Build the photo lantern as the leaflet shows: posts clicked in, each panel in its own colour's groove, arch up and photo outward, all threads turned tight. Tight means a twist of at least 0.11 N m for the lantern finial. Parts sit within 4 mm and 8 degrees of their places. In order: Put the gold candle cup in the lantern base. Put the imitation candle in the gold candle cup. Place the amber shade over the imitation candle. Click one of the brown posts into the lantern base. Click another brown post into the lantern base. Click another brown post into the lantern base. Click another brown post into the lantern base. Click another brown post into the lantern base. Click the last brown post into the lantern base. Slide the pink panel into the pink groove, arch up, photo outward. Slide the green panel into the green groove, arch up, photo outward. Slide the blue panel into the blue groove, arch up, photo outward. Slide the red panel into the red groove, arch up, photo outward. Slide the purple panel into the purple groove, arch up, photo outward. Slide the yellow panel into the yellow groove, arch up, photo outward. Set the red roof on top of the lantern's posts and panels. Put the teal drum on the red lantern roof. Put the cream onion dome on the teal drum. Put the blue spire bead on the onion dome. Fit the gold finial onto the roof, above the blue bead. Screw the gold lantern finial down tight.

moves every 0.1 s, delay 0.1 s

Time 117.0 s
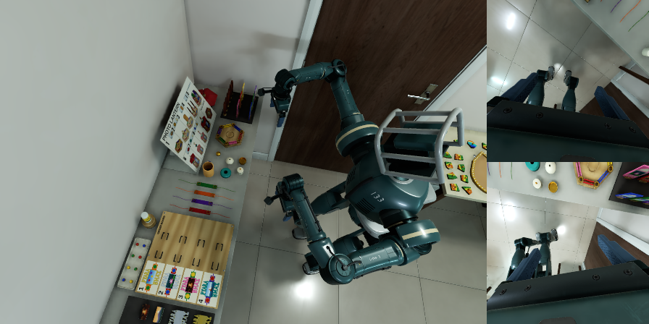C560 R556734448500600499478501598110e618698486 L560761350500600501479499598110e590714280

hold
R500503500 L500503500
R500510500e500510500 L500510500e500510500
R500518500e500518500 L500518500e500518500
R500522500e500522500 L500522500e500522500
R500520500e500520500 L500520500e500520500
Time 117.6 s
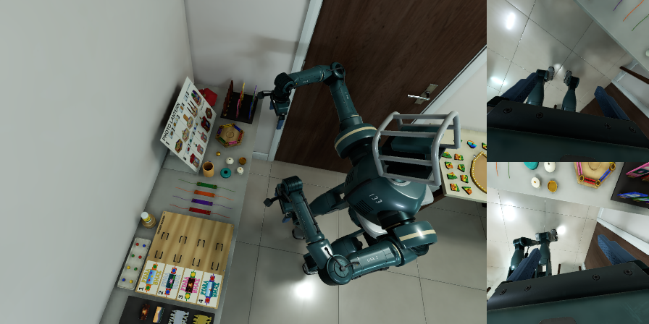C560 R556740448500600499478501598110e618702486 L560767350500600501479499598110e590718280

R500515500e500516499 L500515500e500516500
hold
hold
hold
hold
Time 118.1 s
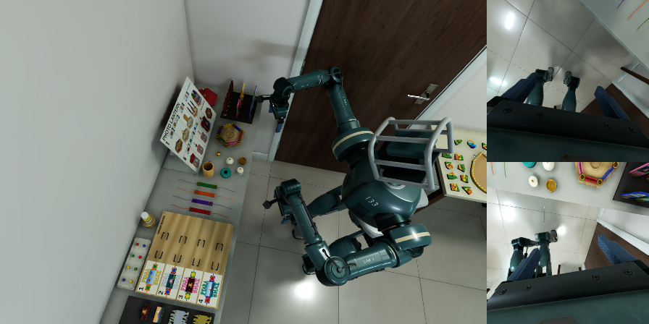C560 R556744448500600499478501598110e618708486 L560771350500600501479499598110e590724280

hold
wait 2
R501501501499501500500
R502502501499502500500
R503502501498502500500e504503502
R504503501498503500500e505504503
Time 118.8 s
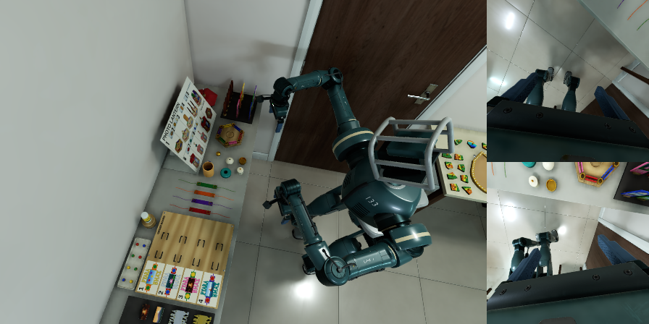C560 R556745448500600498480502598110e618710487 L560772350500600501479499598110e590724280

R505504501497504500500e506507504
R505506501497504500500e505509504
R506507500496504500500e506510504
R506507498495504499500e504512504
R506508496494505499500e505515505
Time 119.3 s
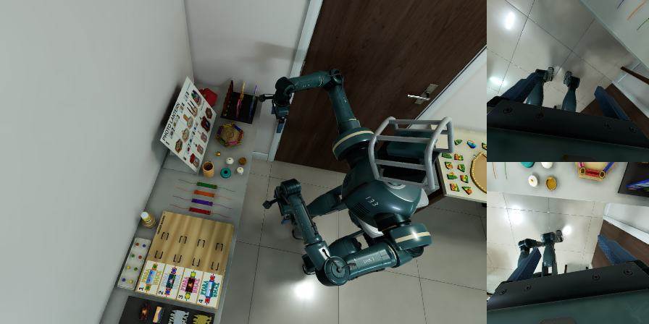C560 R559747449499600493486507599110e621714489 L560772350500600501479499598110e590724280

R506509494494504499500e503516504
R506510491494504499500e502518504
R506510489494504498500e500517503
R505510486494503498500e497517502
R504509483494502499500e496519502
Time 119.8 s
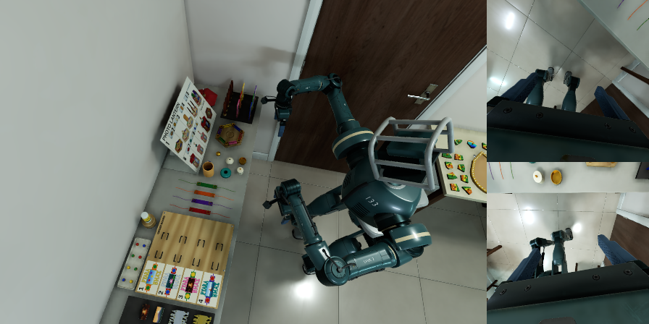C560 R562752445501598482494518598110e623722491 L560772350500600501479499598110e590724280

R504508479493501499500e493518501
R503507477494500498500e490518499
R503506475494499498500
R504505473495498498500e486516497
R504503471496497498500e482514495 Le501499500
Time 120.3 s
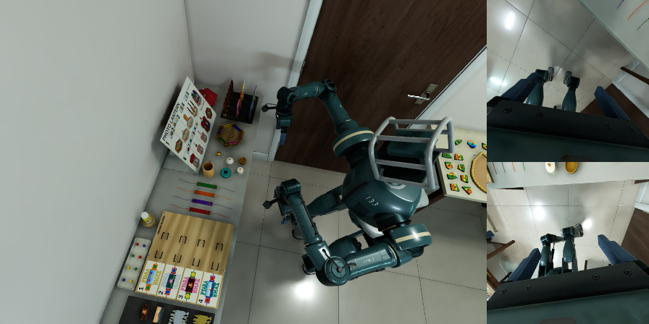C560 R564756434504596471495529596110e619731491 L560772350500600501479499598110e590724280

R504501470497497499500e480509494 Le501499500
R505499469498496499500e479505494
R506498471500495499500e479503492 Le500500501
R507497472501495500500e478498492
R508497474502496500500e480496492
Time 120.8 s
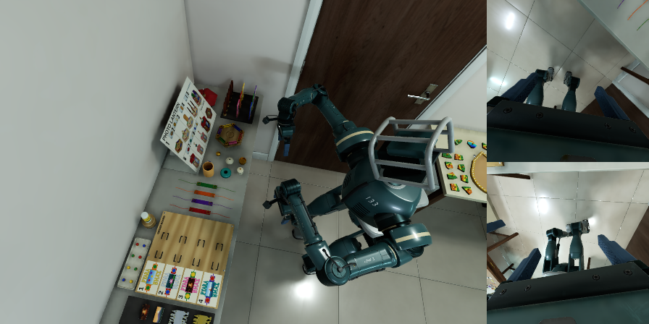C560 R567756418508594468490532594110e608736487 L560772350500600501479499598110e590724280

R508496476503496500500e480493490 Le500501500
R508496478504496501500e481489490 Le500500500
R509496480505496502500e484486490
R509496483505496502500e486485491
R509497487506497502500e488483491
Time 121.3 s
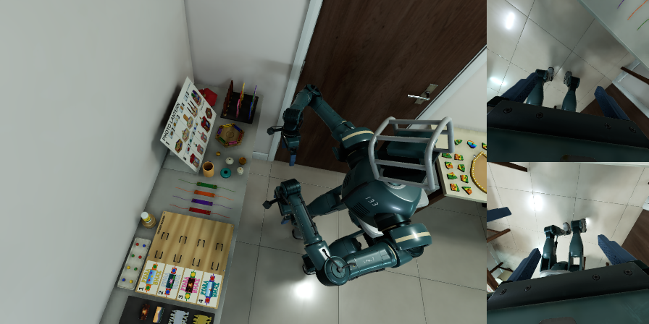C560 R572755406509597476482525595110e598731482 L560772350500600501479499598110e590724280

R508497490507498502500e488485491
R508497492507498502500e490483491
R507498493506499502500e492483491
R506498495506500502500e495484494
R505499497506500502500e496485494
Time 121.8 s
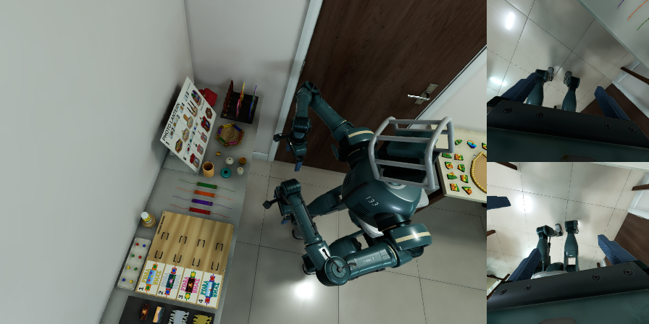C560 R576753401505599488478513597110e592723477 L560772350500600501479499598110e590724280

R504499499506500502500e497485494
R503499499505500502500e498487495
R503499500504500502500
R502499500503500502500e500492498
R501499500502500501500e501492499
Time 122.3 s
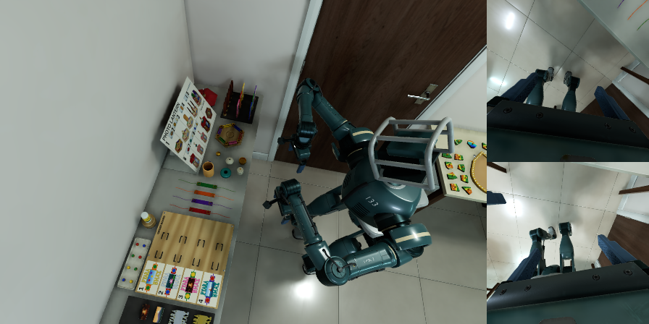C560 R578753400501600498478503597110e591716474 L560772350500600501479499598110e590724280

R501500500
R501500500501501500500
hold
R500500500500500500500
hold
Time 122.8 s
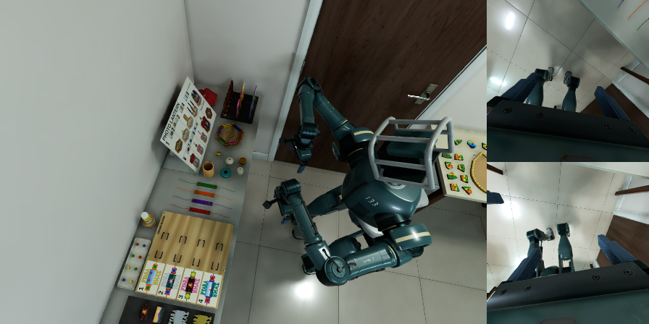C560 R579753400500600500478500598110e591713473 L560772350500600501479499598110e590724280

hold
B503499496
B511497487
B522495475
B534492463
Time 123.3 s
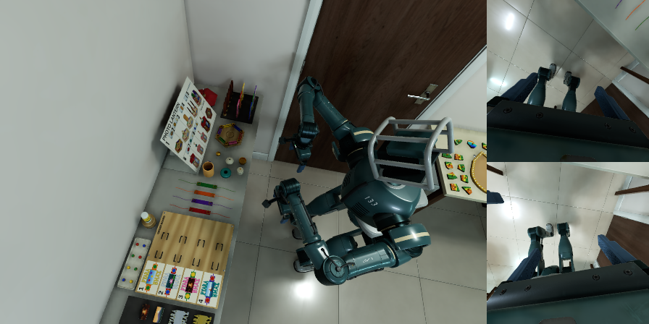C560 R578752402500600500480500598110e591714474 L559771351500600501480499598110e587724281

B543489452
B551486442
R499500501 B556484435
B561482429
B565481425
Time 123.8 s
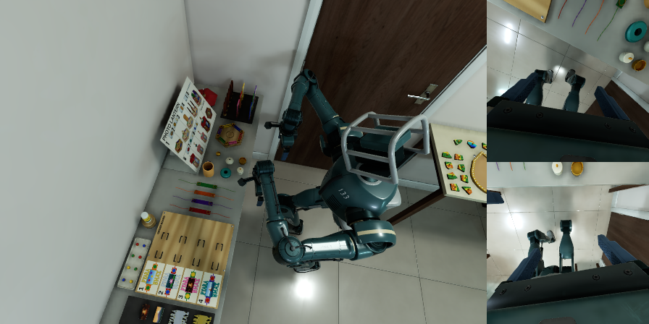C560 R563752419500600500498500600110e589714488 L534772373500600501499499600110e550724299

B567480423
B566480424
B564480426
B561482429
B555484436
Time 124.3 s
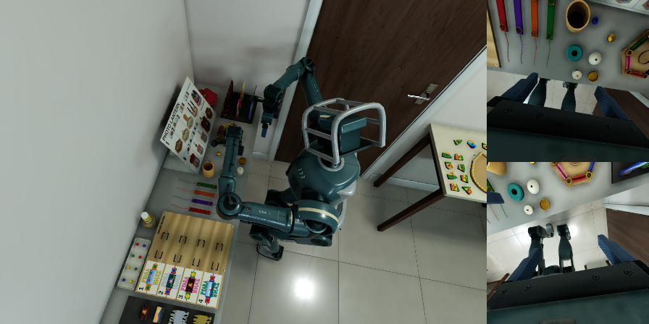C560 R546752450500600500525500597110e591714509 L506772413501600501526499597110e501724338

B548487444
B540489454
B531492464
B521495476
B510498488
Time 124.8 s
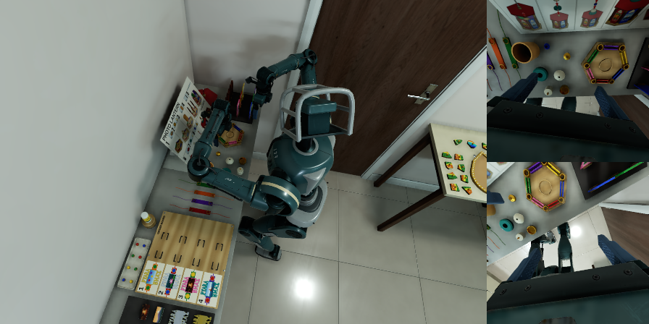C560 R540753474500600500543500590110e595714523 L494772445501600500544499590110e475724372

hold
hold
hold
hold
R497509493500508500460 L491500489
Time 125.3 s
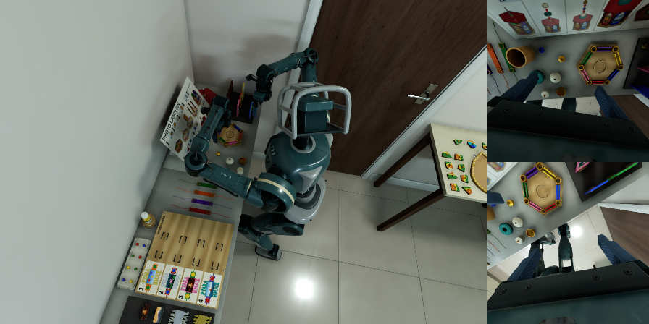C560 R540752476500600500545500589110e596714524 L494772448501600500546499589110e473724376

R493518484500518500460 L481500475
R489528475500528500460 L470501461
R487534470500534499463 L464501453
R486538468500537499500e461494493 L462501449
R485538468500539500500 L461501448e495501444
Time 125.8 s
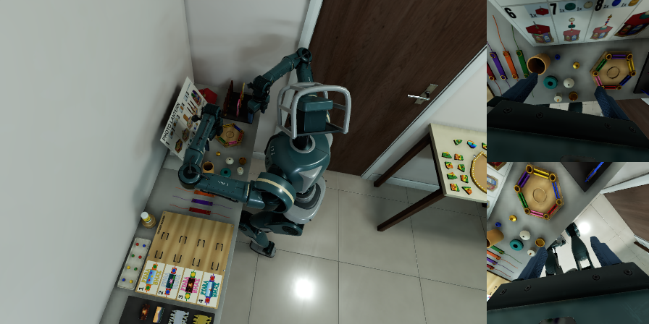C560 R536763467500600500574500567079e586713523 L483772434501600501546499589110e468726360

R486538468500539500500 L461500448
R486538468500538500500 L462500448
R486538468500538500500 L462501448
R486538467500539501500 L461501449
R486538468500539501500e455510475 L461500449
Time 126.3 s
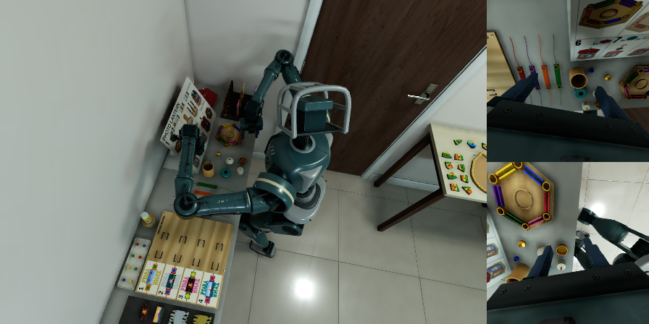C560 R529783449501600500600499505060e562713515 L463772406501600501546499589110e468728331

R486537469500538500500 L461500449
R487533472500534500500 L461500449e513500467
R490529477500528500500 L462501450e513500471
R493523485500519500500 L466500456e511499478
R496518492500511500500 L472500462
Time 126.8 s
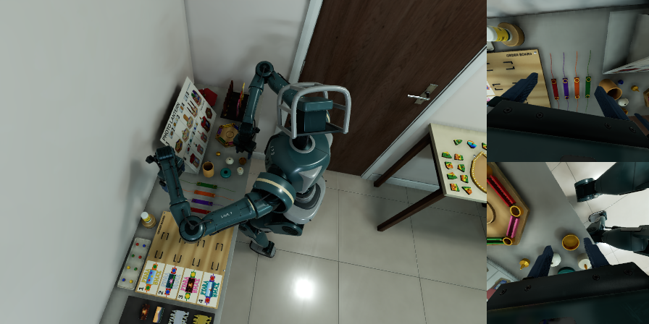C560 R523802434501600500584499445060e542720502 L442772379501600501546499589110e475729311

R499510497 L479500473
R500503499500501501500 L486500482
R500500500 L493500491
L498500497
hold
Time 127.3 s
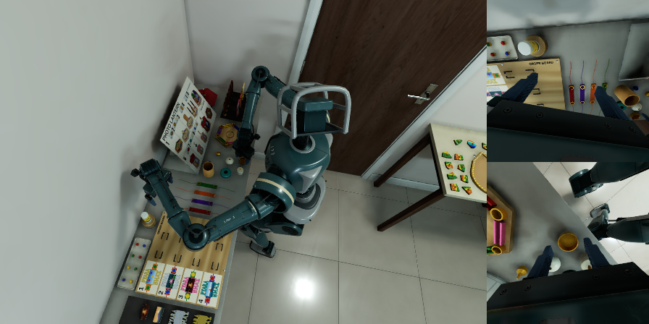C560 R522807432501600500578499437060e539724500 L432772365500600501546499589110e478730306

hold
L500500500
R500501500
R501508501
R502515501
R502512500
hold
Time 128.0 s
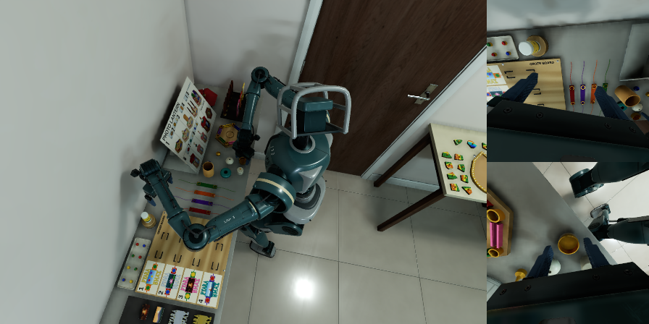C560 R522810432501600500578499437060e538726500 L432773365500600500546500589110e478730306

hold
hold
hold
R500500500500501500494
hold
R500500500500500500494
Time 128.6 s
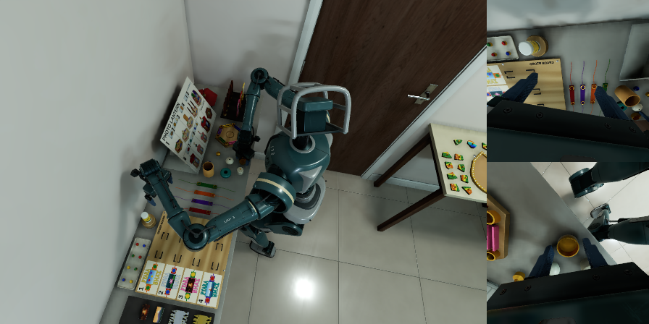C560 R523811432500600500577499436054e538727500 L432773365500600500546500589110e478730306

R500500500500500500494
R500500500500500500494
R500500500500500500494
R500500500500500500494
R500500500500500500494
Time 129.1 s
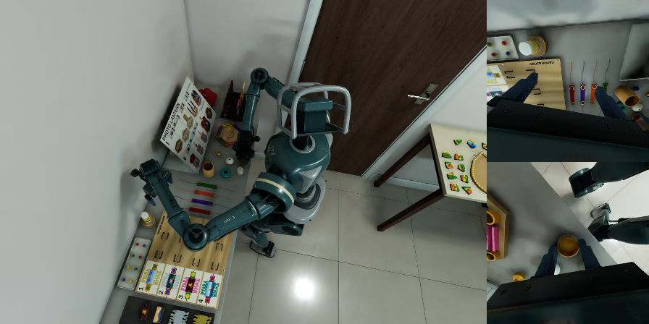C560 R523811432500600500577500437041e538727500 L432773365500600500546500589110e478730306

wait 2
R500498500500500500494
R500490501
R498481504
R492478518
R486480535
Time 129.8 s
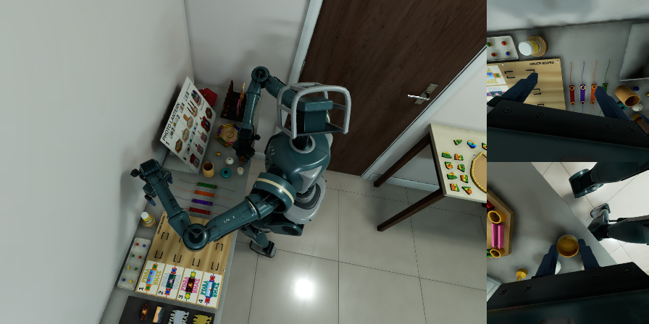C560 R522807432500600500577500437040e539724501 L432773365500600500546500589110e478730306

R481486549
R478491556
R477493558e531495520
R477494557
R481499550
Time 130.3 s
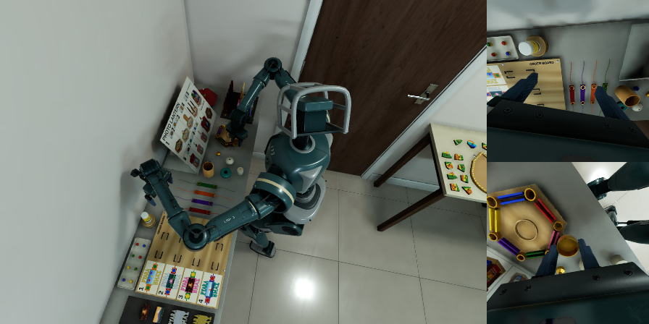C560 R512800457501600499577499436040e555720513 L432773365500600500546500589110e478730306

R485505542
R490511526
R494514512
R498510504
hold
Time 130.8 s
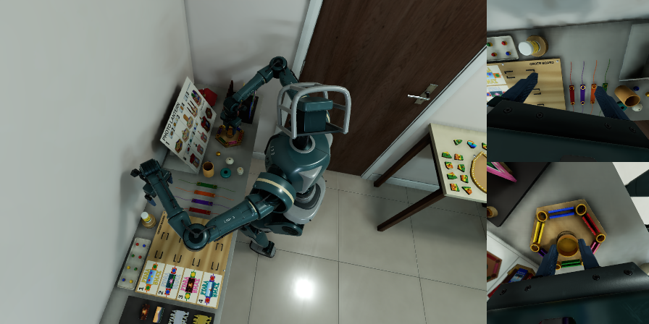C560 R504803474500600500577499437040e561723517 L432773365500600500546500589110e478730306

hold
hold
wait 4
R500501499
R499502499501499500500
R498504498502499500500
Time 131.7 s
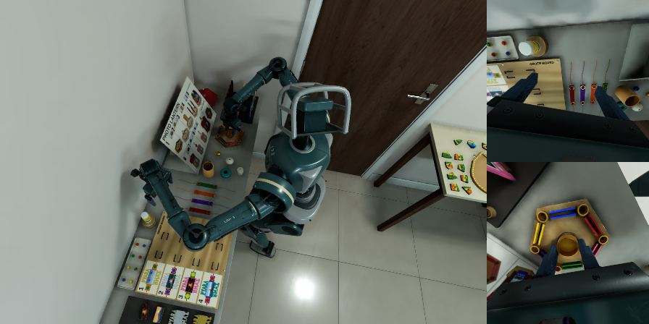C560 R504804474500600500577500437040e561724517 L432773365500600500546500589110e478730306

R498505498
R499506499
R500506500
R500505500
R500505500
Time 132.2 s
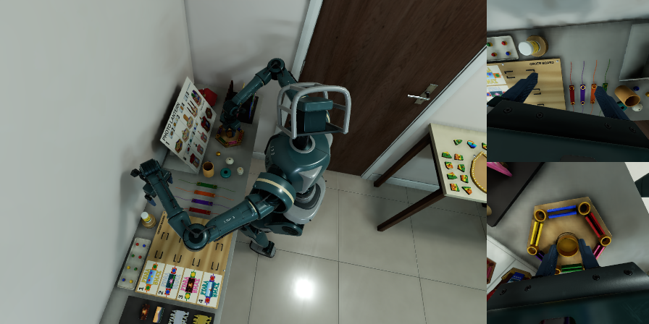C560 R504807474500600501578501437040e559725517 L432773365500600500546500589110e478730306

R500506500
R500500500
hold
hold
hold
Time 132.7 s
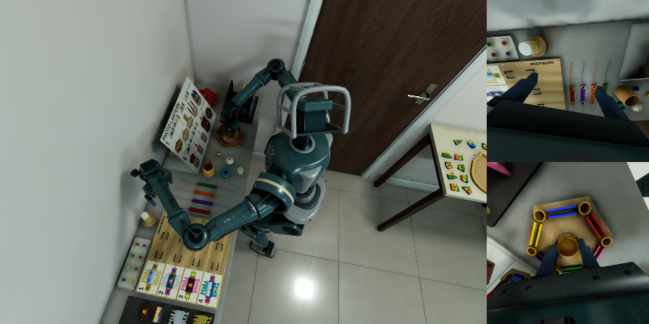C560 R504807474500600501578501437040e559725517 L432773365500600500546500589110e478730306

hold
hold
R500500500500500500516
hold
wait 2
R501497499
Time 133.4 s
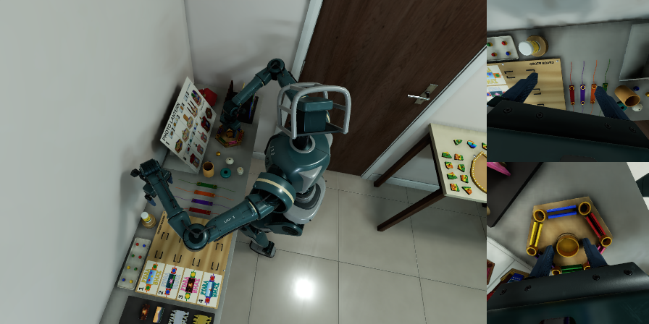C560 R504807474500600501578501437056e559725517 L432773365500600500546500589110e478730306

R501487495
R503478487
R507479469
R511485453
R513490444
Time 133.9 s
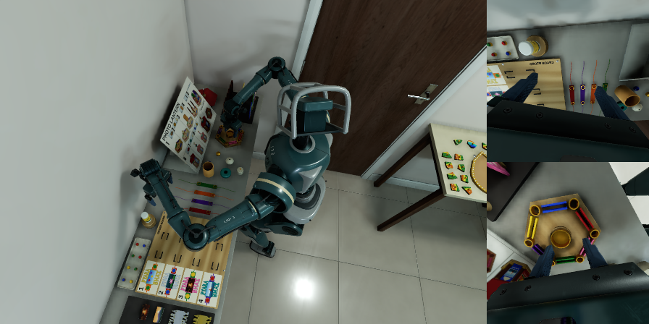C560 R505800468500600501578501437056e558722515 L432772365500600500546500589110e478730306

R514491442499500500500e472491479
R514492443e470491475
R514491443e469492471
R513491443499500500500e469493468
R513493445e470495465
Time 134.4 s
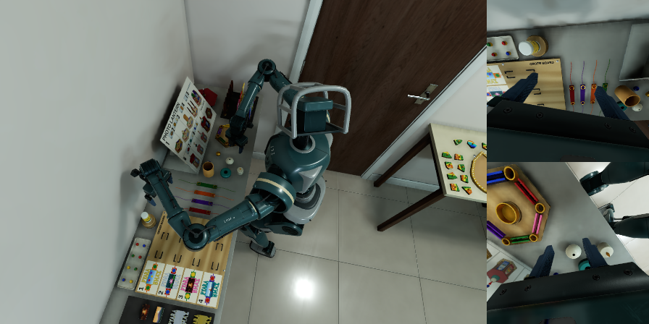C560 R513795438500600501578501437056e543717503 L432773365500600500546500589110e478730306

R512499452e473498466
R510505461499500500500
R505511476
R502513489
R500509497
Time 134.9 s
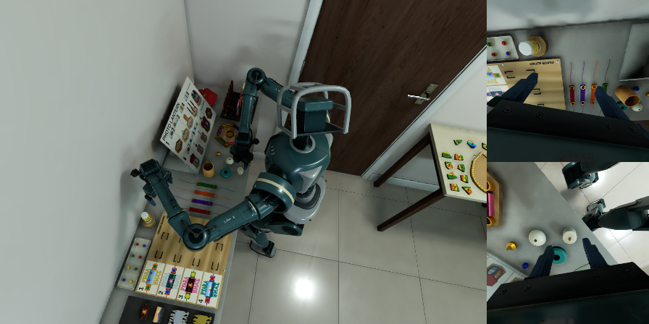C560 R520796416500600500578500437056e531717487 L432773365500600500546500589110e478730306

hold
hold
hold
hold
R501506501500500500497
R501512501500500500497
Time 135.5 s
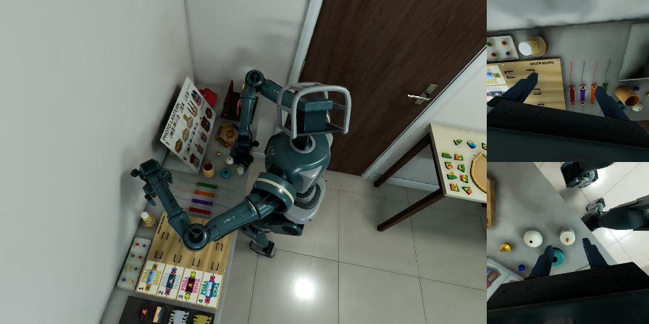C560 R520798415500600500578500437056e530719486 L432773365500600500546500589110e478730306

R501518501
R500522501
R500520500
R500514500
R500507500
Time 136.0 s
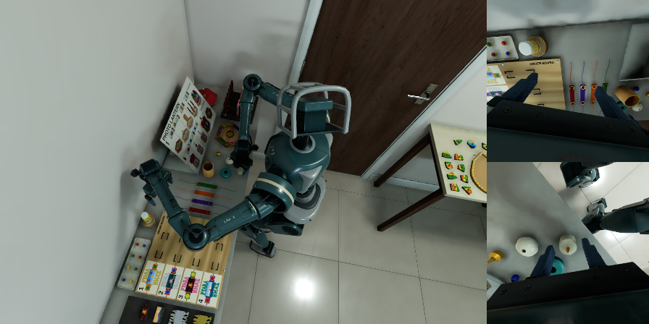C560 R520808416500600500578500437053e529724485 L432773365500600500546500589110e478730306

hold
hold
hold
R500500500500500500496
hold
R500500500500500500496
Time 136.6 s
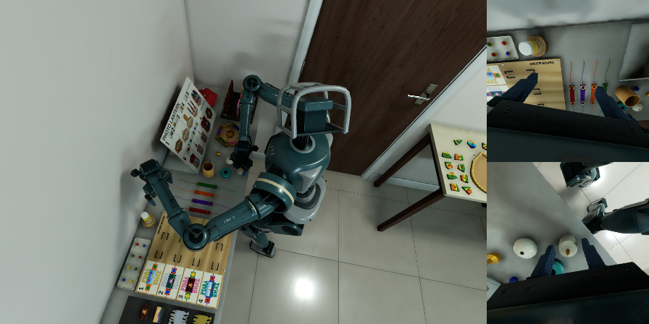C560 R520809416500600500578500437049e528725485 L432773365500600500546500589110e478730306

hold
R500500500500500500496
hold
R500500500500500500496
hold
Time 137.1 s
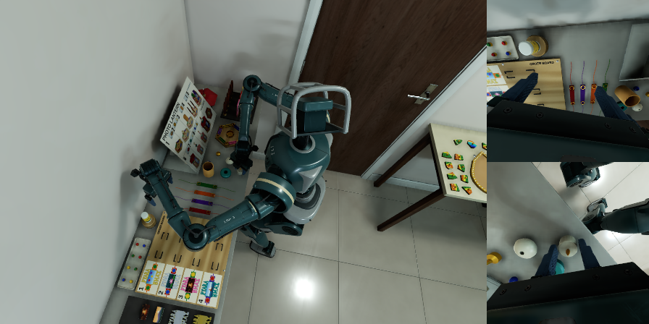C560 R520809416500600500578500437041e528725485 L432773365500600500546500589110e478730306

R500500500500500500496
hold
R500500500500500500496
hold
R500500500500500500496
hold
R500495500
R500485501
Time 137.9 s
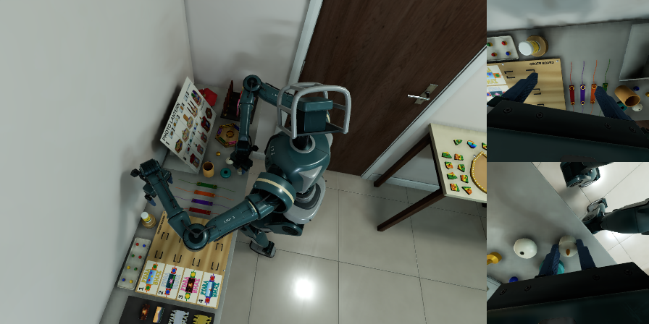C560 R520809416500600500578500437033e528725485 L432773365500600500546500589110e478730306

R497479511
R493480528
R489486544
R487491554
R486495559e537495539
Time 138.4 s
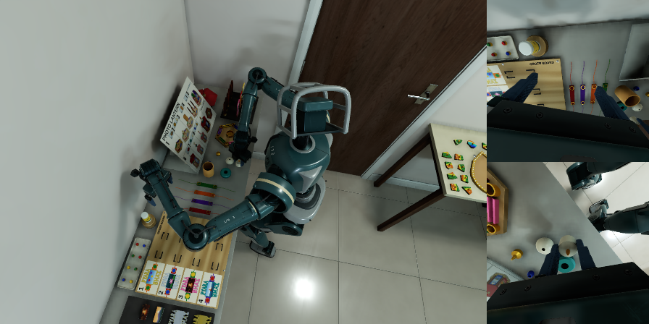C560 R517801426500600500578500437033e535720495 L432773365500600500546500589110e478730306

R486497560e537497534
R486497560e536499529
R486496560e534501525
R486496556e529501519
R488498549e523503514
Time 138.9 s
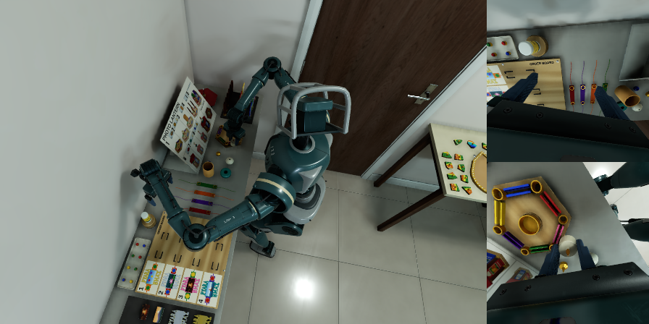C560 R509798457500600499578500437033e554719512 L432772365500600500546500589110e478730306

R491501537e517503510
R494506524e508504505
R497507512
R499504504
hold
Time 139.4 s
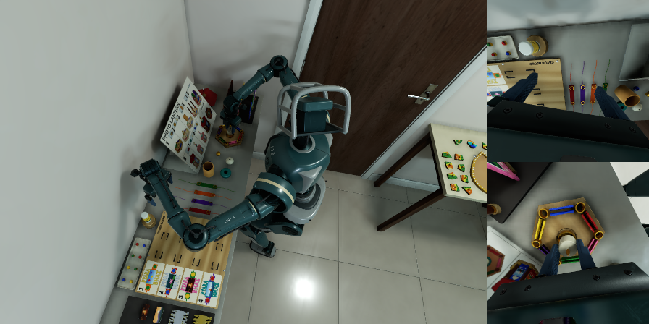C560 R504799474500600500578500437033e561721517 L432773365500600500546500589110e478730306

R500500500
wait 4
R500501500
R500503500
R500505500500499501500
R500506500
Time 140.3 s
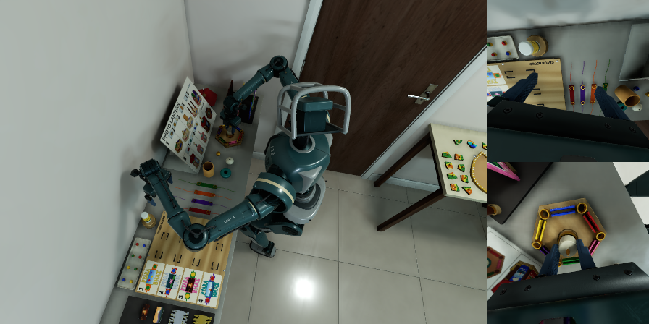C560 R504800474500600500578500437033e561721517 L432773365500600500546500589110e478730306

R500506500500500500500
R500506500
R500506500
R500506500
R500506500
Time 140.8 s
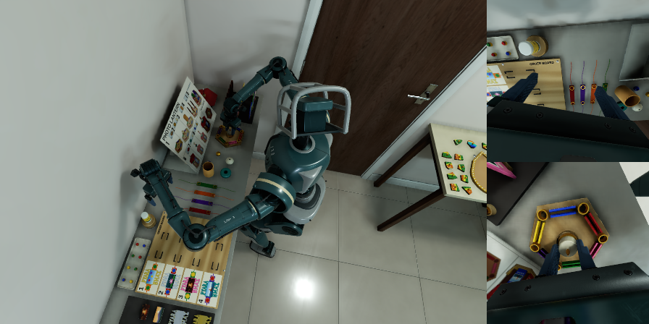C560 R504804474499600500578500437033e561723517 L432773365500600500546500589110e478730306

R500506500
R500506500
R500500500
hold
hold
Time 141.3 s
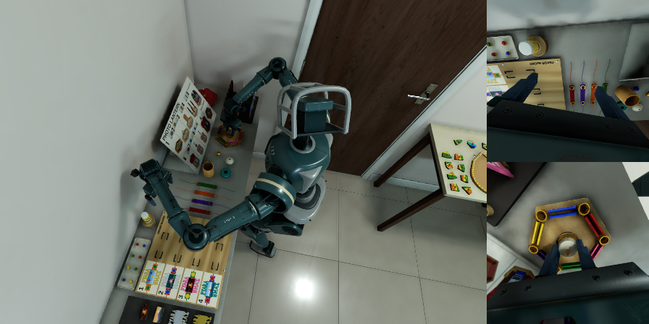C560 R504805474499600500578500437033e561724517 L432773365500600500546500589110e478730306

hold
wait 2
R500500500500500500540
R500500500500500500540
R500500500500500500540
R500500500500500500532
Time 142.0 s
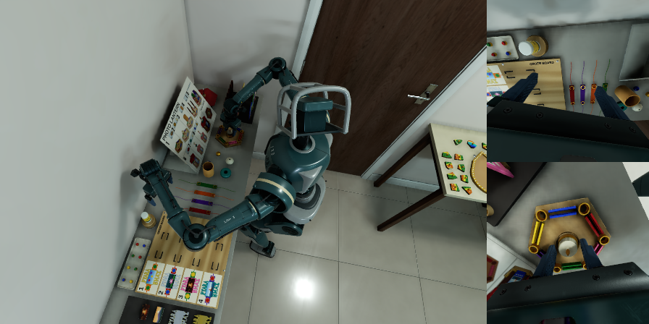C560 R504805474499600500578500437051e561724517 L432773365500600500546500589110e478730306

hold
hold
hold
hold
R499497499
R497487495
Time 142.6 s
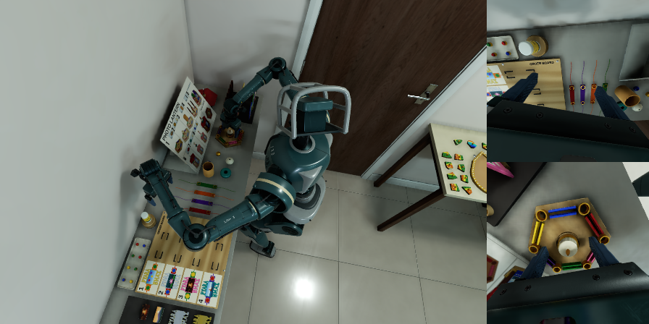C560 R504805474499600500578500437078e561724517 L432773365500600500546500589110e478730306

R494477486
R486479468
R478486452
R474491444e456494467
R474491444e458495464
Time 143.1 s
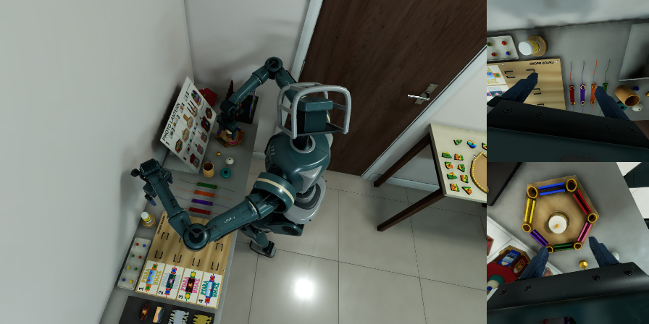C560 R499797462499600500578500438078e552720511 L432772365500600500546500589110e478730306

R474491444e461496461
R475491444
R475492443
R476492445
R478493451
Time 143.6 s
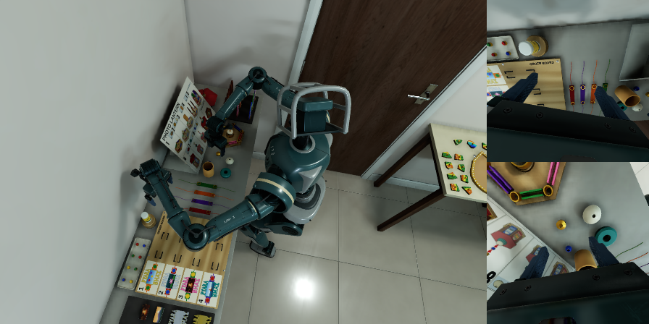C560 R486792432500600500578500437078e532719489 L432773365500600500546500589110e478730306

R482495461
R487501473
R492506484
hold
R499502499
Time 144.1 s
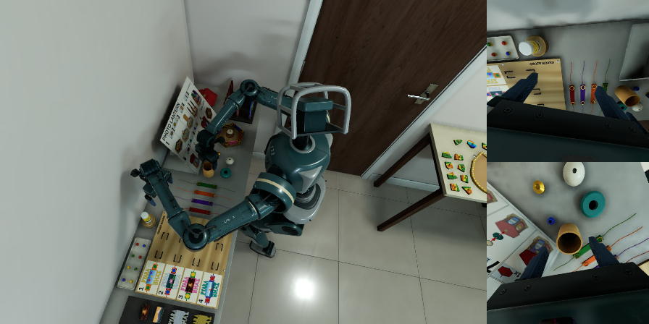C560 R478791413500600500578500437078e523721472 L432773365500600500546500589110e478730306

hold
R500500500
R500500500500501500500
hold
hold
R501505499
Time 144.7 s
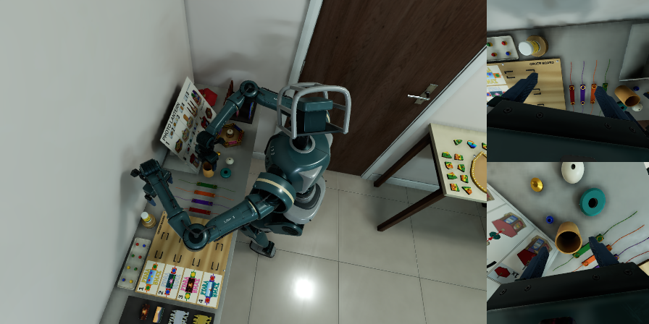C560 R478792413500600500577500437078e523722472 L432773365500600500546500589110e478730306

R501511499
R501517499
R501520500
R501519500
R500514500
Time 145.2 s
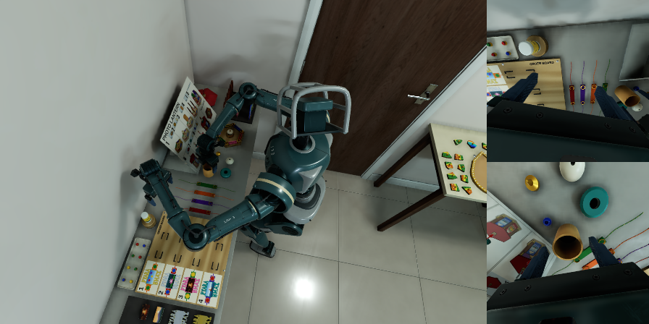C560 R478798413500600500577500437078e523725471 L432773365500600500546500589110e478730306

R500507500
R500502500
hold
hold
R500500500500500500496
hold
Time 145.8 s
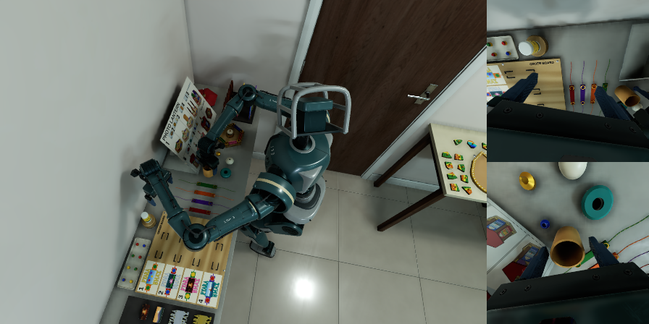C560 R478802413500600500577500437078e522727471 L432773365500600500546500589110e478730306

R500500500500500500496
hold
R499500500500500500496
hold
R500500500500500500496
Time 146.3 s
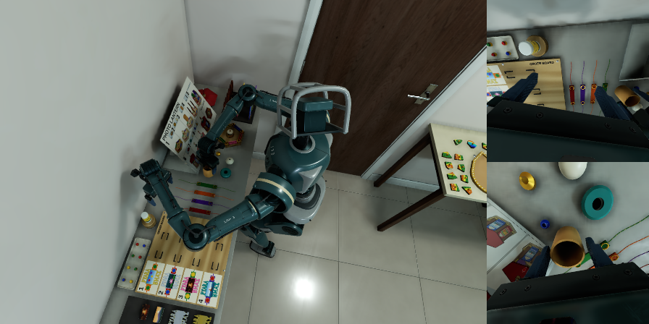C560 R478802413500600500577500437067e522727471 L432773365500600500546500589110e478730306

hold
R500500500500500500496
hold
R500500500500500500496
hold
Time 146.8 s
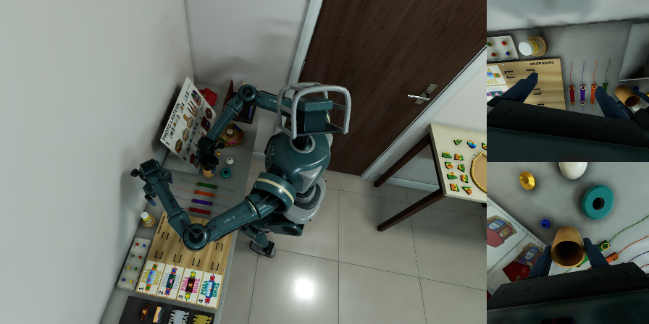C560 R478802413500600500577500437059e522727471 L432773365500600500546500589110e478730306

R500500500500500500496
hold
R500494500
R501484501
R505476510
R512474526
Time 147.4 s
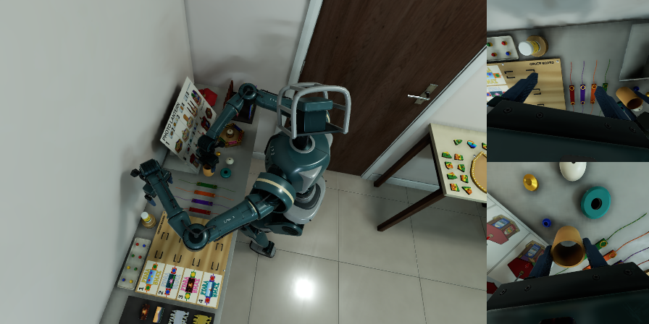C560 R479798413499600500578500437057e523725471 L432773365500600500546500589110e478730306

R518475542e522479541
R523479552e529481548
R525482557e534485549
R526483558e538488547
R526483558500500499500e542490544
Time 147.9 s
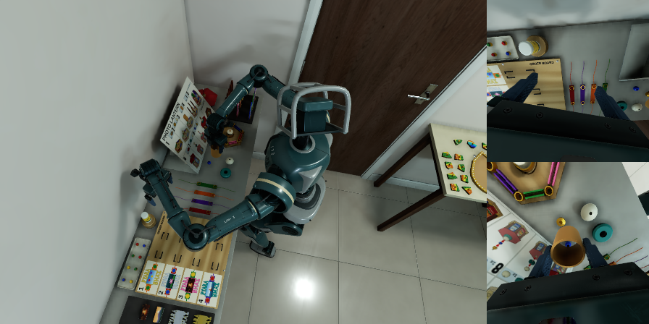C560 R489786438499600500577501437057e534716492 L432772365500600500546500589110e478730306

R526483558e545492540
R526484558
R526487558
R522500549
R515521532
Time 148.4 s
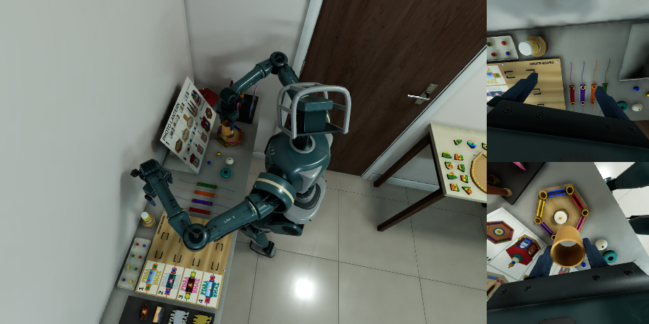C560 R501778468499600499577500437057e558713513 L432773365500600500546500589110e478730306

R507532516
R502528506
R500517501
hold
hold
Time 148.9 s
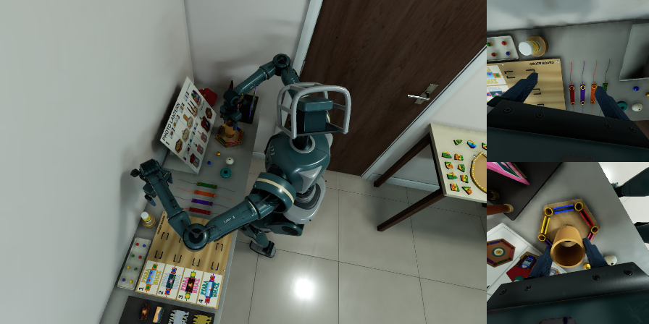C560 R504790474500600500577500437057e564719518 L432773365500600500546500589110e478730306

R500500500
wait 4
R500501500
R500503500
R500505500
R500506500
R500506500e500499500
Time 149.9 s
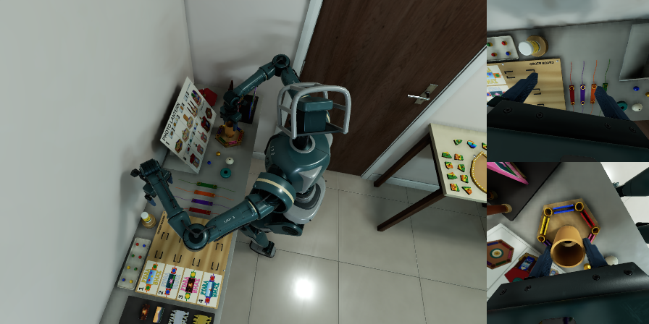C560 R504792474499600500577500437057e564720518 L432773365500600500546500589110e478730306

R500506500
R500505500500499500500
R500506500
R500506501
R500506500
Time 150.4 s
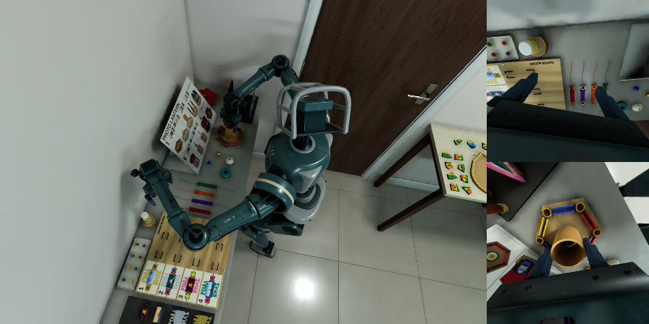C560 R504795474500600499578500437057e563721518 L432773365500600500546500589110e478730306

R500506500
R500506500
R500506500
R500506500
R500506500
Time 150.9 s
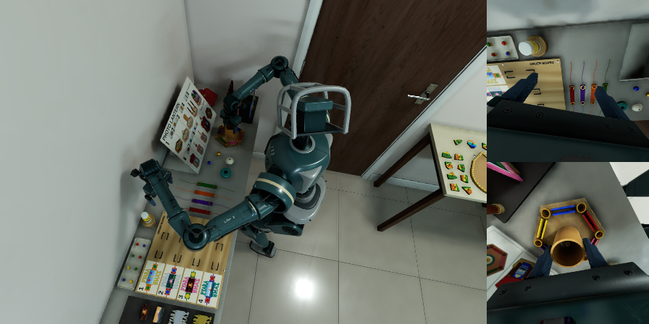C560 R504798474500600499578500437057e562722518 L432773365500600500546500589110e478730306

R500500500
hold
hold
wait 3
R500500500500500500518
hold
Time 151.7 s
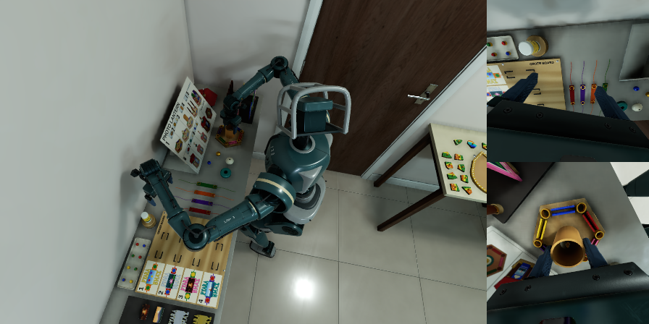C560 R504798474500600499578500437057e562723518 L432773365500600500546500589110e478730306

hold
hold
hold
R499492500
R499480500
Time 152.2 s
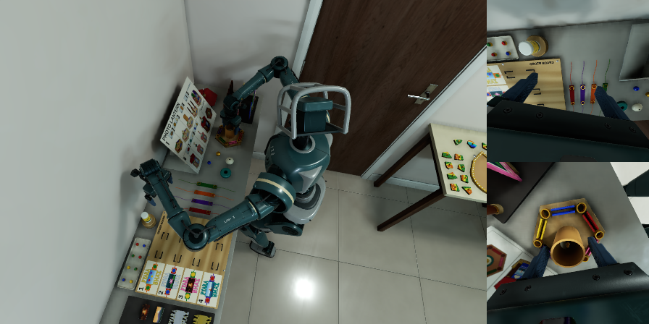C560 R504798474500600499578500437075e562723518 L432773365500600500546500589110e478730306

R498467506
R497460515500499500500
R494464529500497500500
R491477543500496500500
R489488551500495500500
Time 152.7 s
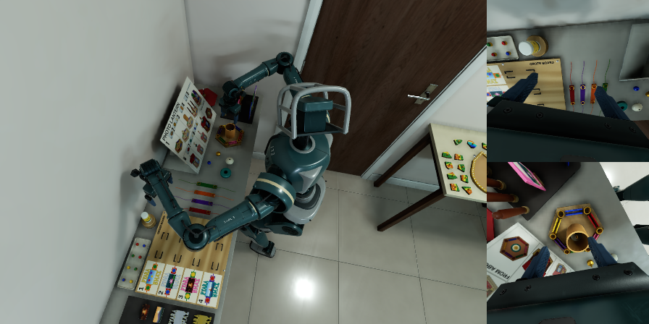C560 R502782483499600500580500440075e567717519 L432773365500600500546500589110e478730306

R489493553500495500500
R490495549500495500500e502500501
R491497543500496500500
R493500532501497500500
R496505521501498500500
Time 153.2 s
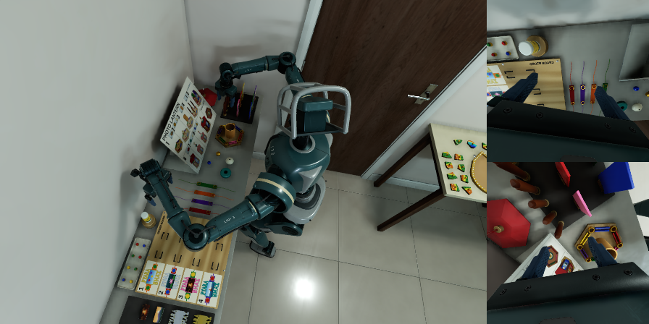C560 R496778508499600499584500446075e570718520 L432772365500600500546500589110e478730306

R497505511
R499503504
hold
hold
hold
R500506500500499501460
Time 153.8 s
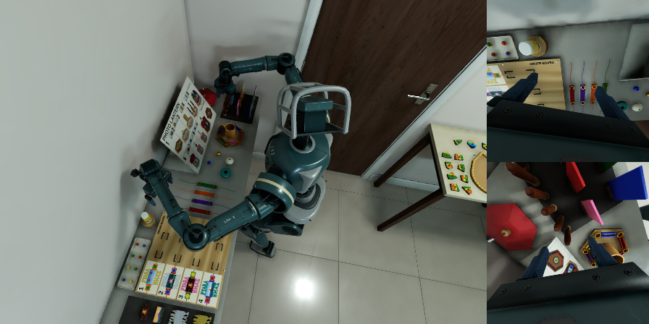C560 R495780512499600499585500447075e570719520 L432773365500600500546500589110e478730306

R500513499499499501500
R500520499499500501500
R500523500
R500521500
R500515500
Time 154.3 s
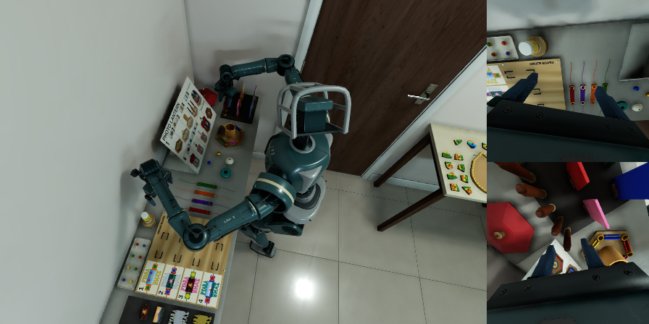C560 R494787511498600499585501448045e570722521 L432773365500600500546500589110e478730306

R500508500
R500503500
hold
hold
R500500500500500500466
hold
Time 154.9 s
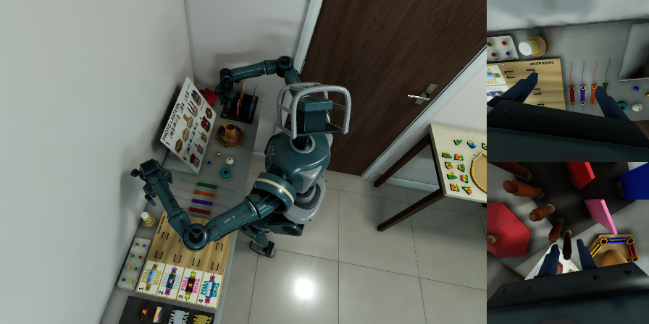C560 R494791511498600498585501448035e570724521 L432773365500600500546500589110e478730306

hold
hold
hold
hold
R500498500
R500490500
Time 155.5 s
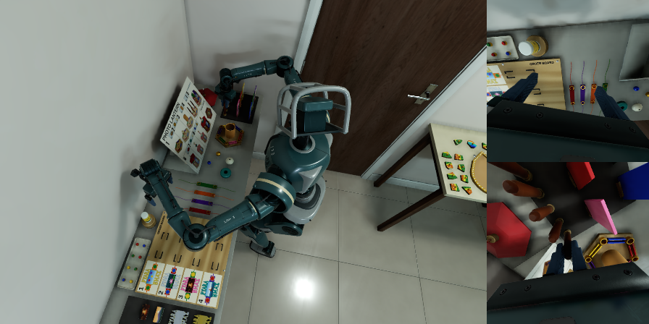C560 R494791511498600498585501448015e570724521 L432773365500600500546500589110e478730306

R500478499
R500464493
R500456485
R501456470e499478495
R503464457e495478493
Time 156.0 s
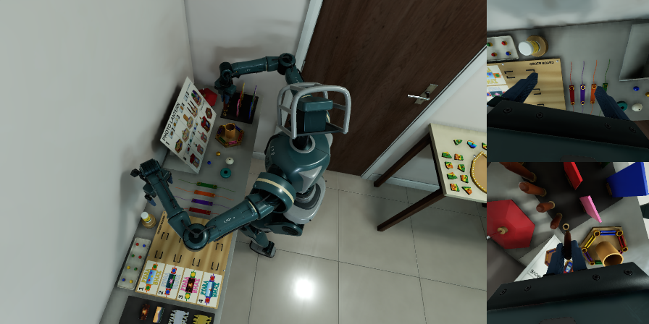C560 R495778508498600499585501448015e571719521 L432773365500600500546500589110e478730306

R504477446
R504489440500500499500
R504496437
R504500438
R504511442e477494486
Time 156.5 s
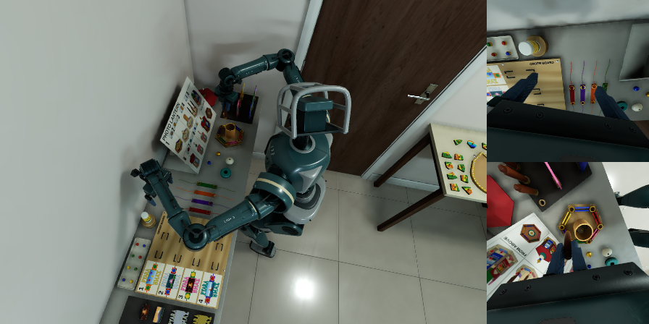C560 R497767481499600500585501448015e565711516 L432773365500600500546500589110e478730306

R503524448e474499485
R502534463499500499500
R502538479
R502532491
R501522497
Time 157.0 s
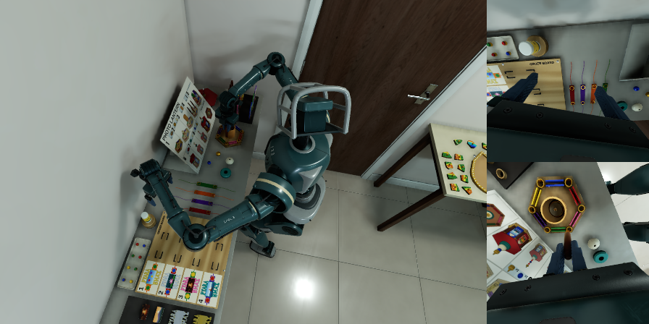C560 R500780458500600499585500448015e554712510 L432773365500600500546500589110e478730306

R500511499
R500504500
hold
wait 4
R500501500501500500500
R500503500
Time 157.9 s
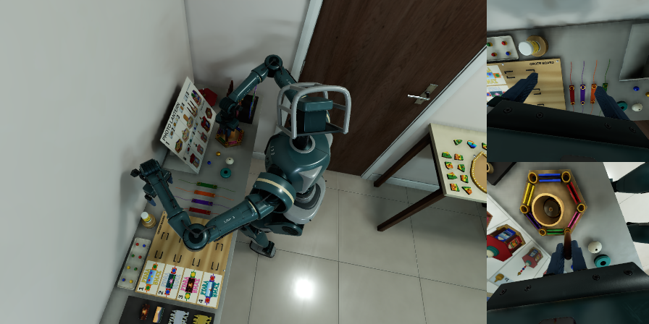C560 R500786457500600499585500448015e552715510 L432773365500600500546500589110e478730306

R500504500
R500505500500499501500
R500506500
R500506500500500500500
R500506500
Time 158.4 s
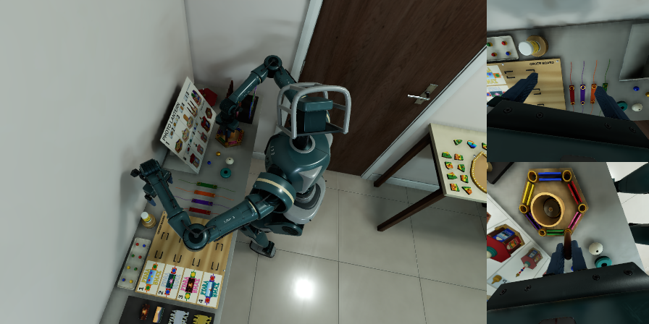C560 R500788457499600500586501449015e552716510 L432773365500600500546500589110e478730306

R500506500
R500506500
R500506500
R500507500
R500509501
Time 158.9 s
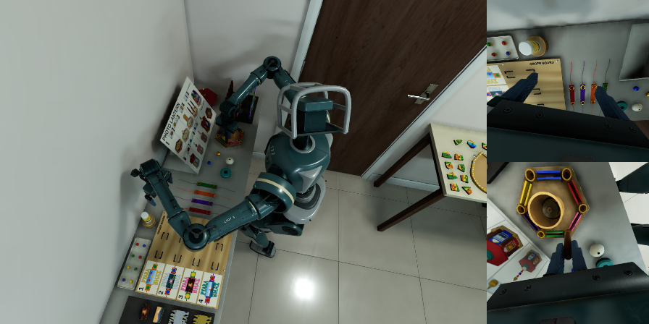C560 R500790457499600500586501448015e551717510 L432772365500600500546500589110e478730306

R501511501
R501513501
R499501501500500500500
R500501500
hold
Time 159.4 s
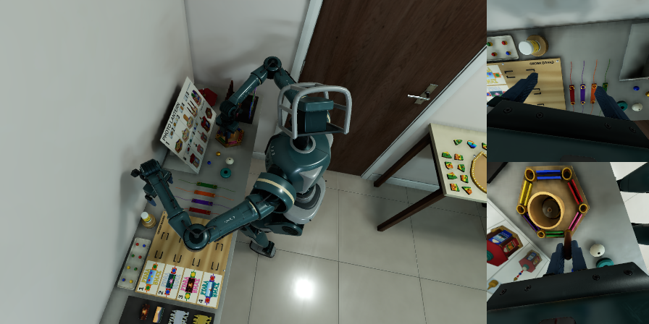C560 R500791457499600499585501448015e552718510 L433773365500600500546500589110e478730306

hold
hold
hold
R500500500500500500519
R501501500
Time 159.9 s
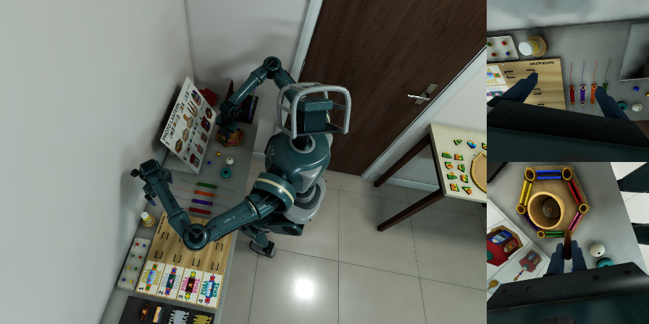C560 R500791457498600499585501448015e552718510 L432772365500600500546500589110e478730306

hold
R500500500501500499500
R500499500
R500490501500500500500
R500476502
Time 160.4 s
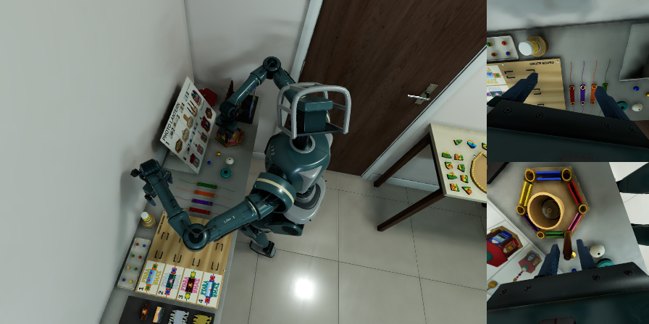C560 R500791457499600500585500448034e551718510 L432773365500600500546500589110e478730306

R499463512
R498455526
R499463543
R499481556
R498497564500500500500e528505515
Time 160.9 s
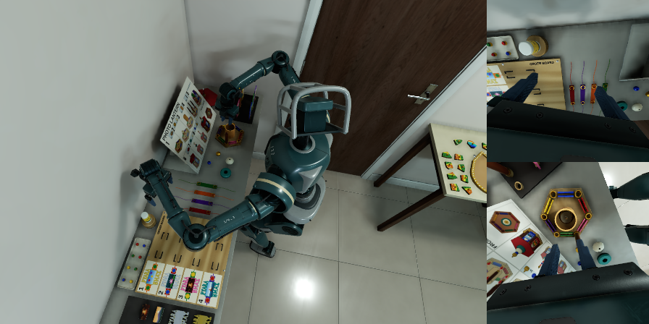C560 R499772471499600500585501448034e560712514 L432773365500600500546500589110e478730306

R498505566e524508513
R498507566e520511511
R498509565e515511508
R498509561e512510506
R499509552e507509504
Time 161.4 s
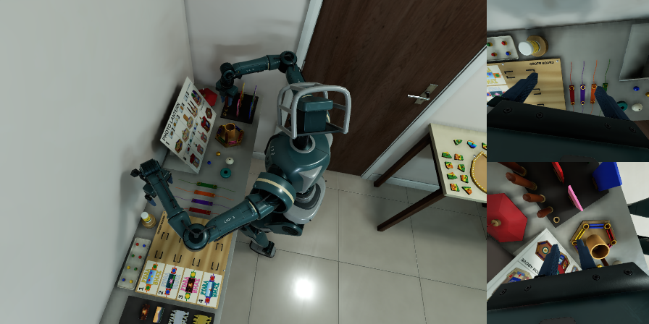C560 R497775505499600499585501448034e571717520 L432773365500600500546500589110e478730306

R499509539e503506502
R499510526e501505501
R499507514500500501500e500504501
Re500500500
hold
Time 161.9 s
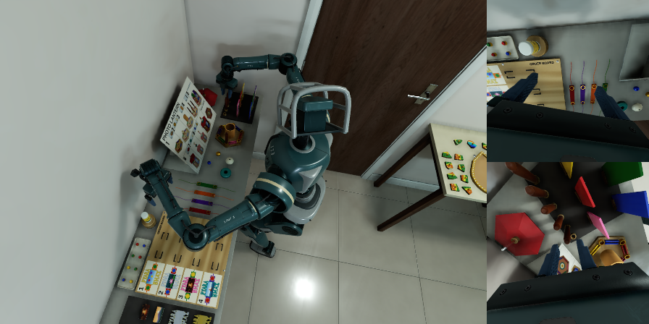C560 R496779520498600499585501448034e573720522 L432773365500600500546500589110e478729306

hold
hold
hold
R500507500501500499500
R500515500
R500523500
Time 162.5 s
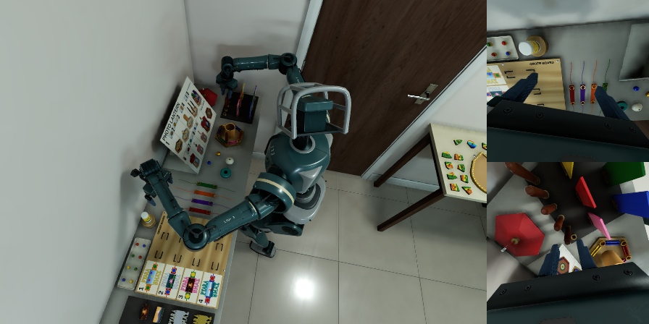C560 R496781520499600500585501448034e572720522 L432772365500600500546500589110e478730306

R500525500
R501523500
R501517500
R500509500
hold
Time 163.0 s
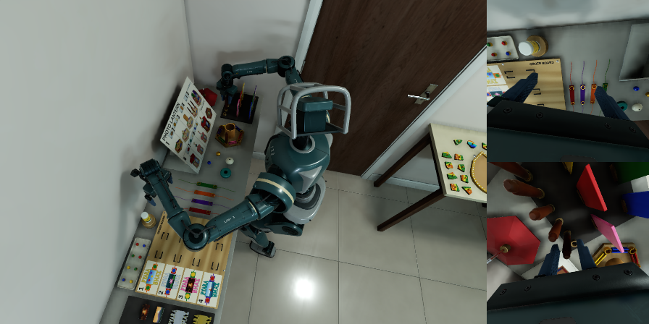C560 R496792520499600500585501448034e572724522 L432773365500600500546500589110e478730306

R500500500
hold
R500500501500500500467
hold
R500500500
hold
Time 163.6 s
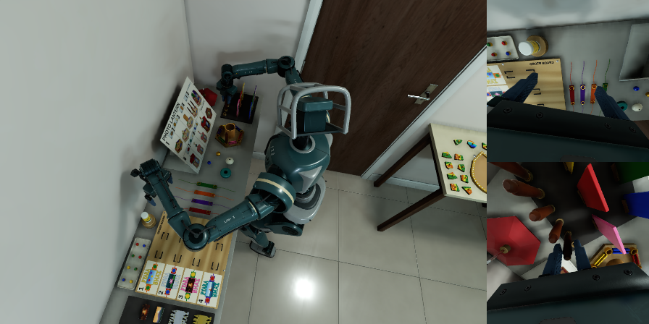C560 R496792520498600500585501448019e571725522 L432773365500600500546500589110e478730306

hold
hold
R500498500
R500489500
R500478498
R502464490
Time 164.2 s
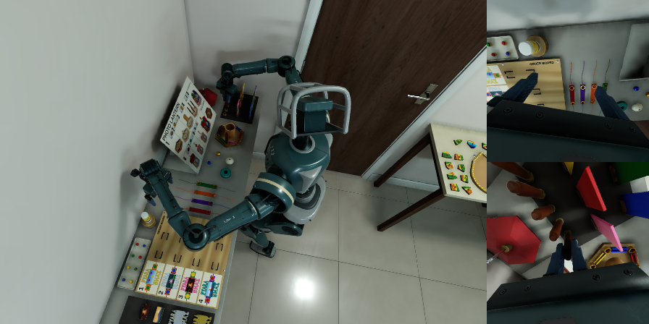C560 R496789520499600500585501448015e572724522 L432773365500600500546500589110e478730306

R506457480
R511462463
R516474449
R518484440e505486498
R519489438
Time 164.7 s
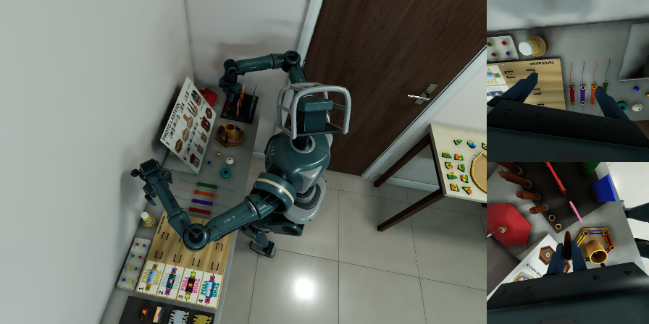C560 R502772503498600500585502448015e576717522 L432773365500600500546500589110e478730306

R520492437
R519495437499500499500
R518505438
R517518443
R513531459e481502494
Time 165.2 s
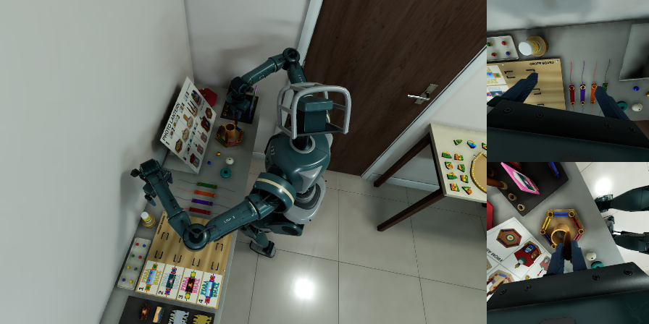C560 R513771471499600501585501448015e573711519 L432773365500600500546500589110e478730306

R508537476
R504533489
R502524496
R500513499
hold
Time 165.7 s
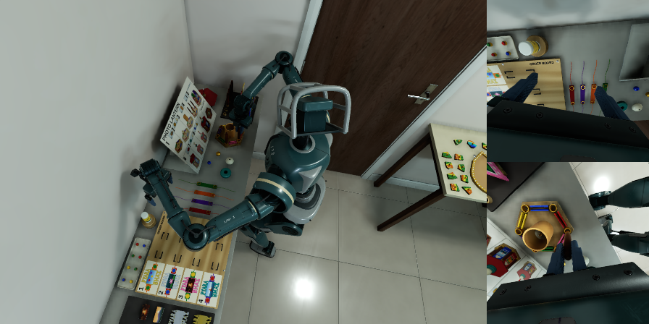C560 R517786462499600500585500448015e566715518 L432773365500600500546500589110e478730306

hold
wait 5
R500502501
R500504501500500499500
R501505500
R501506500
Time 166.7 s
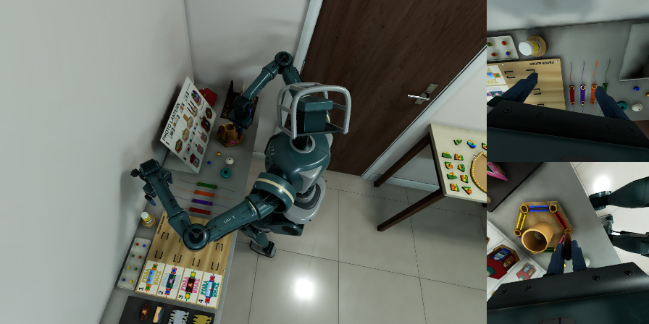C560 R516787462500600500585500448015e565716518 L432773365500600500546500589110e478730306

R500506500
R500506500
R500506500
R500506500
R500506500
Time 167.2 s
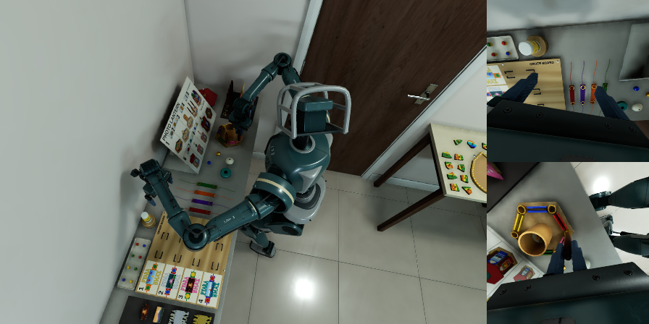C560 R516790462500600500585500448015e565718518 L432773365500600500546500589110e478730306

R500506500
R500508500
R500510500
R501512500
R501514500
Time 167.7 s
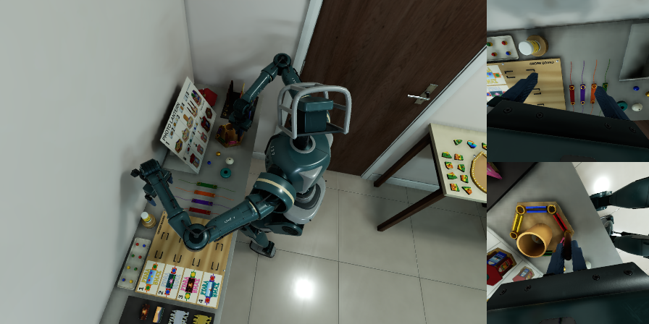C560 R516791462500600500585500448015e564718518 L433772365500600500546500589110e478730306

R500500500
hold
hold
hold
hold
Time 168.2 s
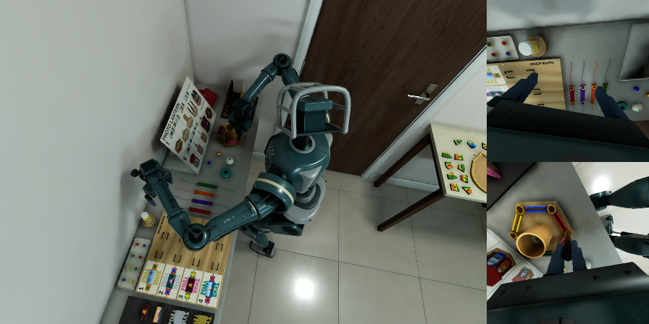C560 R516791462500600499585500448015e564719518 L432773365500600500546500589110e478730306

hold
R500499500500500500519
hold
hold
hold
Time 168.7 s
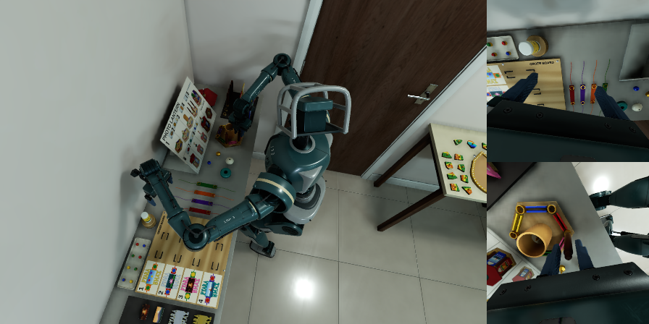C560 R516791462500600499585500448033e564719518 L432772365500600500546500589110e478730306

hold
hold
R500493500
R500479500
R499463504
R497451511
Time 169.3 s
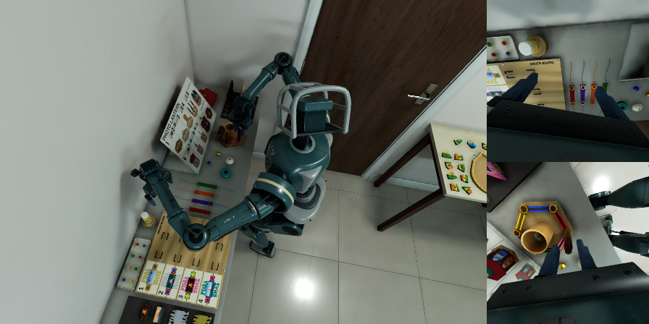C560 R516785462500600499585500448034e565717518 L432773365500600500546500589110e478730306

R494457525
R489478544e522496507
R486497558
R485505562
R486507562501500501500
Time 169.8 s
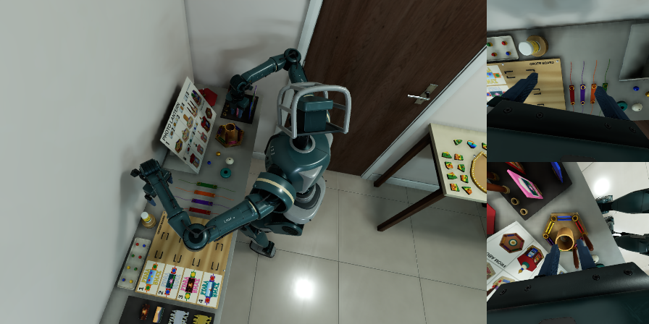C560 R511772482500600499585499448034e575713521 L432772365500600500546500589110e478729306

R486507562
R485507562
R485508562
R486508558
R488507551e491503498
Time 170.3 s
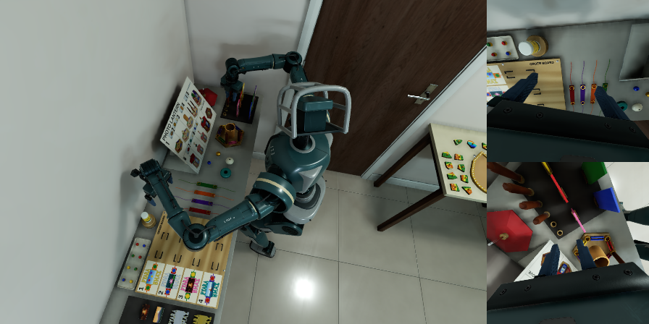C560 R502775514499600499585500448034e578719523 L432773365500600500546500589110e478729306

R490508539
R493509525
R496509513
hold
R500501501500501501500
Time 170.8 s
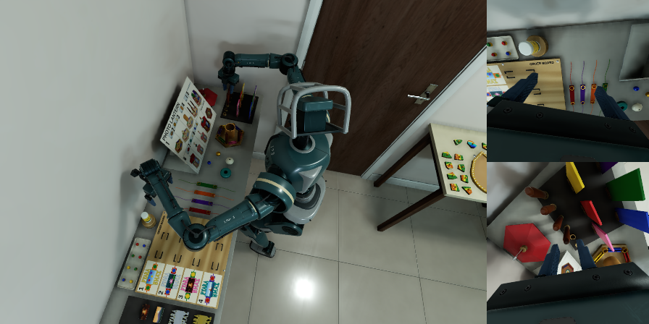C560 R498779529499600499585500448034e574721522 L432772365500600500546500589110e478730306

hold
R500500500500500500500
hold
hold
hold
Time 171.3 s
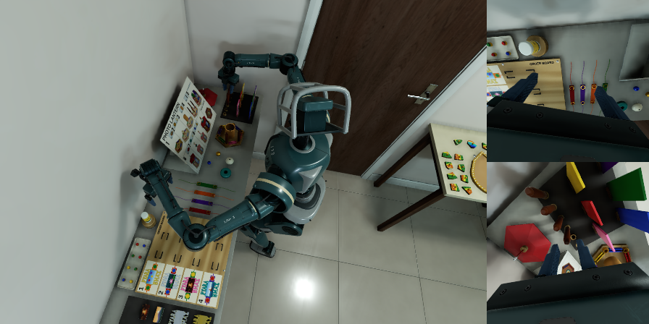C560 R498779529499600499585501448034e574721522 L432773365500600500546500589110e478730306

R499507500
R499514500
R499522500501500499500
R500525500
R500523500
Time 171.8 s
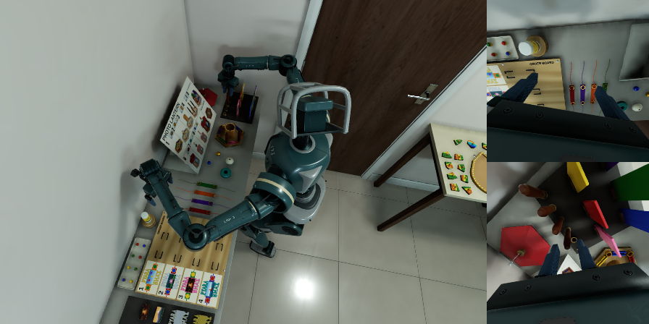C560 R498786529499600500585501448034e573723522 L432773365500600500546500589110e478730306

R500517501
R500509500
hold
hold
hold
R500500500500500500467
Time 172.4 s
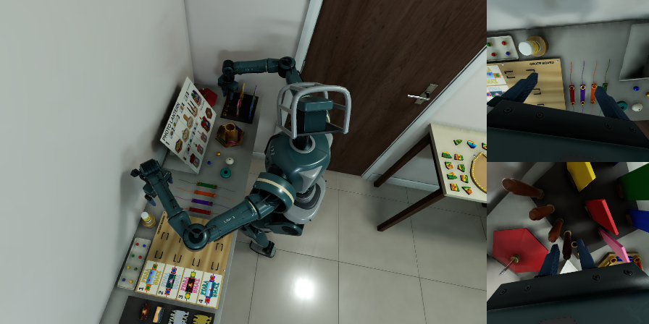C560 R498792529499600500585501448034e573726523 L432773365500600500546500589110e478730306

hold
hold
hold
hold
hold
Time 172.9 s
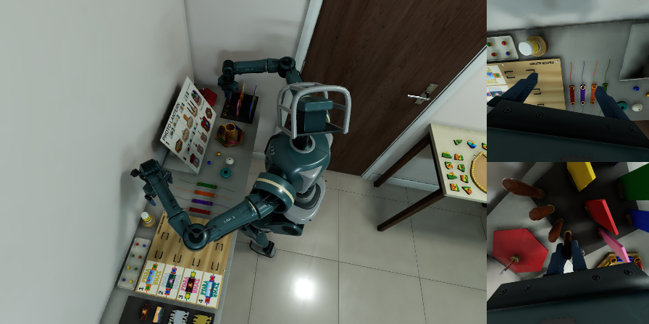C560 R498792529499600500585501448015e573726523 L432773365500600500546500589110e478730306

R500494500
R500484500
R498475492
R495470477
R491476461e495486496
R488489447e488489494
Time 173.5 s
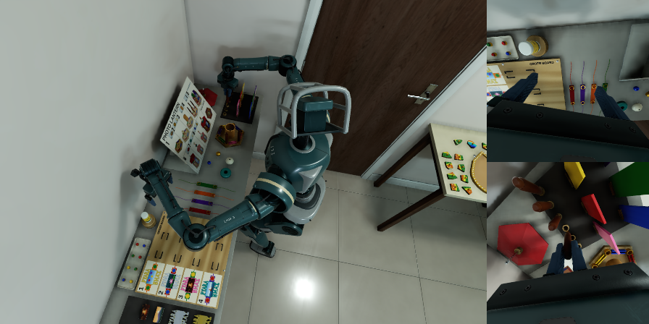C560 R497783525499600500585501448015e573723522 L432773365500600500546500589110e478730306

R487501439499500500500e481493492
R486505437
R486504437
R487505437
R488505442
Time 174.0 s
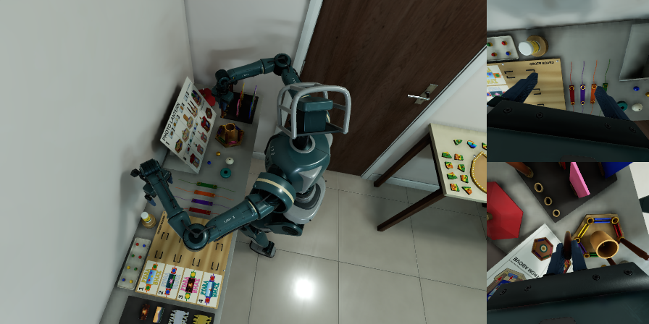C560 R491781494499600500585501448015e563719517 L432773365500600500546500589110e478730306

R489506449
R492507461e477498485
R495509474
R497507487
R499504495500500500500
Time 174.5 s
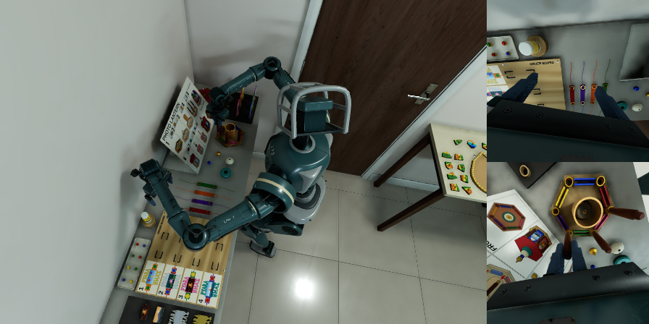C560 R487785470499600500585500448015e551718510 L432772365500600500546500589110e478729306

hold
hold
R500500501
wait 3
R500501500
R500503501
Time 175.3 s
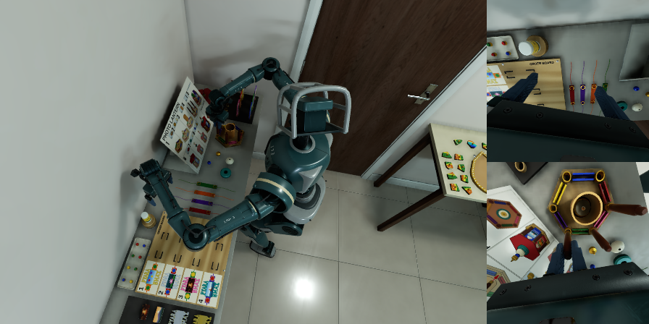C560 R487786469499600500585500448015e550719509 L432773365500600500546500589110e478729306

R500505501
R500506500
R500506500
R500506500
R500506500
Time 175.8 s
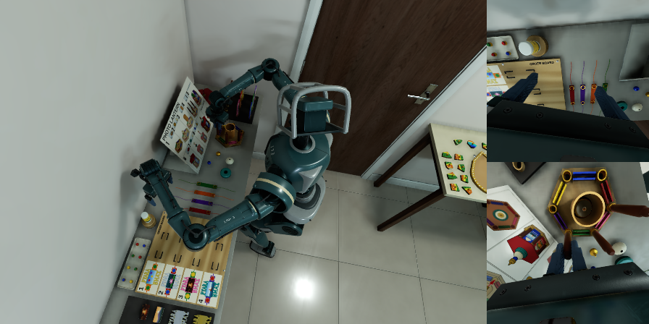C560 R487789469500600500585500448015e550720509 L432773365500600500546500589110e478729306

R500506500
R500505500
R500505500
R500506500
R500509500
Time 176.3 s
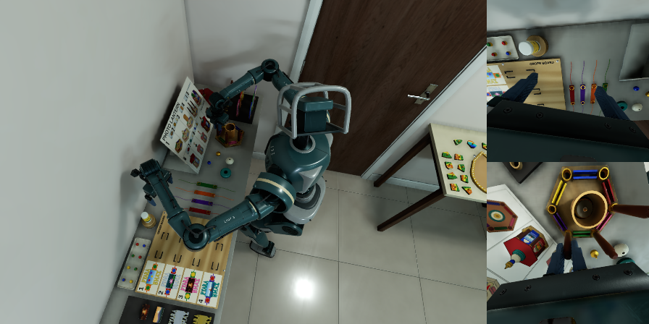C560 R487791469499600500585501448015e549721509 L432772365500600500546500589110e478729306

R500510500
R500513501
R500515501
R499501501
R500501501
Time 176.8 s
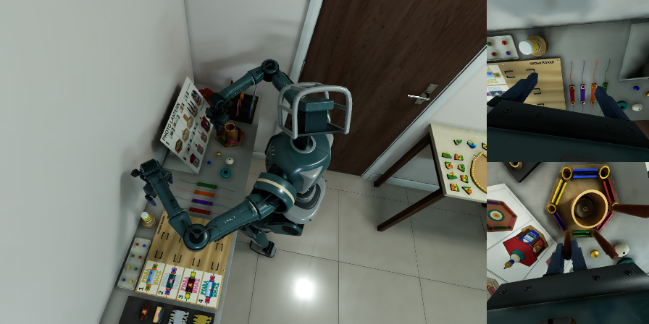C560 R487791469499600500585501448015e549721509 L433772365500600500546500589110e478729306

hold
hold
hold
hold
R501500500501500499520
hold
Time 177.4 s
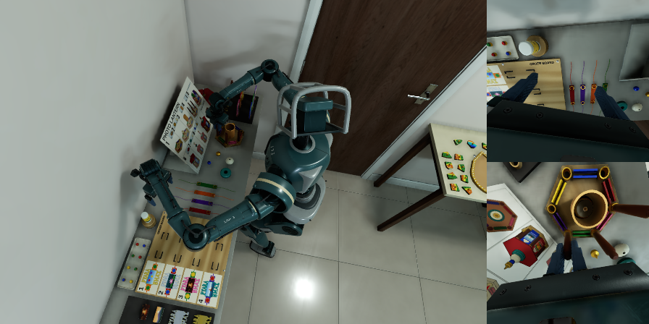C560 R487791469499600500585500448015e549721509 L432772365500600500546500589110e478729306

R500500500
hold
R500498500
R500486501
R500472504
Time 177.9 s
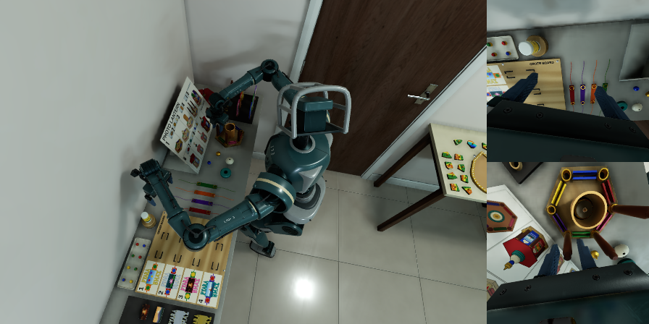C560 R487791469500600501585500448035e549721509 L432773365500600500546500589110e478729306

R503459515
R506455527
R509465542499500500500
R511481553
R513495560e530502516
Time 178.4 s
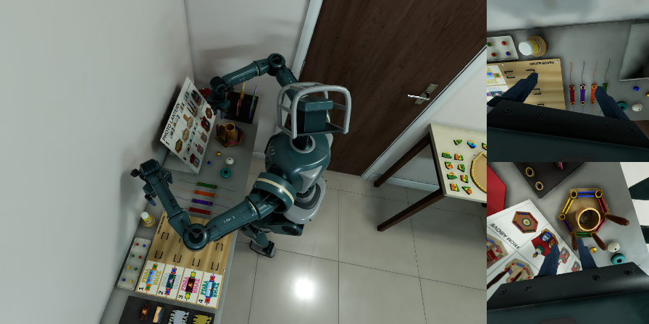C560 R489773480500600500585500448035e557714513 L432773365500600500546500589110e478729306

R513501561500500501500e528503514
R514503561
R514504561
R513505561
R512506559
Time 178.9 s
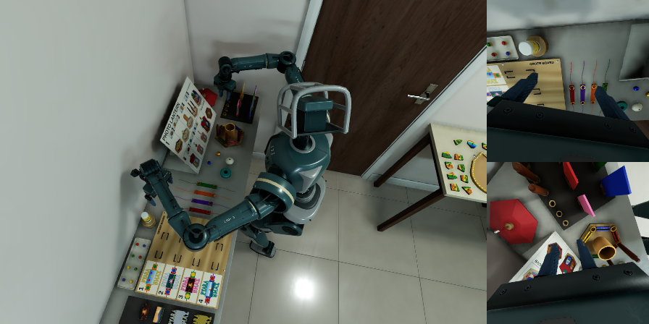C560 R495772512499600499585501448035e571717520 L432772365500600500546500589110e478729306

R511509552
R510513542
R506515527
R503514514
R501509505
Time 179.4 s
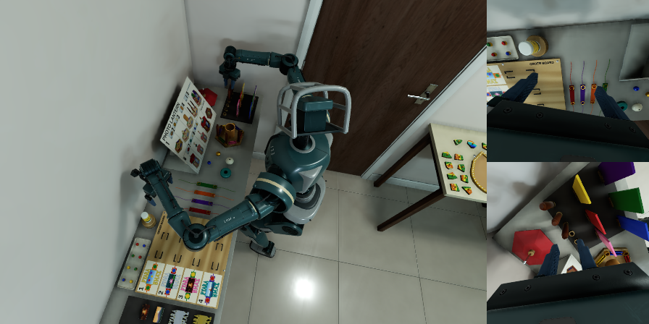C560 R499777536499600499585501448035e574722523 L432773365500600500546500589110e478729306

hold
hold
hold
hold
R499506500500499500500
R499513501
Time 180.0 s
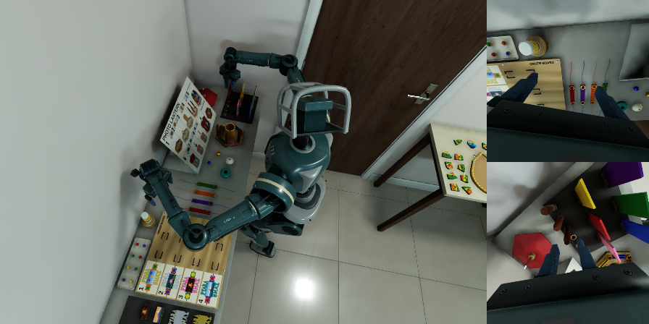C560 R500780538499600500585501448035e574723523 L432773365500600500546500589110e478729306

R500522501
R500525500
R501523500
R500516500e499503500
R500508500
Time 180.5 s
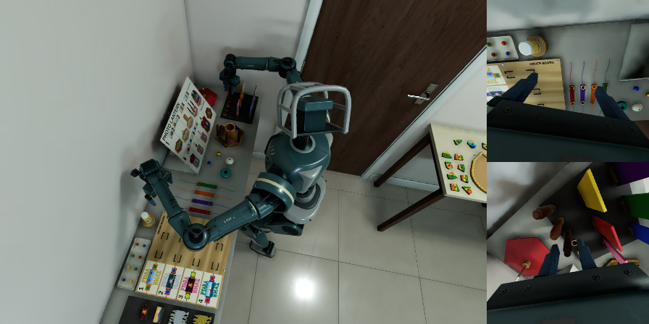C560 R499791538499600499586501448035e574727523 L432773365500600500546500589110e478729306

hold
hold
R500500500
R500500500500500500466
hold
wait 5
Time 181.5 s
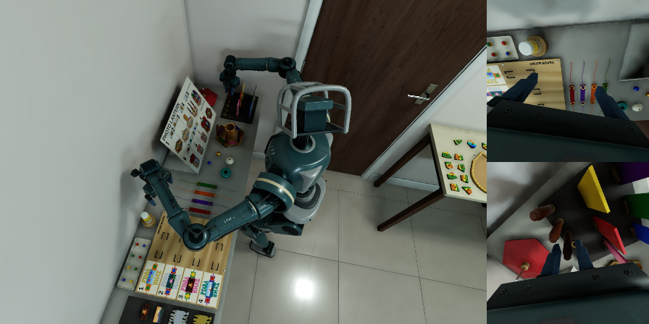C560 R499792538499600499586501448024e573727523 L432773365500600500546500589110e478729306

hold
R500498500
R500489500
R500476500
R500460499
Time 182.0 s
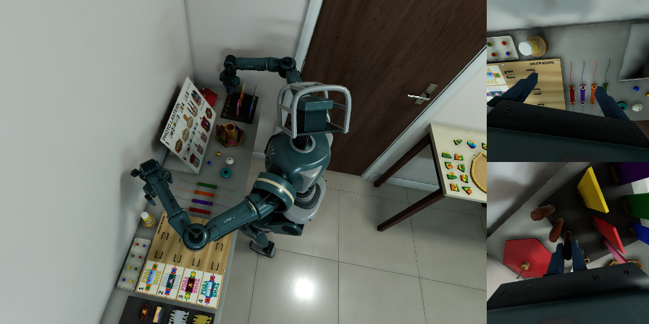C560 R499790538499600499586501448015e574726523 L432773365500600500546500589110e478729306

R501448496
R504443485
R509446471
R515462455e519482500
R519480443e521487501
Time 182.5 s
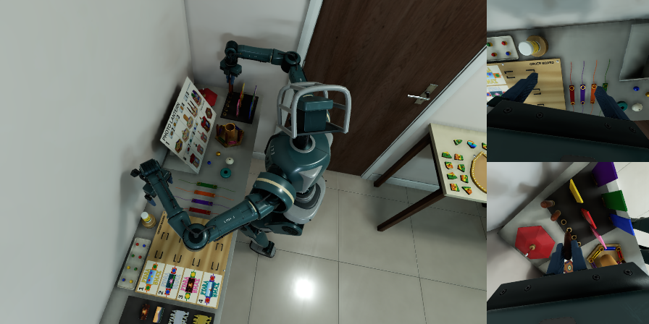C560 R502765532499600500586501448015e577717522 L432773365500600500546500589110e478729306

R521494436
R521500434
R521505433
R520510435
R518524442498501500500
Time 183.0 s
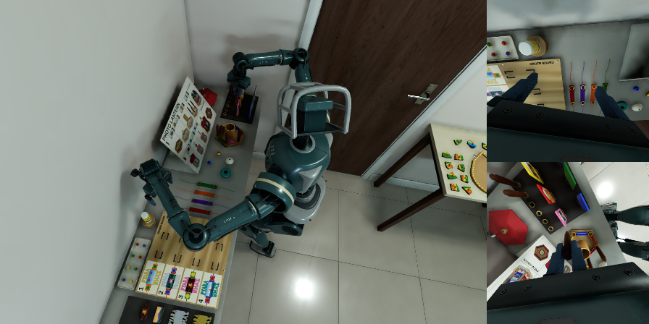C560 R513760500499600501586502448015e585713523 L432772365500600500546500589110e478729306

R516539452e494507501
R511548469e492510501
R505547484
R501538494
R500526499
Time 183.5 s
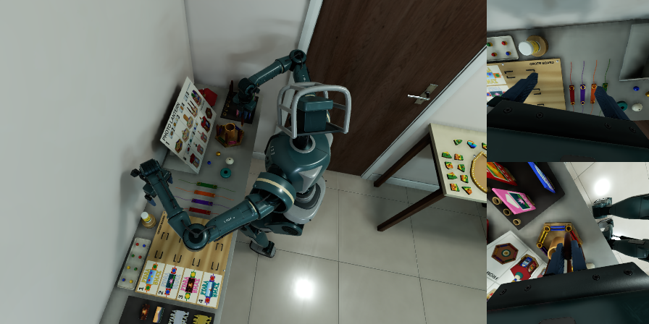C560 R521779480499600499585501448015e582717524 L432773365500600500546500589110e478729306

R500513500
hold
hold
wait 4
R500501500
R500503500501500499500
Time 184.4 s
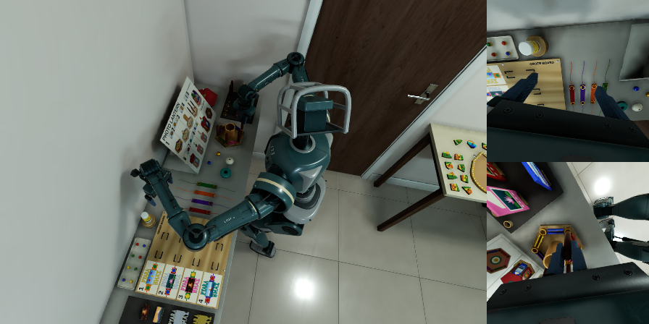C560 R521786479499600499585501448015e582720524 L432773365500600500546500589110e478729306

R500505499
R500505499
R500505500
R500506500
R500506500
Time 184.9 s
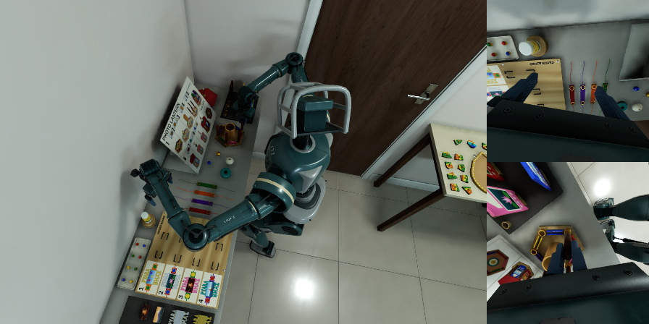C560 R521788479500600500585500448015e580721524 L432773365500600500546500589110e478729306

R500506500
R500506500
R500506500
R500506500
R500508500
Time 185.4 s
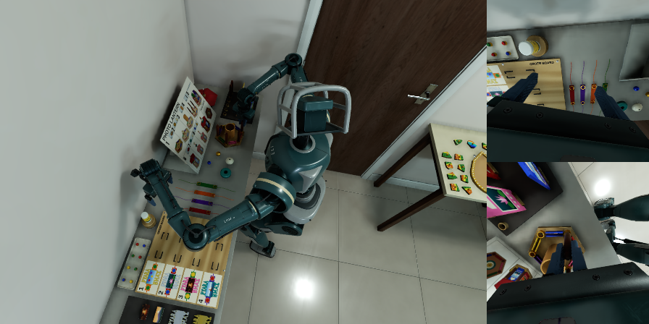C560 R520791479500600500585500448015e580722524 L432772365500600500546500589110e478729306

R501510501
R501512501
R501514500
R500501501
R500500501
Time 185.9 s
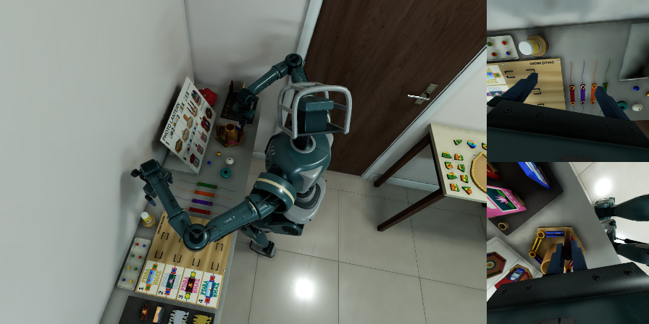C560 R520791479499600500585501448015e580722524 L433772365500600501546500589110e478729306

hold
hold
hold
hold
R501499499500500500519
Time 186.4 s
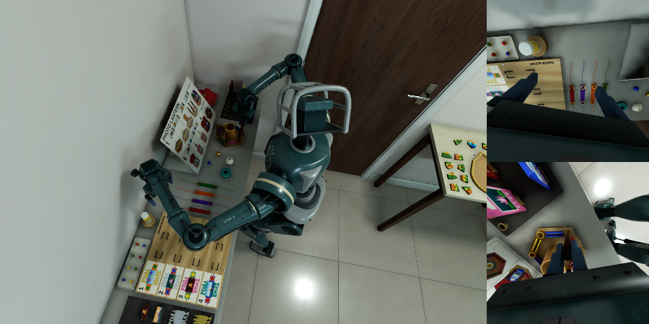C560 R520791479499600500585500448015e580722524 L432772365500600500546500589110e478729306

hold
hold
hold
hold
hold
R500497500
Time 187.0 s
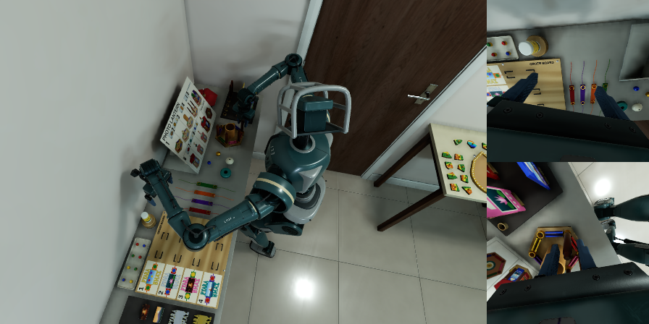C560 R521791479499600500585500448034e580722524 L432773365500600500546500589110e478729306

R500485500
R499469502
R497455508
R495452519
R490469537e513493501
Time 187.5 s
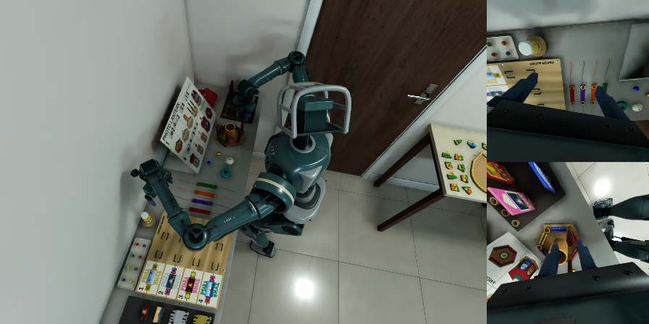C560 R520777481499600500585501448034e582719524 L432773365500600500546500589110e478729306

R486490554e512500502
R485504562e507505502
R485507563e503507502
R485508563e497506501
R484507563
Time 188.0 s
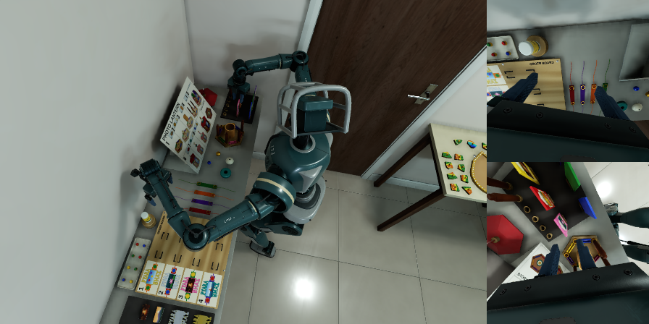C560 R512773510500600499585500448034e586718525 L432772365500600500546500589110e478729306

R484507562501499501500
R484508560
R486508554
R488508545
R491509531
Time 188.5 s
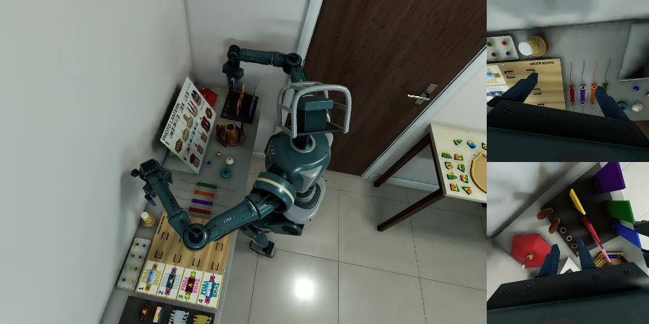C560 R503776540499600499586500448034e579721524 L432773365500600500546500589110e478729306

R494510518
R497507508
hold
hold
R500500500
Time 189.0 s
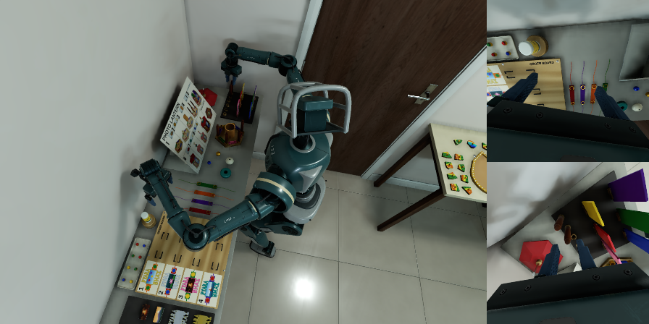C560 R501779547499600499586501448034e573723522 L432773365500600500546500589110e478729306

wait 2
R500501500
R500507500
R500514500
R500522500
R500525500
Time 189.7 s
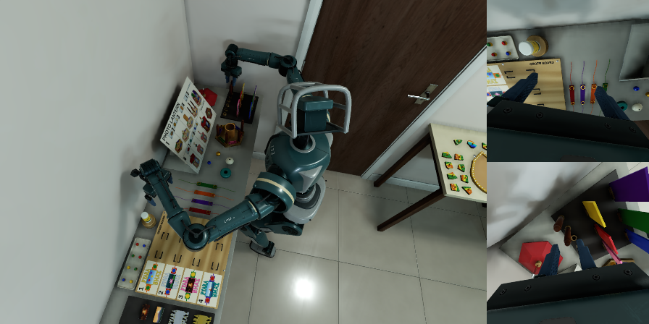C560 R501782547499600500586501448034e573724523 L432773365500600500546500589110e478729306

R501523500
R501517500
R500509500
hold
hold
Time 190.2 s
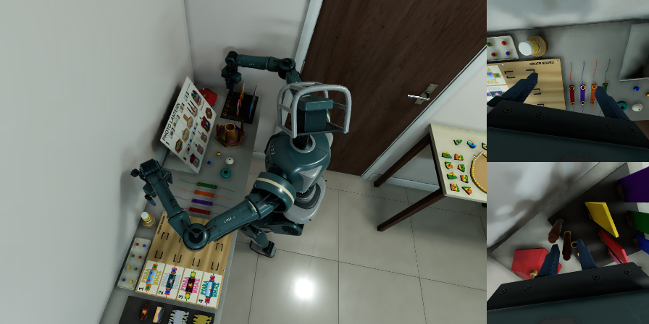C560 R501792547499600500586501448034e573729523 L432773365500600500546500589110e478729306

hold
R500500500500500500467
hold
hold
hold
hold
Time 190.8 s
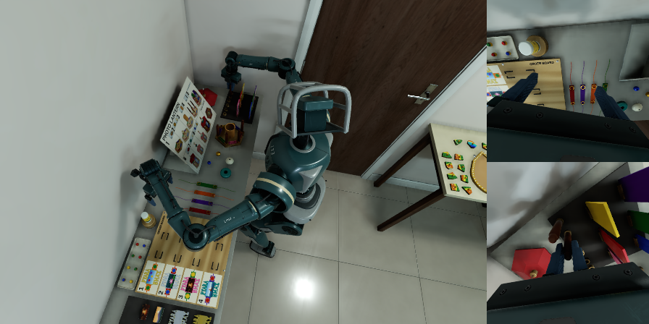C560 R501792547499600500586501448015e573729523 L432773365500600500546500589110e478729306

hold
R500494500
R500484499
R498475491
R495470477e502483499
R491476461
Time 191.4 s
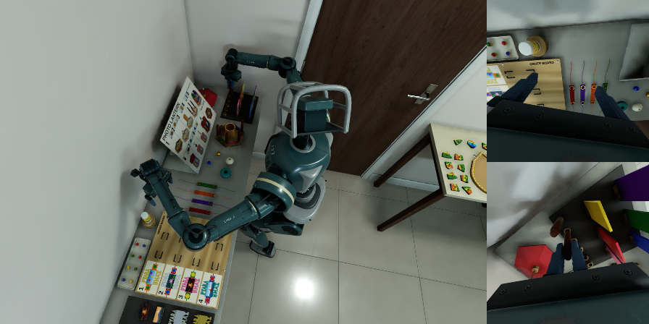C560 R501786545498600500586501448015e574726523 L432773365500600500546500589110e478729306

R489489447
R488501439
R487505437499501500500
R487505436
R487505436e479495492
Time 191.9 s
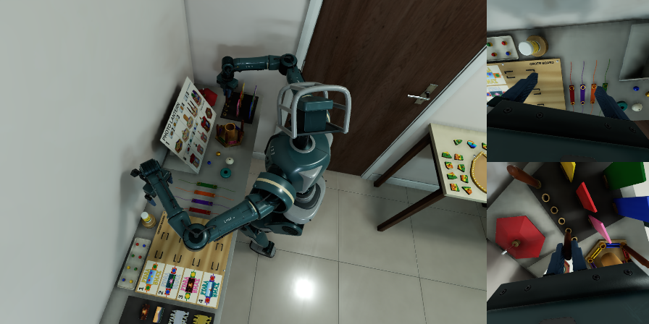C560 R496781518499600500585501448015e572722522 L432772365500600500546500589110e478729306

R488505441
R490505449
R493507461
R495509474
R497508486
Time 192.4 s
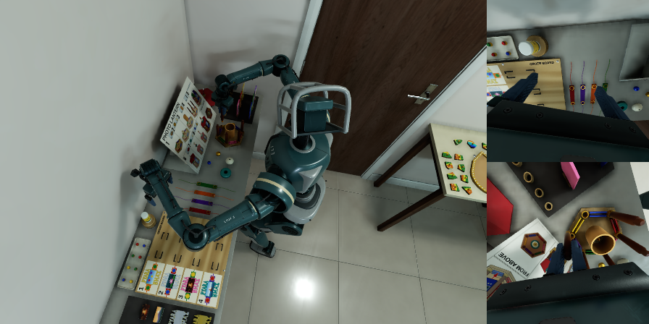C560 R492784490499600500585501447015e562720517 L432773365500600500546500589110e478729306

R499504495
hold
hold
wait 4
R500501500
R500503501
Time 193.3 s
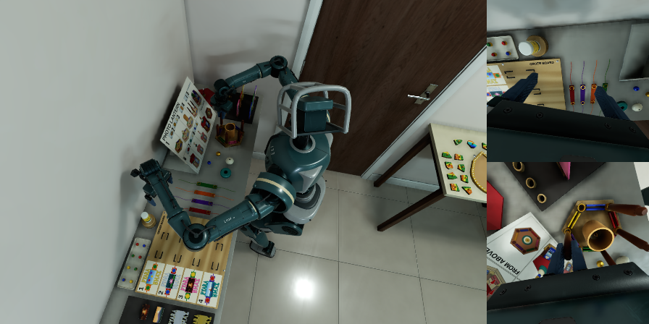C560 R491786486499600499585501448015e560721517 L432773365500600500546500589110e478729306

R500505501
R500505501
R500506500
R500506500
R500506500
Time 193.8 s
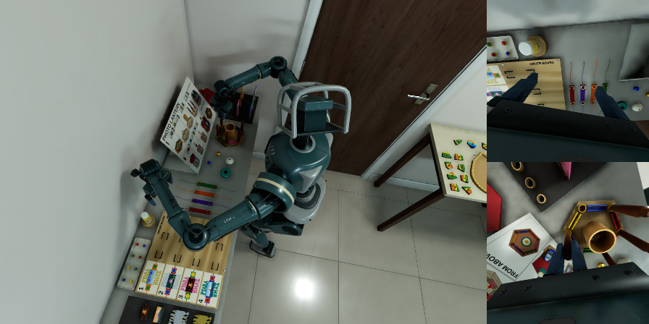C560 R491788486499600499585501448015e560722517 L432773365500600500546500589110e478729306

R500506500
R500506500
R500506500
R500506500
R500509500
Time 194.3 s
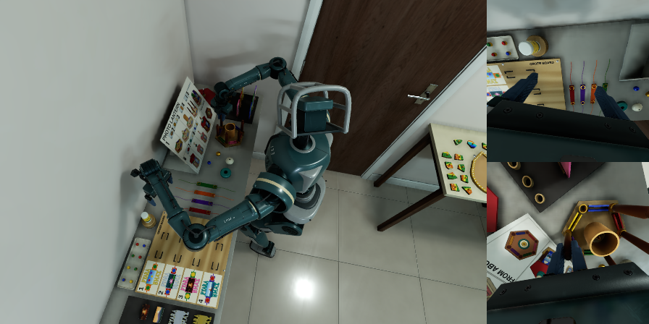C560 R491791486499600499585501448015e560723517 L432772365500600500546500589110e478729306

R500511500500500499500
R500513500
R501515500
R499501501
R500501501
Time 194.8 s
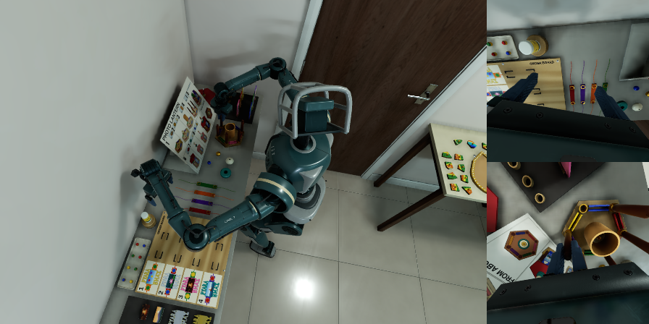C560 R491791486499600500585501447015e559724516 L433772365500600500546500589110e478729306

hold
hold
hold
hold
R501501500500500500519
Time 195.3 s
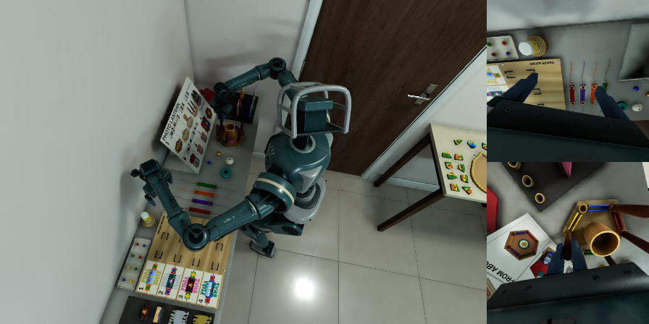C560 R491791486499600499585500448015e559724517 L432772365500600500546500589110e478729306

hold
hold
hold
R500498500
R500487501
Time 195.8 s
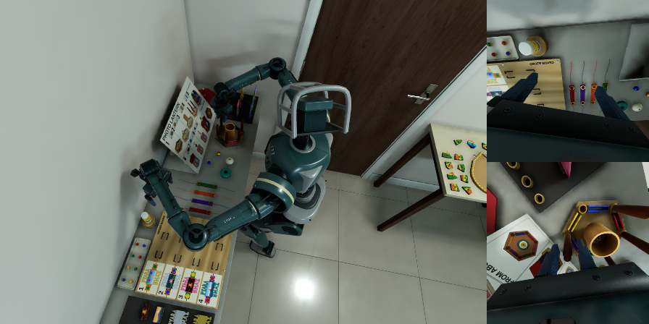C560 R491791486499600499585500448034e560724517 L432773365500600500546500589110e478729306

R500473503
R502461513500498500500
R505456525500495500500
R508467540500493500500
R510483552500492500500
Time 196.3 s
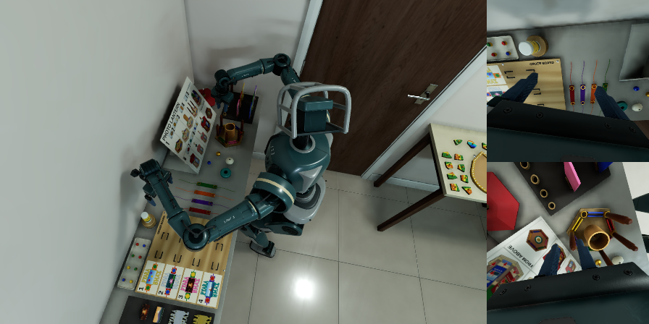C560 R492775494499600500588501452034e563718518 L432773365500600500546500589110e478729306

R512497559500491500500
R513503560500490500500e517503507
R513506560501490500500
R512507559501490500500
R513508560501490500500
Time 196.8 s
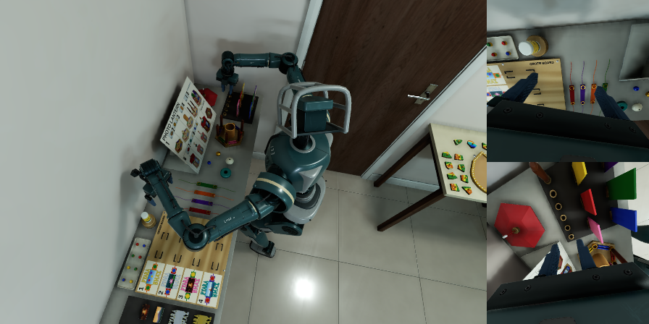C560 R498774525499600500594501467034e573719522 L432772365500600500546500589110e478729306

R512507559500490500500
R511507553500491500500
R509508544501492500500
R506509531501494500500
R504509520501496500500
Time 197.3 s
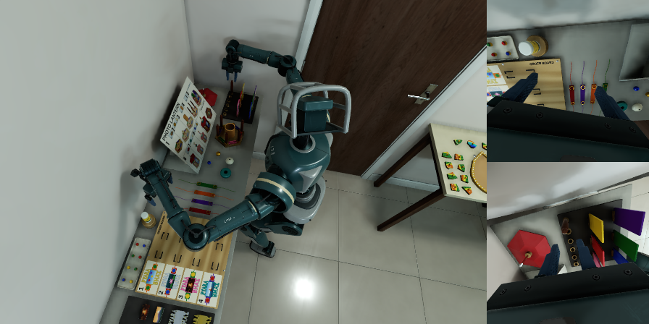C560 R502778552499600499598501482034e573724522 L432773365500600500546500589110e478729306

R502506510
hold
hold
hold
hold
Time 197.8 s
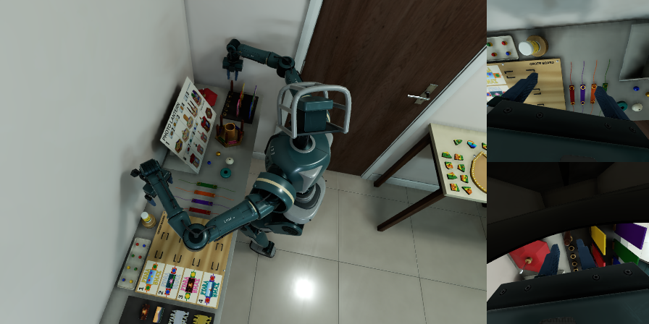C560 R503780556499600500599501485034e571725522 L432773365500600500546500589110e478729306

R499506500
R499513499
R499521499
R500524500
R500522500
R500516500
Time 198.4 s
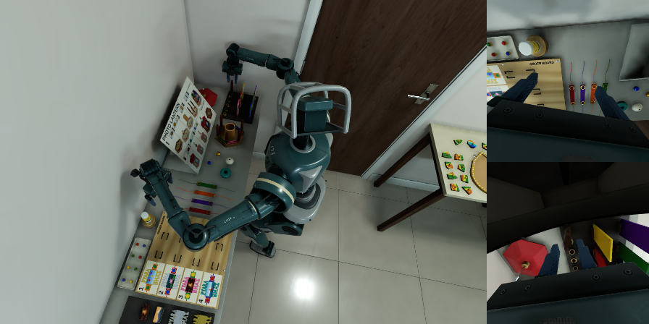C560 R503788555499600500599501484034e571729522 L432773365500600500546500589110e478729306

R500509500
hold
hold
hold
R500499500500500500467
hold
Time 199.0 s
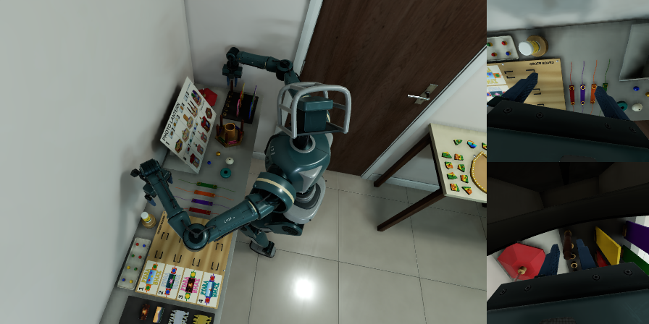C560 R503792555499600500599501484034e571730522 L432773365500600500546500589110e478729306

R500500500
hold
hold
hold
R500494499
R500484498
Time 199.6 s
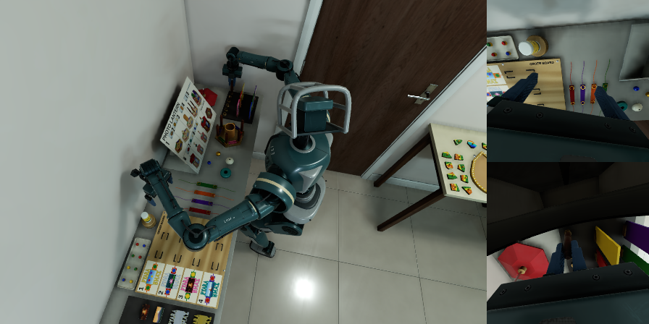C560 R503792555499600500599501484015e571730522 L432773365500600500546500589110e478729306

R500477487
R501478466e518485504
R503483448e523485505
R503488437
R503491432
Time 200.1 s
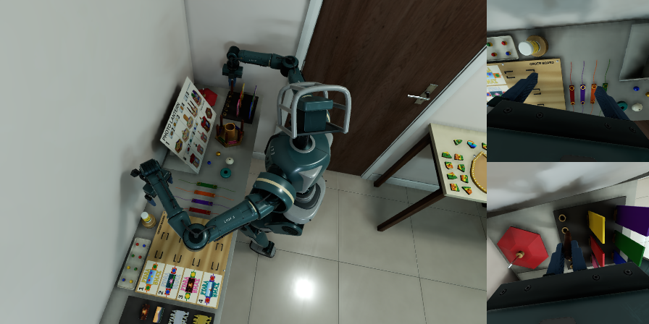C560 R504783543499600500599501485015e577725524 L432773365500600500546500589110e478729306

R503491430
R504491430
R503491430
R502498436e490493497
R502510447
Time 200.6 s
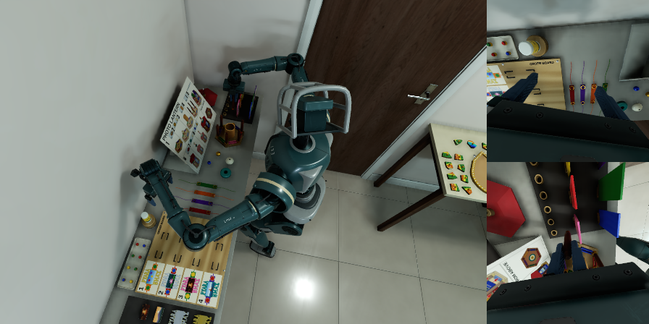C560 R507778507499600501599501484015e581722524 L432773365500600500546500589110e478729306

R502519464
R501522482
R500517494499500500500
hold
hold
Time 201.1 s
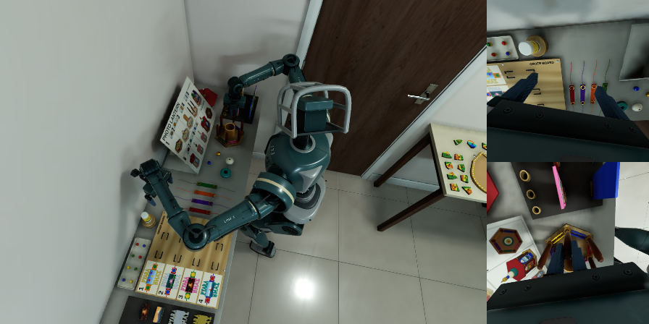C560 R508786491499600500599501484015e576723523 L432773365500600500546500589110e478729306

R500500501
hold
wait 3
R499501500
R499503501
R499505501
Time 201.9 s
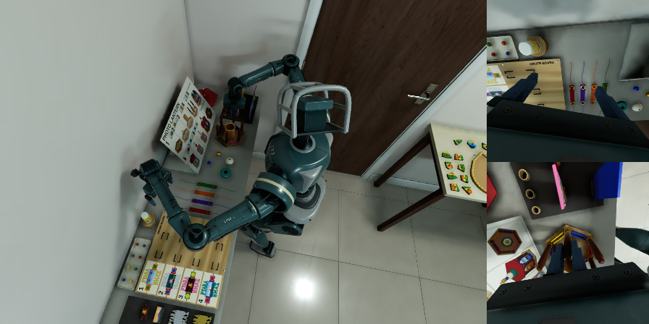C560 R508786491499600500599501484015e576723523 L432773365500600500546500589110e478729306

R500506500
R500506500
R500506500
R500506500
R500506500
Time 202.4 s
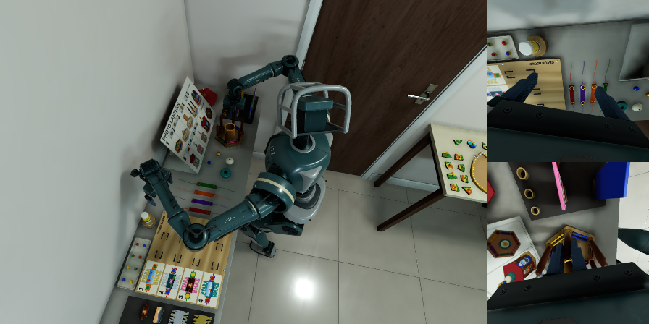C560 R508789491499600500599501484015e576724523 L432773365500600500546500589110e478729306

R500505500
R500505500
R500507500
R500510500
R500512500
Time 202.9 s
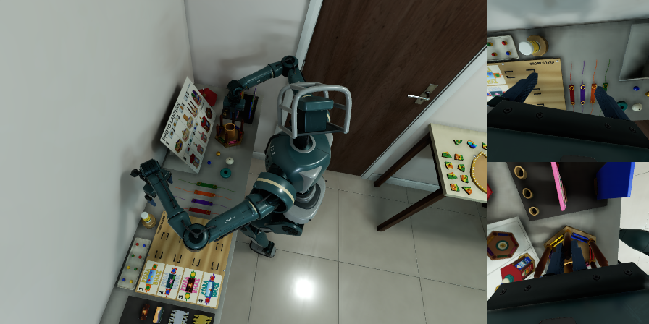C560 R507791491499600500599501484015e576725523 L433772365500600500546500589110e478729306

R501513500
R499501501500500500500
R500501501
hold
R500501500500500500500
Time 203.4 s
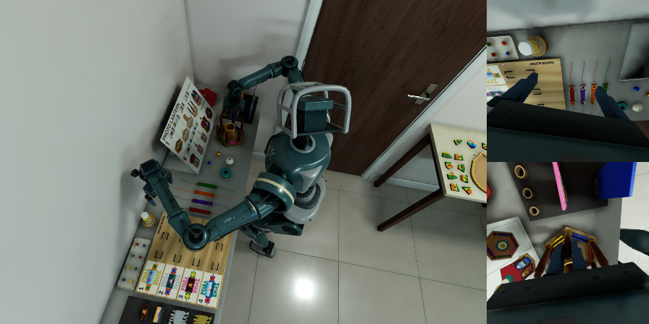C560 R507791491499600500599501485015e575725523 L432773365500600500546500589110e478729306

hold
hold
R500501500500500500516
R501501500
hold
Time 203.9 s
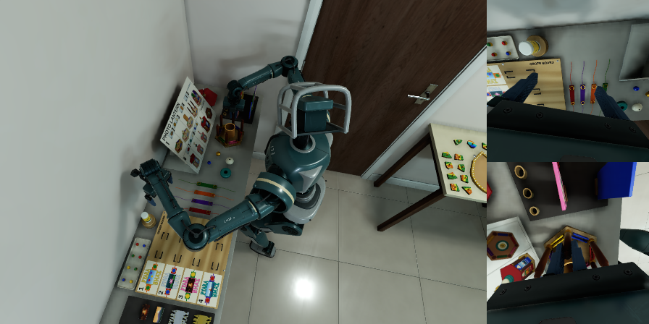C560 R507791491499600500599501485018e575725523 L432772365500600500546500589110e478729306

hold
hold
R500490500
R500475501499500500500
R504466514499501500500
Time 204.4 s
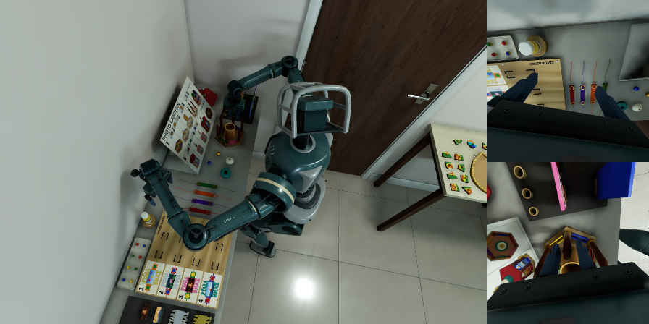C560 R508790491500600500599500485031e576725523 L432773365500600500546500589110e478729306

R511467535500502500500
R515476547500502500500
R515488548500502500500
R511501534500502500500
R506512517
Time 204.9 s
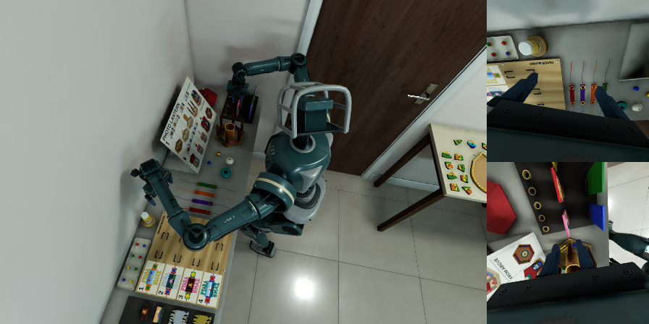C560 R512776508499600499598501482031e587722525 L432772365500600500546500589110e478729306

R502514505e501500500
R500508501e500499500
hold
hold
hold
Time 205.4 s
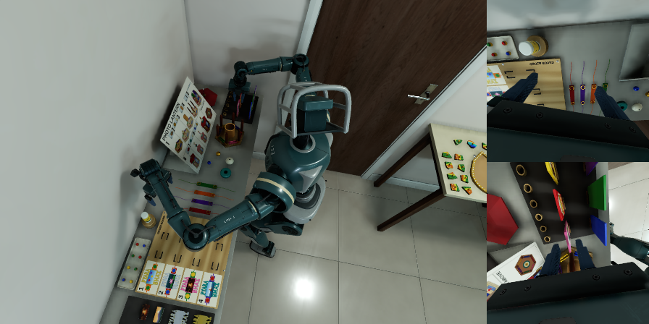C560 R514780513499600499598501481031e589723526 L432772365500600500546500589110e478729306

R500505500500500500495
R500510500
R500516500
R500518500
R500516500
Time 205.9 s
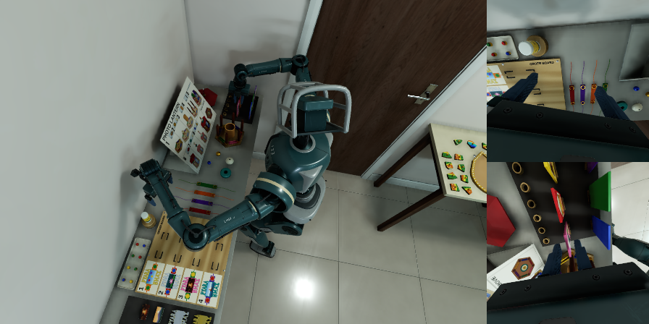C560 R514785513499600499598501481026e589725526 L432773365500600500546500589110e478729306

R500512500
hold
R500502500
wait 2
R500500500500500500475
hold
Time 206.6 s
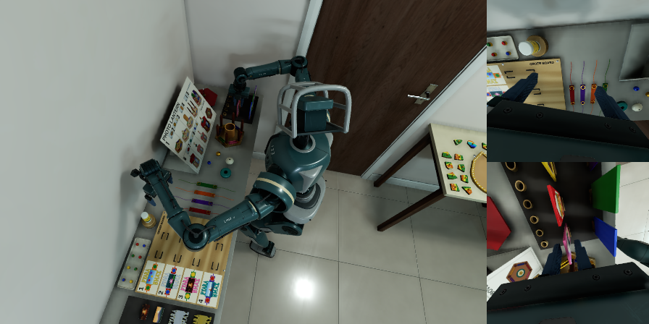C560 R514789513499600499598501481026e588727526 L432773365500600500546500589110e478729306

hold
hold
hold
hold
R500495500
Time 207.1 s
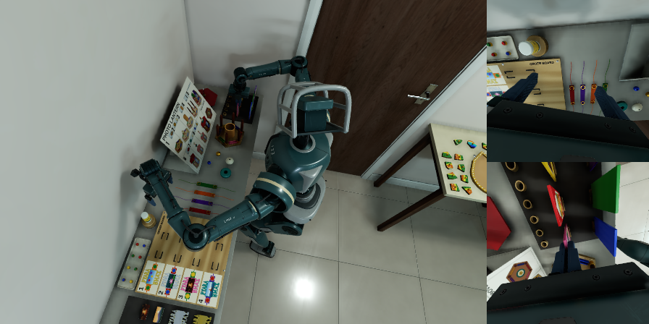C560 R514789513499600499598501481003e588727526 L432773365500600500546500589110e478729306

R500485500
R500471500
R500458499
R499449495500503500500e498481497
R498445488500507500500e495478496
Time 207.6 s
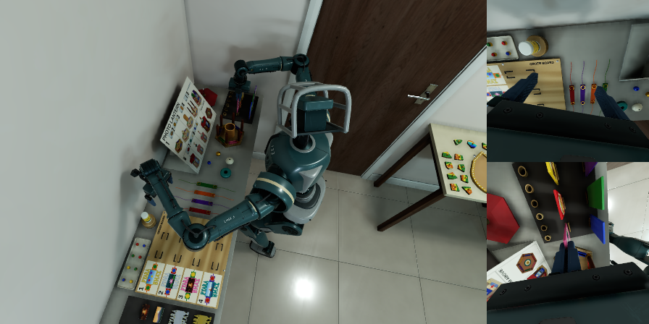C560 R514775512499600499598501481003e589723526 L432773365500600500546500589110e478729306

R496451476500514500500e490479495
R494463460499523499500e484481494
R492478448499530499500e479481492
R491491442500534500500
R491498439500536500500
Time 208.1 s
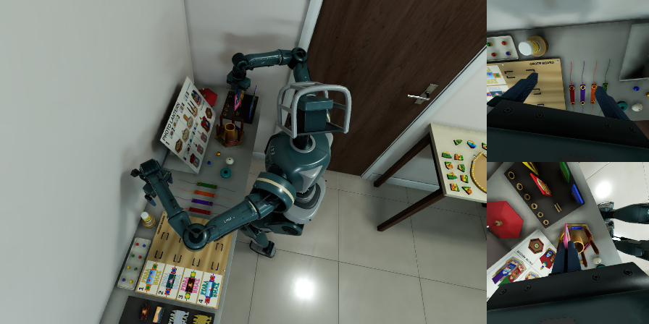C560 R511756494499600500584501446003e583713523 L432773365500600500546500589110e478729306

R492500438499537500500
R492500443499535500500
R493501451499530500500e474483484
R495504462499523500500
R497506475499516500500
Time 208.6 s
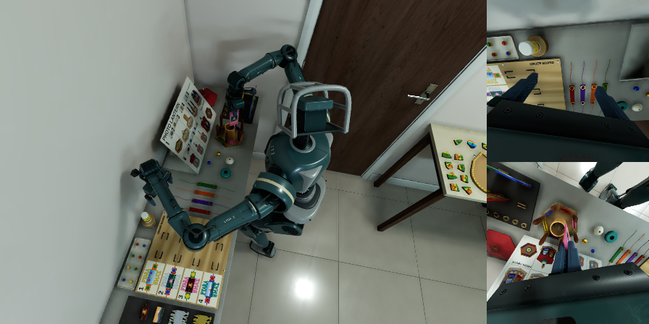C560 R508756465499600500539500408003e567704515 L432772365500600500546500589110e478729306

R498506486499509500500
hold
hold
R500500500
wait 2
R500501501
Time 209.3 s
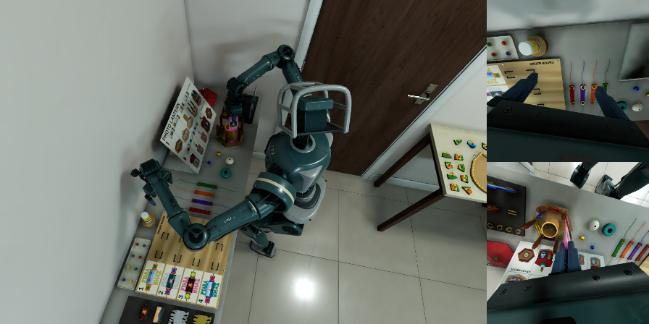C560 R508758460499600499529500404003e563703512 L432773365500600500546500589110e478729306

R500503502501500500500
R501512502
R501522500
R500534500
R500542500
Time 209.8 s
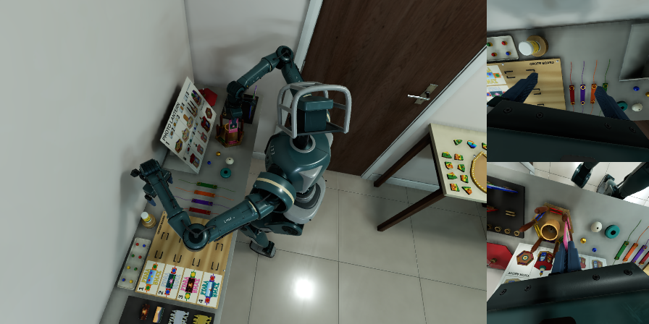C560 R508765460499600500529500404003e563705513 L432773365500600500546500589110e478729306

R500541500
R500535500e495513502
R500525500e496507500
R501516500
R500508500
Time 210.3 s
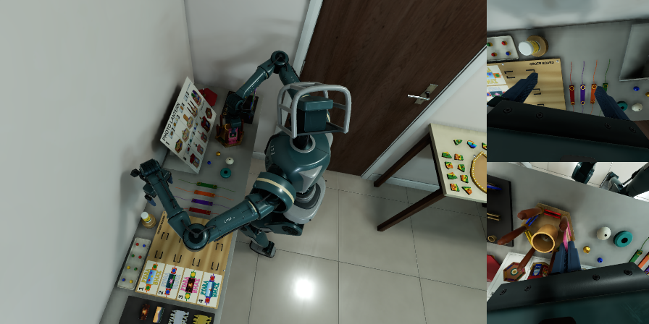C560 R508783460499600500529500404003e559712514 L432773365500600500546500589110e478729306

R500503500
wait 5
R500500500
R500502500
R500503500501499500500
R500504500
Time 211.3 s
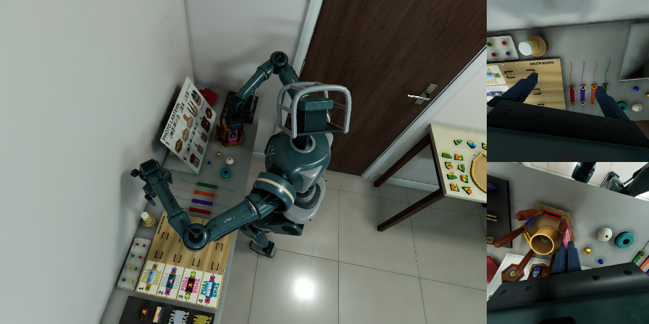C560 R508784460499600500529500404003e559713514 L432773365500600500546500589110e478729306

R500504500
R500505500
R500504500
hold
hold
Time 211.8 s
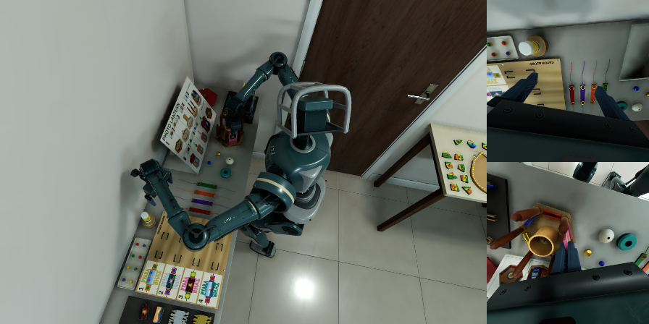C560 R508786460499600501530501404003e558714514 L432773365500600500546500589110e478729306

hold
R500501500500500500508
R501502500500500499500
R501504501500500498500
R501505501500500498508
R501506500
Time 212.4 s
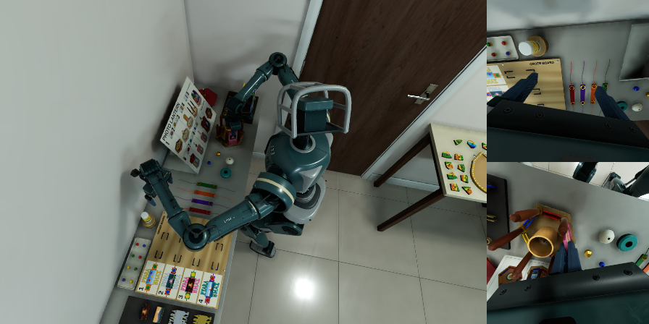C560 R508787460500600501530501404004e558714514 L432773365500600500546500589110e478729306

R501505500
R500500500500500500508
hold
hold
hold
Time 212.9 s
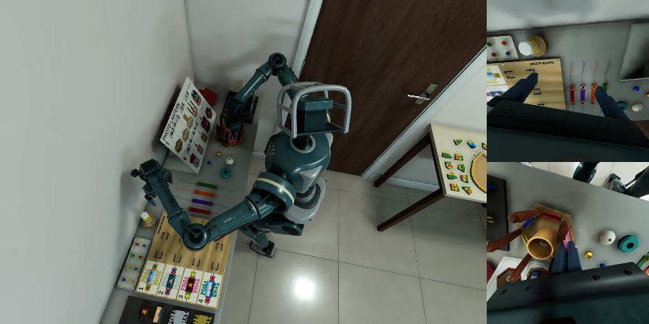C560 R508788460501600501530500404004e558715514 L432773365500600500546500589110e478729306

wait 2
R500500500500500500510
R500500500501500500504
hold
R500498500500500500497
R501495500
R500494500500500500497
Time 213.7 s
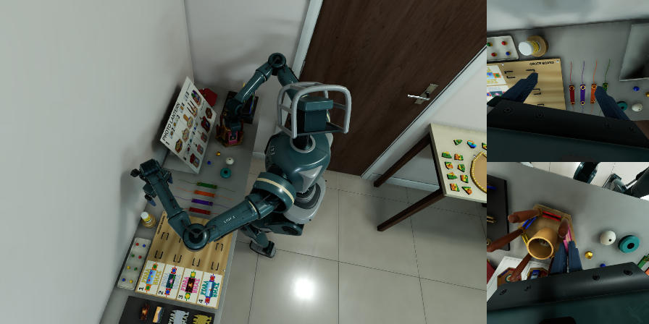C560 R508788460501600501530501404009e557715513 L432773365500600500546500589110e478729306

R500494500500500500497
R499494500
R500493500500500500504
R500494500
R500494500
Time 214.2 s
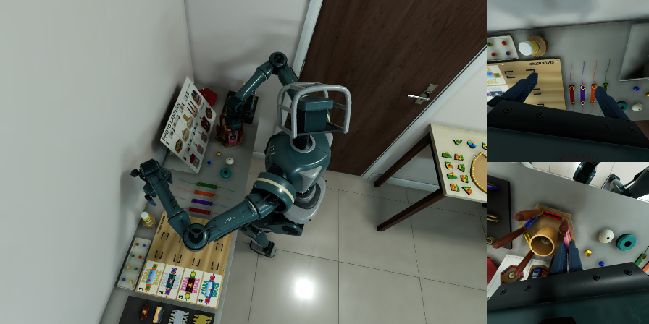C560 R508785460501600501530501404006e558713514 L432773365500600500546500589110e478729306

R500494500
R500493500
R500489500
R500484500
R500487500
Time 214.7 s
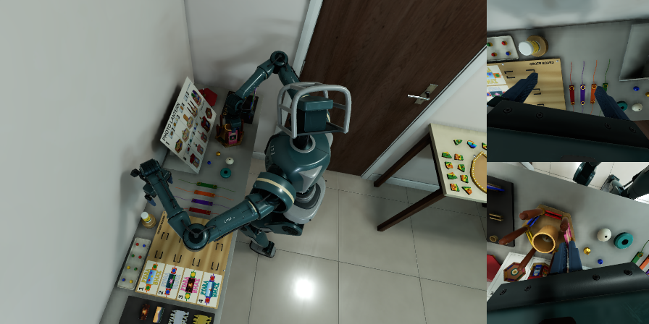C560 R508781460501600501530501404006e559712513 L432773365500600500546500589110e478729306

hold
hold
hold
R506500513500494500520
R512500527499487500500
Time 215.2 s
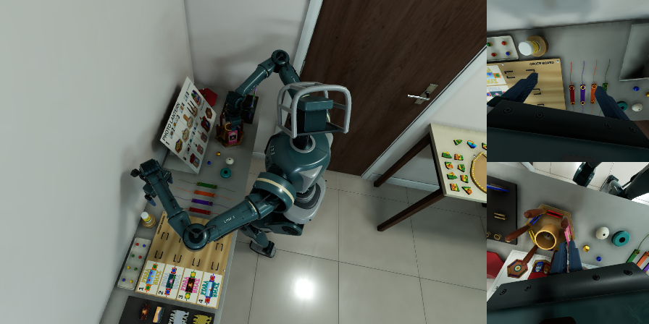C560 R508778460501600501530501404006e559710513 L432773365500600500546500589110e478729306

R519500543499481500500
R523500552500476500500e549510520
R525500556500473500500e553510517
R525500557500472501500
R525501557500473501500
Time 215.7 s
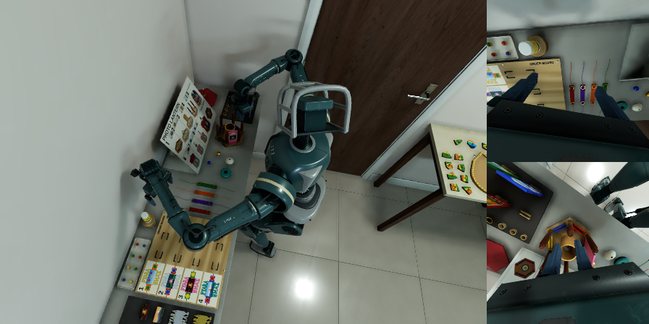C560 R517777482500600500561500421026e580715523 L432773365500600500546500589110e478729306

R526501557500473500500
R526500557500472500500
R525500556500473500500
R522500550501476500500
R518501541501479500500
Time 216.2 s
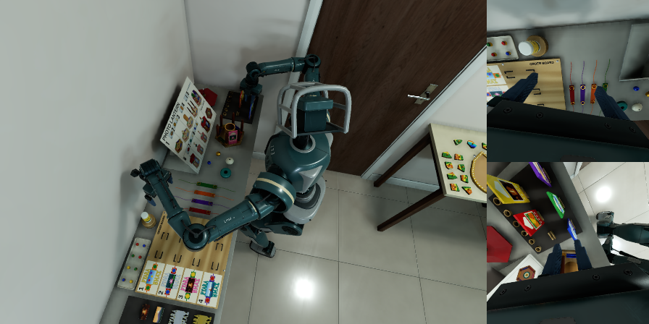C560 R530778513499600499591501459026e605724526 L432773365500600500546500589110e478729306

R512505528501485500500
R507508517500492500500
R503507507500496500500
hold
hold
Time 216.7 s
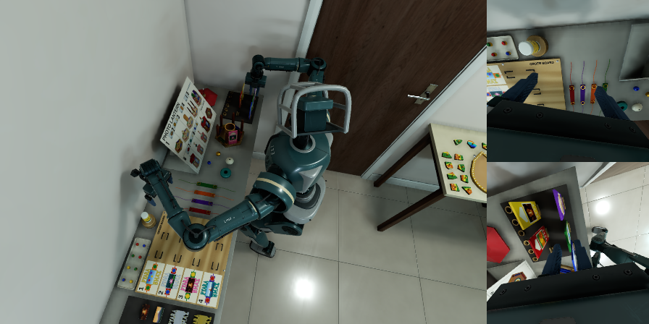C560 R535780526498600499598501481026e612727525 L432773365500600500546500589110e478729306

hold
hold
R500504500
R500509500501500499500
R500516500
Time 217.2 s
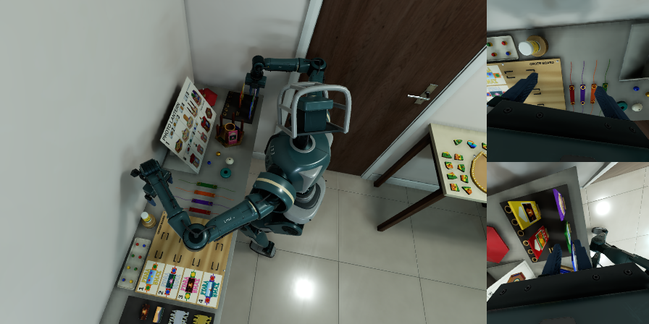C560 R535781526498600500598501481026e612727525 L432773365500600500546500589110e478729306

R500519500e498499500
R501517500
R500511500
R500506500
R500502500
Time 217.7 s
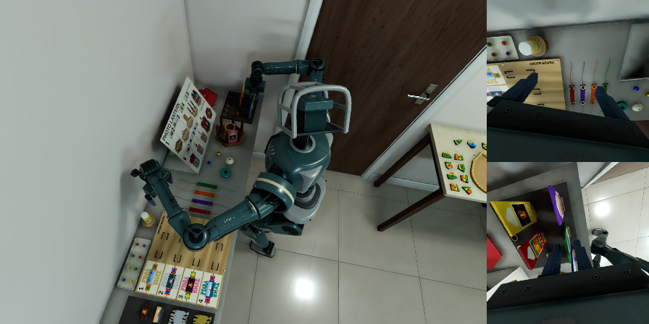C560 R535789526499600500598501481026e611728525 L432773365500600500546500589110e478729306

hold
hold
R500500500500500500474
hold
hold
hold
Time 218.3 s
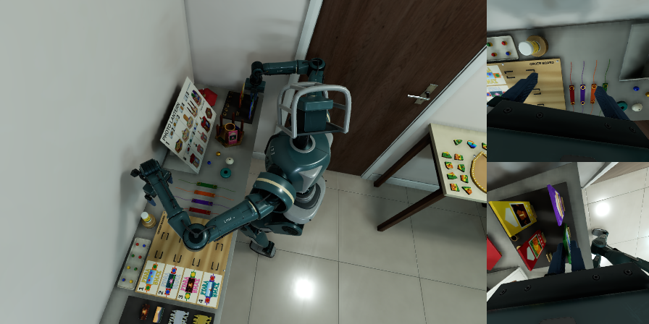C560 R535789526499600500598501481007e611728525 L432773365500600500546500589110e478729306

hold
hold
R500494500
R500484500
R500469500
R499456500
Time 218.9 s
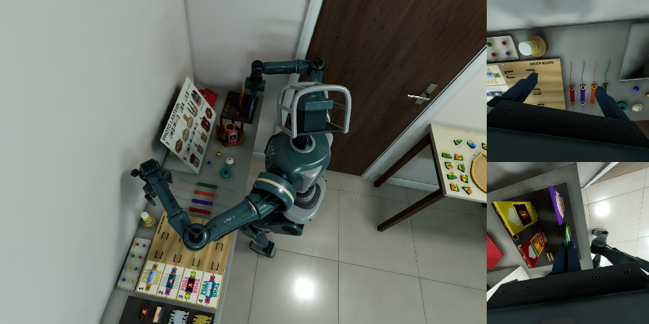C560 R535786526499600500598501481003e611727525 L432773365500600500546500589110e478729306

R498446499500502500500
R496440495499504500500
R490448486499513500500
R480467473500527499500e477478500
R473486463500537499500
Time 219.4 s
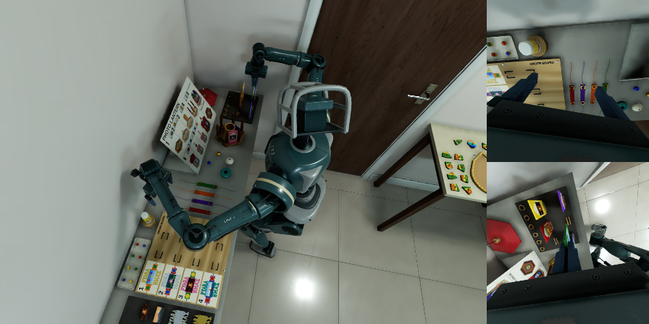C560 R534759524499600500596501473003e608721525 L432772365500600500546500589110e478729306

R470496459500541500500
R470500458499542500500
R470500458499542500500
R470500458500542500500e465481492
R470500458500542500500
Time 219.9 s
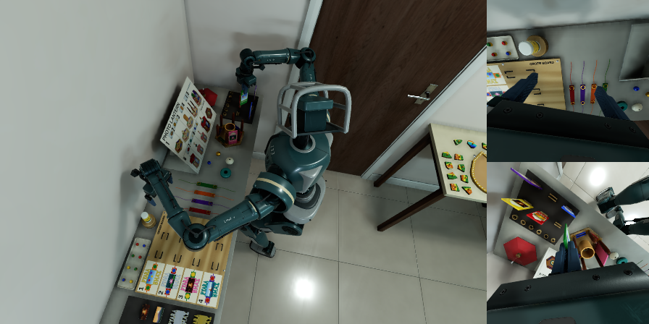C560 R519756503500600500555500416003e591712524 L432773365500600500546500589110e478729306

R470499459500542500500
R471499460500541501500
R471500459500542501500
R471500459499542500500e463482478
R472500461499539500500
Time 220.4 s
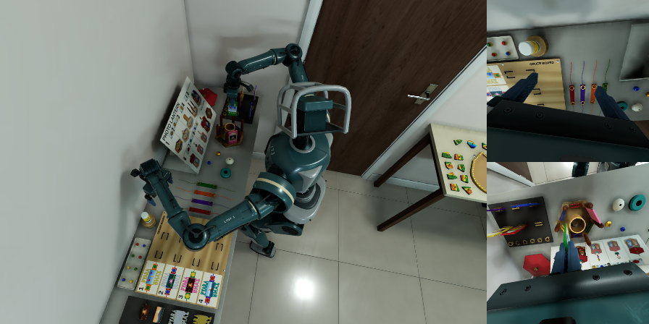C560 R504756480500600501483500401003e571703516 L432772365500600500546500589110e478729306

R476500466500534501500
R482503475500527500500
R488507483500518500500
R493507491500510500500
R497504497
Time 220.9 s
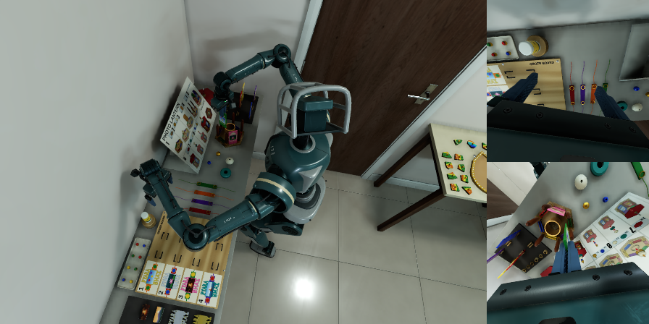C560 R494757464500600500434500425003e557697505 L432773365500600500546500589110e478729306

hold
R500500500
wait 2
R501501500
R501503501
R501512501
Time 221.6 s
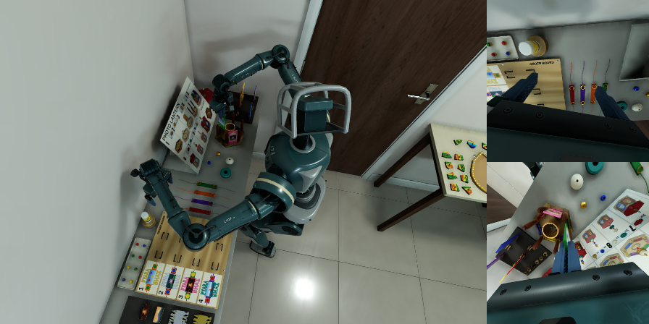C560 R493759463500600500432500427003e556697505 L432773365500600500546500589110e478729306

R500522500
R500534500
R500541500
R500540500
R500534500
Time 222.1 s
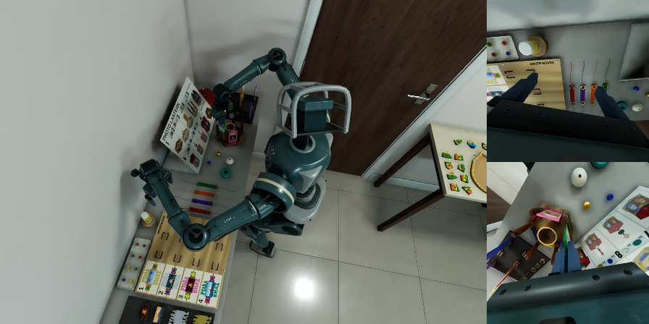C560 R493774463500600500432500427003e554703506 L432773365500600500546500589110e478729306

R500525500e495507500
R501517500
R500508500
hold
hold
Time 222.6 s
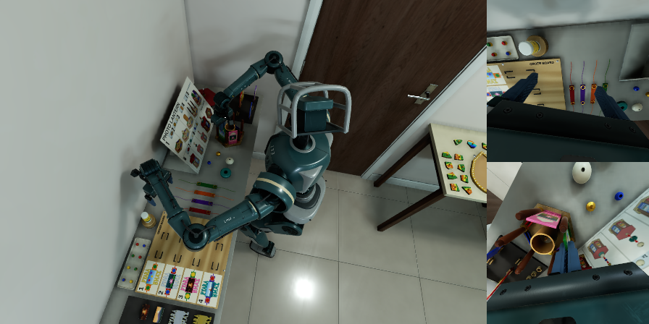C560 R493784463500600500432500427003e551707507 L432773365500600500546500589110e478729306

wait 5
R500501499
R500503499
R500504499
R500504500
R500505500
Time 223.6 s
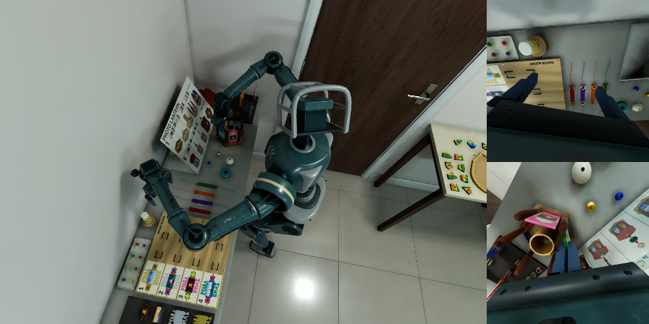C560 R493785463500600500432500427003e551708507 L432773365500600500546500589110e478729306

R500504500
hold
hold
R500500500500500500508
R501502500
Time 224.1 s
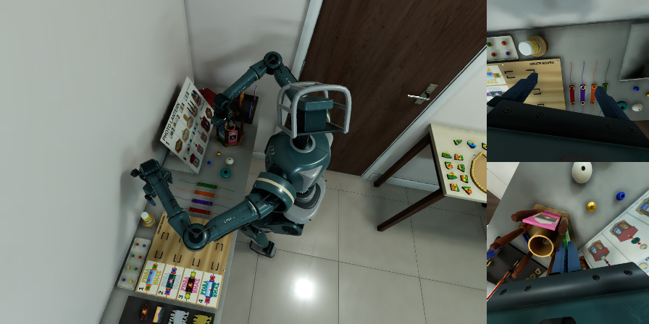C560 R493786463500600500432500427003e551708507 L432773365500600500546500589110e478729306

R501503499499500499500
R501505499499500499508
R501506499
R501506500
hold
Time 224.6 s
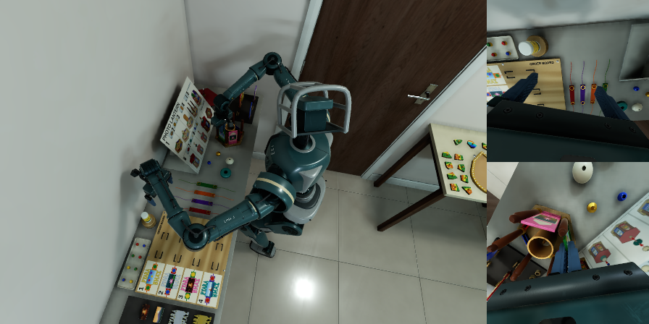C560 R493788463500600499432500427004e550709507 L432773365500600500546500589110e478729306

R500500500500500500500
hold
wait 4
R500500500499500499510
R500500500499500499504
hold
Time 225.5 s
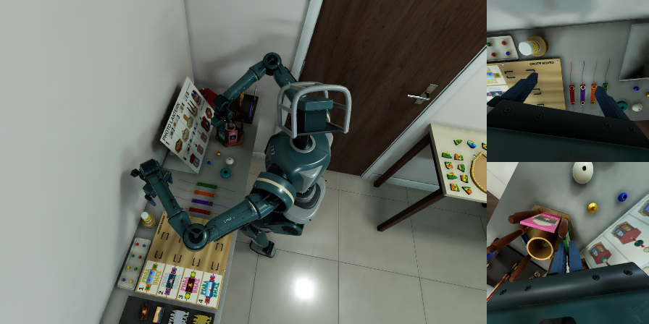C560 R493788463501600499432500427011e550710507 L432773365500600500546500589110e478729306

R500497500500500500497
R500495500500500500503
R500494500
R500494500
R500494500
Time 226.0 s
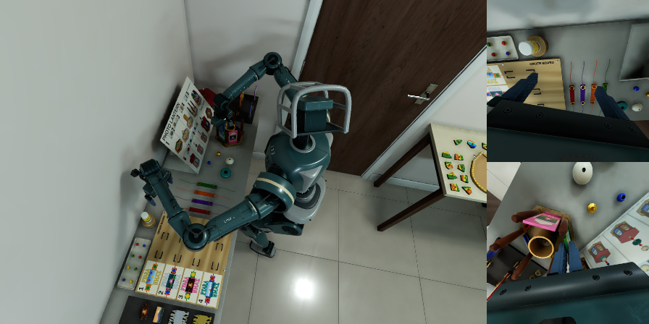C560 R493786463501600499432500427006e551709507 L432773365500600500546500589110e478729306

R500494500
R500494500
R500494500
R500494500
R500493500
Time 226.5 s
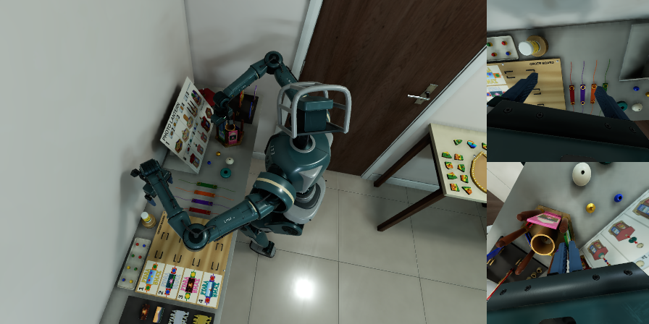C560 R494783463501600499432500427006e551708507 L432773365500600500546500589110e478729306

R500488500
R500484500
R500488500
hold
hold
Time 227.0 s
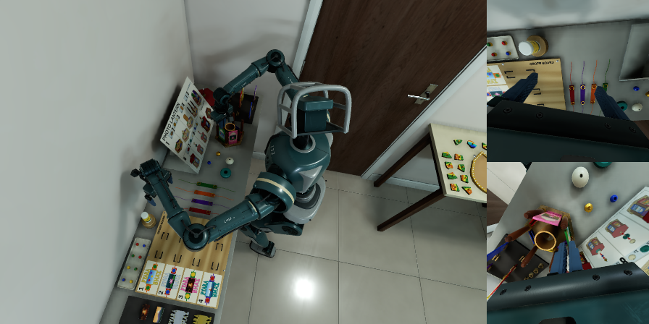C560 R494778463501600499432500427006e553705507 L432773365500600500546500589110e478729306

R500500500
R501500501500501500520
R508500509500506500500
R518500521500513500500
R530500534500521500500
R538500543501528500500
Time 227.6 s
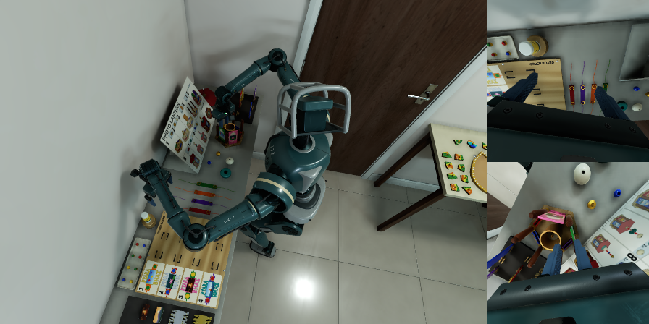C560 R497778467501600499425500433026e557705510 L432773365500600500546500589110e478729306

R542500547501531500500e556500523
R543500548500531500500e560504520
R543501548500531500500e561514518
R542501547500530500500e560524515
R538501543500527500500
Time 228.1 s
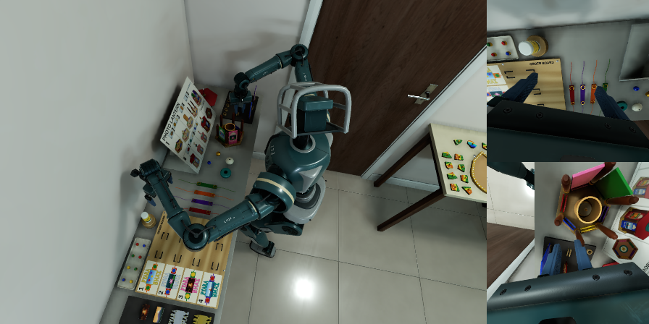C560 R518778492499600499402499481026e586708522 L432773365500600500546500589110e478729306

R532501537501524499500
R522505525501517499500e527519502
R513508515501510499500e517517502
R507507507e507509501
R502502503500501500500
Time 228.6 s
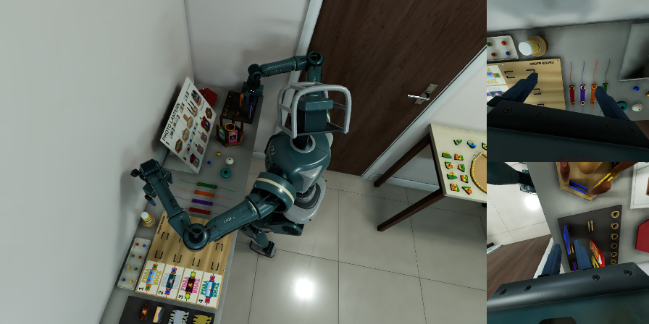C560 R532780508499600499402499518026e606719525 L432773365500600500546500589110e478729306

hold
hold
hold
R500505500501500499500
R500510500
R499516500501500499500
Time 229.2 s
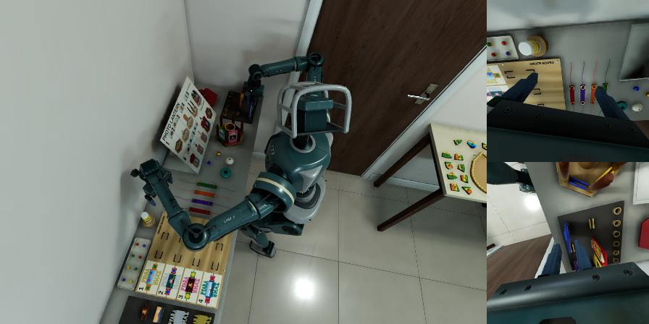C560 R532781509499600500402499519026e606720525 L432773365500600500546500589110e478729306

R499519500
R500517500
R501512500
R501506500
R500502500
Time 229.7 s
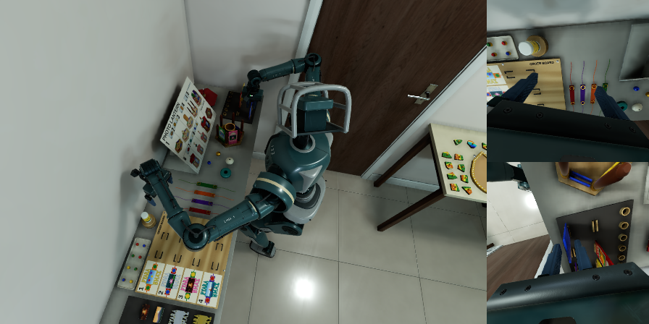C560 R532789509500600501402500519026e605722525 L432773365500600500546500589110e478729306

hold
hold
R500500500500500500474
hold
hold
hold
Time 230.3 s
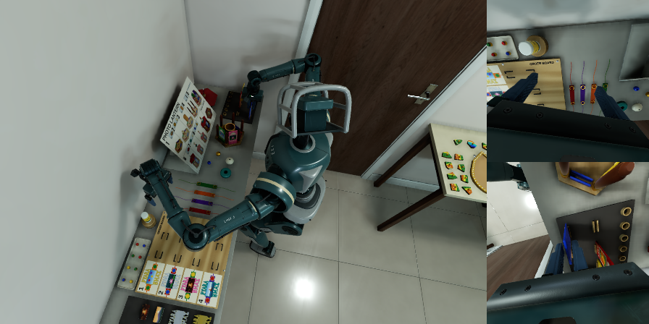C560 R532789509500600501402500519013e605722525 L432773365500600500546500589110e478729306

hold
hold
R500494500
R499485500500499500500
R495475495500494500500
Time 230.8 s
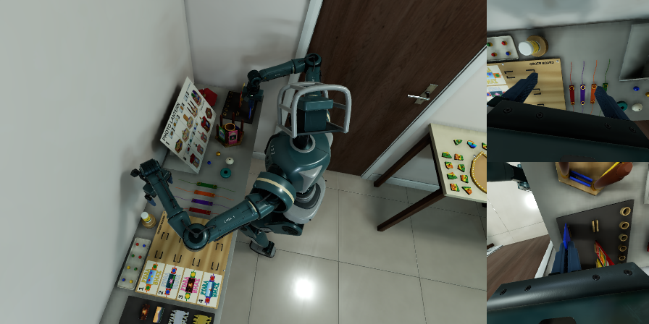C560 R532788509500600501402500519003e605722525 L432773365500600500546500589110e478729306

R489468487500484500500
R483464479500474500500e481481498
R479465473500467500500e475476496
R476466470499463500500
R476467469499462500500
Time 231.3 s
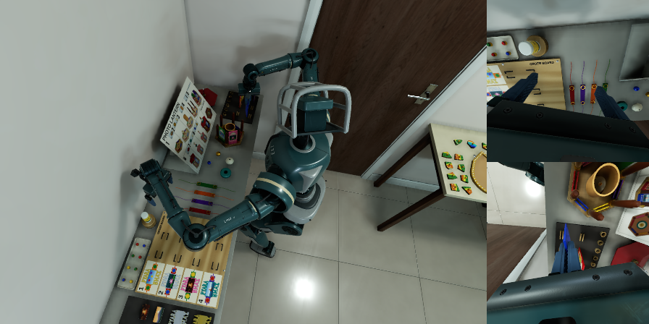C560 R525771499500600501402500478003e598714524 L432773365500600500546500589110e478729306

R478469471499465501500
R480473475500469501500
R485482481500476500500
R490494487500484500500
R495501493499491500500
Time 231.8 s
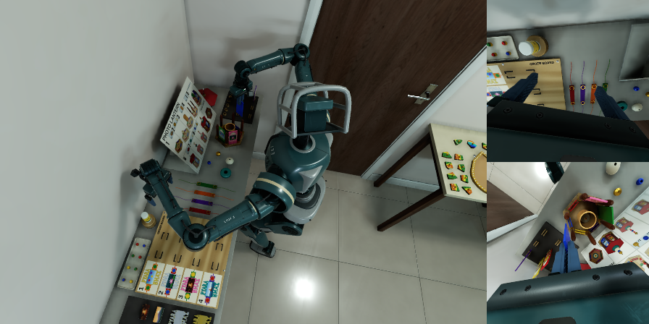C560 R515758486500600500428500430003e583706520 L432773365500600500546500589110e478729306

R498502497
hold
hold
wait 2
R500501501501501501500
R500503502502501501500
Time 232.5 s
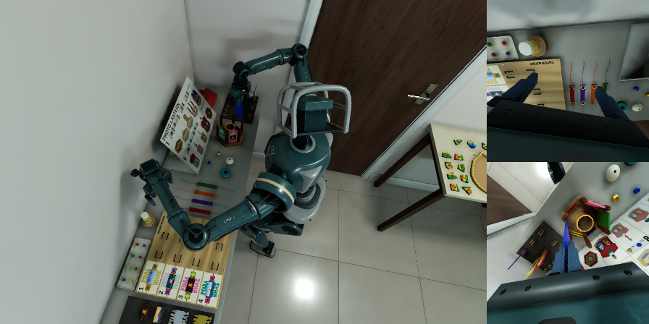C560 R514758485500600499432499427003e581706520 L432773365500600500546500589110e478729306

R500512501
R500523500e498504501
R500535500
R500541500
R500541500
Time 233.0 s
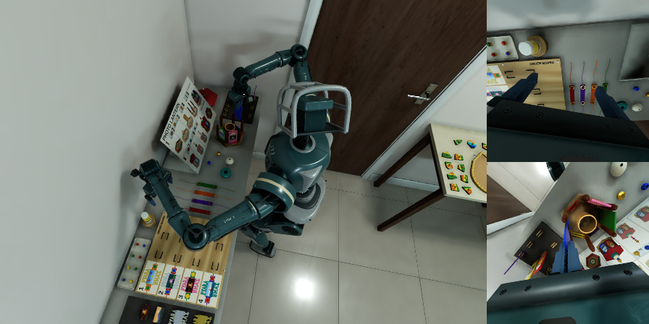C560 R514767485499600501431500428003e581708521 L432773365500600500546500589110e478729306

R500535500
R500525500
R500516500
R500508500
hold
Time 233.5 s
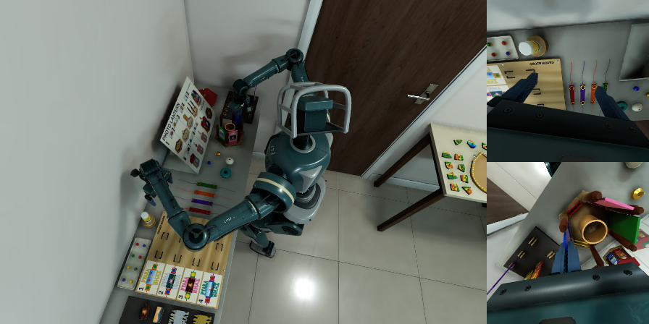C560 R514783485499600501431500428003e579714522 L432773365500600500546500589110e478729306

hold
hold
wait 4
R499501500500499499500
R499502501
R500503501
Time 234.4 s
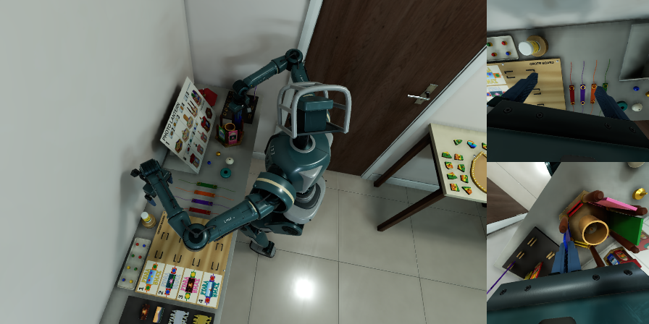C560 R514784485499600501432500427003e578714522 L432773365500600500546500589110e478729306

R500504500
R500505500
R500504500
R500502500
hold
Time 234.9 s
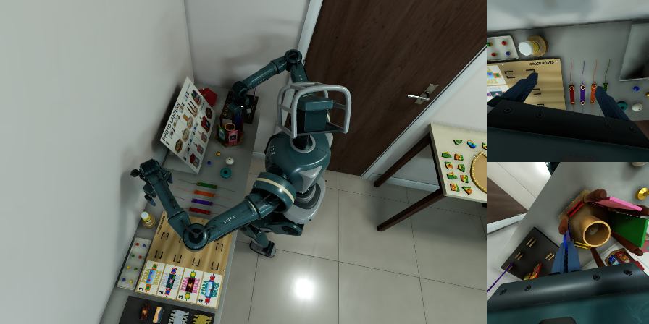C560 R514786486500600501432500427003e578715522 L432773365500600500546500589110e478729306

hold
R500501500501500501508
R500502501
R499504501501500501500
R499505501501500501508
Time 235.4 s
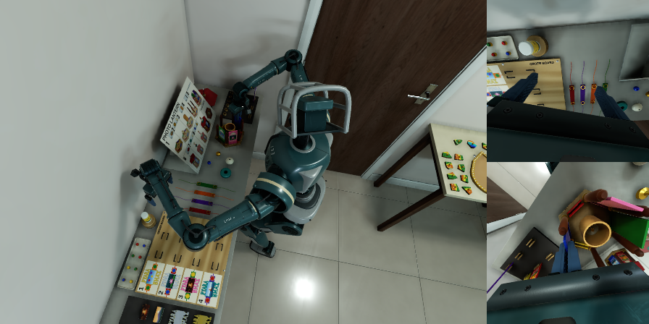C560 R514787486499600501432500427003e578715522 L432773365500600500546500589110e478729306

R499506501
R500504500
R500500500500500500508
hold
hold
hold
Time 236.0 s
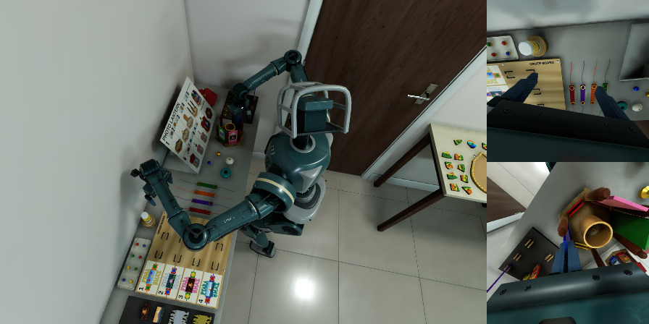C560 R514789486498600502432500427004e578716522 L432773365500600500546500589110e478729306

hold
hold
hold
R500500500500500500510
R500500500500500500504
hold
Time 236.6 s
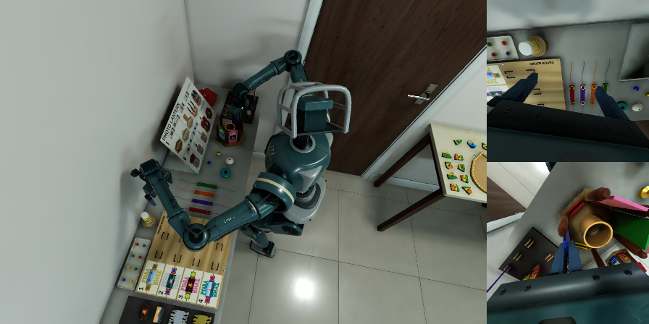C560 R514789486498600502432500427010e578716522 L432773365500600500546500589110e478729306

hold
hold
R500498500
R500496500
R500494500
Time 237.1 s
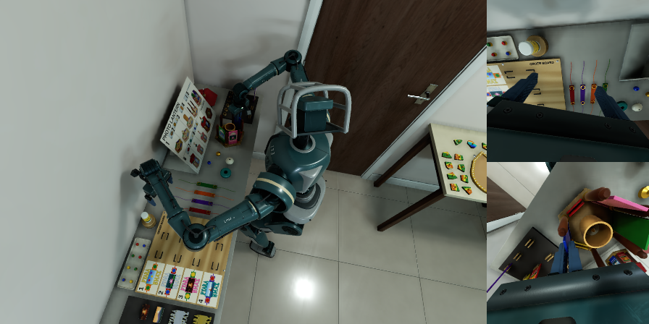C560 R514788486498600502432500427005e578716522 L432773365500600500546500589110e478729306

R500494500
R500494500
R500494500
R500494500
R500494500
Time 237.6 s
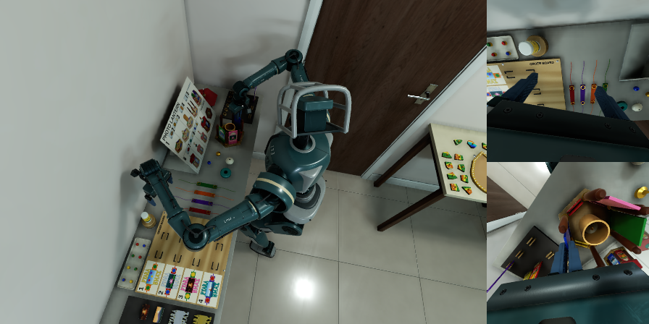C560 R514785486498600502432500427005e578715522 L432773365500600500546500589110e478729306

R500494500
R500494500
R500490500
R500485500
R500486500
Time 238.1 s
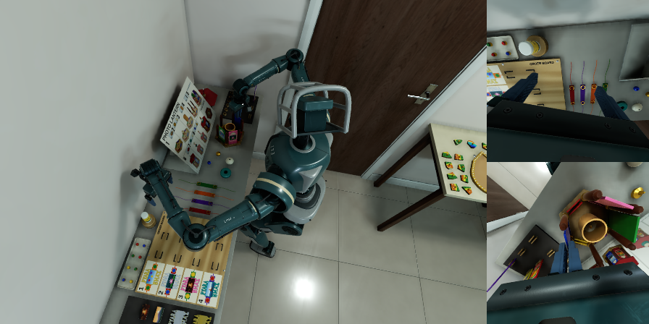C560 R514781486498600502432500427005e579714522 L432773365500600500546500589110e478729306

hold
hold
R500500500
R500500500500500500521
R500500504500494500500
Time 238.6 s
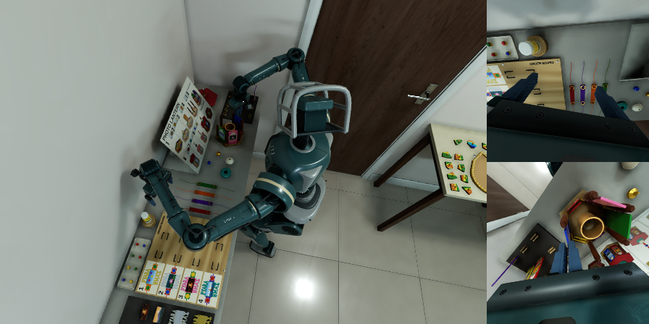C560 R514778486498600502432500427005e580713522 L432773365500600500546500589110e478729306

R501500510500486500500
R502500518500476499500
R502500524501468499500
R503500527501463499500e512505503
R503500528500461499500e514504503
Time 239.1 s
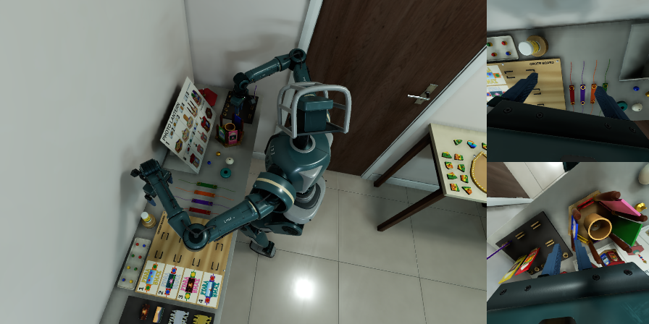C560 R514778492498600502458501409026e583715523 L432773365500600500546500589110e478729306

R503500528500460499500e513505503
R503500528500460500500e513507503
R503500528500461500500e510505502
R503500528500461499500
R503500528501461499500
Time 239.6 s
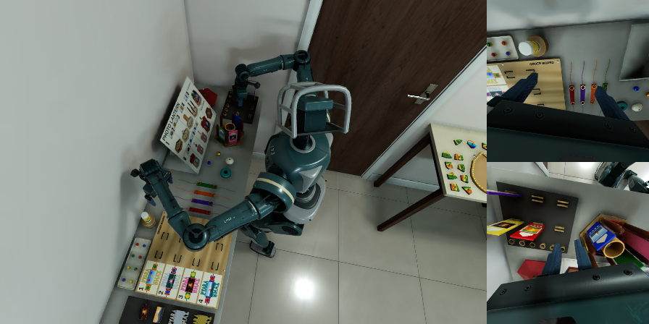C560 R515778507498600501527501404026e589718525 L432773365500600500546500589110e478729306

R503500528501460500500
R503500528500461500500
R503500528500461499500
R503500525500464500500
R503501522500468500500
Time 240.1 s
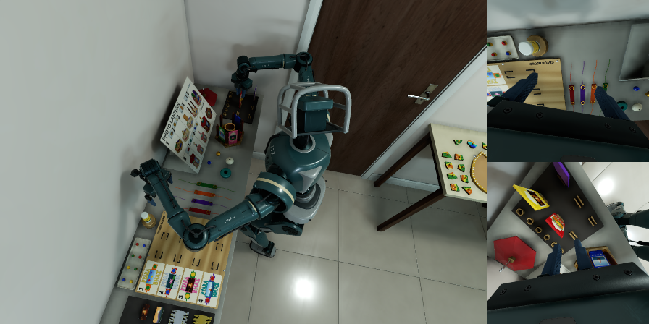C560 R516778522499600500583501445026e592721526 L432773365500600500546500589110e478729306

R502504517500476500500e501500500
R501507511500484500500
R500507506501491500500
hold
hold
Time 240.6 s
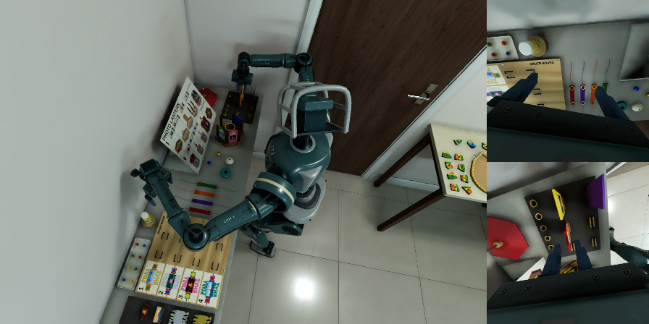C560 R517780530499600500598501480026e593722526 L432773365500600500546500589110e478729306

hold
hold
R500504499
R500510499499500500500
R500516500
R500518500
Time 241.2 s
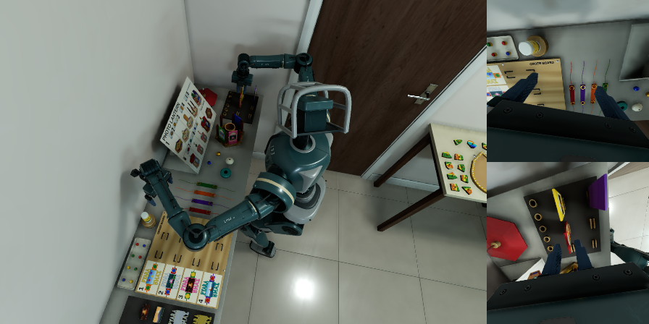C560 R517782530499600500598501481026e593722526 L432773365500600500546500589110e478729306

R500516500
R500512500
R500507500
hold
hold
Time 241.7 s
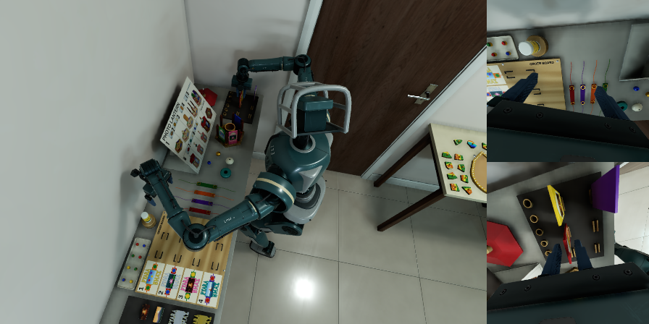C560 R517789530499600499598501481026e592725526 L432773365500600500546500589110e478729306

hold
R500500500500500500474
hold
hold
hold
hold
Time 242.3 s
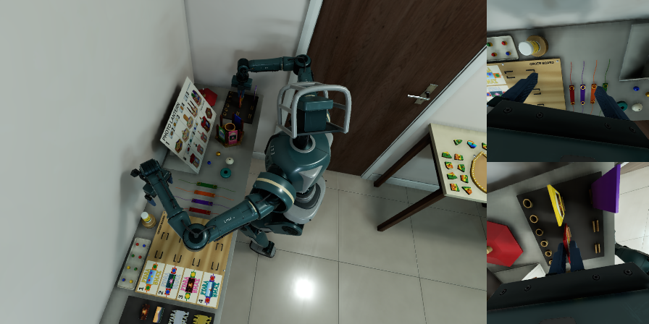C560 R517789530499600500598501481005e592725526 L432773365500600500546500589110e478729306

hold
R500493500
R500483499
R500469494
R500456485
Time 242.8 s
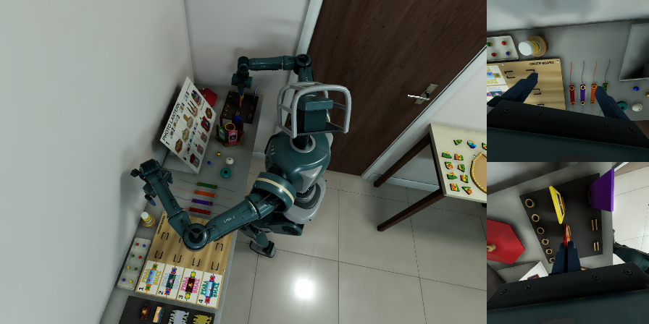C560 R517784529499600500598501481003e593724526 L432773365500600500546500589110e478729306

R499453471e501482497
R499459453500501500500e496480496
R499468441
R499474435499501500500
R499478433499501500500
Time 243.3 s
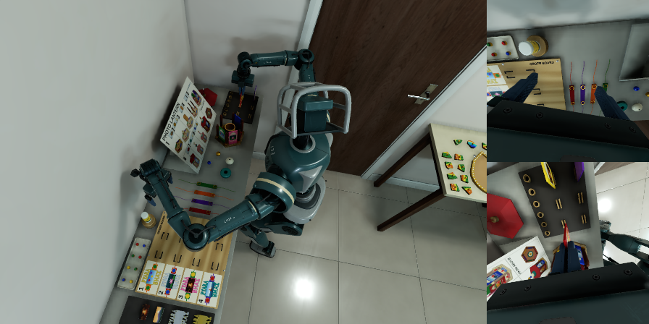C560 R517764508499600501598501480003e592716525 L432773365500600500546500589110e478729306

R499479432499502500500
R499482436e476478490
R500488443
R500497457
R499507472499501500500
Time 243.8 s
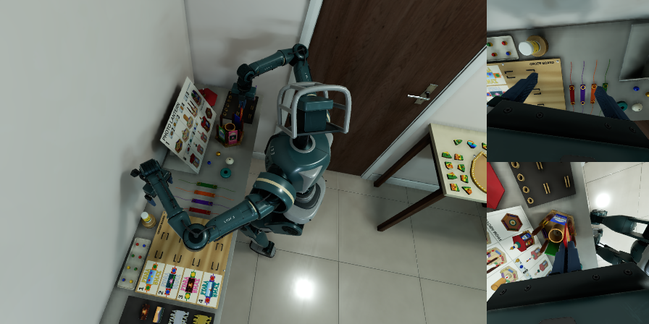C560 R518755476499600500598501478003e582706520 L432773365500600500546500589110e478729306

R499510486
R500506495
hold
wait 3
R500501501
R500504501500499499500
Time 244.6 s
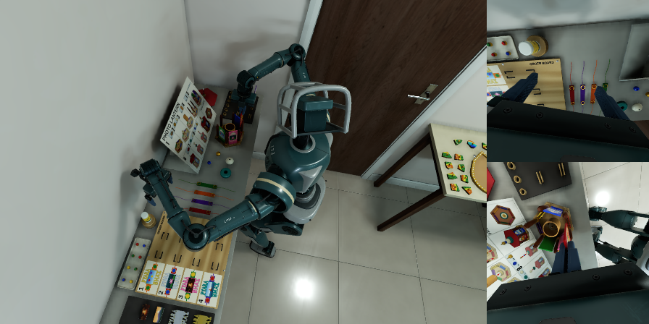C560 R519758471499600500597501477003e578705519 L432773365500600500546500589110e478729306

R500512501
R500522500500500500500
R500534500
R501542500e496515504
R501541500e496513503
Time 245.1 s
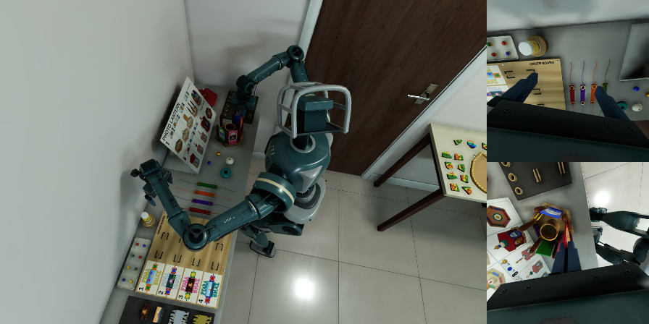C560 R518767471499600499597501477003e576709520 L432773365500600500546500589110e478729306

R500535500
R500525500
R500517500
R501508500
hold
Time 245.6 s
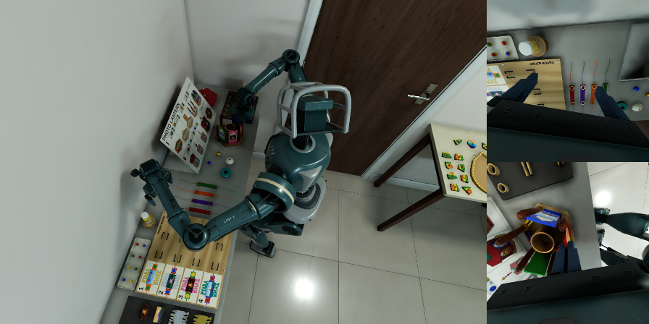C560 R519783471499600499597501477003e574715521 L432773365500600500546500589110e478729306

hold
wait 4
R499501500
R498502501
R499503501
R500504500
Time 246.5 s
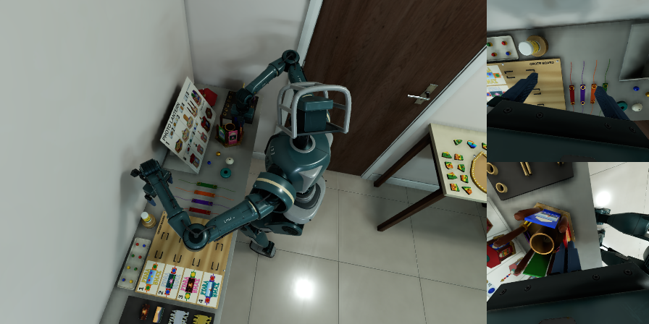C560 R518784471499600499597501477003e574715521 L432773365500600500546500589110e478729306

R500504500
R500505500
R500504500
hold
hold
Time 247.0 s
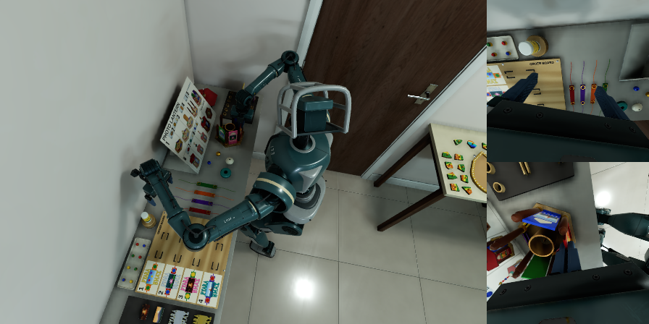C560 R518786471499600499597501477003e574717521 L432773365500600500546500589110e478729306

hold
hold
R500501500501499500508
R500502501502499500500
R500504501502500500500
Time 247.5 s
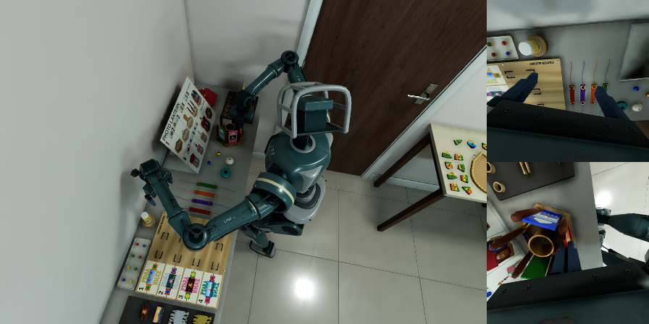C560 R518787471499600500598501478003e573717521 L432773365500600500546500589110e478729306

R500505501502500500508
R500506501501500500500
R500505501
R500500500500500500508
R500500500
hold
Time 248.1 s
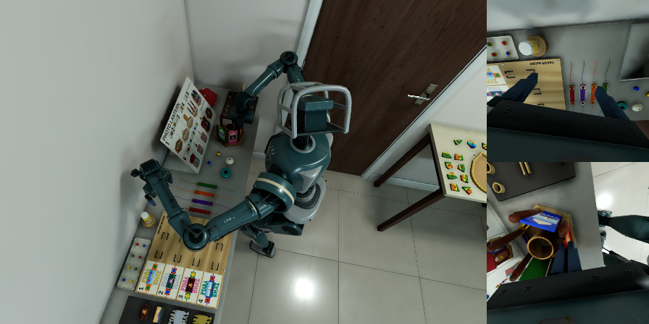C560 R518788471499600501598501478004e572717521 L432773365500600500546500589110e478729306

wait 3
R500500500500500500510
R500500500500500500504
hold
R500498500
R500496500
R500494501
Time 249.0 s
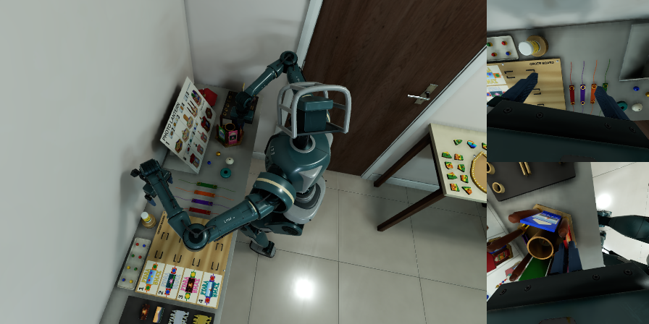C560 R518788471499600501598501478005e572717521 L432773365500600500546500589110e478729306

R500494501
R500494500
R500494499
R500494500
R500494500
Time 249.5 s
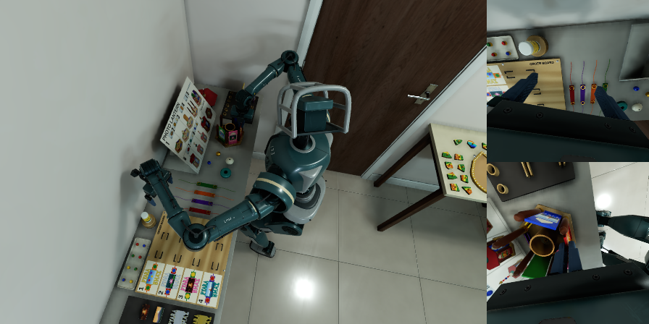C560 R518785471499600501598501478005e573716521 L432773365500600500546500589110e478729306

R500494500
R500494500
R500491500
R499485500
R499486500
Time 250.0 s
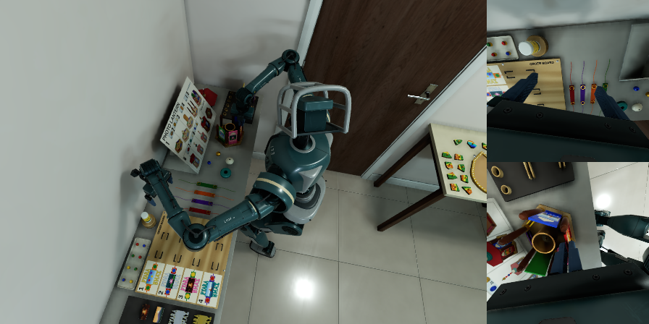C560 R518782471499600501598501478005e574715521 L432773365500600500546500589110e478729306

R500493500
hold
hold
R504500514500500500521
R510500530
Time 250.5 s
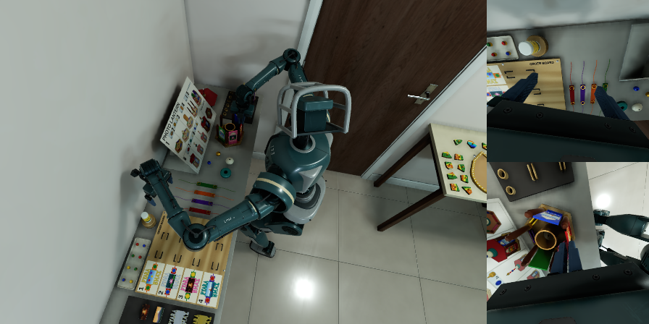C560 R518778471499600501598501478005e574713521 L432773365500600500546500589110e478729306

R515500546
R518500556500499500500e548511509
R519500562e548513506
R520500563500499500500e545514503
R520501562e537513500
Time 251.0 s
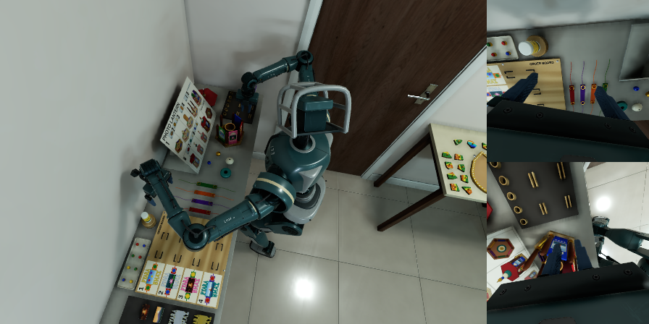C560 R525778495499600501598501479026e595719525 L432773365500600500546500589110e478729306

R520501562500499499500e530510498
R520500562
R519500561500499500500
R517500555
R515501546
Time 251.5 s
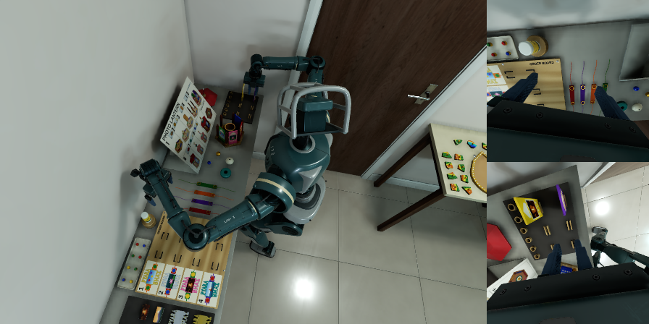C560 R534778528499600500598501480026e610725525 L432772365500600500546500589110e478730306

R510505531
R506508518
R502506508
R500502503500500500500
hold
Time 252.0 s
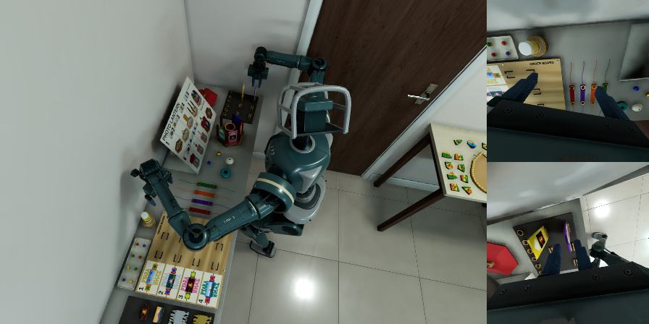C560 R539780543499600500598501481026e613727525 L432773365500600500546500589110e478730306

hold
hold
hold
R499505499
R499510499500499500500
R500516499
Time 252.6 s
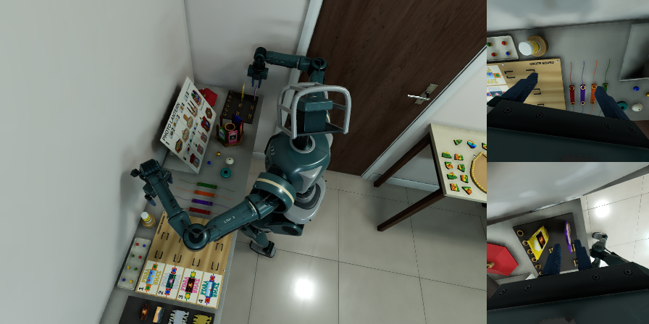C560 R539781543499600500598501481026e612727525 L432773365500600500546500589110e478730306

R500518500
R501516500
R500512501
hold
R500502500
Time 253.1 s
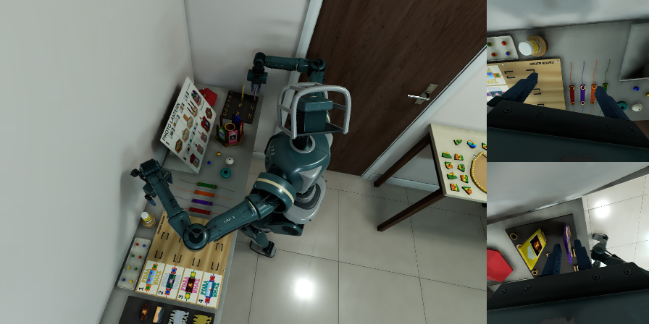C560 R539789543499600500598501482026e612728525 L432773365500600500546500589110e478730306

hold
hold
R500500500500500500474
hold
hold
hold
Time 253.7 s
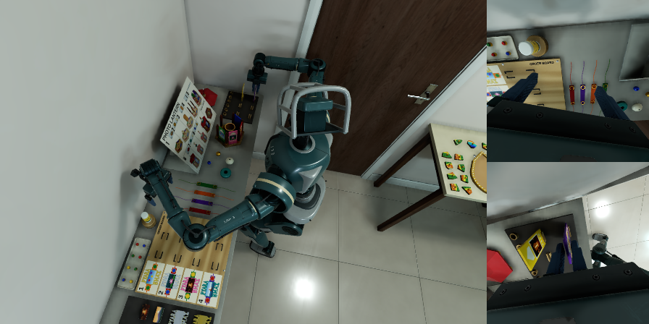C560 R539789543499600500598501482010e612729525 L432773365500600500546500589110e478730306

hold
hold
R500498500
R500489500
R498478499500502500500
R493467492500511500500e496489500
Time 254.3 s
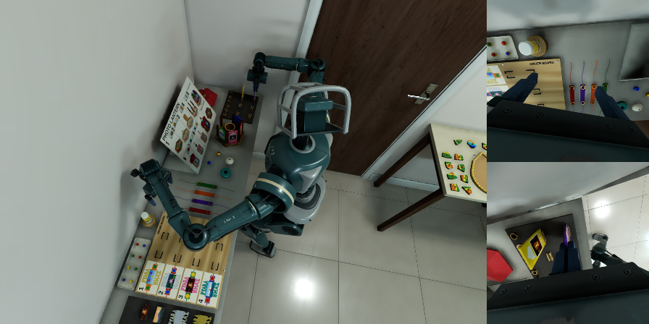C560 R539787543499600500598501482003e612728525 L432773365500600500546500589110e478730306

R487462485500521500500
R482469478500532500500
R478481473500539499500
R476487470500542499500
R475487470500542500500
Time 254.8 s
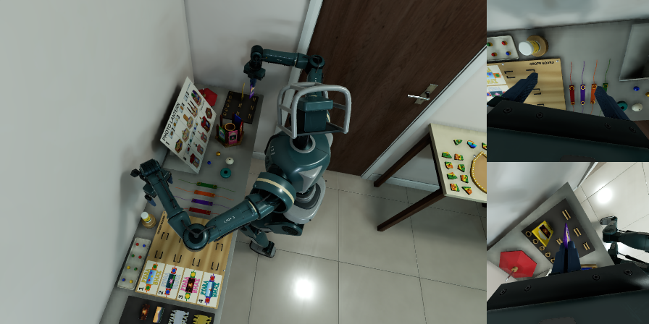C560 R532772534499600500582501442003e607723525 L432773365500600500546500589110e478729306

R476487470500543501500e479484499
R476488471500543501500
R476487471500543500500
R476487470499543500500
R476487470499543500500
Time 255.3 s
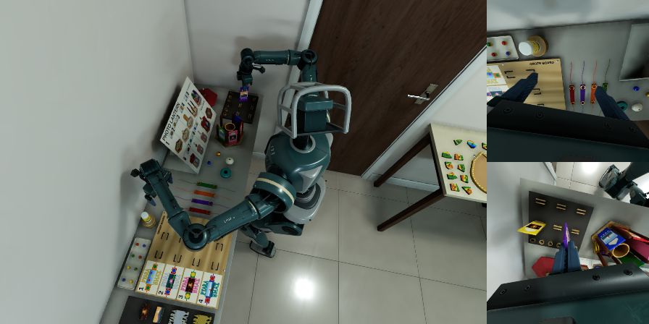C560 R520766518500600501518501402003e595716525 L432773365500600500546500589110e478729306

R476487470500543501500
R476487471500543500500e474481491
R476487471500543500500
R476487471500543500500
R476487470500543501500
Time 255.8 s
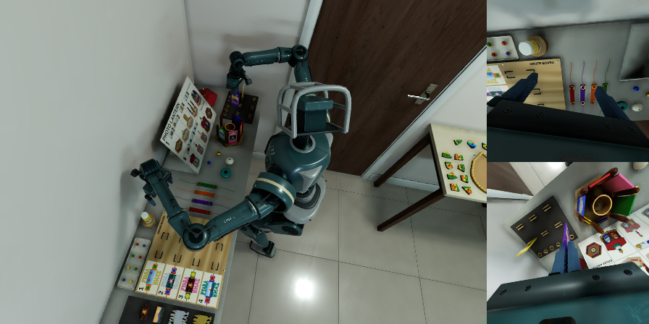C560 R508759503500600501444500417003e581707520 L432772365500600500546500589110e478729306

R476487470500543501500
R477487470499543500500
R477487471499543500500e474481480
R477489472500542500500
R480500475500536501500
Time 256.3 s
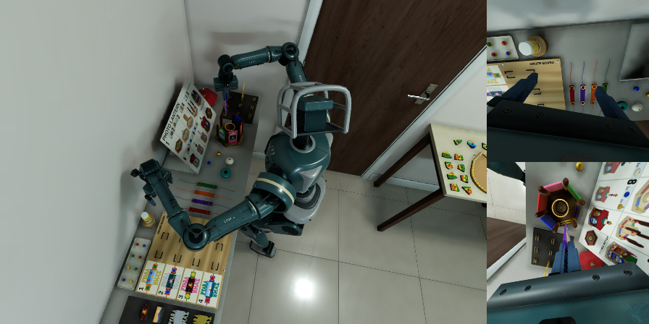C560 R496752486500600500402500480003e567699512 L432773365500600500546500589110e478729306

R484512480500528500500
R491519489500517500500
R496519496500508500500
R500512499
hold
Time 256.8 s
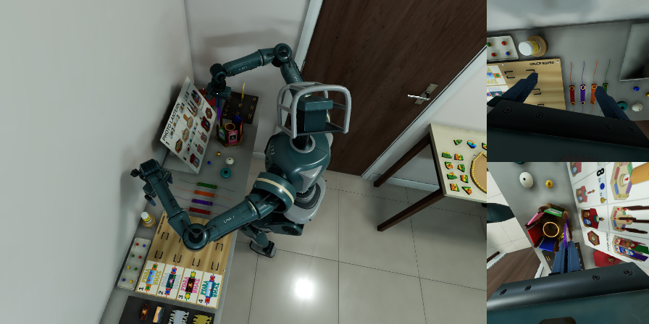C560 R489757478500600501403500523003e559697506 L432773365500600500546500589110e478729306

hold
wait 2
R500501501
R500503502
R500512501
R500522500
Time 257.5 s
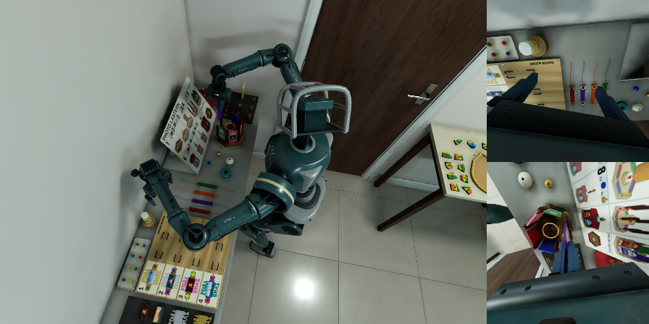C560 R489759478500600501403499523003e559698507 L432773365500600500546500589110e478729306

R500534500
R500541500500499500500
R500541500
R500535500
R500524500
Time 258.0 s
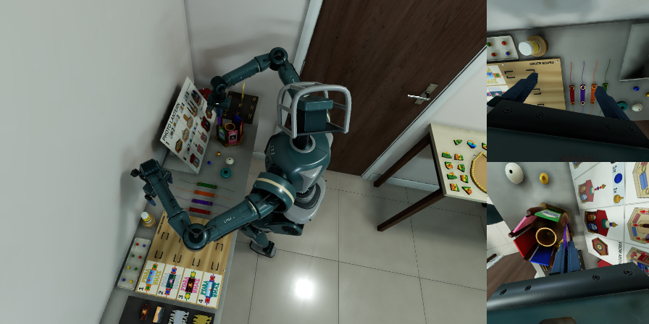C560 R489776478500600501402500522003e556704509 L432773365500600500546500589110e478729306

R500516500
R500508500
hold
hold
hold
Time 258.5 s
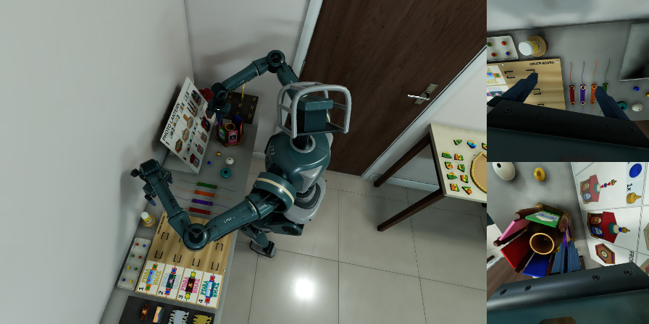C560 R489784478500600500402499522003e554708509 L432773365500600500546500589110e478729306

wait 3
R500501500
R500502500
R499503500
R499503500
R500504500
R500504500
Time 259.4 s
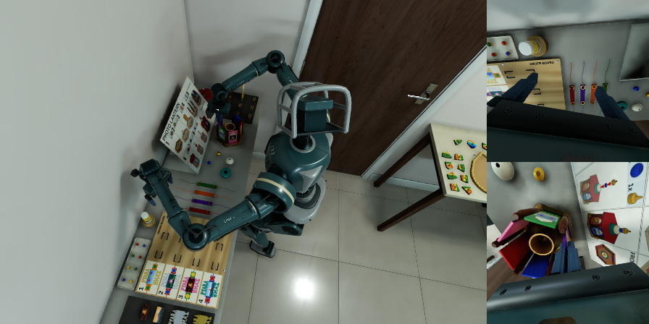C560 R489785478500600500402500522003e554708509 L432773365500600500546500589110e478729306

R500504500
hold
hold
hold
R500501500500501500508
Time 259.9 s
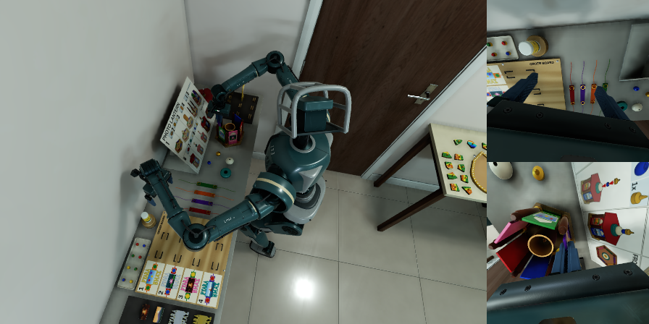C560 R489786478500600500402500522003e554709509 L432773365500600500546500589110e478729306

R500502499499501500500
R500504499498500500500
R500505499499500500508e499500499
R500506499
R500504499
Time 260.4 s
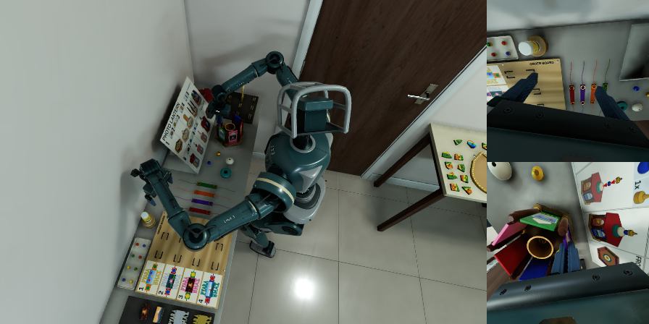C560 R489788478500600499403500523004e554710509 L432773365500600500546500589110e478729306

R500500500500500500508 L500500500
hold
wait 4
R500500500499500500510
R500500500499500500504
hold
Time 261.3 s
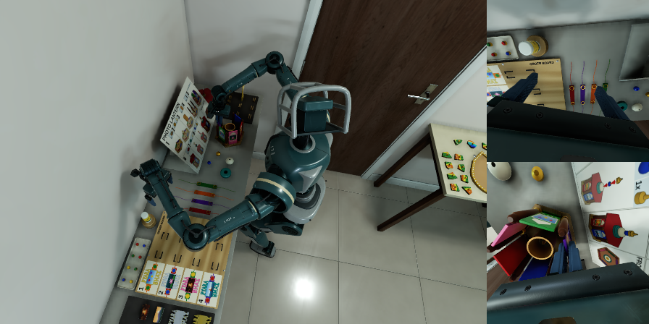C560 R489788478500600499403500523009e553710509 L432773365500600500546500589110e478729306

R500498500
R500496500
R500494500
R500494500
R500493500
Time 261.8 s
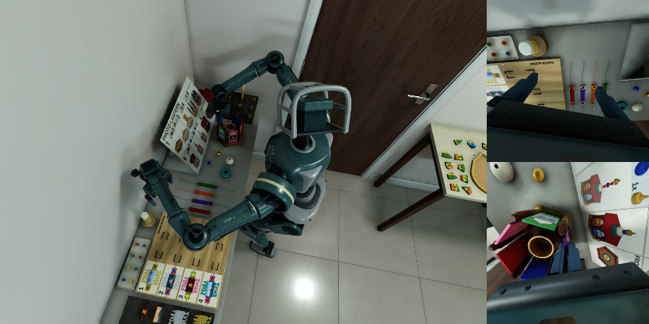C560 R489787478500600499403500523005e554709509 L432773365500600500546500589110e478729306

R500493500
R499494500
R500494500
R500494500
R500493500
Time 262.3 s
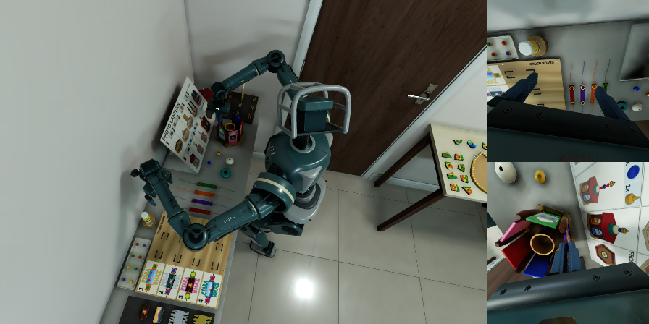C560 R489783478500600499403500523005e554708509 L432773365500600500546500589110e478729306

R500490500
R500484500
R500486500
hold
hold
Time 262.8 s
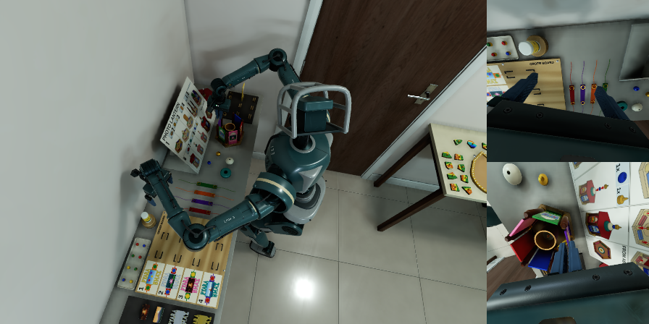C560 R489778478500600499403500523005e556705509 L432773365500600500546500589110e478729306

R503500507500490500521
R507500515500480501500
R511501523500470501500
R514501528500463500500
R516500530501459500500
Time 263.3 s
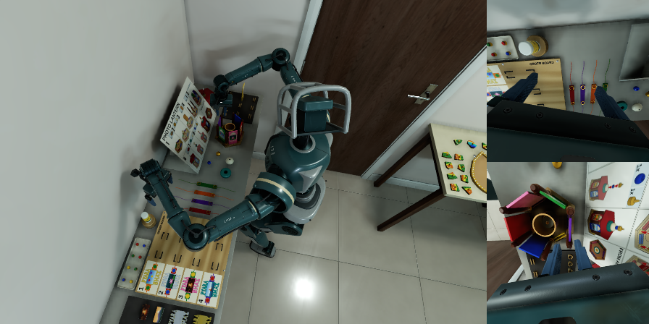C560 R492778485499600499400499490026e560707512 L432773365500600500546500589110e478729306

R516500531501458501500
R515500531500458501500e522506511
R515500531500458500500
R515500531501458500500
R515500531501458500500
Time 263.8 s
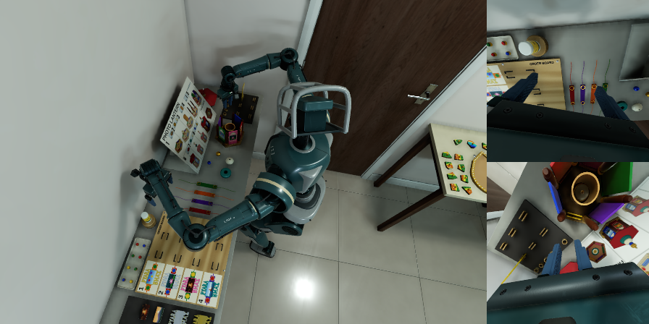C560 R499777501499600499434499425026e571711519 L432773365500600500546500589110e478729306

R515501531501458500500
R516501531500458500500
R515500531500458501500
R515500531500458501500e516504504
R515500531501458500500
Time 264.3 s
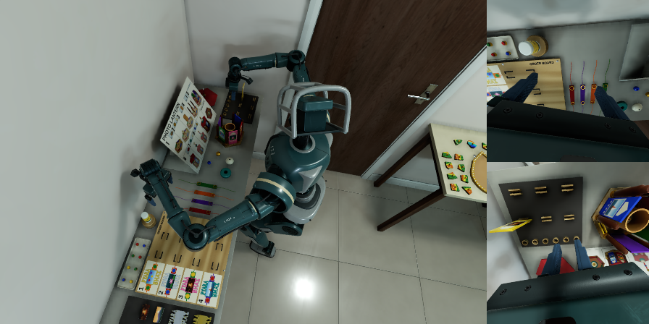C560 R507778518499600499504499400026e582717523 L432773365500600500546500589110e478729306

R515500531501458500500
R515500531501458500500
R516500531501458500500
R516500531501458500500
R515500530500459500500
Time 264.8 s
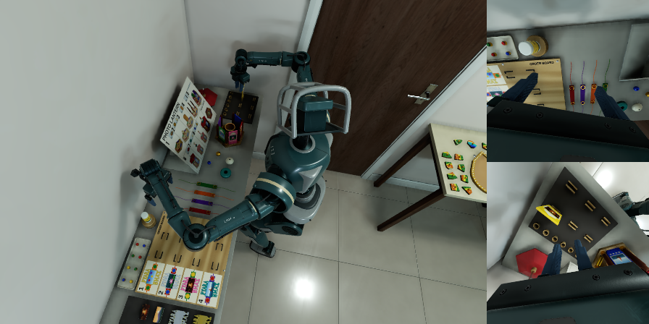C560 R515778534499600500572501430026e589719525 L432773365500600500546500589110e478729306

R513500527500463500500
R511502523500469500500
R508505516501478500500e504499500
R505508510501486500500e502499500
R502506504
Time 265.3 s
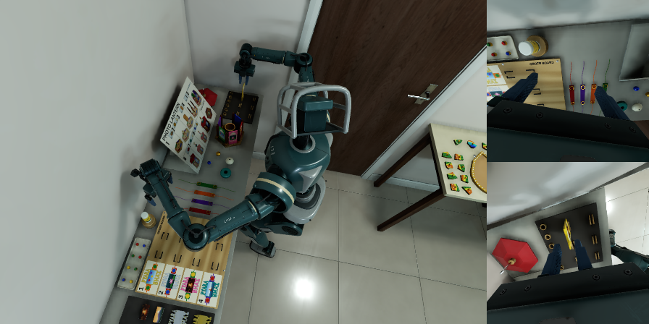C560 R520779546499600500597501478026e593722526 L432772365500600500546500589110e478729306

R501503501500498500500
hold
hold
hold
R500505500
R500510500
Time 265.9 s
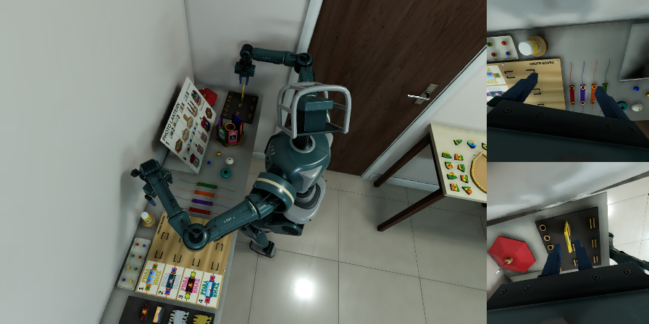C560 R520780547499600500598501481026e594722526 L432773365500600500546500589110e478729306

R500516500
R500518500
R501517500
R500512500
R500506500
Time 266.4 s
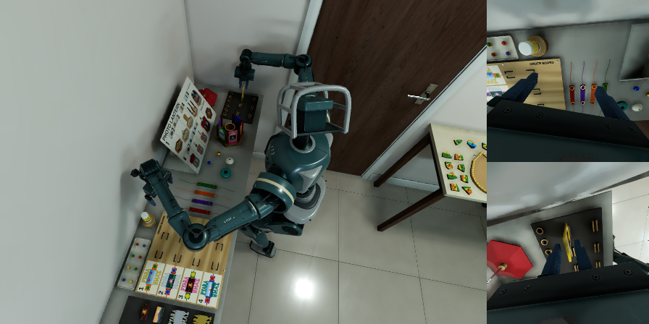C560 R520788547499600500598501481026e593724526 L432773365500600500546500589110e478729306

R500502500500499500500
hold
R500500500
R499500500500500500474
hold
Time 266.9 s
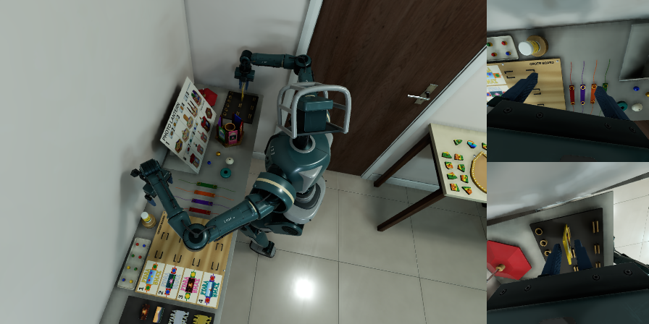C560 R520789547499600500598501482025e593725526 L432773365500600500546500589110e478729306

hold
hold
hold
hold
R500498500
R500489500
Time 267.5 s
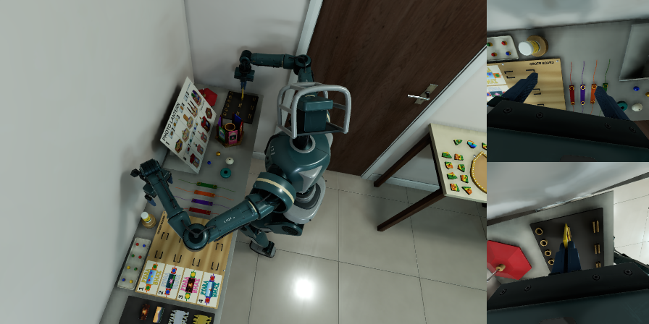C560 R520789547499600500598501482003e593725526 L432773365500600500546500589110e478729306

R499479497500498500500
R495474486500487500500
R489475474500474500500
R485477466500465500500
R484480461500460500500
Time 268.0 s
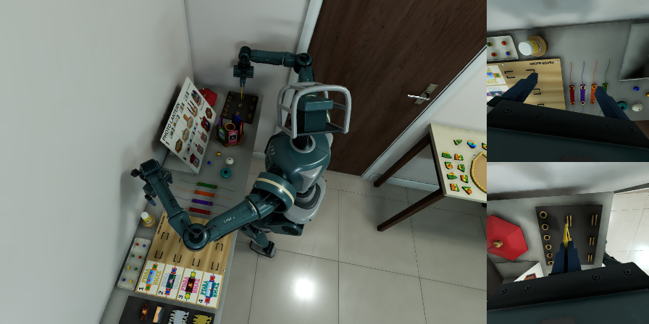C560 R518778540499600500600501507003e593722526 L432773365500600500546500589110e478729306

R484482459500458500500e489488497
R484483459500459500500
R484482460500459500500
R483482460500459500500
R483482459500458500500
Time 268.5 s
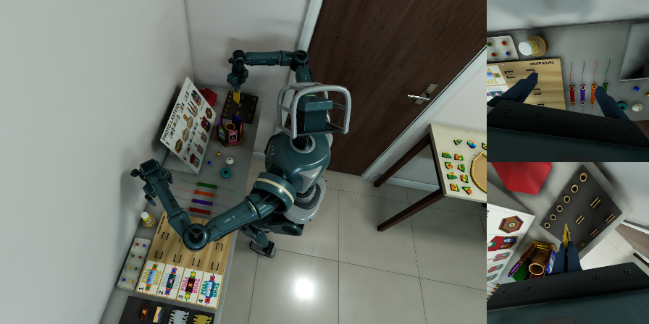C560 R510769518499600500568501573003e587717524 L432773365500600500546500589110e478729306

R483482459500458500500
R484482460500459500500
R484482461500460500500e477488491
R486485464500464500500e478489491
R488488470500469500500e481492492
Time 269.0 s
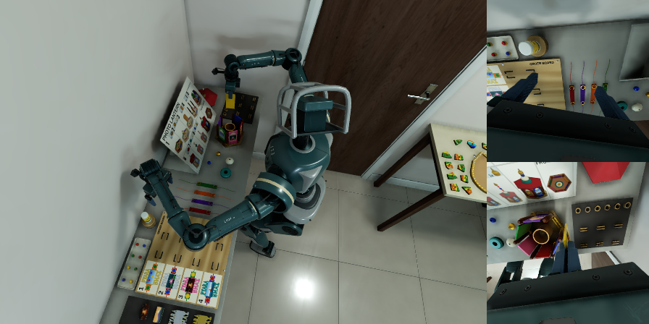C560 R502759497499600500500500600003e575712521 L432773365500600500546500589110e478729306

R492496479500478500500
R495503487500487500500
R498504494499494500500
R499502499
hold
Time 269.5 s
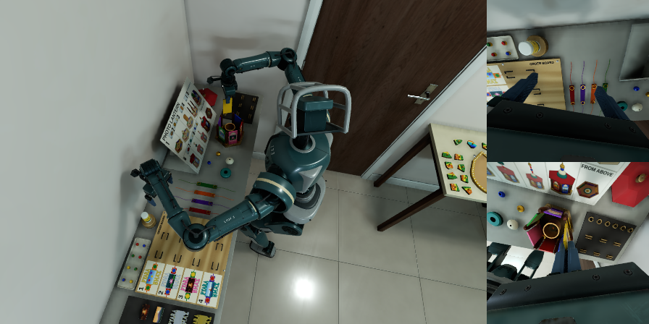C560 R499758489499600500471500596003e569711518 L432773365500600500546500589110e478729306

hold
R500500500
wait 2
R500511500501500500500
R501524500501499499500
R501537501
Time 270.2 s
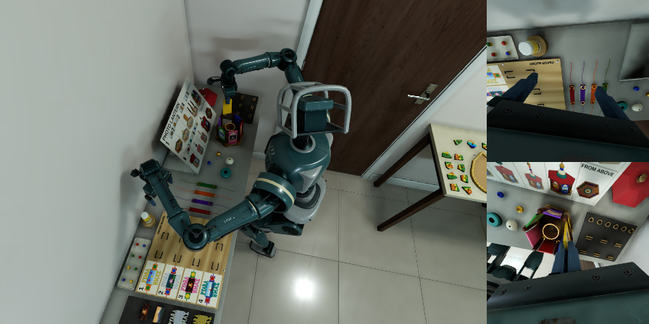C560 R499761489499600500471499596003e569711518 L432773365500600500546500589110e478729306

R500542501
R500541500e500513503
R500534500
R500524500
R501517500
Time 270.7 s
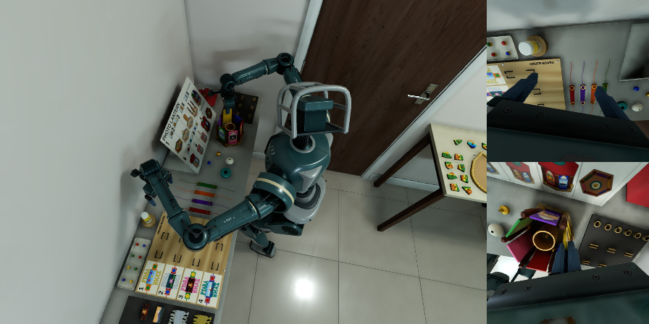C560 R499781489500600500471500596003e568719520 L432773365500600500546500589110e478729306

R501509500
hold
hold
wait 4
R499500500
R499501500
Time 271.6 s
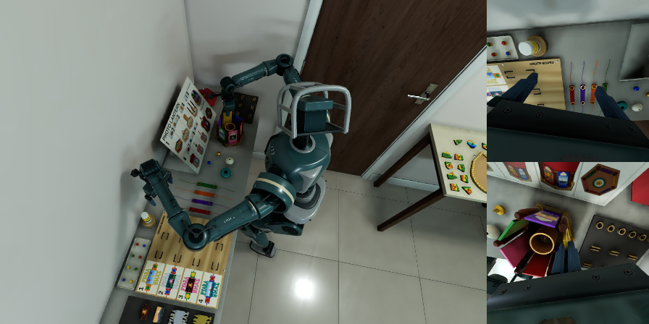C560 R499784489500600500471500596003e568721520 L432773365500600500546500589110e478729306

R499502500
R499503500
R500504500
R500505500
R500504500
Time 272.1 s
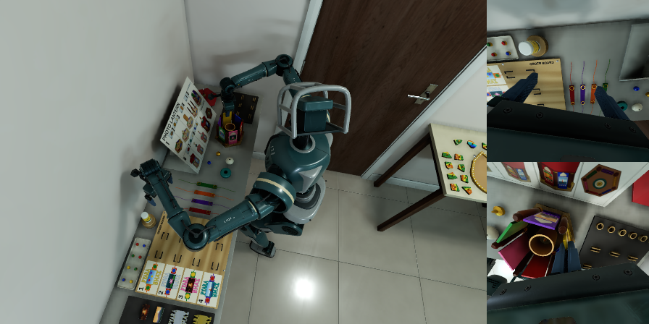C560 R499785489500600500471500596003e567721520 L432773365500600500546500589110e478729306

hold
hold
hold
R500501500500500500508
R499502499500500502500
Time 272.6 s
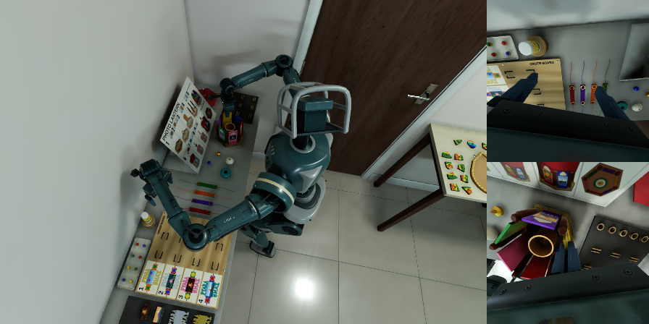C560 R499786489500600500471500596003e567722520 L432773365500600500546500589110e478729306

R499504499
R499505500500500501508
R499506500
R499504500
R500502500
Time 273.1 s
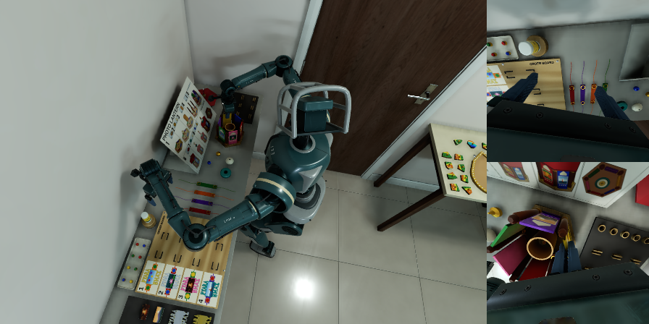C560 R499788489499600500471500596004e567723520 L432773365500600500546500589110e478729306

R500500500
hold
hold
hold
hold
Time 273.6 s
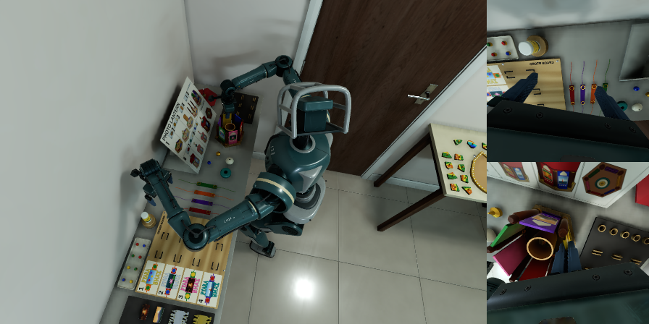C560 R499788489499600500471500596004e567723520 L432773365500600500546500589110e478729306

hold
R500500500500500500510
R500500500500500500504
R500499500
R500496500
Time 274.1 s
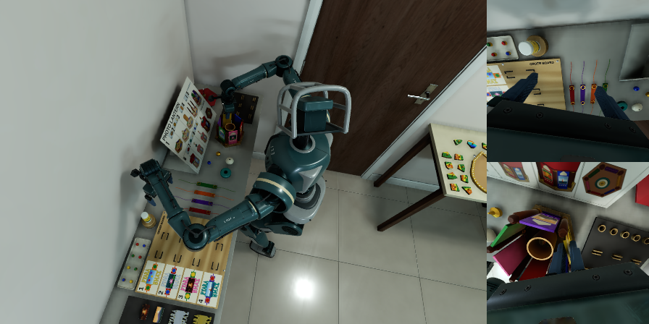C560 R499788489499600500471500596006e567723520 L432773365500600500546500589110e478729306

R499494500
R500494500
R500494500
R500494500
R500494500
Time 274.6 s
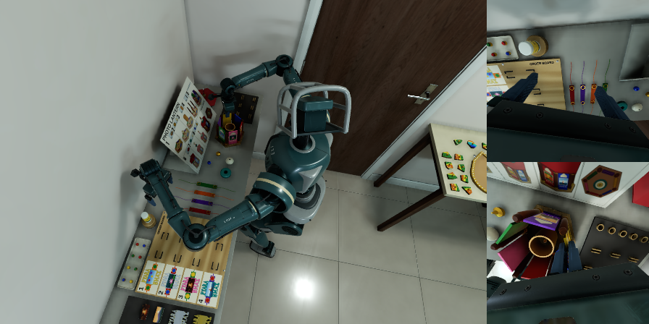C560 R499785489499600500471499596005e568722520 L432773365500600500546500589110e478729306

R500494500
R500494500
R500494500
R500491500
R500486500
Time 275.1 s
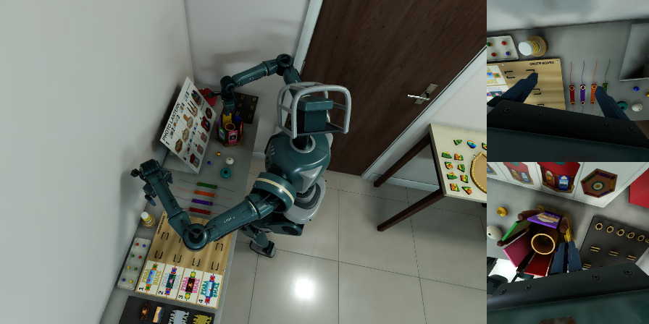C560 R499782489499600500471499596005e568721520 L432773365500600500546500589110e478729306

R500485500
R500491500
hold
hold
hold
R500499502500510500500
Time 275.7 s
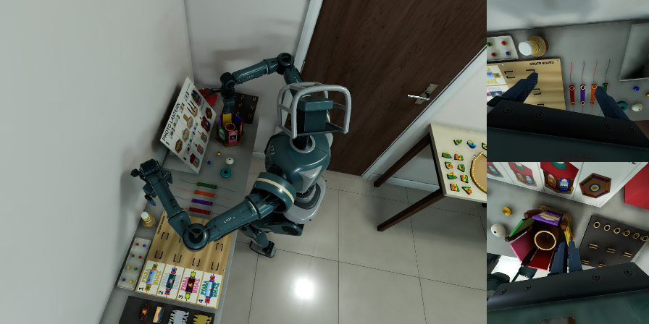C560 R499777489499600500471499596005e568719520 L432773365500600500546500589110e478729306

R501497505500521500500
R502495508499533500500
R502494510499540500500e505492500
R502493510500544499500e505492500
R502493510500543499500e504494500
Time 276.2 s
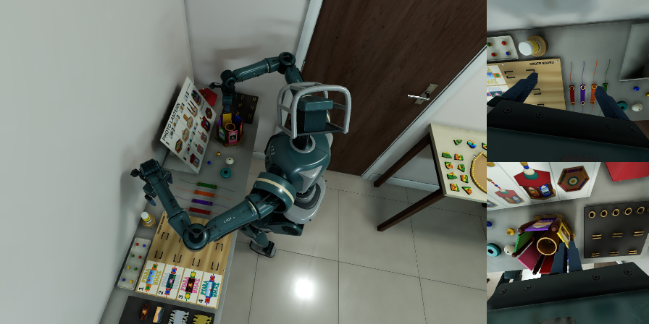C560 R499776492499600500513500599005e570717520 L432773365500600500546500589110e478729306

R502494509500539499500
R502495508500533499500
R501496505500525500500
R501498503500517500500
R501499502500508500500
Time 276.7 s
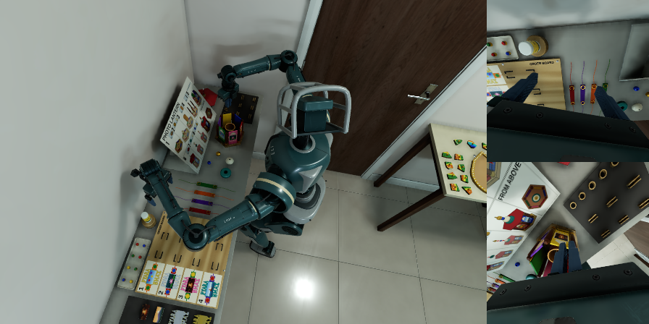C560 R500773496500600500570500571005e571715520 L432773365500600500546500589110e478729306

hold
hold
hold
B500499504
B501498517
B503496534
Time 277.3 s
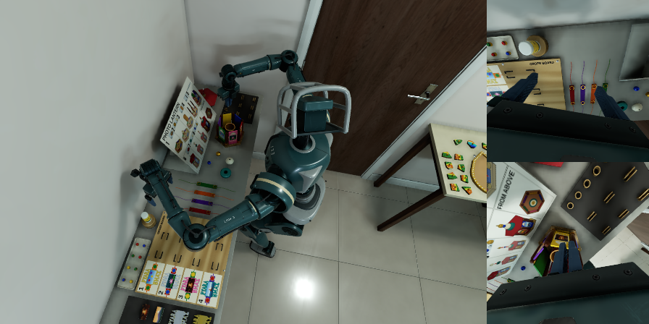C560 R500772496500600500575500566005e571715520 L433773365500600500546500589110e479729306

B504495551
B505493561
B505493566
R500500500 B505493564
B505494557
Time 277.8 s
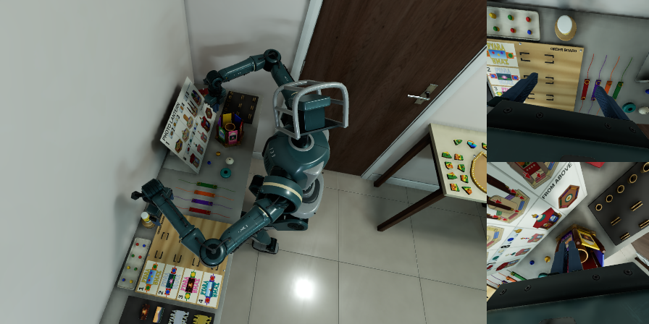C560 R482772483500600500562500579005e548715520 L439773342500600500529500596110e495729292

B504495544
B502497526
hold
hold
hold
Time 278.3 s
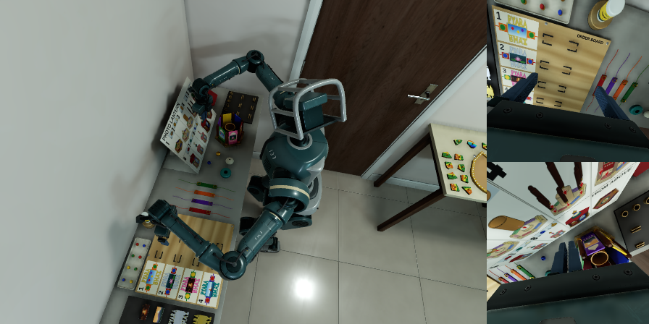C560 R470772471500600500550500586005e530715517 L447773326500600501516499599110e509729284

hold
hold
R506500500500509500540
R512499501500518500540
R518498502500528500540
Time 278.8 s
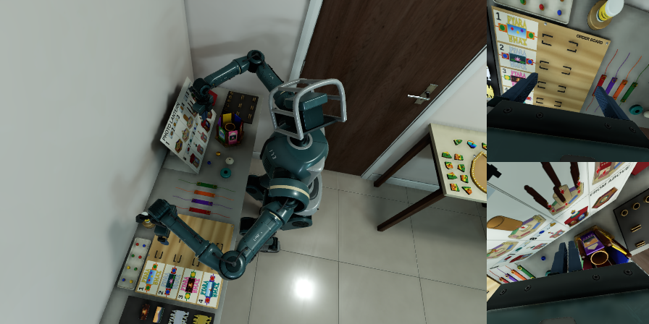C560 R471773472500600500554500584006e531715517 L447773326500600500516500599110e509729284

R522498502500535500540
R524498502500538500540
R524498502500539500540e518496509
R525499502500539500540e519496509
R525498501500539500534e519498509
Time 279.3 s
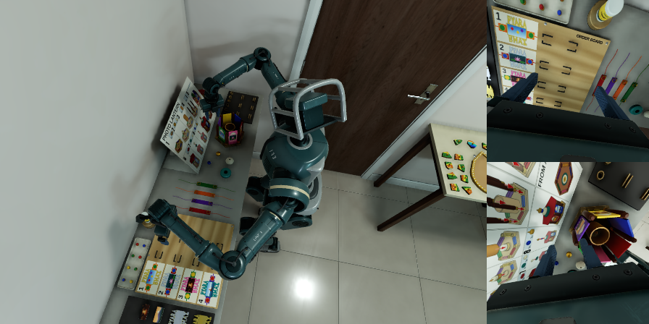C560 R482772473500600500593500538051e539714522 L447773326500600500516500599110e509729284

R525498501500539500500e518499508
R524498502500539499500e518500508
R524499502499539499500e519501508
R524498502499538500500
R521499501500534500500
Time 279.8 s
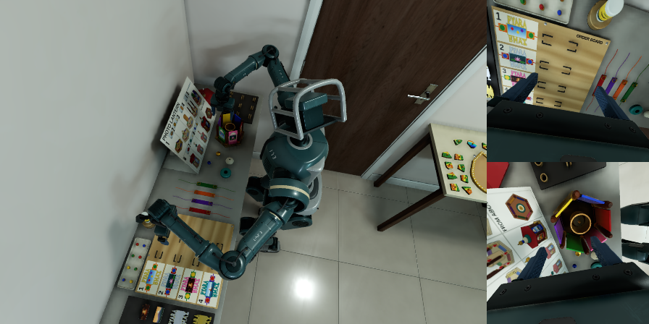C560 R495771474500600500595500468085e549714527 L447773326500600500516500599110e509729284

R518500501500528500500
R513504501500520499500
R508507501500513499500
R504506500500506500500
R501503500
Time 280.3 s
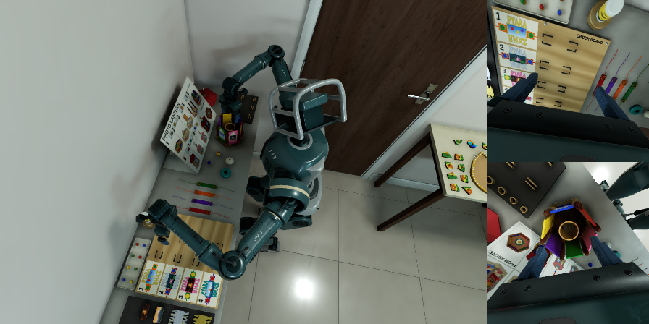C560 R503772475500600500571500430085e556716530 L447773326500600500516500599110e509729284

R500501500500500500500
hold
hold
hold
hold
R492498513500500500460
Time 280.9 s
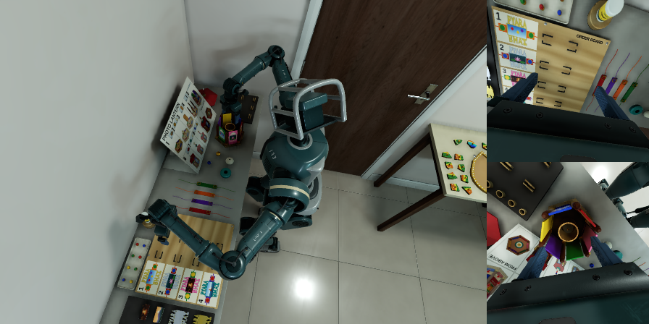C560 R504773475499600500570500429085e556716530 L447773326500600500516500599110e509729284

R484496527500499500460
R476494541500499500461
R471493549500498500500e504500501
R468492554
R467491555501498500500
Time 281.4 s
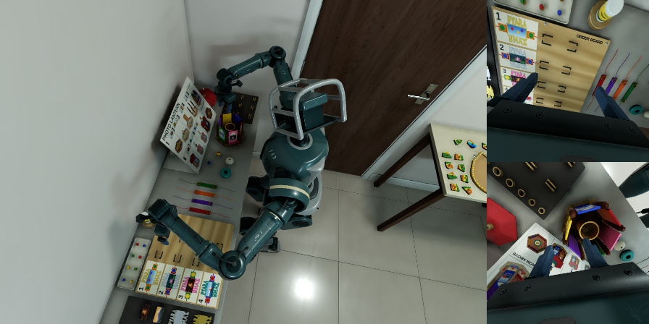C560 R494770490500600500571500430052e558718531 L447773326500600500516500599110e509729284

R467492555
R468492555501498501500
R467492555
R467492554501498500500
R468492552501498500500
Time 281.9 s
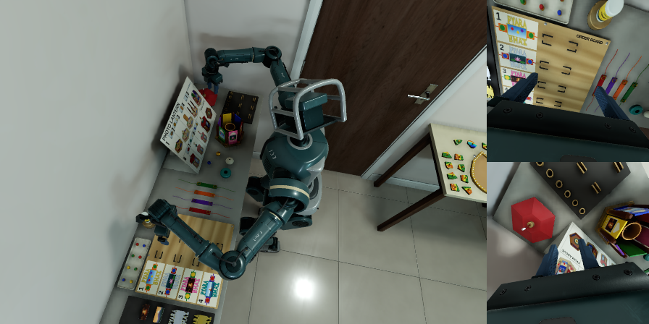C560 R476766519499600500573500432040e551717528 L447773326500600500516500599110e509729284

R470494549e464495482
R475510542501499501500
R480531532
R488545520501499500500
R494546508
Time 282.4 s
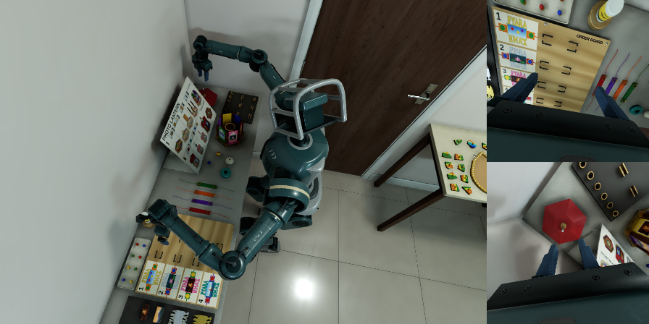C560 R462769541500600499575500434040e534718520 L447773326500600500516500599110e509729284

R498538501
R500527500
R500515500
hold
hold
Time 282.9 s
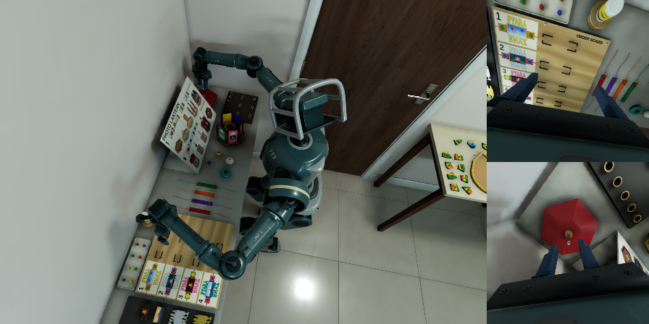C560 R460787544500600500575500434040e532726520 L447773326500600500516500599110e509729284

hold
hold
R500506499
R500514498500500501500
R501522498
R501526499
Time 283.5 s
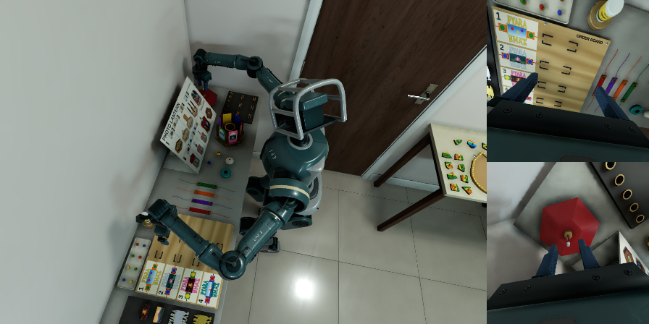C560 R460789543499600500575501434040e532727520 L447773326500600500516500599110e509729284

R500528500
R500527500
R500523500
R500516500
R500508500
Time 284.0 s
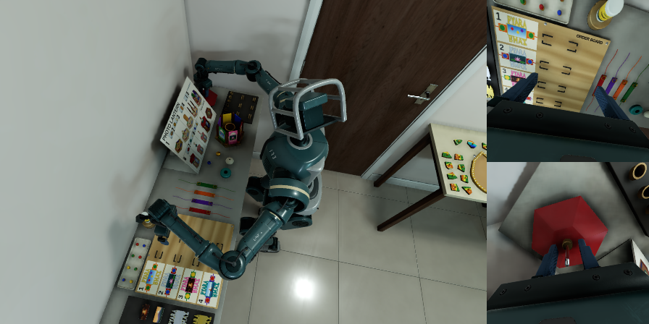C560 R460803543499600500575501434040e531733520 L447773326500600500516500599110e509729284

R500503500
hold
hold
R500500500500500500460
hold
hold
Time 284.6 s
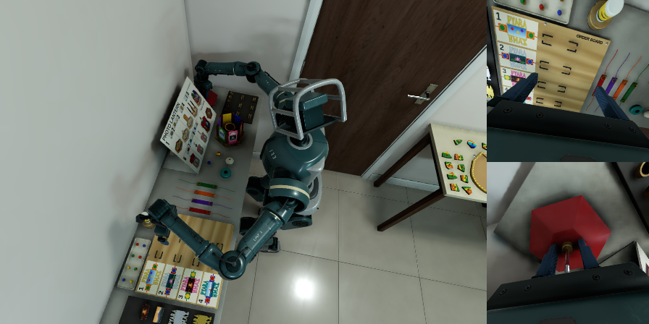C560 R460805543499600500575501434039e531734520 L447773326500600500516500599110e509729284

hold
hold
hold
R500498500
R500489500
R502478500
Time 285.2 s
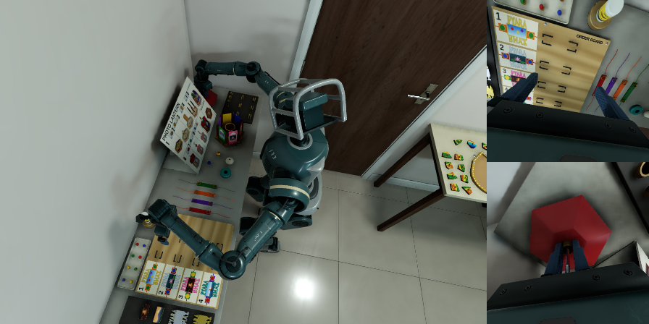C560 R460805543499600500575501434019e531734520 L447773326500600500516500599110e509729284

R510466499500501500500
R520458498e527475515
R532454498
R540455497499501500500
R545457494499502500500
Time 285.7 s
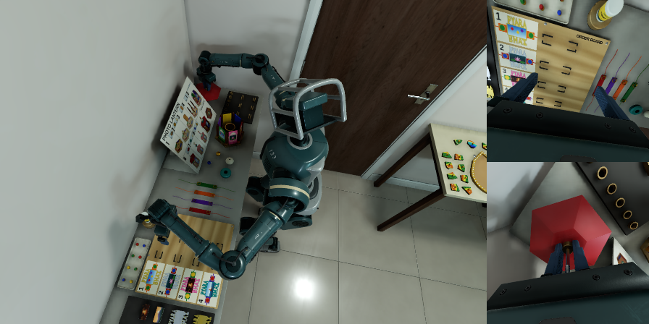C560 R468788542498600500575501434019e542724526 L447773326500600500516500599110e509729284

R544458489
R541462477500501499500
R536468464499501499500
R527478451499501499500
R519487443
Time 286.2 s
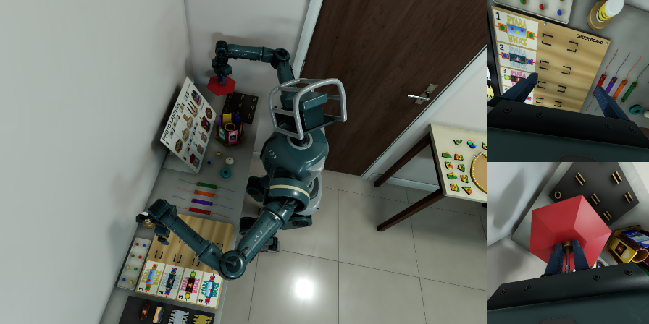C560 R490767534498600500573502432019e566723533 L447773326500600500516500599110e509729284

R513494438500501499500
R510496437e497493499
R509497436499501500500e490489497
R509497436e486487496
R509498435499501500500
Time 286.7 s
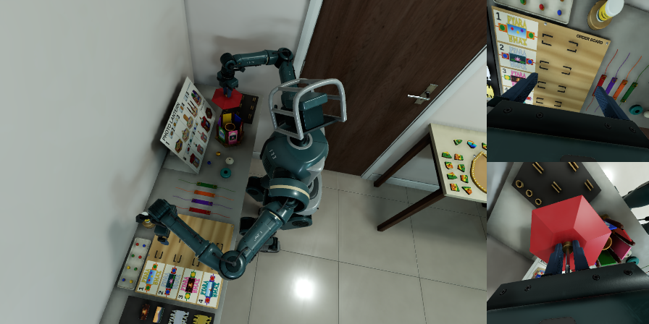C560 R499764503499600501572502430019e568721533 L447773326500600500516500599110e509729284

R508499438
R507510450
R505521465
R503524482
R501519494
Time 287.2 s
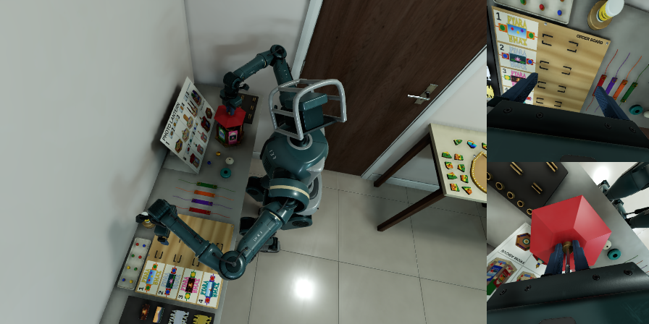C560 R504768476499600501571502430019e557716530 L447773326500600500516500599110e509729284

R500511499
hold
hold
hold
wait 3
R500501500
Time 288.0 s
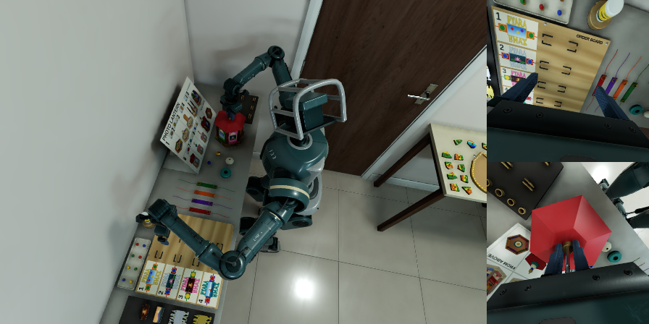C560 R504773475499600500571501430019e556717530 L447773326500600500516500599110e509729284

R500503500501500500500
R500505500
R500504500
hold
R500501500
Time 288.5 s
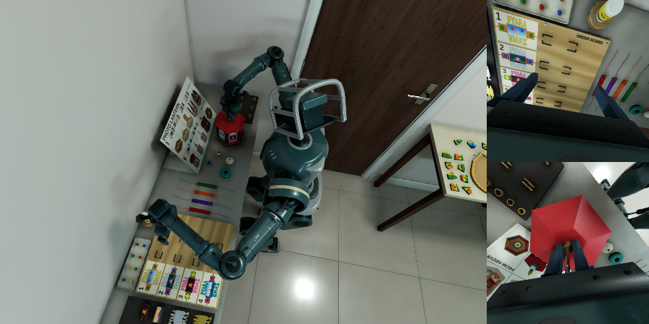C560 R504775475499600501571501430019e556718530 L447773326500600500516500599110e509729284

R500502500
hold
hold
hold
R500499500500499500500
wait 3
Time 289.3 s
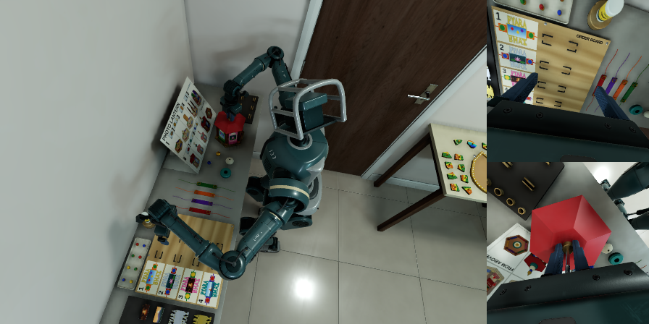C560 R504775475499600501572501430019e556718530 L447773326500600500516500599110e509729284

hold
R500500500
R500501500
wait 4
R500499501500500500500
hold
hold
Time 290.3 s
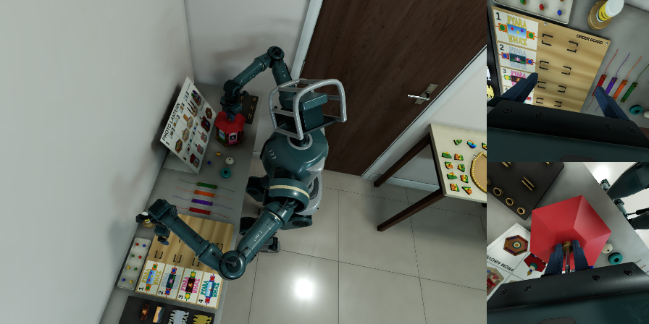C560 R504775475499600500572501430019e556718530 L447773326500600500516500599110e509729284

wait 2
R500500499
R500501499
R500501500501500500500
Re499496499
hold
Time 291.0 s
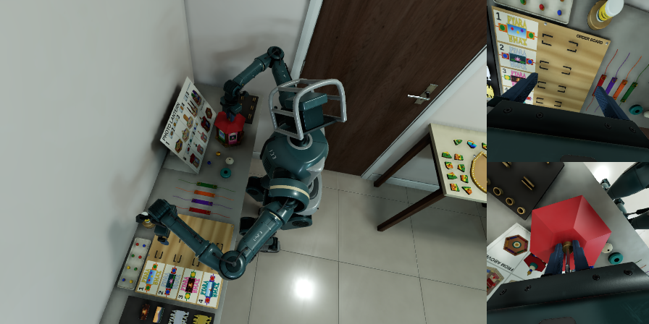C560 R504775475498600501572501430019e556718530 L447773326500600500516500599110e509729284

hold
R500500500
R500500500500500500500
R500499500
hold
hold
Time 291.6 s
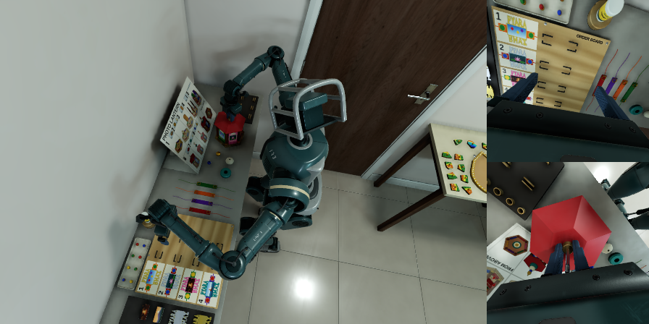C560 R504775475499600500572501430019e556717530 L447773326500600500516500599110e509729284

hold
hold
R500500500
R500501500501500499500
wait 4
R500499500500501500500
R500500500500502500500
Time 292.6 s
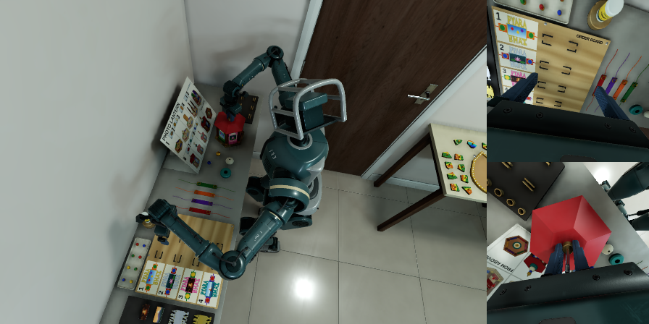C560 R504776475499600502572502430019e555717530 L447773326500600500516500599110e509729284

hold
R500501500
R500502500
R500503500
R500504500
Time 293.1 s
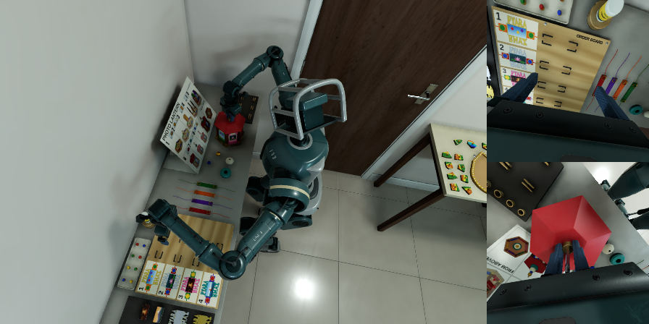C560 R504776475500600502571501429019e555717530 L447773326500600500516500599110e509729284

hold
R500503500
hold
hold
R500500500
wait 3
R500500500500500500517
hold
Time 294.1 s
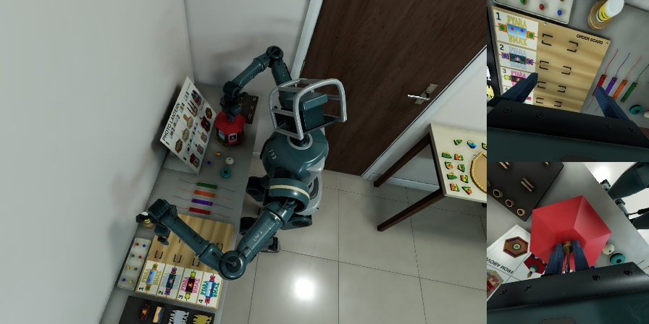C560 R504777475499600501571501429019e555717530 L447773326500600500516500599110e509729284

hold
hold
R500496500
R500485500
R499469500
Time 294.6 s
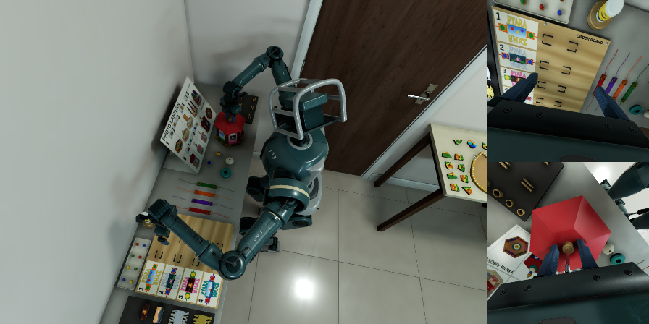C560 R504776475499600501571501429036e555717530 L447773326500600500516500599110e509729284

R497451499
R490450497
R471477492499500500500e477482487
R456510488e464489483
R459530489e465499485
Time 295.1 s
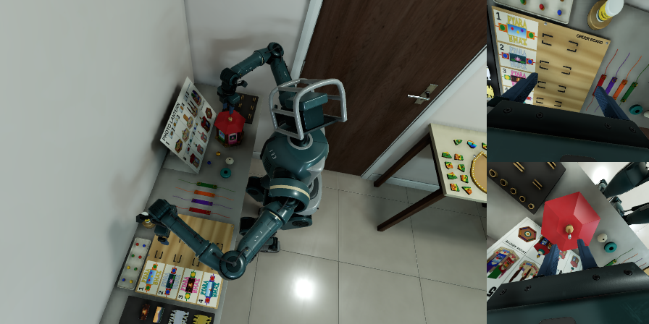C560 R498758473499600501571501429036e551710527 L447772326500600500516500599110e509729284

R471535493500500500500
R485530497
R493521499
R498511499
hold
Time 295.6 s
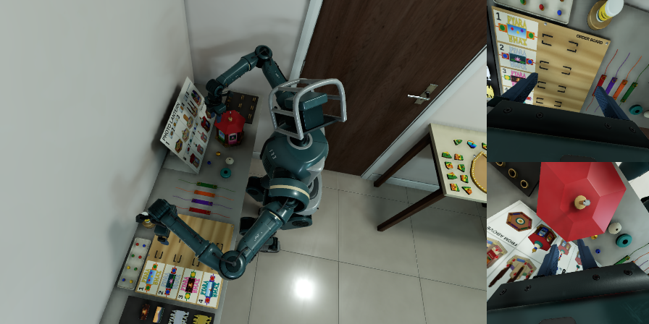C560 R485771469500600500571500429036e539712522 L447773326500600500516500599110e509729284

hold
hold
B499502500
B496506500
B492511500
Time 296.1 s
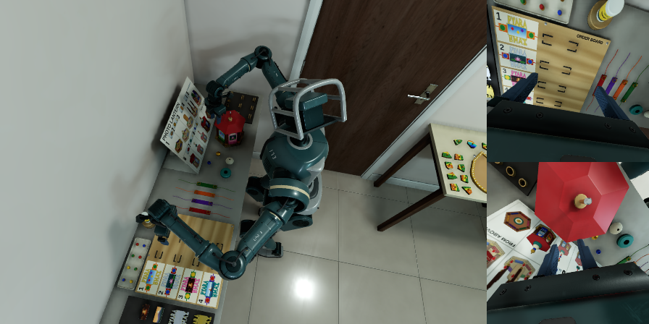C560 R485773469500600500571500429036e539712521 L447773326500600500516500599110e509729284

B488516500
B484521501
R500500500 B481526501
B479530500
B477533500
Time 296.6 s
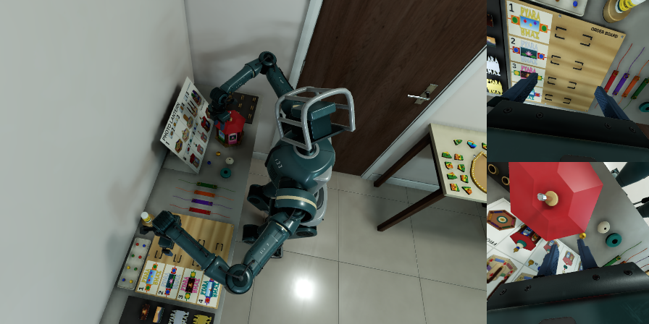C560 R491772457500600500571500429036e544712511 L453773314500600500516500599110e515729274

B474535501
B473537501
B473538501
B473538500
B473537500
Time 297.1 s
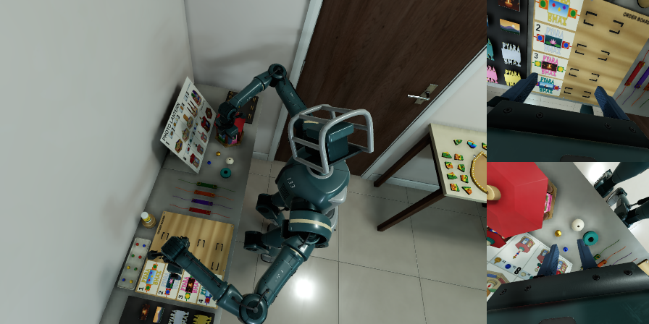C560 R501772436500600500571501429036e554712491 L464773292500600500516500599110e525729253

B474536501
B476534501
B478530501
B480527500
B483523500
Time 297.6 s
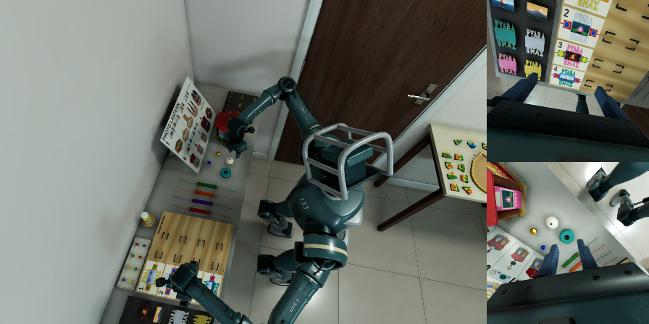C560 R511772416500600500571501430036e564712470 L474773272500600501515500599110e536729233

B487518500
B491513501
B495508500
hold
hold
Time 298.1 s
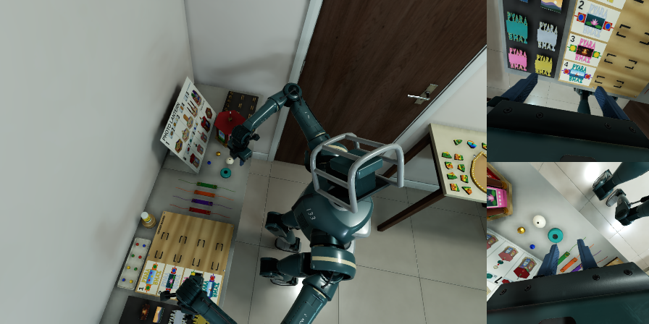C560 R515772408499600500571501430036e569712461 L478773264500600501515499599110e541729223

hold
hold
hold
R492513503500500500540
R483528506500501500500
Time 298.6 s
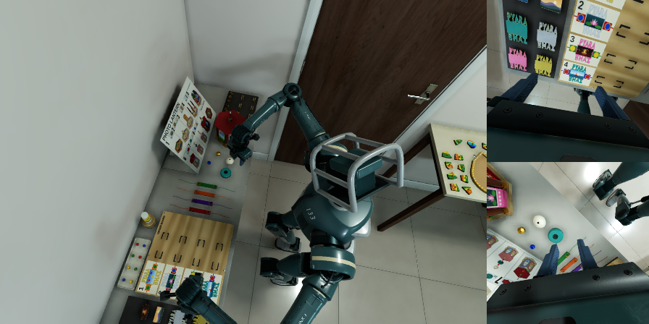C560 R515773408499600500571501430036e569712461 L478773264500600500515500599110e540729223

R473544509
R469553511500502500500
R475554510
R483548506e484519492
R491536503e491512495
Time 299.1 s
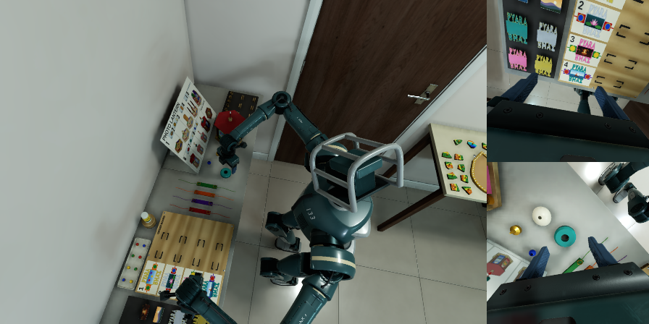C560 R502797412500600500569500428076e560722457 L478773264500600500515500599110e540729223

R496525501
R499513501
hold
hold
hold
hold
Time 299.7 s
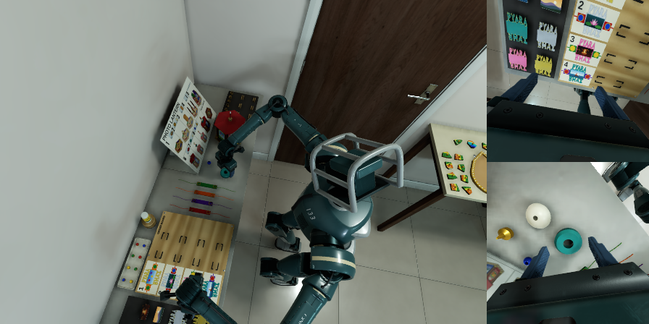C560 R500806413500600500569500428076e557726456 L478773264500600500515500599110e540729223

R500513499
R500523499
R500519499
R500507500
hold
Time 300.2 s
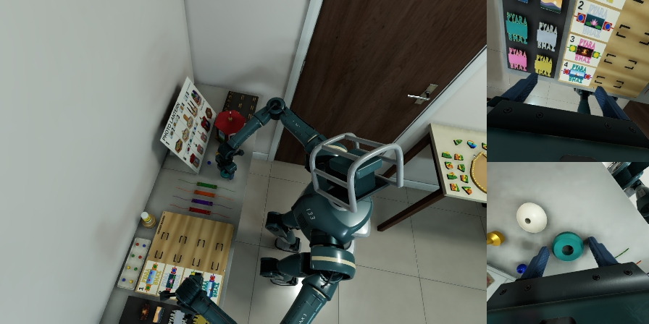C560 R500812412500600500569500428076e556729455 L478773264500600500515500599110e540729223

hold
R500500500500500501493
hold
R500499500501500500493
R500499500501500500493
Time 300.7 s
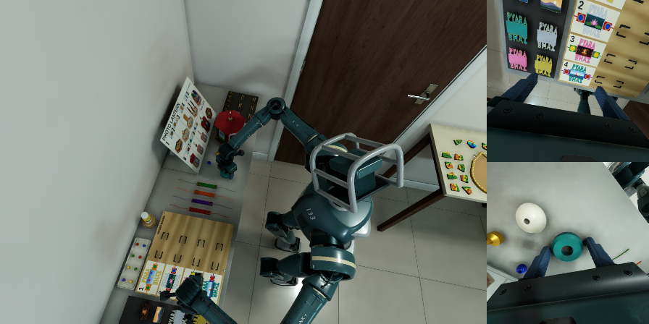C560 R500812412499600500569501428067e556729455 L478773264500600500515500599110e540729223

R500500500500500500493
R500500500500500500493
hold
R500500500500500500493
R500500500500500500493
hold
R500499500
R500490500
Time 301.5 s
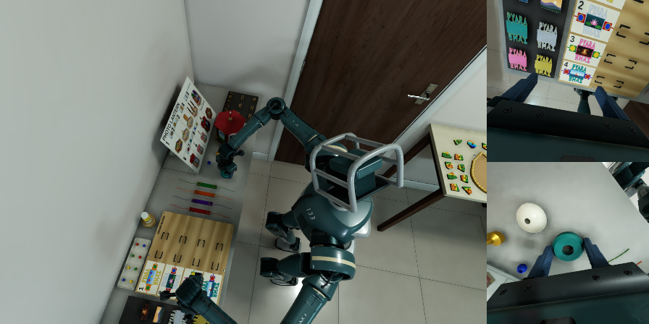C560 R500812412499600500569501428059e556729455 L478773264500600500515500599110e540729223

R500478500
R500464501
R500453504
R500446513e513477506
R501446522499500499500e519478509
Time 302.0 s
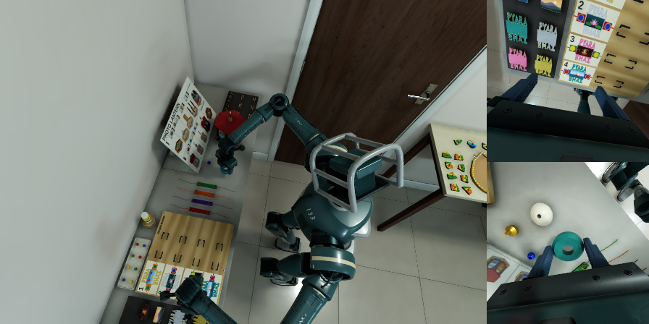C560 R500798413499600501569501428059e559723457 L478773264500600500515500599110e540729223

R503451533
R504458543
R503464550
R503469553
R504471554
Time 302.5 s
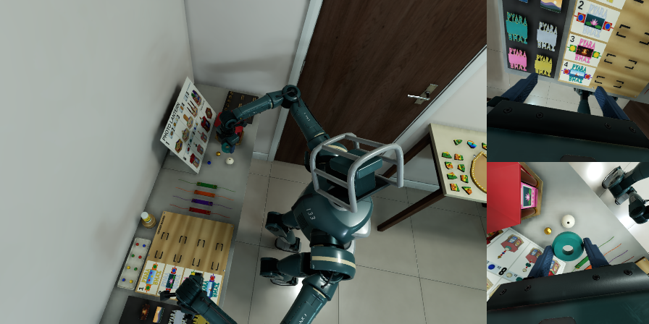C560 R501774431499600500569500428059e570716463 L478773264500600500515500599110e540729223

R504472555
R504472555e511493503
R504474554
R503479549
R503487542
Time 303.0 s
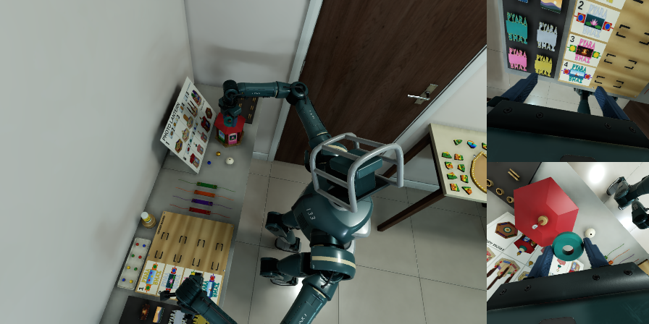C560 R502759460499600500569500428059e578714465 L478773264500600500515500599110e540729223

R502498530
R501506517501500500500
R500507507
hold
hold
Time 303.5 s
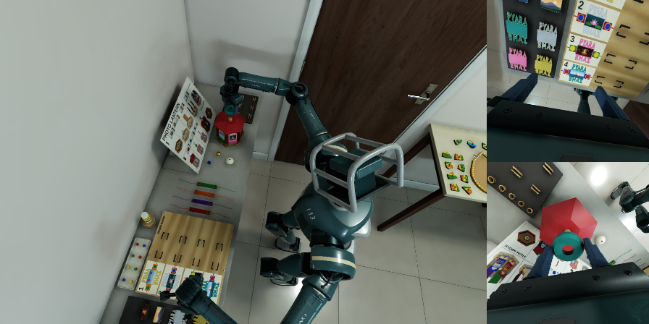C560 R503757474499600500569501428059e577715466 L478773264500600500515500599110e540729223

R500500500
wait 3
R499501500500501500500
R499503500
R499510500500501500500
R500518500
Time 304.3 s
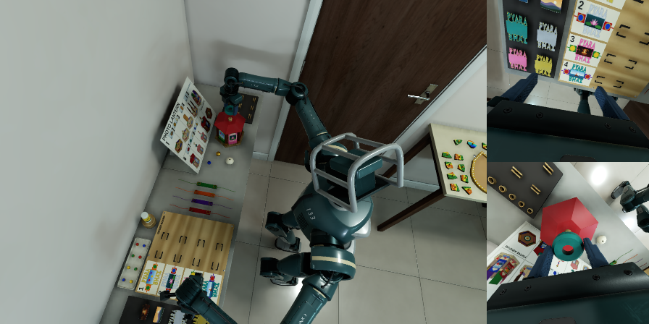C560 R503758474499600500569501427059e577715466 L478773264500600500515500599110e540729223

R501524500
R500525500
R500520500
R500514500
R500507500
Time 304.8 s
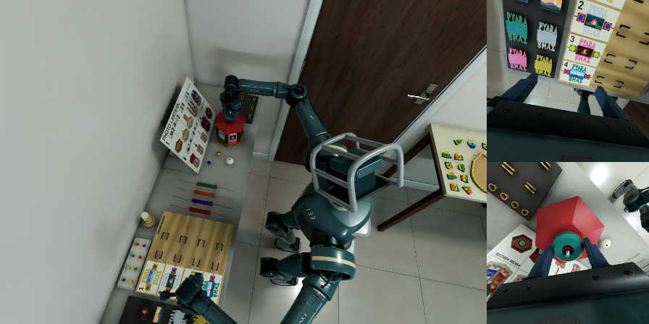C560 R503769474499600500568501427059e578719467 L478773264500600500515500599110e540729223

hold
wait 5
R500501500
R500503500500501501500
R501505500500502501500
R501505500
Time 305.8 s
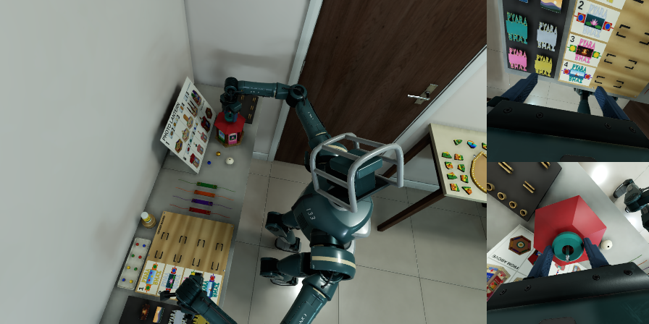C560 R503771474499600500568501427059e578720467 L478773264500600500515500599110e540729223

R500506500
R500506500
R500506501
R500506500
R500506500
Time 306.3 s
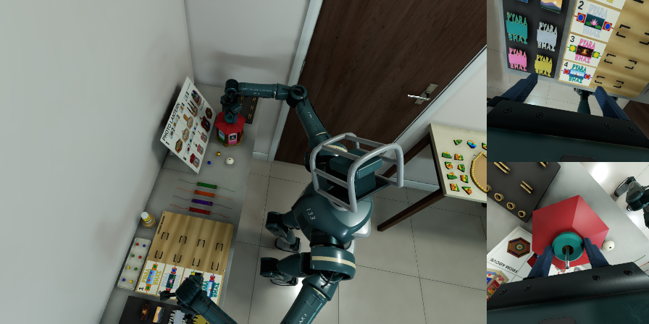C560 R503774474498600500567501426059e579721468 L478773264500600500515500599110e540729223

R500506500
R500506500
R500500500
hold
hold
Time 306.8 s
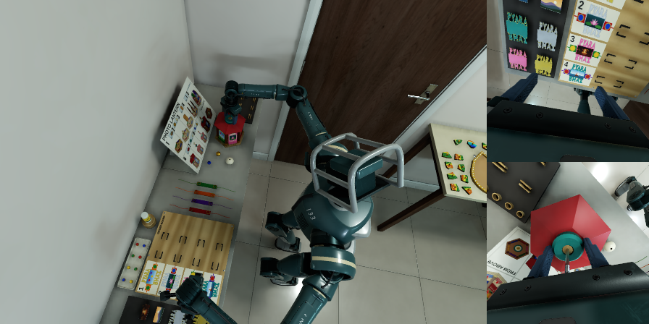C560 R503776474498600500567501426059e579721468 L478773264500600500515500599110e540729223

hold
hold
hold
R500500500500500500513
hold
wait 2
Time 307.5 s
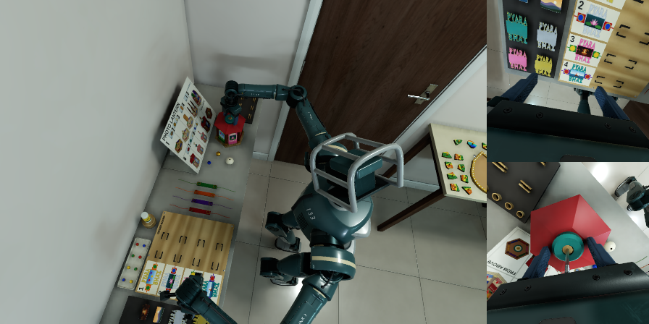C560 R503776474498600500567501426072e579722468 L478773264500600500515500599110e540729223

hold
R500490499
R500478496
R500478479500499500500
R500488458
R500502445
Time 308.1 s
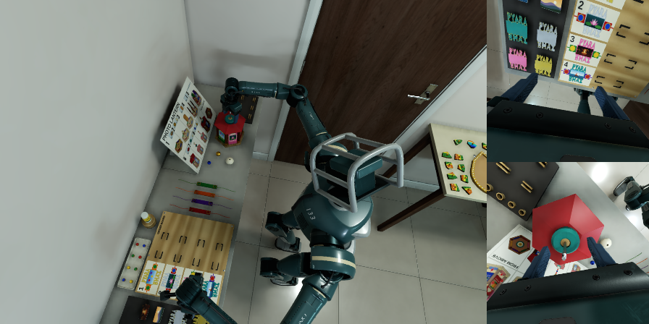C560 R503770471498600500567501426072e579720467 L478773264500600500515500599110e540729223

R500512442500499500500
R501521443e492500497
R501527446499499499500e487501495
R501536454e486505495
R500546464e485510495
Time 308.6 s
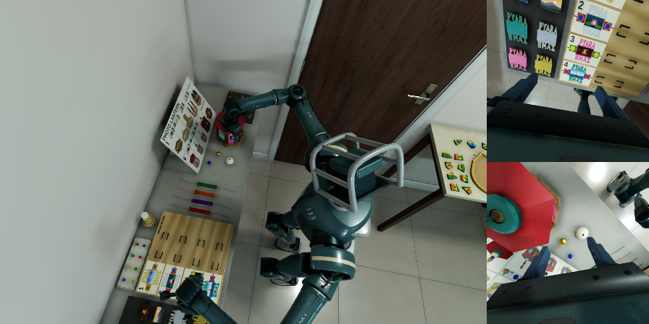C560 R504777442499600501569501427072e576719466 L478773264500600500515500599110e540729223

R500549477
R501546488500499500500
R501536496
R500526499
R500514500
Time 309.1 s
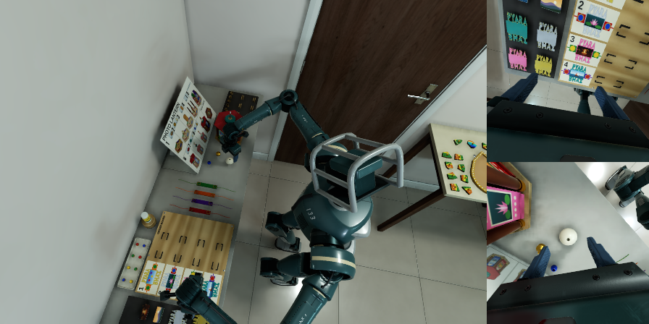C560 R505800431500600500569500428072e570726464 L478773264500600500515500599110e540729223

R500505501
hold
hold
hold
R500504499500500500490
R500509499
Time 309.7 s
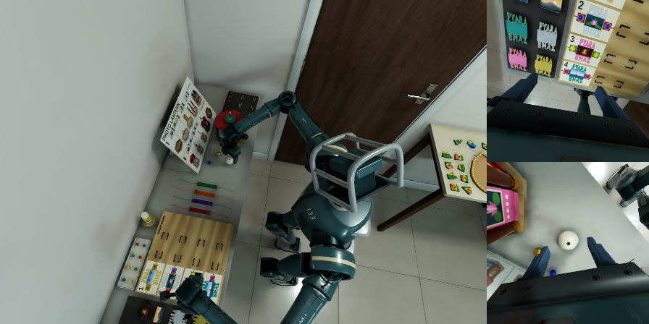C560 R505803431499600500569501428072e569727464 L478773264500600500515500599110e540729223

R500516500
R500518500
R500516500
R500512500500500501500
hold
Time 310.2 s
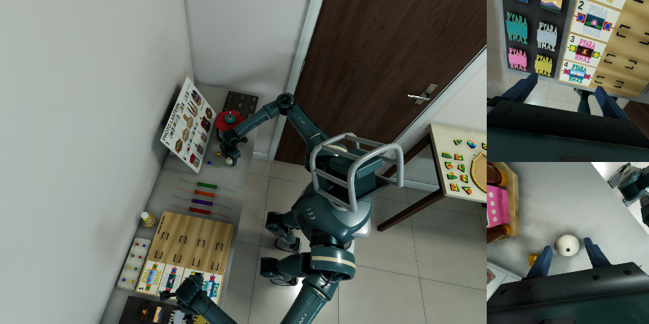C560 R504810430499600500569500428062e568730463 L478773264500600500515500599110e540729223

R500502500
hold
hold
R500500500500500500493
hold
R500500500500500500493
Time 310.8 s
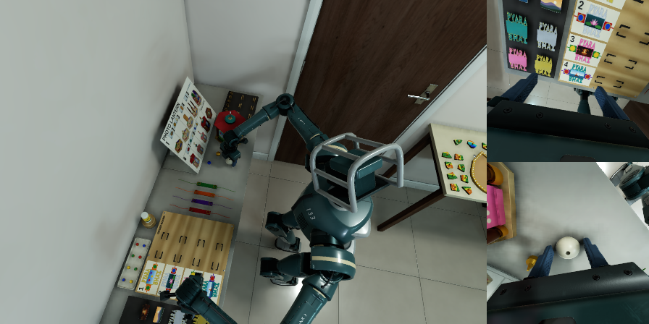C560 R504812430499600500569501428055e568731463 L478773264500600500515500599110e540729223

R500500500500500500493
R500500500500500500493
R500500500500500500493
R500500500500500500493
hold
R500495500500500500493
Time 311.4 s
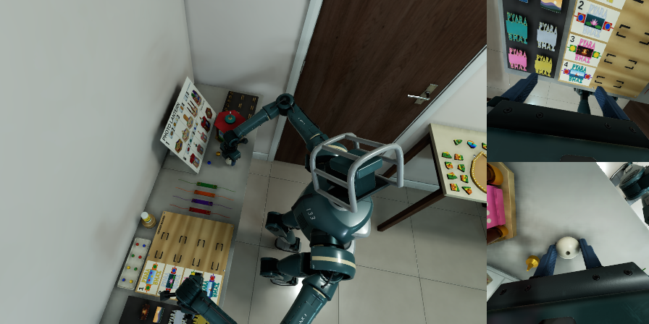C560 R504812430499600500569501428045e568731463 L478773264500600500515500599110e540729223

R500485500
R500470500e505488502
R500457500e507481502
R500448503
R500443509499500499500
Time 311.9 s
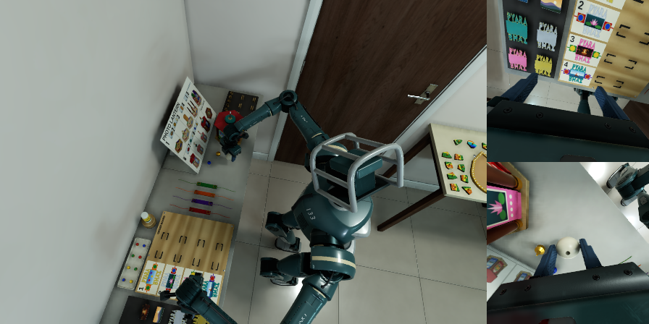C560 R504798431498600500569501428045e570726464 L478773264500600500515500599110e540729223

R500445520
R499452534
R499458544
R499461549500501500500
R499463550
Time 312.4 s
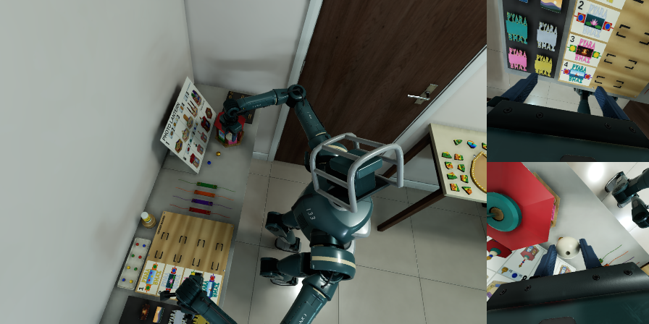C560 R504772446499600499569500428045e577719466 L478773264500600500515500599110e540729223

R499463551e504490499
R500467547e499488497
R500474542
R499487533
R499502520501501500500
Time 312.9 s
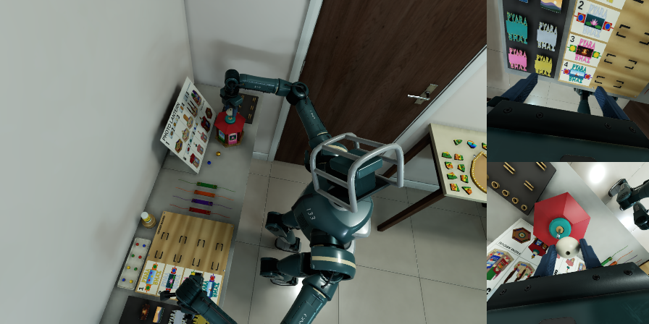C560 R503755471499600499569500427045e578715466 L478773264500600500515500599110e540729223

R499509509
R500507503
hold
hold
hold
hold
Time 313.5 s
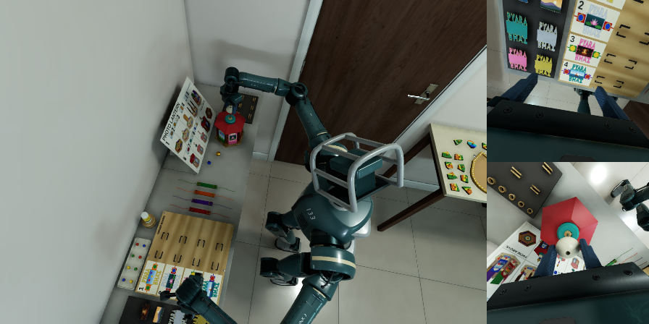C560 R503757474499600500568501427045e577716466 L478773264500600500515500599110e540729223

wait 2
R500501500
R500503500500501500500
R500505500
R500505500
R500506500
R500506500
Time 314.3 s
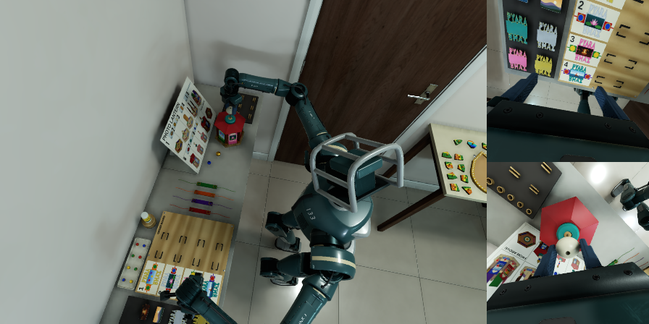C560 R503759474499600500567501426045e577716466 L478773264500600500515500599110e540729223

R500506500
R500506500
R500506500
R500506500
R500506500
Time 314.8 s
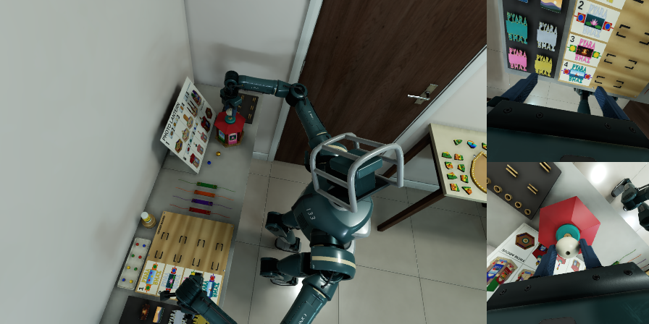C560 R503762474499600500567501426045e578717466 L478773264500600500515500599110e540729223

R500506500
R500506500
R500505500
R500505500
R500506500
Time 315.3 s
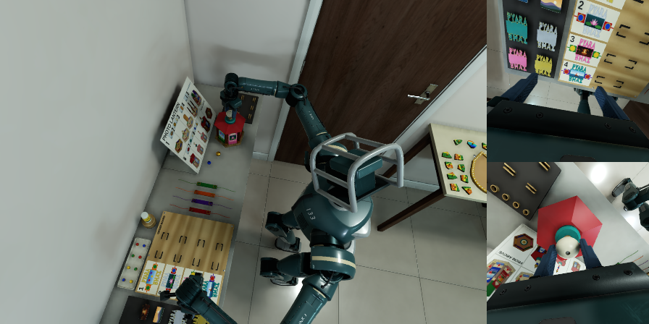C560 R503765474499600500567500426045e578718467 L478773264500600500515500599110e540729223

R500506500
R500506500
R500506500501500500500
R500506500
R500506500
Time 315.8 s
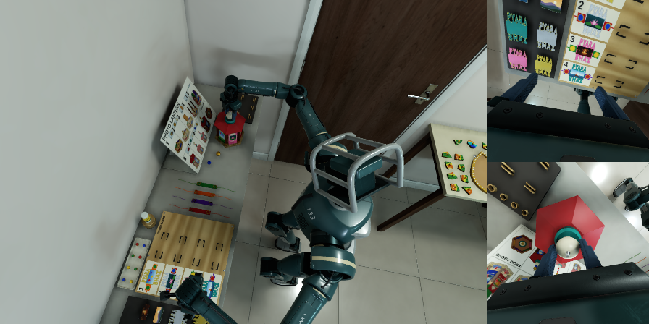C560 R503769474499600500567501426045e578720467 L478773264500600500515500599110e540729223

R500506500
R500506500
R500505500
R500505500
R500506500
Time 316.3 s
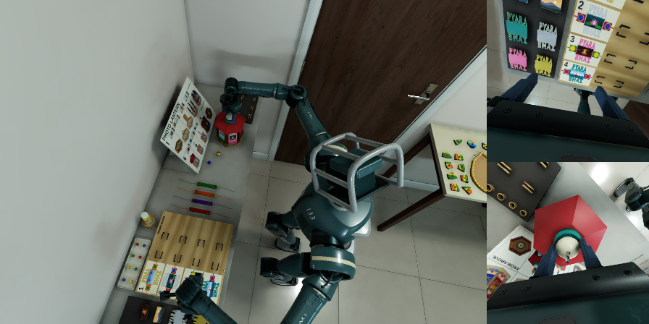C560 R503772474499600500567501426045e578721467 L478773264500600500515500599110e540729223

R500507500
R500500500
hold
hold
hold
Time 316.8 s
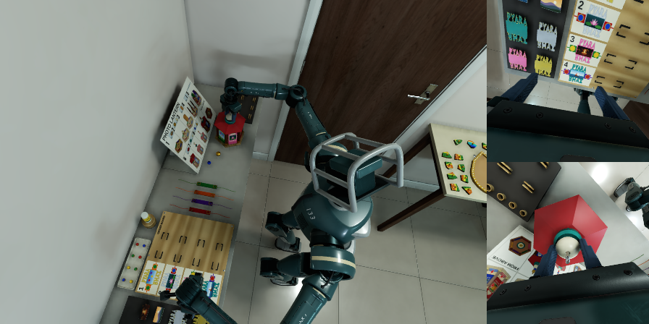C560 R503772474499600501567501426045e578721467 L478773264500600500515500599110e540729223

hold
hold
R500500500500500500514
hold
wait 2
R500498500
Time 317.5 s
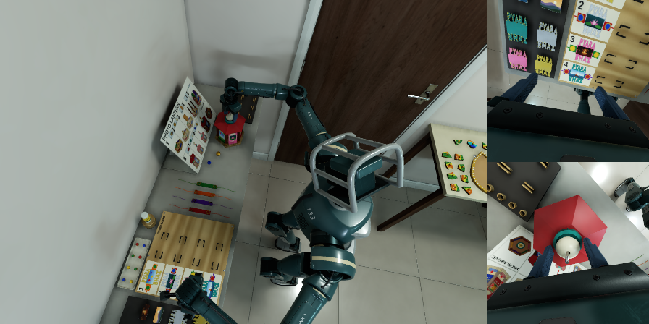C560 R503772474499600501567501426059e578721467 L478773264500600500515500599110e540729223

R499487499500498500500
R497476495500494500500
R490482483500482500500
R484497472500469500500
R480512466500461500500
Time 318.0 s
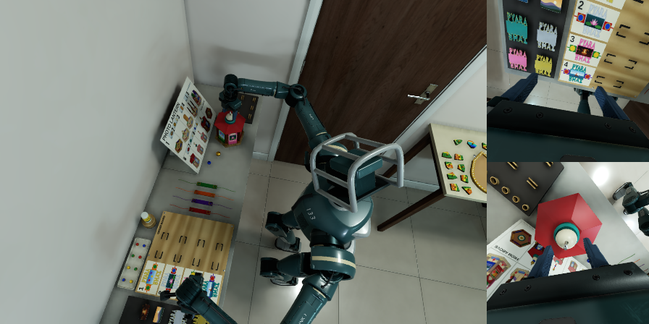C560 R501765471499600500576501434059e577719466 L478773264500600500515500599110e540729223

R480519465500460500500
R480522465500460500500
R480522465500460500500e479503489
R480522465500460500500
R480522466501461500500
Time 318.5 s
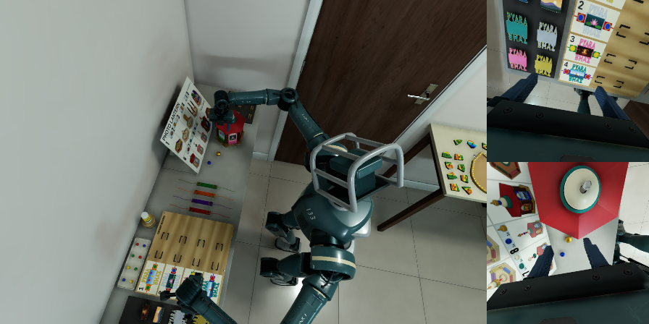C560 R491774453499600500600501501059e567721461 L478773264500600500515500599110e540729223

R480522466500461500500
R480524466500460500500
R480530466500461500500
R481536468500463500500
R487540476500472500500
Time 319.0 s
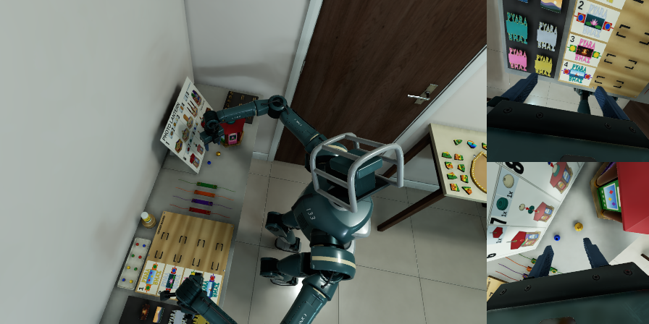C560 R481787434499600500575501566059e554726453 L478773264500600500515500599110e540729223

R492539486500482500500
R496531494500492501500
R498522497500497501500
R500511499
hold
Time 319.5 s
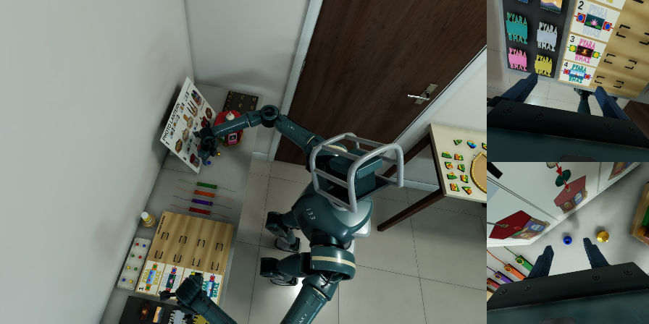C560 R477805426499600500552501586059e548734447 L478773264500600500515500599110e540729223

R500500501
hold
hold
hold
R500514500500500500482
R499525501501500499500
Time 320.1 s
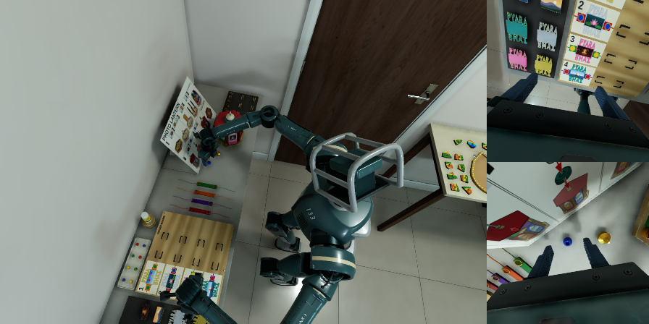C560 R477806427499600500552501586059e548735447 L478773264500600500515500599110e540729223

R499520501
R499507500500500500500
R500500499
hold
hold
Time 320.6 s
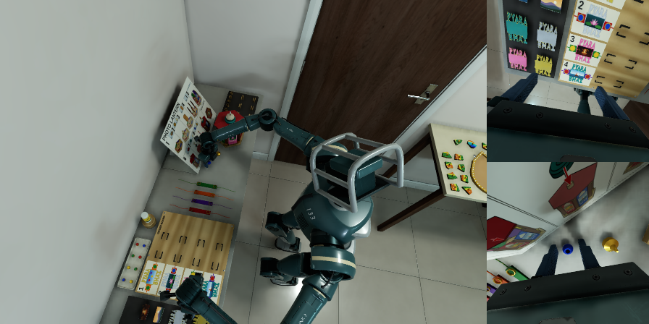C560 R477813427499600500552500586041e547738446 L478773264500600500515500599110e540729223

hold
R500500500500500500493
hold
R500500500500500500493
hold
R500500500500500500493
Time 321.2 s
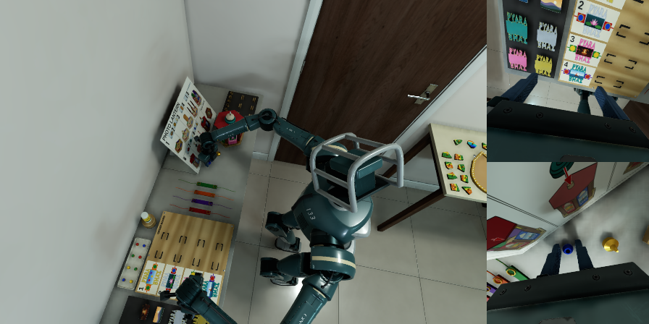C560 R476813427499600500552500586028e547738446 L478773264500600500515500599110e540729223

hold
R500500500500500500493
hold
R500500500500500500493
hold
R500494500500500500493
R500484500e501489502
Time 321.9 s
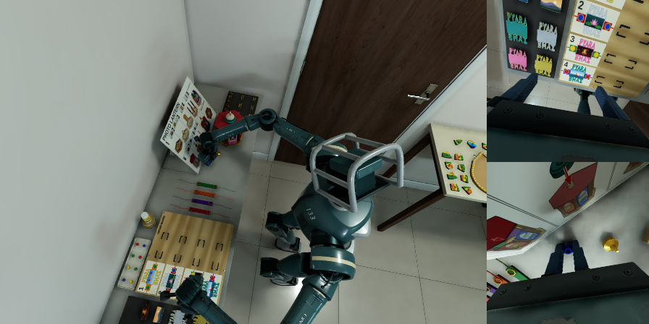C560 R476813427499600500552500586018e547738446 L478773264500600500515500599110e540729223

R502470503e504482506
R504457507500501500500e508478509
R509450515500503500500e514477514
R515449525500505500500e519478518
R520452535499506499500e527480521
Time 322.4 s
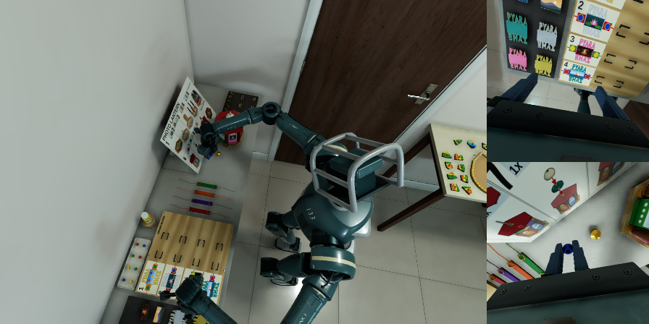C560 R478796430499600501553500585018e551729450 L478773264500600500515500599110e540729223

R524456540499507499500e529483521
R525460542500507500500e528484519
R525461543500507500500
R526460544500507499500
R526460544500508499500
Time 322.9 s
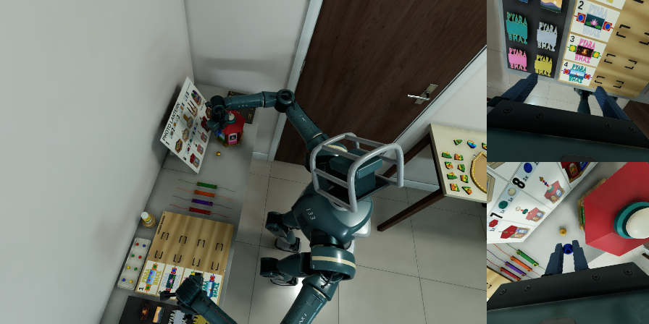C560 R490772451499600500563501578018e565720460 L478773264500600500515500599110e540729223

R524465541500507500500
R522472537500506500500
R517484529501505500500
R512497520
R506505511500502499500
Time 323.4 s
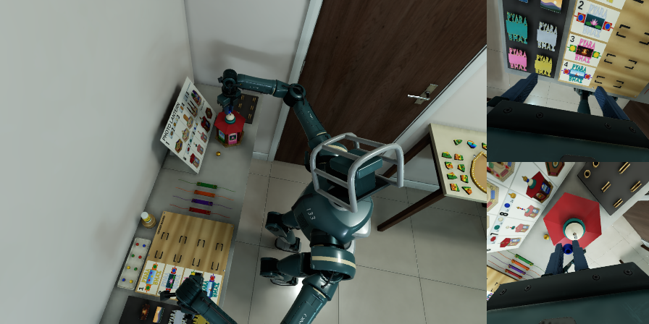C560 R501756471499600500572501570018e576717465 L478773264500600500515500599110e540729223

hold
R500501500
hold
R500500500
hold
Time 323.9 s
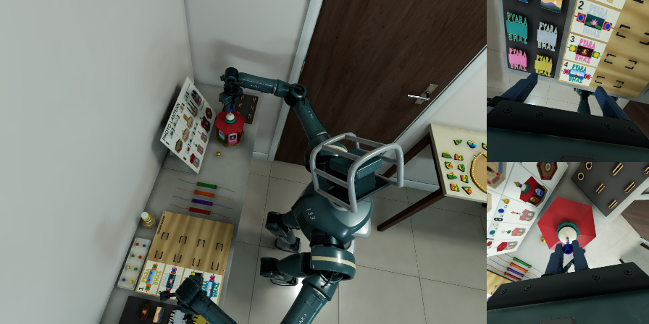C560 R503757474500600500573500568018e577718466 L478773264500600500515500599110e540729223

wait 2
R500501500
R500503500501501500500
R500504500
R500505500
R499506500
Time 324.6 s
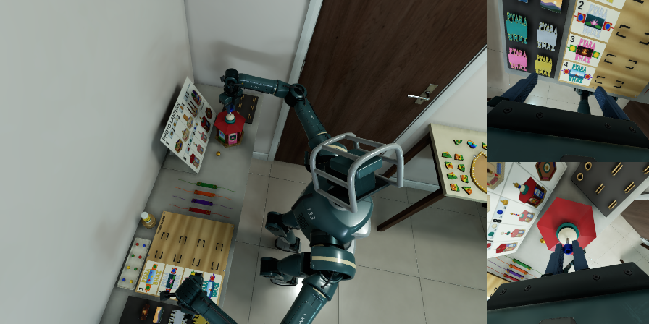C560 R503759474500600501574500568018e577718466 L478773264500600500515500599110e540729223

R500507500
R500506500
R501507500
R500499500
R500496499
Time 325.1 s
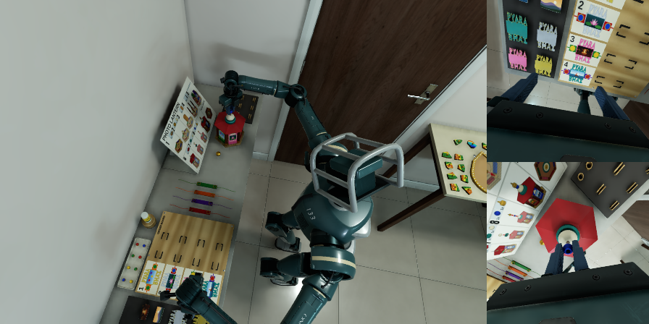C560 R503762474499600501574500568018e577719466 L478773264500600500515500599110e540729223

hold
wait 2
R500500500
R500499500
R500498500
R500495500
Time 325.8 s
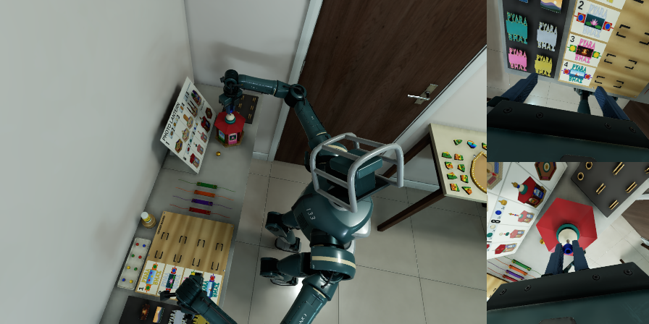C560 R503760474500600501574500568018e577719466 L478773264500600500515500599110e540729223

R500493500
R500493500500501501500
R500495500
R500496500500501500500
R500498500
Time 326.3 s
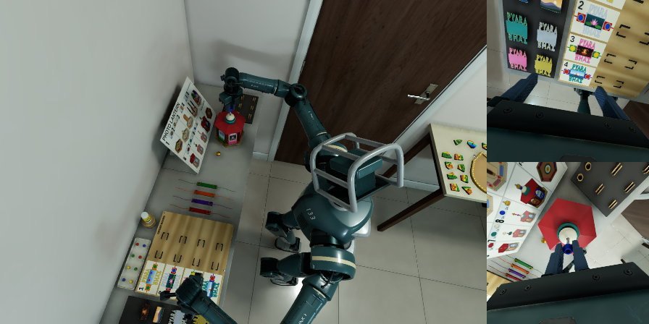C560 R503757474499600501574500567018e577718466 L478773264500600500515500599110e540729223

hold
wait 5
R500501500
R500503500500501500500
R501505500
R501506500
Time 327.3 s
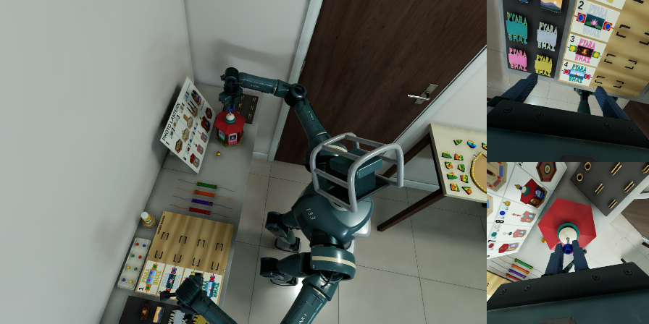C560 R503757474499600501575500566018e577718466 L478773264500600500515500599110e540729223

R500506500
R500506500
R500506500
R500506500
R500508500
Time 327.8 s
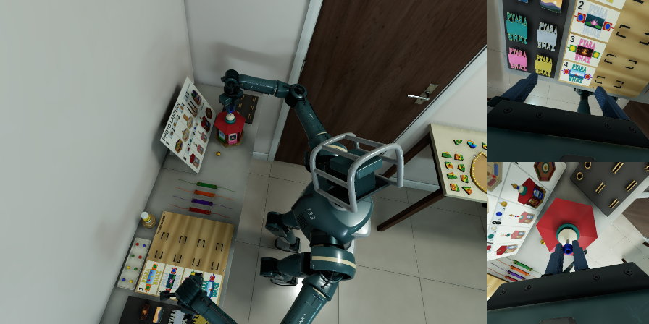C560 R503760474499600501575500566018e577719467 L478773264500600500515500599110e540729223

R500500500500500500500
hold
hold
hold
hold
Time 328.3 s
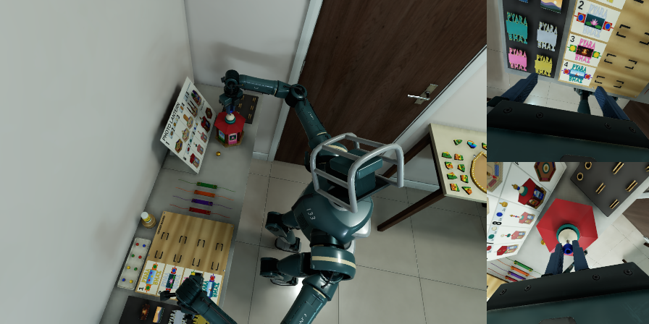C560 R503760474498600501575501566018e578719467 L478773264500600500515500599110e540729223

hold
R501498499499500499500
R501496500
R500493500
R500492500
R500493500500501500500
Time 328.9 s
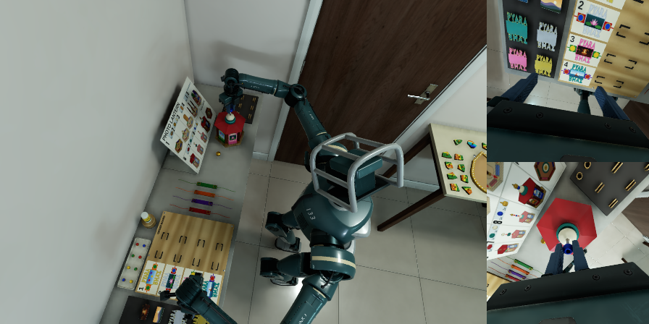C560 R503758474499600500575500566018e577718466 L478773264500600500515500599110e540729223

R500495500
R499497500500501500500
hold
hold
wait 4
R500502500
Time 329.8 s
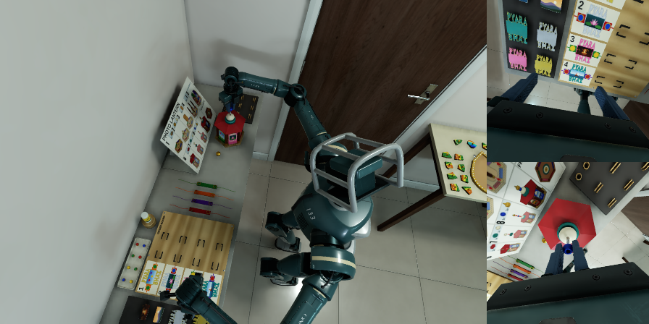C560 R503756474499600500576500565018e576718466 L478773264500600500515500599110e540729223

R501504500
R501505500500501501500
R501506500
R500506500
R500506500
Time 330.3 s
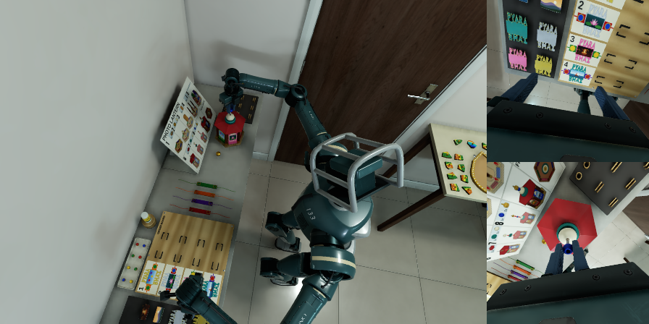C560 R503759474498600500577501564018e577719466 L478773264500600500515500599110e540729223

R500506500
R500506500
R500506499
R500500500
R501497500
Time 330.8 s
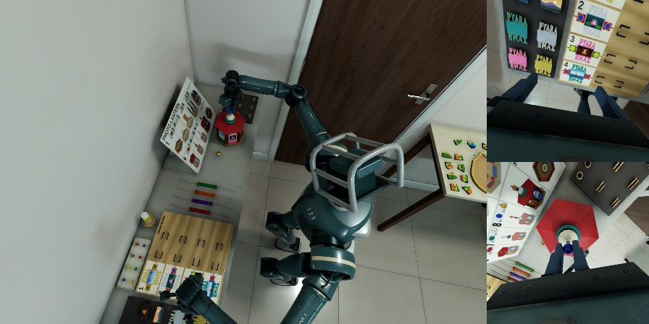C560 R503761474498600500577501564018e578720467 L478773264500600500515500599110e540729223

hold
hold
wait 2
R500498499
R500495499
R500493499
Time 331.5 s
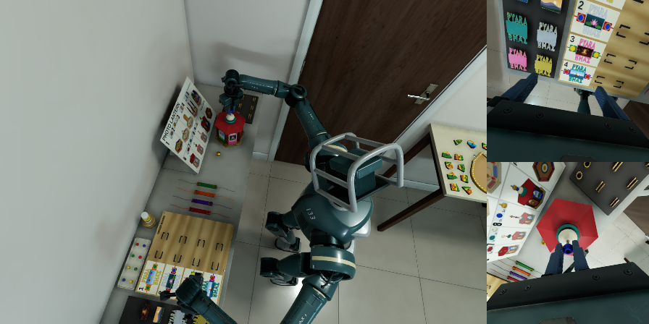C560 R503760474499600500577501564018e578719467 L478773264500600500515500599110e540729223

R500492500
R500493500
R500495500500501500500
hold
hold
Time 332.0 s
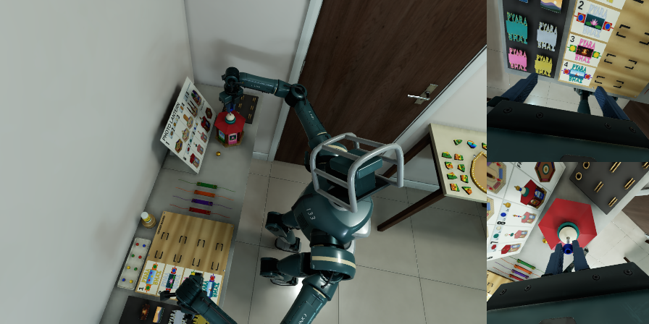C560 R503757474498600500577501564018e577718466 L478773264500600500515500599110e540729223

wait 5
R500501501
R500503501
R500505501500501499500
R500506501
R500506500
R500506500
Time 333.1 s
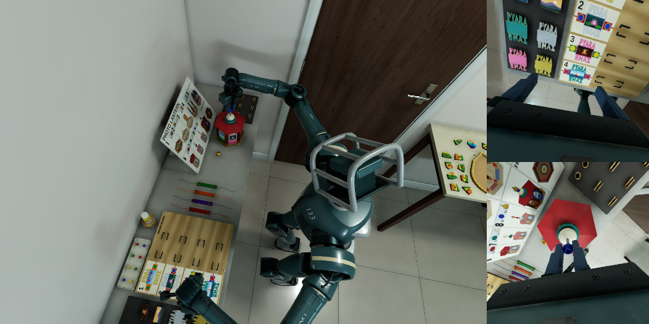C560 R503758474499600500578500563018e577719466 L478773264500600500515500599110e540729223

R500506500
R500506500
R500506500
R500506500
R500506500
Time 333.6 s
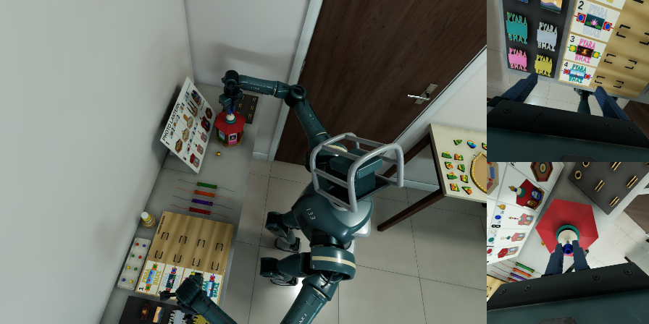C560 R503762474499600500578501563018e577720467 L478773264500600500515500599110e540729223

R500506500
R500506500
R500506499
R500506499
R501506500
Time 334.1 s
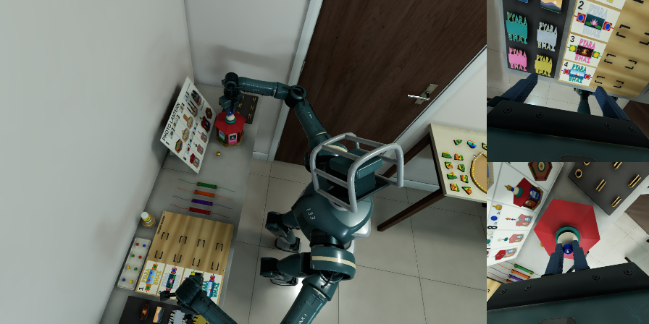C560 R503765474499600500578501563018e578721467 L478773264500600500515500599110e540729223

R501506500
R501506500
R500500500500500500500
hold
hold
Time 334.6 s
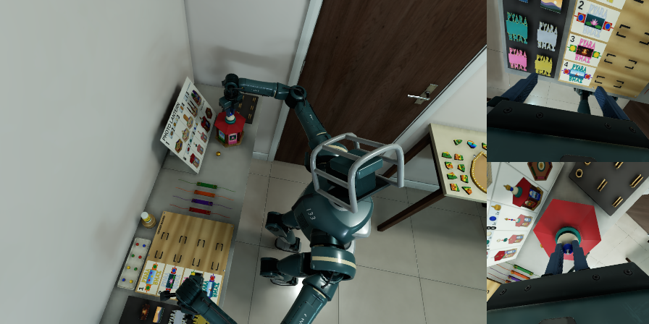C560 R503766474499600500578501563018e578722467 L478773264500600500515500599110e540729223

hold
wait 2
R500500500500500500526
R501500500
hold
R500500500
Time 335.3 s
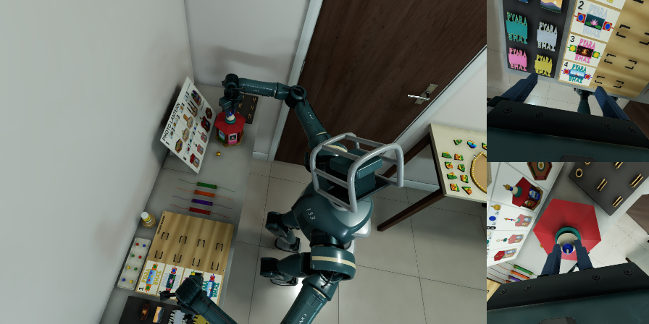C560 R503766474499600500578501563032e578722467 L478773264500600500515500599110e540729223

hold
hold
hold
R500492500
R500479500
R498471495500505500500
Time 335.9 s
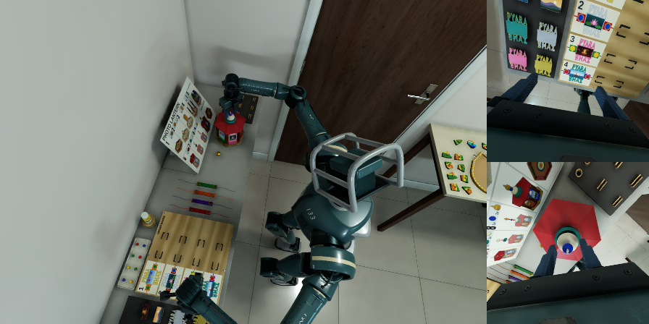C560 R503765474499600500578501563044e578721467 L478773264500600500515500599110e540729223

R494472488500512500500
R490491479500522500500
R486517472500531500500
R484537468500537500500
R483542466500539500500
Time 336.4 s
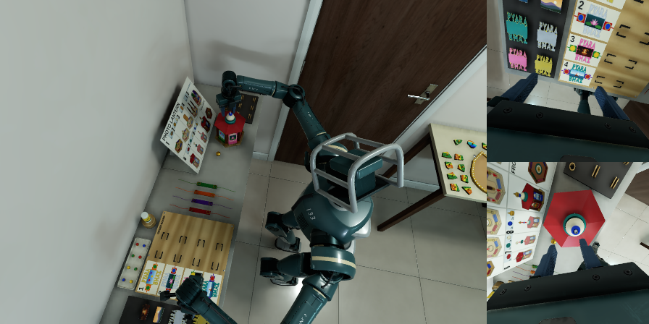C560 R499758466499600501593501538044e574719465 L478773264500600500515500599110e540729223

R483540465500539500500e486509494
R484540465500539500500e483507492
R484541467500537501500
R485544469500535501500
R490545478499526501500
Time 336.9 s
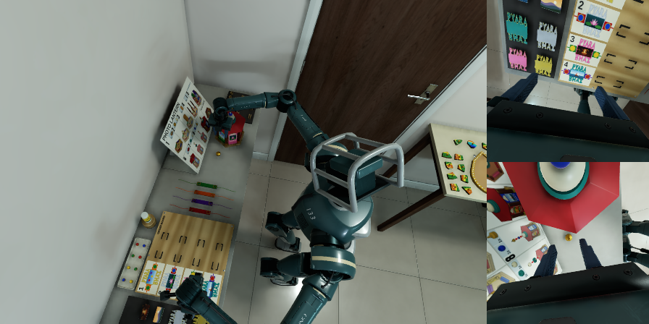C560 R491780448499600501595501470044e566724461 L478773264500600500515500599110e540729223

R495543490499513500500
R499536498
R500526500
R500515500
hold
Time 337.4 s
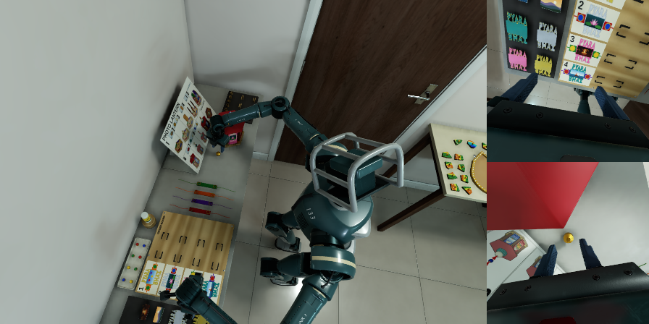C560 R488800442500600500585500448044e561731459 L478773264500600500515500599110e540729223

hold
hold
hold
R500505499
R500511498
R500518499
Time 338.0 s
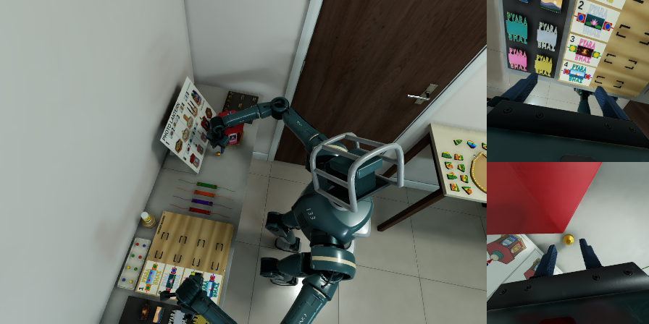C560 R488802442499600500585501448044e561732459 L478773264500600500515500599110e540729223

R500521500501500501500
R500519500
R501514500500500500500
R500507501
R500503500
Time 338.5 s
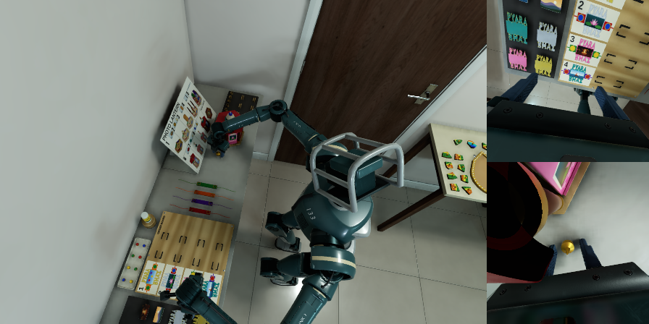C560 R488811441499600501585501448044e560736458 L478773264500600500515500599110e540729223

hold
hold
R500500500500500500493
hold
R500500500500500500493
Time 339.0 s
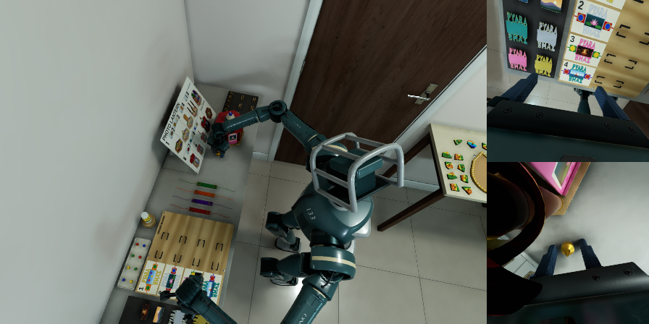C560 R488812441499600501585501448039e560737458 L478773264500600500515500599110e540729223

R500499500500500500493
hold
R500500500500500500493
hold
R500500500500500500493
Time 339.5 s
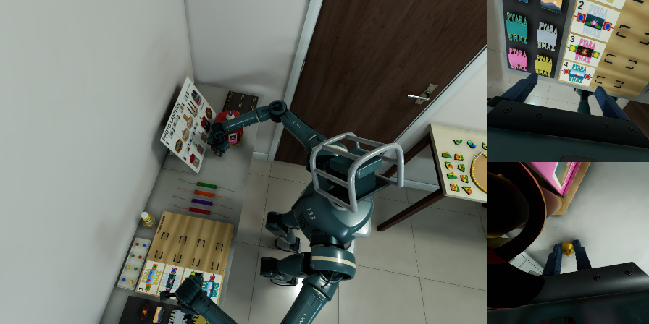C560 R488812441499600501585501448024e560736458 L478773264500600500515500599110e540729223

hold
R500500500500500500493
R500499500
R500490500
R500477500e502487503
R500461500
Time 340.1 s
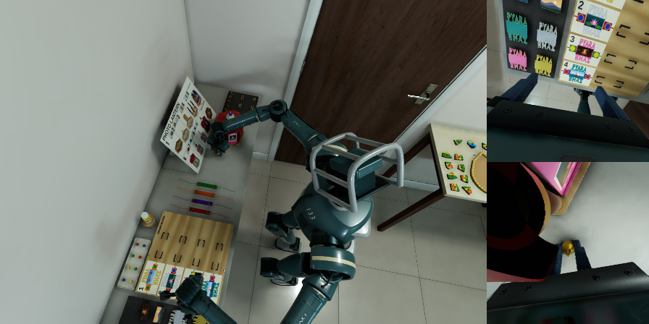C560 R488809441499600501585501448024e560736458 L478773264500600500515500599110e540729223

R500449501500498500500
R502440505500493500500
R504438509500485500500
R508444517500474499500
R512453524500465499500
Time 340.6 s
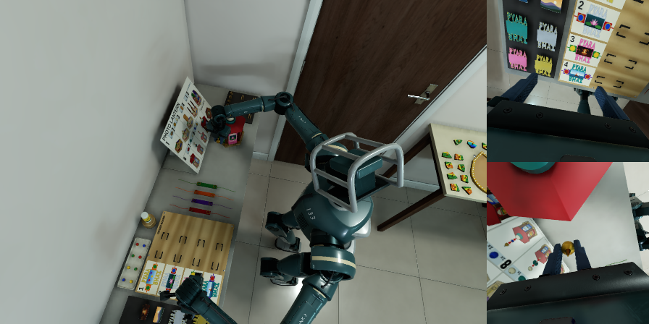C560 R490781444498600501593502462024e564725460 L478773264500600500515500599110e540729223

R514464529500460499500
R514472529500458500500
R513475529501457499500e513492505
R513475529501457499500e513492504
R514476529500457500500e511493504
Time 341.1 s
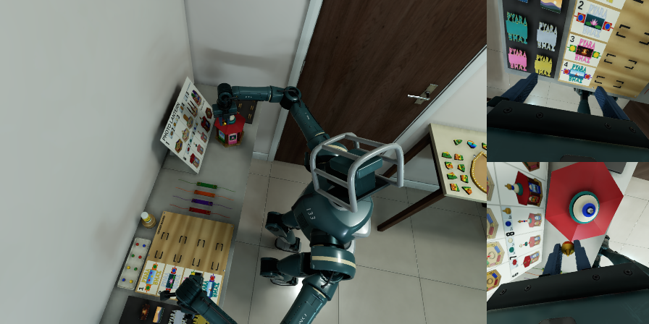C560 R496764459499600501594501534024e571720464 L478773264500600500515500599110e540729223

R514478528500459500500
R512483525501463500500
R509490521501469499500
R507501515501478499500
R504508509500486500500
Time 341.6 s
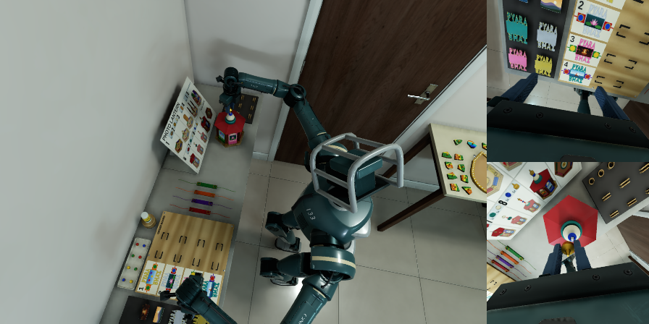C560 R502755472499600501554500584024e576718466 L478773264500600500515500599110e540729223

R502508504
R500503501500498500500
hold
hold
hold
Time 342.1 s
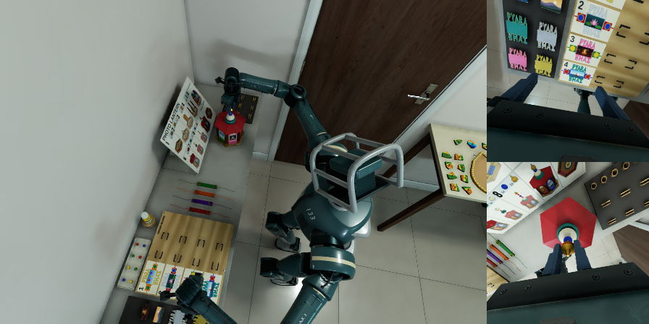C560 R503757474499600501547500589024e577719466 L478773264500600500515500599110e540729223

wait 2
R500501500
R500503500
R500505500500501499500
R500505500
R500506500
R500506500
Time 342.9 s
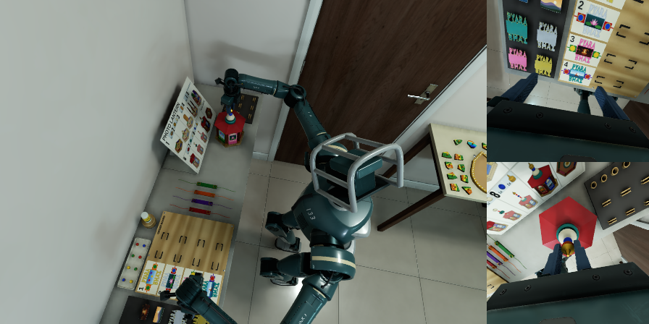C560 R503759474500600501547500588024e577720466 L478773264500600500515500599110e540729223

R501506500
R501505500
R500500500
hold
hold
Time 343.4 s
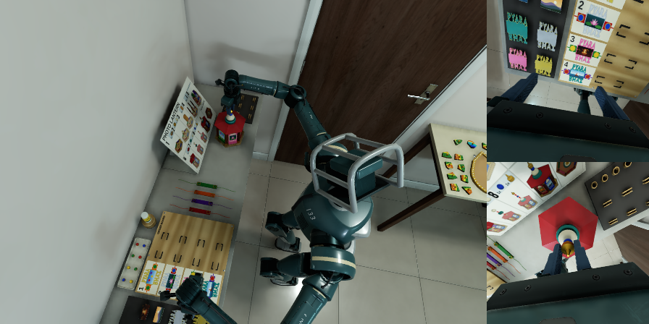C560 R503760474499600501547500588024e577720467 L478773264500600500515500599110e540729223

hold
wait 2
R501501500500514500490
R501501500500530500500
R501501501500545500500
R501501501500555500500
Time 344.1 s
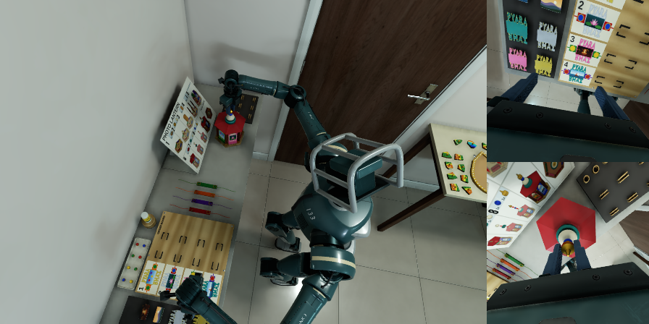C560 R503760474499600501570500571023e577720467 L478773264500600500515500599110e540729223

R501501500500560501500
R501501500500558501500
R501501500500545500500e501498500
R500501500500530500500
R500501500500522500500
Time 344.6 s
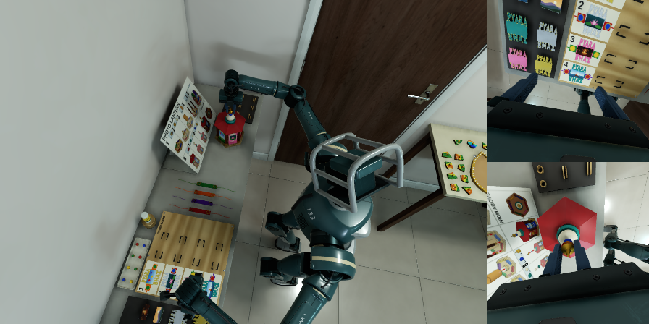C560 R503761474499600501599501487023e577720467 L478773264500600500515500599110e540729223

R500501500500520500500
R500501500500520500500
R501501500500523501500
R501501500500537501500
R500501500500551501500e501498500
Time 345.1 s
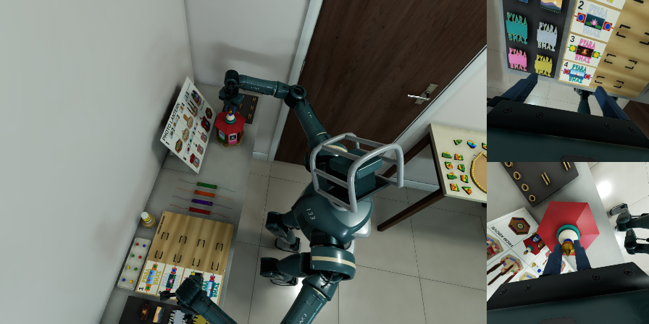C560 R503761474499600501585501448023e577720467 L478773264500600500515500599110e540729223

R500502500500559500500
R500501500500561501500
R500501500500561501500
R500501500500561501500
R500501500500561500500e501498500
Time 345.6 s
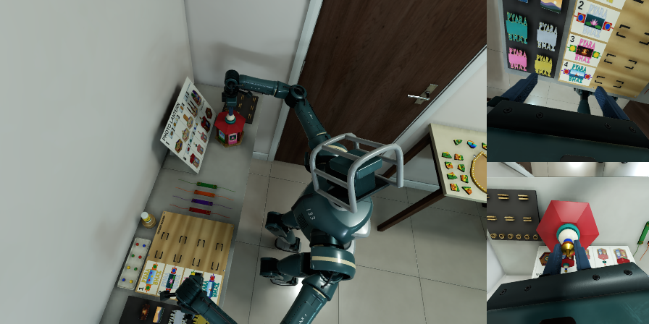C560 R503761474499600500496500400023e577720467 L478773264500600500515500599110e540730223

R500501500500561500500
R500501500500561500500
R500501500500561500500
R500501500500562500500e501497499
R500501500500562501500
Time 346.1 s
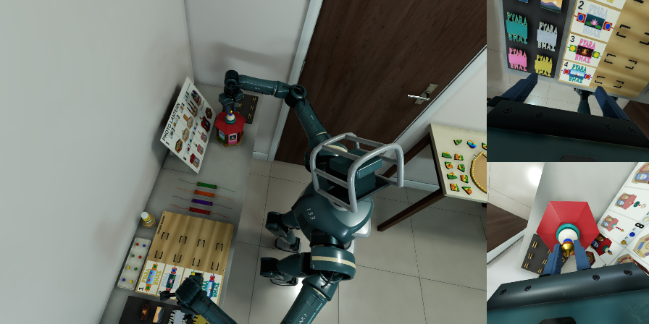C560 R503761474499600501409500459023e577720467 L478773264500600500515500599110e540729223

R500501500500561501500
R500501500500561500500
R500501500500561500500
R500501501500562501500e500497500
R500501501499561501500
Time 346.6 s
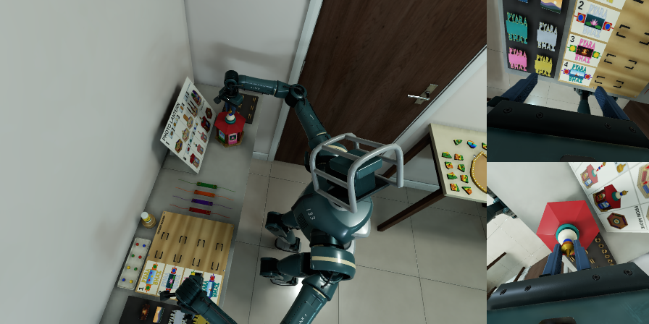C560 R503761474499600501422499563023e577719466 L478773264500600500515500599110e540729223

R500501501500557501500
R500501500500537500500
R500501500500515500500
hold
hold
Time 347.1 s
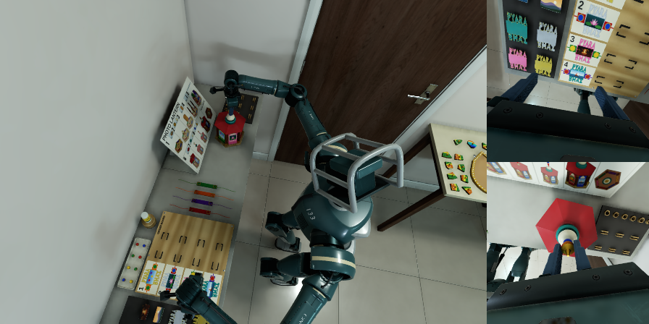C560 R503761474499600501478499598023e577718466 L478773264500600500515500599110e540729223

R500501500500499500510
hold
hold
hold
R500500500500498500500
R500499500500486500500
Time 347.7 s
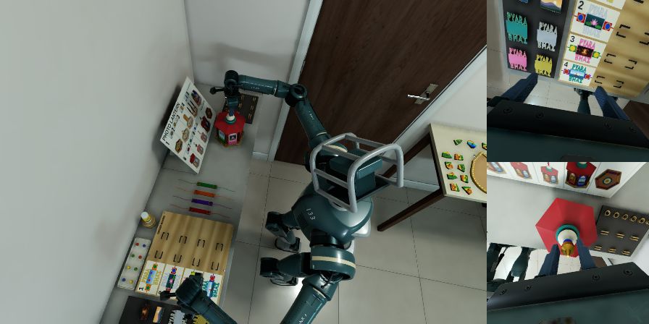C560 R503761474499600501477499597033e577718466 L478773264500600500515500599110e540729223

R500498500500471500500
R500499500500456500500
R500500500500446500500
R500500500500441500500e501498500
R501500500500440499500
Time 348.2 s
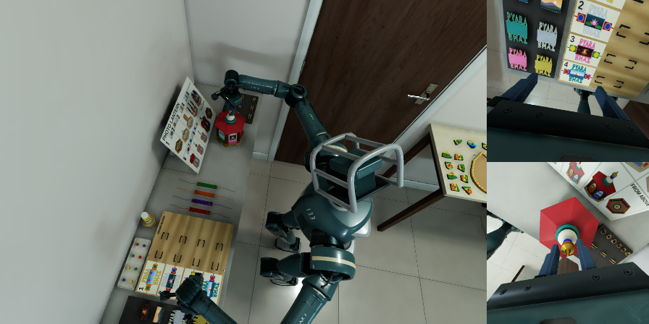C560 R503761474499600500427499569033e577719466 L478773264500600500515500599110e540729223

R501500499501440500500
R500500500501439500500
R500500500500439500500
R500500500500439499500
R501500500500440499500
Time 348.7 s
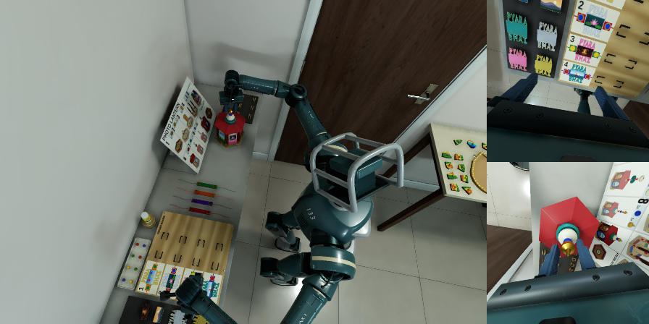C560 R503761474499600501406499467033e578719467 L478773264500600500515500599110e540729223

R500500500500440500500e501499500
R500500501500440500500
R500500501500439500500
R500500500500439500500
R500500500500440500500
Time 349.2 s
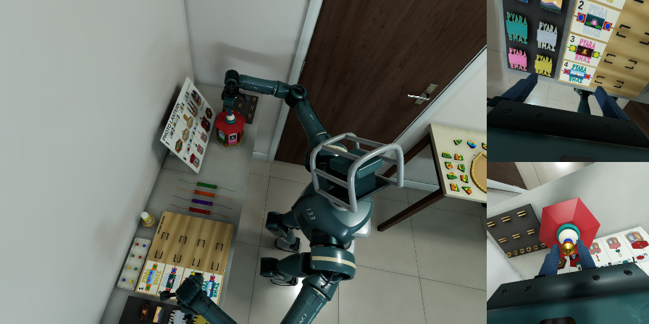C560 R503761474499600500486500401033e577720467 L478773264500600500515500599110e540729223

R500500501501440500500
R500500501500440500500e500499500
R500500500500440499500
R499500500500439499500
R499500500500439500500
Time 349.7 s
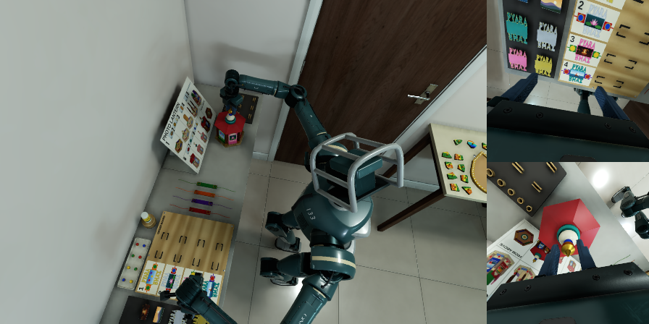C560 R503761474499600501581501441033e577720467 L478773264500600500515500599110e540729223

R500500500500440500500
R500500500500440500500e500499500
R499500500500440499500
R499500499500439500500
R500500499500443500500
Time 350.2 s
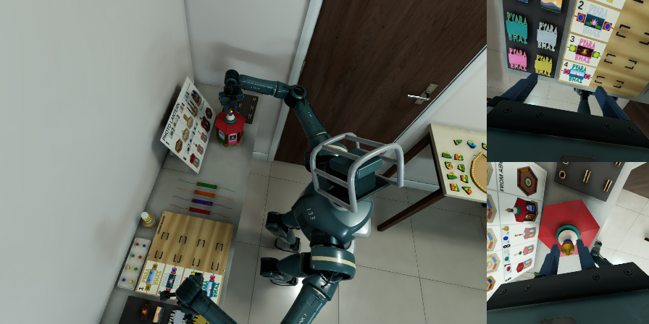C560 R503761474499600500589501545033e577720467 L478773264500600500515500599110e540729223

R501500500501464500500
hold
R500500500500498500500
hold
hold
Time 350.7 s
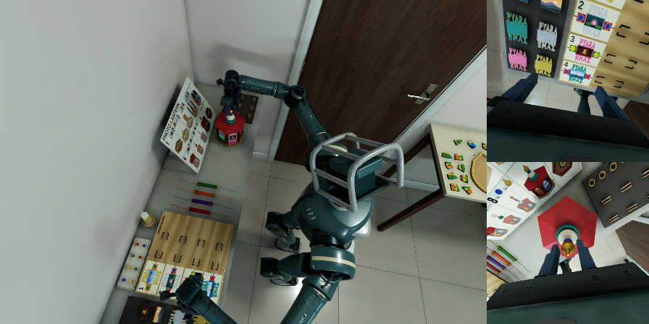C560 R503761474499600501553500585033e577721467 L478773264500600500515500599110e540729223

R500501500500500500467
hold
hold
hold
R500500500500503500500
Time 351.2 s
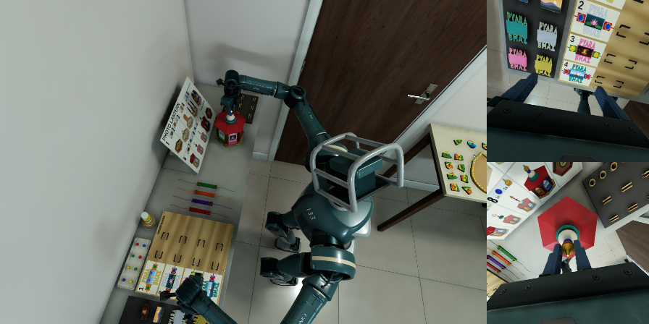C560 R503761474499600501553500585023e577721467 L478773264500600500515500599110e540729223

R500500500500514500500
R500500501500528500500
R500500501500544500500e500496499
R500500500500555500500
R500500500500559500500
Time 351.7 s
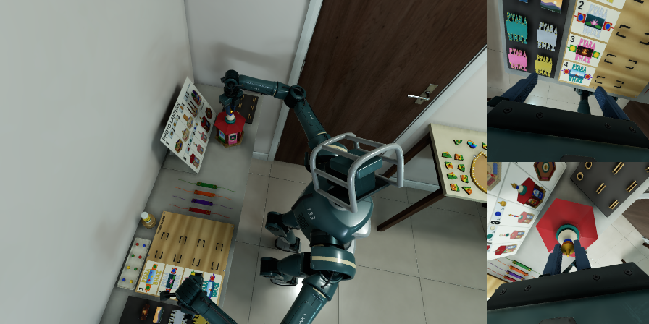C560 R503761474499600501581500559023e577721467 L478773264500600500515500599110e540729223

R500500500500560500500
R501500500500561501500
R501500500500560501500
R501500500500560501500e501496500
R500500500500558501500
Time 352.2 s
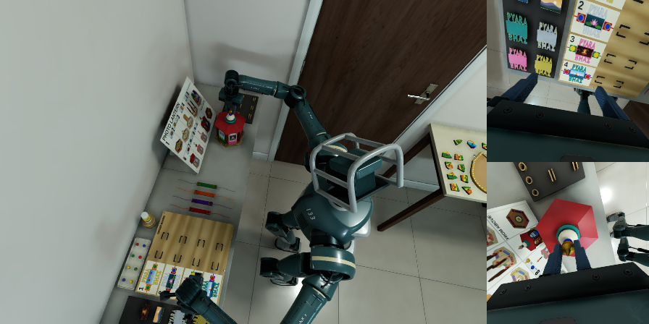C560 R503761474499600501590501457023e577721467 L478773264500600500515500599110e540729223

R500500500500544501500
R500500500500529500500
R500500500500522500500
R500500500500521500500
R500500500500520501500
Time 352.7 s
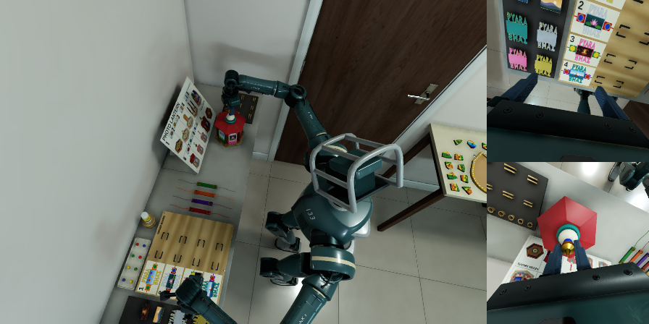C560 R503761474500600501539501408023e577720466 L478773264500600500515500599110e540730223

R500500500500522501500
R500500500500536500500
R500500500500551500500
R500500499500558500500
R500500499500560500500e501497500
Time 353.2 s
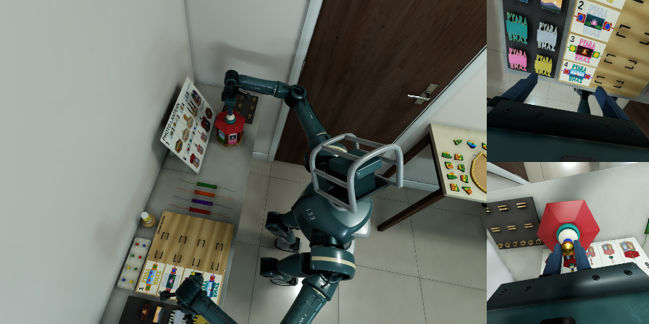C560 R503761474499600500481500402023e577720467 L478773264500600500515500599110e540730223

R500500499500560500500
R500500499500560500500
R500500500500560500500
R500500500500561500500
R500500500500561500500e501496499
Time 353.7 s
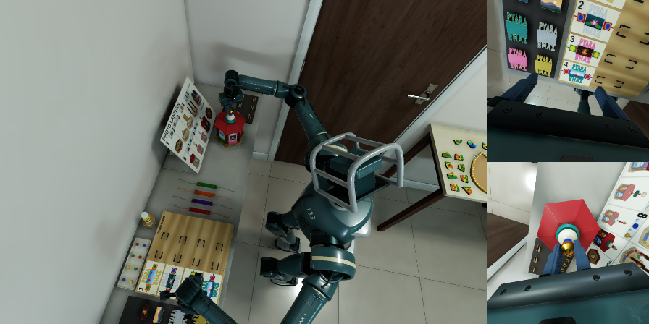C560 R503761474499600500404499471023e577719467 L478773264500600500515500599110e540729223

R500500500500561501500
R500500500500560501500
R500500500500560500500
R499500500500560500500
R499500500500557501500
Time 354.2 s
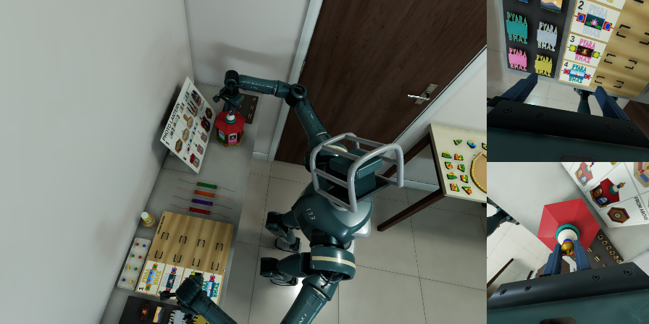C560 R503761474499600501430499572023e577718466 L478773264500600500515500599110e540729223

R500500500500536501500
R500500500500514500500
hold
hold
R500500500500500500510
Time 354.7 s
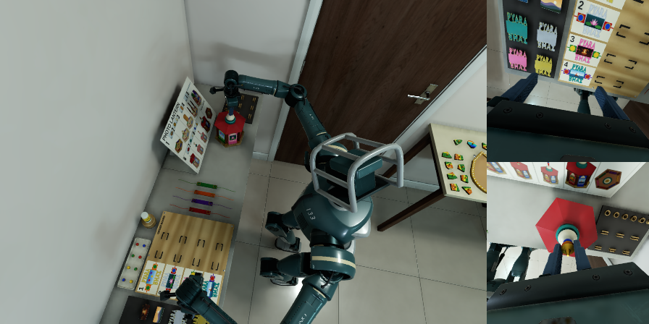C560 R503761474500600500478500597023e577718466 L478773264500600500515500599110e540729223

hold
hold
hold
R500500500500497500500
R500500500500486500500
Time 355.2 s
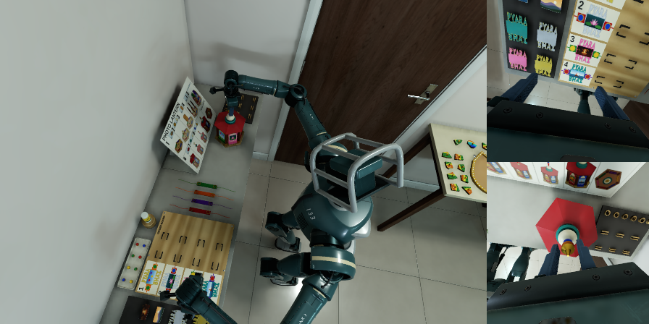C560 R503761474500600500478500597033e577718466 L478773264500600500515500599110e540729223

R500500500500471500500e501498500
R501500500500456500500
R500500500500446500500
R500500500500441500500
R500500500501440500500
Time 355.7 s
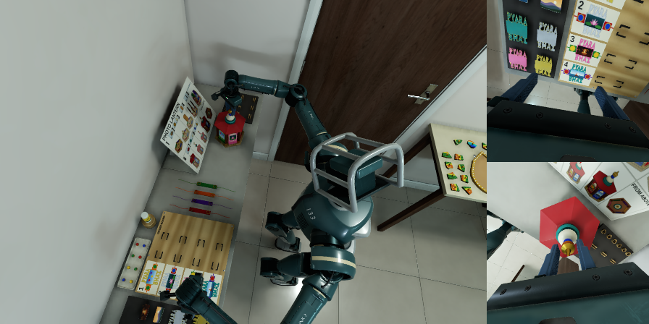C560 R503761474499600500427499568033e577718466 L478773264500600500515500599110e540729223

R501500500501439500500
R501500500500440500500e501498500
R500500500500440499500
R500499500500440499500
R500500500500439500500
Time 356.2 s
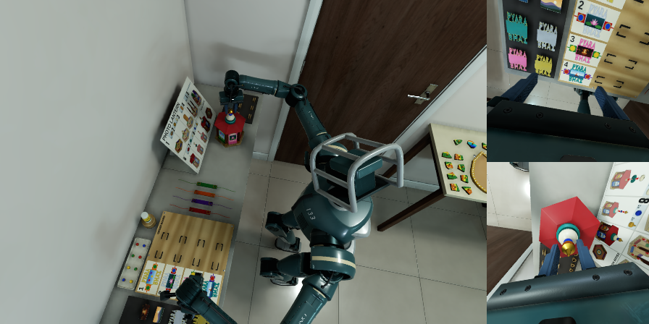C560 R503761474499600501405499467033e578719467 L478773264500600500515500599110e540729223

R501500500500439500500
R501500500500440500500
R500500500500440500500
R500500501500439500500e500499500
R500500501501439500500
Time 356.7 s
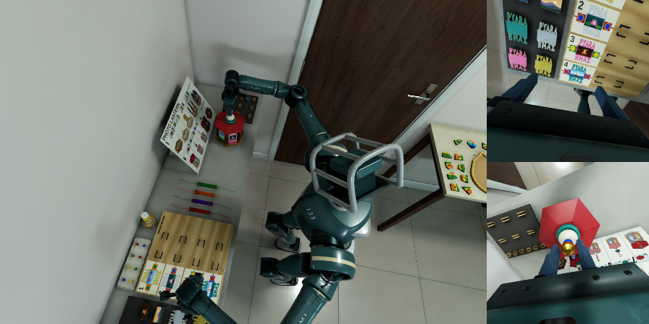C560 R503761474499600500485500401033e578720467 L478773264500600500515500599110e540729223

R499500500501440500500
R499500500500440499500
R500500501500440499500
R500500500500440500500
R500500500500439500500e500498500
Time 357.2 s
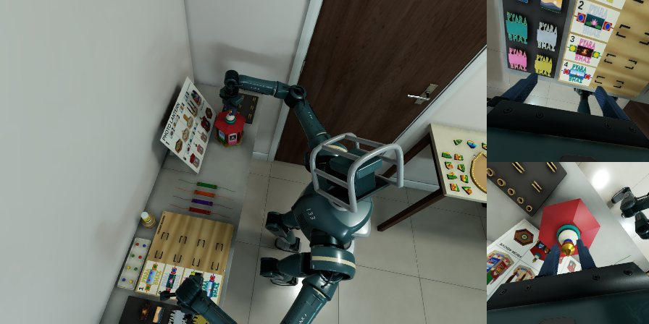C560 R503761474499600501581501442033e577720467 L478773264500600500515500599110e540729223

R499500500500439499500
R499500500500440499500
R500501500500440500500
R500500500500440500500
R500500500500443500500
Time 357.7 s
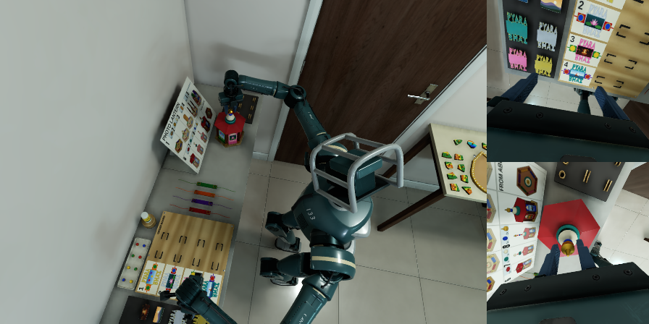C560 R503761474499600501589501545033e577721467 L478773264500600500515500599110e540729223

R500500499500464500500
R500500500500486500500
hold
hold
R500500500500500499467
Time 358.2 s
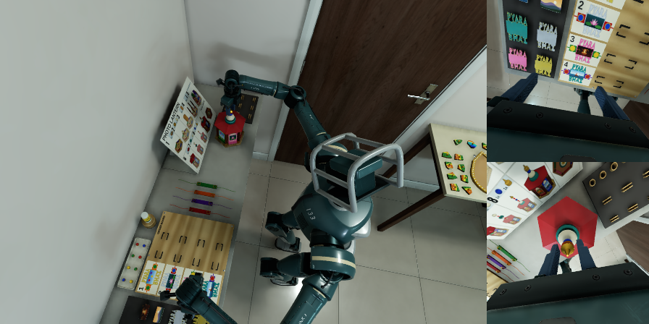C560 R503761474499600500553500585033e577721467 L478773264500600500515500599110e540729223

hold
hold
hold
R500500500501503500500
R500500500501515500500
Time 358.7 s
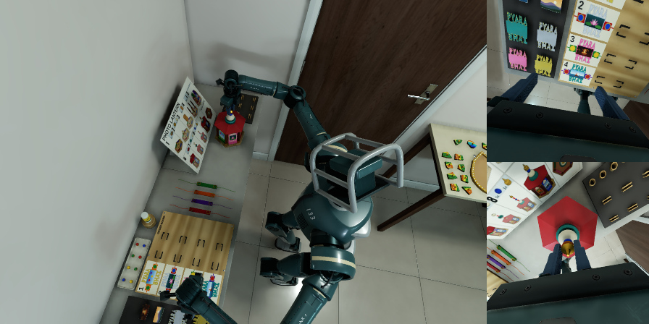C560 R503761474500600500553500585023e577721467 L478773264500600500515500599110e540729223

R500500500500529501500e502496500
R500500500500544501500
R501500500500554501500
R501500500500559500500
R501500500500560500500
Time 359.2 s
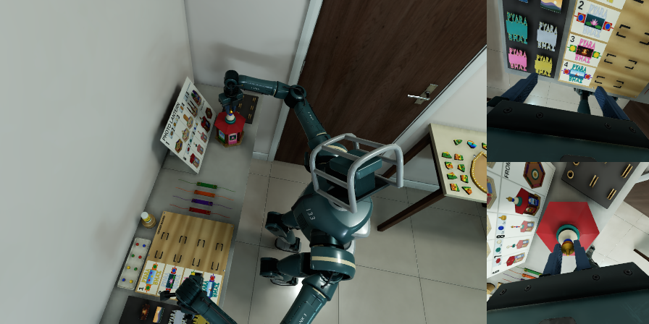C560 R503761474499600501591500541023e577720467 L478773264500600500515500599110e540730223

R500500500500561501500
R500500500500560501500
R501500500500560501500e502498501
R501500500500560501500
R500500500500561501500
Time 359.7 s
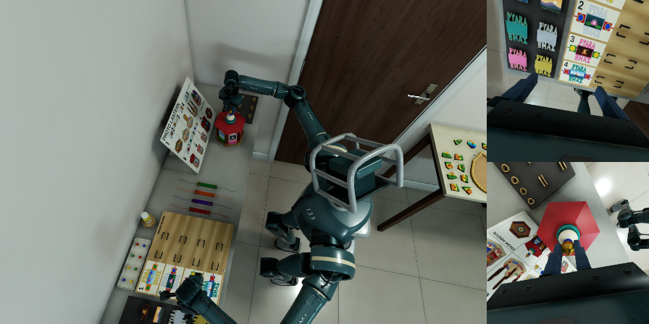C560 R503761474500600501579501438023e577720467 L478773264500600500515500599110e540729223

R500500500500561501500
R500500500500561501500e502497500
R500500500500561501500
R500500500500560500500
R500500500500558500500
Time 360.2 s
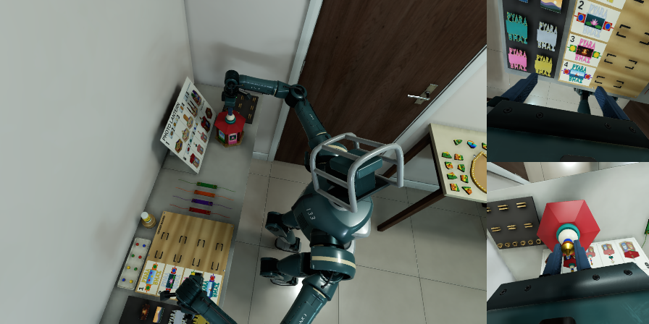C560 R503761474499600500481500402023e578719467 L478773264500600500515500599110e540729223

R500500499500544500500
R500500500500529500500
R500500500500522500500
R500500500500520500500
R500500500500520500500
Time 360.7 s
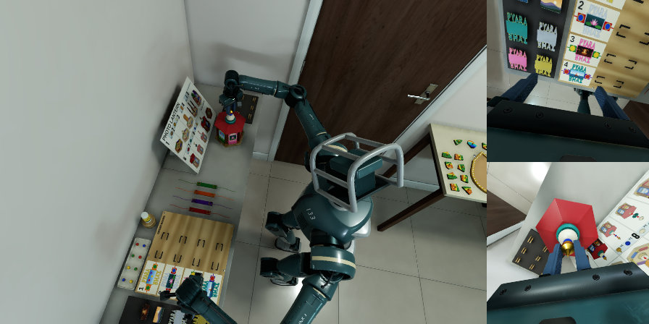C560 R503761474499600500421500439023e577720467 L478773264500600500515500599110e540729223

R500500500500523500500e501495499
R500500500500536500500
R500500500500550501500
R500500500500558501500
R500500500500560501500
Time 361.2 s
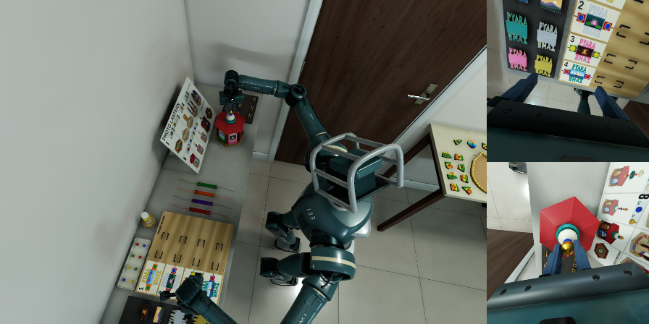C560 R503761474499600501400499493023e578718466 L478773264500600500515500599110e540729223

R499500500500561500500
R499500500500561500500
R500500500500561501500
R500500500500556501500e502496500
R500500500500536501500
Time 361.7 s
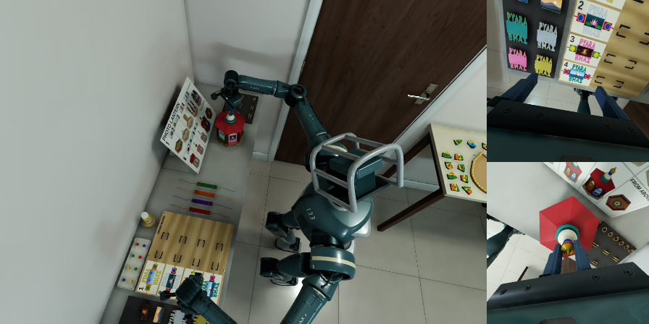C560 R503761474500600501448499586023e577719466 L478773264500600500515500599110e540729223

hold
R500500500500503500500
hold
hold
R500500500500499500510
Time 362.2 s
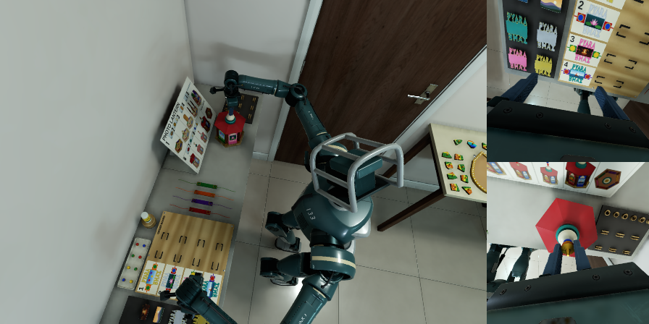C560 R503761474499600501478499598023e577718466 L478773264500600500515500599110e540729223

hold
R500500500500500500500
hold
R500500500500498500500
R500500500500486500500
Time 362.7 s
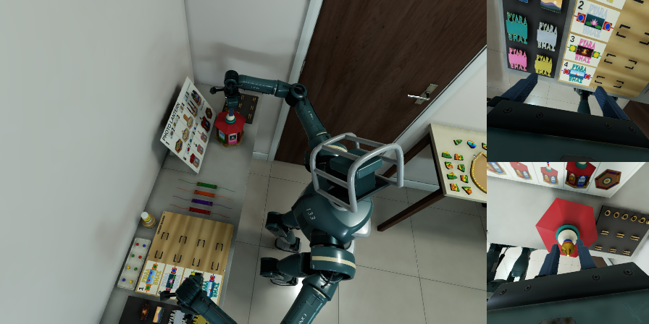C560 R503761474499600500478499597033e577718466 L478773264500600500515500599110e540729223

R500500500500471500500
R500500500500456500500
R500500500500446500500
R500500500501441500500
R501500500501440500500
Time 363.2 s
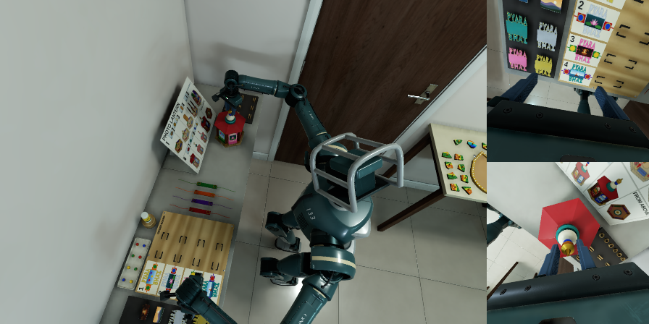C560 R503761474499600500421499561033e577719466 L478773264500600500515500599110e540729223

R501500500500439499500
R501500500500439499500e500497499
R500500500500440500500
R500500500500440500500
R500500500500440500500
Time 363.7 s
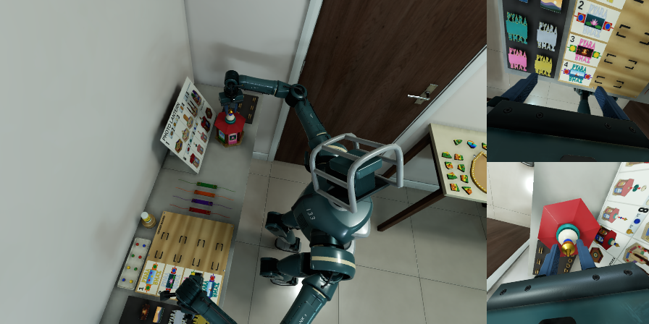C560 R503761474499600500409499458033e578719466 L478773264500600500515500599110e540730223

R500500500501439500500
R501500500501439500500
R501500501500440499500
R500500501500440499500
R499500500500440500500e500498500
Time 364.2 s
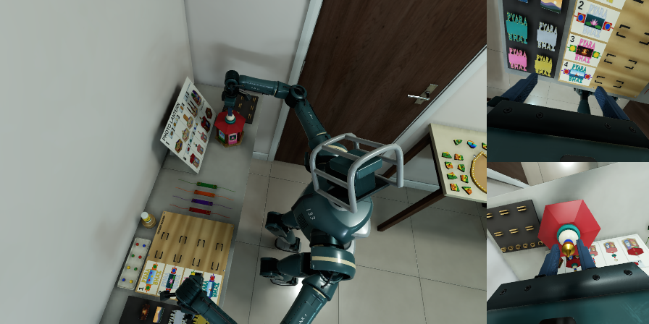C560 R503761474500600501496501400033e578720467 L478773264500600500515500599110e540730223

R500500500500439500500
R500500500500439500500
R500501501500440499500
R499500501500440499500
R499499500500440500500
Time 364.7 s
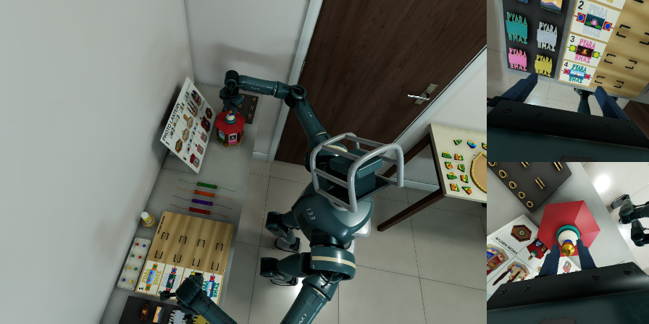C560 R503761474500600501587501450033e577720467 L478773264500600500515500599110e540729223

R500500499500439500500
R500501500500439500500e500498500
R499500500500439499500
R499499500500440500500
R500500499500444500500
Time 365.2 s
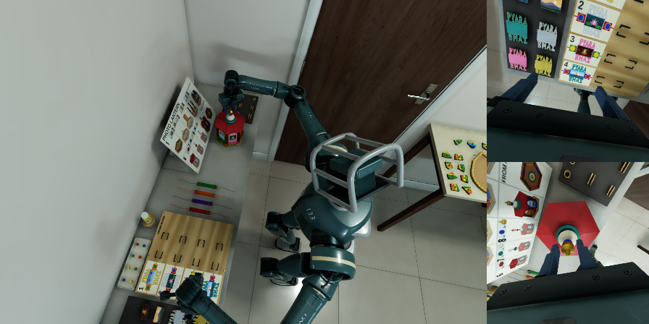C560 R503761474499600501584500555033e577720467 L478773264500600500515500599110e540729223

R500500500500464500500
R500500500500486500500
hold
hold
R500500500500500500467
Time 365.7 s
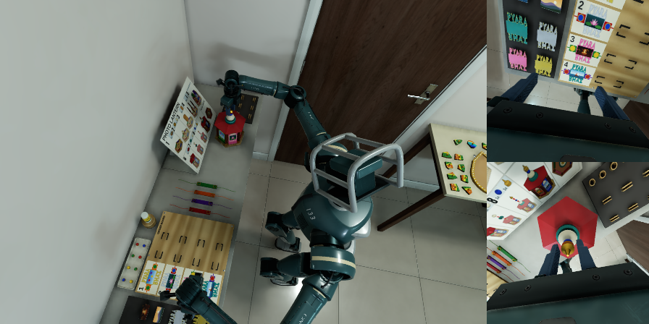C560 R503761474499600500553500585033e577721467 L478773264500600500515500599110e540729223

hold
hold
hold
R500500500500503500500
R500500500500514500500
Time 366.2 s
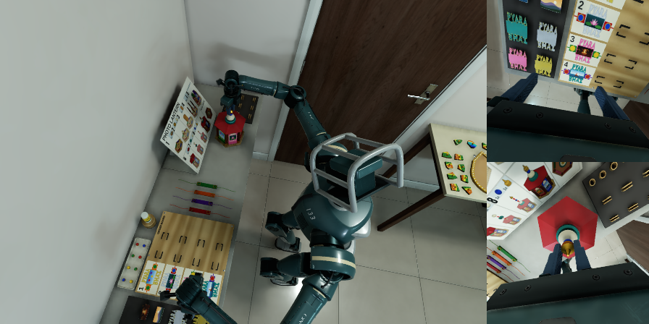C560 R503761474499600500554500584023e577721467 L478773264500600500515500599110e540729223

R500500500500528500500
R500500500500544500500
R500500500500555500500e500496499
R501500500500559500500
R501500500500560500500
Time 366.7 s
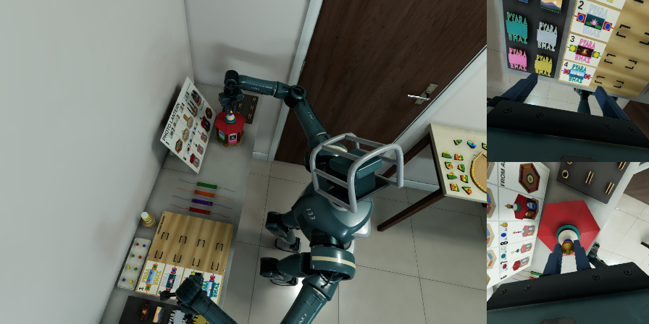C560 R503761474499600501595501530023e577721467 L478773264500600500515500599110e540730223

R501500500500560500500
R500500500500561501500
R500500500500561501500
R500500500500561501500
R500500500500560501500e502496500
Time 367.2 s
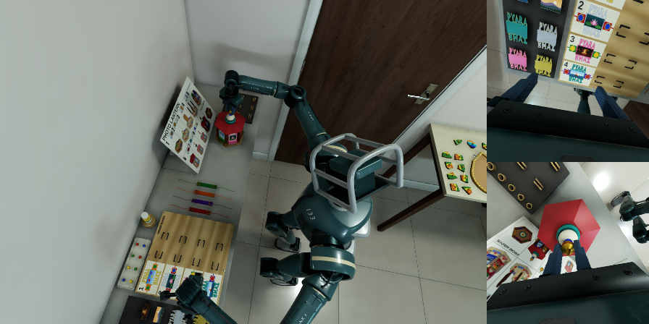C560 R503761474499600501571501430023e577721467 L478773264500600500515500599110e540730223

R500500500500560501500
R500500500500560501500
R500500500500561500500
R500500500500561500500
R500500499500560500500
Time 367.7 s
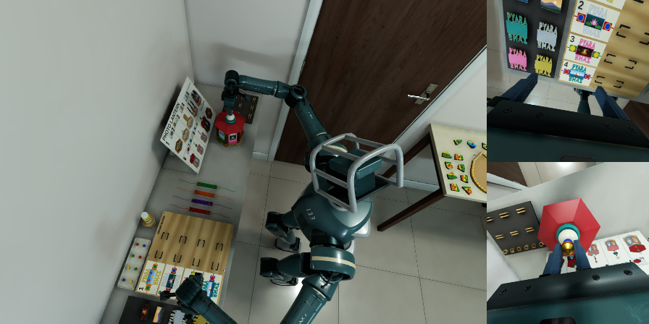C560 R503761474499600500470500405023e577720467 L478773264500600500515500599110e540730223

R500500499500560500500e501498500
R500500500500560500500
R500500500500561501500
R500500500500561501500
R500500500500561500500e500497499
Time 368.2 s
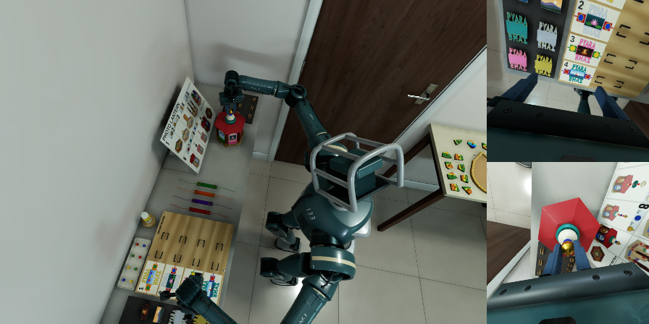C560 R503761474499600501402499483023e578719467 L478773264500600500515500599110e540729223

R499500500500560500500
R500500500500560501500
R500500500500561501500
R500500500500561501500
R499500500499556501500e500495499
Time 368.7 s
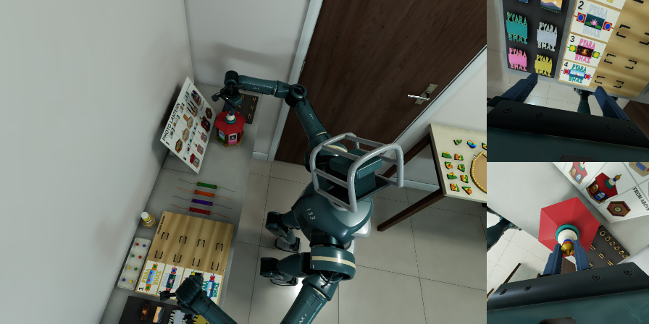C560 R503761474499600501439499579023e577719467 L478773264500600500515500599110e540729223

R499500500500536501500
R500500500500514500500
hold
R500500500500500500500
R500500500500500500510
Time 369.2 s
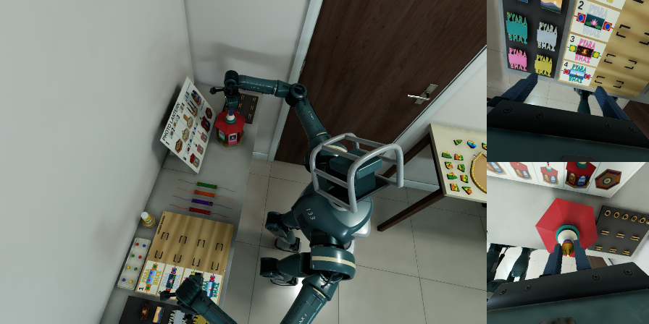C560 R503761474499600501478499598023e577717466 L478773264500600500515500599110e540729223

hold
hold
hold
R500500500500498500500
R500500500500486500500
R500500500500471500500
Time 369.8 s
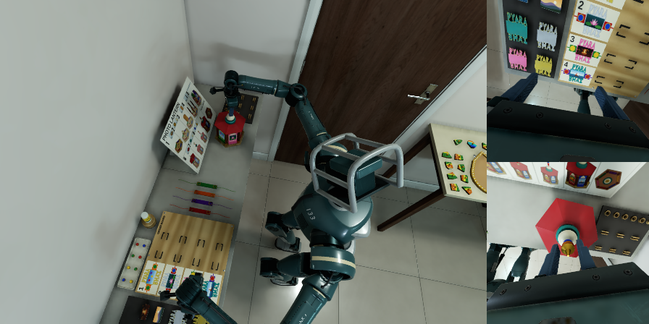C560 R503761474499600500477499597033e577718466 L478773264500600500515500599110e540729223

R500500500500456500500
R501500500500446500500
R501500500500441500500
R500500500501439500500
R500500500501439500500
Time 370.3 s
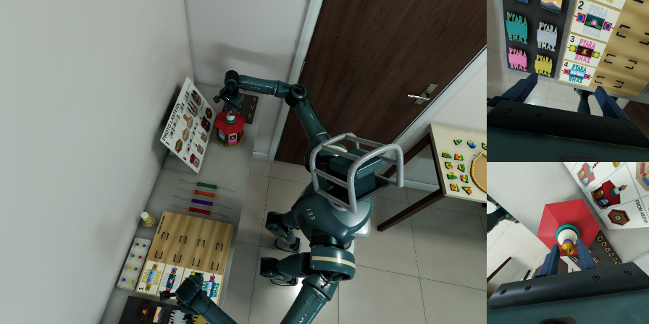C560 R503761474499600500414499552033e578719467 L478773264500600500515500599110e540730223

R500501500500440499500
R501500500500440499500e499499500
R500500500500440500500
R500499500500439500500
R500500500500439500500
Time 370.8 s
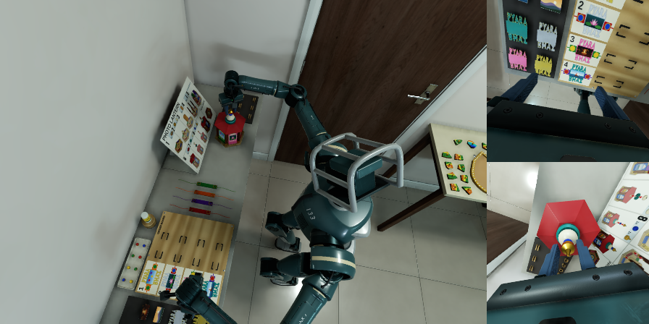C560 R503761474499600500415500448033e578719467 L478773264500600500515500599110e540729223

R500500500500440500500
R501500501501440500500e502498500
R500500501501440500500
R500500500500439500500
R500500500500439499500
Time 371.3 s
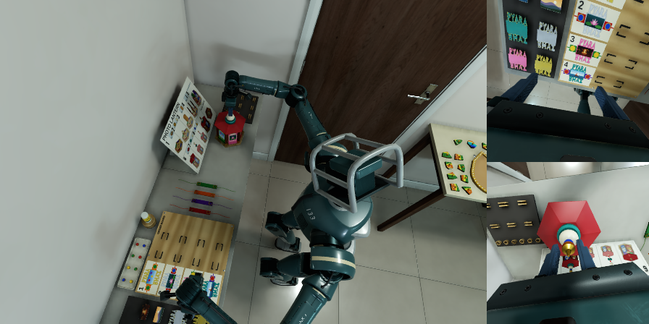C560 R503761474499600501507501400033e578720467 L478773264500600500515500599110e540730223

R500500501500440499500
R499500500500440500500
R499501500500440500500
R500500500500439500500e501497500
R500500500500439499500
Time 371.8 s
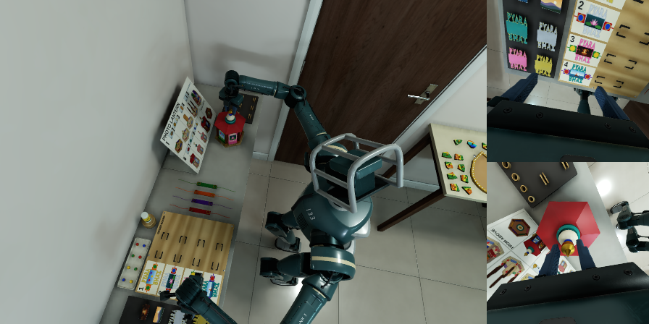C560 R503761474499600501592501460033e577721467 L478773264500600500515500599110e540730223

R499499500500440500500
R499501500500440500500
R500500500501440500500
R500500500501444500500
R500500500500464499500
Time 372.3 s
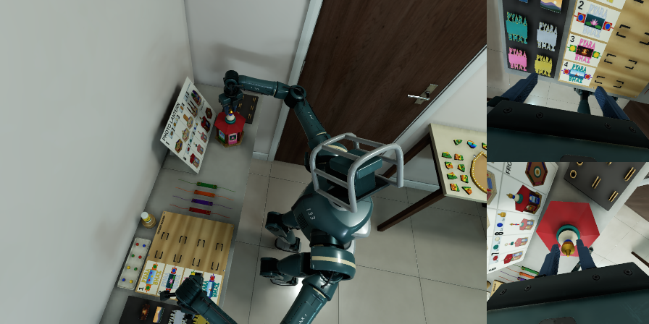C560 R503761474499600501577501563033e577721467 L478773264500600500515500599110e540729223

R500500500500486499500
hold
hold
R500500500500500500467
hold
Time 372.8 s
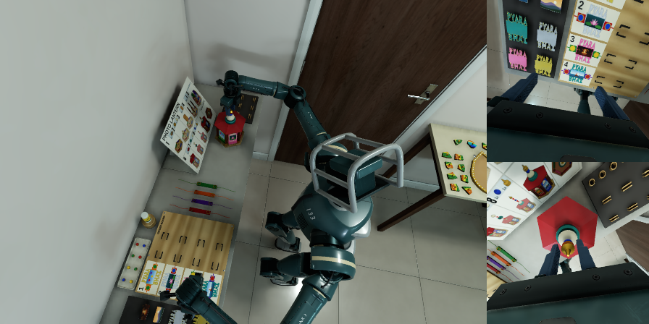C560 R503761474499600501553500585033e577721467 L478773264500600500515500599110e540729223

hold
hold
R500500500500503500500
R500500500500514500500
R500500500500529500500
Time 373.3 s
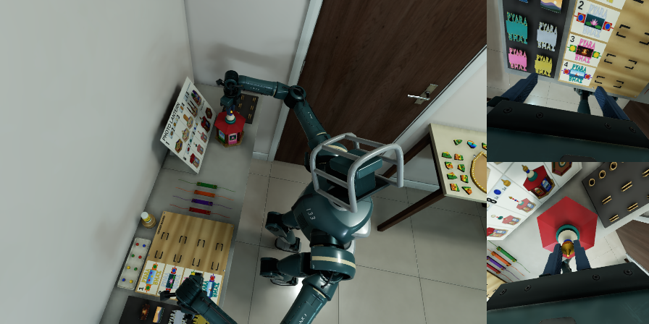C560 R503761474499600501554500584023e577721467 L478773264500600500515500599110e540729223

R500500500500544501500
R501500500500554501500e502498501
R501500500500559501500
R500500500499560501500
R500500500499561501500
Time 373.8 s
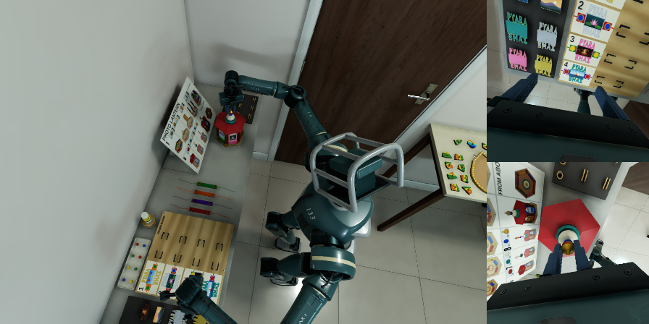C560 R503761474499600501598500520023e577721467 L478773264500600500515500599110e540729223

R500500500500560501500e501498500
R500500500500560501500
R500500500500561501500
R500500500500561501500
R500500500500561501500e502497500
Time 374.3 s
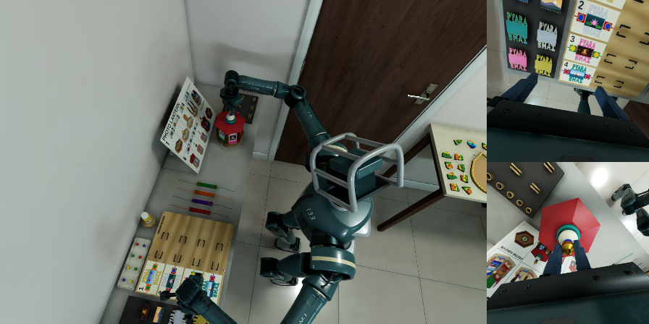C560 R503761474500600501563501422023e577720467 L478773264500600500515500599110e540729223

R500500500500560501500
R500500500500560501500
R500500500500560500500
R500500500500561500500
R500500499500561500500
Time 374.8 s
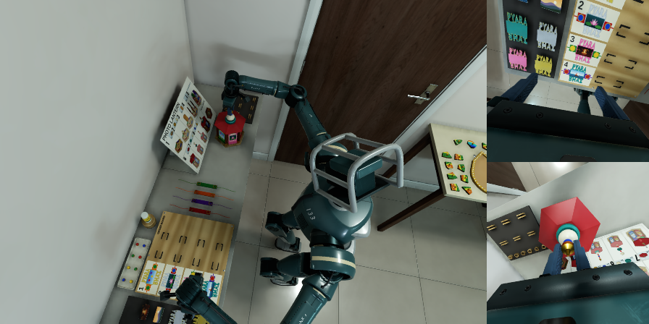C560 R503761474499600500461500408023e578720467 L478773264500600500515500599110e540729223

R500500500500558500500e501495499
R500500500500544500500
R500500500500530500500
R500500500500522500500
R500500500500520500500
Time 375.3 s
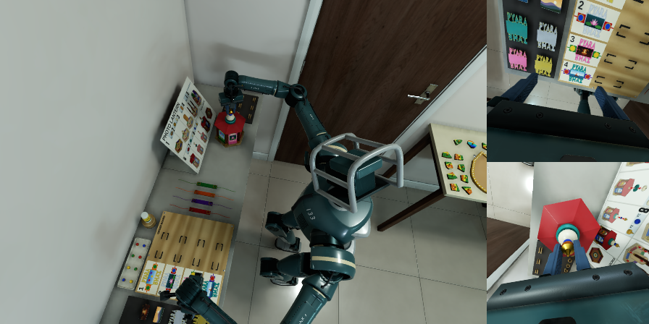C560 R503761474499600501404500471023e577719466 L478773264500600500515500599110e540729223

R500500500500493500500
hold
hold
R500500500500499500500
hold
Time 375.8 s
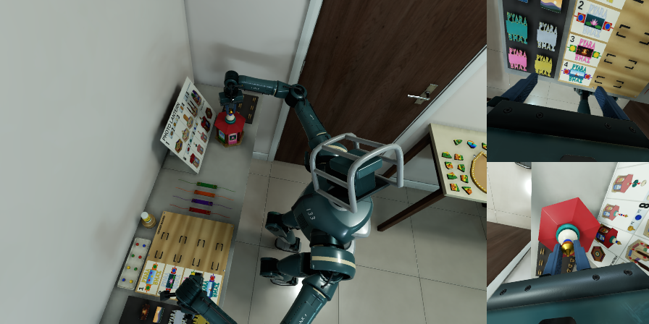C560 R503761474499600501404500473023e577719467 L478773264500600500515500599110e540729223

R500501500500505500500
R500502500500516500500
R500502500500524500500
R500502500500527500500
R500502500500527500500
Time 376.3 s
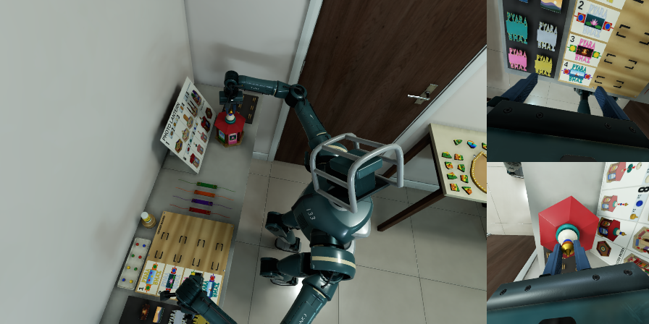C560 R503761474499600501400499495023e577719466 L478773264500600500515500599110e540729223

R500502500500528500500
R500502500500522500500
R500502500500512500500
hold
hold
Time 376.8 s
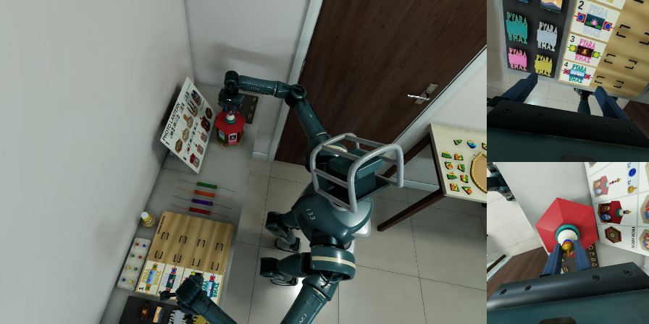C560 R503762474499600501404499528023e577719467 L478773264500600500515500599110e540729223

R500500500500500500500
hold
hold
hold
R500500500500500500517
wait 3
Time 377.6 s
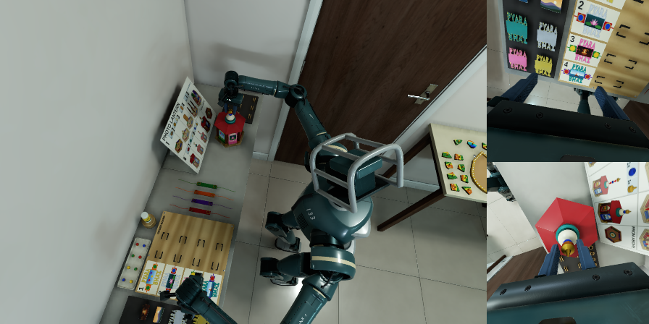C560 R503762474499600501404499528038e577719467 L478773264500600500515500599110e540729223

hold
R500491499500501500500
R501479497
R505469486499500500500
R510467472
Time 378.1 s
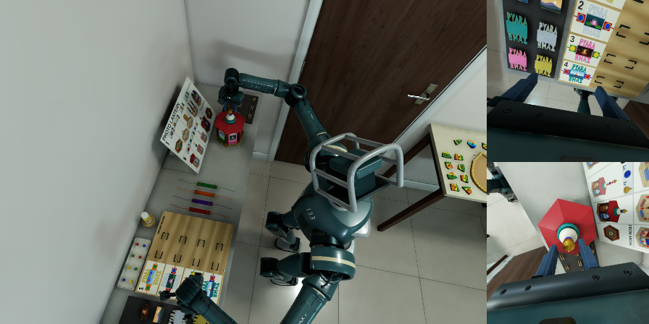C560 R503756473499600501404499529040e577718466 L478773264500600500515500599110e540729223

R515478459500499500500
R518493452500498499500
R519504448
R519508447499499499500
R518508451499499500500e507500502
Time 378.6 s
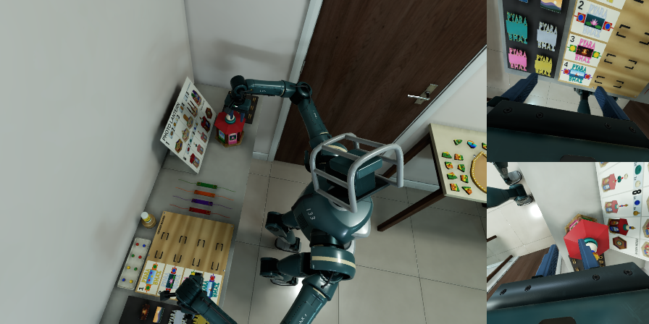C560 R512749450500600501404499527040e582716468 L478773264500600500515500599110e540729223

R515507459499499500500e504498501
R511505469
R508504478499499499500
R504503488
hold
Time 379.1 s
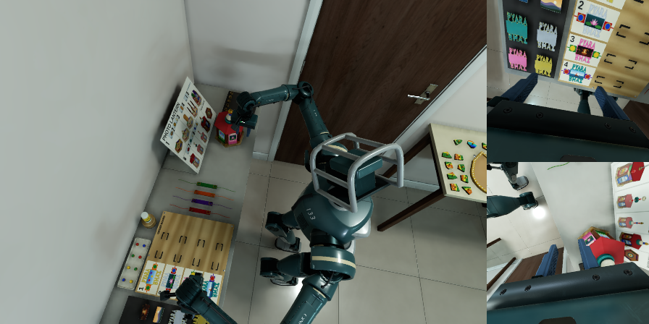C560 R519752433500600501403500525040e584716468 L478773264500600500515500599110e540729223

hold
hold
R500500500
hold
hold
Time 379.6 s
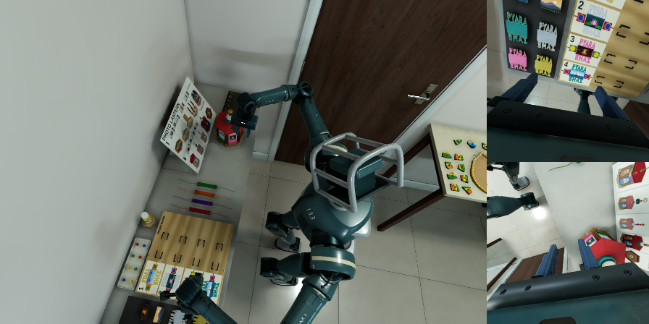C560 R519753433500600500403500525040e583716468 L478773264500600500515500599110e540729223

hold
hold
hold
hold
hold
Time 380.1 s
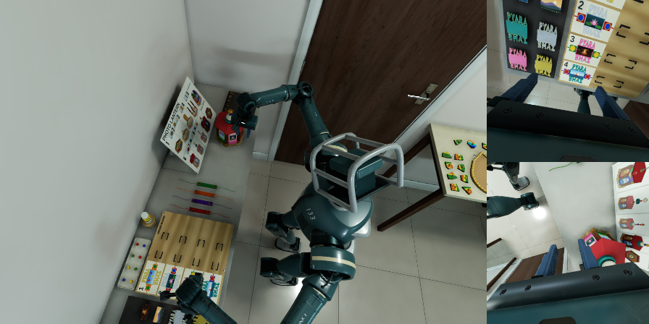C560 R519753433500600500403500525040e583716468 L478773264500600500515500599110e540729223

done
